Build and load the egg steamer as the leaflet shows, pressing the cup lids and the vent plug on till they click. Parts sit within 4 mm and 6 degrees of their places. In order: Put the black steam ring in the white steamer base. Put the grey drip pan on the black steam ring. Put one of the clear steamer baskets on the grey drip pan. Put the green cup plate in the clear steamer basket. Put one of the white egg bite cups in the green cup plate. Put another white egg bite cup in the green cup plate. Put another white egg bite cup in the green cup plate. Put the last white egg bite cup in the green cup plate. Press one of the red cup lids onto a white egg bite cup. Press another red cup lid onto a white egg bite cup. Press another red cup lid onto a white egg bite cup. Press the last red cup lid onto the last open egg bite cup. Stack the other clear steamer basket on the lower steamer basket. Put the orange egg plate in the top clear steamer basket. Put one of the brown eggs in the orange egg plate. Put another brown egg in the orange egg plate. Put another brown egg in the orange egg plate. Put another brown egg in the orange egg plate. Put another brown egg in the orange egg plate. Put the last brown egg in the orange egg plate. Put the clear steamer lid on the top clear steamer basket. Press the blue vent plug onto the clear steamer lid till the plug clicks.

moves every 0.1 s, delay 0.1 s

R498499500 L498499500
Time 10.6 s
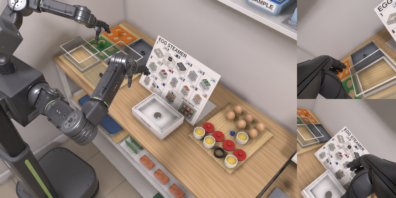C550 R483734475499600500558500581081t513490603i518589604m503590605r489590602l476588586e438704389 L436744563500600500442500419081t513510603i518411604m503410605r489410602l476412586e347692556

hold
Li501500500r500509501l500502501
Lm501500500r500536496l502520506
Li502500500m502500500r502554473l505545497
Lr502546457l506553474
Lr502523461l504535460
Lr501504479
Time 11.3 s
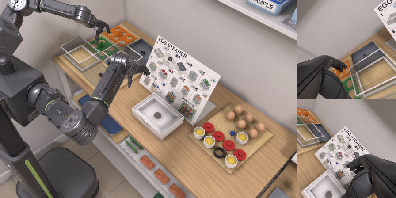C550 R483734475499600500558500581081t513490603i518589604m503590605r489590602l476588586e439704389 L436744563500600500442500419081t513510603i519411604m505410605r491463580l480455584e347692556

Ll500499486
Lr500500496l500499495
Rm500499500 Lr500500496
Ri498500500m500484499r500491501l500498501
Ri496500500m500463488r500464495l502480506
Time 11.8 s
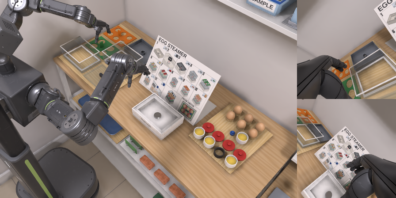C550 R483734475499600500558500581081t513490603i518589604m503589605r489590602l476588586e439704389 L436744563500600500442500419081t513511603i520411604m505410605r492467557l482467551e347692556

Ri496500500m501452468r502446473l505455497
Ri497500500m502463463r502455456l506448474
Rm502482472l504465460
hold
Rm500498494l500499486
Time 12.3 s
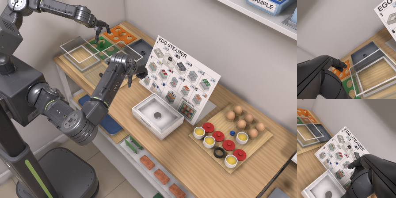C550 R483734475499600500558500581061t513490603i513589604m505537570r491534564l482533566e439704389 L436744563500600500442500419081t513511603i520411604m505410605r492467555l482467550e347692556

Rm500500496r500500498l501500498
Rr500501497l500500498 B501497497
Rm500501498r500501497l501500498 B504490490
B508479481
Rl500500499 B513469471
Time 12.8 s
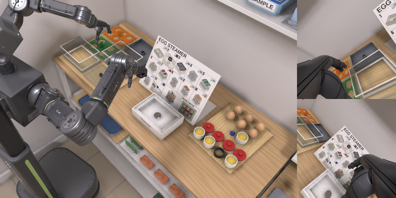C550 R484734473500600500559500581061t513489603i513589604m505537563r491534557l482532551e439704388 L438744562500600500441500419081t513511603i520411604m505410605r492467555l482467550e350692555

Rr500500499 B516459463
B518452456
R501500497 B519446451
B521443447
B521442445
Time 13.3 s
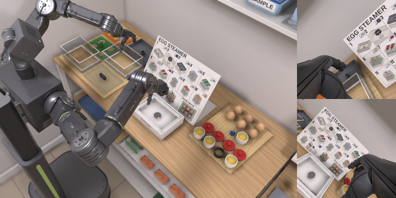C550 R508734446499600500570500571061t513489603i513589604m505537562r491534556l482532550e451704368 L475744540500600500430500429081t513511603i520411604m505410605r492467555l482467550e386692546

B521443446
B520445449
B519449454
B516456460
B513465467
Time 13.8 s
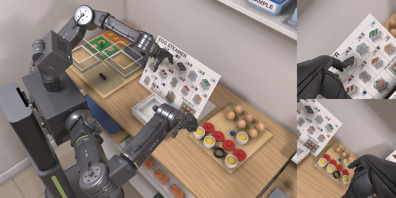C550 R533734404499600501582500557061t513489603i513589604m505537562r491534556l482532550e461704338 L518744503500600500418500443081t513511603i520411604m505410605r492467555l482467550e431692527

B510475476
B506486486
hold
hold
hold
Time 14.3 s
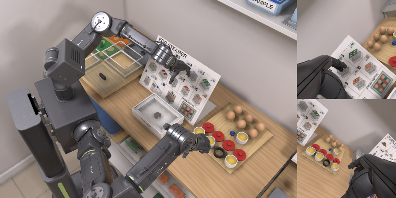C550 R539734386499600501586500550061t513489603i513589604m505537562r491534556l482532550e463704326 L533744486500600500414500450081t513511603i520411604m505410605r492467555l482467550e447692517

hold
hold
hold
hold
L497499501
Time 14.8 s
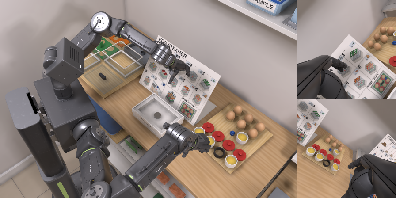C550 R539734386499600501586500550061t513489603i513589604m505537562r491534556l482532550e463704327 L532744486500600500414500450081t513511603i520411604m505410605r492467555l482467550e448692516

hold
hold
hold
R507512508500495500500t500504501i500496501 L487502514501506501500t500496501i500507501m500504500
R516526517500491500500t500510501i500491501 L474504528502512502500t500490501i500513501m500510500
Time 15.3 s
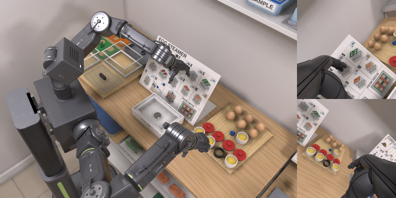C550 R539734387499600500586500550061t513489603i513589604m505537562r491534556l482532550e463704327 L532744486500600500414500450081t513511603i520411604m505410605r492467555l482467550e448692516

R525540527500486500500t500511501i500488501 L462506544503518503500t500489501i500514501m500512500
R530546532500484499500t500511500i500493500 L456508551503521504500t500487500i500512500m500512500e455504554
R530546531500483499500t500505500i500494500 L457508550503521504500t500488500i500511500m500512500e454507549
R527542527500485499500i500497500e546546512 L460507544503519504500t500488500i500511500m500512500e457509542
R525539523500486499500t500502500e537533514 L463506540503518504500t500486500i500511500m500512500e460512537
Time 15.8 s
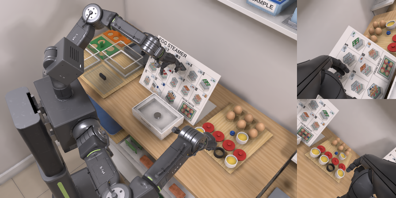C550 R549748396499600500576501564042t513503604i513577605m505537562r491534556l482532550e478714329 L520747501497600504405499469055t513495604i520429606m505426605r492467555l482467550e435693533

R526540523500486499500e531504520 L461506542503518504500t500488500i500512500m500512500e458515536
R528544526500485499500 L458507547503520504500t500490500i500508500m500512500e453519536
R531548532500483499500 L454508552503522504500t500491500i500506500m500505500e448523535
R533551536501482499500 L451509555504523505500t500497500i500504500m500505500
R536554538501481499500 L450510557504524505500t500496500m500503500
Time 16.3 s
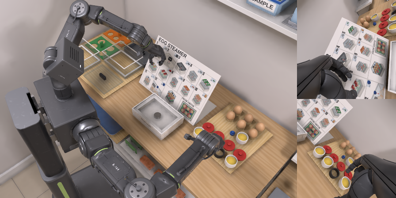C550 R560765405499600499562501579039t513504604i513575605m505537562r491534556l482532550e492716337 L505749519494599510400495495023t513479605i520444606m505443605r492467555l482467550e417699549

R537556537501481499500 L450510557504524505500t500494499i500505499m500505499
R536556536501481498500 L449510557504525505500t499500500i500501500m500501500
R534554535502481499500e541528558 L449509557504525505500t500499500m500501500e450528512
R526549530502484499500e534522557 L452512558504525505500i500498500
R518542523502489498500e525510553 L459515559504525505500
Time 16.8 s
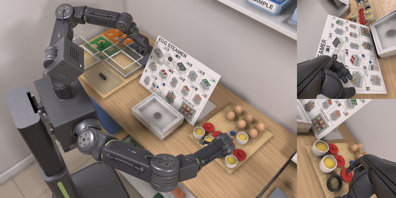C550 R575786418499600498540502592039t513505604i513574605m505537562r491534556l482532550e510718357 L486753542493598518405488527015t512475604i520448605m505446605r492467555l482467550e394712559

R510529514501494498500e515502539 L474522559504525505500
R505515507e508499524 L490528558505524504500
L510535554505521503500
L526539549505518502500
L538544543504516501500
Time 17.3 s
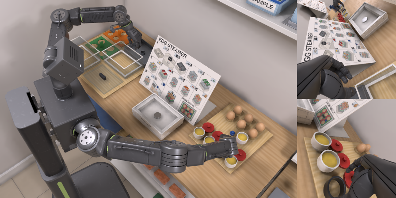C550 R580797424500600500530500595039t513505604i513574605m505537562r491534556l482532550e516720371 L478762566495597525419481556016t513475605i520446605m505447605r492467555l482467550e389719561

L543547537504514500500
L545552530504512500500
L545555522504509500500e566527489
L542555513503507500500e562529485
L536551505e554530484
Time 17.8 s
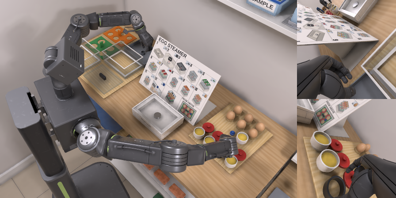C550 R580797424500600500530500595039t513505604i513574605m505537562r491534556l482532550e516720371 L494781581498596529432477570016t513475605i520446605m505447605r492467555l482467550e412727559

L526538500e537523485
L514523498
L506509498
L501502498501500499500
hold
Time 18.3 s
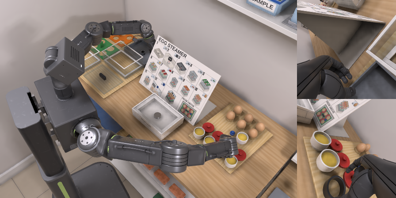C550 R580797424500600500530500595039t513505604i513574605m505537562r491534556l482532550e516720371 L504795582499595531434476572016t513475605i520446605m505447605r492467555l482467550e425734555

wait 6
R498498500
hold
hold
R498499499
hold
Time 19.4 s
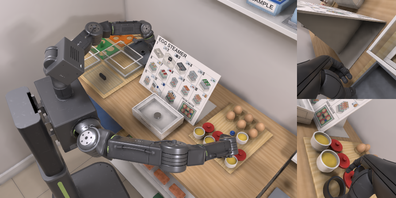C550 R580797424500600500530500595039t513505604i513574605m505537562r491534556l482532550e516720371 L504796582500595531434476571016t513475605i520446605m505447605r492467555l482467550e425734555

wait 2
R497482498
R494466495e492488486
R486456487e485484472
R476458477e479484461
R464465465e470484450
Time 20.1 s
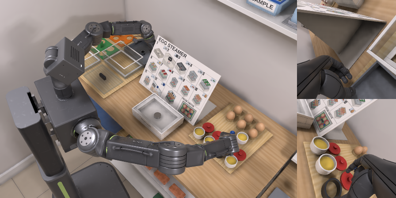C550 R579790423500600500530500595039t513505604i513574605m505537562r491534556l482532550e514716367 L504796582500595531434476571016t513475605i520446605m505447605r492467555l482467550e425734555

R454472456e462495439
R449478452
R447481451e452517436
R451484456e454523445
R456487463e459514459
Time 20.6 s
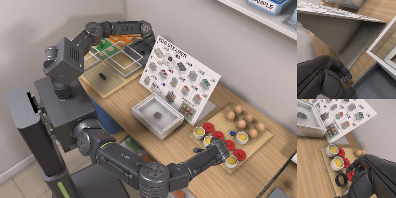C550 R562778406501600500531500595039t513505604i513574605m505537562r491534556l482532550e498715343 L504796582500595531434476572016t513475605i520446605m505447605r492467555l482467550e425734555

R468492475499499501500e471506475
R480496486
R489498493
hold
hold
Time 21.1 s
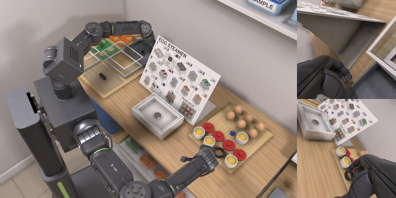C550 R551775397501600500530500595039t513505604i513574605m505537562r491534556l482532550e486718332 L504796582500595531434476571016t513475605i520446605m505447605r492467555l482467550e426734555

hold
hold
R499500499
R502501497501502500500
R506502493503503500500e501514497
R511505489504506500500e501524495
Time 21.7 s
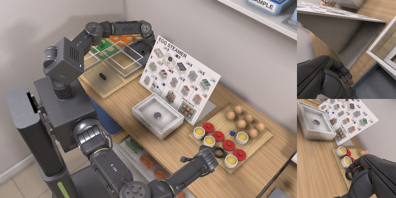C550 R551775397500600500530500595039t513505604i513574605m505537562r491534556l482532550e486718332 L504796582500595532434476571016t513475605i520446605m505447605r492467555l482467550e426734555

R516509486506507501500e501533494
R520514488507508502500e507540498
R524518495507507503500e512546503
R526521505507505503500e519549510
R527522517506503503500e526550519
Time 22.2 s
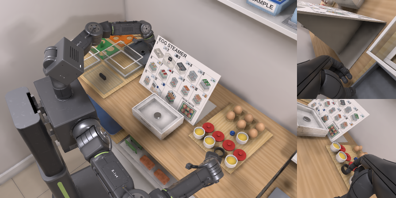C550 R557779392499600508539493592039t513505604i513574605m505537562r491534556l482532550e487729330 L504795581500595532434476571016t513475605i520446605m505447605r492467555l482467550e426734555

R528520529504500503500e533542529
R528514542501497502500e537532537
R528504550498495501500e542519545
R527495554495494499500e542508549
R525486552493494497500e537499548
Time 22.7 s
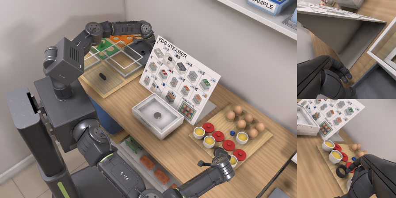C550 R568786401494599514540490591039t513505604i513574605m505537562r491534556l482532550e499745341 L504795581500595532434476571016t513475605i520446605m505447605r492467555l482467550e425734555

R522480547492494495500e532491545
R518477539492495494500e527487540
R514478530493496494500e520485532
R510482521494497495500e514486524
hold
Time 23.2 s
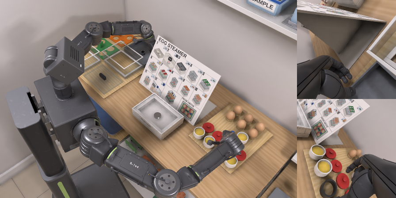C550 R578780421497600503531498595039t513505604i513574605m505537562r491534556l482532550e512743357 L504796582500595532434476571016t513475605i520446605m505447605r492467555l482467550e425734555

R502494505
hold
hold
hold
R498512500
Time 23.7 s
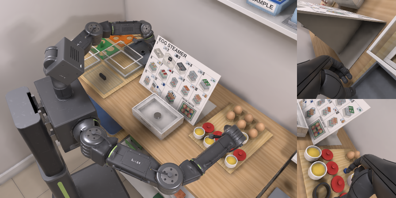C550 R580777424500600500530500595039t513505604i513574605m505537562r491534556l482532550e514740360 L504795582500595532434476571016t513475605i520446605m505447605r492467555l482467550e425734555

R498526501
R498538501
R498544501
R498547501
R498547501
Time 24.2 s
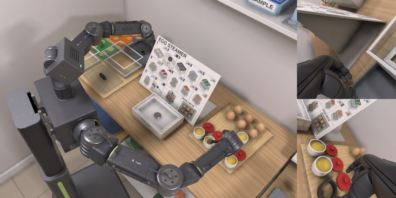C550 R580789424500600500530500595039t513505604i513574605m505537562r491534556l482532550e513744360 L504796582500595531434476571016t513475605i520446605m505447605r492467555l482467550e425734555

R498544501
R498537500
R499525500
R499513499501501499500
hold
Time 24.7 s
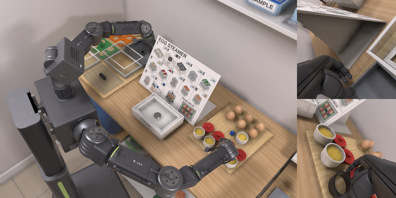C550 R580804424500600500530500595039t513505604i513574605m505537562r491534556l482532550e513750362 L504796582500595531434476571016t513475605i520446605m505447605r492467555l482467550e425734555

hold
R499499500500500500500
hold
hold
Rt500502500i500496500
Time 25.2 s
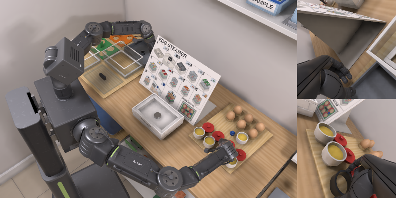C550 R580805424500600500530500595039t513505604i513574605m505537562r491534556l482532550e513751362 L504796582500595531434476571016t513475605i520446605m505447605r492467555l482467550e425734555

Rt500504500i500494500
hold
Rt500504500i500495500
Rt500504500i499495500
Rt500504500i499495500
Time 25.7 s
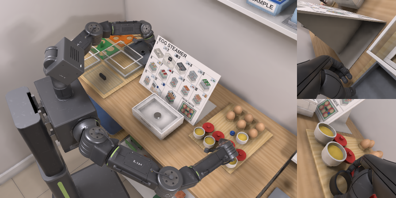C550 R580805424500600500530500595031t513509604i513568605m505537562r491534556l482532550e513751362 L504796582500595531434476571016t513475605i520446605m505447605r492467555l482467550e425734555

Ri500496500
Rt500512499i501488499m500500498r500500498l500501498
Rt501521497i502480496m500500497l501500498
R498497500t501523496i502478495r500500497
R497485501t502525495i503477494m500500497l501501498
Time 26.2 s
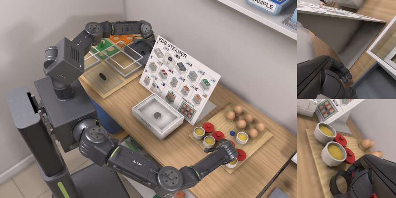C550 R580805424500600500530500595029t512510604i512566605m505537560r491534554l482533548e513751362 L504796582500595531434476571016t513475605i520446605m505447605r492467555l482467550e425734555

R496472501m500500497r500500498l501500498e501487497
R495467502r500500498
R492469504m500500497r500500498l500500498
R485475509
R477480516i502477494m500500498r500500498l500500498
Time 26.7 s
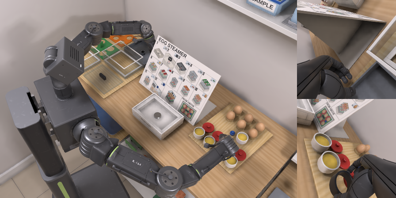C550 R579796425500600500530500595028t513511604i513566605m505537556r492534551l482533546e513747360 L504796582500595531434476571016t513475605i520446605m505447605r492467555l482467550e425734555

R464486525m500500498r500500498l500500498
R454491532
R446494538
R442495541t501524495m500501498r500501498l500501499
R439495543e502498503
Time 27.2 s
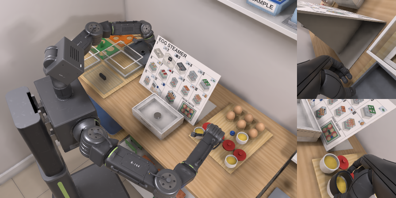C550 R564791436501600500531500595028t513511604i512565605m505537554r492534549l482533544e511745356 L504796582500595531434476571016t513475605i520446605m505447605r492467555l482467550e425734555

R438496543e505496508
R438496543e507499513
R439496543e509501518
R439497543
R439498543
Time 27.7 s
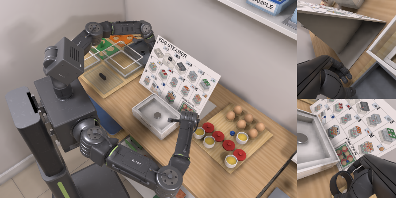C550 R540790454501600500530500595029t512511604i512565605m505538552r492535547l482534543e512744359 L504796582500595531434476571016t513475605i520446605m505447605r492467555l482467550e425734555

R439501542
R440505542
R443509539
R448512536
R459514527e506512534
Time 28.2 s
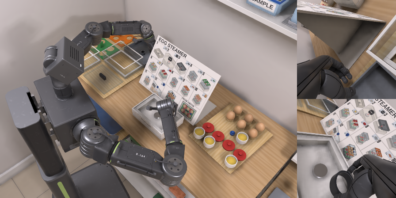C550 R517792471500600500530500595029t512511604i512565605m505538552r492535547l482534543e517748372 L504796582500595531434476571016t513475605i520446605m505447605r492467555l482467550e425734555

R472514519
R484510510
R492506504
hold
hold
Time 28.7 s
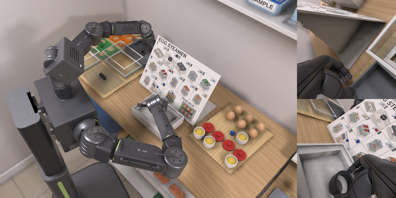C550 R508796478500600500530500595029t512511604i512565605m505538552r492535547l482534543e519752381 L504796582500595531434476571016t513475605i520446605m505447605r492467555l482467550e425734555

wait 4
R500500499
hold
hold
R500506498500500501500
R500512498499500502500
R500516498
R500515498
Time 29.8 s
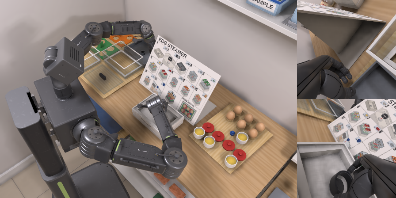C550 R508798478499600500530500595029t512511604i512565605m505538552r492535547l482534543e519753381 L504796582500595531434476571016t513475605i520446605m505447605r492467555l482467550e425734555

R500510498t500524495r500501499l500501500
hold
hold
R500501499
R500501499
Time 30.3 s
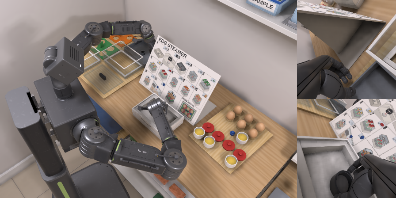C550 R508802477498600499530501595029t512511604i512566605m505538552r492536547l482535543e518754381 L504796582500595531434476571016t513475605i520446605m505447605r492467555l482467550e425734555

hold
Rt500518497i502482497
R500501499500499500500t500506500i501494500
Rt500499500i500501500
Rt500499500i500501500
R500498499t500499500i500502500
R499487499t500498500i500502500
R500475499t500495500i500505500m500500502r500499501l500500501 L499499499
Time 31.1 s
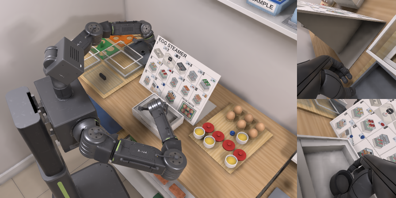C550 R509802477498600499530501596032t512508605i512568605m505538552r492536547l482535543e518754381 L504796582500595531434476571016t513475605i520446605m505447605r492467555l482467550e425734555

R503472497i500506500m500499505r500498503
R508477493500499499500t500497500m500498506r500499505l500498504
R519484487500497498500m500499506r500499504l501497504
R530489480500495497500m500500505l501498505
R542492473500492496500m500500504r500501503l500500503
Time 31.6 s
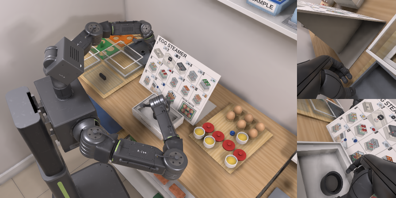C550 R512793475500600499528501596039t512504605i512574605m505536559r492534551l482533547e519750379 L504796582500595531434476571016t513475605i520446605m505447605r492467555l482467550e425734555

R552493467500491495500r500501503l500501503
R558495464500490494500t500501500l500500501
R560496462500489494500l501500501e492488473
R561497461500489494500r500499501
R561497461500489493500
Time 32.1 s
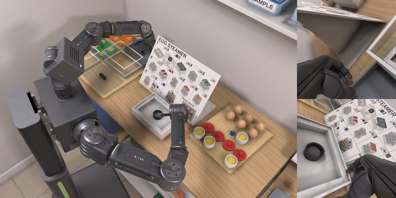C550 R533791462506600499515500599038t512504605i512574605m505536562r492535554l482533550e516746366 L504796582500595531434476571016t513475605i520446605m505447605r492467555l482467550e425734555

R561497462500489493500
R560498462500490493500
R556498464500490494500
R549499469500491494500
R536505477
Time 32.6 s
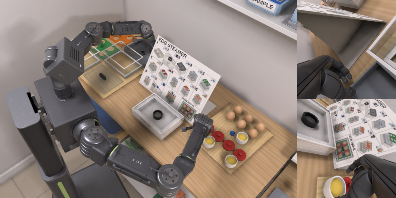C550 R557790447514599501501499600038t512505605i512574605m505536562r492534555l483533550e513745360 L504796582500595531434476571016t513475605i520446605m505447605r492467555l482467550e425734555

R523509485499496497500
R512509492
R505505496
hold
R499500499500500499500
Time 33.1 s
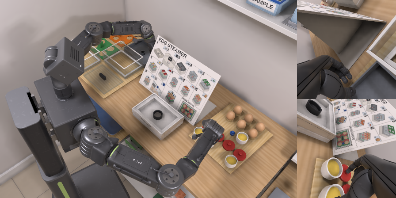C550 R566793442517599501496500600038t512505605i512574605m505536562r492534555l483533550e513746361 L504796582500595531434476571016t513475605i520446605m505447605r492467555l482467550e425734555

hold
hold
L499508499
L498516498
L498522498
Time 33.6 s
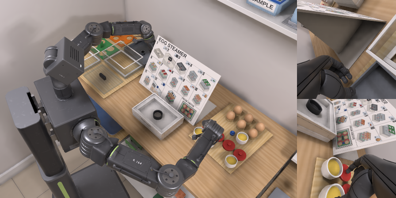C550 R565793442518598501496500600038t512505605i512574605m505536562r492534555l483533550e513746361 L504797582500595531434476571016t513475605i520446605m505447605r492467555l482467550e425734555

L498521498
L499515499
hold
hold
hold
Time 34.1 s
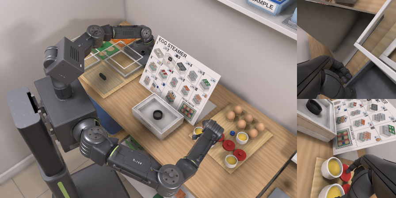C550 R566793442518598501496500600038t512505605i512574605m505536562r492534555l483533550e513746361 L504803581500595531434476571016t513475605i520446605m505447605r492467555l482467550e426738554

hold
hold
hold
L498499499
L497499498
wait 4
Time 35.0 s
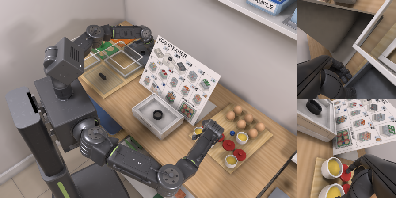C550 R565793442518598501496500600038t512505605i512574605m505536562r492534555l483533550e513746361 L504803581500595532434476572016t513475605i520446605m505447605r492467555l482467550e426738555

Lt500495500i500504500m500505500
hold
Lt500495500i500505500m500505500
Lt500495500i500505500m500505500
Lt500495500i500505500m500505500
Lt500495500i500505500m500505500
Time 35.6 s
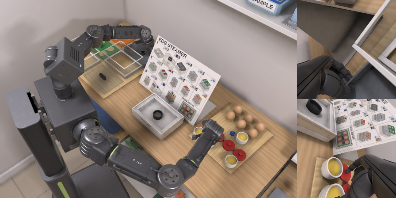C550 R565793442518598501496500600038t512505605i512574605m505536562r492534555l483533550e513746361 L504803581500595531434476571005t513469605i520451605m505452605r492467555l482467550e426738555

Lt500500499i500505500m500500499
L499499500t502483493i498507497m499508495r500499499l501500499
Lt504467481i496515492m499516490r500500498l501500498
Lt507457470i495520488m498521487r500500497
Lt507459471i495520488l500500498
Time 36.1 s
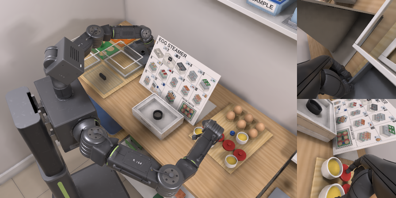C550 R566793442518598501496500600038t512505605i512574605m505536562r492534555l483533550e513746361 L504803581500595531434476571000t513467604i520455605m505455605r492466554l482467549e426738555

R499499499 Li495519489r500500498l500500498
Lr500500498
Lr500500498l501500498
Lr500500498l501501499
hold
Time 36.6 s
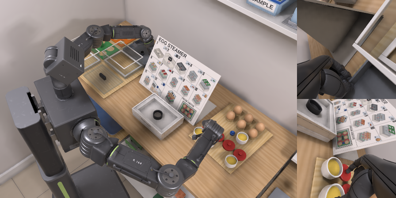C550 R566793442518598501496500600038t512505605i512574605m505536562r492534555l483533550e513746361 L504803581500595531434477572000t513466604i519455605m505456605r492467551l482467546e426738555

hold
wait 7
L498481501
L499463504
L498445507
L497435509e504473498
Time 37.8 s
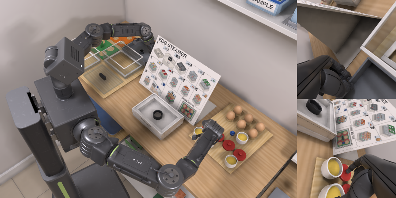C550 R566793442518598501496500600038t512505605i512574605m505536562r492534555l483533550e513746361 L504797582500595531434477572000t514466604i519455605m505456605r492467550l483468546e425737555

L494433507e500470498
L489437503e494470500
L481449493e479472505
L472463483
L462478470
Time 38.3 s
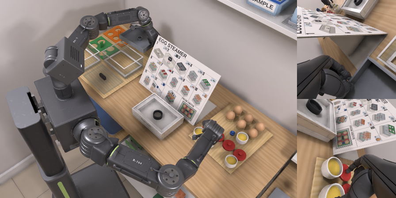C550 R566793442518598501496500600038t512505605i512574605m505536562r492534555l483533550e513746361 L501774584501595531434477571000t514467604i519455605m505456605r492467550l483468546e422725556

L454490459
L448497451e436494510
L446500448e437498506
L446501446e441503503
L446502445499499501500e445508500
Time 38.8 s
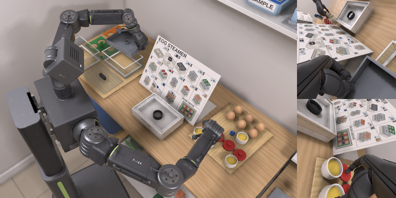C550 R565793442518598501496500600038t512505605i512574605m505536562r492534555l483533550e513746361 L482770568501595532434476571000t514467604i519455605m505456605r492467550l483468546e398721561

L451502442e452510498
L457503438e463507496
L472503433e480504498
L487503430e502495499
L505504430500499501500
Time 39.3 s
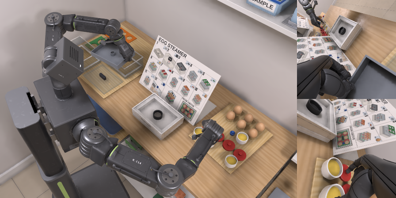C550 R565793442518598501496500600038t512505605i512574605m505536562r492534555l483533550e513746361 L466771545501595532433476570000t515467604i519455605m505457605r492467550l483468546e379724560

L520505431
L532505434499499501500
L539505436499499501500e571475494
L542505437e575475488
L543505438e577477481
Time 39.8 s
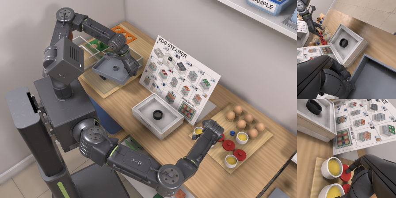C550 R566793442518598501496500600038t512505605i512574605m505536562r492534555l483533550e513746361 L475773519499595532432475569000t516467604i519455605m505457604r492467550l483468546e395717560

L543505438
L544505438500500500500
L544506439500499500500
L545506440e570495460
L546507441e566498456
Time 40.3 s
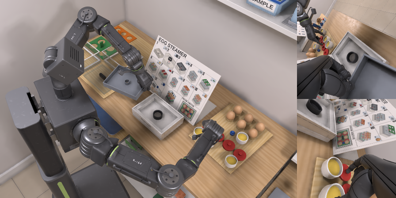C550 R566793442518598501496500600038t512505605i512574605m505536562r492534555l483533550e513746361 L492775496498594533432475568000t516467604i519455605m505457604r492467550l483468546e424709550

L547507441e562503453
L548507442e558507450
L548508443e553511448
L547507445e548513446
L545508448500499499500e542516446
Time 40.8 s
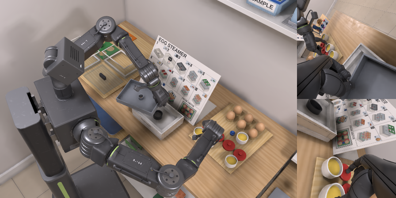C550 R566793442518598501496500600038t512505605i512574605m505536562r492534555l483533550e513746361 L511778473497594533431474568000t516467604i519454605m505458604r492467550l483468546e448710532

L537509457
L528511466e525522465
L517516478e518527479
L510520487e513531489
L504517494
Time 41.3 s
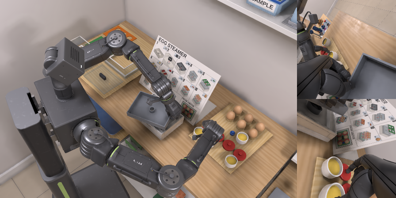C550 R566793441518598501496500600038t512505605i512574605m505536562r492534555l483533550e513746361 L524782459497594533431474567000t516466604i519454605m505458604r492467550l483468546e460717515

hold
hold
hold
hold
L498500500500500501500
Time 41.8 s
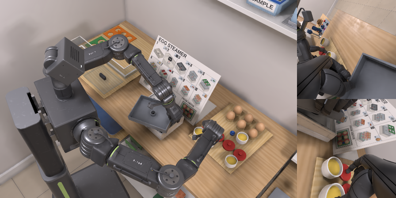C550 R566793442518598501496500600038t512505605i512574605m505536562r492534555l483533550e513746361 L525786457498594533431475568000t517466604i519454605m505458604r492467550l483468546e462722514

hold
hold
L499499500499504503500e501511501
L499500500497508505500e501522504
L499501501496511506500e502529504
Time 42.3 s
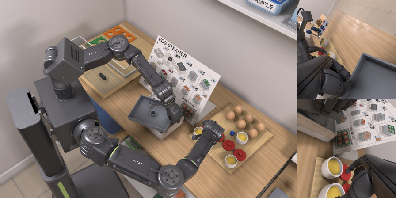C550 R566793442518598501496500600038t512505605i512574605m505536562r492534555l483533550e513746361 L525787457497595532432474569000t517466604i519454605m505458604r492467550l483468546e462723514

L500502501495513507500e501531503
L499503501495513507500
L499503501496513508500
L499502501496513508500
L500502501496513508500
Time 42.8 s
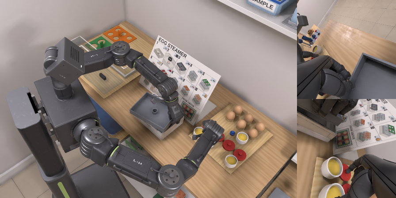C550 R566793442518598501496500600038t512505605i512574605m505536562r492534555l483533550e513746361 L526788458493596527448473581000t517466604i519454605m505458604r492467550l483468546e463733516

L500502501495513507500
L500502501496512507500e503508489
L499501500497509505500
hold
hold
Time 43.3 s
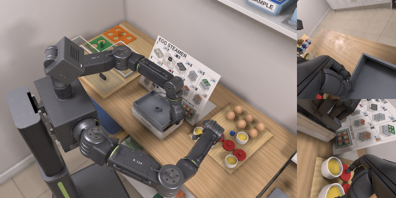C550 R566793442518598501496500600038t512505605i512574605m505536562r492534555l483533550e513746361 L526789458488597523464474590000t517466604i519454605m505458604r492467550l483468546e464737512

hold
hold
hold
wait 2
L498499502
hold
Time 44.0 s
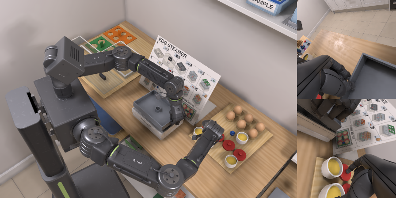C550 R566793442518598501496500600038t512505605i512574605m505536562r492534555l483533550e513746361 L526789457488597523465474590000t517466604i519454605m505458604r492467550l483468546e464737512

hold
hold
hold
L498493499499500496500
L497490497498501492500
L497492497497501492500
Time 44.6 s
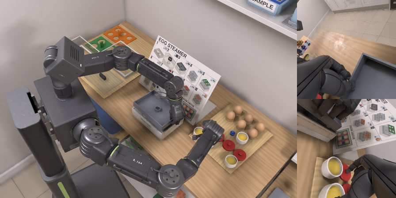C550 R566793442518598501496500600038t512505605i512574605m505536562r492534555l483533550e513746361 L526788458490597522464476590000t517466604i519454605m505458604r492467550l483468546e464737513

L497498498
L498503500499500498500
L499504501
L499503504
L498501507
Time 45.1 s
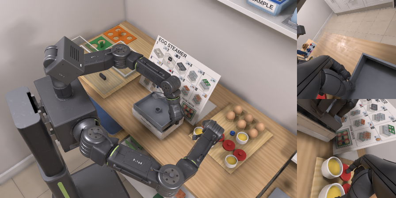C550 R566793442518598501496500600038t512505605i512574605m505536562r492534555l483533550e513746361 L526788457496598520463480591000t517466604i519454605m505458604r492467550l483468546e463738516

L498502507502500500500
L498504504504500500500
L498507501505500500500
L498508500506500499500
L498508499505500499500
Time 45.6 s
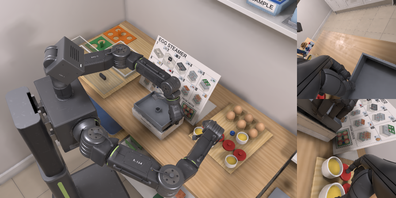C550 R566793441518598501496500600038t512505605i512574605m505536562r492534555l483533550e513746361 L526790458496597523463477590000t517466604i519454605m505458604r492467550l483468546e462738516

L498507499505500499500
L498506498
L498505498503500500500
L498503498
hold
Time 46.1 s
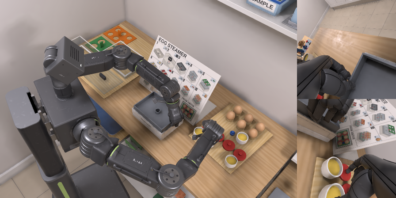C550 R566793442518598501496500600038t512505605i512574605m505536562r492534555l483533550e513746361 L526793458498596528463473589000t517466604i519454605m505458604r492467550l483468546e463738515

hold
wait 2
Lt500477489i498511495m499509495
L498498500t499500500i500501500m500501500
L498497500t500501500i500499500m500499500
L498494500t499501500i500498500m500498500
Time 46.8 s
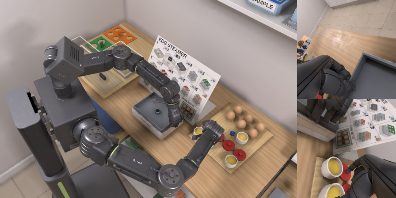C550 R566793442518598501496500600038t512505605i512574605m505536562r492534555l483533550e513746361 L526793457498596528463473589000t518468605i519453606m506458604r492467550l483468546e463738514

L498479500t500501500i500498500m500497500
L499461501t500502500i500498500m500497500
L499444501t498507499i500493499m500491500r500500502l500500501
L498433501t497506500i500495500m500492501e498458497
L498427500t496504500m500493501r500499504l500499503e496448493
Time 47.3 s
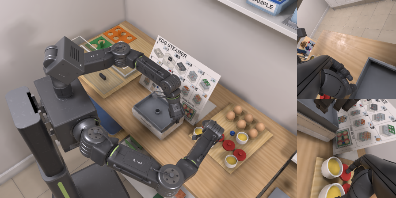C550 R566793442518598501496500600038t512505605i512574605m505536562r492534555l483533550e513746361 L526781458498596528463473589010t517472604i519448605m505452604r492467551l483468546e463734514

L497425501i501500500e495446490
L497428501t498500500r500499503l500500502e492450489
L494435503m500499500l500500502e490455491
L488451509500499499500t499500500e486461501
L479468518500498499500e481468515
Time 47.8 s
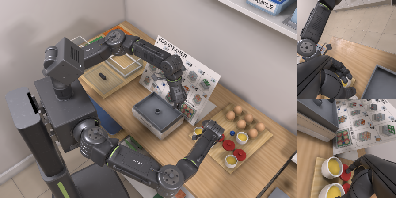C550 R566793441518598501496500600038t512505605i512574605m505536562r492534555l483533550e513746361 L525754458498596528463473589015t513475605i520447605m505447605r492466555l482467549e461714512

L468487530500497500500e473478534
L458500540500496500500e467487547
L450509547500495500500e461494555
L446513550500495500500e455499557
L444514551500495501500e451502554
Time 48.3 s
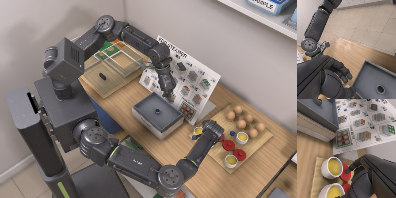C550 R566793442518598501496500600038t512505605i512574605m505536562r492534555l483533550e513746361 L512750471498596529459473587016t513475605i520447605m505446605r492466555l482467550e450704525

L444514551500495501500e447505551
L444515552500495501500e445509547
L444515552500495501500e441512544
L443515552500495501500e438515540
L443515552500495501500e435518535
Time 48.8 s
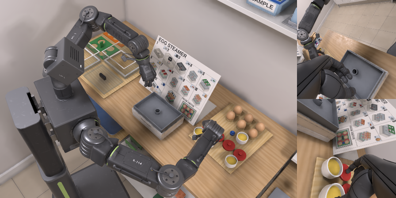C550 R566793442518598501496500600038t512505605i512574605m505536562r492534555l483533550e513746361 L491756492496596528453473584016t513475605i520447605m505446605r492466555l482467550e429705546

L443515551500495501500e432521530
L444515551500495501500e430524525
L444515551501495501500e429527519
L444515552501495501500e427529513
L444515552501495501500e426532507
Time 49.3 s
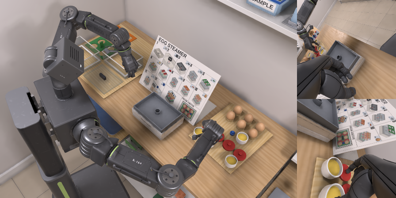C550 R566793442518598501496500600038t512505605i512574605m505536562r492534555l483533550e513746361 L470761513494596528447474581016t513475605i520447605m505446605r492466555l482467550e401714559

L444515552500494501500e426534500
L444515551500495501500e429534493
L446515549501495501500
L456512540501496501500
L467509529
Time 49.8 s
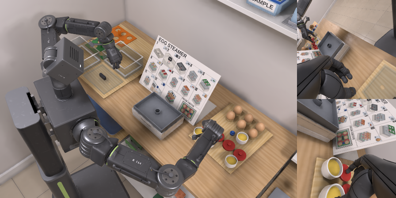C550 R565793442518598501496500600038t512505605i512574605m505536562r492534555l483533550e513746361 L449767533493596527442474577016t513475605i520447605m505446605r492466555l482467550e372727559

L476506521501498501500
L481505517501498501500
L483505516
L483504515500498500500e485507492
L477505520500498500500
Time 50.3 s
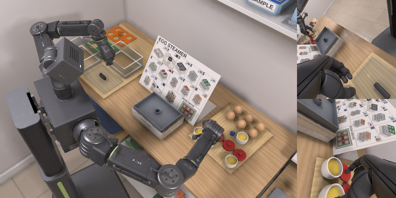C550 R566793442518598501496500600038t512505605i512574605m505536562r492534555l483533550e513746361 L440770542491596527439473575016t513475605i520447605m505446605r492466555l482467550e360734555

L466508531500497500500e469505482
Re501500501 L456512541501496500500e460492475
L448513548501495500500e459484470
L447512549502495501500e464476471
L449511546501495501500e473473475
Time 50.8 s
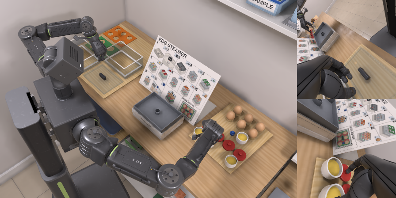C550 R565793442518598501496500600038t512505605i512574605m505536562r492534555l483533550e513746362 L425774556491596526436474572016t513475605i520447605m505446605r492466555l482467550e347734548

L458512539501496501500e482473481
L469514529e489478487
L480514518501498500500e496483493
L489510509
L495505503
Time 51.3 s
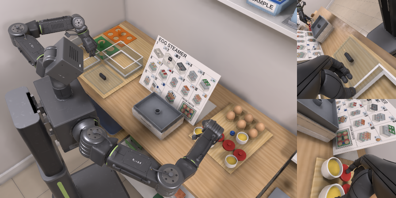C550 R565793442518598501496500600038t512505605i512574605m505536562r492534555l483533550e514746362 L412779569489596526433474569016t513475605i520447605m505446605r492466555l482467550e339725540

hold
hold
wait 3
L501500498
hold
hold
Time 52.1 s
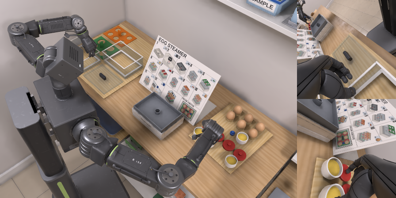C550 R565793442518598501496500600038t512505605i512574605m505536562r492534555l483533550e514746362 L411780570489596526432473569016t513475605i520447605m505446605r492466555l482467550e339724540

hold
hold
L498508498501500501500
L498516498
L498522498
L499522498
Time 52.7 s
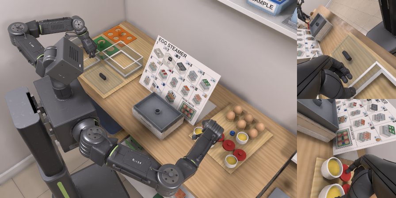C550 R565793442518598501496500600038t512505605i512574605m505536562r492534555l483533550e514746362 L411782570488596527432472568016t513475605i520447605m505446605r492466555l482467550e339724540

L499515499
hold
L499502499
hold
L499500499
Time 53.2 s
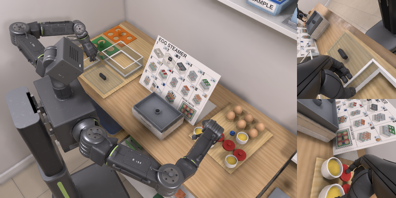C550 R565793442518598501496500600038t512505605i512574605m505536562r492534555l483533550e514746362 L411788569488595527433472568016t513475605i520447605m505446605r492466555l482467550e339724541

hold
Lt500497500i500502500m500503500
Lt500495500i500504500m500505500
Lt500495500i500504500m500505500
Lt500495500i500504500m500505500
Lt500495500i500505500m500505500
Lt500495500m500505500
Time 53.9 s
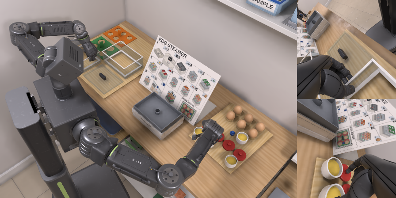C550 R565793442518598501496500600038t512505605i512574605m505536562r492534555l483533550e514746362 L411788569488595527432472568006t513470605i520451605m505451605r492466555l482467550e339724541

Lt500495500i500505500m500501500
Lt501491497i499504499m499505498
Lt503474487i497511495m499512493r500500498l500500498
Lt506462474i495519489m498519487
Lt507460470i495521487m498521485r500500497
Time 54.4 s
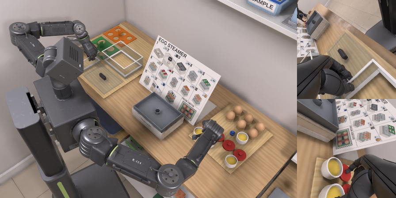C550 R565793442518598501496500600038t512505605i512574605m505536562r492534555l483533550e514746362 L411788569488596527432472568000t513467605i520454606m506454606r492466555l482467550e339724541

Lt507459470i495521488m496522485l501500498
Lm497522486r500500498
Li496520489r499500498l501500498
Lr499500498l500500498
Lr500500498l501501499
hold
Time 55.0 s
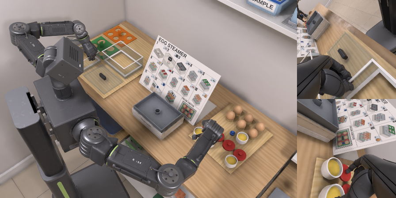C550 R565793442518598501496500600038t512505605i512574605m505536562r492534555l483533550e514746362 L411789569489596527432473568000t513466604i519455605m506455605r492466551l483467546e339724541

hold
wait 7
L499484499
L499468499
L499451499e498488495
L499443498e500481495
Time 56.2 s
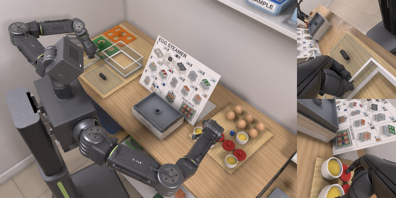C550 R565793442518598501496500600038t512505605i512574605m505536562r492534555l483533550e514746362 L411783570489596527432473568000t513466604i519455605m506455605r492466550l483468546e339724540

L500443498e502478496
L500449498e503484498
L501462496
L502476492
L504490484
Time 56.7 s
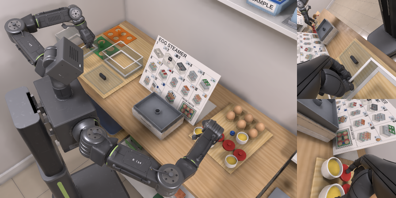C550 R565793442518598501496500600038t512505605i512574605m505536562r492534555l483533550e514746362 L412764569489596527432473568000t513466604i519455605m506455605r492466550l483468546e339717538

L507501475
L511510462
L515515452
L517519445
L520519442
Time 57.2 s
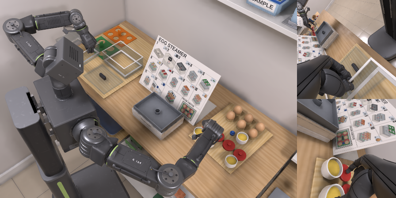C550 R565793442518598501496500600038t512505605i512574605m505536562r492534555l483533550e514746362 L415766557488595527432472568000t513466604i519455605m506455605r492466550l483468546e338716537

L529511444
L540500448
L550491452500501500500
L552488455
L542490465500500499500
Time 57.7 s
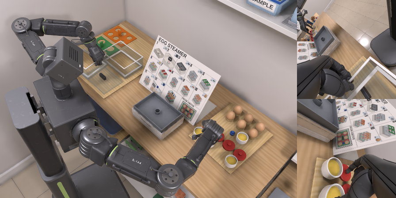C550 R565793442518598501496500600038t512505605i512574605m505536562r492534555l483533550e514746362 L429768536488595528433472569000t514466604i519455605m505455605r492466550l483468546e345720545

L528492476e545539528
L517494484
L511495488
Re502500501 L510496490e519497508
Re502500502 L510496491501500501500e518493507
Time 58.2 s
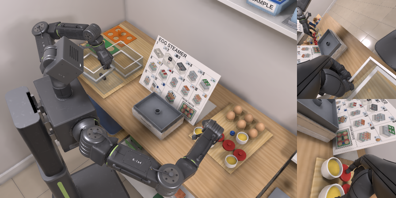C550 R565793442518598501496500600038t512505605i512574605m505536562r492534555l483533550e513745361 L440766527489596527432473568000t514466604i519455605m505455605r492466550l483468546e362735556

L511496491
L510496491
L509496491
L509496491
L517495485
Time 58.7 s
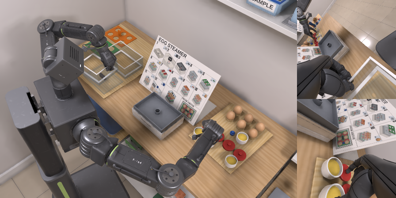C550 R566793442518598501496500600038t512505605i512574605m505536562r492534555l483533550e514745361 L444765524488595528433472568000t514466604i519455605m505455605r492466550l483468546e369733559

L531492474e550487511
L545489464e569476510
L553488457501501501500e577463505
L553489456e576457496
L548492459e567456489
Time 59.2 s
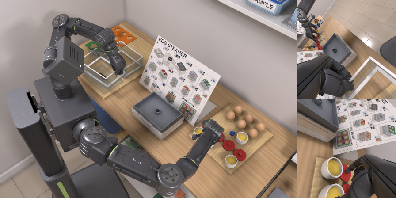C550 R566793442518598501496500600038t512505605i512574605m505536562r492534555l483533550e514745361 L458762512488595527433472569000t514466604i519455605m505455605r492466550l483468546e388727562

L539495466e554461485
L530497473e540470486
L528499476e537478486
L532500474
L540500468
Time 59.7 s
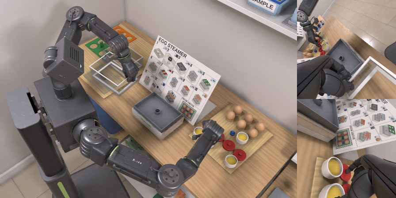C550 R566793442518598501496500600038t512505605i512574605m505536562r492534555l483533550e513745361 L473760499488595528433471569000t514466604i519455605m505455605r492466550l483468546e410713557

L548502461
L553502456501500500500
L555503454e563494460
L556504453e560497456
L556504453e556500453
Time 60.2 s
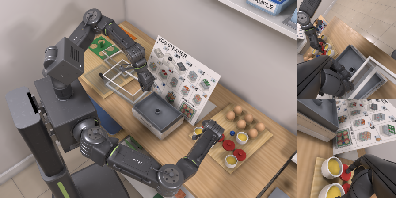C550 R566793442518598501496500600038t512505605i512574605m505536562r492534555l483533550e513745361 L493761484487595529434470568000t514466604i519455605m505455605r492466550l483468546e432709546

L556504453e553505450
L556504454e550508446
L554504456e545511445
L550504459
L541505465
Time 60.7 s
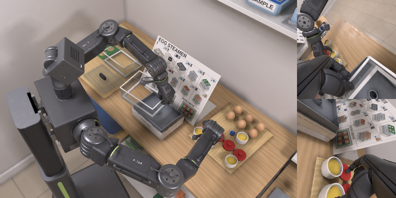C550 R566793442518598501496500600038t512505605i512574605m505536562r492534555l483533550e513745361 L515763466487595529434470568000t514466604i519455605m505455605r492466550l483468546e453710525

L529508475
L517509485
hold
L502503498
hold
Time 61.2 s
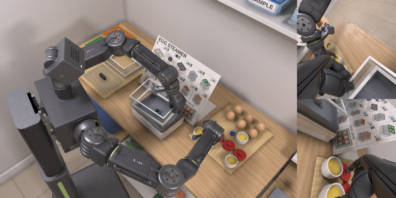C550 R566793442518598501496500600038t512505605i512574605m505536562r492534555l483533550e513745361 L525766457487595529433470568000t514466604i519455605m505456605r492466550l483468546e461715512

hold
hold
hold
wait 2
L497498502
L497498502501500501500
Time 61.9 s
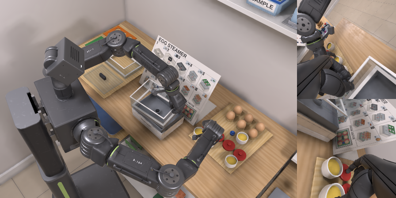C550 R566793442518598501496500600038t512505605i512574605m505536562r492534555l483533550e513745361 L525767457488595529433471569000t514466604i519455605m505456605r492466550l483468546e461715512

hold
hold
hold
L499498501497504501500
L499498503493508502500
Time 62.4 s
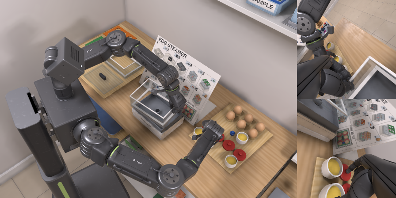C550 R566793442518598501496500600038t512505605i512574605m505536562r492534555l483533550e513745361 L525767457487595529434470569000t514466604i519455605m505456605r492466550l483468546e461715512

L500497504490510503500
L500498505490511503500
L500501504493508503500
L499504502
L499505501
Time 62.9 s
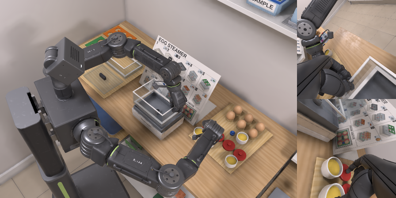C550 R566793442518598501496500600038t512505605i512574605m505536562r492534555l483533550e513745361 L526767458487597520443477579000t514466604i519455605m505456605r492466550l483468546e461720515

L498504501
L498502504
L498501507
L498502506502500500500
L498504502504500499500
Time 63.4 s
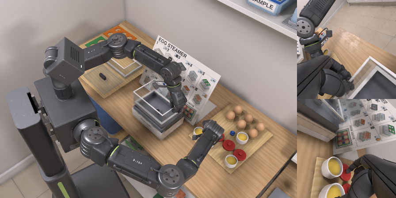C550 R566793442518598501496500600038t512505605i512574605m505536562r492534555l483533550e513745361 L526769459487597519444477580000t514466604i519455605m505456605r492466550l483468546e461722516

L497506498505500499500
L497507496505500499500
L497507496505500500500
L497506496505500500500
L498505496504500500500
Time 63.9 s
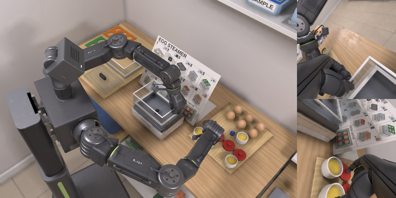C550 R566793442518598501496500600038t512505605i512574605m505536562r492534555l483533550e513745361 L526771459488596524444474578000t514466604i519455605m505456605r492466550l483468546e461722515

L498504496503500500500
L498503497
hold
hold
hold
L498499500500500499500t502476489i498511495m499511494l499500500
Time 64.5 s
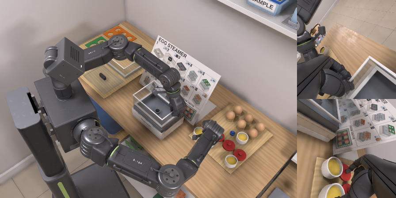C550 R566793442518598501496500600038t512505605i512574605m505536562r492534555l483533550e513745361 L525773458489596527444472578000t514466604i519455605m505456605r492466550l483468546e462722514

Lt500499500i500501500m500501500l500500501
L498498500t500501500i500499500m500499500l501500500
L498494500t500501500i500498500m499498500l501500500
L498479501t500501499i500498499m500497499
L499461501t500502500i500498500m500497500
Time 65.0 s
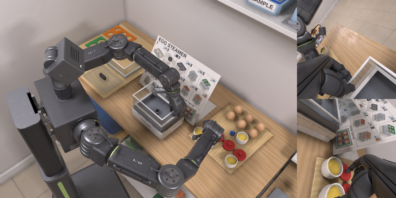C550 R566793442518598501496500600038t512505605i512574605m505536562r492534555l483533550e513745361 L525772458489596527444472578003t514469605i519453605m506454605r492466550l483468546e462722514

L499445501t499507499i500493500m500493500r500500502l500500501e497474491
L497437501t499506500r500500503e494463488
L494442505t499504500i500496500r500500503l499499503e491463492
L489454512501500499500t499501500r499500503e488470502
L481473525501500498500r499500503l500500502e481474519
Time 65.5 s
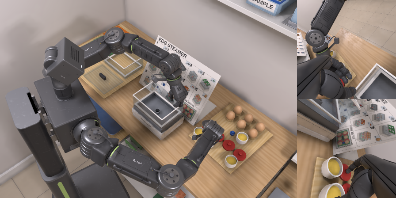C550 R566793441518598501496500600038t512505605i512574605m505536562r492534555l483533550e513745361 L525752458490596527444472578016t513475605i519446605m506447605r492466553l482468548e460711512

L473489538502499497500e473481536
L465502549502499496500l500500501e465487549
L460510556502499495500r500500501e459495556
L457513560502499495500e454502558
L455515561502499495500e450506556
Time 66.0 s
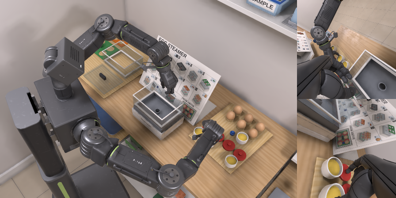C550 R566793442518598501496500600038t512505605i512574605m505536562r492534555l483533550e513745361 L515749475495595529441474576016t513475604i519446605m506447605r491466555l482468550e449703526

L455516562502499495500e446509552
L455516562503499495500
L455516562503499495500
L455515562503499495500
L455516562503499495500
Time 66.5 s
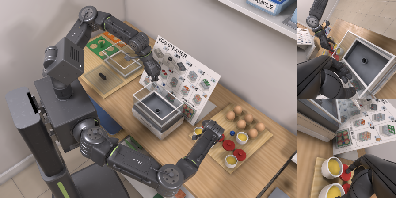C550 R566793442518598501496500600038t512505605i512574605m505536562r492534555l483533550e513745361 L498755500502595532438476575016t513475604i519446605m506447605r491466555l482467550e427706547

L455516562503499495500
L455516562503499495500
L455516562503499495500
L455516562503499495500
L455516562503499495500
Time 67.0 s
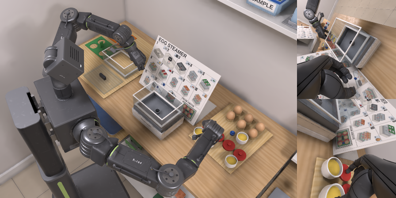C550 R566793442518598501496500600038t512505605i512574605m505536562r492534555l483533550e513745361 L482761525509593535436479573016t513475604i519446605m506447605r491466555l482467550e401717560

L455516562503499495500
L456516562503499495500
L456516562503499495500
L456516562503499495500
L456515562503498495500
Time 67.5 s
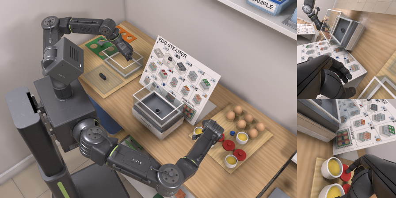C550 R565793442518598501496500600038t512505605i512574605m505536562r492534555l483533550e513745361 L466767550516591538433482572016t513475604i519446605m506447605r491466555l482467550e374729560

L455515561503498495500
L455515561503498494500
L455516561503499494500
Re500500501 L456515561504499494500e474513485
L456515561504499495500
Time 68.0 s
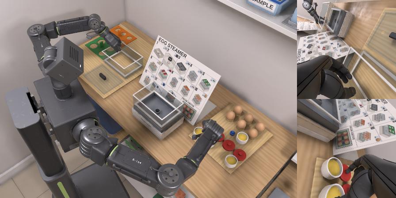C550 R565793442518598501496500600038t512505605i512574605m505536562r492534555l483533550e514745361 L449773575523588541431485571016t513475604i519446605m506447605r491466555l482467550e356736553

L457516561503499495500
L457517561503498495500
L458520560503498494500
L458522559503498495500
L460523555503499495500
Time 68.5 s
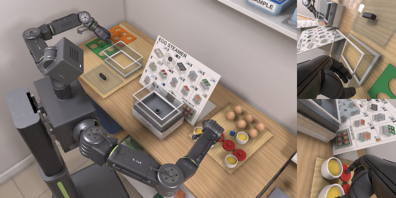C550 R565793442518598501496500600038t512505605i512574605m505536562r492534555l483533550e514745361 L433780599529585544429489569016t513475604i519446605m506447605r491466555l482467550e350739550

L464524550503499496500
L472524539503499496500
L481522526
L489516514502499499500
hold
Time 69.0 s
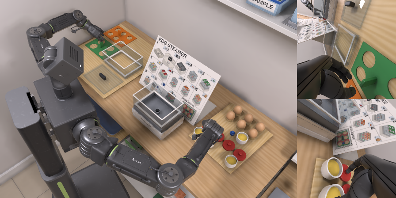C550 R565793442518598501496500600038t512505605i512574605m505536562r492534555l483533550e514745361 L422790617534582546428491568016t513475604i519446605m506447605r491466555l482467550e353739552

hold
hold
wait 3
L501499498
L502499497
hold
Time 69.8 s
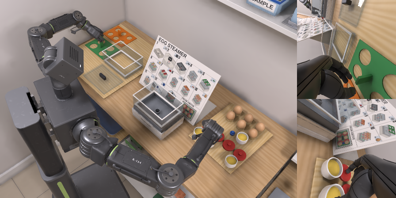C550 R565793442518598501496500600038t512505605i512574605m505536562r492534555l483533550e514745361 L421791618533581547427490568016t513475604i519446605m506447605r491466555l482467550e354739552

hold
hold
L500501499t500501500i500499500m499499500
L499509498t500502500i500498500m499498500
L499517498
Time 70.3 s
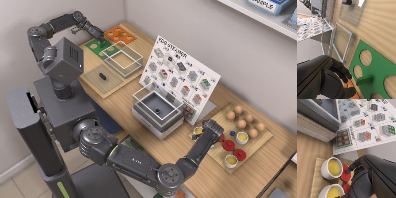C550 R565793442518598501496500600038t512505605i512574605m505536562r492534555l483533550e514745361 L422792617533581547427490568016t513475604i519446605m505446605r491466555l482467550e354739552

L498522498
L499522499
L499516499
hold
L499503499
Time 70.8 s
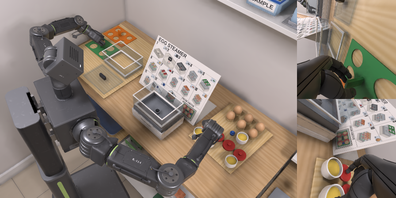C550 R565793442518598501496500600038t512505605i512574605m505536562r492534555l483533550e514745361 L421799617533581547427490568019t513477604i519445605m505445605r491466555l482467550e355739553

hold
hold
hold
Lt500495500i500504500m500505500
hold
Lt500495500i500504500
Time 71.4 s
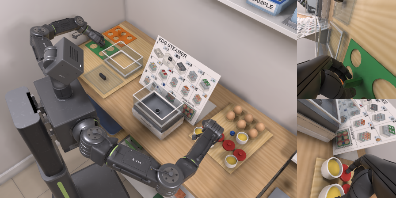C550 R565793442518598501496500600038t512505605i512574605m505536562r492534555l483533550e514745361 L421800617533581547427490568016t513475604i520446605m505447605r491466555l482467550e355739553

Lt500496500i500504500m500505500
Lt500496500i500504500m500505500
Lt500496500i500504500m500505500
Lt500499500i500505500m501500500
Lt500501500i500505500m500499499
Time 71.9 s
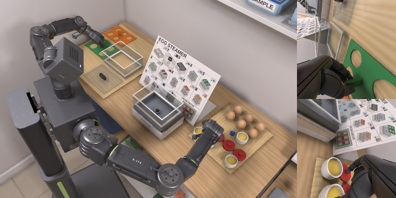C550 R565793442518598501496500600038t512505605i512574605m505536562r492534555l483533550e514745361 L421800617533581547427490568006t513471605i520452605m505452606r491466555l482467550e355739553

L500499499t501491498i500503499m500505498
Lt503473489i498510495m499513494r500500498l501499499
Lt506460475i496517490m498520489l501500498
Lt507458470i495520488m498521486r500500497
Li495521489m498522486l501500498
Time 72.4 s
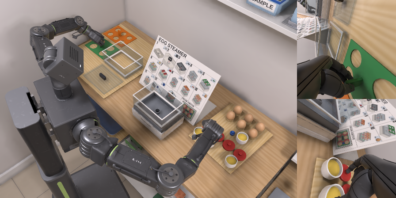C550 R565793442518598501496500600038t512505605i512574605m505536562r492534555l483533550e514745361 L421800617533581547427490568002t513468604i520454605m506454605r491466554l482467548e356739553

Lt506459472r500500498l501500498
Lt506460472m498522486r500500498l501501498
Li495522488
hold
hold
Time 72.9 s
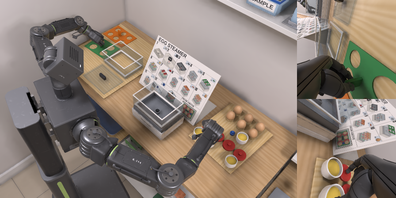C550 R565793442518598501496500600038t512505605i512574605m505536562r492534555l483533550e514745361 L421800617533581547427490568001t514468604i520453605m505454605r492467551l483468546e356739553

hold
hold
hold
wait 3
L500482499
L499464499
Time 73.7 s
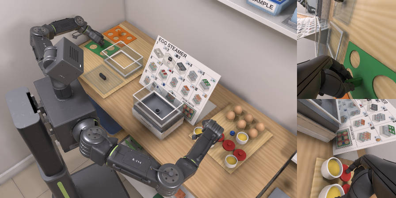C550 R565793442518598501496500600038t512505605i512574605m505536562r492534555l483533550e514745361 L421800617533582547427490568001t514468604i519453605m505454605r492467551l483468546e356739553

L499445498
L499435498
L500436497
L501444496
Re500500502 L504458492e499502499
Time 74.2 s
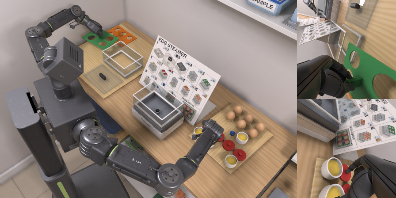C550 R565793442518598501496500600038t512505605i512574605m505536562r492534555l483533550e514745361 L421779617533581548427490568001t514468604i519453605m505455605r492467551l483468546e352738551

L508470486
L516480474
L523486461500501499500
L530488450
L534489442499502499500
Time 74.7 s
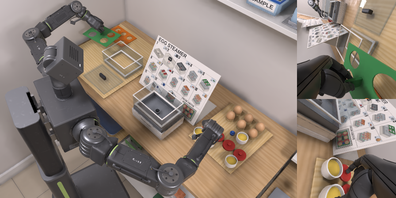C550 R565793442518598501496500600038t512505605i512574605m505536562r492534555l483533550e514745361 L427769608533581548427490568001t514468604i519453605m505455605r492467551l483468546e350739550

L537489438
L538490437498502498500
L539490436
L539490436
L539490435498502499500
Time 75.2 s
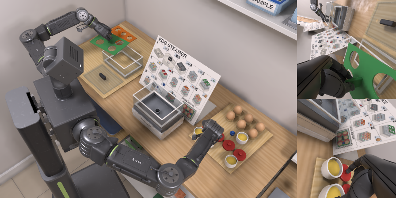C550 R565793442518598501496500600038t512505605i512574605m505536562r492534555l483533550e514745362 L441765585535581546428492569001t514468604i519453605m505455605r492467551l483468546e347740548

L538490435498502499500
L539490436498502498500
L538490436
L538490436498502498500
L538490436
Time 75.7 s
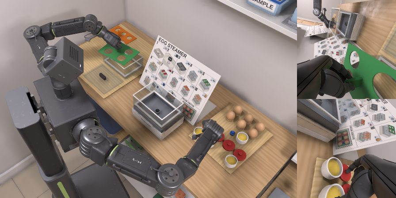C550 R565793442518598501496500600038t512505605i512574605m505536562r492534555l483533550e514745362 L456761560536582545429493570001t514468604i519453605m505455605r492467551l483468546e352737551

L539490436
L539490436498502499500e548479520
L539490436e556474518
L538491436499502498500e561471514
L538492436e567469510
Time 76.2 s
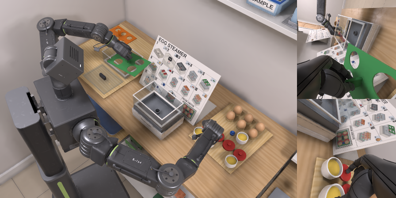C550 R566793442518598501496500600038t512505605i512574605m505536562r492534555l483533550e514745361 L472757535538582543430495571001t514468604i519453605m505455605r492467551l483468546e369730559

L538494436499502498500
L538496436
L538497436498502498500
L538499436
L538499436e579481481
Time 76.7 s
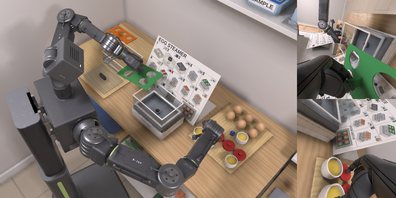C550 R566793442518598501496500600038t512505605i512574605m505536562r492534555l483533550e514745361 L487755510540582541431497572001t514468604i519453605m505455605r492467551l483468546e397718560

L538500436498501498500e578483473
L538500436e574486469
L536501440498502498500e567490465
L532501446
L524504459
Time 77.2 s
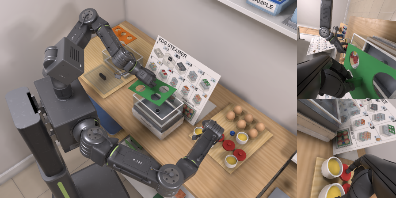C550 R566793442518598501496500600038t512505605i512574605m505536562r492534555l483533550e513745361 L502756485541582539432499573001t514468604i519453605m505455605r492467551l483468546e426711550

L516507472
L508506484
L503504493
hold
hold
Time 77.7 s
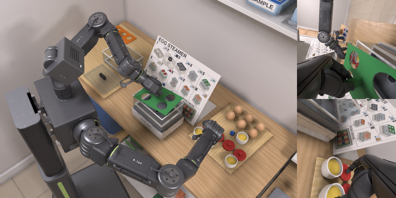C550 R566793442518598501496500600038t512505605i512574605m505536562r492534555l483533550e513745361 L507758476542582539433500574001t514468604i519453605m505455605r492467551l483468546e438711542

hold
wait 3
L497499502
hold
hold
hold
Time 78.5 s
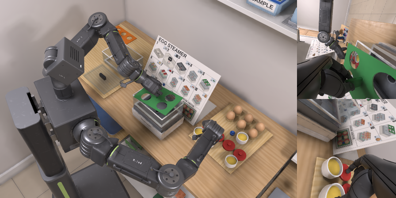C550 R566793442518598501496500600038t512505605i512574605m505536562r492534555l483533550e513745361 L507758476543582538433500574001t514468604i519453605m505455605r492467551l483468546e438712542

hold
L499499501501502503500
L499499501502505506500
L499499501502507508500
L499499501502508509500
L499499501502508509500
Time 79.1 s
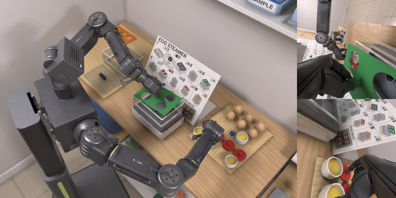C550 R566793442518598501496500600038t512505605i512574605m505536562r492534555l483533550e513745361 L507758476540583538436496577001t514468604i519453605m505455605r492467551l483468546e438711542

L499500501502507508500
L499502501502505506500
L499504501
L498505500
L499505500500500500500
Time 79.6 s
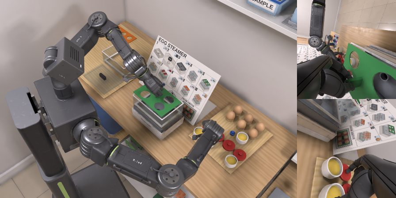C550 R566793442518598501496500600038t512505605i512574605m505536562r492534555l483533550e513745361 L507759476535586537443487581001t515468604i519453605m505455605r492467551l483468546e439710541

L502503500
L505502500
L505502500500500498500
L501504500500500496500
L498505500501500495500
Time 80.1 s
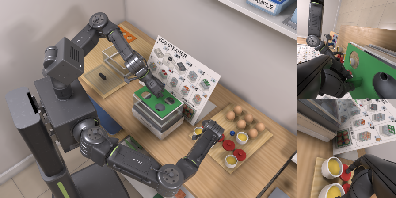C550 R566793442518598501496500600038t512505605i512574605m505536562r492534555l483533550e513745361 L509760476535586537443487581001t515468604i519453605m505455605r492467551l483468546e440711541

L496505500501500495500
L496505500501500495500e499501501
L496505500500500496500
L495505500500500497500
L495506500500500498500
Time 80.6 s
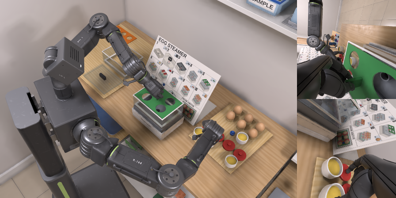C550 R566793442518598501496500600038t512505605i512574605m505536562r492534555l483533550e513745361 L509762476540583538443490581001t515468604i519453605m505455605r492467551l483468546e439712542

hold
hold
hold
hold
L499509501501500499500
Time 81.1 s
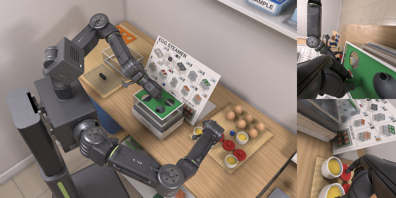C550 R566793442518598501496500600038t512505605i512574605m505536562r492534555l483533550e513745361 L508764476542582538443491581001t515468604i519453605m505455605r492467551l483468546e439713542

L499518501
L499528501
L499531500
L498531500
L498527500
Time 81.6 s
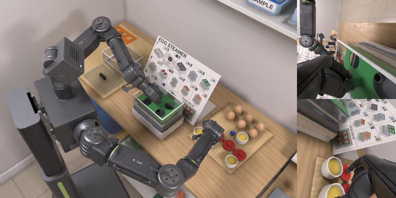C550 R566793442518598501496500600038t512505605i512574605m505536562r492534555l483533550e513745361 L508773476542582539443491581001t515468604i519453605m505455605r492467551l483468546e441718542

L498518500
L498510500
hold
hold
hold
R492496508t500498500i500502500 Lt503468481i497517491m499516490l499500500
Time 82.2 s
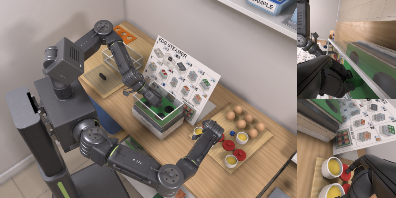C550 R566793442518598501496500600038t512505605i512574605m505536562r492534555l483533550e513745361 L508778476543582539443491581001t514468604i519453605m505455605r492467551l483468546e442723543

R485493515 L499500500t501488496i499506498m500506497l499500500
R481492520 L499499500t500501500i500499500m500499500l501500500
R481494519 L499496501t500501500i500499500l501500500
R485500515 L498482501t500501500i500498500m500498500e497487499
R490505510 L498467502t500501500i500498500m500498500e493476499
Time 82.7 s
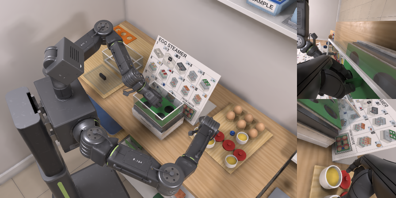C550 R561792446518598501496500600041t512503605i512576605m505536562r492534555l483533550e514745362 L508778476542582539443491581005t514470605i519451606m505453605r492467551l483468546e442723543

R493505505 L495458507499500501500t500505500i500495500m500494500r500500501l500500501
R496503502 L492459516498499503500t499507500i500493500m500492500r500500502l500500502
R497501501 L486466531497497506500i500495500l500500503
L481474545496496509500t499503500i500498500r500500502
L477481555495495511500t499501500r500500502l500499502
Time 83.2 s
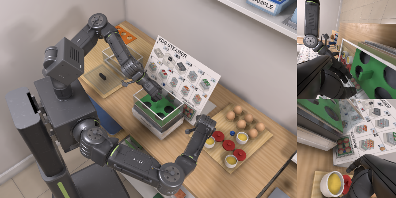C550 R559793449518598501496500600041t512503605i512576605m505536562r492534555l483533550e514746363 L506765481540583538442491581019t514476605i520444606m505445605r492467553l482468548e436714545

L476485559495495512500
L477489553495495512500r500500502e459501519
L480492545496496510500
L484496537497497508500
L486500534497497508500
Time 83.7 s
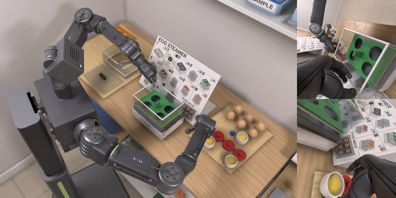C550 R559793449518598501496500600041t512503605i512576605m505536562r492534555l483533550e514746363 L498759501525590535439487578020t513477605i520444605m505444605r492467555l482467550e419713554

L484505540497496509500
L480509548496496510500
L477513556496495511500
L475515561495495512500e470515509
L474517564495494513500e473513507
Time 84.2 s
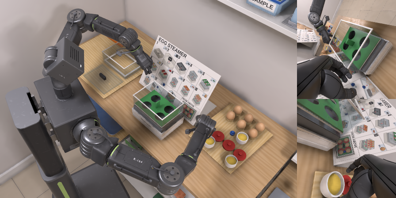C550 R559793449518598501496500600041t512503605i512576605m505536562r492534555l483533550e514746363 L492761518512594531437483576020t513477605i520444605m505444605r492467555l482467550e408718559

L473517565495494514500e477511505
L473517564495494514500
L474518563495494513500
L477521557496495512500
L480524548497496510500
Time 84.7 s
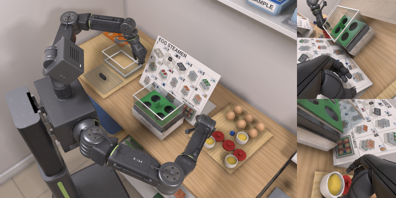C550 R559793449518598501496500600041t512503605i512576605m505536562r492534555l483533550e514746363 L481768544492597524435477572020t513477605i520444605m505444605r492467555l482467550e398723561

L486527533498497507500
L491528520499498505500
L495521509
hold
hold
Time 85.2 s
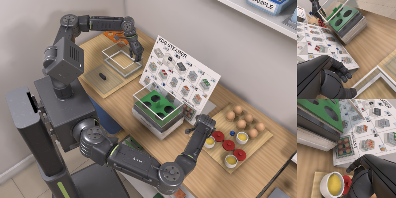C550 R559793449518598501496500600041t512503605i512576605m505536562r492534555l483533550e514746363 L476779557482596520434473570020t513477605i520444605m505444605r492467555l482467550e397728562

L499501500
hold
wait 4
L500499498
hold
hold
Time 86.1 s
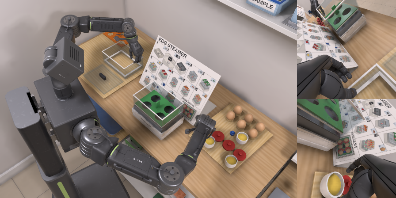C550 R559793449518598501496500600041t512503605i512576605m505536562r492534555l483533550e514746363 L476780557481596520434472570020t513477605i520444605m505444605r492467555l482467550e397728562

hold
hold
R498507500
R498515501
R498521501
R499520500
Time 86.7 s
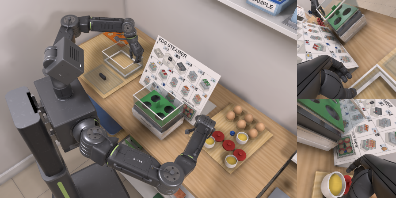C550 R559795449518598501496500600041t512503605i512576605m505536562r492534555l483533550e514746363 L476780557481596520434472570020t513477605i520444605m505444605r492467555l482467550e397728562

R499515499
hold
hold
hold
hold
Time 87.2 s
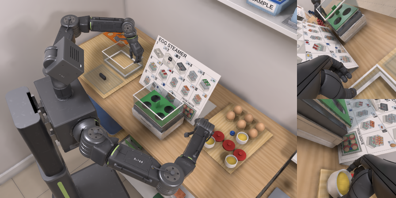C550 R559801449518598501496500600041t512503605i512576605m505536562r492534555l483533550e514749364 L476780557481596520434472570020t513477605i520444605m505444605r492467555l482467550e397728562

Rt500502500i500498500
Rt500504500i500495500
hold
Rt500504500i500495500
Rt500503500i500495500
Rt500503500i500495500
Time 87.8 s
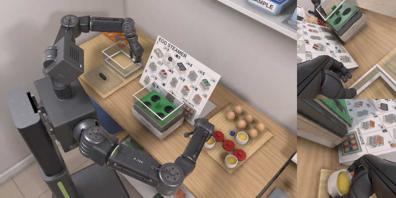C550 R559801449518598501496500600034t512507605i512571605m505536562r492534555l483533550e514749364 L476780557481596520434472570020t513477605i520444605m505444605r492467555l482467550e397728562

Rt500501500i500498500
Rt501509500i501491500m500500499r500500499l500500499
Rt501516498i501485498m500500497r500500497l500500498
R499496500t502518498i502482498
R497481501t501520498i502481497m500500497l500500498
R494463503i502481497m500500497r500500498l501500498
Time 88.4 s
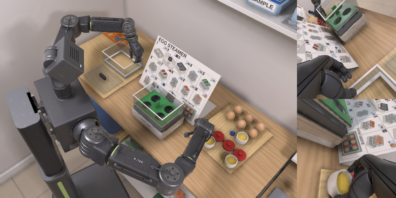C550 R558800450518598501496500600031t513509604i512568605m505536559r492534553l482533548e514749364 L476780557481596520434472570020t513477605i520444605m505444605r492467555l482467550e397728562

R487446508t501520497r500500498
R480437514m500500497r500500498l500500498e504477503
R474433519e505475506
R470432522t501519497m500500497r500500498l500500498e506474510
R465435525
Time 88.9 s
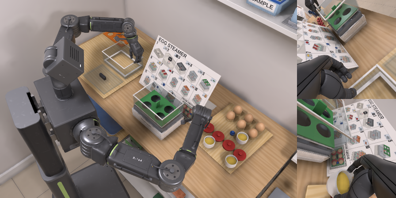C550 R553779454518598501496500600031t512509605i513568605m505536555r492534550l482533546e515742364 L476780557481596520434472570020t513477605i520444605m505444605r492467555l482467550e397728562

R461440528
R454452533m500501499r499501498l500501499
R448464538
R443477542
R440488544e508486538
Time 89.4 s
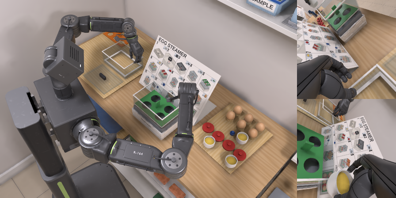C550 R536759467518598501496500600031t512509605i513568605m505537553r492534548l482534544e518733371 L476780557481596520434472570020t513477605i520444605m505444605r492467555l482467550e397728562

R438495545501500501500r500501499l500501499 Le502498500
R438498545
R443502541
R451508535
R464521525
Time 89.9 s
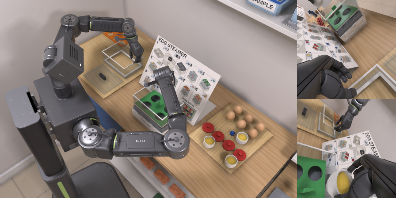C550 R513757485517598501496500600031t512509605i513568605m505537553r492535547l482535543e521728388 L476780557481596520434472570020t513477605i520444605m505444605r492467555l482467550e397728562

R476534516
R487544508
R494547502
R497535499
R499520498
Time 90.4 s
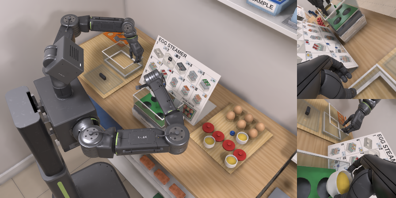C550 R506772491517599501496500600031t512509605i513568605m505537553r492535547l482535543e522733396 L476780557481596520434472570020t513477605i520444605m505444605r492467555l482467550e397728562

hold
hold
R499500499
hold
R500501499
R500505499499500500500
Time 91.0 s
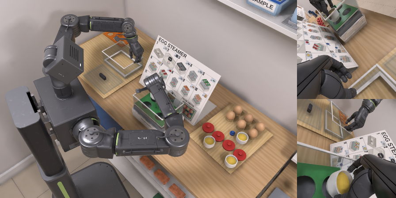C550 R505775491517599501496499600031t512509605i513568605m505537553r492535547l482535543e522736396 L476780557481596520434472570020t513477605i520444605m505444605r492467555l482467550e397728562

R501510499
R501512499
R501513499
R500512499
R499511498
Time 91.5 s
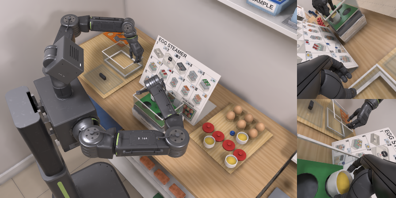C550 R506779491517599500496500600031t512509605i513568605m505537553r492535547l482535543e522738396 L476780557481596520434472570020t513477605i520444605m505444605r492467555l482467550e397728562

R499508498
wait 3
Rt501514498i501485498r500501500
Rt500505500i500495500
Rt500499500i500501500r500499500
R500497499t500499500r500499500
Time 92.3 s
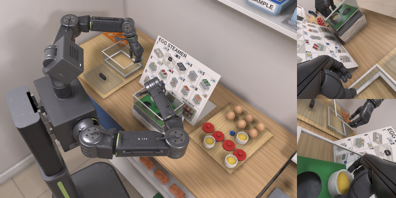C550 R506782491517599500496500600033t512508604i512569605m505537553r492536547l482535543e522740396 L476780557481596520434472570020t513477605i520444605m505444605r492467555l482467550e397728562

R500483499t500498500i500502500
R500466498t500498500i500502500
R502455496t500495500i500506500m500500501r500500501l500500501
R507454492m500499505r500500503
R517465483500500499500m500499506r500501504l500498504e500482482
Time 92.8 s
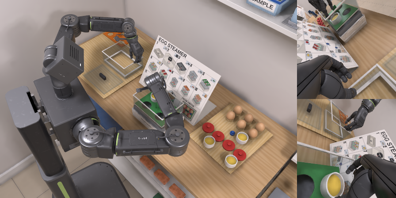C550 R506772491517599500496500600039t512504605i512574605m505537554r492535547l482535543e522736396 L476780557481596520434472570020t513477605i520444605m505444605r492467555l482467550e397728562

R529477474500500498500t501499500m500499506r500499505l500499503e499488471
R540488464500500497500m500500505l501498505
R548494457500500496500r500500502
R552497453500500495500r500500502
R554499452500500495500
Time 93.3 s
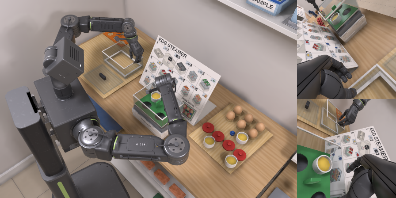C550 R520765479520598501496500600042t513502604i512576605m505536562r492534553l482533549e521732384 L476780557481596520434472570020t513477605i520444605m505444605r492467555l482467550e397728562

R553500453500500495500r500500502l500500501
R551500455500500496500
R542501462500500496500r500500501e490502470
R533504470e492500478
R527510476500501497500
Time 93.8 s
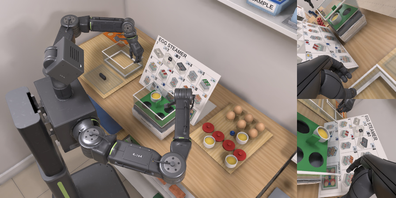C550 R539765462526597501495500600042t513502604i512576605m505536562r492534555l482533550e517734367 L476780557481596520434472570020t513477605i520444605m505444605r492467555l482467550e397728562

R525517477500501497500
R530526473500500497500
R536533468500500497500
R541538464500500496500
R543541462500500496500
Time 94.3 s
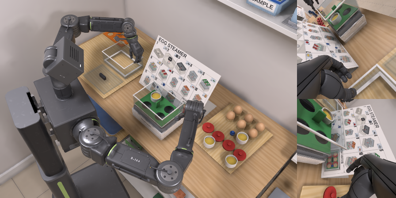C550 R552774451529596501495500600042t513502604i512576605m505536562r492534555l482533550e514737360 L476780557481596520434472570020t513477605i520444605m505444605r492467555l482467550e397728562

R542541462500500496500
R539539464500500496500
R530535472
R520530481
R511520489
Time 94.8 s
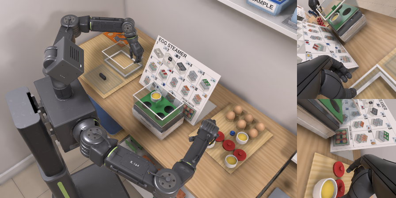C550 R567789438533594502495500600042t513502604i512576605m505536562r492534555l482533550e511743355 L476780557481596520434472570020t513477605i520444605m505444605r492467555l482467550e397728562

hold
R501504498500500499500
hold
hold
hold
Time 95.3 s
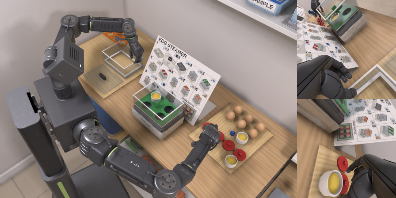C550 R569793436534594502495500600042t513502604i512576605m505536562r492534555l482533550e510744355 L476780557481596520434472570020t513477605i520444605m505444605r492467555l482467550e397728562

hold
hold
R498498500
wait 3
R499499500
hold
hold
R499508501
R499515501
R499521501
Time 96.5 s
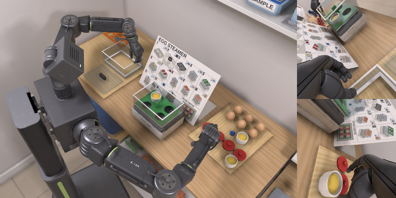C550 R569793436534594502495500600042t513502604i512576605m505536562r492534555l482533550e510744355 L476780557481596520434472570020t513477605i520444605m505444605r492467555l482467550e397728562

R499521500
R498515500
Re501500502
hold
hold
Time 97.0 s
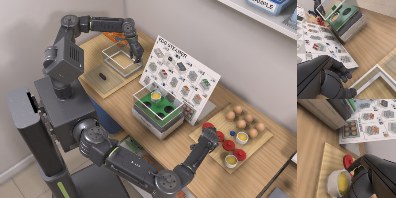C550 R569801437534594502495500600042t513502604i512576605m505536562r492534555l482533550e511747356 L476780557481596520434472570020t513477605i520444605m505444605r492467555l482467550e397728562

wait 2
Rt500502500i501498500
Rt500504500i501496500
Ri500496500
R499499500501501500500t500504500i500495500
Rt500504500i500495500
Ri500495500
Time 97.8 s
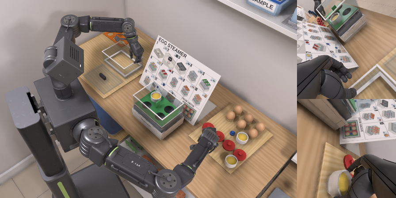C550 R569801437534594502495500600036t513506604i513572605m505536562r492534555l482533550e511746356 L476780557481596520434472570020t513477605i520444605m505444605r492467555l482467550e397728562

R499499499500500500500t500499500i500499500
Rt500505500i500494500
Rt500513499i501487499m500500498r500500498l500500498
R499497500t501519498i502482497m500500497l501500498
R497488501r500500497
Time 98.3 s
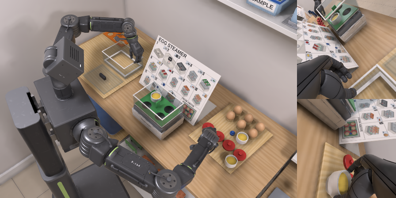C550 R569801437534594502496499600032t513508604i513568606m505536561r492534554l482533549e511746356 L476780557481596520434472570020t513477605i520444605m505444605r492467555l482467550e397728562

R493477504t501520498i502481497m500500497l501501498
R484464511t501521497m500500497r500500498
R473455519i501482497r500500498l500500498
R464449526m500500497r500500498l500500498
R459446530
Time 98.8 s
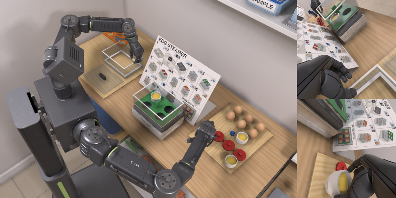C550 R564790441534594502496499600031t513509605i513568605m505536557r492534551l483533546e510743355 L476780557481596520434472570020t513477605i520444605m505444605r492467555l482467550e397728562

R457446531t501519498i501481497m500500498r500500498l500500498
R456445532e509480514
R456446532t502519497m500501498r500501498l500501498
R454447533
R451455535
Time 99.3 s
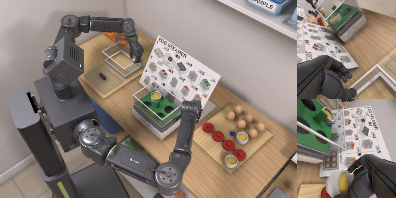C550 R547768454534594502496500600031t513508605i512568605m505537554r492534548l482534544e513737358 L476780557481596520434472570020t513477605i520444605m505444605r492467555l482467550e397728562

R447464538
R446478539t500520497r499501499l500501500
R449488538
R459499530
R469508522
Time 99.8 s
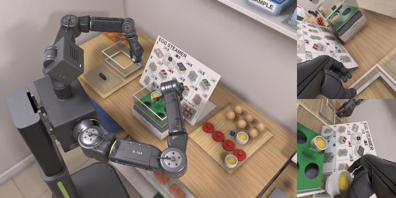C550 R528757469534594501496500600032t513509604i512568605m505538553r491536547l482535543e518731371 L476780557481596520434472570020t513477605i520444605m505444605r492467555l482467550e397728562

R481521512e503504513
R489534506 Le502499500
R495544502
R497546500
R498535499
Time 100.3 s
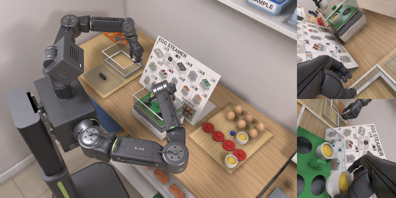C550 R522768474534594502496500600032t513509604i512568605m505538553r491536547l482535543e519732376 L476780557481596520434472570020t513477605i520444605m505444605r492467555l482467550e397728562

hold
R499507499
hold
hold
hold
hold
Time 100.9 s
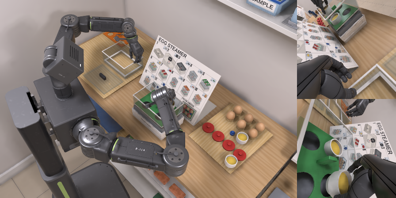C550 R521775474534594502496500600032t513509604i512568605m505538553r491536547l482535543e519736376 L476780557481596520434472570020t513477605i520444605m505444605r492467555l482467550e397728562

hold
hold
R500499498
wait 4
R499505499500501500500
R499510499500501501500
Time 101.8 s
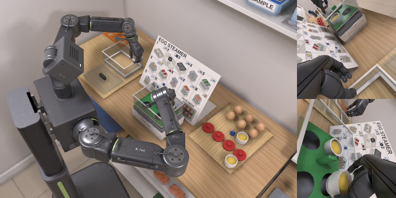C550 R522775474534594502496500600032t513509604i512568605m505538553r491536547l482535543e519737376 L476780557481596520434472570020t513477605i520444605m505444605r492467555l482467550e397728562

R499513499
R499513499
R499513499
R499512499
hold
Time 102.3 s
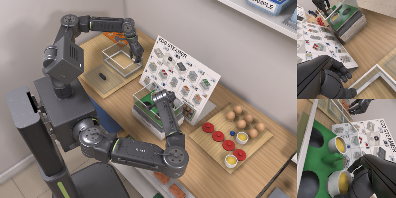C550 R522780474533594501497500600032t513509604i512568605m505538553r491536547l482535543e519739376 L476780557481596520434472570020t513477605i520444605m505444605r492467555l482467550e397728562

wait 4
Rt501515498i502485498
Rt500505500i501495500
Rt500499500i500501500
R500497499t500499500i500501500
R500483499t500498500i499502500
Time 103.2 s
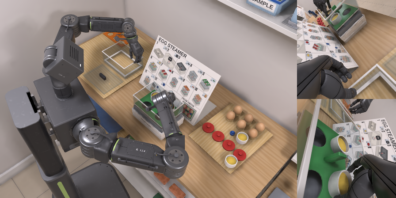C550 R522782474533594501497500600034t512507604i512569605m505538553r491536547l482535543e519740376 L476780557481596520434472570020t513477605i520444605m505444605r492467555l482467550e397728562

R500466499t500498500i500502500
R502455497t500495500i500506500m500500501r500500501l500499501
R505454494500501501500m500499505r500499504l500500502
R510464489500502502500t500497500m500498506r500499503l500498504
R516476484500504502500m500499506r500499506l500499502
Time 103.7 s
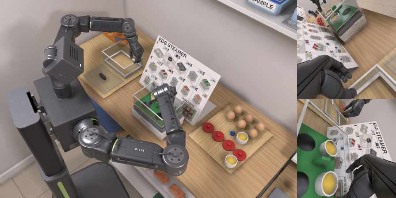C550 R523769473533594501497500600041t512502604i512575605m505537556r491535549l482535544e519735375 L476780557481596520434472570020t513477605i520444605m505444605r492467555l482467550e397728562

R522488479501505503500m500500505l501498503
R528495474501506504500t500501500r500499504l501499503
R537500466501508505500r500500502
R545503458501510506500
R551509453501511507500l500500501
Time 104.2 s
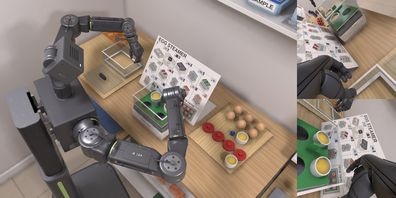C550 R533765463528596500505499600041t512502604i512576605m505536562r491534555l482532549e517733368 L476780557481596520434472570020t513477605i520444605m505444605r492467555l482467550e397728562

R553516451502511507500
R554521450502511507500
R554524451501512507500
R553525451501512507500
R553525451501512506500e493505488
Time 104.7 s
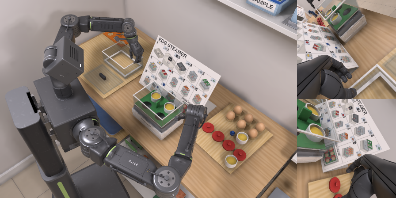C550 R554772444518598499520497598041t512503604i512576605m505536562r491534555l482532550e511737355 L476780557481596520434472570020t513477605i520444605m505444605r492467555l482467550e397728562

R553525451501511506500e496505494
R553525451501511506500e499506499
R553525451501512507500e503506505
R552525452501512507500
R550524454501511506500
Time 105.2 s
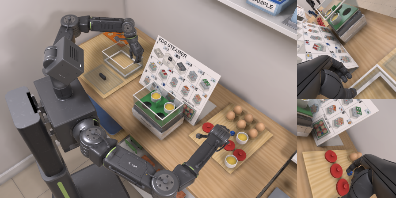C550 R575782425507600499535498593041t512503604i512576605m505536562r491534555l482532550e509739353 L476780557481596520434472570020t513477605i520444605m505444605r492467555l482467550e397728562

R545523458501510505500
R534522468501508504500
R523521478
R512516488500503501500
hold
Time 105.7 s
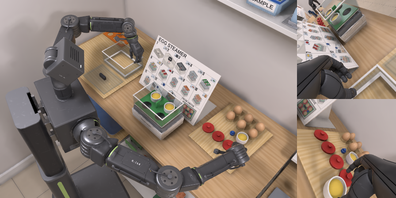C550 R590792410500600501546499589041t512503604i512576605m505536562r491534555l482532550e512743359 L476780557481596520434472570020t513477605i520444605m505444605r492467555l482467550e397728562

hold
hold
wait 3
R498499501
hold
hold
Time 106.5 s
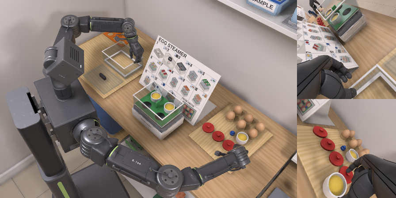C550 R590793410500600500547500588041t512503604i512576605m505536562r491534555l482532550e513744360 L476780557481596520434472570020t513477605i520444605m505444605r492467555l482467550e397728562

hold
R499507502
R500515503500499500500
R500520503
R500520502
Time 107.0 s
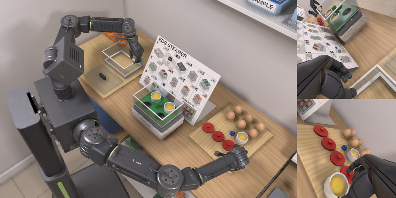C550 R591796411500600500546500589041t512503604i512576605m505536562r491534555l482532550e513745360 L476780557481596520434472570020t513477605i520444605m505444605r492467555l482467550e397728562

R499514501
hold
hold
hold
hold
Rt500505500i500495500
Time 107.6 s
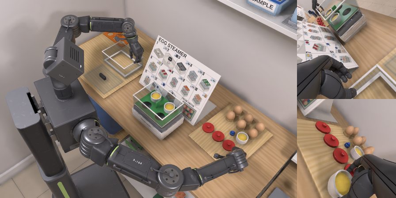C550 R591800411500600500546500589041t512503604i512576605m505536562r491534555l482532550e513747362 L476780557481596520434472570020t513477605i520444605m505444605r492467555l482467550e397728562

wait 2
Rt500504500i500495500
Ri500495500
Rt500499500i500499500
Rt501505500i501494500
Rt501513499i502487499m500500498r500500497l500501498
Rt501519498i502482498m500500497l501500498
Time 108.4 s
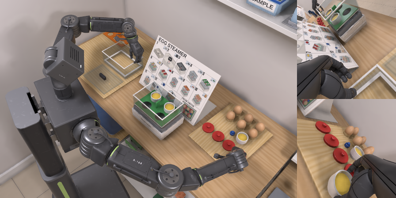C550 R591800411500600500546500589034t512507604i512570605m505536562r491534555l482532550e513747362 L476780557481596520434472570020t513477605i520444605m505444605r492467555l482467550e397728562

R498498500
R495491502t501520497i501481497m500500497r500500498l501501498
R490482506500498500500m500500497r500500498l501500498
R479475513500496500500r500500498
R468471522500493500500m500500497r500500498l500500498
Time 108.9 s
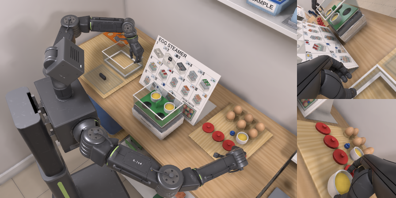C550 R590799412500600500546500589031t513509604i512568605m505536558r492534552l483533547e513746361 L476780557481596520434472570020t513477605i520444605m505444605r492467555l482467550e397728562

R457468529500492500500e492485482
R450465534500490500500m500500498r500500498l500500498e493483484
R446464536500490500500 Le503498500
R445464537500489501500m500501498r500501498l500501499
R445464537500489501500
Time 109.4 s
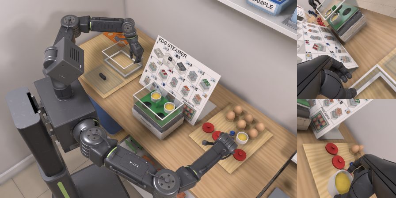C550 R575786423501600500536500593031t513509604i512568605m505536554r492534549l482533544e510741354 L476780557481596520434472570020t513477605i520444605m505444605r492467555l482467550e397728562

R445464537501488501500
R444464537501488501500
R444464538501489501500
R444464538500489501500
R444465538500489501500
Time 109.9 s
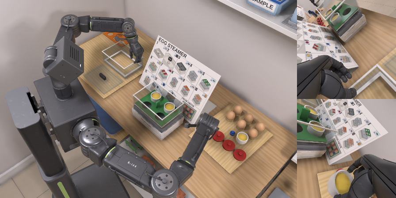C550 R554773438501600500521500598031t513509604i512568605m505537553r492535548l482534543e509736353 L476780557481596520434472570020t513477605i520444605m505444605r492467555l482467550e397728562

R444468539500488500500
R442472540500488500500
R440479540500488501500
R439484541500488501500e514492532
R439491541501487501500e514493536
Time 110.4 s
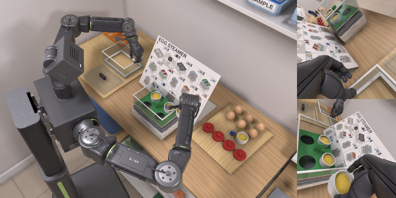C550 R532761453501600500506500600031t513509604i512568605m505537553r492535548l482534543e514733360 L476780557481596520434472570020t513477605i520444605m505444605r492467555l482467550e397728562

R438495542501487500500e513491539
R438498542501487500500 Le502500500
R439499541500488501500e512494546
R443501538500489501500
R450507532500490501500
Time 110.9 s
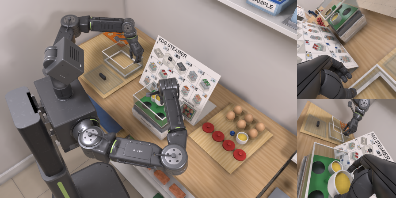C550 R508759471501600500489500599031t513509604i512568605m505537553r492535548l482534543e519729375 L476780557481596520434472570020t513477605i520444605m505444605r492467555l482467550e397728562

R463519524501492500500
R475531515
R486541508501497500500
R493543502
R497533500
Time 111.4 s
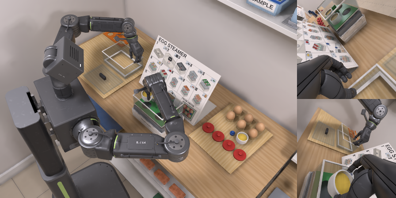C550 R494767481501600500479500598031t513509604i512568605m505537553r492535548l482534543e521733387 L476780557481596520434472570020t513477605i520444605m505444605r492467555l482467550e397728562

hold
hold
hold
hold
hold
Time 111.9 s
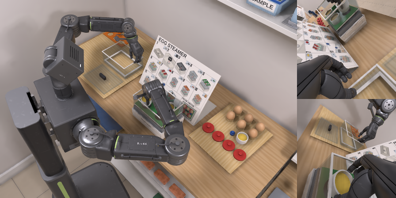C550 R494775481500600500479500598031t513509604i512568605m505537553r492535548l482534543e521738387 L476780557481596520434472570020t513477605i520444605m505444605r492467555l482467550e397728562

hold
hold
R500500498
hold
R500500498
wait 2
R500506498500500502500
R501512498500500503500
R501517498e499507499
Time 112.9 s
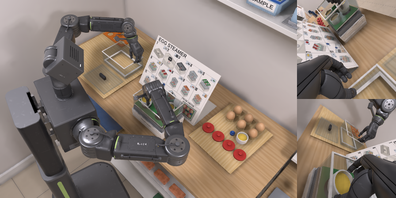C550 R494776481500600500479500598031t513509604i512568605m505537553r492535548l482534543e521738387 L476780557481596520434472570020t513477605i520444605m505444605r492467555l482467550e397728562

R500517498
R500512498
hold
R499502499
hold
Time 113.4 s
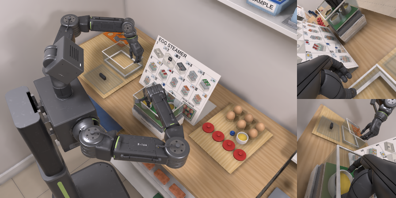C550 R494782480498600500479499598031t513509604i512569605m505537553r492535548l482534543e521740386 L476780557481596520434472570020t513477605i520444605m505444605r492467555l482467550e397728562

hold
Rt501515498i502485498r500501499l500501499
Rt500505500i500495500l500501500
Rt500499500i500501500r500499500l500499500
R500497499t500499500i500501500r500499501l500499501
R500483499t500498500i500502500
R501467499t500498500i500502500
R503456498500502500500t500495500i500506500m500500501r500500501
R509455495500504500500i500505500m500499505r500500502l501499502
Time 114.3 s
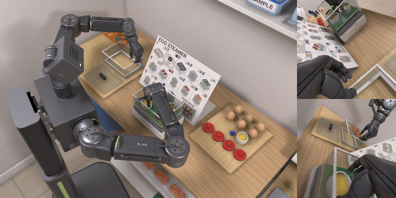C550 R494778481498600500479499598036t512506604i512571605m505537553r492534548l482534544e521739386 L476780557481596520434472570020t513477605i520444605m505444605r492467555l482467550e397728562

R521464491501510500500t500497500m500500505r500501504l501499505
R535476487502515501500m500500505r500500504
R549487482503521501500m500500505
R559493479504526500500r500500502
R565497477504529500500m500500503r500500502l500500501e492499465
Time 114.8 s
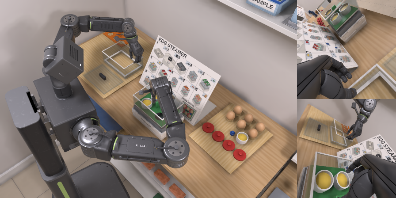C550 R502765478498600501490498599042t512502604i512576605m505537558r492535552l482533548e520733380 L476780557481596520434472570020t513477605i520444605m505444605r492467555l482467550e397728562

R567499476504530500500l500500501 Le502501500
R568501475504530500500m500500501l500500501
R569503476505530500500r500499501
R568509476505530500500
R568513476505530499500
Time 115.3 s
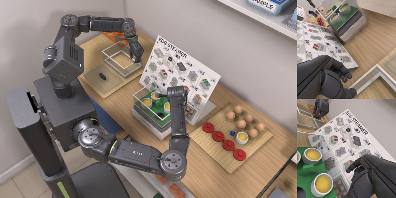C550 R530764468499600509532492594042t512502604i512576605m505537562r492534555l482533550e517733368 L476780557481596520434472570020t513477605i520444605m505444605r492467555l482467550e397728562

R567517476504530499500
R566520477504529499500
R565522477504529499500
R564524477504529499500
R564524477504529499500
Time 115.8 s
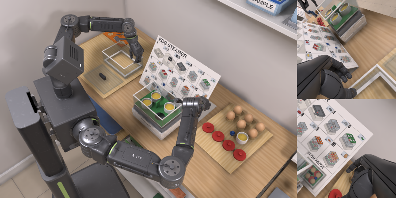C550 R557771459503599514566487574042t512502604i512576605m505537562r492534555l482533550e515737364 L476780557481596520434472570020t513477605i520444605m505444605r492467555l482467550e397728562

R564524478504529500500
R564524478504529500500
R564524479504529499500
R564525478504529499500e508510527
R563524479504529499500e508508532
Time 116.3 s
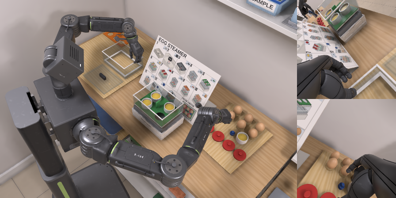C550 R583780450508598518590485542042t512502604i512576605m505537562r492534555l482533550e517741369 L476780557481596520434472570020t513477605i520444605m505444605r492467555l482467550e397728562

R560522480503527499500
R554520482503524499500
R540521487502519499500
R526521491501513498500
R513516495
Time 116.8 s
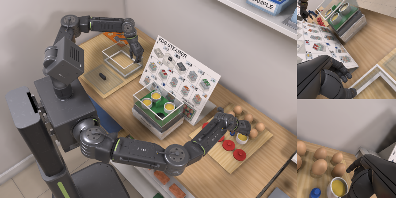C550 R606789443514597519598485508042t512502604i512576605m505537562r492534555l482533550e520744381 L476780557481596520434472570020t513477605i520444605m505444605r492467555l482467550e397728562

hold
hold
R500500500500501500500
hold
R499499500
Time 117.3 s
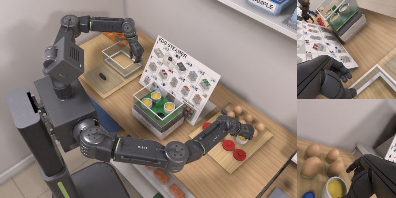C550 R610793441516597518599483502042t512502604i512576605m505537562r492534555l482533550e520747385 L476780557481596520434472570020t513477605i520444605m505444605r492467555l482467550e397728562

R498501500
R498507500
R498515500500500499500
R498519501
R498519501
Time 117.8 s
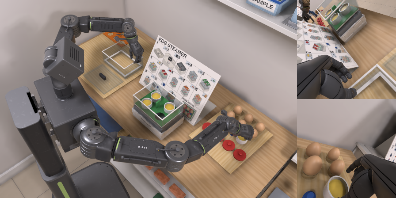C550 R610795441516597518599483501042t512502604i512576605m505537562r492534555l482533550e520747386 L476780557481596520434472570020t513477605i520444605m505444605r492467555l482467550e397728562

R498514500
hold
hold
hold
hold
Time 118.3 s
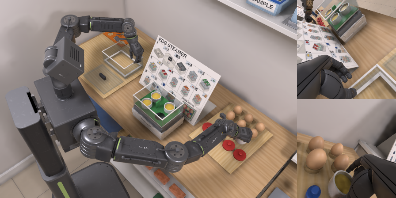C550 R610801442517597518598483501042t512502604i512576605m505537562r492534555l482533550e520750387 L476780557481596520434472570020t513477605i520444605m505444605r492467555l482467550e397728562

hold
hold
R498499500
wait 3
Rt500503500i500498500
Rt500505500i500496500
hold
Rt500504500i500496500
Rt500504500i500496500
Ri500496500
Rt500499500i501500500
Rt501506500i501494500m500500499r500500499
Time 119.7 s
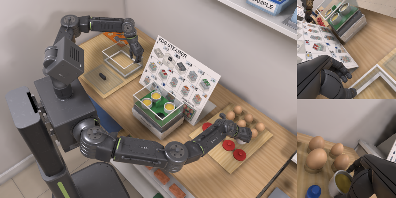C550 R609801442517597518598483501033t512508604i512571605m505537562r492534555l482533550e520750387 L476780557481596520434472570020t513477605i520444605m505444605r492467555l482467550e397728562

Rt501513499i501487499m500500497r500500498l500500498
R498497499t501519498i501482498r500500497
R496484500501499500500m500500497l501500498
R493469500501498500500t501520497i502481497m500500497r500500498l501501498
R484461502500493500500r500500498
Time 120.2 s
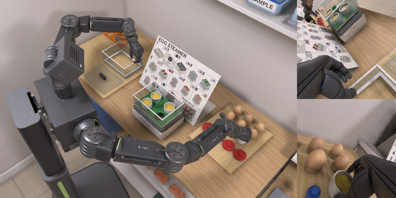C550 R609799442517597518598483502031t513509604i512569605m505537559r492534553l482533548e520750386 L476780557481596520434472570020t513477605i520444605m505444605r492467555l482467550e397728562

R473461504500488500500m500500497r500500498l500500498
R461467507500482500500r500500498l500500498e494485464
R452470509500478500500e493487463
R446473509500476500500m500500498r500500498l500500498e492487464
R443474510500475501500
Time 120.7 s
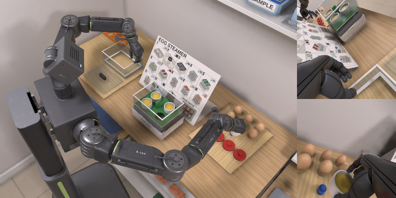C550 R597785445514597521596482521031t513510604i513569605m505537556r492534550l482534545e519744374 L476780557481596520434472570020t513477605i520444605m505444605r492467555l482467550e397728562

R441475510500474501500
R441476510500473501500m500501498r500501499l500501499
R442475510500473501500
R442475511500473501500
R442474511500474501500
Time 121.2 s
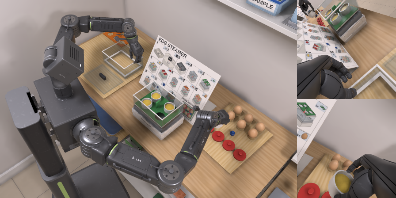C550 R575775449506597524583482552031t512509604i513569605m505538553r492534548l482534543e514740362 L476780557481596520434472570020t513477605i520444605m505444605r492467555l482467550e397728562

R442475511500474501500r499501499l500501499
R442475511500473501500
R442475511500473501500
R442475511500473501500
R442476511500473501500e499492498 Le502501500
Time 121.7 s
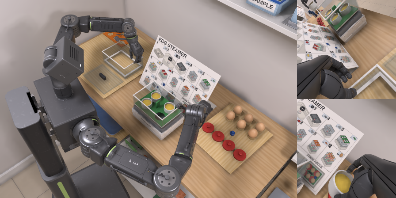C550 R552766454497597524560482578031t512509604i513569605m505538553r491535547l482535543e511737356 L476780557481596520434472570020t513477605i520444605m505444605r492467555l482467550e397728562

R442480511500473501500e501494500
R442484511500473501500e502496503
R442490511500474501500e504499505
R443493511501474501500e505500507
R446497511501475501500e506501509
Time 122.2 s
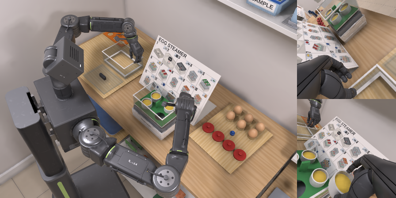C550 R530759459489597521530483594031t512509604i513569605m505538553r491535547l482535543e511735356 L476780557481596520434472570020t513477605i520444605m505444605r492467555l482467550e397728562

R451501510500477501500e506501510 Le501496499
R460504508500482501500
R469509506500486501500
R478518504500490500500
R484529502500493500500
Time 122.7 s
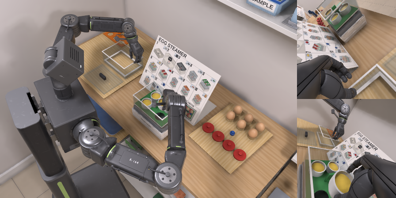C550 R513761462484597518504483598031t512509604i513569605m505538553r491535547l482535543e513736359 L476780557481596520434472570020t513477605i520444605m505444605r492467555l482467550e397727562

R490539501t502519497i501481497r500501500
R495542500
R497532499
R498518499
R499507499
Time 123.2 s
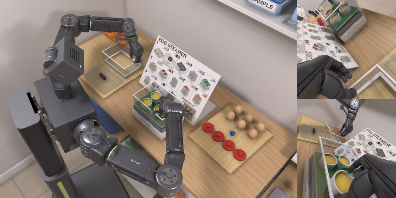C550 R510775463483597517500483599031t513509604i512569605m505538553r491536547l482535542e513741359 L476780557481596520434472570020t513477605i520444605m505444605r492467555l482467550e397727562

hold
hold
hold
R501506499499499500500
R501512498498499501500
R501517498
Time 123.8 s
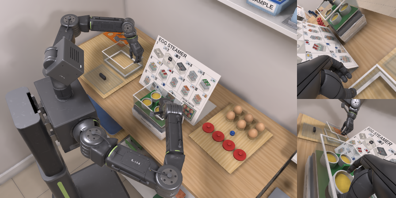C550 R510777463482597516499483599031t513509604i512569605m505538553r491536547l482535542e513742359 L476780557481596520434472570020t513477605i520444605m505444605r492467555l482467550e397727562

R500517498
R500512499
hold
hold
hold
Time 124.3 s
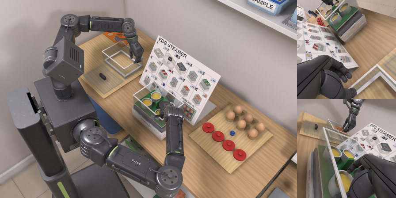C550 R511782463481597515499485599031t513509604i512569605m505538553r491536547l482535542e513744359 L476780557481596520434472570020t513477605i520444605m505444605r492467555l482467550e397727562

R499500499t500519497
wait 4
R500500499
hold
hold
Rt500515498i502485498
Rt500505500i501495500
Rt500499500i500501500
R499498499t500499500
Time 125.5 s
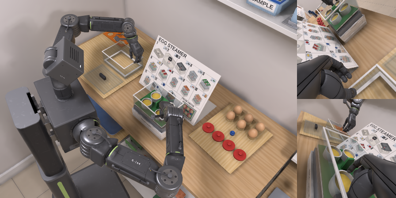C550 R511782463481597515499485599032t513509604i512570605m505538553r491536547l482535542e513744359 L476780557481596520434472570020t513477605i520444605m505444605r492467555l482467550e397727562

R499483499t500498500i500502500
R500466499t500498500i500502500
R503453499500500499500t500494500i500505500m500500501r500499501l500499501e503480504
R508451499500500498500t500495500m500499505r500499504e503480504
R520461499499500496500m500498506r500499503l500498504
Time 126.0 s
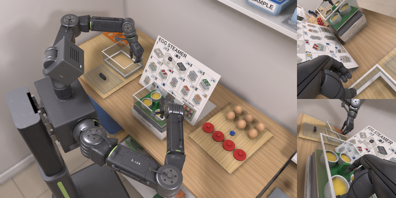C550 R511774462482597515499485599037t513506605i512573605m505538553r491536547l482535543e513741359 L476780557481596520434472570020t513477605i520444605m505444605r492467555l482467550e397727562

R533474499498500494500m500499506r500499506
R548487499497500492500m500500505r500499504l501499505
R557495499496500490500r500499504
R554500499496500490500m500500503r500500502l501500503
R546502499497500491500
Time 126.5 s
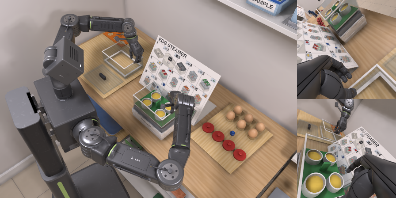C550 R525764462489599512498488599042t513502604i512576605m505536561r492534554l482533548e515737363 L476780557481596520434472570020t513477605i520444605m505444605r492467555l482467550e397727562

R539503499497500492500m500500501r500500501
R538504498498500493500
R546508499497500491500
R556511499497500490500e507499521
R562514499496500488500
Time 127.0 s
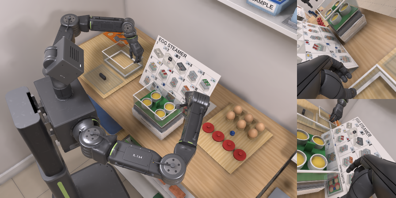C550 R543765461500600508496492600042t513502604i512576605m505536562r492534556l482533550e517737368 L476780557481596520434472570020t513477605i520444605m505444605r492467555l482467550e397727562

R562515498496500488500
R552515498496500490500
R540515498497500492500
R529520499498500493500
R521529499
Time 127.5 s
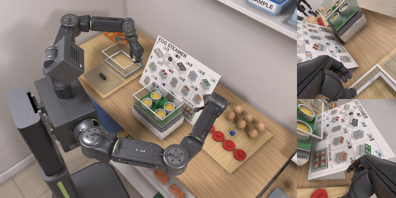C550 R566771461512599503495498600042t513502604i512576605m505536562r492534556l482533550e520738378 L476780557481596520434472570020t513477605i520444605m505444605r492467555l482467550e397727562

R514544499499501496500
R507556499
R502559499e499523505
R500554499500500499500
R499537499
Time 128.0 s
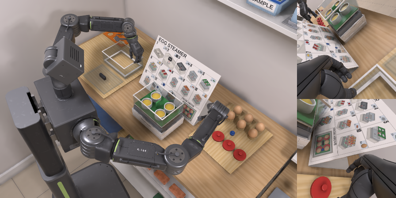C550 R572788461517599501495500600042t513502604i512576605m505536563r492534556l482533550e520745381 L476780557481596520434472570020t513477605i520444605m505444605r492467555l482467550e397727562

R499521499
hold
hold
hold
hold
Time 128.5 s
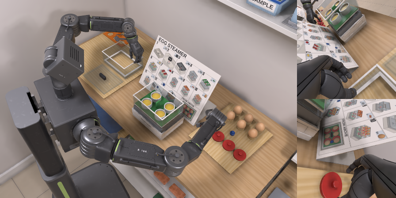C550 R572798461517598501495500600042t513502604i512576605m505536563r492534556l482533550e519749381 L476780557481596520434472570020t513477605i520444605m505444605r492467555l482467550e397727562

hold
hold
R498498500
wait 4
Rt500499500i501502500m500500503
Rt499495500i503506500m499504518
Rt500491500i505510500m499523537
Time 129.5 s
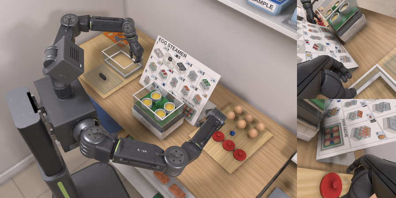C550 R572798461517598501495500600042t513502604i512576605m505536563r492534556l482533550e519748381 L476780557481596520434472570020t513477605i520444605m505444605r492467555l482467550e397727562

Rt500489499i505509500m500544539
Ri505507499m501548525
Rm501533507
Rm501517499
hold
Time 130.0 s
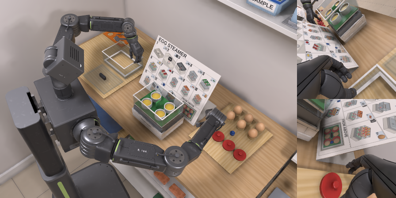C550 R572798461517598501495500600081t513490603i519588605m505583606r492534556l482533550e519748381 L476780557481596520434472570020t513477605i520444605m505444605r492467555l482467550e397727562

Rt500502501i500497501m500497500
R499501499t500508501i500491501m500489500
R499502499t500511501i500488501m500487500
R499503499t500512501i500489500m500488500
R499504499i500490499m500488500
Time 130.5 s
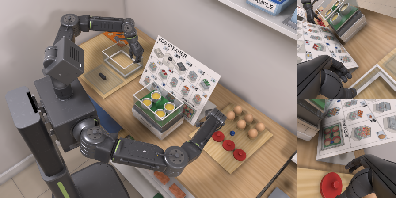C550 R572798461517598501495500600073t513495604i520580606m505580605r492534556l482533550e519749381 L476780557481596520434472570020t513477605i520444605m505444605r492467555l482467550e397727562

R499504499i500489499m500488500
R499504499t500503498i500488500m500488500
R499504499t500507499i500487500m500488500
R499504499t500510499i500490500m500495500
R499504499t499511500i500495500m500495500
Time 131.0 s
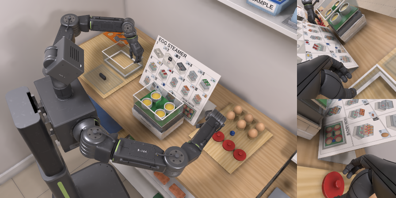C550 R572800461517599501495500600044t513506605i520563605m505562605r492534556l482533550e519749381 L476780557481596520434472570020t513477605i520444605m505444605r492467555l482467550e397727562

R499504499t500512500i500497500
R499504499t500502500i500499500
R498505499t501506499i500495499m500495499r500500498l500500499
R498505499t500503500i501500500m500500501r500500499l500500501
R499505499t500505500i500499500m500499500l500499500
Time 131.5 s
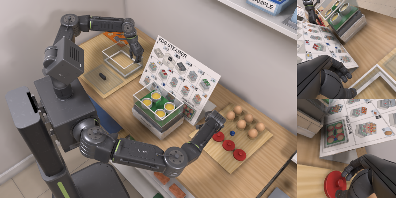C550 R572802461517598501495500600026t513518604i520557605m505557605r492534555l482533550e519750381 L476780557481596520434472570020t513477605i520444605m505444605r492467555l482467550e397727562

R499504499t500511498i499496500m500497499r500500499l500500499
R499504500t499500500i500501500m500501500r500500501l500500501
Rt500499500l500500501
Rl500500501
R499500499
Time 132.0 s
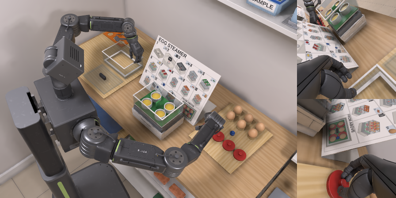C550 R572804461517599501495500600019t513524604i520555605m505556605r492534555l482533550e519751382 L476780557481596520434472570020t513477605i520444605m505444605r492467555l482467550e397727562

Ri500502501
hold
Ri500502501
Rt500502501i500499501m500497500
Rt500504500i500496500m500495500
Ri500495500m500495500
Rt500505500i500494500m500495500
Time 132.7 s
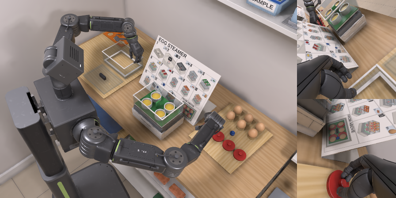C550 R572804461517598501495499600017t513524605i520554606m505554605r492534555l482533550e519751382 L476780557481596520434472570020t513477605i520444605m505444605r492467555l482467550e397727562

Rt500504500i500494500m500495500
Rt500499500i500494500m500495500
Ri500492499m500494500
Ri500492499m500500499
Rt500507499i500497499m500498499
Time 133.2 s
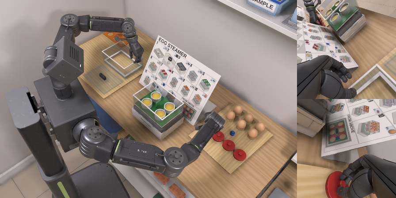C550 R572804461517598501495499600012t513523605i520547606m505547606r492534555l482533550e519751382 L476780557481596520434472570020t513477605i520444605m505444605r492467555l482467550e397727562

Rt501516496i499497498m500497498r500500498l500500498
R500498499t502523493i498495497m499492497l501500498
R499483499i498492497m499492496r500500497
R499464500i498490496m499491495l501501498
R497445500t502518494m500490495r500500498l501500498
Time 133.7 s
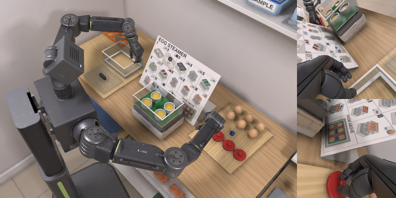C550 R572802461517599501495500600008t513527604i520548606m505548605r492534553l483533548e519751382 L476780557481596520434472570020t513477605i520444605m505444605r492467555l482467550e397727562

R494433501t502515495i498491496m500492496r500500498e504469497
R492430502t501514496i498492498m500493497r500500498l500500498
R491433502t502516494i498492497m499492496r500500498l500500498
R490445503t502518494i498490497m499491496r500500498
R488457504t502519493r500500498l500500498
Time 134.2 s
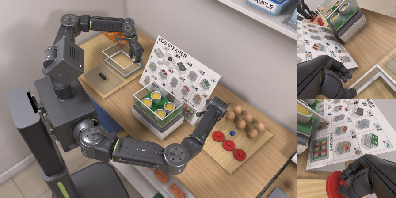C550 R570777461518598501495500600008t513527605i521547606m505547605r492534550l482533545e520740379 L476780557481596520434472570020t513477605i520444605m505444605r492467555l482467550e397727562

R482466507t501516495i498491497m500492496r500501498
R474470511t501513496i497493497m500493497l500501499
R460472517l500501499
R448475522t501514496r500501499
R438480526t502516495i498491497m499492496l500501499e500488502
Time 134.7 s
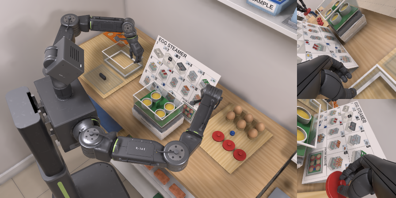C550 R561763466518598501495500600008t513526605i520548606m506547605r492534548l482534543e520735379 L476780557481596520434472570020t513477605i520444605m505444605r492467555l482467550e397727562

R433486528t502518493i498490496m499491495e501488507
R431491529t502519493r499501499e501489510 Le501502500
R430496529e502492516
R430498529e502491520
R430499529
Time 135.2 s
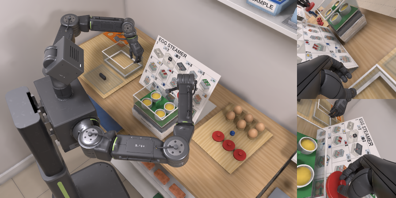C550 R535759478518598501496500600008t513527604i520548606m505547605r491536547l482535543e520730381 L476780557481596520434472570020t513477605i520444605m505444605r492467555l482467550e397727562

R432500529
R436502527
R447510522
R460519516
R475531509
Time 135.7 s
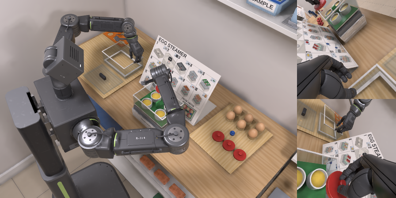C550 R510760489518598501495500600008t513527604i520548606m505547605r491536547l482535543e521727392 L476780557481596520434472570020t513477605i520444605m505444605r492467555l482467550e397727562

R486537504
R494531500t500513496i499493497m500494497
hold
hold
hold
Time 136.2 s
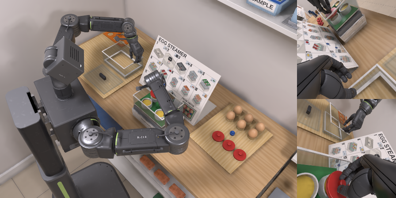C550 R506771491517598501495500600008t513527605i521548605m505547605r491536547l482535543e522732396 L476780557481596520434472570020t513477605i520444605m505444605r492467555l482467550e397727562

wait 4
R500500498
hold
hold
hold
R500505500501500501500
R500511501501500502500e500506501
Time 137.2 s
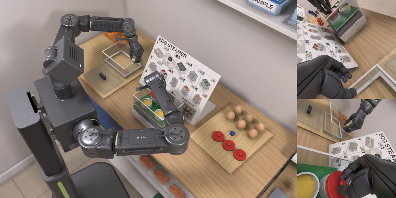C550 R506772491517598501495500600008t513526605i521547605m505547605r491536547l482535543e522733395 L476780557481596520434472570020t513477605i520444605m505444605r492467555l482467550e397727562

R500514501e500505501
R500514500
R500512499
R499510499
R500509498
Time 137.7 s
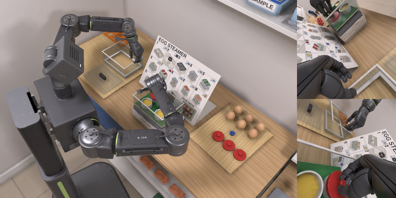C550 R506777492516599502495499600008t513526605i521547605m505547605r491536547l482535543e522735395 L476780557481596520434472570020t513477605i520444605m505444605r492467555l482467550e397727562

R500510498t501515495i498493498m499492496
Rt502517494i498492498m499491496
Rt502519493i498491496m499492496
R501504498
R501500498
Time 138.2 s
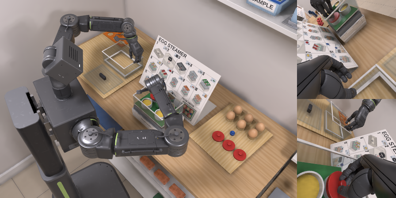C550 R506777492516599503495498600008t513526604i520546605m504546604r491536547l482535543e522735395 L476780557481596520434472570020t513477605i520444605m505444605r492467555l482467550e397727562

R500496498i498491497
R500492499500500500500
Rt501516495i498491497m500493497
R499493499t501513496i497492497m501494497
hold
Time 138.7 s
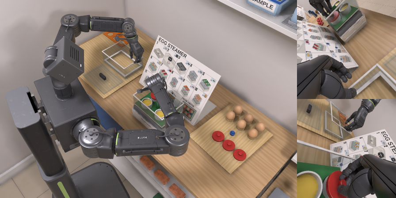C550 R506776492515599502495499600007t513527604i521547605m504546605r491536547l482535543e522735395 L476780557481596520434472570020t513477605i520444605m505444605r492467555l482467550e397727562

Rm500494497
Rt500513496
hold
hold
hold
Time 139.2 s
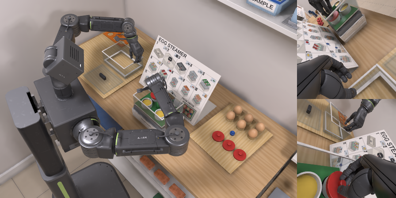C550 R506775492515599502495499600008t513526604i519548606m504546605r491536547l482535543e522734395 L476780557481596520434472570020t513477605i520444605m505444605r492467555l482467550e397727562

R499503498500500501500
R499507499501500502500
R499507499
hold
R499501499500500501500
Rt501515495i499491497
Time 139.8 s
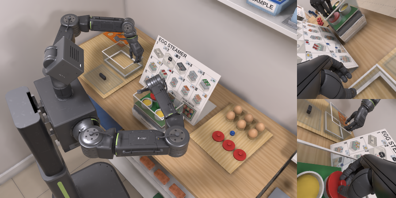C550 R506777492514599503495498600008t513526604i519548606m504546605r491536547l482535543e522736395 L476780557481596520434472570020t513477605i520444605m505444605r492467555l482467550e397727562

Rt501517494i499490496m500493496
Rt502518494i498489496m500492496
Rt501514496i498492497m500494497
Rt500505499i499498499m500498499
Rt500499500i500501500m500501500
Rt500499500i500502500m500502500
R499498498t500498500i500502500m500502500
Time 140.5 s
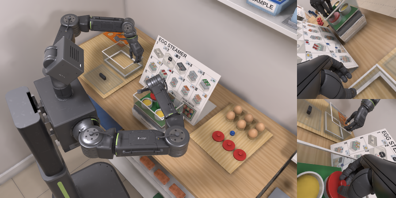C550 R506777492513599502495498600010t512525605i520548606m504547605r491536547l482535543e522736395 L476780557481596520434472570020t513477605i520444605m505444605r492467555l482467550e397727562

R499485498t500498500i500503500m500503500
R500470498t500494500i500508500m500507500r500499501l500500501
R502464497t500495500i499508500m500508500r500498503l501498502
R506467495t500498500r500499505l500499503
R512477492t500501500l501498504
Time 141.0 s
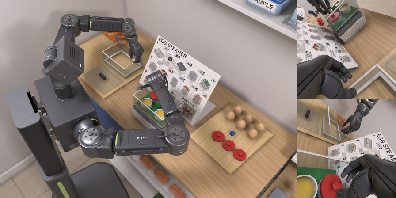C550 R506769491513599503495498600023t512520605i520556605m504555605r491534549l482534544e522733395 L476780557481596520434472570020t513477605i520444605m505444605r492467555l482467550e397727562

R520487488m501501500r500500502l500499505
R531494481r500501503
R543497475500500499500l500500502e499502472
R553499469r500500502l500500501e497503468 Le501501500
R559499465r500500501e496502466
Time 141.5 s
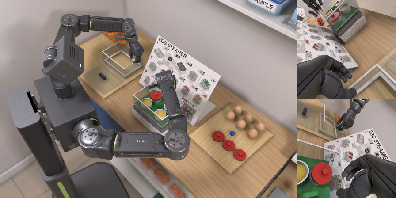C550 R517764485513599502495498600024t512521605i519558606m505557605r491535554l482533549e521731388 L476780557481596520434472570020t513477605i520444605m505444605r492467555l482467550e397727562

R562502463e496507471
R563503463500501498500r500500501e496506476
R561509464
R558514466
R548516472499500499500r500499501
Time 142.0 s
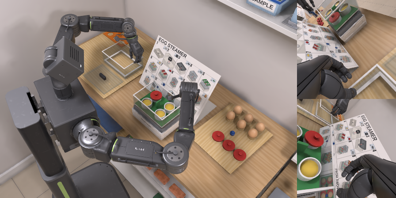C550 R541766471514599502496498600024t512521605i519558606m505557605r491535555l482532550e520733376 L476780557481596520434472570020t513477605i520444605m505444605r492467555l482467550e397727562

R538517477499500499500
R530518482
R528519483
R533525481500500498500
R540531477
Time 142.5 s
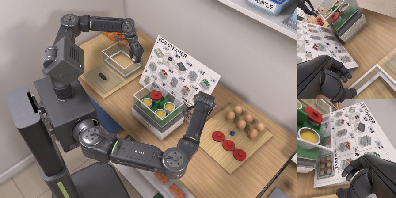C550 R556773463515599502495499600024t512521605i519558606m505557605r491534556l482532550e519737373 L476780557481596520434472570020t513477605i520444605m505444605r492467555l482467550e397727562

R546537473
R549540471
R549540471
R545538473499501498500e503515519
R534535479e503513519
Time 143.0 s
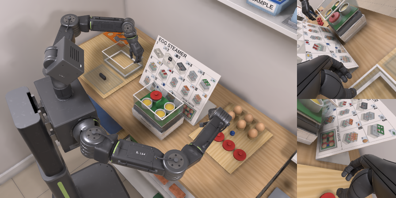C550 R575788452516599502495499600024t512521605i519558606m505557605r491534556l482532550e519744375 L476780557481596520434472570020t513477605i520444605m505444605r492467555l482467550e397727562

R523530486e502512517
R512521492e501507511
R505511496500500499500e501504507
hold
hold
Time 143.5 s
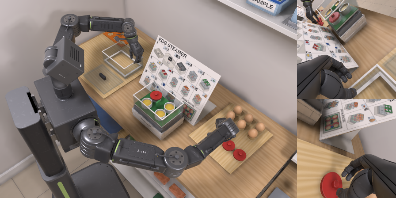C550 R583798447517599501496499600024t512521605i519558606m505557605r491534556l482532550e519748380 L476780557481596520434472570020t513477605i520444605m505444605r492467555l482467550e397727562

hold
hold
hold
hold
R498498501
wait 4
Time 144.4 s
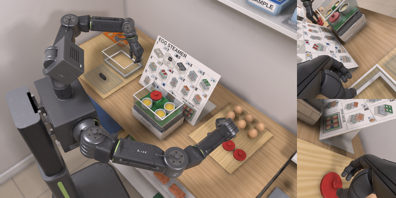C550 R583798448517598501496499600024t512521605i519558606m505557605r491534556l482532550e519748380 L476780557481596520434472570020t513477605i520444605m505444605r492467555l482467550e397727562

R498512500
R498522500
R498522499
R498514499
hold
hold
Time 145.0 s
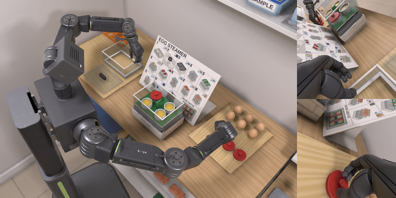C550 R583804448517598501496499600024t512521605i519558606m505557605r491534556l482532550e519751381 L476780557481596520434472570020t513477605i520444605m505444605r492467555l482467550e397727562

Ri501500500
hold
hold
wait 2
R499500499499499500500t500505500i500496500m500496500
Rt500506500i500495500
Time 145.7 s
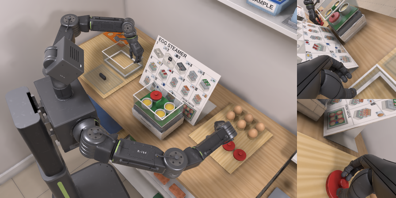C550 R582804448517598502496499600023t512521605i520557605m505557605r491534556l482532550e519751381 L476780557481596520434472570020t513477605i520444605m505444605r492467555l482467550e397727562

Rm500496500
R499501499500500500500t500501500i500495500m500496500
Ri500494500m500496501
Rm500496500
R499501499i500493499m500495500
Ri500493499m500494499
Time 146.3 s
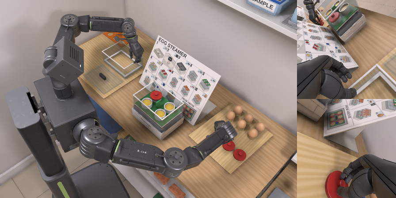C550 R582804448517599501495499600014t512524605i520551606m505550606r491534556l482532550e519751381 L476780557481596520434472570020t513477605i520444605m505444605r492467555l482467550e397727562

Ri500493499m500495500
R499498499i499499500m500495500
R497485500t501508498i499498499m500499499
R493470502t502516496i498496498m499497498r500500498l501501499
R483456506t502522493i498491496m499494496l501501498
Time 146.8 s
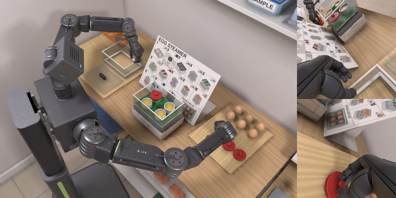C550 R582803448517599501495500600011t512523605i520547606m506545606r491534556l482532550e519750381 L476780557481596520434472570020t513477605i520444605m505444605r492467555l482467550e397727562

R472450510i498490496m499492495r500500497
R461450514i498488495m500491495l501500498
R456451517r500500498l500500498e498478483
R453452518r500500498e498478486
R451452519i496489496r500500498l500500498e498477489
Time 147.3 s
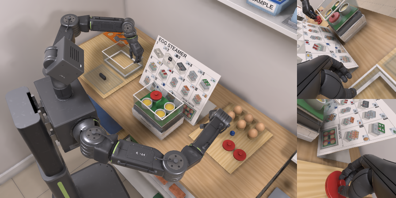C550 R572785452518598501495500600007t511526605i522547605m506545605r492534552l482533547e518743373 L476780557481596520434472570020t513477605i520444605m505444605r492467555l482467550e397727562

R450453519
R450454519t504519493r500500498l500501498
R448457520
R445462521
R441470523r500501498l500501499
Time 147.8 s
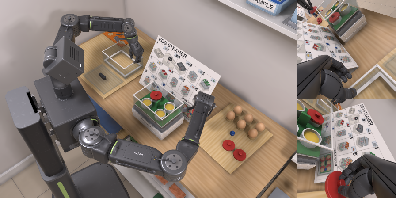C550 R553767460518598501495500600007t512526604i521547606m506545605r492534550l482534544e518735370 L476780557481596520434472570020t513477605i520444605m505444605r492467555l482467550e397727562

R438479524
R439489523e503489513
R444498521
R454510517
R467521512i497488495r500501499l500500499
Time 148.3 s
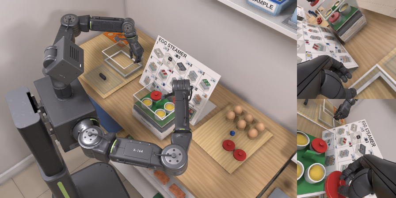C550 R530759470518598501495500600007t512526604i521547606m506545605r492535548l482535543e519730373 L476780557481596520434472570020t513477605i520444605m505444605r492467555l482467550e397727562

R480532507
R489536503
R495528500
R497517499
R499506499
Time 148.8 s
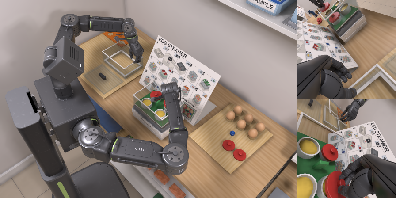C550 R522770473517599501495500600007t512526604i521547606m506545605r492535547l481535542e519734376 L476780557481596520434472570020t513477605i520444605m505444605r492467555l482467550e397727562

hold
Rt504519494r500501500
hold
hold
hold
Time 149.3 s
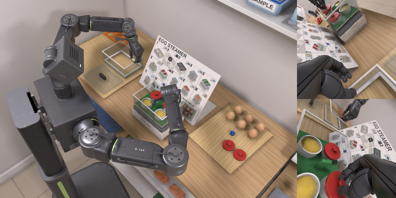C550 R522772473517599501495500600007t512526605i521547606m506545605r492536547l481535542e519735375 L476780557481596520434472570020t513477605i520444605m505444605r492467555l482467550e397727562

hold
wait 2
R502504500501500502500
R503508501503500505500
R503512501
R502514500502500504500
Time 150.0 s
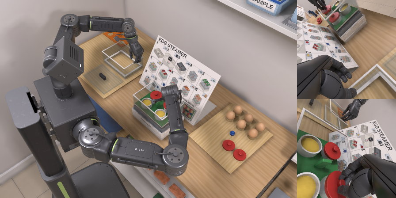C550 R522773474515599502495499600007t512526605i521547606m506545605r492536547l481535542e519736375 L476780557481596520434472570020t513477605i520444605m505444605r492467555l482467550e397727562

R500514499
R500512499
R499509499
R499510499t505519493m498492496
hold
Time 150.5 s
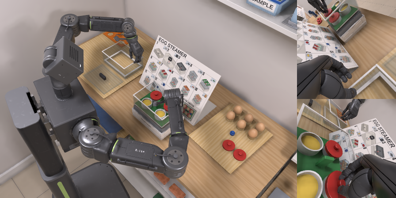C550 R523777474512599504495497600007t512526605i521546606m506545605r492536547l481535542e519738375 L476780557481596520434472570020t513477605i520444605m505444605r492467555l482467550e397727562

R500509499t503520493i497490496
R500504499
R500500499
R500496499e500494500 Le501501500
R500492499
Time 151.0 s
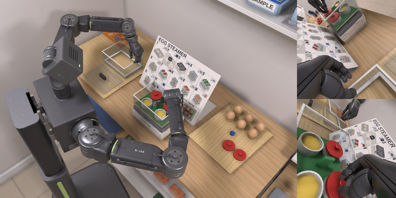C550 R523777474512599504495497600006t511526605i521546605m504544604r492536547l481535542e519738375 L476780557481596520434472570020t513477605i520444605m505444605r492467555l482467550e397727562

hold
hold
hold
hold
hold
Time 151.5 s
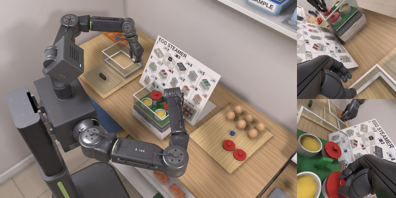C550 R523775474512599503495497600006t511526604i521547606m504544604r492536547l481535542e519736375 L476780557481596520434472570020t513477605i520444605m505444605r492467555l482467550e397727562

R499503499501500501500
R498506498501500502500
R498507498
hold
hold
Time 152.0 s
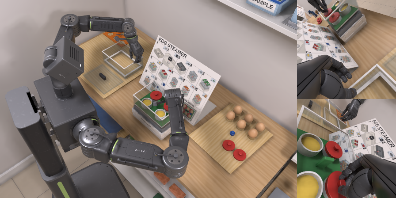C550 R522777474510599504495496600006t511527604i521547606m504544604r492536547l481535542e519737374 L476780557481596520434472570020t513477605i520444605m505444605r492467555l482467550e397727562

hold
Rt502510497i498495498m500496498
Rt501500500i500500501m500499500
Rt500499500i500501500m500501500
R499498499t500498500i500502500m500502500
R499485499t500498500i500502499m500502500
R499470499t500498500i500503500m500503500
R500463498501501500500t501494500i500509499m500510500r500498502l500499503
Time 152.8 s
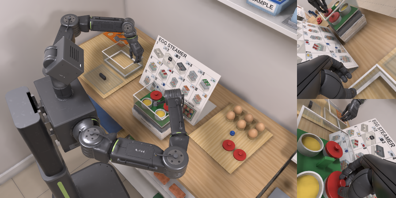C550 R522776474510599504495496600011t511524605i521549606m504546605r492536547l481535542e519737374 L476780557481596520434472570020t513477605i520444605m505444605r492467555l482467550e397727562

R503467497500502500500t501497500i499508500r500498503
R509477494500505500500t501499500m501508501r500498505l501498505
R516487490500509501500t501501500i499502500l501499503
R527494485501515501500
R535497480501520502500r500500502l500500501
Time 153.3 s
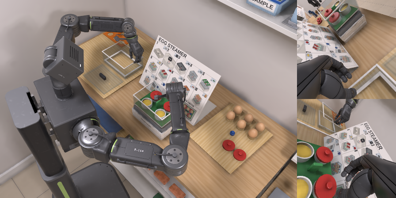C550 R525765473510599504500496600024t512521605i520557606m505556605r492534552l482533547e519733374 L476780557481596520434472570020t513477605i520444605m505444605r492467555l482467550e397727562

R538499478501522502500l500500501
R536500479500521501500r500500502l500500501
R530500483500517501500r500500502l500500501e497496492
R525502486500514501500l500500501
R526506485500515501500l500500501
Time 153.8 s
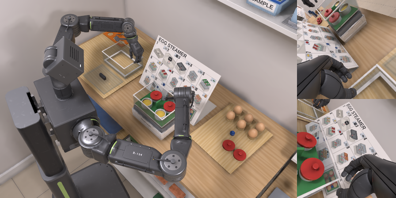C550 R538765465508600502526495596023t512521605i520557605m505557606r492534554l482533548e517733368 L476780557481596520434472570020t513477605i520444605m505444605r492467555l482467550e397727562

R531512482501518501500
R538518479501522501500l501500501
R543522476501524501500
R545526475500526502500
R547527474500526502500
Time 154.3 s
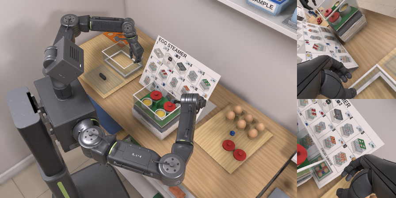C550 R551769458506600502550495587023t512521605i520557605m505557606r492534555l482533550e516734365 L476780557481596520434472570020t513477605i520444605m505444605r492467555l482467550e397727562

R547528473500527502500
R547528473500527501500
R547528473500527501500
R547527474501527501500e503507509
R547527474501527501500
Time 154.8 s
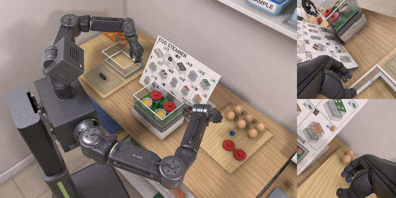C550 R570780448503600500577498563023t512521605i520557605m505557606r492534555l483533550e516738365 L476780557481596520434472570020t513477605i520444605m505444605r492467555l482467550e397727562

R547527475501526501500
R544526475500525501500
R540525478500523501500
R531524482500518500500
R521523488500513500500
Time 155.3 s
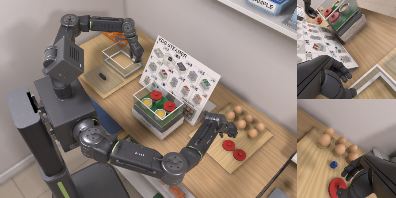C550 R588791438500600501594500533023t512521605i520557605m505557606r492534555l483533550e518741371 L476780557481596520434472570020t513477605i520444605m505444605r492467555l482467550e397727562

R511517493
hold
hold
hold
hold
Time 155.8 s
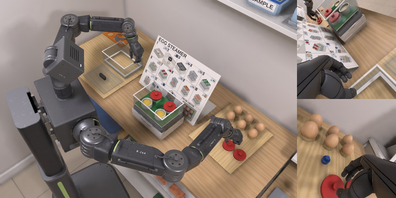C550 R594798434500600501598500522023t512521605i520557605m505557606r492534555l483533550e518744374 L476780557481596520434472570020t513477605i520444605m505444605r492467555l482467550e397727562

hold
hold
hold
R498499501
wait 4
R498511499
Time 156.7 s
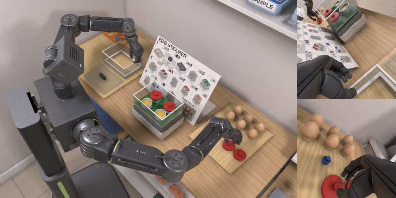C550 R594798435500600500598500522023t512521605i520557605m505557606r492534555l483533550e519744374 L476780557481596520434472570020t513477605i520444605m505444605r492467555l482467550e397727562

R498522499499500500500
R498522499
hold
R499505499
hold
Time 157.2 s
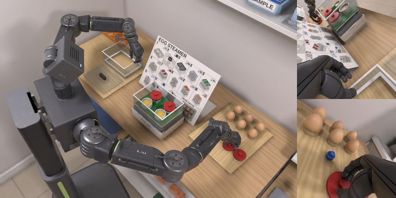C550 R593804435500600500598500522023t512521605i520557605m505557606r492534555l483533550e518746375 L476780557481596520434472570020t513477605i520444605m505444605r492467555l482467550e397727562

hold
hold
Rt500506500i500495500m500494500
hold
Ri500494500m500494500
Rt500505500i500494500m500494500
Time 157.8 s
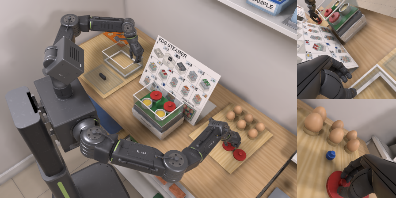C550 R593804435500600500598500522014t512526605i520553606m505552606r492534555l483533550e518747375 L476780557481596520434472570020t513477605i520444605m505444605r492467555l482467550e397727562

Rt500505500i500494500m500494500
Rt500501499i500497499m500498499
Rt501508497i499497498m500497497
Rt502515494i498495497m500494496r500500498l500500498
Rt502520493i498492497m500492496
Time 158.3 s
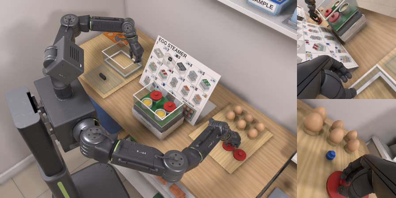C550 R593804435500600500598500522010t512527604i520550605m505549605r492534555l483533550e518747375 L476780557481596520434472570020t513477605i520444605m505444605r492467555l482467550e397727562

R498498500r500500497
R496489500t502517494l500500498
R493479502r500500498e501488497
R482470507i498490496m499492496r500500498l501500498
R470465513
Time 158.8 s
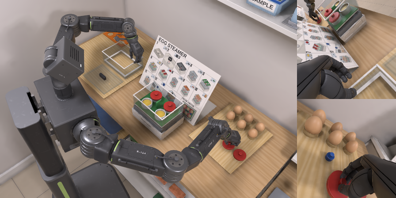C550 R592800435500600500598500522008t513529604i520551605m506549605r492534552l482533547e518745374 L476780557481596520434472570020t513477605i520444605m505444605r492467555l482467550e397727562

R458463518t501516494r500500498l500501498
R450462521
R446461523i498491497r500500498l500500498
R444460524
R443460525r500501498l500501499e501476502 Le502501500
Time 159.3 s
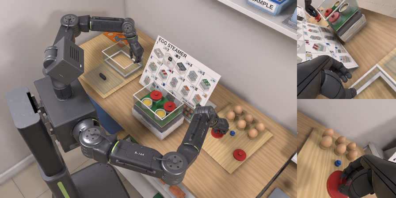C550 R576786443501600500598499522008t513529604i520550605m505548605r492534549l482534544e517739370 L476780557481596520434472570020t513477605i520444605m505444605r492467555l482467550e397727562

R443461525e502467508
R443461525e501456511
R442462524500500501500e500453516
R441464525r499501499l500501499e498450519
R439468525e495446524
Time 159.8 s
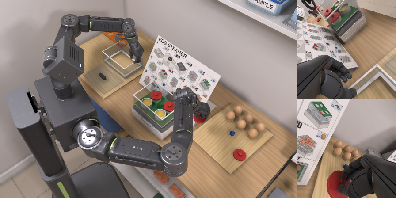C550 R554771453501600500598499522008t513529604i520550605m505548605r492535548l482535543e518727372 L476780557481596520434472570020t513477605i520444605m505444605r492467555l482467550e397727562

R437474526e492444529
R436480527e488443535
R435487527e484443541
R434492528e478443547
R433496528e472443552
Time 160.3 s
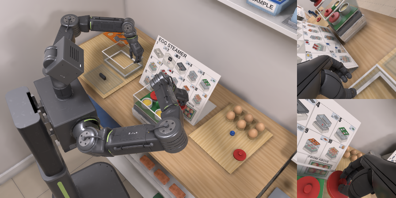C550 R529762465501600500598499522008t513529604i520550605m505548605r491535547l482536543e515706383 L476780557481596520434472570020t513477605i520444605m505444605r492467555l482467550e397727562

R433498527e464444555
R434499527e458448557
R436501525e456457555
R445507522e464473549
R456514517e475488542
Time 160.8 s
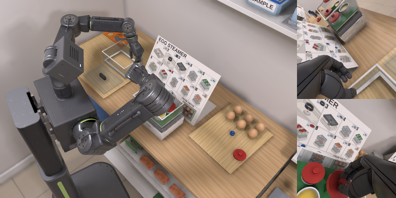C550 R504762476501600500598499522008t513529604i520550605m505548605r491535547l482536543e501684404 L476780557481596520434472570020t513477605i520444605m505444605r492467555l482467550e397727562

R471524511e488502535
R483530506e498509529
R492525502e502510520
R496515500e502507511
hold
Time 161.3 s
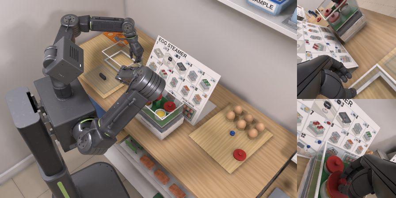C550 R494771481500600499598500522008t513529604i520550605m505548605r491535547l482536543e496683418 L476780557481596520434472570020t513477605i520444605m505444605r492467555l482467550e397727562

hold
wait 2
Rt501516494m499493497r500501500
hold
R500500498
R500500497
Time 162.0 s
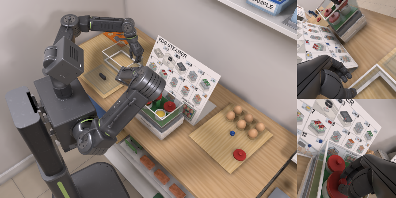C550 R494772481500600500598500522008t512529604i520551605m505548605r491536547l482536543e496684419 L476780557481596520434472570020t513477605i520444605m505444605r492467555l482467550e397728562

hold
hold
hold
hold
R500504497503500498500
R500509496505500497500
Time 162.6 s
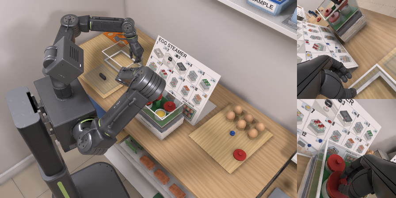C550 R494772481500600500598500522008t512529604i520551605m504548605r491536547l482536543e496684419 L476780557481596520434472570020t513477605i520444605m505444605r492467555l482467550e397728562

R500513496
R499514497
R500513498
R500511498
R500509498
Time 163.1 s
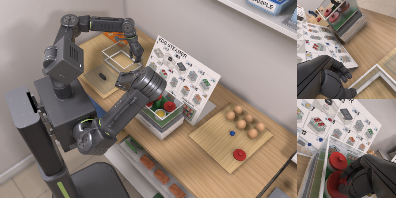C550 R494777480503600504598496522008t512529604i520551605m504548605r491536547l482536543e497685421 L476780557481596520434472570020t513477605i520444605m505444605r492467555l482467550e397728562

R500509498i499489496
R500509498500500500500
Rt502516494i498491497m500492496
R500504499
R500499499
R501495499e497496498
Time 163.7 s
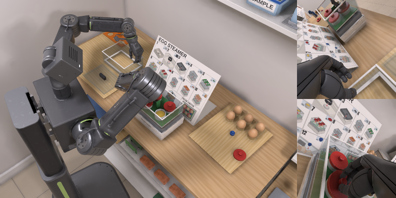C550 R494777480503600504598496522007t512530603i520551605m504548605r491536547l482536543e497686421 L476780557481596520434472570020t513477605i520444605m505444605r492467555l482467550e397728562

R500492498e496494497
R500492498
hold
hold
hold
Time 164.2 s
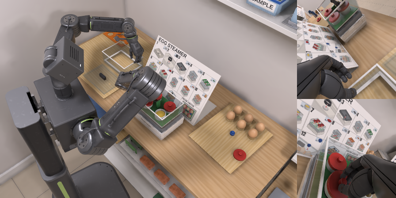C550 R495776480503600504598496522007t513530604i520551605m504548605r491536547l482536543e496684420 L476780557481596520434472570020t513477605i520444605m505444605r492467555l482467550e397728562

hold
R499503499
R498507500501500499500
hold
R498504499
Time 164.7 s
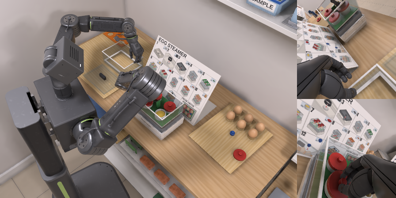C550 R494776480503600504598496522007t513530604i520551605m504548605r491536547l482536543e496685421 L476780557481596520434472570020t513477605i520444605m505444605r492467555l482467550e397727562

hold
hold
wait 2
Rt500508498i499495499m500496499
R500500499t500499500i500499500m500499500
Ri500501500m500501500
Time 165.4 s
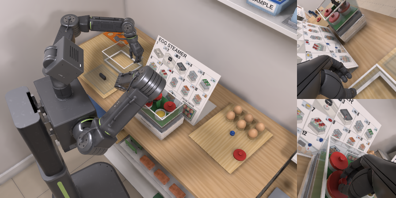C550 R494777480504600505598495522009t513529604i520552606m504549605r491536547l482536543e496685422 L476780557481596520434472570020t513477605i520444605m505444605r492467555l482467550e397727562

R500498499t500498500i500501500m500502500
R500485499t500498500i500502500
R502470498t500497500i500503500m500503500
R508463494t500494500i500505499m500506499r500499503l500499503
R516465489t500495501i500503500m501506500
R530476482r500498506l500499503e507493462
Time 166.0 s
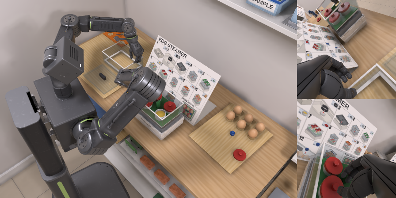C550 R495769480504600505598495522018t513524604i520556605m504554605r492536548l482535544e496682417 L476780557481596520434472570020t513477605i520444605m505444605r492467555l482467550e397727562

R543486476r500500503l501498504e513500458
R554494471499500501500r500500503l500499503e517506454
R560498468i500500499r500500502e520514450
R562500466l500500501e525525447
R563501465r500500502l500500501e528535445
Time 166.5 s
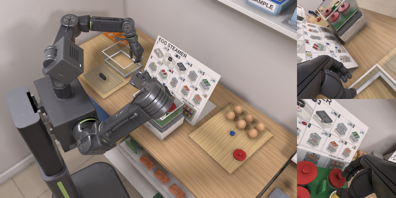C550 R514764470503600504597497522023t513521605i520557605m505557605r492535553l481533548e500682400 L476780557481596520434472570020t513477605i520444605m505444605r492467555l482467550e397727562

R564503464499501500500e527541447
R564507464r500500501e524545450
R564512465r500499501l501500501e520548455
R563516465e516547461
R561521466499500499500e514549467
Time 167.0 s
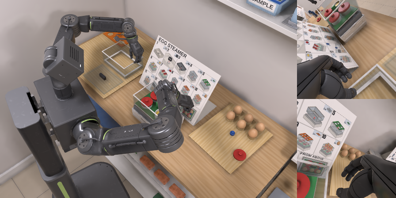C550 R539766457502600503598498522023t513521605i520557605m505557605r492534555l482533549e510698379 L476780557481596520434472570020t513477605i520444605m505444605r492467555l482467550e397728562

R560524466e511547473
R560526467499500500500e508542478
R560526467
R560526467
R559526468
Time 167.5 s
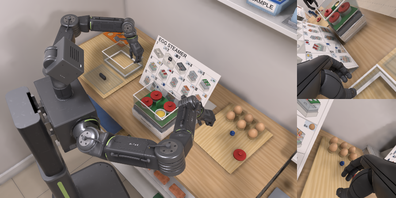C550 R563776443501600502598499522023t513521605i520557605m505557605r492534556l482533550e514715367 L476780557481596520434472570020t513477605i520444605m505444605r492467555l482467550e397728562

R559526469499500499500e506523502
R560526469e508524508
R560526469499500500500
R559526469
R555523471
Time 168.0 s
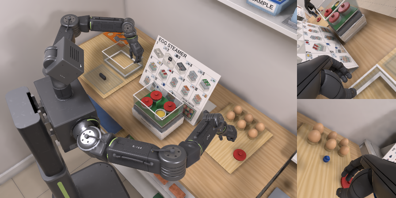C550 R587787430499600501598500522023t513521605i520557605m505557605r492534556l482533550e516724367 L476780557481596520434472570020t513477605i520444605m505444605r492467555l482467550e397728562

R550522474
R538521481
R525521488
R513515495500501499500
R505508499
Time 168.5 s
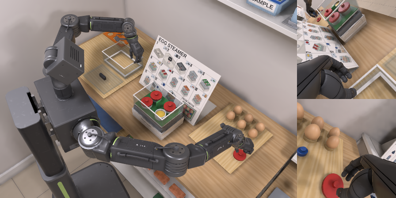C550 R603796421499600501598501522023t513521605i520557605m505557605r492534556l482533550e519732375 L476780557481596520434472570020t513477605i520444605m505444605r492467555l482467550e397728562

hold
R499500501500500499500
hold
hold
R499505502
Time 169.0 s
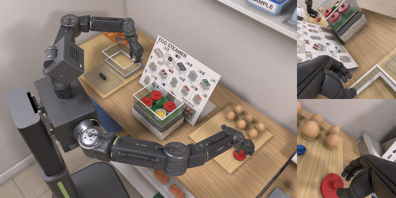C550 R604798421500600500598500522023t513521605i520557605m505557605r492534556l482533550e520734376 L476780557481596520434472570020t513477605i520444605m505444605r492467555l482467550e397728562

R498512504
R498517504
R498518502
R498513500
hold
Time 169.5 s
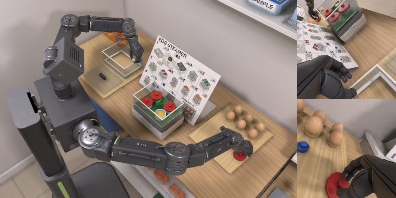C550 R604803422500600500598500522023t513521605i520557605m505557605r492534556l482533550e520736378 L476780557481596520434472570020t513477605i520444605m505444605r492467555l482467550e397728562

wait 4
Rt500500499
R498499501
hold
hold
hold
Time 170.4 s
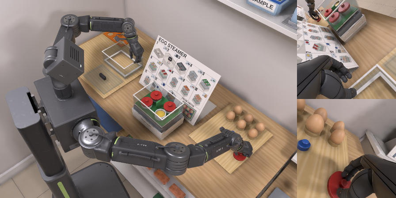C550 R604804422500600500598500522023t513522604i520557605m505557605r492534556l482533550e520737378 L476780557481596520434472570020t513477605i520444605m505444605r492467555l482467550e397728562

hold
R499499499500499500500t500503500i500496500m500495500
hold
Rt500503501m500495500
Rt500503501i500496501m500495500
Rt500503500i500496500m500495500
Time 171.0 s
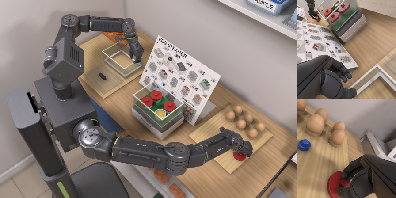C550 R604804422500600500597500522016t513524604i520553605m505552605r492534556l482533550e520737378 L476780557481596520434472570020t513477605i520444605m505444605r492467555l482467550e397728562

R498499500t500505500i500495500m500495500
Rt500501500i500494500m500500499
Ri500495500
Ri500494500
R498498500t500508498i499498499m500496499
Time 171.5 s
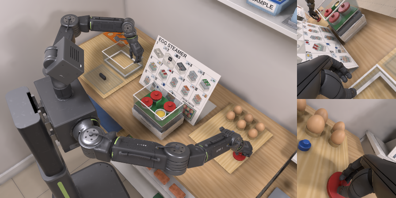C550 R604804422500600500597500522011t513525605i520547606m505550605r492534556l482533550e520737378 L476780557481596520434472570020t513477605i520444605m505444605r492467555l482467550e397728562

R495491501t501515496i499496498m500493498r500500498l500500498e500492499
R490483503t501514496
R477476508t502514495i499495497m499493497r500500497
R464473514i498494498m499492497l501500498
R452470519t502514495i498493497r500500498
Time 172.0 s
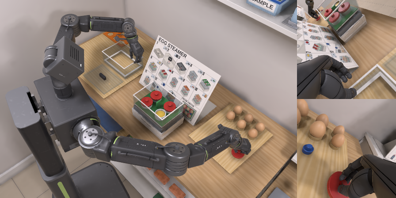C550 R600799424500600500597500522008t513528604i520547605m505550605r492534553l482533548e519733376 L476780557481596520434472570020t513477605i520444605m505444605r492467555l482467550e397727562

R444468522t501515495m500491496r500500498l501500498e491477477
R440467524t501517494i498491496m500490495r500500498l500500498e491477481
R438466525t501518493r500500498
R438466525t501518494r500500498l500500498
R438466525r500500498
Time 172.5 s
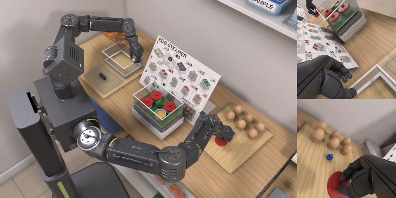C550 R579787433501600500597499522008t514528604i520547605m506549605r492533550l482533545e515724366 L476780557481596520434472570020t513477605i520444605m505444605r492467555l482467550e397727562

R438466524
R438466524e497481504
R438466525i498493497r500501499l500501499
R438467525
R437468525e498472517
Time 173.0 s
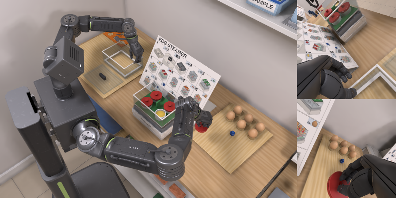C550 R555774444501600500598499522008t514528605i520547605m506549605r492534548l482534544e513718364 L476780557481596520434472570020t513477605i520444605m505444605r492467555l482467550e397727562

R437470525e494459524
R435474526t500518493i499492497m499490495r500501499l500501499e490449532
R434479526e487447538
R433486526e483448544
R435493525e480451548
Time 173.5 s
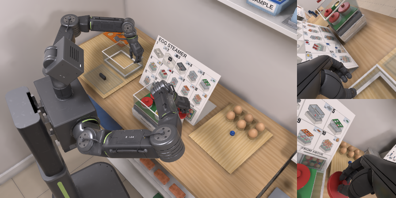C550 R530763455501600501597499522007t513528604i520547605m506549605r492535547l482535543e511702373 L476780557481596520434472570020t513477605i520444605m505444605r492467555l482467550e397727562

R443503522m499489495r499501499e481459548
R454512517e487474544
R468524511e496491537
R481531506
R491526502
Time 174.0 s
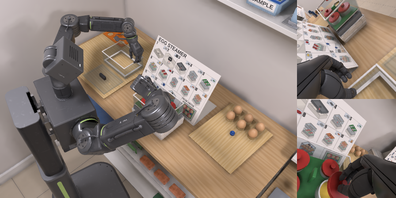C550 R511767463501600500598499522007t513528604i520547605m505549605r491536547l482535542e505688390 L476780557481596520434472570020t513477605i520444605m505444605r492467555l482467550e397727562

R496515500
hold
hold
hold
hold
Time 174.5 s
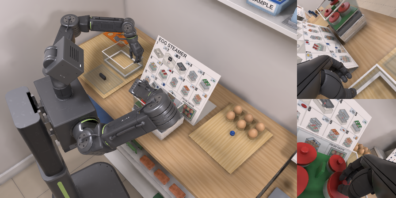C550 R510772463500600500597500522007t513528604i520547605m505549605r491536547l482535542e507690395 L476780557481596520434472570020t513477605i520444605m505444605r492467555l482467550e397727562

hold
hold
R500500498
R501500498
hold
Rt499517494m499488494
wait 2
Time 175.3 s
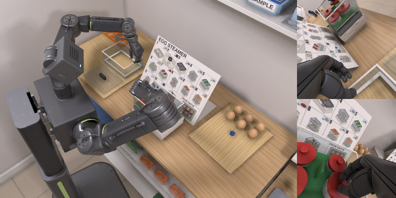C550 R510772463500600500597500522007t513528604i520547605m505549605r491536547l482535542e507690395 L476780557481596520434472570020t513477605i520444605m505444605r492467555l482467550e397727562

R500503498498500497500
R501508498497501496500i498494498
R501512499497501496500
R501514499
R500513499
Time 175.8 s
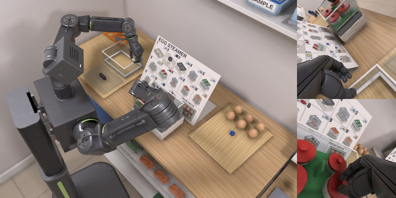C550 R511774463503600497598497522007t512528604i520546605m504549605r491536547l482535542e507691398 L476780557481596520434472570020t513477605i520444605m505444605r492467555l482467550e397727562

R500511498
R500509498
R500510498
hold
Rt502518494i499492497m501491496
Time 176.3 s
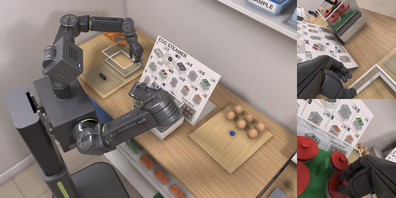C550 R511777463504600497598496521007t512528604i519546605m504549605r491536547l482535542e508692400 L476780557481596520434473570020t513477605i520444605m505444605r492467555l482467550e397727562

R501504498
R501500498
R501496499
R500493499e496494499
R500492499
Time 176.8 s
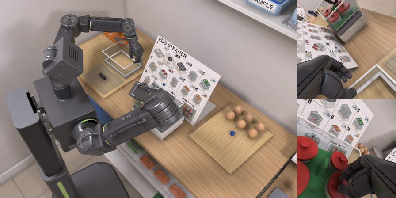C550 R511777463504600497598497521007t513528604i521546605m505549605r491536547l482535542e508692399 L476780557481596520434472570020t513477605i520444605m505444605r492467555l482467550e397728562

hold
R498496498
hold
hold
hold
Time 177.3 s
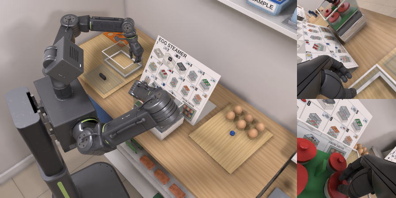C550 R511775463504600497598497521007t513528605i521546605m505550606r491536547l482535542e507691399 L476780557481596520434472570020t513477605i520444605m505444605r492467555l482467550e397727562

R499504499499500499500
R498507499
R498507499499500499500
hold
hold
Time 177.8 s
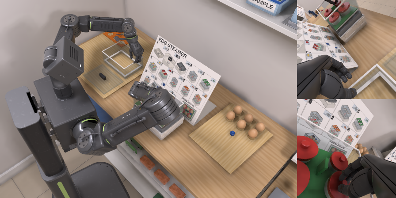C550 R511777463505600496598496522007t513529604i521546605m505550606r491536547l482535542e507691400 L476780557481596520434472570020t513477605i520444605m505444605r492467555l482467550e397727562

hold
Rt501509497i499496499m500495498
Rt500499500i500499500m500499500
Ri500501500m500501500
R500498499t500498500i500502500m500501500
R500485499t500498500m500502500e492489496
R501471499t500497500i500503500m500503500e486480489
R504465498499497499500t500493499i499509499m500507499r500499503l500499503
R508468497499494499500t500496500i499508500m500505500l500499502
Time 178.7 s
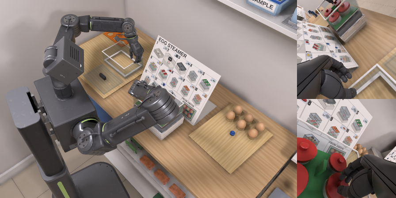C550 R511774463505600496598496521013t513526605i521549606m505553606r491536547l482535542e506689399 L476780557481596520434472570020t513477605i520444605m505444605r492467555l482467550e397727562

R513478496499492498500m500503500r500498506l501498505
R517488495499491498500r500499504l500499502
R519494495498490498500i500501500l501498503
R520496494498489498500r500500502l500499502
R521497494498488498500l501499502
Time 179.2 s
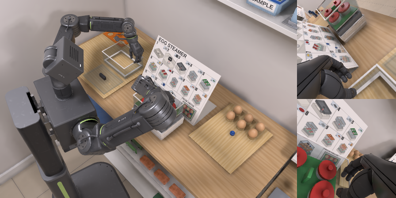C550 R516765462507600494595495531023t513521605i520557606m505557606r491534552l482533547e504686391 L476780557481596520434472570020t513477605i520444605m505444605r492467555l482467550e397727562

R523497494498486498500r500500502e508515476
R529498493498483497500r500500502l500500501e514526469
R535499492498481496500e517535464
R536499492498481496500l500500501e516537465
R532500492498483497500e513535471
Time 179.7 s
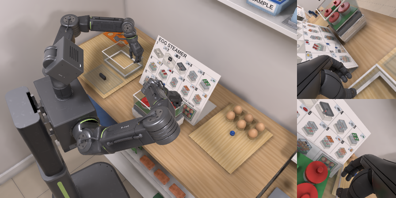C550 R526764460512599493586493550023t513521605i520557605m505557606r491534555l482532549e507693380 L476780557481596520434473570020t513477605i520444605m505444605r492467555l482467550e397728562

R526502493498486497500e511531477
R522504494498487497500e508526482
R525509494498485497500e508529482
R532513492498482497500e506529482
R538515491497479496500l500501500
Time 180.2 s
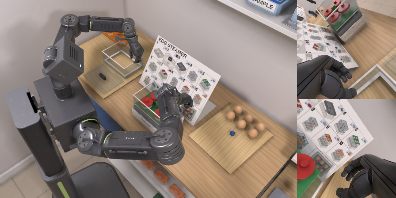C550 R538765458517598493573493568023t513521605i520557605m505557606r491534555l482532550e511705371 L476780557481596520434472570020t513477605i520444605m505444605r492467555l482467550e397727562

R542517490497477496500e504526486
R544517490497475495500e504526489
R545518490497475495500
R545518490497474495500
R545518490497475495500
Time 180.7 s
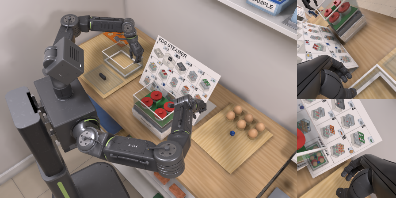C550 R554772454523597494548494587023t513521605i520557605m505557606r491534555l482533550e513715365 L476780557481596520434472570020t513477605i520444605m505444605r492467555l482467550e397728562

R545517490497475495500
R545517490497475495500
R546517490497475495500
R545518490497475495500
R542517491497476495500
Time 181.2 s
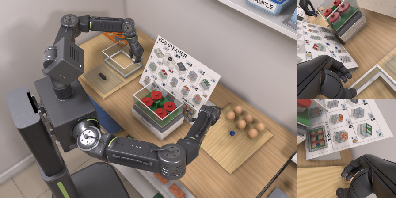C550 R572779450529596498516497599023t513521605i520557605m505557606r491534555l482533550e516723368 L476780557481596520434472570020t513477605i520444605m505444605r492467555l482467550e397728562

R536516492498478495500
R527517494499483496500
R518518495499489497500
R509514497499494498500
hold
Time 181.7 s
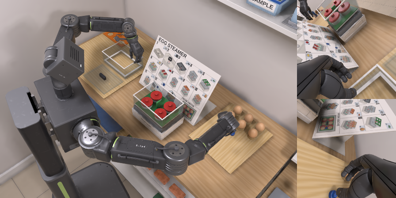C550 R587786448533594504488500599023t513521605i520557605m505557606r491534555l482533550e520734377 L476780557481596520434472570020t513477605i520444605m505444605r492467555l482467550e397728562

R500502499500499499500
R499500499
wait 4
R498499500
R498498500
hold
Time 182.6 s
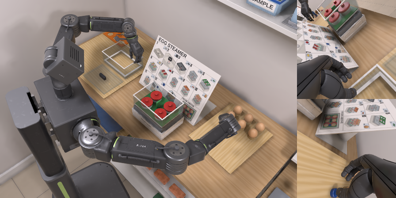C550 R588789447534594505486500599023t513521605i520557605m505557606r491534555l482533550e520735378 L476780557481596520434472570020t513477605i520444605m505444605r492467555l482467550e397728562

hold
hold
L498509500t500498500i500502500m500502500
L498518500t500493498i500504499m500503499r500500499
L498524500t500498500i500502500m500502500r500499500
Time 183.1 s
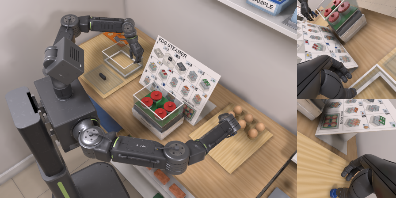C550 R588788447534594505486500599023t513521605i520557605m505557606r491534555l482533550e520735378 L476781557481596520434472570019t513477605i520445606m505445605r492467555l482467550e397728562

L498523500
L498517500
hold
L499503499
hold
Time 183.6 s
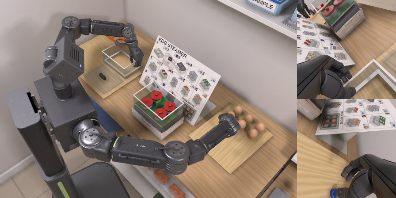C550 R588788447534594505486500599023t513521605i520557605m505557606r491534555l482533550e520735378 L476788558481596520434472570016t513475605i520447605m505446605r492466555l482467550e397731562

hold
Lt500497500i500503500m500503500
Lt500495500i500506500m500505500
Lt500495500m500505500
Lt500495500i500506500m500505500
Lt500495500i500506500m500505500
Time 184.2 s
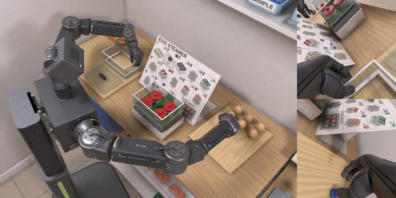C550 R588788447534594505486500599023t513521605i520557605m505557606r491534555l482533550e520735378 L476788557481596520434472570007t513471605i520452606m505451605r492466555l482467550e397731562

Lt500495500i500501500m500505500
Li500502499
Lt501482492i498510495m499508495r500500499
Lt504467481i496518491m499515490r500500497l500500498
Lt507459469i494523487m498520485l501500498
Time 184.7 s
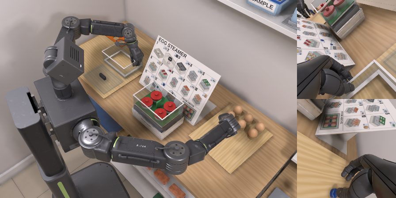C550 R588788447534594505486500599023t513521605i520557605m505557606r491534555l482533550e520735378 L476788557481596520434472570000t513467605i520455605m505455605r492466555l482467550e397731562

Lt507460471i494522488
Li494522488m499520487r500500498l501499498
Lr500500498
Lr500500498l500500498
Lr500500498l501501499
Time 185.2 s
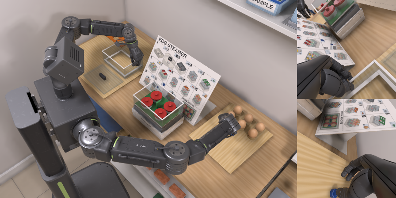C550 R588788447534594505486500599023t513521605i520557605m505557606r491534555l482533550e520735378 L476788557482596520434473570000t513466604i520456605m505455605r492466551l483466546e397731562

hold
Ll501501500
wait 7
L499481498
L500462497
L502443493e504474497
L504432488e509464495
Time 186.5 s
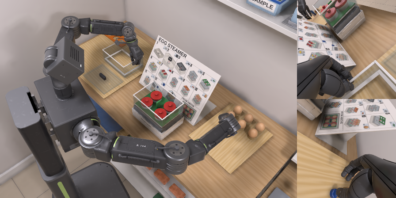C550 R588788448534594505486500599023t513521605i520557605m505557606r491534555l482533550e520735378 L476784557482596520434473570000t513467604i520456605m505455605r492466550l483468546e396730562

L507428483e511453491
L508426481e513448487
L509428480e514446483
L509431479e515450482
L510443476
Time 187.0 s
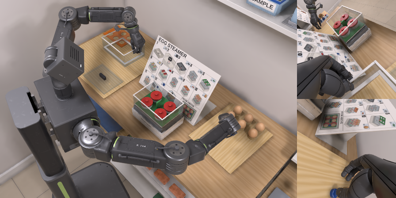C550 R588788447534594505486500599023t513521605i520557605m505557606r491534555l482533550e520735378 L479757552482596520434473570000t513466604i520456605m505455605r492466550l483468546e399713559

L513456471
L515472467
L517483464
L517492465
L516496466
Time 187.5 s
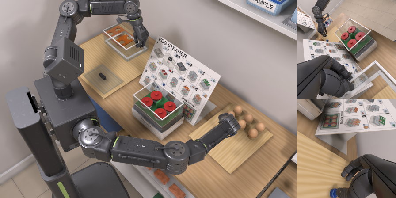C550 R588788447534594505486500599023t513521605i520557605m505557606r491534555l482533550e520735378 L483741542482596520434473570000t513466604i520456605m505455605r492466550l483468546e405702553

L519499460
L524500451501501500500e531488483
L528501442e538485478
L532501436e543485473
L533501433e546486470
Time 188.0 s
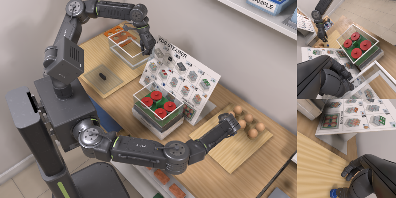C550 R588788448534594505486500599023t513521605i520557605m505557606r491534555l482533550e520735378 L493740524482596521435472570000t513466604i520456605m505455605r492466550l483468546e415698548

L533502432e547488466
L533502432e548490462
L533502432500500500500e548494459
L533502432e548497455
L533502432e547500452
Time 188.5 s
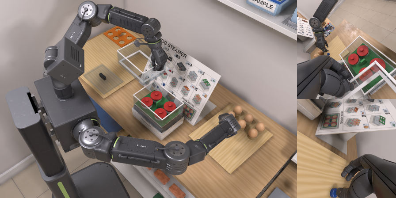C550 R588788447534594505486500599023t513521605i520557605m505557606r491534555l482533550e520735378 L506741497481596521435472571000t513466604i520456605m505455605r492466550l483468546e432692535

L533501432501500500500e546502448
L533501432e544506444
L531501436e541513447
L528502442e538522453
L521505456e531525466
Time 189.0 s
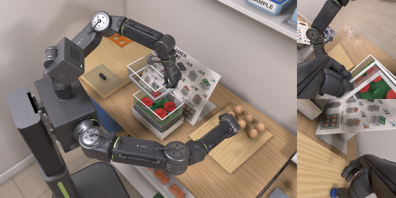C550 R588788447534594505486500599023t513521605i520557605m505557606r491534555l482533550e520735378 L519742470481596522435471570000t513467604i520456605m506455605r492466550l483468546e449693515

L513509471500500500500e523525478
L506508485
hold
hold
hold
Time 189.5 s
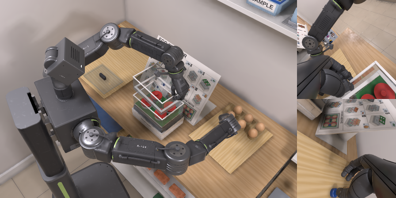C550 R588788447534594505486500599023t513521605i520557605m505557606r491534555l482533550e520735378 L525745458481596521435471571000t513467604i520456605m506455605r492466550l483468546e457701506

R498499500
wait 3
L497499501
L497499502501500501500
hold
hold
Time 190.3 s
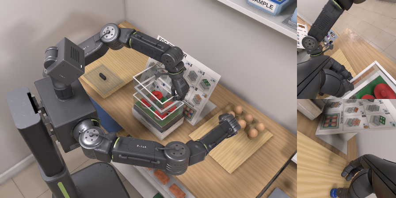C550 R588788447534594505486500599023t513521605i520557605m505557606r491534555l482533550e520735378 L525745458481596521435471571000t513467604i520456605m506455605r492466550l483468546e457701506

hold
L498499501498499500500
L499499502495497500500e501508508
L500499503493496500500
L500499504493496500500e503513511
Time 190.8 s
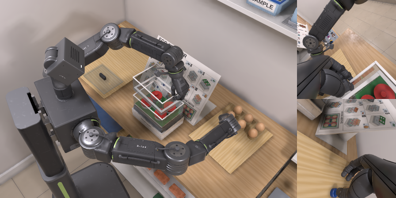C550 R588788447534594505486500599023t513521605i520557605m505557606r491534555l482533550e520735378 L525745458480596518434473570000t513467604i520456605m506455605r492466550l483468546e457701507

L500502503
L499504502
L499506500
L498504501
L498502504
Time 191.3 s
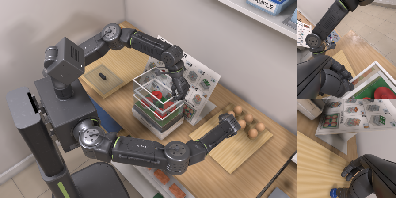C550 R588788447534594505486500599023t513521605i520557605m505557606r491534555l482533550e520735378 L526747459480597512432477570000t513467604i520456605m506455605r492466550l483468546e458705511

L498501508
L498502506502500500500
L498505502503500500500
L497507498505500500500
L497507497505500499500
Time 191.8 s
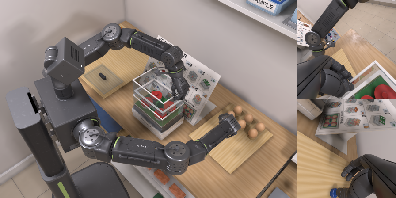C550 R588788447534594505486500599023t513521605i520557605m505557606r491534555l482533550e520735378 L526748460480597514432476569000t513466604i520456605m506455605r492466550l483468546e458705512

L497507497506500499500e503506496
L497506497505500499500
L497506496504500500500
L497505496503499500500
hold
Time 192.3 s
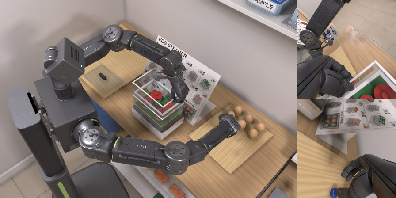C550 R588788447534594505486500599023t513521605i520557605m505557606r491534555l482533550e520735378 L526751459481596520431473568000t513467604i520456605m506455605r492466550l483468546e459707511

hold
hold
hold
hold
R506496488t500495500i500505500m500505500 L498499500500500500500t503477489i497511495m499511494
R513494476t500489500i500511500m500511500 Lt500501500i500501500m500501500
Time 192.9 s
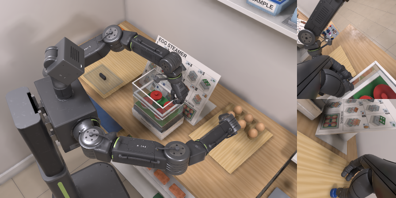C550 R588788447534594505486500599023t513521605i520557605m505557606r491534555l482533550e520735378 L526752458482596520431473567000t513467604i520456605m506455605r492466550l483468546e459707510

R518493467t500488500i500512500m500512500 L498498500i500499500m500499500
R519494466e501501502 L498495500t500501500i500498500m499498500
R515499473 L498482502t500500499i500498500m500497500
R509505482t500498500 L497469504t500501500i500497500m500497500
R504505490 L494464512500498499500t500506500i499492500m499493500r500500502l500500501
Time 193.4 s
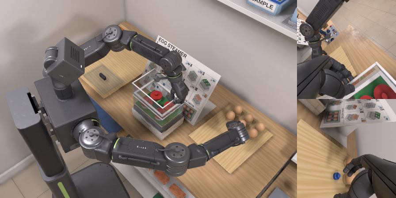C550 R595787436534594505486500599048t513509605i520569605m505570606r491534555l482533550e520736377 L526749458482596520431473567004t513470604i521454606m506452605r492466550l483468546e459706510

L489469522500495498500m499495500e486480511
L483479538500491497500l499499503e475477527
L478488552500488497500t500501500r500500502l500500503e468480539
R498499501 L475494562500485496500e462486547
L473498566500484496500r500500502e459492549
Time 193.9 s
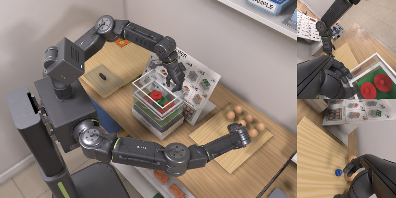C550 R596789434534594505486500599049t513508605i520570605m505570606r491534555l482533550e520737378 L521740470483597519424475560016t513475605i520446605m505447605r492466553l482468549e451698517

L472499568500484496500e456496548
L471500568499484496500r500500502l500499501e455499545
L471500569500484496500e453501541
L471500569500483496500e453504537
L471501569500483495500e453507534
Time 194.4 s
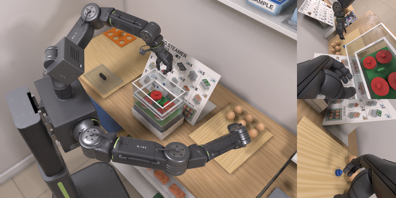C550 R596789434534594505486500599049t513508605i520570605m505570606r491534555l482533550e520737378 L511740497486598514411481542016t513475605i520446605m505447605r492466555l482467550e434696537

L472503569500483495500e454510531
R498499500 L472505569500484496500
L472508569500484496500
L471510568500484496500
L471511568500484496500
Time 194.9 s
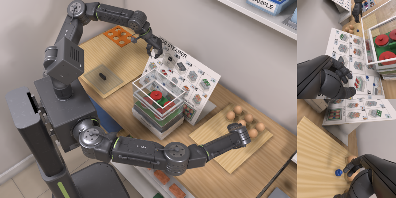C550 R596789434534594505486500599049t513508605i520570605m505570606r491534555l482533550e520737378 L502742525489599511403487520016t513475605i520446605m505447605r492466555l482467550e415700550

L472511567500484496500
L473511566501484496500
L476511559501486496500
L479510550501488497500e474513507
L483509539500490497500
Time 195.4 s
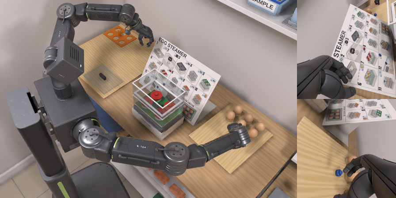C550 R595789434534594505486500599049t513508605i520570605m505570606r491534555l482533550e520737378 L492746551493599509400493500016t513475605i520446605m505447605r492466555l482467550e399709557

L486509533500491498500
L485513536500491497500
L482519543500489497500
L478524552501488496500
L475527558501486496500
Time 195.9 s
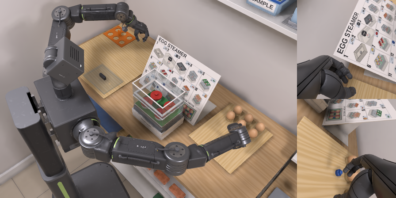C550 R596789434534594505486500599049t513508605i520570605m505570606r491534555l482533550e520737378 L486752566496600507401497486016t513475605i520446605m505447605r492466555l482467550e391714559

L474528561501485496500e481517502
L474529562500485496500e484514501
L474528562500485496500
L474528563500485495500
L474528563501485495500
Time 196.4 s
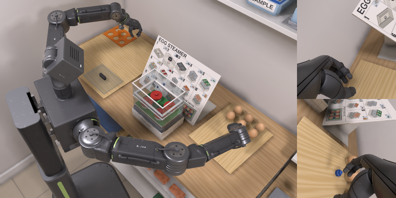C550 R595789434534594505486500599049t513508605i520570605m505570606r491534555l482533550e520737378 L477763591500600506406502467016t513475605i520446605m505447605r492466555l482467550e383721561

L474529563501484495500
L474528563501484496500
L474528563501484496500
L475528562501485496500
L475528561501485495500e521511504
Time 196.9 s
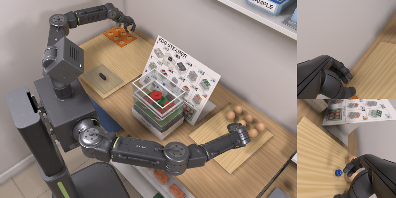C550 R595789434534594505486500599049t513508605i520570605m505570606r491534555l482533550e520737378 L468775616505600506415507448016t513475605i520446605m505447605r492466555l482467550e382727561

L477528557501486496500e525512502
L480528550501487496500e529515503
L485529536502490497500
L491529523
L495521511
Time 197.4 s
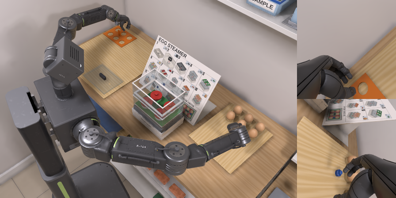C550 R595789434534594505486500599049t513508605i520570605m505570606r491534555l482533550e520737378 L460786637508599507426511434016t513475605i520446605m505447605r492466555l482467550e391732562

hold
hold
hold
L500500498
hold
B500501500
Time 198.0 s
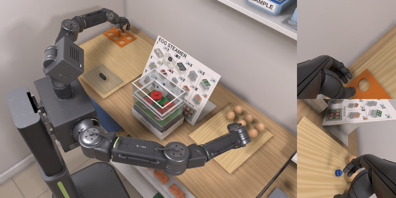C550 R595789434534594505486500599049t513508605i520570605m505570606r491534555l482533550e520737378 L460791639509599509427512433016t513475605i520446605m505447605r492466555l482467550e393735562

B498509501
B494521502
B492531503
B492530503
B495520503
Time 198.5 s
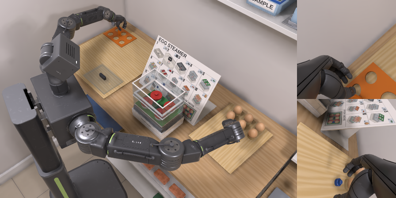C550 R589789442534594505485500599049t513508605i520570605m505570606r491534555l482533550e515737384 L452791646509599509427512433016t513475605i520446605m505447605r492466555l482467550e387735568

hold
hold
hold
hold
hold
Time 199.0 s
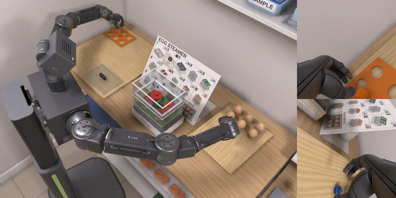C550 R587790444534594505485500599049t513508605i520570605m505570606r491534555l482533550e511737389 L450790648508599509427512433016t513475605i520446605m505447605r492466555l482467550e383735572

hold
hold
hold
hold
hold
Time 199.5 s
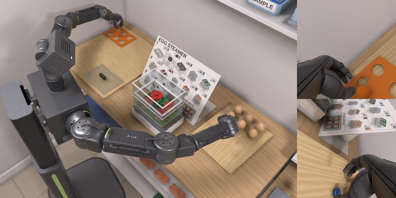C550 R586789445534594505485500599049t513508605i520570605m505570606r491534555l482533550e511737388 L449791649509599509427512433016t513475605i520446605m505447605r492466555l482467550e383735572

hold
hold
L499496498499500501500t500502500i500498500m500498500
L500493497497500503500
L500491496495500505500m500498500
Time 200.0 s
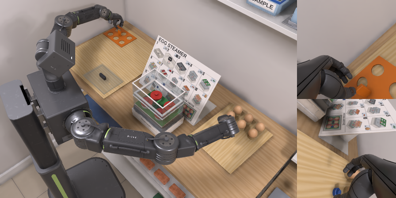C550 R586789445534594505485500599049t513508605i520570605m505570606r491534555l482533550e511737388 L448791649508599508427512432017t513475605i520445605m505446605r492466555l482467550e383735572

L500491495494500506500
L500497495494500506500
L500504496495500505500
L500506496
hold
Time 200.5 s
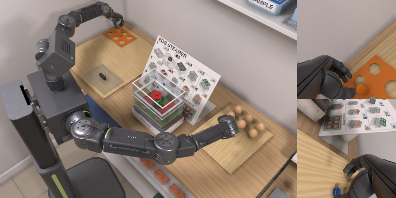C550 R586789445534594505485500599049t513508605i520570605m505570606r491534555l482533550e511737388 L448790647501600501427501432020t513477605i520444605m505445605r492466555l482467550e388734571

hold
hold
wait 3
L500499497
L501498497
hold
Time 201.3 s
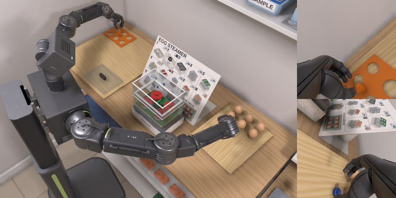C550 R586789445534594505485500599049t513508605i520570605m505570606r491534555l482533550e511737388 L449791647500600500427500432020t513477605i520444605m505445605r492466555l482467550e389735571

hold
hold
L499501498
L498509499
L498518499500499500500
L498524500
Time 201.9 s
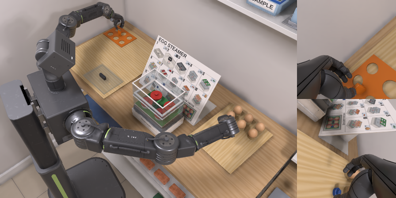C550 R586789445534594505485500599049t513508605i520570605m505570606r491534555l482533550e511737388 L449791646500600500427500432020t513477605i520444605m505445605r492466555l482467550e389735571

L499524499
L498517499
hold
hold
L499500498
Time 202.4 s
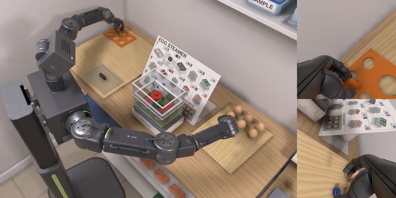C550 R586789445534594505485500599049t513508605i520570605m505570606r491534555l482533550e511737388 L449799647500600500427500431020t513477605i520444605m505445605r492466555l482467550e391739571

hold
hold
Lt500494500i500506500m500505500
hold
Lt500494500i500506500m500505500
Lt500495500i499506500m500506500
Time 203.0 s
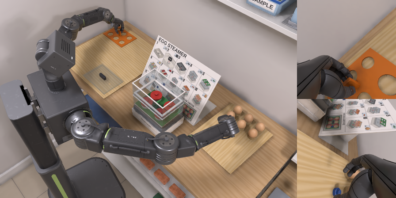C550 R586789445534594505485500599049t513508605i520570605m505570606r491534555l482533550e511737388 L449799647500600500427500431011t513472605i520449606m505449605r492466555l482467550e391739571

Lt500495500i499506500m500505500
Lt500495500i500506500m500506500
Lt501490497i499505498m500504498
Lt503474487i497512494m499511493r500500498l500500498
Lt506460474i495519489m498518488
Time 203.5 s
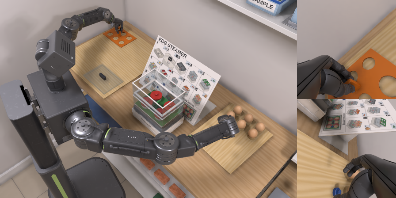C550 R586789445534594505485500599049t513508605i520570605m505570606r491534555l482533550e511737388 L449799647500600500427500431004t513470605i520453606m505453606r492466555l482467550e391739571

Lt507459470i495522487m498520486r500500497
Lt507460471i495523487m498521486l501500498
Lr500500498
Lt506460472r499500498l501500498
Li494523488r499500498l500500498
Lm498521487r500500498l501501499
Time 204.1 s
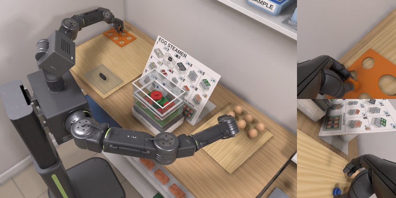C550 R586789445534594505485500599049t513508605i520570605m505570606r491534555l482533550e511737388 L449799647500600500427500431001t513467604i520453605m506453605r492466552l483467547e390739571

hold
hold
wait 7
L500488496
L502477492
L506465480
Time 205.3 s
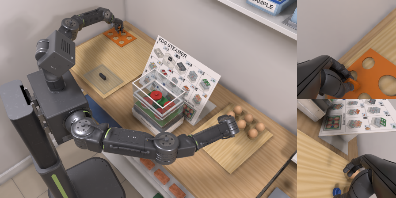C550 R586789445534594505485500599049t513508605i520570605m505570606r491534555l482533550e511737388 L449799647500600500427500431001t513467604i521453606m505453605r492466550l483468546e390739571

L511457467e472467500
L515453455
L517452448
L518452444500500499500
L519452443
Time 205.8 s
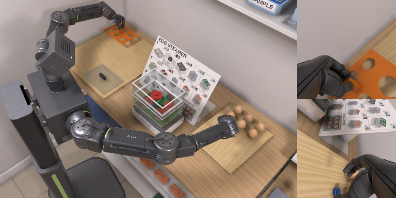C550 R586789445534594505485500599049t513508605i520570605m505570606r491534555l482533550e511737388 L453783635500600501427500431001t513467604i521453606m505453605r492466550l483468546e379728571

L520451443
L520451443500501500500
L520451443e498481496
L520451443e503479496
L520451443e507478496
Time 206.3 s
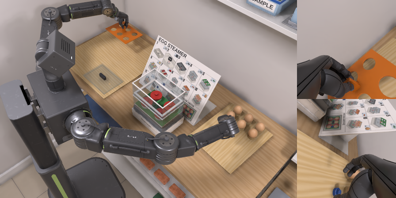C550 R586789445534594505485500599049t513508605i520570605m505570606r491534555l482533550e511737388 L461765613501600502427502432001t513467604i521453606m505453605r492466550l483468546e372722570

L519451443e511478496
L520452443500500500500e514475495
L520452443e518472493
L520451443e521470492
L520453442e523468490
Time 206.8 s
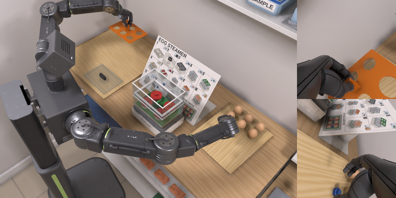C550 R586789445534594505485500599049t513508605i520570605m505570606r491534555l482533550e511737388 L468746591501600502427502432001t513467604i521453606m505453605r492466550l483468546e375713568

L519460443500501500500e523465487
L518469446e522466485
L515481455e519473487
L512490463e516477487
L512496463e516477486
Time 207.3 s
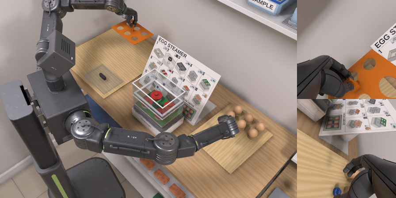C550 R586789445534594505485500599049t513508605i520570605m505570606r491534555l482533550e511737388 L476732569502600502427503432001t513467604i521453606m505453605r492466550l483468546e383700563

L515499457e520477485
L519500446e527476483
L522501437500500499500e532472476
L524502431e536468470
L524503429e539470466
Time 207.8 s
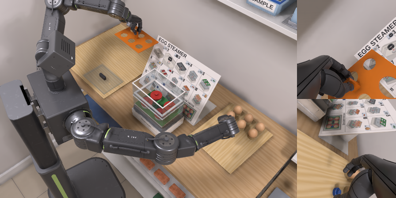C550 R586789445534594505485500599049t513508605i520570605m505570606r491534555l482533550e511737388 L482731554501600502427503432001t513467604i521453606m505453605r492466550l483468546e391690556

L524503429e542474465
L524503429500501499500e543479462
L525503429e542477454
L525503430e541479450
L525503430e542484449
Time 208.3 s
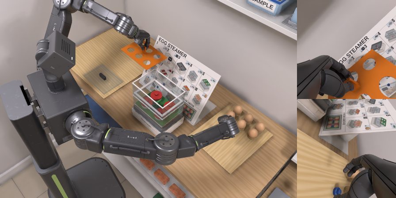C550 R586789445534594505485500599049t513508605i520570605m505570606r491534555l482533550e511737388 L493733523502600503427504432001t513467604i521453606m505453605r492466550l483468546e406679541

L524503429500500499500e542491450
L524503429e541497450
L524503430e540502450
L522503434e539509456
L520503440500501499500e540518467
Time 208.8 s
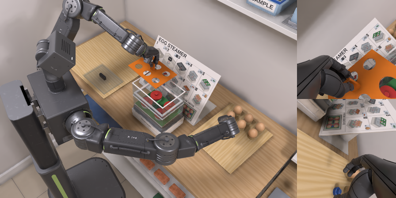C550 R587789445534594505485500599049t513508605i520570605m505570606r491534555l482533550e511737388 L503734495503600503427504432001t513467604i521453606m505453605r492466550l483468546e422675520

L515505454e536522481
L510508469e529523491
L504507484e519516497
L501504493
hold
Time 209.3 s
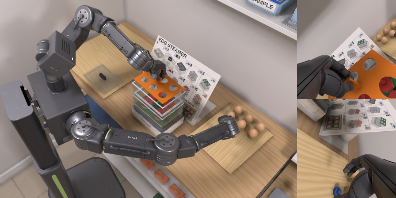C550 R587789445534594505485500599049t513508605i520570605m505570606r491534555l482533550e511737388 L509736477503600504426505433001t513467604i521453606m505453605r492466550l483468546e434682512

hold
hold
hold
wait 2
L497499501
L497499502
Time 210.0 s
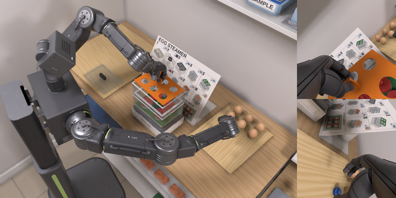C550 R587789445534594505485500599049t513508605i520570605m505570606r491534555l482533550e511737388 L509737476503600503426505433001t513467604i521453606m505453605r492466550l483468546e435682512

L497500502
L497500502
hold
L498499501
hold
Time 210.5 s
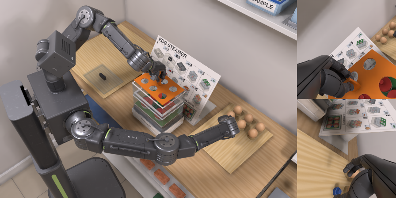C550 R587789445534594505485500599049t513508605i520570605m505570606r491534555l482533550e511737388 L509737477503600503426505433001t513467604i521453606m505453605r492466550l483468546e435682512

hold
L498498500503499499500
L497498500506498498500
L496498500508498497500e498494485
L496498500508498496500e497493485
L497501500e498495488
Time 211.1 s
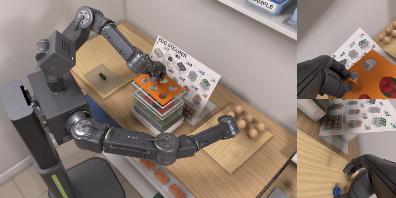C550 R587789445534594505485500599049t513508605i520570605m505570606r491534555l482533550e511737388 L508737477505599509427510432001t513467604i521453606m505453605r492466550l483468546e435681510

L497504500
L498506501
L498505500
L498503497
L498502493
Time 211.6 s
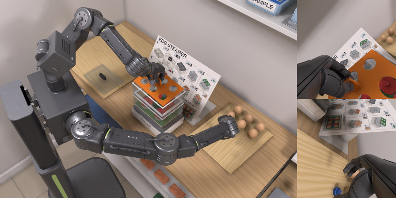C550 R587789445534594505485500599049t513508605i520570605m505570606r491534555l482533550e511737388 L508738477507599513428514432001t513467604i521453606m505453605r492466550l483468546e434680507

L498502494499500500500
L498503497497500501500e506507505
L499504501495500501500e506508510
L499505502495500501500e506509513
L499505503495500501500e504508511
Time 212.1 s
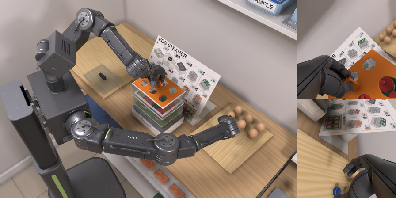C550 R587789445534594505485500599049t513508605i520570605m505570606r491534555l482533550e511737388 L508740475506599510428511431001t513467604i521453606m505453605r492466550l483468546e435681508

L499505503496500501500
L499505503496500500500
L498505503e505508509
L498504503
hold
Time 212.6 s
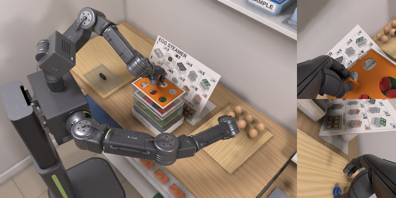C550 R587789445534594505485500599049t513508605i520570605m505570606r491534555l482533550e511737388 L508742476506600505428507431001t513467604i521453606m505453605r492466550l483468546e436684512

hold
hold
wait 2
L499508500
L499517500500499500500
L499527500e513515502
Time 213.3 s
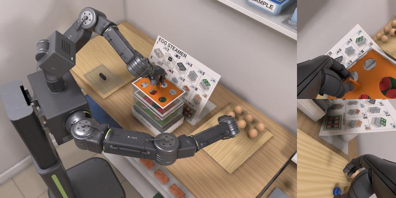C550 R587789445534594505485500599049t513508605i520570605m505570606r491534555l482533550e511737388 L508743476506600504428507431001t513467604i521453606m505453605r492466550l483468546e437685513

L498531500e514518503
L498531500e514520505
L498527500e513519505
L498518500500500500500
hold
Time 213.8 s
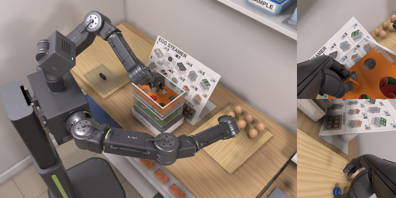C550 R587789445534594505485500599049t513508605i520570605m505570606r491534555l482533550e511737388 L509755476505600505429507430001t513467604i521453606m505453605r492466550l483468546e442691514

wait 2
L498500501
hold
R497498503 Lt505468482i495518492m499517491l499500500
R490492513 Lt501488496i498506498m500506498l499500500
R483485525 L498499500t500501500i500499500m500499500l501500500
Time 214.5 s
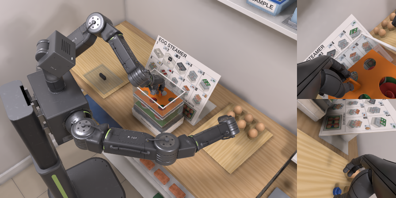C550 R586789445534594505485500599049t513508605i520570605m505570606r491534555l482533550e511737388 L508757476505600505429507430001t513467604i521453606m505453605r492466550l483468546e443692515

R479480533 L499499500t500501500l501500500
R478480535 L498496501t500501499i500498499m499498499
R481488529501499501500 L497484504t500501499i500498499m500498499e493492501
R486497520 L494471509500501500500t500505500i500494500m500495500r500500501l500500501e485483504
R491502511 L487466521499502500500t500509500i499493500m500493500r500500502l500500502e472472510
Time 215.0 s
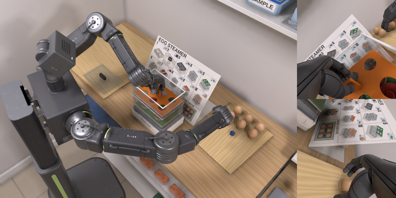C550 R580783456534594505485500599049t513508605i520570605m505570606r491534555l482533550e511733388 L508756477505600505429507430007t513470604i521451605m505450605r492466550l483468546e442692515

L481469533498503500500t500507500m500495500l500500503e460465515
L476476542498504499500t500504500i499498500m500498500e454464519
L475482545498504499500r500500502l500499502e455472523
L477487540498504500500l500500501e463483525
L480492534498503500500t500499500l500500501
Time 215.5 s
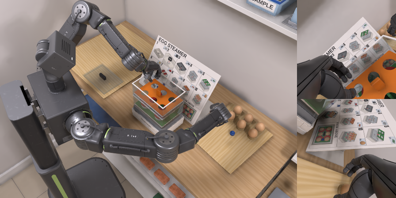C550 R578784459533594506484499599049t513508605i520570605m505570606r491534555l482533550e511733389 L502745489506600502426506433021t513478604i520444605m505444605r492466552l483468549e428679521

R499500500 L481495533498503500500r499500502l500500501
L481498535499503500500
L481501533499503500500
L482504531499503500500r500500501
L480510534498503500500
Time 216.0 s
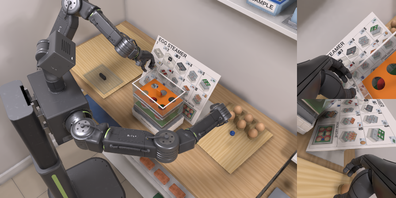C550 R579784459533594506484499599049t513508605i520570605m505570606r491534555l482533550e511733389 L495743503507600500423505437020t513477604i520445606m505444605r491466555l482468550e416678533

L476515541498504500500
L472520551498505500500
L468523558498506500500
L466525561497506500500e450541550
L465526562497506499500e446555551
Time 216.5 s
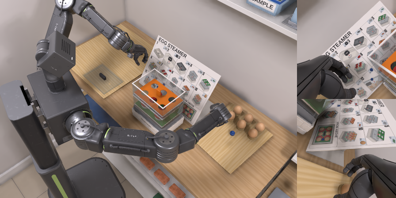C550 R579784459533594506484499599049t513508605i520570605m505570606r491534555l482533550e511733389 L487749520507600497419504441020t513477604i520445606m505444605r492467555l482468550e403685549

L465527562497506499500e443562546
L465527563497506499500e441564537
L465527563497506500500e442563526
L464527563498506500500e443561517
L465526563498505500500e448552508
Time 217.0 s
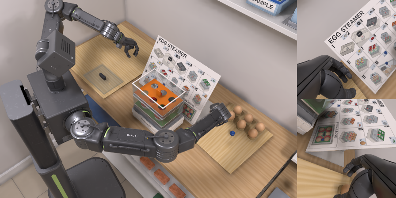C550 R578784459533594506484499599049t513508605i520570605m505570606r491534555l482533550e511733389 L474759545507599491414502449020t513477604i520445606m505444605r492467555l482468550e381708566

L465526563498505500500e452545502
L465526562497506499500
L465526562497506499500
L465526563498506499500
L465526563498506499500
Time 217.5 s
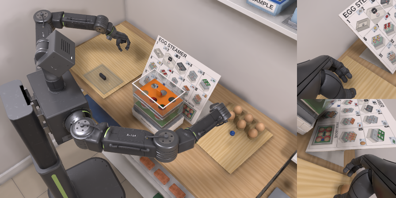C550 R578784459533594506484499599049t513508605i520570605m505570606r491534555l482533550e512733389 L461770570507599486410500456020t513477604i520445606m505444605r492467555l482468550e361727568

L466526563498506499500
L466526562498506500500
L468524559498506500500
L470523553499505500500
L477522541499504499500
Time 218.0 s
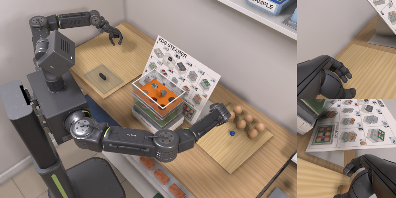C550 R578784459533594506484499599049t513508605i520570605m505570606r491534555l482533550e511733389 L448781595506598481407499464020t513477604i520445606m505444605r492467555l482468550e355733566

L484521528
L491515515
hold
L498503501
hold
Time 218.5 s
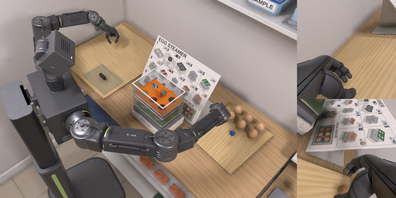C550 R578784459533594506484499599049t513508605i520570605m505570606r491534555l482533550e512733389 L442788606506598480406499467020t513477604i520445606m505444605r492467555l482468550e357733567

hold
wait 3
L500499498
L501498497
hold
hold
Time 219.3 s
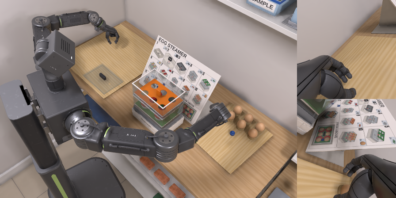C550 R578784459533594506484499599049t513508605i520570605m505570606r491534555l482533550e512733389 L442789606506598480406499467020t513477604i520445606m505444605r492467555l482468550e357733567

L500499498
hold
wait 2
B500499501
B500493505
B500483512
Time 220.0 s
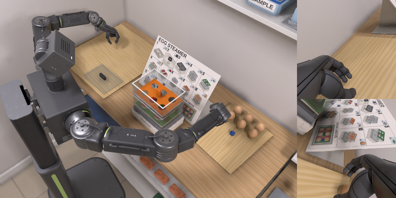C550 R578784459533594506484499599049t513508605i520570605m505570606r491534555l482533550e512733389 L443788606506598480406499467020t513477604i520445606m505444605r492467555l482468550e357733567

B500471519
B501461526
B502452533
B502445539
B502439542
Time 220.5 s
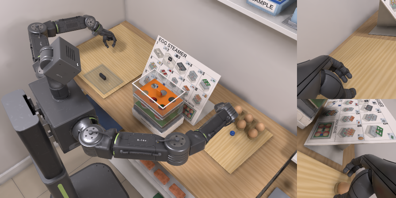C550 R585784460533594508477499597049t513508605i520570605m505570606r491534555l482533550e524734385 L438788595508598481409499460020t513477604i520445606m505444605r492467555l482468550e356733550

B502435545
B503432547
B503431548
B503433546
B502436544
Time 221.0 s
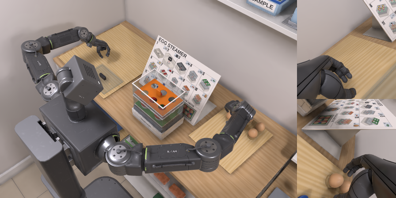C550 R599784463531594514461499592049t513508605i520570605m505570606r491534555l482533550e552733379 L432788572511598482417499445020t513477604i520445606m505444605r492467555l482468550e358733514

B502441541
B502448536
B501456530
B500465524
B500476517
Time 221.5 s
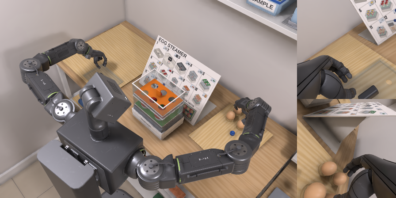C550 R611784468528594518448499585049t513508605i520570605m505570606r491534555l482533550e576733378 L430788552513598484425499434020t513477604i520445606m505444605r492467555l482468550e365733484

B500487509
hold
hold
hold
hold
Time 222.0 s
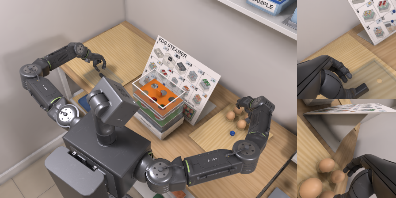C550 R613784469528594519445499584049t513508605i520570605m505570606r491534555l482533550e581733378 L430788547514598484428499431020t513477604i520445606m505444605r492467555l482468550e367733477

hold
R490501503 Lt500503500i500497500m500497500
R478502509 Lt500504500i500496500m500496500
R470504514
R469505514500501499500
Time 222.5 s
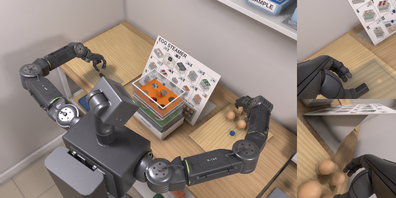C550 R611784470528594519445499584049t513508605i520570605m505570606r491534555l482533550e581733378 L430788547514598484427499431024t513479604i520442606m505442605r492467555l482468550e367733477

R476509510
R483511506
R491510503
hold
hold
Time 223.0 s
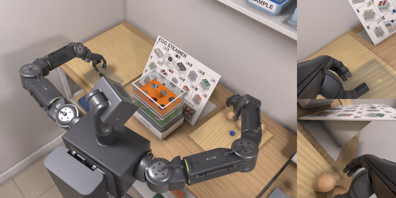C550 R602788475529594518446500584049t513508605i520570605m505570606r491534555l482533550e581733379 L429788547514598484427499431027t513481604i520441606m505441605r492467555l482468550e367733477

hold
hold
R499512498
R499525499e499510506
R499534499
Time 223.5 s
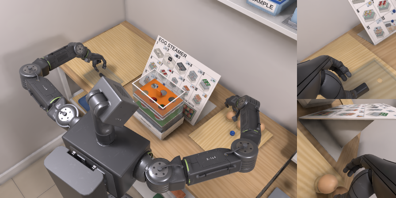C550 R602790475529594518446500584049t513508605i520570605m505570606r491534555l482533550e581734379 L429788547514598484427499431027t513481604i520441606m505440605r492467555l482468550e367733477

R500534499
R500524499
R499513498
hold
hold
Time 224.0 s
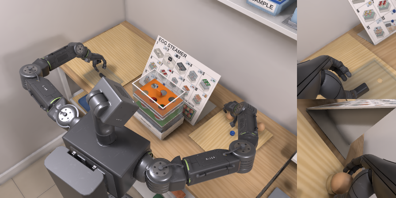C550 R602800475529594518446500584049t513508605i520570605m505570606r491534555l482533550e580739381 L430788547514598484427499431027t513481604i520441606m505440605r492467555l482468550e367734477

hold
R500500499
Rt500503500i500497500m500497500
Rt500505500i500495500m500494500
hold
Rt500505500i500495500m500494499
Rt500504500i500495500m500499499
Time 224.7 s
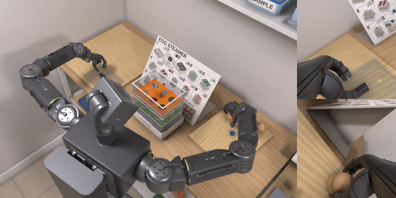C550 R602801475529594518446500584041t513512605i520566605m505566606r491534555l482533550e580739381 L429788547514598484427499431027t513481604i520441606m505440605r492467555l482468550e367734477

Rt500502500i500499500m500498499
Rt500508499i499496499m500495499r500500499l501500499
Rt501515497i499493499m500492498r500500497l501500498
Rt501517497i499492499m500491498
Rt501517497i499491499m500490498l501500498
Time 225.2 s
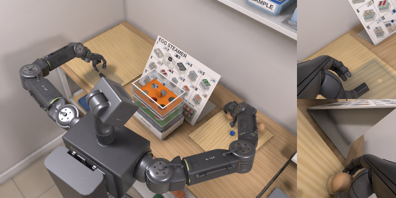C550 R602801475529594518446500584038t513514605i520564605m505564605r491534554l482533549e580739381 L429788547514598484427499431027t513481604i520441606m505440605r492467555l482468550e367734477

R499496499r500500498l500500498
R498482499r500500498
R497464499r500500498l500500498
R494446499e501472493
R490435499r500500498l500501498e501468494
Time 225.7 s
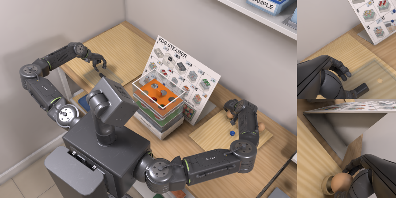C550 R601795475529594518446500584037t513514605i520564606m505563606r492533551l482533546e580737380 L430788547514598484427499431027t513481604i520441606m505440605r492467555l482468550e367734477

R486429499e499463493
R484427499e498466495
R484427499t500517496r500501498l500501499e496466497
R484427499e495469500
R484428500e493469502
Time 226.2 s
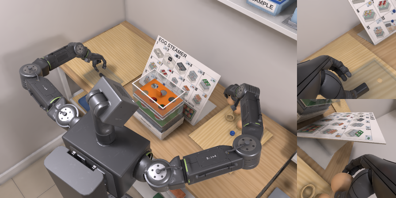C550 R596767475529594519446500584037t513514605i520564606m505563606r492534549l482535544e580724377 L429788547514598484427499431027t513481604i520441606m505440605r492467555l482468550e367733477

R483430500e492471505
R480438500e491472504
R477448500e491476502
R476462499
R475474500
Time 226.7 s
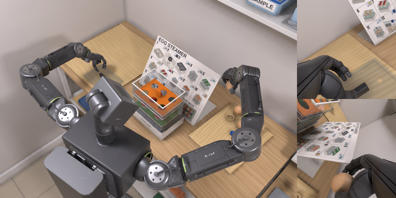C550 R588742476529594519446500584037t513514604i520563606m505563606r492534548l482535543e578712377 L429788547514598484427499431027t513481604i520441606m505440605r492467555l482468550e367733477

R467485500
R456493502
R443497502e494486502
R434499503e491483505
R428499503e489480508
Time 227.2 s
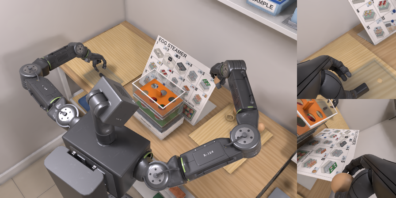C550 R572737477529594518446500584037t513514604i520563606m505563606r492534548l482535543e576707377 L430788547514598484427499431027t513481604i520441606m505440605r492467555l482468550e367733477

R426500503e486479512
R426500503e484479516
R426500503e481478519
R426500503e477477522
R427500503e474477524
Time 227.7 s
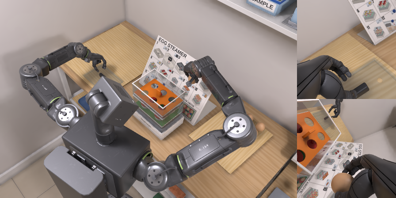C550 R543737480530594518446501584037t513514604i520563606m505563606r492534548l482535543e570698382 L429788548514598484427499431027t513481604i520441606m505440605r492467555l482468550e367733477

R431500502e473478524
R437501502e473481524
R451506501e478486520
R465511500501499501500e484492516
R478521499e490498513
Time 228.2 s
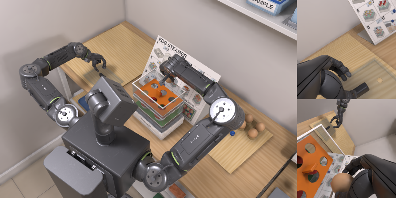C550 R518739482529594518446501584037t513514604i520563606m505563606r492534548l482535543e560689391 L429788548514598484427499431027t513481604i520441606m505440605r492467555l482468550e367733477

R487529499t502517497i499491498r500501499l500500499
R493538499
R497541499
R499532498
hold
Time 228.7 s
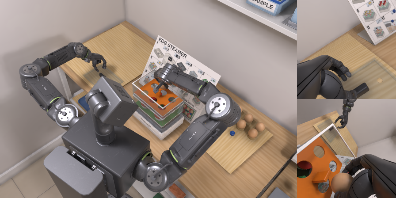C550 R514751482529594519446500584037t513514604i520563605m505563606r492535547l481535543e557690396 L429788548514598484427499431027t513481604i520441606m505440605r492467555l482468550e367733477

hold
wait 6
R501500498
hold
hold
hold
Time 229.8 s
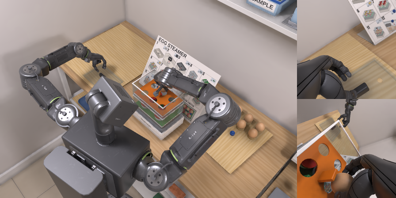C550 R514755482529594519446500584037t513514604i520563605m505563606r492535547l481535542e558692397 L429788548514598484427499431027t513481604i520441606m505440605r492467555l482468550e367733477

R501505499t500518497m500492498r500501500
R501510499500501500500e497502505
R501514499e497503506
R500514499
R500513499
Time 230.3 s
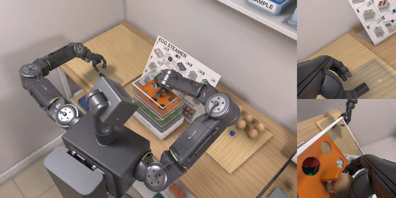C550 R514758482529594519446500584037t513514605i520563605m505563606r492536547l481535542e558692398 L429789548514598484427499431027t513481604i520441606m505440605r492467555l482468550e367734477

R500512498
hold
hold
hold
hold
R501501499t501513498i499494499m500494498
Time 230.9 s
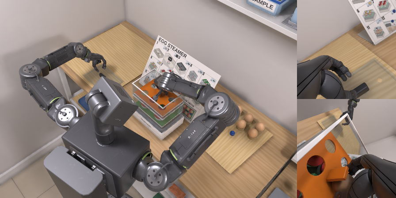C550 R514761482529594519446500584037t512514605i520563605m505563605r492536547l481535542e558694399 L429788547514598484427499431027t513481604i520441606m505440605r492467555l482468550e367734477

Rt500505500i500498500m500498500
Rt500499500i500501500m500501500
Rt500499500i500501500m500501500
Rt500498500i500502500m500502500
R500497499t500498500i500502500m500502500
R500482498t500495500i500505500m500506500r500499501l500500501
R500465498t500497500
R501455498r500498505l500499503e498486488
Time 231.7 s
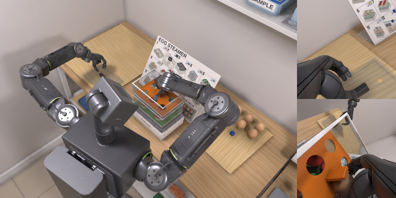C550 R514761483529594518446500584044t512510605i520567605m505567606r492536547l481535543e558693399 L430789548514598484427499431027t513481604i520441606m505440605r492467555l482468550e367734477

R504454497m500501500r500499504l501498505e499487487
R510463496e502492488
R516474496499501501500r500500502l500500503e507498488
R526485494l500500502e513505486
R536492492499502502500r500500502e518509482
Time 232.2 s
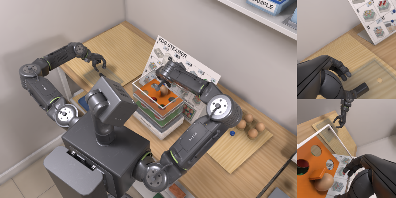C550 R516745482529594518447500585050t512508605i520570605m505570606r492534552l482533548e558689393 L429788547514598484427499431027t513481604i520441606m505440605r492467555l482468550e367733477

R549496489499502502500
R560499487499503503500r500500502l501500501
R567502485498503503500m501500500
R571506484498504503500e526525471
R572508485498504503500r500500501e523525472
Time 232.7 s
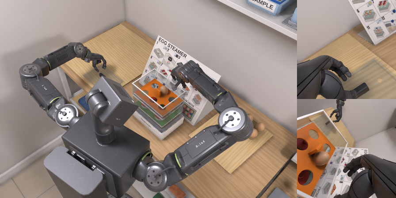C550 R535744478526595516449499586050t512508605i520570605m505570606r492534554l482533550e568695384 L429788547514598484427499431027t513481604i520441606m505440605r492467555l482468550e367733477

R572510485498504502500e520525474
R572511485498504502500e518525477
R571512484498504503500e515524481
R564512485
R556511487499503502500
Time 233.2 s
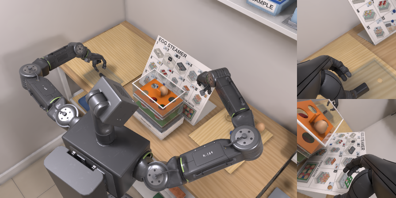C550 R563747472523597512454500589050t512508605i520570605m506570606r492534555l483533550e576705373 L429788548514598484427499431027t513481604i520441606m505440605r492467555l482468550e367733477

R543511490
R534513492499502501500
R532521492499502501500
R536531492499502501500
R543540491499503501500e506522499
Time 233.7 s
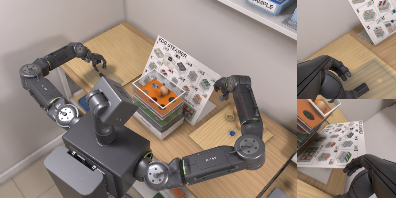C550 R581753468520597510456500590050t512508605i520570605m506570606r492534555l483533550e579712369 L429788547514598484427499431027t513481604i520441606m505440605r492467555l482468550e367734477

R547547490499503502500e506525502
R550550488499503502500e505525503
R550552488499503502500
R549551488
R546549489499502501500
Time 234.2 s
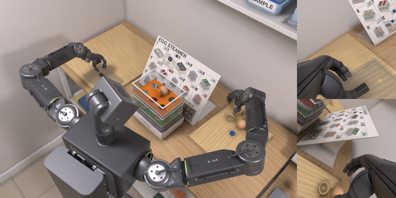C550 R599771465517598508459500591050t512508605i520570605m506570606r492534555l483533550e581722370 L430788547514598484427499431027t513481604i520441606m505440605r492467555l482468550e367733477

R537543491499502501500
R525536494
R513524496
hold
hold
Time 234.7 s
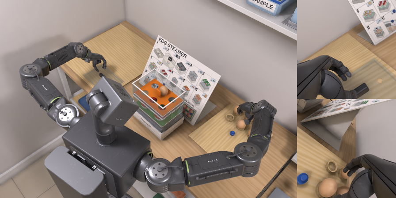C550 R613787462515599506461500592050t512508605i520570605m506570606r492534555l483533550e582732374 L430788547514598484427499431027t513481604i520441606m505440605r492467555l482468550e367733477

hold
hold
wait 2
R499499500
hold
hold
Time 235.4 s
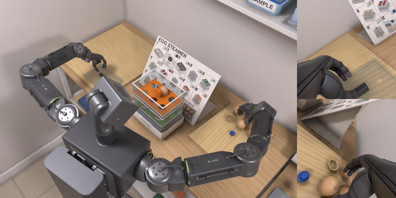C550 R613788461516599506461500592050t512508605i520570605m506570606r492534555l483533550e582733374 L430788547514598484427499431027t513481604i520441606m505440605r492467555l482468550e367733477

hold
hold
R499513499501500500500
R499526499
R499535499e499514508
R500534499e498514508
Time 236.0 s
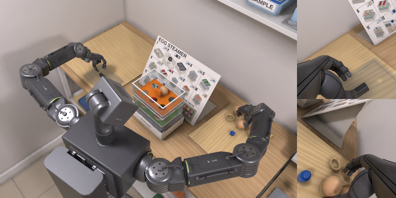C550 R613793462516598507461500592050t512508605i520570605m506570606r492534555l483533550e582734374 L429788547514598484427499431027t513481604i520441606m505440605r492467555l482468550e367733477

R500524499e498511506
R499513499
hold
hold
hold
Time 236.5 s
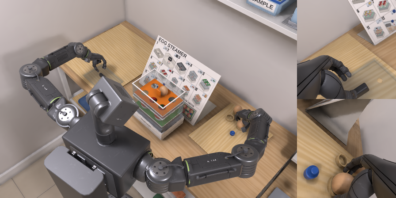C550 R613801462516598507461499592050t512508605i520570605m506570606r492534555l483533550e581738376 L430788547514598484427499431027t513481604i520441606m505440605r492467555l482468550e367733477

Rt500502500i500497500m500497500
Rt500505500i500495500m500495500
Rm500494500
Rt500504500i500495500m500494500
Rt500504500i500495500m500494500
Rt500499500i500495500m500499500
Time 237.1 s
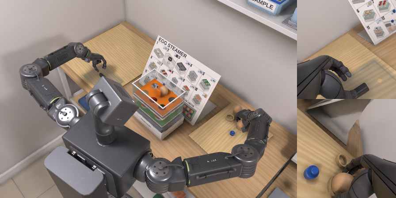C550 R613801462516598507461499592040t512512605i520565605m506565606r492534555l483533550e581738376 L430788547514598484427499431027t513481604i520441606m505440605r492467555l482468550e367733477

Rt501504500i499499500m500498499
Rt501511498i499496499m499495498r500500498l500500499
Rt501518497i499494499m499492498l500500498
R500498498i499492499m500492498r500500497
R498489499t501517497i499491499m500490498l500500498
R493478499i499490498m500490497r500500498l501500498
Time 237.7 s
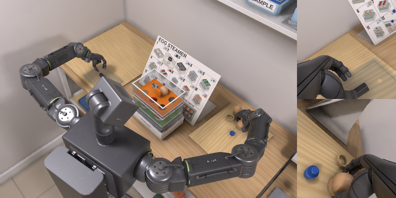C550 R613801462516598507461499592037t513514604i520564605m505564605r492534553l482533548e581738376 L430788547514598484427499431027t513481604i520441606m505440605r492467555l482468550e367733477

R481466500500498500500r500500498
R469458501500497500500i499491498r500500498l500500498
R457453501500496500500e501470484
R450451502500496500500m500491498r500500498l500500498e500469487
R446451502500495501500e498469488
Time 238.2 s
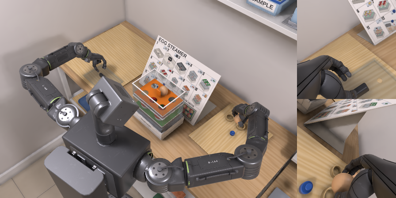C550 R605789463516598508459500591037t513513605i520563605m505563605r492534550l482533546e582731371 L430788547514598484427499431027t513481604i520441606m505440605r492467555l482468550e367733477

R444451502500495501500t500518497r499500498l500501498
R444451502500495501500
R443451502500495501500
R443451502500494501500t501518496r500501499l500501499
R443452502500494500500e493473504
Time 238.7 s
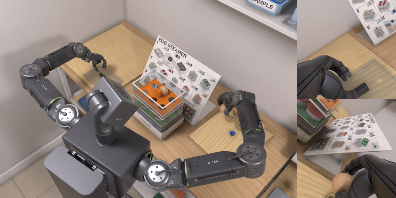C550 R584770464516598509454499589037t512513605i520563605m505563606r491534548l482534543e581720367 L430788547514598484427499431027t513481604i520441606m505440605r492467555l482468550e367734477

R442452502500494500500e491471507
R441453502500495500500
R441454502500495501500
R441455502500495501500r500501499
R440460502500494501500e486473516
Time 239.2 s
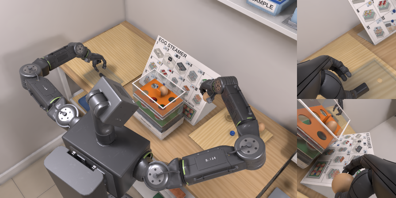C550 R561751466515598510447499585037t512513604i520563605m505563606r492535547l482535543e578709369 L429788547514598484427499431027t513481604i520441606m505440605r492467555l482468550e367733477

R440466502500494501500
R447477502500495500500
R455486501500496500500
R461493501500496501500
R463498501500496501500
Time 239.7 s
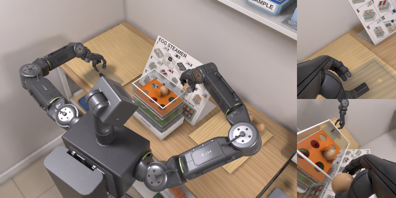C550 R539739468515598511442500581037t512513604i520563605m505563606r492535547l482535543e573699375 L429788548514598484427499431027t513481604i520441606m505440605r492467555l482468550e367733477

R455502501500495501500e486487519
R444505502500495500500
R436508503500494500500
R434511503500494500500
R443518502500495501500e477488529
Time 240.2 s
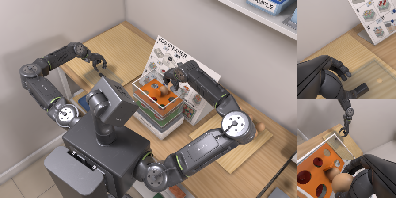C550 R520740470514598511437500577037t512513604i520563605m505563606r492535547l482535543e567694383 L429788547514598484427499431027t513481604i520441606m505440605r492467555l482468550e367733477

R455525501501496501500
R472534500501497501500
R485538499
R494530498
hold
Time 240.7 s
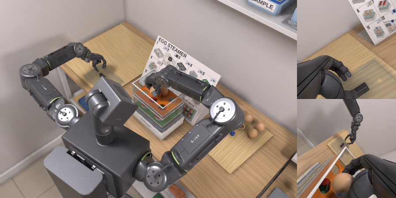C550 R503750471513598512433500574037t512513604i520563605m505563606r492535547l482535543e560691393 L429788548514598484427499431027t513481604i520441606m505440605r492467555l482468550e367734477

hold
hold
hold
hold
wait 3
R501500498
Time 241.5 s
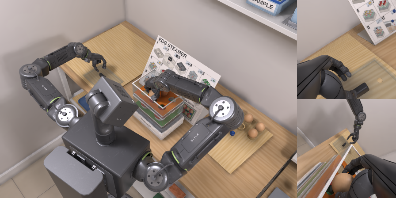C550 R502755471512598513432499574037t512513604i520563605m505563606r492535547l482535543e560692394 L429788548514598484427499431027t513481604i520441606m505440605r492467555l482468550e367734477

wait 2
R500505498
R500510498499500500500
R499514498
R500514498e498501506
R500514498
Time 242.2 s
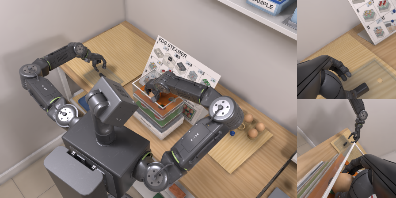C550 R502758471513599512432500574037t512513604i520563605m505563606r492535547l482535543e560693395 L429788548514598484427499431027t513481604i520441606m505440605r492467555l482468550e367734477

R500512498
R500508498
hold
hold
hold
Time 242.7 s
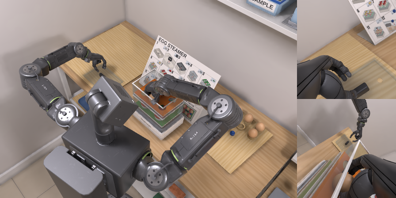C550 R502762471513599512432500574038t512513604i520563605m505564606r492535547l482535543e560693396 L429788548514598484427499431027t513481604i520441606m505440605r492467555l482468550e367733477

Rt502513498i499494499m500493498
Rt501504500i500498500m500498500
Rt500499500i500501500m500501500
Rt500499500i500501500m500501500
Rt500498500i500502500m500502500
R500498499t500498500i500502500m500502500
R500484499t500495500i500506500m500506500r500500501l500500501
R501469499t501497500i500505500r500498503
R503463498m500503500r500499505l500499503
R507466498500501500500l501497504
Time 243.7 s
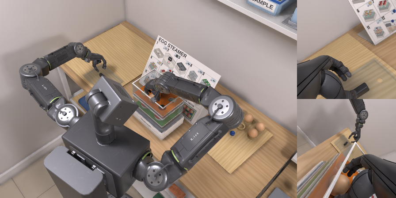C550 R502756471513599512432500574049t512508604i520570605m505570606r492534548l482535543e560693395 L429789548514598484427499431027t513481604i520441606m505440605r492467555l482468550e367733477

R516474498501503499500r500500502l501498505e504495486
R527480498501506499500m500500499r500501503
R543482497502510498500
R557482497502513497500l500500501
R568484497502515497500r500500502l500500501e517504468
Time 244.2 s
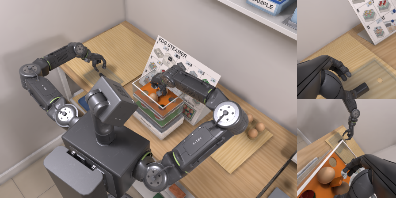C550 R512747471515598512438500578050t513508604i520570605m505570605r492535553l482533549e563691389 L429789548514598484427499431027t513481604i520441606m505440605r492467555l482468550e367733477

R573487497502516496500l500500501e516505469
R575490498502516496500e514507471
R576491499502516496500r500499501e512508476
R576491502501515496500e511509482
R576492505501515496500e509509489
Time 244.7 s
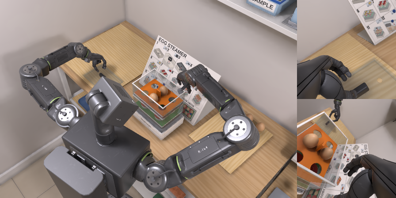C550 R540742470521597511456500590050t513508604i520570605m505570605r492534555l482533550e569694376 L429788547514598484427499431027t513481604i520441606m505440605r492467555l482468550e367734477

R576492509501514496500e507510497
R576493513501513496500e505510504
R576493516501512496500e503510510
R574494517501512496500e501509516
R568496515501511496500
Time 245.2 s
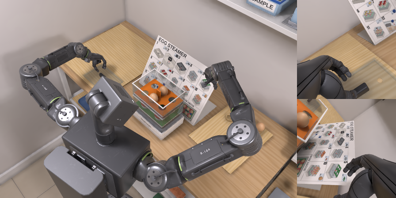C550 R570739474527596507472500596050t513508604i520570605m505570605r492534556l482533550e572698374 L429788547514598484428499431027t513481604i520441606m505440605r492467555l482468550e367733477

R559499513501510497500
R545505510501508497500
R534512507501506498500
R528527506501504498500
R528542506501504498500e505519511
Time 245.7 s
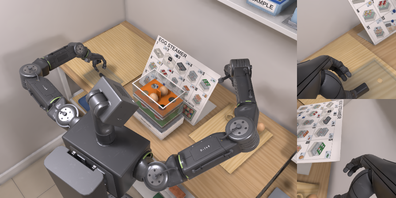C550 R591740479530595505483500599050t513508604i520570605m505570605r492534556l482533550e572702380 L429788547514598484427499431027t513481604i520441606m505440605r492467555l482468550e367733477

R529556506501505498500e506523513
R531564506500505498500e505526515
R531568507500505498500
R532569507501505498500
R531569507501505498500
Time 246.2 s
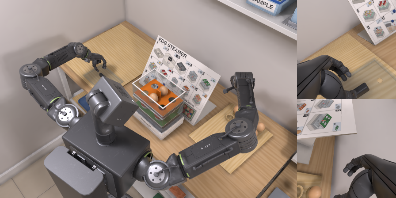C550 R603763482532595503490501599050t513508604i520570605m505570605r492534556l482533550e575710385 L429788548514598484428499431027t513481604i520441606m505440605r492467555l482468550e367733477

R530567506501505498500
R523558504
R516547502e497528516
R508530500e498519511
R504516499501501499500e498509507
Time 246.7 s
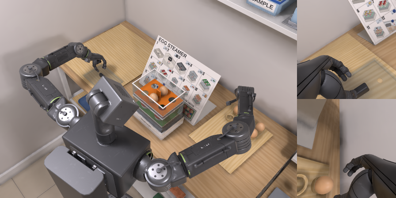C550 R613786484534594501495500600050t513508604i520570605m505570605r492534556l482533550e575725392 L430788548514598484427499431027t513481604i520441606m505440605r492467555l482468550e367733477

hold
hold
R499500499500500500500
hold
hold
R499512499
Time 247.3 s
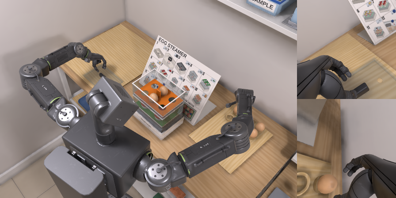C550 R613789485534594502495500600050t513508604i520570605m505570605r492534556l482533550e575727393 L429788547514598484427499431027t513481604i520441606m505440605r492467555l482468550e367734477

R499525499
R499534499
R500534498
R500524498
hold
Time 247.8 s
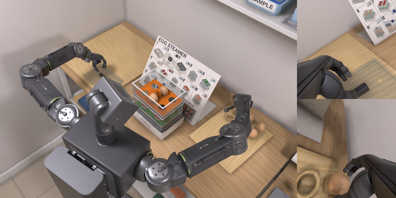C550 R613799485534594501495500600050t513508604i520570605m505570605r492534556l482533550e575732395 L429788548514598484427499431027t513481604i520441606m505440605r492467555l482468550e367734477

hold
hold
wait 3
R499499499
R498499499
hold
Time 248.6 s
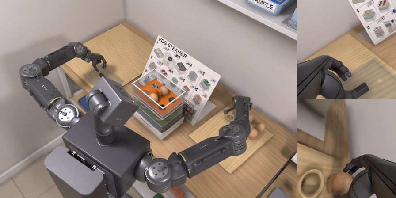C550 R613801485534594502495500600050t513508604i520570605m505570605r492534556l482533550e575734396 L429788547514598484427499431027t513481604i520441606m505440605r492467555l482468550e367734477

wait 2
Rt500503500i500497500m500498500
Rt500505500i500495500m500495500
Rt500505500
Rt500505500i500495500m500495500
Rt500499500i500495500m500496500
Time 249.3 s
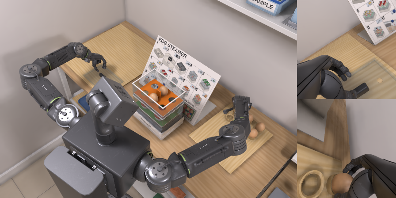C550 R613801485534594502495500600043t513511604i520566605m505567605r492534556l482533550e575734396 L429788547514598484427499431027t513481604i520441606m505440605r492467555l482468550e367734477

Rt500499500i500495500m500496500
Rt500502500i499499500m500499500
Rt501511499i499497499m500498499r500500499l500500499
Rt501517498i499495499m500495499r500500497l501500498
R500497498t501518497i499493499m500493499
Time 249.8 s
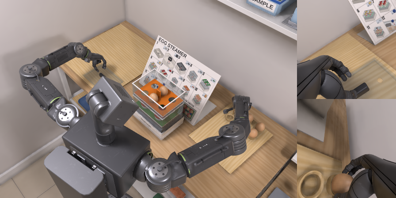C550 R613801485534594502495500600039t513512605i520563605m505564605r492534556l482533550e575734396 L429789548514598484427499431027t513481604i520441606m505440605r492467555l482468550e367734477

R498488498t501518496i499491498m500492498l501500498
R496475499501499500500t501517497i499490499m500491498r500500498l500500498
R491458499501496500500i499490498r500500498l500500498e503477492
R485444498500494500500r500500498l500500498e502468488
R480434498500492500500e502466487
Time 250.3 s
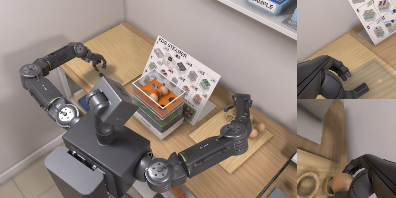C550 R612795485534594502494500600037t513514605i520563606m505564605r492534552l482533547e575730394 L430789548514598484427499431027t513481604i520441606m505440605r492467555l482468550e367734477

R477429498500491501500r500500498l500501498e500466488
R477427499500490501500e498469489
R477426499500490501500e496470492
R477426499500490500500r500501498l500501499
R477426499500490500500
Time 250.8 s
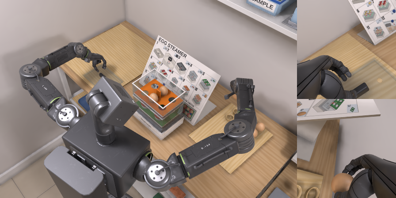C550 R604768485534594507482499598037t513514605i520563605m505563605r492534549l482534544e575717388 L429788547514598484427499431027t513481604i520441606m505440605r492467555l482468550e367734477

R477432499499491500500
R479439499499491500500
R481452499500492500500r499501499l500501499
R482463499500492500500e493486504
R479470499500491501500
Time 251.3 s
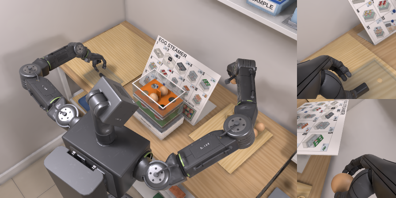C550 R595742486533594510470500595037t513514605i520563605m505563605r492535548l482535543e573708387 L429788547514598484427499431027t513481604i520441606m505440605r492467555l482468550e367734477

R473474499500489501500
R462481500500484500500
R453489500500480500500
R445495501500477500500e498499503
R441499501500475500500e497500505
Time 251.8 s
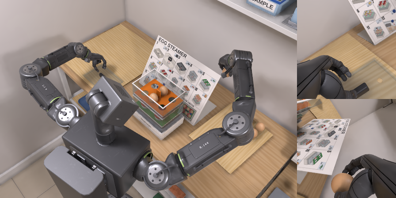C550 R583733487530594516454500589037t513514605i520563605m505563605r491535547l482535543e571704388 L429788547514598484427499431027t513481604i520441606m505440605r492467555l482468550e367733477

R438500501500474501500
R437502501500473501500
R437503501500473501500
R437505501500473501500e494505517
R437505501500473500500
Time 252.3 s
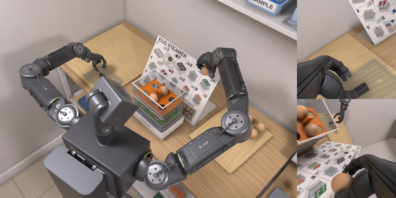C550 R559733489523594525426500568037t513514605i520563605m505563605r491535547l482535543e570705390 L429788547514598484427499431027t513481604i520441606m505440605r492467555l482468550e367734477

R437506502500473500500
R437505502500473501500t500518497r500501500
R437506502500473501500e485507528
R437506501500473501500
R438506501501474500500
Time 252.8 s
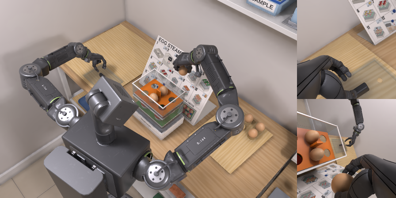C550 R533735491513594532407500537037t512513605i520563605m505563605r491536547l482535543e566707399 L429788548514598484427499431027t513481604i520441606m505440605r492467555l482468550e367733477

R440505501501475500500
R445505501500477501500
R455508501500481501500e480509525
R467513500500486501500e484507520
R479521499500490500500
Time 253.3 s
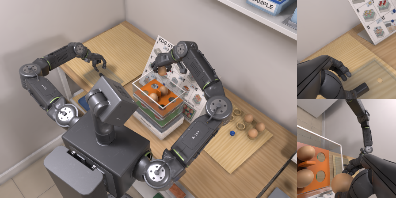C550 R510738492502594534400500504037t512513605i520563605m505563605r491536547l482535543e559709411 L429789548514598484427499431027t513481604i520441606m505440605r492467555l482468550e367733477

R488528499
R493537499
R497541498
R499532498
R500519498
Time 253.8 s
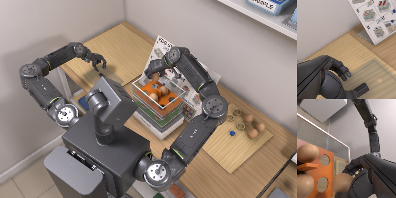C550 R504750493499594534400500495037t512513605i520563605m505563605r491536547l482535543e558715414 L429788548514598484427499431027t513481604i520441606m505440605r492467555l482468550e367733477

hold
hold
hold
Rt502518496i500492499
R501500498
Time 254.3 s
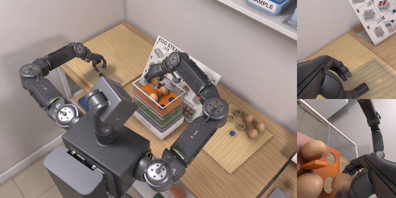C550 R504755493499594534400500495037t512513605i520563605m505563605r491536547l482535543e558718414 L429788548514598484427499431027t513481604i520441606m505440605r492467555l482468550e367733477

R500505498501499501500e500502501
R500510498
R500513498
R500514498
R500513498
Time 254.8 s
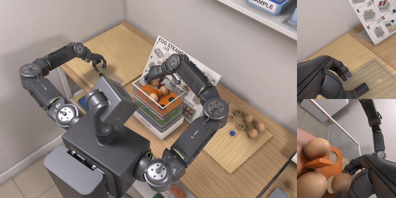C550 R504758493497594535400499494037t513514604i521563605m505564605r491536547l482535543e559719414 L429788548514598484427499431027t513481604i520441606m505440605r492467555l482468550e367733477

R500512498
hold
hold
R500501498
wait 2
Rt501509499i499496500m500495499
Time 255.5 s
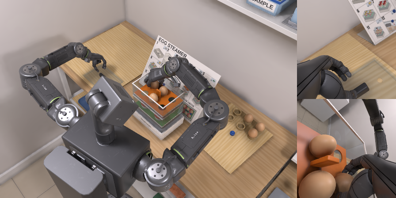C550 R504761493497594535400499494039t512512604i521564606m505564605r491536547l482535543e560721414 L429788547514598484427499431027t513481604i520441606m505440605r492467555l482468550e367733477

Rt501500500i500500501m500499500
Rt500499500i500501500m500501500
Rt500499500i500502500m500502500
Rt500498500i500502499m500503500
R501497499t500498500i500503500m500503500
R501482498t500495500i500506500m500505500r500498502l500499503
R501465498t500497500i499505500r500499503e495482499
R503452497500501500500t500499500m500502500r500498506l501498505
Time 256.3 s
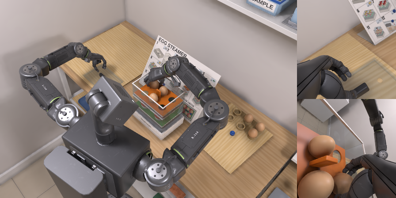C550 R504759493497594535400499494047t512509604i521568606m505569605r491535548l482535544e559721414 L429789548514598484427499431027t513481604i520441606m505440605r492467555l482468550e367733477

R508449495500503500500l500500503
R519458491500507501500r500500503
R532471487500512502500r500500502l500500501e516487478
R548484482500517503500r500500502l500500501e527492465
R559492477500521504500e533497456
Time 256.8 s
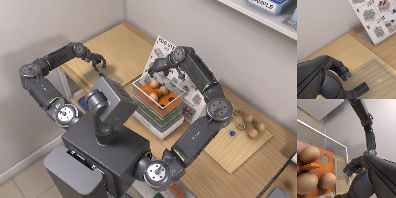C550 R510743490499594535400498503049t512509604i520570606m505570605r492534554l482534548e561713410 L429789548514598484427499431027t513481604i520441606m505440605r492467555l482468550e367733477

R566497475500523505500l500500501e534501451
R568499474499524505500e531504450
R564501475499523504500e525503454
R558502478499521504500e520504459
R546504482499517503500
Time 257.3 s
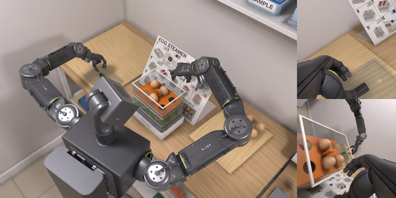C550 R533742482504594534405493531049t512509604i520570606m505570605r492534555l481534549e573712391 L429788547514598484427499431027t513481604i520441606m505440605r492467555l482468550e367733477

R537506486499514502500
R535512486499513502500
R540518485500515502500
R549525482500518503500
R557529479500520503500e511516466
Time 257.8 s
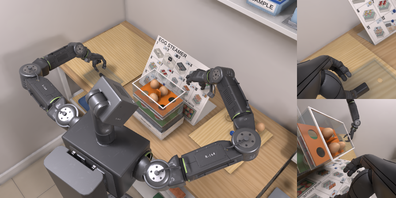C550 R552747475508594532416489552049t512509604i520570606m505570605r492534555l481534549e578715379 L429789548514598484427499431027t513481604i520441606m505440605r492467555l482468550e367733477

R561531477500522504500e509514465
R562532476499522504500
R563532476499523504500
R563533477499523504500
R563533477499523504500
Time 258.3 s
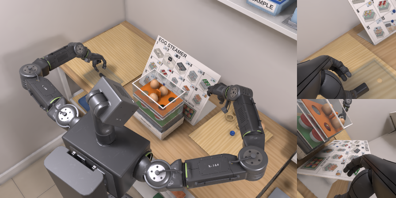C550 R576759466511595529435485575049t512509604i520570606m505570605r492534555l481534549e582721365 L429788547514598484427499431027t513481604i520441606m505440605r492467555l482468550e367734477

R563533477500523504500e502513479
R563533476500523503500
R563533476500523503500
R563533477499523503500
R563532477499523504500
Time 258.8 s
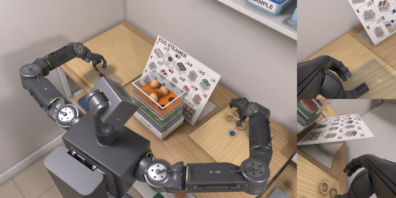C550 R601773457514596524463482591049t512509604i520570606m505570605r492534555l481534549e582727356 L430788547514598484427499431027t513481604i520441606m505440605r492467555l482468550e367733477

R559531479499522503500
R553530481500520503500e500510502
R540530485500515502500
R526528490500510501500
R514520494
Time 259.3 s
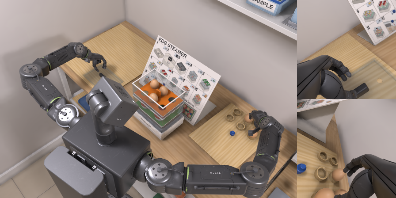C550 R622785449515597520489482598049t512509604i520570606m505570605r492534555l481534549e583732355 L430788547514598484427499431027t513481604i520441606m505440605r492467555l482468550e367733477

R506511497
hold
hold
hold
R498512499500501499500
R497524499
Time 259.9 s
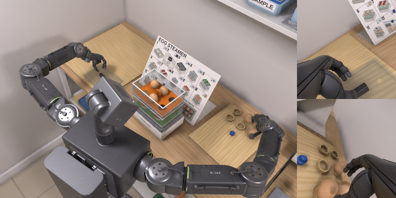C550 R625789448515597519492482598049t512509604i520570606m505570605r492534555l481534549e583735356 L430788547514598484427499431027t513481604i520441606m505440605r492467555l482468550e367733477

R497532498
R498532498
R499523498
hold
hold
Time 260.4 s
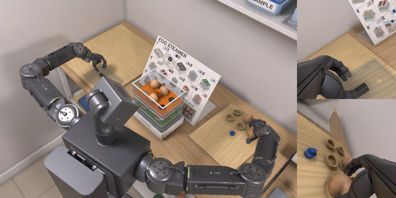C550 R624800448516597519493482598049t512509604i520570606m505570605r492534555l481534549e583739357 L430788547514598484427499431027t513481604i520441606m505440605r492467555l482468550e367733477

hold
hold
Rt501503500i500498500m500497500l501499501
Rt501505500i500495500m500495500
Rm500495500
Rt500505500i500495500m500495500
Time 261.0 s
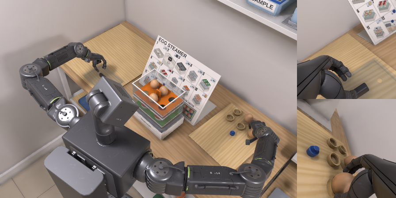C550 R624801448516597519493482598043t513511604i520568606m505567606r492534555l482533550e583740357 L430788547514598484427499431027t513481604i520441606m505440605r492467555l482468550e367733477

Rt500501500i500495500m500494500
Rt500499500i500494500m500499500
Rt500503500i500498500m500498499
Rt501511498i499497499m500496498r500500499l500500499
R500500499t501518497i499494499m500493498r500500497l500500498
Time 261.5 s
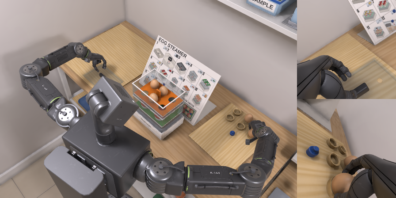C550 R624801448516597519493482598040t513512605i520564606m505564605r492534555l482533550e583740358 L430788547514598484427499431027t513481604i520441606m505440605r492467555l482468550e367733477

R499497499t501518497i499493499m500492498l501500498
R495484501t501517497i499491499m500491498l501500498
R489469502i499491498r500500498l501500498e500481494 Le502500501
R476459504r500500498
R462456506r500500498l500500498
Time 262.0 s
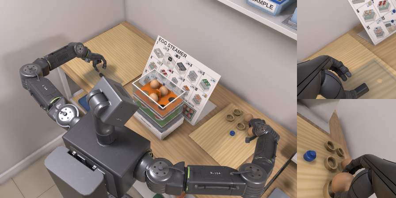C550 R622796449516597519493482598037t513514604i520563605m505564605r492534552l483533547e583738357 L430788547514598484427499431027t513481604i520441606m505440605r492467555l482468550e367733477

R451457509
R445458511r500500498l500500498
R441458512e497474495
R440458511e496472497
R439458511r500501498l500501499
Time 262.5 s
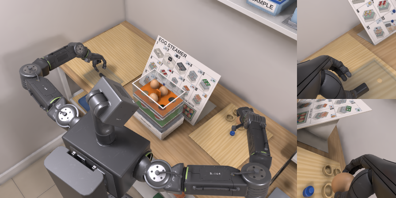C550 R603779453517597519493482598037t513514604i520563605m505564605r492534549l482533544e582727352 L430788547514598484427499431027t513481604i520441606m505440605r492467555l482468550e367733477

R439459511
R440459511
R440459512
R440459512e494474516
R440459511e493472519
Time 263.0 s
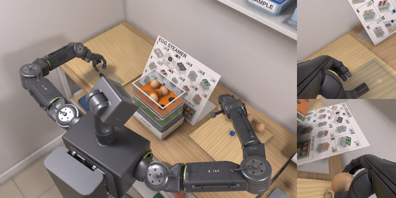C550 R582764458517597519493482598037t513514604i520563605m505564605r492534548l482534544e580717353 L430788547514598484427499431027t513481604i520441606m505440605r492467555l482468550e367733477

R440459511e491470521
R440459511500499500500e489469524
R440460511e486467527
R440461511e484467528
R437466511e481467531
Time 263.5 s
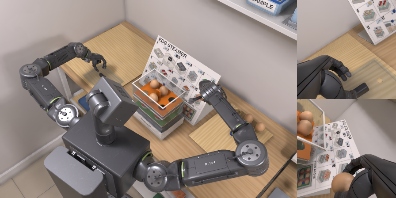C550 R556747464517597518492483598037t513514604i520563605m505564605r492535548l482534544e577705361 L429788547514598484427499431027t513481604i520441606m505440605r492467555l482468550e367734477

R436473512e478468534
R436483512e477471536
R441492511e477476535
R453502508e482484530
R466509505e487492524
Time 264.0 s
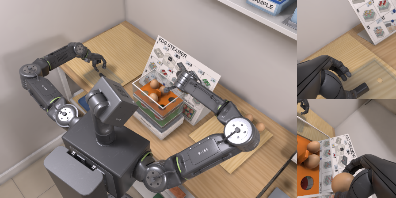C550 R531739470517597518492483598037t513514604i520563605m505564605r492535548l482534544e569693374 L429789548514598484427499431027t513481604i520441606m505440605r492467555l482468550e367734477

R479520502t500517497r500501499l500501499e494500519
R488529501e499506517
R494538500e503512516
R497541499e505516516
R499531498e505513511
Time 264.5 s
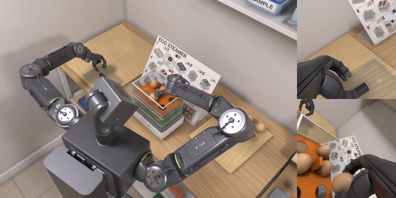C550 R524749471517597518492483598037t512514604i520563605m506564605r492535547l482535543e566692382 L429788547514598484427499431027t513481604i520441606m505440605r492467555l482468550e367733477

R500518498
hold
hold
hold
hold
hold
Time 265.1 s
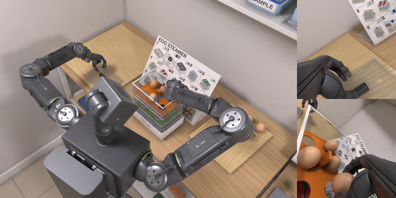C550 R524755471517597519492483598037t512514604i520563605m506564605r492535547l482535543e567695385 L429788548514598484427499431027t513481604i520441606m505440605r492467555l482468550e367733477

hold
hold
R501499498
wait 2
R501505498500499501500
R501510498
R501514498
R501513498
R501513498
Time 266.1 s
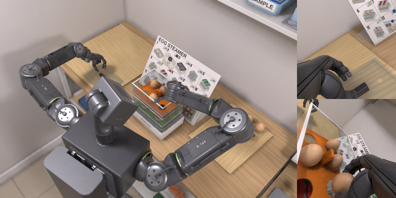C550 R524758471516597519491483598037t512514604i520563605m506564605r492535547l482535543e568697385 L429788548514598484427499431027t513481604i520441606m505440605r492467555l482468550e367733477

R501511498
R500508498
hold
hold
hold
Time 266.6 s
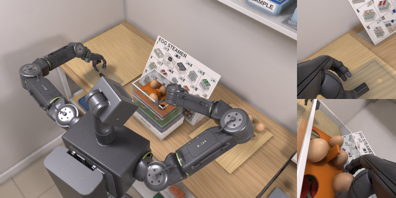C550 R524762471516597519491483598037t512514604i520563605m506564605r492535547l482535543e569700387 L429788548514598484427499431027t513481604i520441606m505440605r492467555l482468550e367733477

Rt502513498i500494500m499493499
Rt501504500i500498500m500498500
Rt500499500i500501500m500501500
Rt500498500
Rt500498500i500502500m500502500
R501498499t500497500i500502500m500502500
R501483499t500495500i500505500m500505500r500500501l500500501
R501466499t500495500r500498503e493481489
R502452498t501497500m500503500r500499505l500498504e491475483
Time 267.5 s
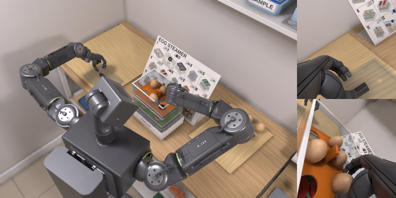C550 R524760471516597518491483598046t512509604i520568605m505569605r492535547l482535543e569699386 L429789548514598484427499431027t513481604i520441606m505440605r492467555l482468550e367733477

R504447497500501501500t501500500r500499503l500499503
R511455496500504502500r500500502l501498505
R519467495500506503500r500501503
R525481494499507503500l501499503
R529492493499508503500
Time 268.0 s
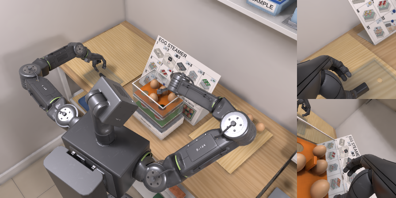C550 R528743470514597518496483598049t513508604i520570605m505570605r492534553l482533549e567692379 L429788547514598484427499431027t513481604i520441606m505440605r492467555l482468550e367733477

R537502492498511504500r499500502l500500501
R546510490498514506500e512512481
R555518489498517507500
R561524488498519508500r500499501
R564529488497519508500
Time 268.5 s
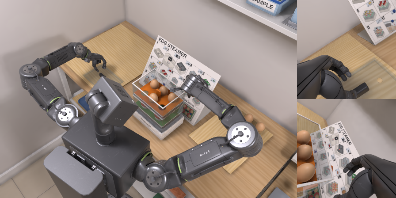C550 R544745467510599513514485598049t513508604i520570605m505570605r491534555l482533550e571696372 L429788547514598484427499431027t513481604i520441606m505440605r492467555l482468550e367733477

R566531490497519508500
R566532493498518507500e512523489
R566532497499517507500e510521493
R566532501500516506500e508519499
R566532504500515506500
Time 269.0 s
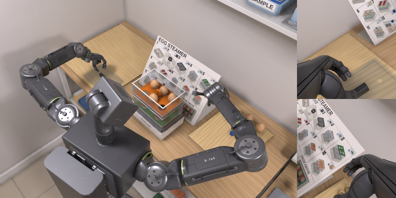C550 R570757464501600509539491592049t513508604i520570605m505570605r491534556l482533550e577705365 L429788547514598484428499431027t513481604i520441606m505440605r492467555l482468550e367733477

R566532507501515505500
R566532508501515505500e508529513
R566531509501514505500e506527517
R566531509501514506500
R566531509501514505500
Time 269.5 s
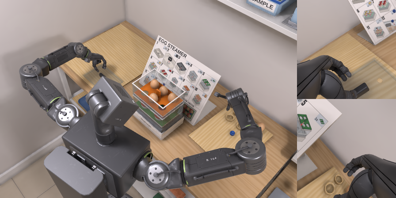C550 R596770467494599510557495582049t513508604i520570605m505570605r491534556l482533550e580715368 L430788547514598484427499431027t513481604i520441606m505440605r492467555l482468550e367733477

R565531509501514505500
R561530508502513504500
R554529508502512504500
R540529506502509503500
R526527504501506502500
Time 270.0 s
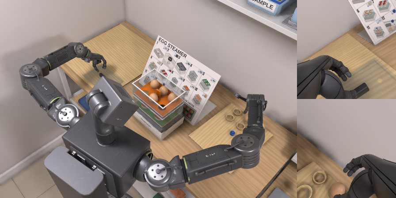C550 R620782470488599512570500571049t513509604i520570605m505570605r491534556l482533550e580725378 L430788547514598484428499431027t513481604i520441606m505440605r492467555l482468550e367733477

R513520502
hold
R501503500501501499500
hold
hold
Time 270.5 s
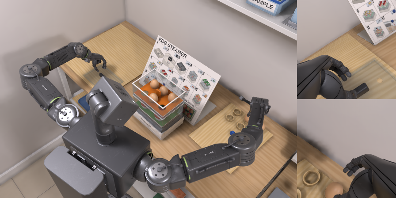C550 R625789471487598513573500568049t513508604i520570605m505570605r491534556l482533550e579731383 L429788547514598484427499431027t513481604i520441606m505440605r492467555l482468550e367733477

hold
R499513498
R498525497499500499500
R498534497e497513507
R498533498
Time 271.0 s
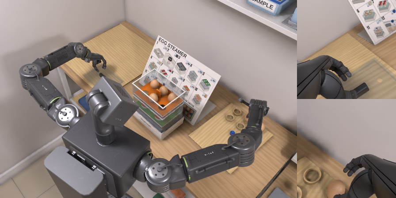C550 R625793471488598513573500568049t513508604i520570605m505570605r491534556l482533550e579732384 L429788547514598484427499431027t513481604i520441606m505440605r492467555l482468550e367733477

R499524498
hold
hold
hold
hold
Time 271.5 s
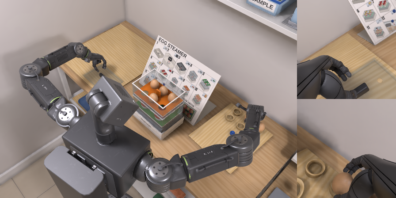C550 R625801471489599512573500568049t513508604i520570605m505570605r491534556l482533550e579735385 L429788547514598484427499431027t513481604i520441606m505440605r492467555l482468550e367733477

hold
hold
R499499499
hold
R498499499
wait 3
R500499499t500503500i500497500m500497500
Rt500505500i500495500m500495500
Rt500505500i500495500m500495500
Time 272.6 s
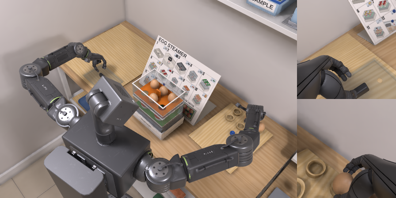C550 R624801471489599512573500568047t513510604i520569605m505569606r491534556l482533550e579735385 L429788547514598484427499431027t513481604i520441606m505440605r492467555l482468550e367733477

Rt500505500i500495500m500495500
Rt500504500i500495500m500495500
Rt500499500i500495500m500499500
Rt500505500i499498500m500497499r500500499
Rt501512498i499496499m500495498r500500498l500500498
Rt501518497i499493499m500492498r500500497l501500498
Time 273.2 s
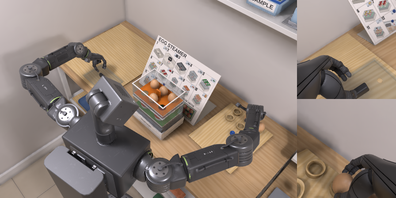C550 R624801471489599512573500568040t513512605i520564606m505565606r491534556l482533550e579735386 L430788547514598484427499431027t513481604i520441606m505440605r492467555l482468550e367733477

R499498498
R496489499t501517497i499491499m500490498r500500498l501501498
R492477499501499500500r500500498
R480463500501497500500i499491498r500500498l500500498
R469453501500495500500r500500498l500500498
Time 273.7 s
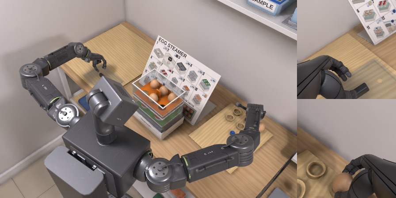C550 R624798471489599513573500568037t513514605i520563606m505564605r492534552l483533547e579734384 L430788548514598484427499431027t513481604i520441606m505440605r492467555l482468550e367733477

R460446501500494500500e501465483
R454443502500493500500r500500498l500500498e499464484
R452441501500493501500
R451441502500492501500
R452441501499492501500m500492498r500501498l500501499
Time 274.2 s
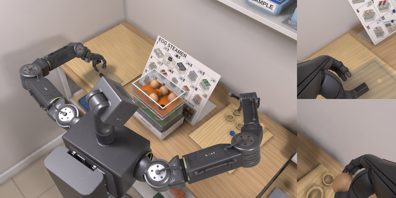C550 R609778472488599512568499573037t513514605i520563605m505563606r492533550l482533544e580721377 L429788547514598484427499431027t513481604i520441606m505440605r492467555l482468550e367734477

R452441502499492501500
R451440502499492501500e491470497
R451440502500493501500
R453443501500493500500
R457448501500493500500
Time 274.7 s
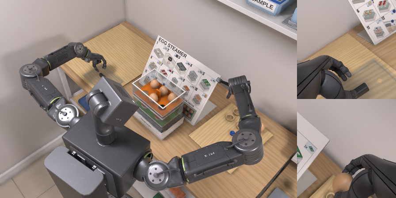C550 R590755474487599511560499580037t513514605i520563605m505564606r492534548l482534543e577710374 L430788547514598484427499431027t513481604i520441606m505440605r492467555l482468550e367734477

R465458501
R470469501500495501500
R468481501500495501500
R460490501500493500500
R447495502500491500500e492488508
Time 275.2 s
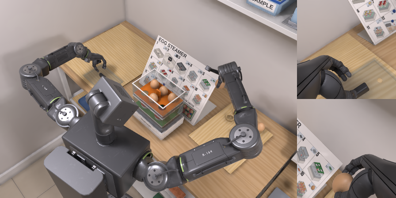C550 R576740475486599510554499584037t513514605i520563605m505564606r492534548l482534543e574703375 L429788548514598484427499431027t513481604i520441606m505440605r492467555l482468550e367734477

R437497503500490500500e490486512
R430498503500489501500e488485515
R426499503500489501500
R425499503500488501500
R425500503500488500500
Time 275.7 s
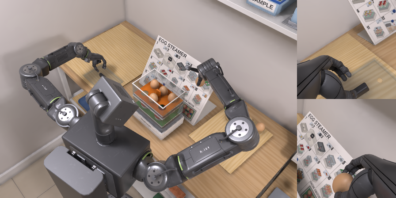C550 R552739477485599508543499590037t513514605i520563605m505564606r492534548l482534543e571697379 L429788547514598484427499431027t513481604i520441606m505440605r492467555l482468550e367733477

R425500503500488500500e480486527
R426501503500489500500e477486529
R426503503500489501500e474487531
R426506503500489501500e473490533
R427509503500488501500e471492534
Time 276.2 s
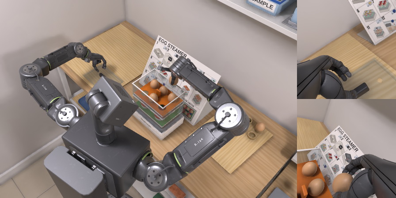C550 R522739480484599505528499596037t513514605i520563605m505564606r492534548l482534543e563692390 L429788548514598484427499431027t513481604i520441606m505440605r492467555l482468550e367733477

R430512503500489501500e470495534
R440518502500490501500e473499532
R452524501500492501500
R469533500
R483537499
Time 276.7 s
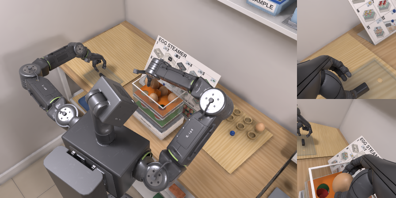C550 R496745482484599502514500599037t513514605i520563605m505564606r492534548l482534543e552690402 L429788548514598484427499431027t513481604i520441606m505440605r492467555l482468550e367733477

R493530499
hold
hold
hold
hold
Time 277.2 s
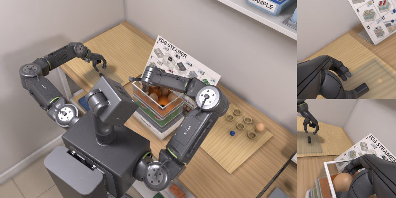C550 R492755482483598502512500599037t513514605i520563605m505564606r492534548l482534543e551693407 L430788548514598484427499431027t513481604i520441606m505440605r492467555l482468550e367733477

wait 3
R501499498
hold
hold
R502506498
R503513498501499500500
R502518498e500505504
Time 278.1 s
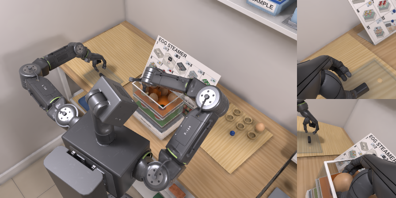C550 R492756482483598502512500599037t513514605i520563605m505564606r492534548l482534543e551693407 L429788548514598484427499431027t513481604i520441606m505440605r492467555l482468550e367733477

R502517498
R500512498
R500506498
hold
hold
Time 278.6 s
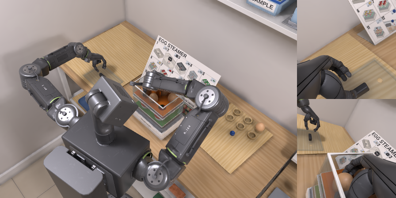C550 R492761482483598503511499599037t513514605i520563605m506564606r492534548l482534543e551695408 L429788548514598484427499431027t513481604i520441606m505440605r492467555l482468550e367733477

hold
Rt500509499i500496500m500496499r500501500
Rt499500500i500499500m500499500r500500499
Rt500499500i500501500m500501500r500499500
R501500498500501500500t500498500i500501500m500501500r500499500
Rt500498500i500502500m500502500
R501497498t500497500i500503500m500503500
R500482498t500496500i499506500m500505500r500500502l500499502
R501465498i499504500r500501504
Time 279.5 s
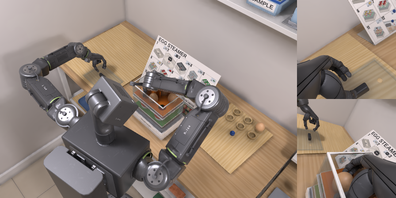C550 R492761482483598503512500599044t513510605i521567605m506567606r492534548l482534543e551695408 L429788548514598484427499431027t513481604i520441606m505440605r492467555l482468550e367733477

R504454498t500499500r500500504l500499502
R511453496l501500504
R525463494500502499500r500500502e510490479
R540475492499504498500r500500502
R555486490499506498500
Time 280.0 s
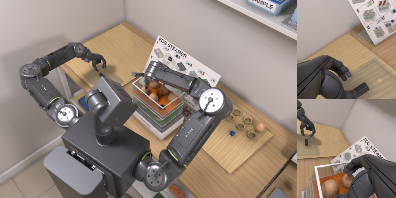C550 R497746481483599503513499599049t513509605i520570605m506571606r492534552l482533548e553691402 L429788548514598484427499431027t513481604i520441606m505440605r492467555l482468550e367733477

R565494488499507498500r500500502l500500502
R571498487499508498500e530510466
R573499487499508497500r500500502e528511466
R569499488499507497500e524511468
R562500489499507497500e520511473
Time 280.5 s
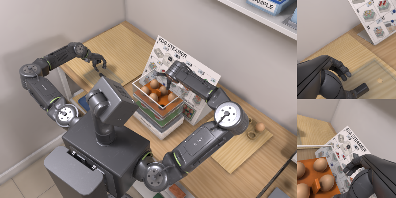C550 R523743477486599503523500597049t513509605i520570605m506571606r492534555l482533550e563693389 L430788547514598484427499431027t513481604i520441606m505440605r492467555l482468550e367733477

R550500491e515510479
R541501492499505498500e511508484
R540503492499504498500e511509485
R547505491499505498500e512511483
R557509490500506498500e514515480
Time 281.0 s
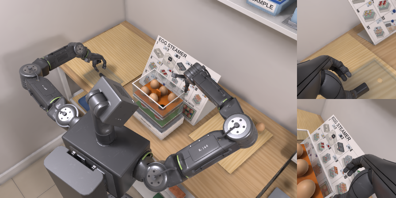C550 R542744473489599503530501596049t513509605i520570605m506571606r492534556l482533550e570697380 L429788548514598484427499431027t513481604i520441606m505440605r492467555l482468550e367733477

R565513488500507498500e514517479
R570517487499508498500
R571520487499508497500
R571524488499508497500
R569528488499507497500e510520489
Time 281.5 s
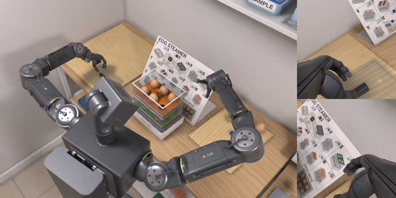C550 R568750469492600503539501592049t513509605i520570605m506571606r492534556l482533550e575703372 L429788547514598484427499431027t513481604i520441606m505440605r492467555l482468550e367734477

R568531488499507497500e509519492
R567533488499507497500e508519495
R566534488499507497500e507520498
R566536488500507497500e506520500
R566536489500507497500e505521503
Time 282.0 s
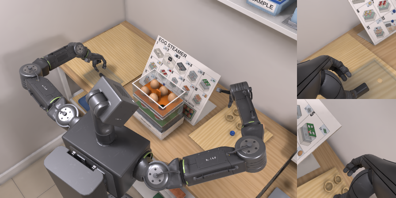C550 R595762465495600501547501588049t513509605i520570605m506571606r492534556l482533550e579711368 L429788547514598484428499431027t513481604i520441606m505440605r492467555l482468550e367733477

R566536489500508497500
R566536489499508497500
R565536489499508497500
R562534489500507497500
R557532490500506497500
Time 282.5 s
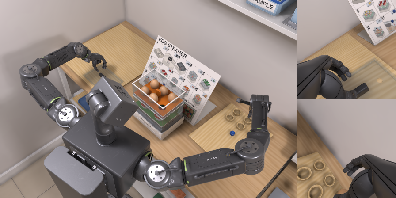C550 R621777460497600501556501583049t513509605i520570605m506571606r492534556l482533550e581720371 L430788547514598484428499431027t513481604i520441606m505440605r492467555l482468550e367733477

R544530492500505497500
R530527495
R516519497
R507510499
hold
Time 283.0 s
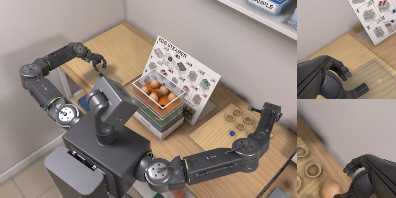C550 R636788458500600500560500580049t513509605i520570605m506571606r492534556l482533550e581730377 L430788547514598484427499431027t513481604i520441606m505440605r492467555l482468550e367733477

hold
hold
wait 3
R498499500
hold
hold
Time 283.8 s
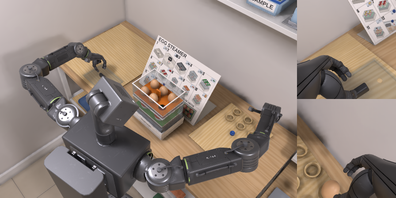C550 R636788458500600501560499580049t513509605i520570605m506571606r492534556l482533550e581730378 L430788547514598484427499431027t513481604i520441606m505440605r492467555l482468550e367733477

hold
hold
R499513498500501500500
R498526497e499509505
R498535497
R498535497
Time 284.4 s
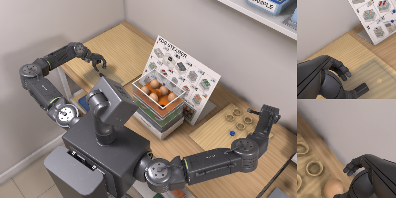C550 R636793458500600500561500580049t513509605i520570605m506571606r492534556l482533550e581732378 L429788547514598484427499431027t513481604i520441606m505440605r492467555l482468550e367733477

R499525498
hold
R499505498
hold
hold
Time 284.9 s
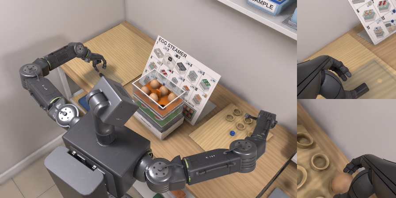C550 R635801458500600500561500579049t513509605i520570605m506571606r492534556l482533550e581735379 L430788547514598484427499431027t513481604i520441606m505440605r492467555l482468550e367733477

hold
R500499499t499502500i500497500m500497500
Rt499504500i500495500m500495500
Rm500495500
Rt500504500i500495500m500494500
Rt500504500i500495500m500494500
Rt500504500i500498500m500497500
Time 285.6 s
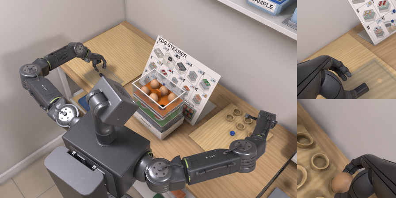C550 R635801458500600500561500579041t512512605i520565605m506566606r492534556l482533550e581736379 L430788547514598484427499431027t513481604i520441606m505440605r492467555l482468550e367733477

Rt501505499i500498499m500497498r500500499l500500499
Rt501512498i499495499m499495498r500500497l500500498
Rt501517496i499492498m499492497
R499498499t501516497i499492499l501500498
R497490499t501517497i499490499m500490498r500500498l501500498
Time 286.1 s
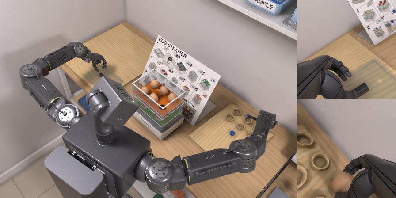C550 R635801458500600500561500579038t513514604i520564605m505564605r492534553l482533549e581736379 L430788547514598484427499431027t513481604i520441606m505440605r492467555l482468550e367733477

R494481499500499500500r500500498
R487476498500498500500m500491498r500500498l500500498
R478475498500496500500r500500498l500500498
R464472499500494501500e502475481
R453468499500492501500r500500498l500500498
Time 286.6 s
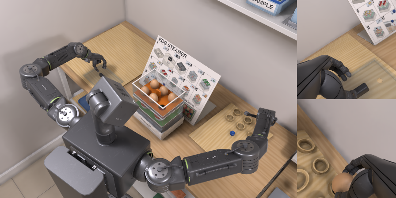C550 R632795458500600500559500581037t513514604i520563606m505563605r492534551l483533546e581731376 L430788547514598484427499431027t513481604i520441606m505440605r492467555l482468550e367733477

R443465499500491501500
R438463499500490500500
R436462499500490500500r499501499l500501499
R435462499500489501500
R435462499500489501500e497481487
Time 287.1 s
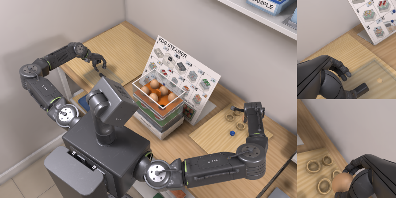C550 R612782458501600501550499587037t512514604i520563606m505563605r492534549l482533544e581721366 L429788547514598484427499431027t513481604i520441606m505440605r492467555l482468550e367734477

R436462499500489501500e496480490
R436461499500489501500t500517497r500501499l500501499e495479494
R435462499499489501500
R435462499499489501500
R435462499499489501500
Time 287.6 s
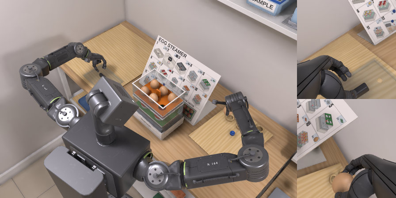C550 R586767459500600501537499593037t512514604i520563606m505563605r491535548l482535543e580713361 L430788547514598484427499431027t513481604i520441606m505440605r492467555l482468550e367733477

R435462499500489501500
R435462499500489501500e490476509
R436462499500489500500
R435462499499489500500
R435463499499489500500
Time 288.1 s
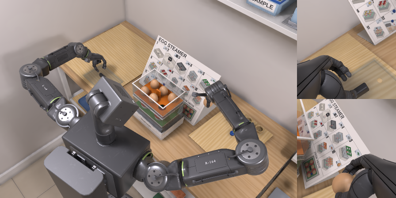C550 R561752459500600501523499597037t511514604i520563606m505563605r491535547l482535543e577705363 L430788547514598484427499431027t513481604i520441606m505440605r492467555l482468550e367733477

R434465499500489501500
R432471498500489501500e483474520
R430479498500488501500e481475523
R431488498500488501500e480477526
R435495499500489501500
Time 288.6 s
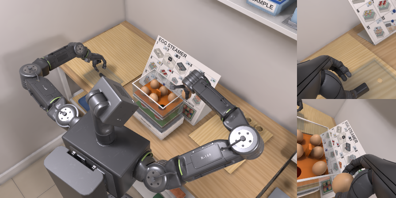C550 R535740460501600501508499600037t511514604i520563606m505563605r491535547l482535543e571695370 L429788547514598484427499431027t513481604i520441606m505440605r492467555l482468550e367733477

R447503499500491501500
R460511499500493501500
R472520498500495501500
R481528498500496501500
R489536498e499506516
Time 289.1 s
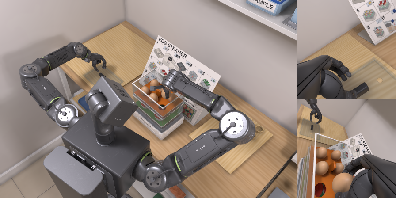C550 R515742460500600500497500600037t511514604i520563606m505563605r491535547l482535543e565690379 L429789548514598484427499431027t513481604i520441606m505440605r492467555l482468550e367733477

R494540499e501509515
R498531498
R500518498
hold
Rt502517497r500501499
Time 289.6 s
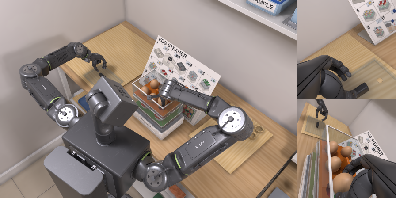C550 R512754460500600500495500600037t511514604i520563606m505563605r491535547l482535543e566692384 L429789548514598484427499431027t513481604i520441606m505440605r492467555l482468550e367733477

R500500498
hold
hold
R501505498
R501510498
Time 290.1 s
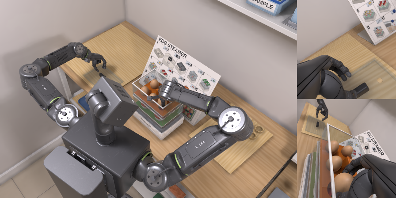C550 R512755460500600500495500600037t512514604i520563606m505563605r492536547l482535543e566693384 L429788548514598484427499431027t513481604i520441606m505440605r492467555l482468550e367733477

R501514498
R501514498
R500513498
R500511498
R500508499
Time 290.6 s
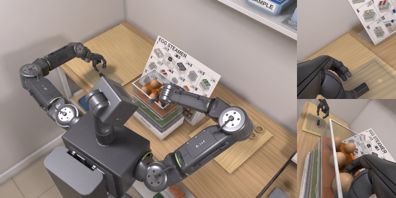C550 R512760460500600500495500600037t512514604i520563606m505563605r492536547l482535543e567695385 L429788548514598484427499431027t513481604i520441606m505440605r492467555l482468550e367733477

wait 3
Rt501513498i499494499m501494499
Rt500505500i500498500m500498500
Rt500499500i500501500m500501500
Rt500499500i500501500
Rt500498500i500502500m500502500
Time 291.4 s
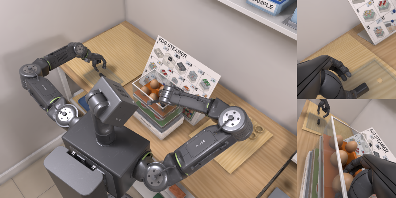C550 R512762460500600500495500600039t512512605i520564606m505564606r492536547l482535543e567696386 L429788547514598484427499431027t513481604i520441606m505440605r492467555l482468550e367733477

R500497498t500498500i500503500m500503500
R500483498t500495500i500506500m500506500r500499501l500499501
R501466498t501497500m500505500e495485488
R503454498500500499500r500499504l500498504
R506450497500500498500t501500500i500501500r500499503
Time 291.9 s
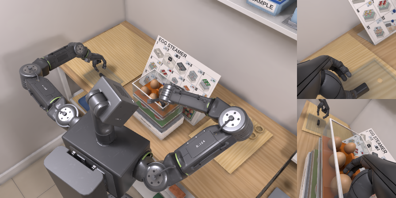C550 R512758460500600500495500600049t512508605i520569606m505569605r492535547l482534543e566694385 L429788548514598484427499431027t513481604i520441606m505440605r492467555l482468550e367733477

R516458497500500495500r500499506l500500504
R528469496501500492500l501500503
R544482495501500487500l501500503
R555491493501500484500r500500502l501499502e508503475
R559496492501501482500l500500501e508504476
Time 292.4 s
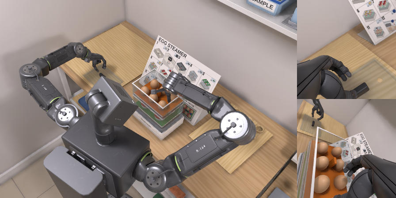C550 R520743460507600501494499600050t513508605i520570606m505570605r492534554l482533548e566690377 L429788548514598484427499431027t513481604i520441606m505440605r492467555l482468550e367733477

R556499493501501483500r500500501l500500501e508505478
R545501494501501486500r500500501
R536506495500500489500
R532515496500500490500
R534525496501500489500
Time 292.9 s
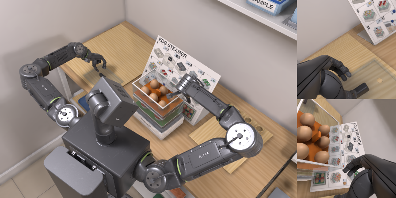C550 R541742457527596502495500600050t513508605i520570606m505570605r492534555l482533550e569692369 L429788547514598484427499431027t513481604i520441606m505440605r492467555l482468550e367734477

R540536495501500488500
R545542494501500486500e513521494
R549546493501500485500
R550548493501500485500e517534493
R551549493501500485500e519543492
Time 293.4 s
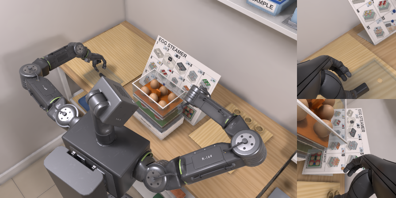C550 R557756456543590502495500600050t513508605i520570606m505570605r492534556l482533550e574700366 L429788547514598484427499431027t513481604i520441606m505440605r492467555l482468550e367733477

R551550494501500485500e518547493
R552550494501501484500e516548492
R552550493502501484500e513547491
R552550493502501484500e510542492
R551550493502500484500e507539494
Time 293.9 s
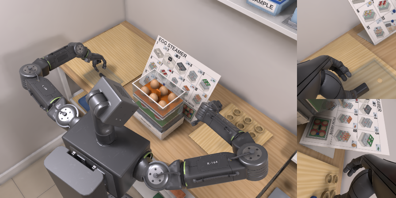C550 R578775454560580503495500600050t513508605i520570606m505570605r492534556l482533550e581717362 L430788547514598484427499431027t513481604i520441606m505440605r492467555l482468550e367734477

R549549493501500485500e505538496
R545547494501500486500
R534543495501500489500
R522536496
R511525497
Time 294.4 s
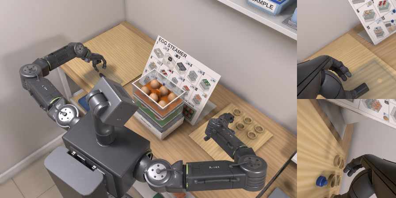C550 R597793452574567503496500600050t513508605i520570606m505570605r492534556l482533550e583731361 L430788547514598484427499431027t513481604i520441606m505440605r492467555l482468550e367734477

hold
R501505499500500499500
hold
hold
hold
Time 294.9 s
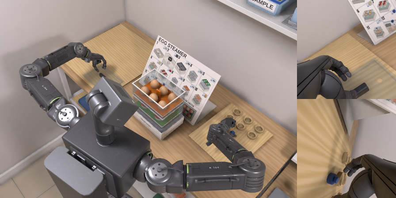C550 R600800451577564503496500600050t513508605i520570606m505570605r492534556l482533550e583735361 L429788547514598484427499431027t513481604i520441606m505440605r492467555l482468550e367734477

hold
hold
R501499498
hold
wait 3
L501513497
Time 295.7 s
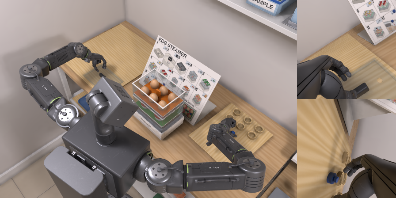C550 R600800451577564503496500600050t513508605i520570606m505570605r492534556l482533550e583735361 L429788547514598484427499431027t513481604i520441606m505440605r492467555l482468550e367734477

L502528496501501500500
L502538496
L501537497
L500526498
L500514498
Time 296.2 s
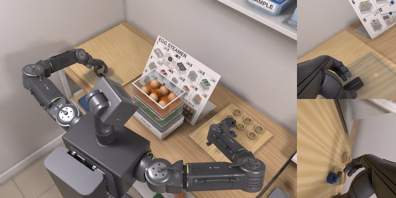C550 R600800451577564503496500600050t513508605i520570606m505570605r492534556l482533550e583735361 L430800547514598485427500432027t513481604i520441606m505440605r492467555l482468550e368735478

hold
hold
hold
Lt500498501i500504500m500503500
Lt500495501i500506500m500505500
Lt500495500m500505500
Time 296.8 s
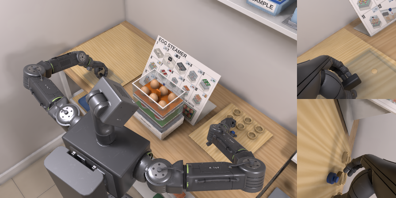C550 R600800451577564503496500600050t513508605i520570606m505570605r492534556l482533550e583735361 L430802547514598485427500432025t513480605i520442606m505442605r492467555l482468550e369736479

Lt500494500i500506500m500505500
Lt500494500i500506500m500505500
Lt500495500i500501500m500506500
Lt500499500m500506500
Lt500494498i499505498m500502498
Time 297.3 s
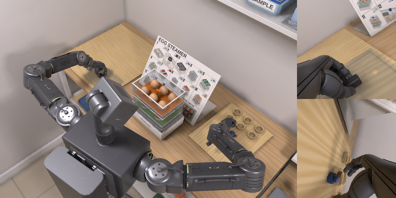C550 R600800451577564503496500600050t513508605i520570606m505570605r492534556l482533550e583735361 L430802547514598485427500432013t513474605i520448606m505448606r492467555l482468550e369736479

Lt501487495i499509497m500505496r500499498l500499498
Lt502479492i498512496m500508495r500500497l501500498
Lt502479492m500509496
L500499499r500500498l501500498
Lr500500498
Lr500500498l500500498
Lr500500498l501501499
Ll501501499
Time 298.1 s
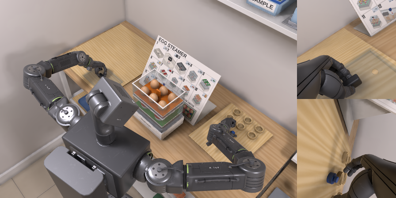C550 R600800451577564503496500600050t513508605i520570606m505570605r492534556l482533550e583735361 L430802547514598485427500432011t513473604i520449605m506449605r492466551l483467546e369736479

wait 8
L501488497
L504476495
L513460488
L521450480
L530443473500500499500
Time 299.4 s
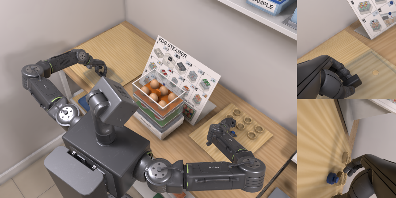C550 R600800451577564503496500600050t513508605i520570606m505570605r492534556l482533550e583735361 L431797546514598485427500432011t512473604i520449605m506449605r492467550l483468546e367735477

L533440469
L536439467
L536439467
L537439467e506485504
L537439467
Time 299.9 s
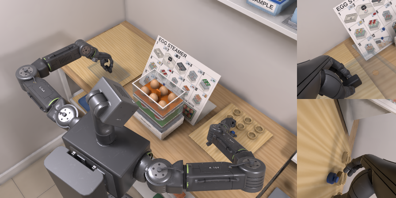C550 R600800451577564503496500600050t513508605i520570606m505570605r492534556l482533550e583735361 L444774534515598485427501432011t512473604i520449605m506449605r492467550l483468546e365733475

L537440466
R500500499 L536440466
L535442467
L534444468
L529454473e517474509
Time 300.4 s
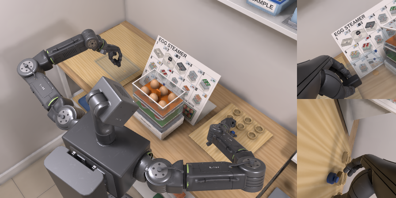C550 R600800451577564503496500600050t513508605i520570606m505570605r492534556l482533550e583735362 L458751522515598485427501432011t512473604i520449605m506449605r492467550l483468546e369725478

L525465476
L524478477
L527488474501500500500
L536494467
L546497459501500499500e528477511
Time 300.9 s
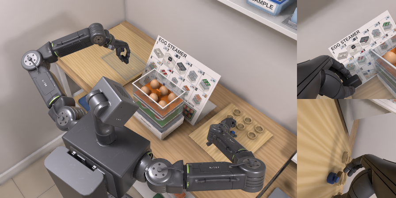C550 R600800451577564503496500600050t513508605i520570606m505570605r492534556l482533550e583735361 L469737512514598485427501432011t512473604i520449605m506449605r492467550l483468546e376717482

L553498453e535472512
L556499450e542468511
L556499449e548467510
L556499449e553468508
L553499452e554470505
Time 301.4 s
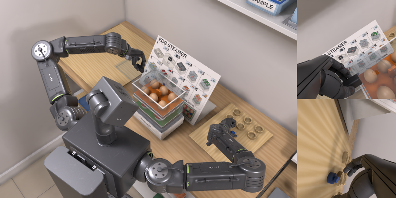C550 R600800451577564503496500600050t513508605i520570606m505570605r492534556l482533550e583735361 L487737496515598486427502431011t512473604i520449605m506449605r492467550l483468546e390706486

L548500456e552474502
L537503466e542481501
L525506476e530489501
L513506486
hold
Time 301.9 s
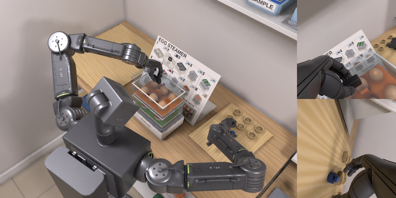C550 R601800451577564503496500600050t513508605i520570606m505570605r492534556l482533550e583735361 L507738478515598486427501431011t512473604i520449605m506449605r492467550l483468546e408696486

hold
hold
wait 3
L498499500
hold
L498499500
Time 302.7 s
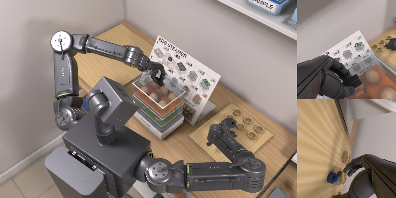C550 R600800451577564503496500600050t513508605i520570606m505570605r492534556l482533550e583735361 L508739477515598486427502432011t512473604i520449605m506449605r492467550l483468546e410696487

hold
hold
L499499500497500500500
L500500499494499500500
L500500499492498501500
L500500499492498501500
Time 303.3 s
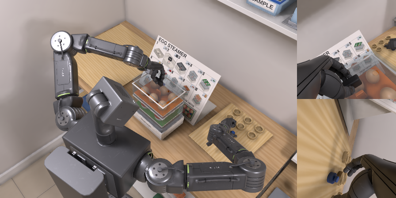C550 R600800451577564503496500600050t513508605i520570606m505570605r492534556l482533550e583735361 L508739477515598484427500431011t512473604i520449605m506449605r492467550l483468546e410696487

L499503500
L499505499
L499506500
L499505500
L499503503
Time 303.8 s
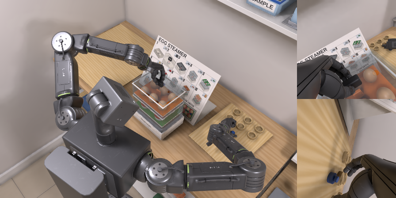C550 R600800451577564503496500600050t513508605i520570606m505570605r492534556l482533550e583735361 L508740477514596477428494430011t512473604i520449605m506449605r492467550l483468546e411698488

L499501506
L499501505502500500500
L498503502503500499500
L498504499505500499500
L498505499505500499500
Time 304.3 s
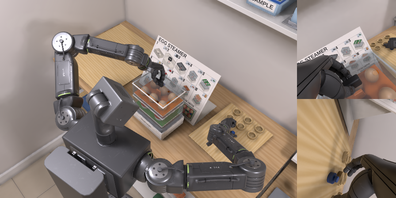C550 R600800451577564503496500600050t513508605i520570606m505570605r492534556l482533550e583735361 L508742478514597478428495430011t512473604i520450605m506449605r492467550l483468546e411698488

L498505498505500499500
L498504498504500499500
L498504497503500499500
L499503497502500499500
L499502497
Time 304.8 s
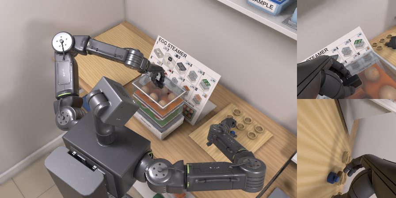C550 R600800451577564503496500600050t513508605i520570606m505570605r492534556l482533550e583735361 L508744478516597484428500430011t512473604i520449605m506449605r492467550l483468546e410698488

L499501497501500500500
hold
hold
hold
Lt501490497i499505498m500504498l499500500
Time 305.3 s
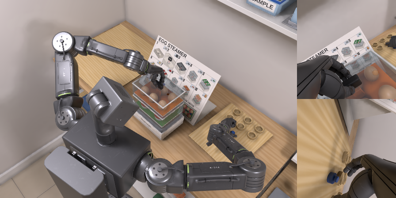C550 R600800451577564503496500600050t513508605i520570606m505570605r492534556l482533550e583735361 L508744477516598486428501430012t512473604i520449605m506448605r492466550l482468546e411698488

Lt500501500i500501500m500501500l500500501
L499498500i500499500m500499500l501500500
L498496500t500502500i500498500m500499500l501500500
L497485500t500502500i500498500m500498500e497494496
L495475501t500502500i500497500m500497500e494491494
L490474505501501500500t500506500i500493500m500493500r500500502l500500501e489494494
L484480509501502501500m499494500l500500503e483499496
L477490514502503501500
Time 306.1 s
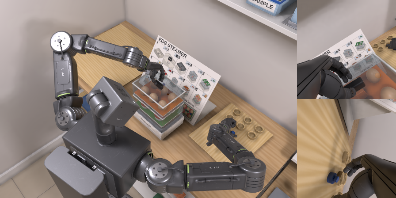C550 R600800451577564503496500600050t513508605i520570606m505570605r492534556l482533550e583735361 L507739478516598486428502430020t512477605i520445606m506444605r492466550l483468546e409696487

L471498518502504502500r500500502
L461506524503506502500
L452512530504507503500t501500500r500500502
L445517535504508503500l500500501
L442520536504508504500r500500502e449536491
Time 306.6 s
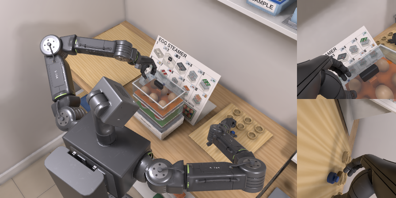C550 R600800451576564503496500600050t513508605i520570606m505570605r492534556l482533550e583735361 L496738486513598488424502435028t512481605i520440606m505440605r492467553l483468549e396702486

L441521537504508504500l500499501
L442522537505508504500
L442523537505508504500
L442524537505508504500
L442525537505508505500
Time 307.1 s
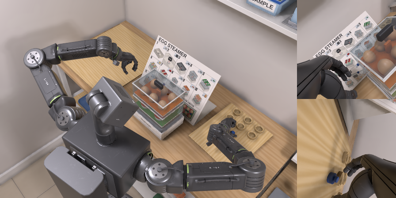C550 R600800451577564503496500600050t513508605i520570606m505570605r492534556l482533550e583735361 L473746502508599493417503444028t513481605i520440606m505440605r492467555l482467550e376718482

L442524536505508505500
L445523534504507504500
L451521531504507504500
L462521523503505503500
L475521515
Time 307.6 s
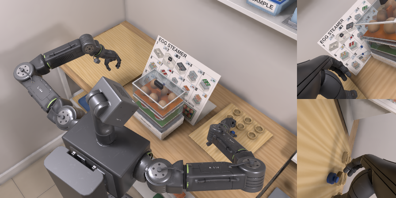C550 R600800451577564503496500600050t513508605i520570606m505570605r492534556l482533550e583735361 L451756517502600498412501453028t513481605i520440606m505440605r492467555l482467550e364730474

L486515508502502501500
L494508503501501501500
hold
hold
hold
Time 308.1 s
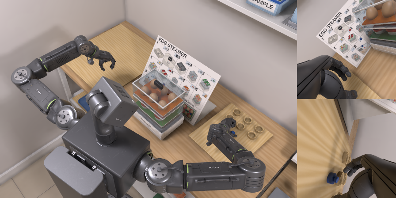C550 R600800451577564503496500600050t513508605i520570606m505570605r492534556l482533550e583735362 L444762521500600500410500456028t513481605i520440606m505440605r492467555l482467550e362733472

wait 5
Ri500501500m500499500
Rt500496501i499506501m500490496
Rt500489500i496512500m499475483
Rt500484499i495516498m500470468
Rt500485498i494513497m500477465
hold
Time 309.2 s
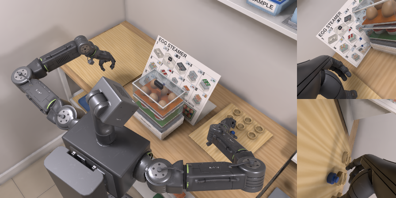C550 R600800451577564503496500600055t513496605i516584605m504542583r492534556l482533550e583735362 L444762521500600500410500456028t513481605i520440606m505440605r492467555l482467550e362733472

Ri498503499
Rm500499495
Rm500500496
hold
hold
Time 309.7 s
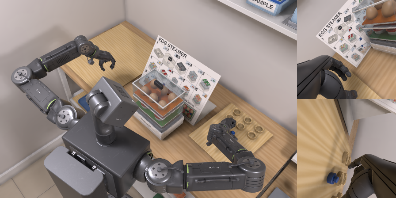C550 R600800451577564503496500600061t512489603i513589604m505537563r492534556l482533550e583735362 L444762521500600500410500456028t513481605i520440606m505440605r492467555l482467550e362733472

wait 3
Rt500501500i500498501
R500501499t500506502i500488502
R499502500t500511502i500483502
R499504500t500516501
R499504500t500512500i500490500
R499505500t500508499i500490499
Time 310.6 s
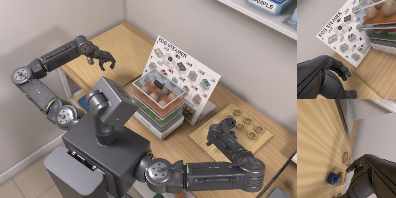C550 R600800451577564503496500600044t513499605i513574606m505537562r492534556l482533550e583735362 L444762521500600500410500456028t513481605i520440606m505440605r492467555l482467550e362733472

R499505500t500508500i500489500
R500505500t500512500i500496500
R500504499t500506500i500498500
R500504499t500503499i500495499r500500499
R499505499i500497500r500499500
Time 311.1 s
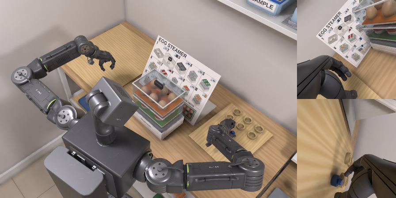C550 R600803452577564503496500600023t513514605i513564606m505537562r492534556l482533550e583736363 L444762521500600500410500456028t513481605i520440606m505440605r492467555l482467550e362733472

R499505499i500499500r500499500
R499505499t500507499i500495499m500500499r500500499l500500499
R500505499t500501501i499500500m501500500r500501500l501500500
R500505499t500502501i500498500
R500505499t501507499i501493499m500500499r500500499l500500499
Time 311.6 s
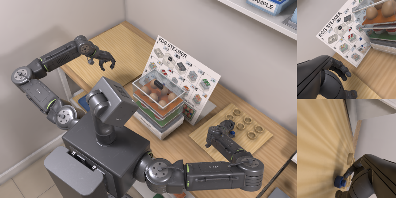C550 R600805452577564503496500600018t513517604i513559605m505537562r492534555l482533550e583737363 L444762521500600500410500456028t513481605i520440606m505440605r492467555l482467550e362733472

R500504499t500501500i500501500m500500501r500500501l499500500
R500503499l500500501
Rm500500501r500500501l500500501
hold
hold
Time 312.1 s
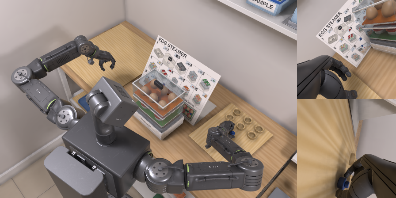C550 R600806452577564503496500600017t513518604i513560605m505536563r492534556l482533550e583738364 L444762521500600500410500456028t513481605i520440606m505440605r492467555l482467550e362733472

Rt500503500i500498500
R499499499501499500500t500505500i500496500
Rt500505500
R500499499500500500500t500505500i500496500
Rt500504500i500496500
Rt500504500i500496500
Rt500504499i500496499
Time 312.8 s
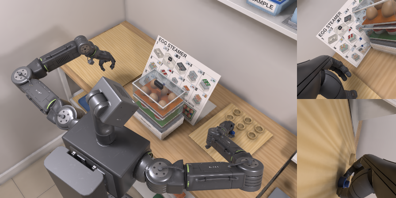C550 R600806452577564504495500600011t513523605i513557605m505536562r492534556l482533550e583738364 L444762521500600500410500456028t513481605i520440606m505440605r492467555l482467550e362733472

Rt501511497i502489497m500500498r500500498l500500498
Rt502518494i503482494m500500497l501500498
R499499499500500502500t502518494i503482494r500500497
R497494498500500509500t501519493i502481493m500500497l501500498
R495488497499500517500m500500497r500500498e501484491 Le501499502
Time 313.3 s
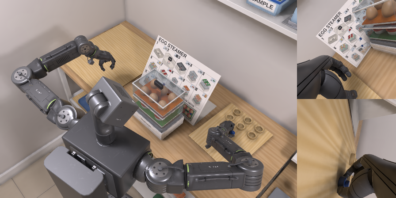C550 R600806452576564503495500600009t513525604i514555605m505537560r492534554l482533549e583738364 L444762521500600500410500456028t513481605i520440606m505440605r492467555l482467550e362733472

R493483496499500524500r500500498l500500498e500478488
R492482496498500529500t502518494m500500497r500500498l500500498e500481485 L500499498
R491485496498500532500e499485488
R491489497498500534500m500500497r500500498l500500498e499489490 Le501499501
R491493497499500534500e500495492
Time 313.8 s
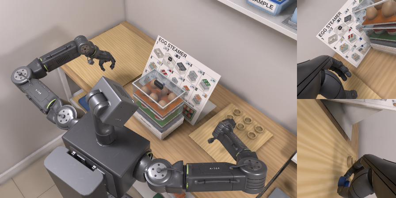C550 R597802450553585502496501600009t513525604i512555605m506537556r492534551l482533546e583732359 L444762521500600500410500456028t513481605i520440606m505440605r492467555l482467550e362733472

R492494498499500534500e500498497
R493497497499500533500m500501498r500501498l500501499 L500500499
R492498497499500533500
R492497497499500534500
R491498497499500534500
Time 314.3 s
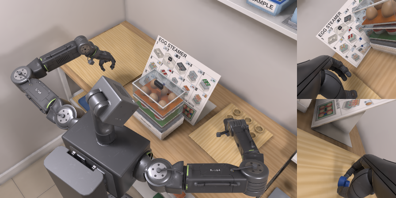C550 R592801449511599500495501600009t513525604i512555605m506537553r492534548l482534544e583731357 L445762521500600500410500456028t513481605i520440606m505440605r492467555l482467550e362732472

R491498497499500534500t501518494r499501499l500501499
R491500497499500534500
R491504497499500534500
R491510497499500534500
R491514497499500531500
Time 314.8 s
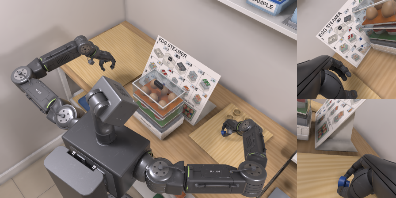C550 R588801448466594498495500600009t513525604i512555605m506538552r491535547l482535543e583738359 L445762521500600500410500456028t513481605i520440606m505440605r492467555l482467550e362732472

R492515497499500527500
R494511497500500519500
hold
hold
R499500499
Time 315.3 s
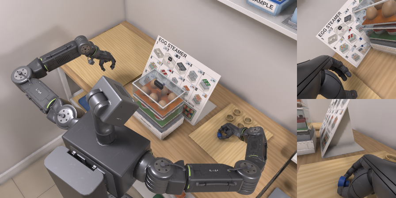C550 R584806448436577497495499600009t513525604i512555605m506538552r491535547l482535543e582747364 L445762521500600500410500456028t513481605i520440606m505440605r492467555l482467550e362732472

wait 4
R499500499
hold
hold
Rt501509497i502490497e500505500
Rt499500500i500499500
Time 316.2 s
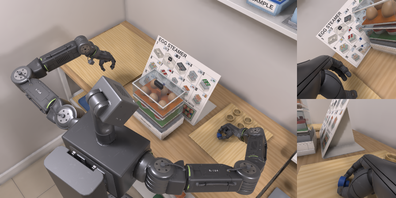C550 R584806448436577498495499600009t513525604i512555605m506538552r491535547l482535543e582747365 L445762521500600500410500456028t513481605i520440606m505440605r492467555l482467550e362732472

Rt500499500i500501500
R499500499499500499500t500499500i500502500e499505499
R498499499500500491500t500498500i500502500
R497498499501500482500t500497500i500502500
R495497499502500474500t500494500i500505500m500499504r500500502l500499502
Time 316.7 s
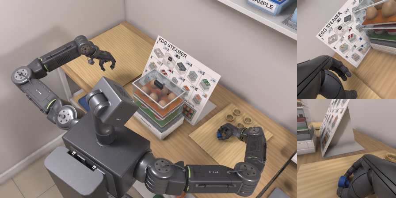C550 R584806448439579497495500600013t513522604i512558605m506538552r491535547l482535543e582749364 L445762521500600500410500456028t513481605i520440606m505440605r492467555l482467550e362733472

R494496499502500469500i500504500m500500505r500499503l501498503
R494496499502500467500m500500506r500498504l500498505
R494496499503500466500m500500505r500499505l500499502
R494497499503500466500m500500504l500500501
R493497499503500466500m500499504r500500503l501500501e501479494
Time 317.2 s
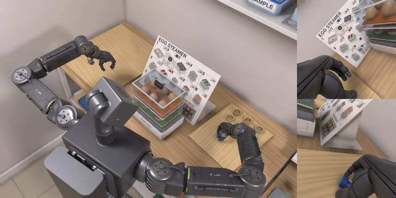C550 R583806447477597498496501600020t512517604i512562605m506537559r491534552l482533547e583741356 L445762521500600500410500456028t513481605i520440606m505440605r492467555l482467550e362733472

R493498499503499465500
R493498500503499465500r500500502
R493499500503499465500l500500501
R494499501503500465500l500500502
R495499500504500465500
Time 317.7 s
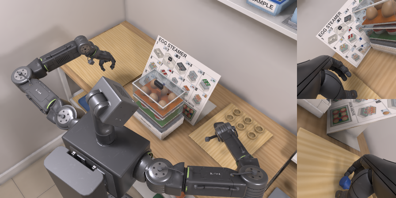C550 R582806447524597500495501600020t513517604i512562605m506536562r491534555l482533548e583736354 L445762521500600500410500456028t513481605i520440606m505440605r492467555l482467550e362733472

R495500500504500465500
R495500500504500465500
R495501500503500465500
R496500500503500467500
R496501500503500471500e498514523
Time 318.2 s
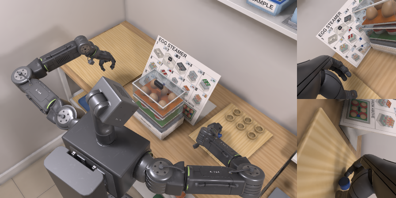C550 R582806447566575503495500600020t513517604i512562605m506536562r491534556l482533550e583741359 L445762521500600500410500456028t513481605i520440606m505440605r492467555l482467550e362733472

R497500500502500480500e498509518
hold
hold
hold
hold
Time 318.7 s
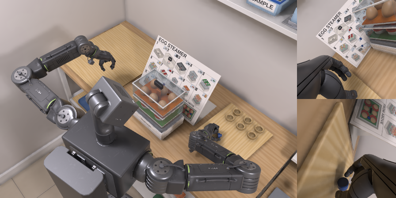C550 R581806448581559504495500600020t513517604i512562605m506536562r491534556l482533550e582745364 L445762521500600500410500456028t513481605i520440606m505440605r492467555l482467550e362733472

hold
hold
hold
R501499499
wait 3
R500500498500499499500t500502500i500497500
R499500498501498499500t500505500i500495500
hold
Rt500504500i500495500
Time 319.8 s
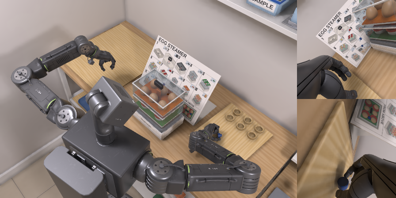C550 R582806448581558505494499600016t513519604i512559605m506536562r491534556l482533550e582745364 L445762521500600500410500456028t513481605i520440606m505440605r492467555l482467550e362733472

R500500499500500500500t500504500i500495500
Ri500495500
Rt500501500i500499500
Rt500506499i501493498m500500499r500500499
Rt501513496i502486495m500500498r500500497l500500498
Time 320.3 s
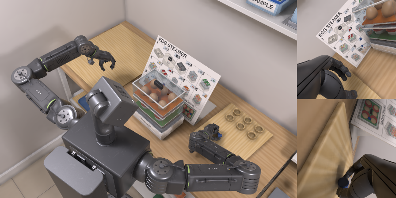C550 R582806448581558505494499600012t513522605i512556606m506536562r491534556l482533550e582745364 L445762521500600500410500456028t513481605i520440606m505440605r492467555l482467550e362733472

R500498499t502519494i503481493m500500497l501500498
R498489499500500501500m500500497
R494478500500500504500t502519494i503482494m500500497r500500498l501501498
R486466502500500510500m500500497r500500498
R479458505499500516500r500500498l500500498
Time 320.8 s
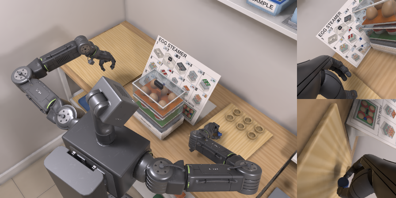C550 R581802448580560505494499600009t513523604i513554605m506536558r492534552l482533547e582744363 L445762521500600500410500456028t513481605i520440606m505440605r492467555l482467550e362733472

R472453507499500521500m500500497r500500498l500500498e502473499
R469450508498500523500e501470501 Le501500501
R467448508498500525500m500500497r500500498l500500498e500470502
R467447508498500526500e499472503
R466446508498500526500e498472505
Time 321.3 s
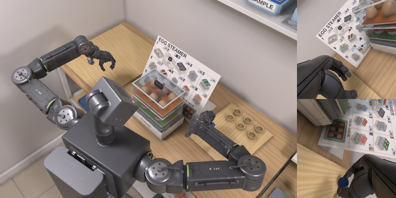C550 R571786450562578504495499600009t513523604i513554605m506536555r492534550l482534545e583734362 L445762521500600500410500456028t513481605i520440606m505440605r492467555l482467550e362733472

R466446508499500526500m500501499r500501498l500501499
R467447509499500526500
R467447509498500526500
R467447509498500526500
R467448509498500526500
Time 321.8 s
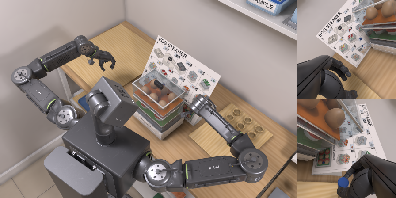C550 R555764455529596502495499600010t513523604i513554605m506537553r492534548l482534543e582724364 L445762521500600500410500456028t513481605i520440606m505440605r492467555l482467550e362733472

R468449508499500525500
R471453507499500524500
R476461506499500520500e496488510
R481471504499500516500e497491508
R483480504499500514500e498494507
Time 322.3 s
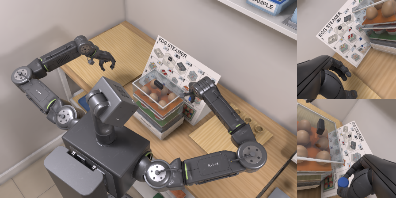C550 R543746458497600501495499600010t513523604i513554605m506537553r492534548l482534543e581719369 L445762521500600500410500456028t513481605i520440606m505440605r492467555l482467550e362733472

R484485503500500513500
R485489503500500513500
R485492503500500512500
R482494504499500514500
R478496506499500518500
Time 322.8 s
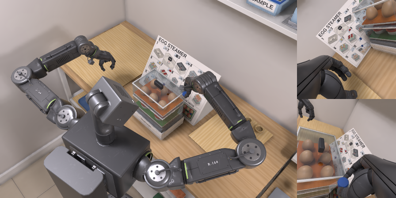C550 R536741460480598500495499600010t513523604i513554605m506537553r492534548l482534543e580717371 L445762521500600500410500456028t513481605i520440606m505440605r492467555l482467550e362733472

R474497507499500521500
R471497507499500523500
R471498507499500523500
R473498506499500522500
R479502505499500517500
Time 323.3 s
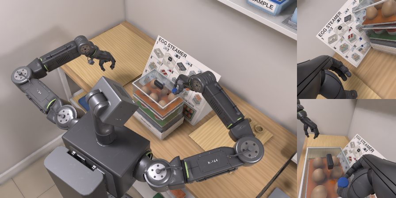C550 R524740464453588499496499600010t513523604i513554605m506537553r492534548l482534543e580721376 L445762521500600500410500456028t513481605i520440606m505440605r492467555l482467550e362733472

R485506503499500512500
R492506501500500507500
R496504499
hold
hold
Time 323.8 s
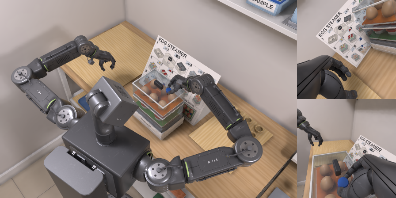C550 R519741465442581498496499600010t513523604i513554605m506537553r492534548l482534543e580725378 L445762521500600500410500456028t513481605i520440606m505440605r492467555l482467550e362733472

hold
R500505500
R500510502e500502501
R500514501
R500513501500500500500
R500509499
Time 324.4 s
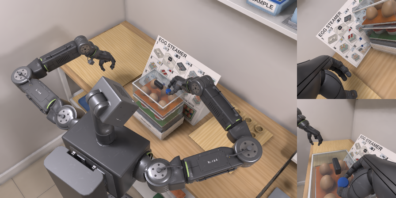C550 R519744466441581498496499600010t513523604i513554605m506537553r492534548l482534543e580726378 L445762521500600500410500456028t513481605i520440606m505440605r492467555l482467550e362733472

hold
hold
hold
Rt501510498i501491498r500501500
Rt499500500i500499500r500500499
Rt500499500i500501500r500499500
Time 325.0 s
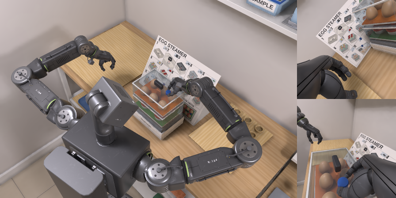C550 R519746466442581498496499600010t513523604i513554605m506537553r492535547l482534543e581726378 L445762521500600500410500456028t513481605i520440606m505440605r492467555l482467550e362733472

R499501499500500499500t500498500i500501500r500499500
R499499499500500492500t500498500i500502500
R498497498501500484500t500497500i500503500
R496496498501500477500t499494500i500507500m500499503r500500502l500500501
R495496498502500472500t499496500i500505500m500499506r500501504l500499504
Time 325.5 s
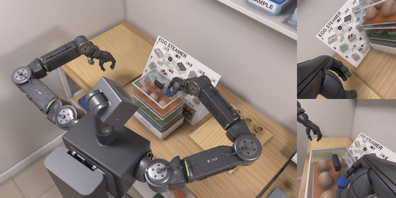C550 R519746466450586498496500600015t513520604i513558605m506537553r492534548l482534543e580724379 L445762521500600500410500456028t513481605i520440606m505440605r492467555l482467550e362733472

R495495498502500470500m499499507r500500504
R496495498502500469500
R496496498502500470500m500501504r500500502e484466516
R497497498502500474500m500500502r500500502l500500501
R498497498502500482500l500500501
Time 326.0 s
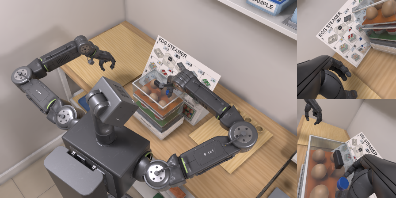C550 R519745466487599499495500600020t512516604i513562605m505536561r492534552l482533547e576713385 L445762521500600500410500456028t513481605i520440606m505440605r492467555l482467550e362733472

R499498498501500490500m500500501r500500502l500500501
Rr500500502l501499502
hold
Rl501500501
Rl500500501
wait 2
R500500498
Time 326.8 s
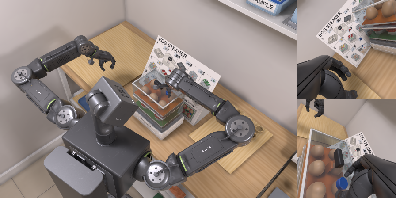C550 R519745466500600500495500600020t512516604i513562605m505536562r492534555l482533550e573707387 L445762521500600500410500456028t513481605i520440606m505440605r492467555l482467550e362733472

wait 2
Rt500505500i500495500
hold
Rt500505500i500495500
Rt500504500i500494500
Rt500504500i500494500
Rt500504500i500498500
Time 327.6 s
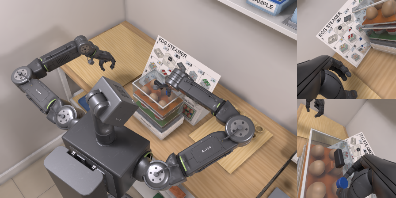C550 R518745466500600500495500600012t513522605i513556606m505536562r492534555l482533550e573707387 L445762521500600500410500456028t513481605i520440606m505440605r492467555l482467550e362733472

Rt500503499i500495498
Rt501510497i502488496m500500498r500500499l500501498
Rt501517494i503481493m500500497r500500497l501500498
R500500498t502519494i504480493
R500503498m500500497l501500498
R500505498i503481493m500500497r500500498
R500507498r500500498l500500498
R500508498m500500497r500500498l500500498
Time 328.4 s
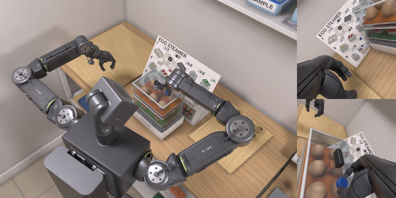C550 R519745466500600501495499600009t513524604i515554605m505537558r492534552l483533547e573707387 L445762521500600500410500456028t513481605i520440606m505440605r492467555l482467550e362733472

hold
R501506498m500500497r500500498l500500498
R501503498
R501499498
R501497498t503518494m500501499r499501498l500501499
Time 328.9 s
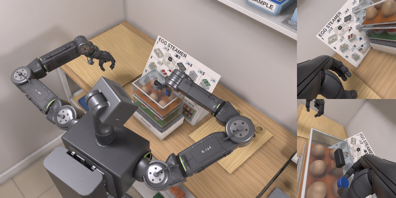C550 R518745465499600501495499600009t512524604i513554605m506537554r492534549l482533545e573708387 L444762521500600500410500456028t513481605i520440606m505440605r492467555l482467550e362733472

R501495498
R501495498
hold
hold
hold
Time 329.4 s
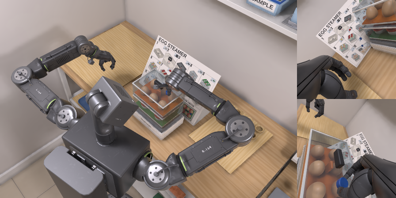C550 R519744466499600500495500600009t512524604i513554605m506537553r491535548l482534544e573707387 L445762521500600500410500456028t513481605i520440606m505440605r492467555l482467550e362733472

R500498498
hold
R500499498
R500501498
R501503498
R501503498
hold
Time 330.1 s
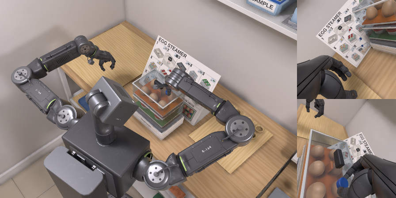C550 R518744465500600500495500600009t512524604i513554605m506537553r491535548l482534544e573707387 L445762521500600500410500456028t513481605i520440606m505440605r492467555l482467550e362733472

R500501498
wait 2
Rt502514496i502486496r500501500l500501499
Rt501505499i501495499l500501500
Rt500499500i500501500r500499500l500500501
R501498498t500498500i500501500r500499500l500499501
R502489496t500498500i500501500l500499500
R505478493t500498500i500502500
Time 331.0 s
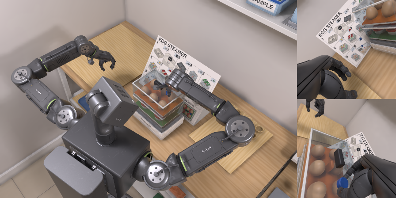C550 R518745465500600500495500600012t512522604i513556605m506537553r491534548l482534544e573708387 L445762521500600500410500456028t513481605i520440606m505440605r492467555l482467550e362733472

R514469484t500496500i500504500m500500501r500500501l501500501e503489480
R524466474m500499505l501499502e505485465
R534466463m500499506r500500505l501499504e509489451
R540468456m500499506l500499504e510493442
R541471455m500500504r500500503e508498442
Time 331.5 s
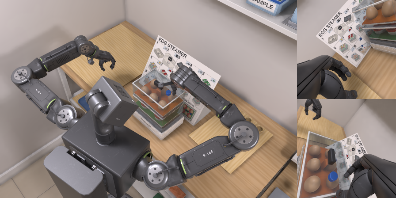C550 R525735459500600501495499600018t512518604i512561606m506536557r492534550l482533545e574704377 L444762521500600500410500456028t513481605i520440606m505440605r492467555l482467550e362733472

R537476458m500500503r500500502e505500447
R528487468r500500502l501500502e502501459
R519497478e501502472
R510503488r500500502
R505503494
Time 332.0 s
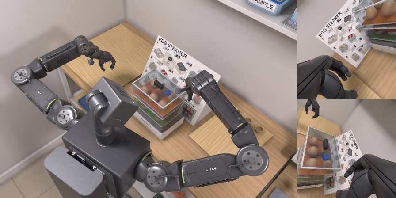C550 R538727444499600501495499600018t512518604i512561606m506536562r492534554l482532550e576703358 L445762521500600500410500456028t513481605i520440606m505440605r492467555l482467550e362733472

hold
hold
hold
hold
hold
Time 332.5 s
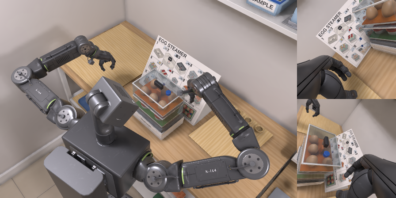C550 R539728443499600500495500600018t512518604i512561606m506536562r492534555l482533550e576704356 L445762521500600500410500456028t513481605i520440606m505440605r492467555l482467550e362733472

hold
hold
hold
hold
hold
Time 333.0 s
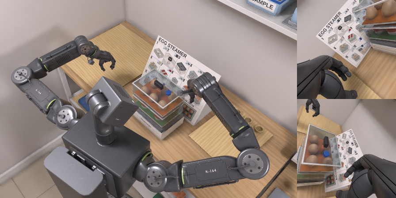C550 R539728443499600500495500600018t512518604i512561606m506536562r492534555l482533550e576704356 L445762521500600500410500456028t513481605i520440606m505440605r492467555l482467550e362733472

done
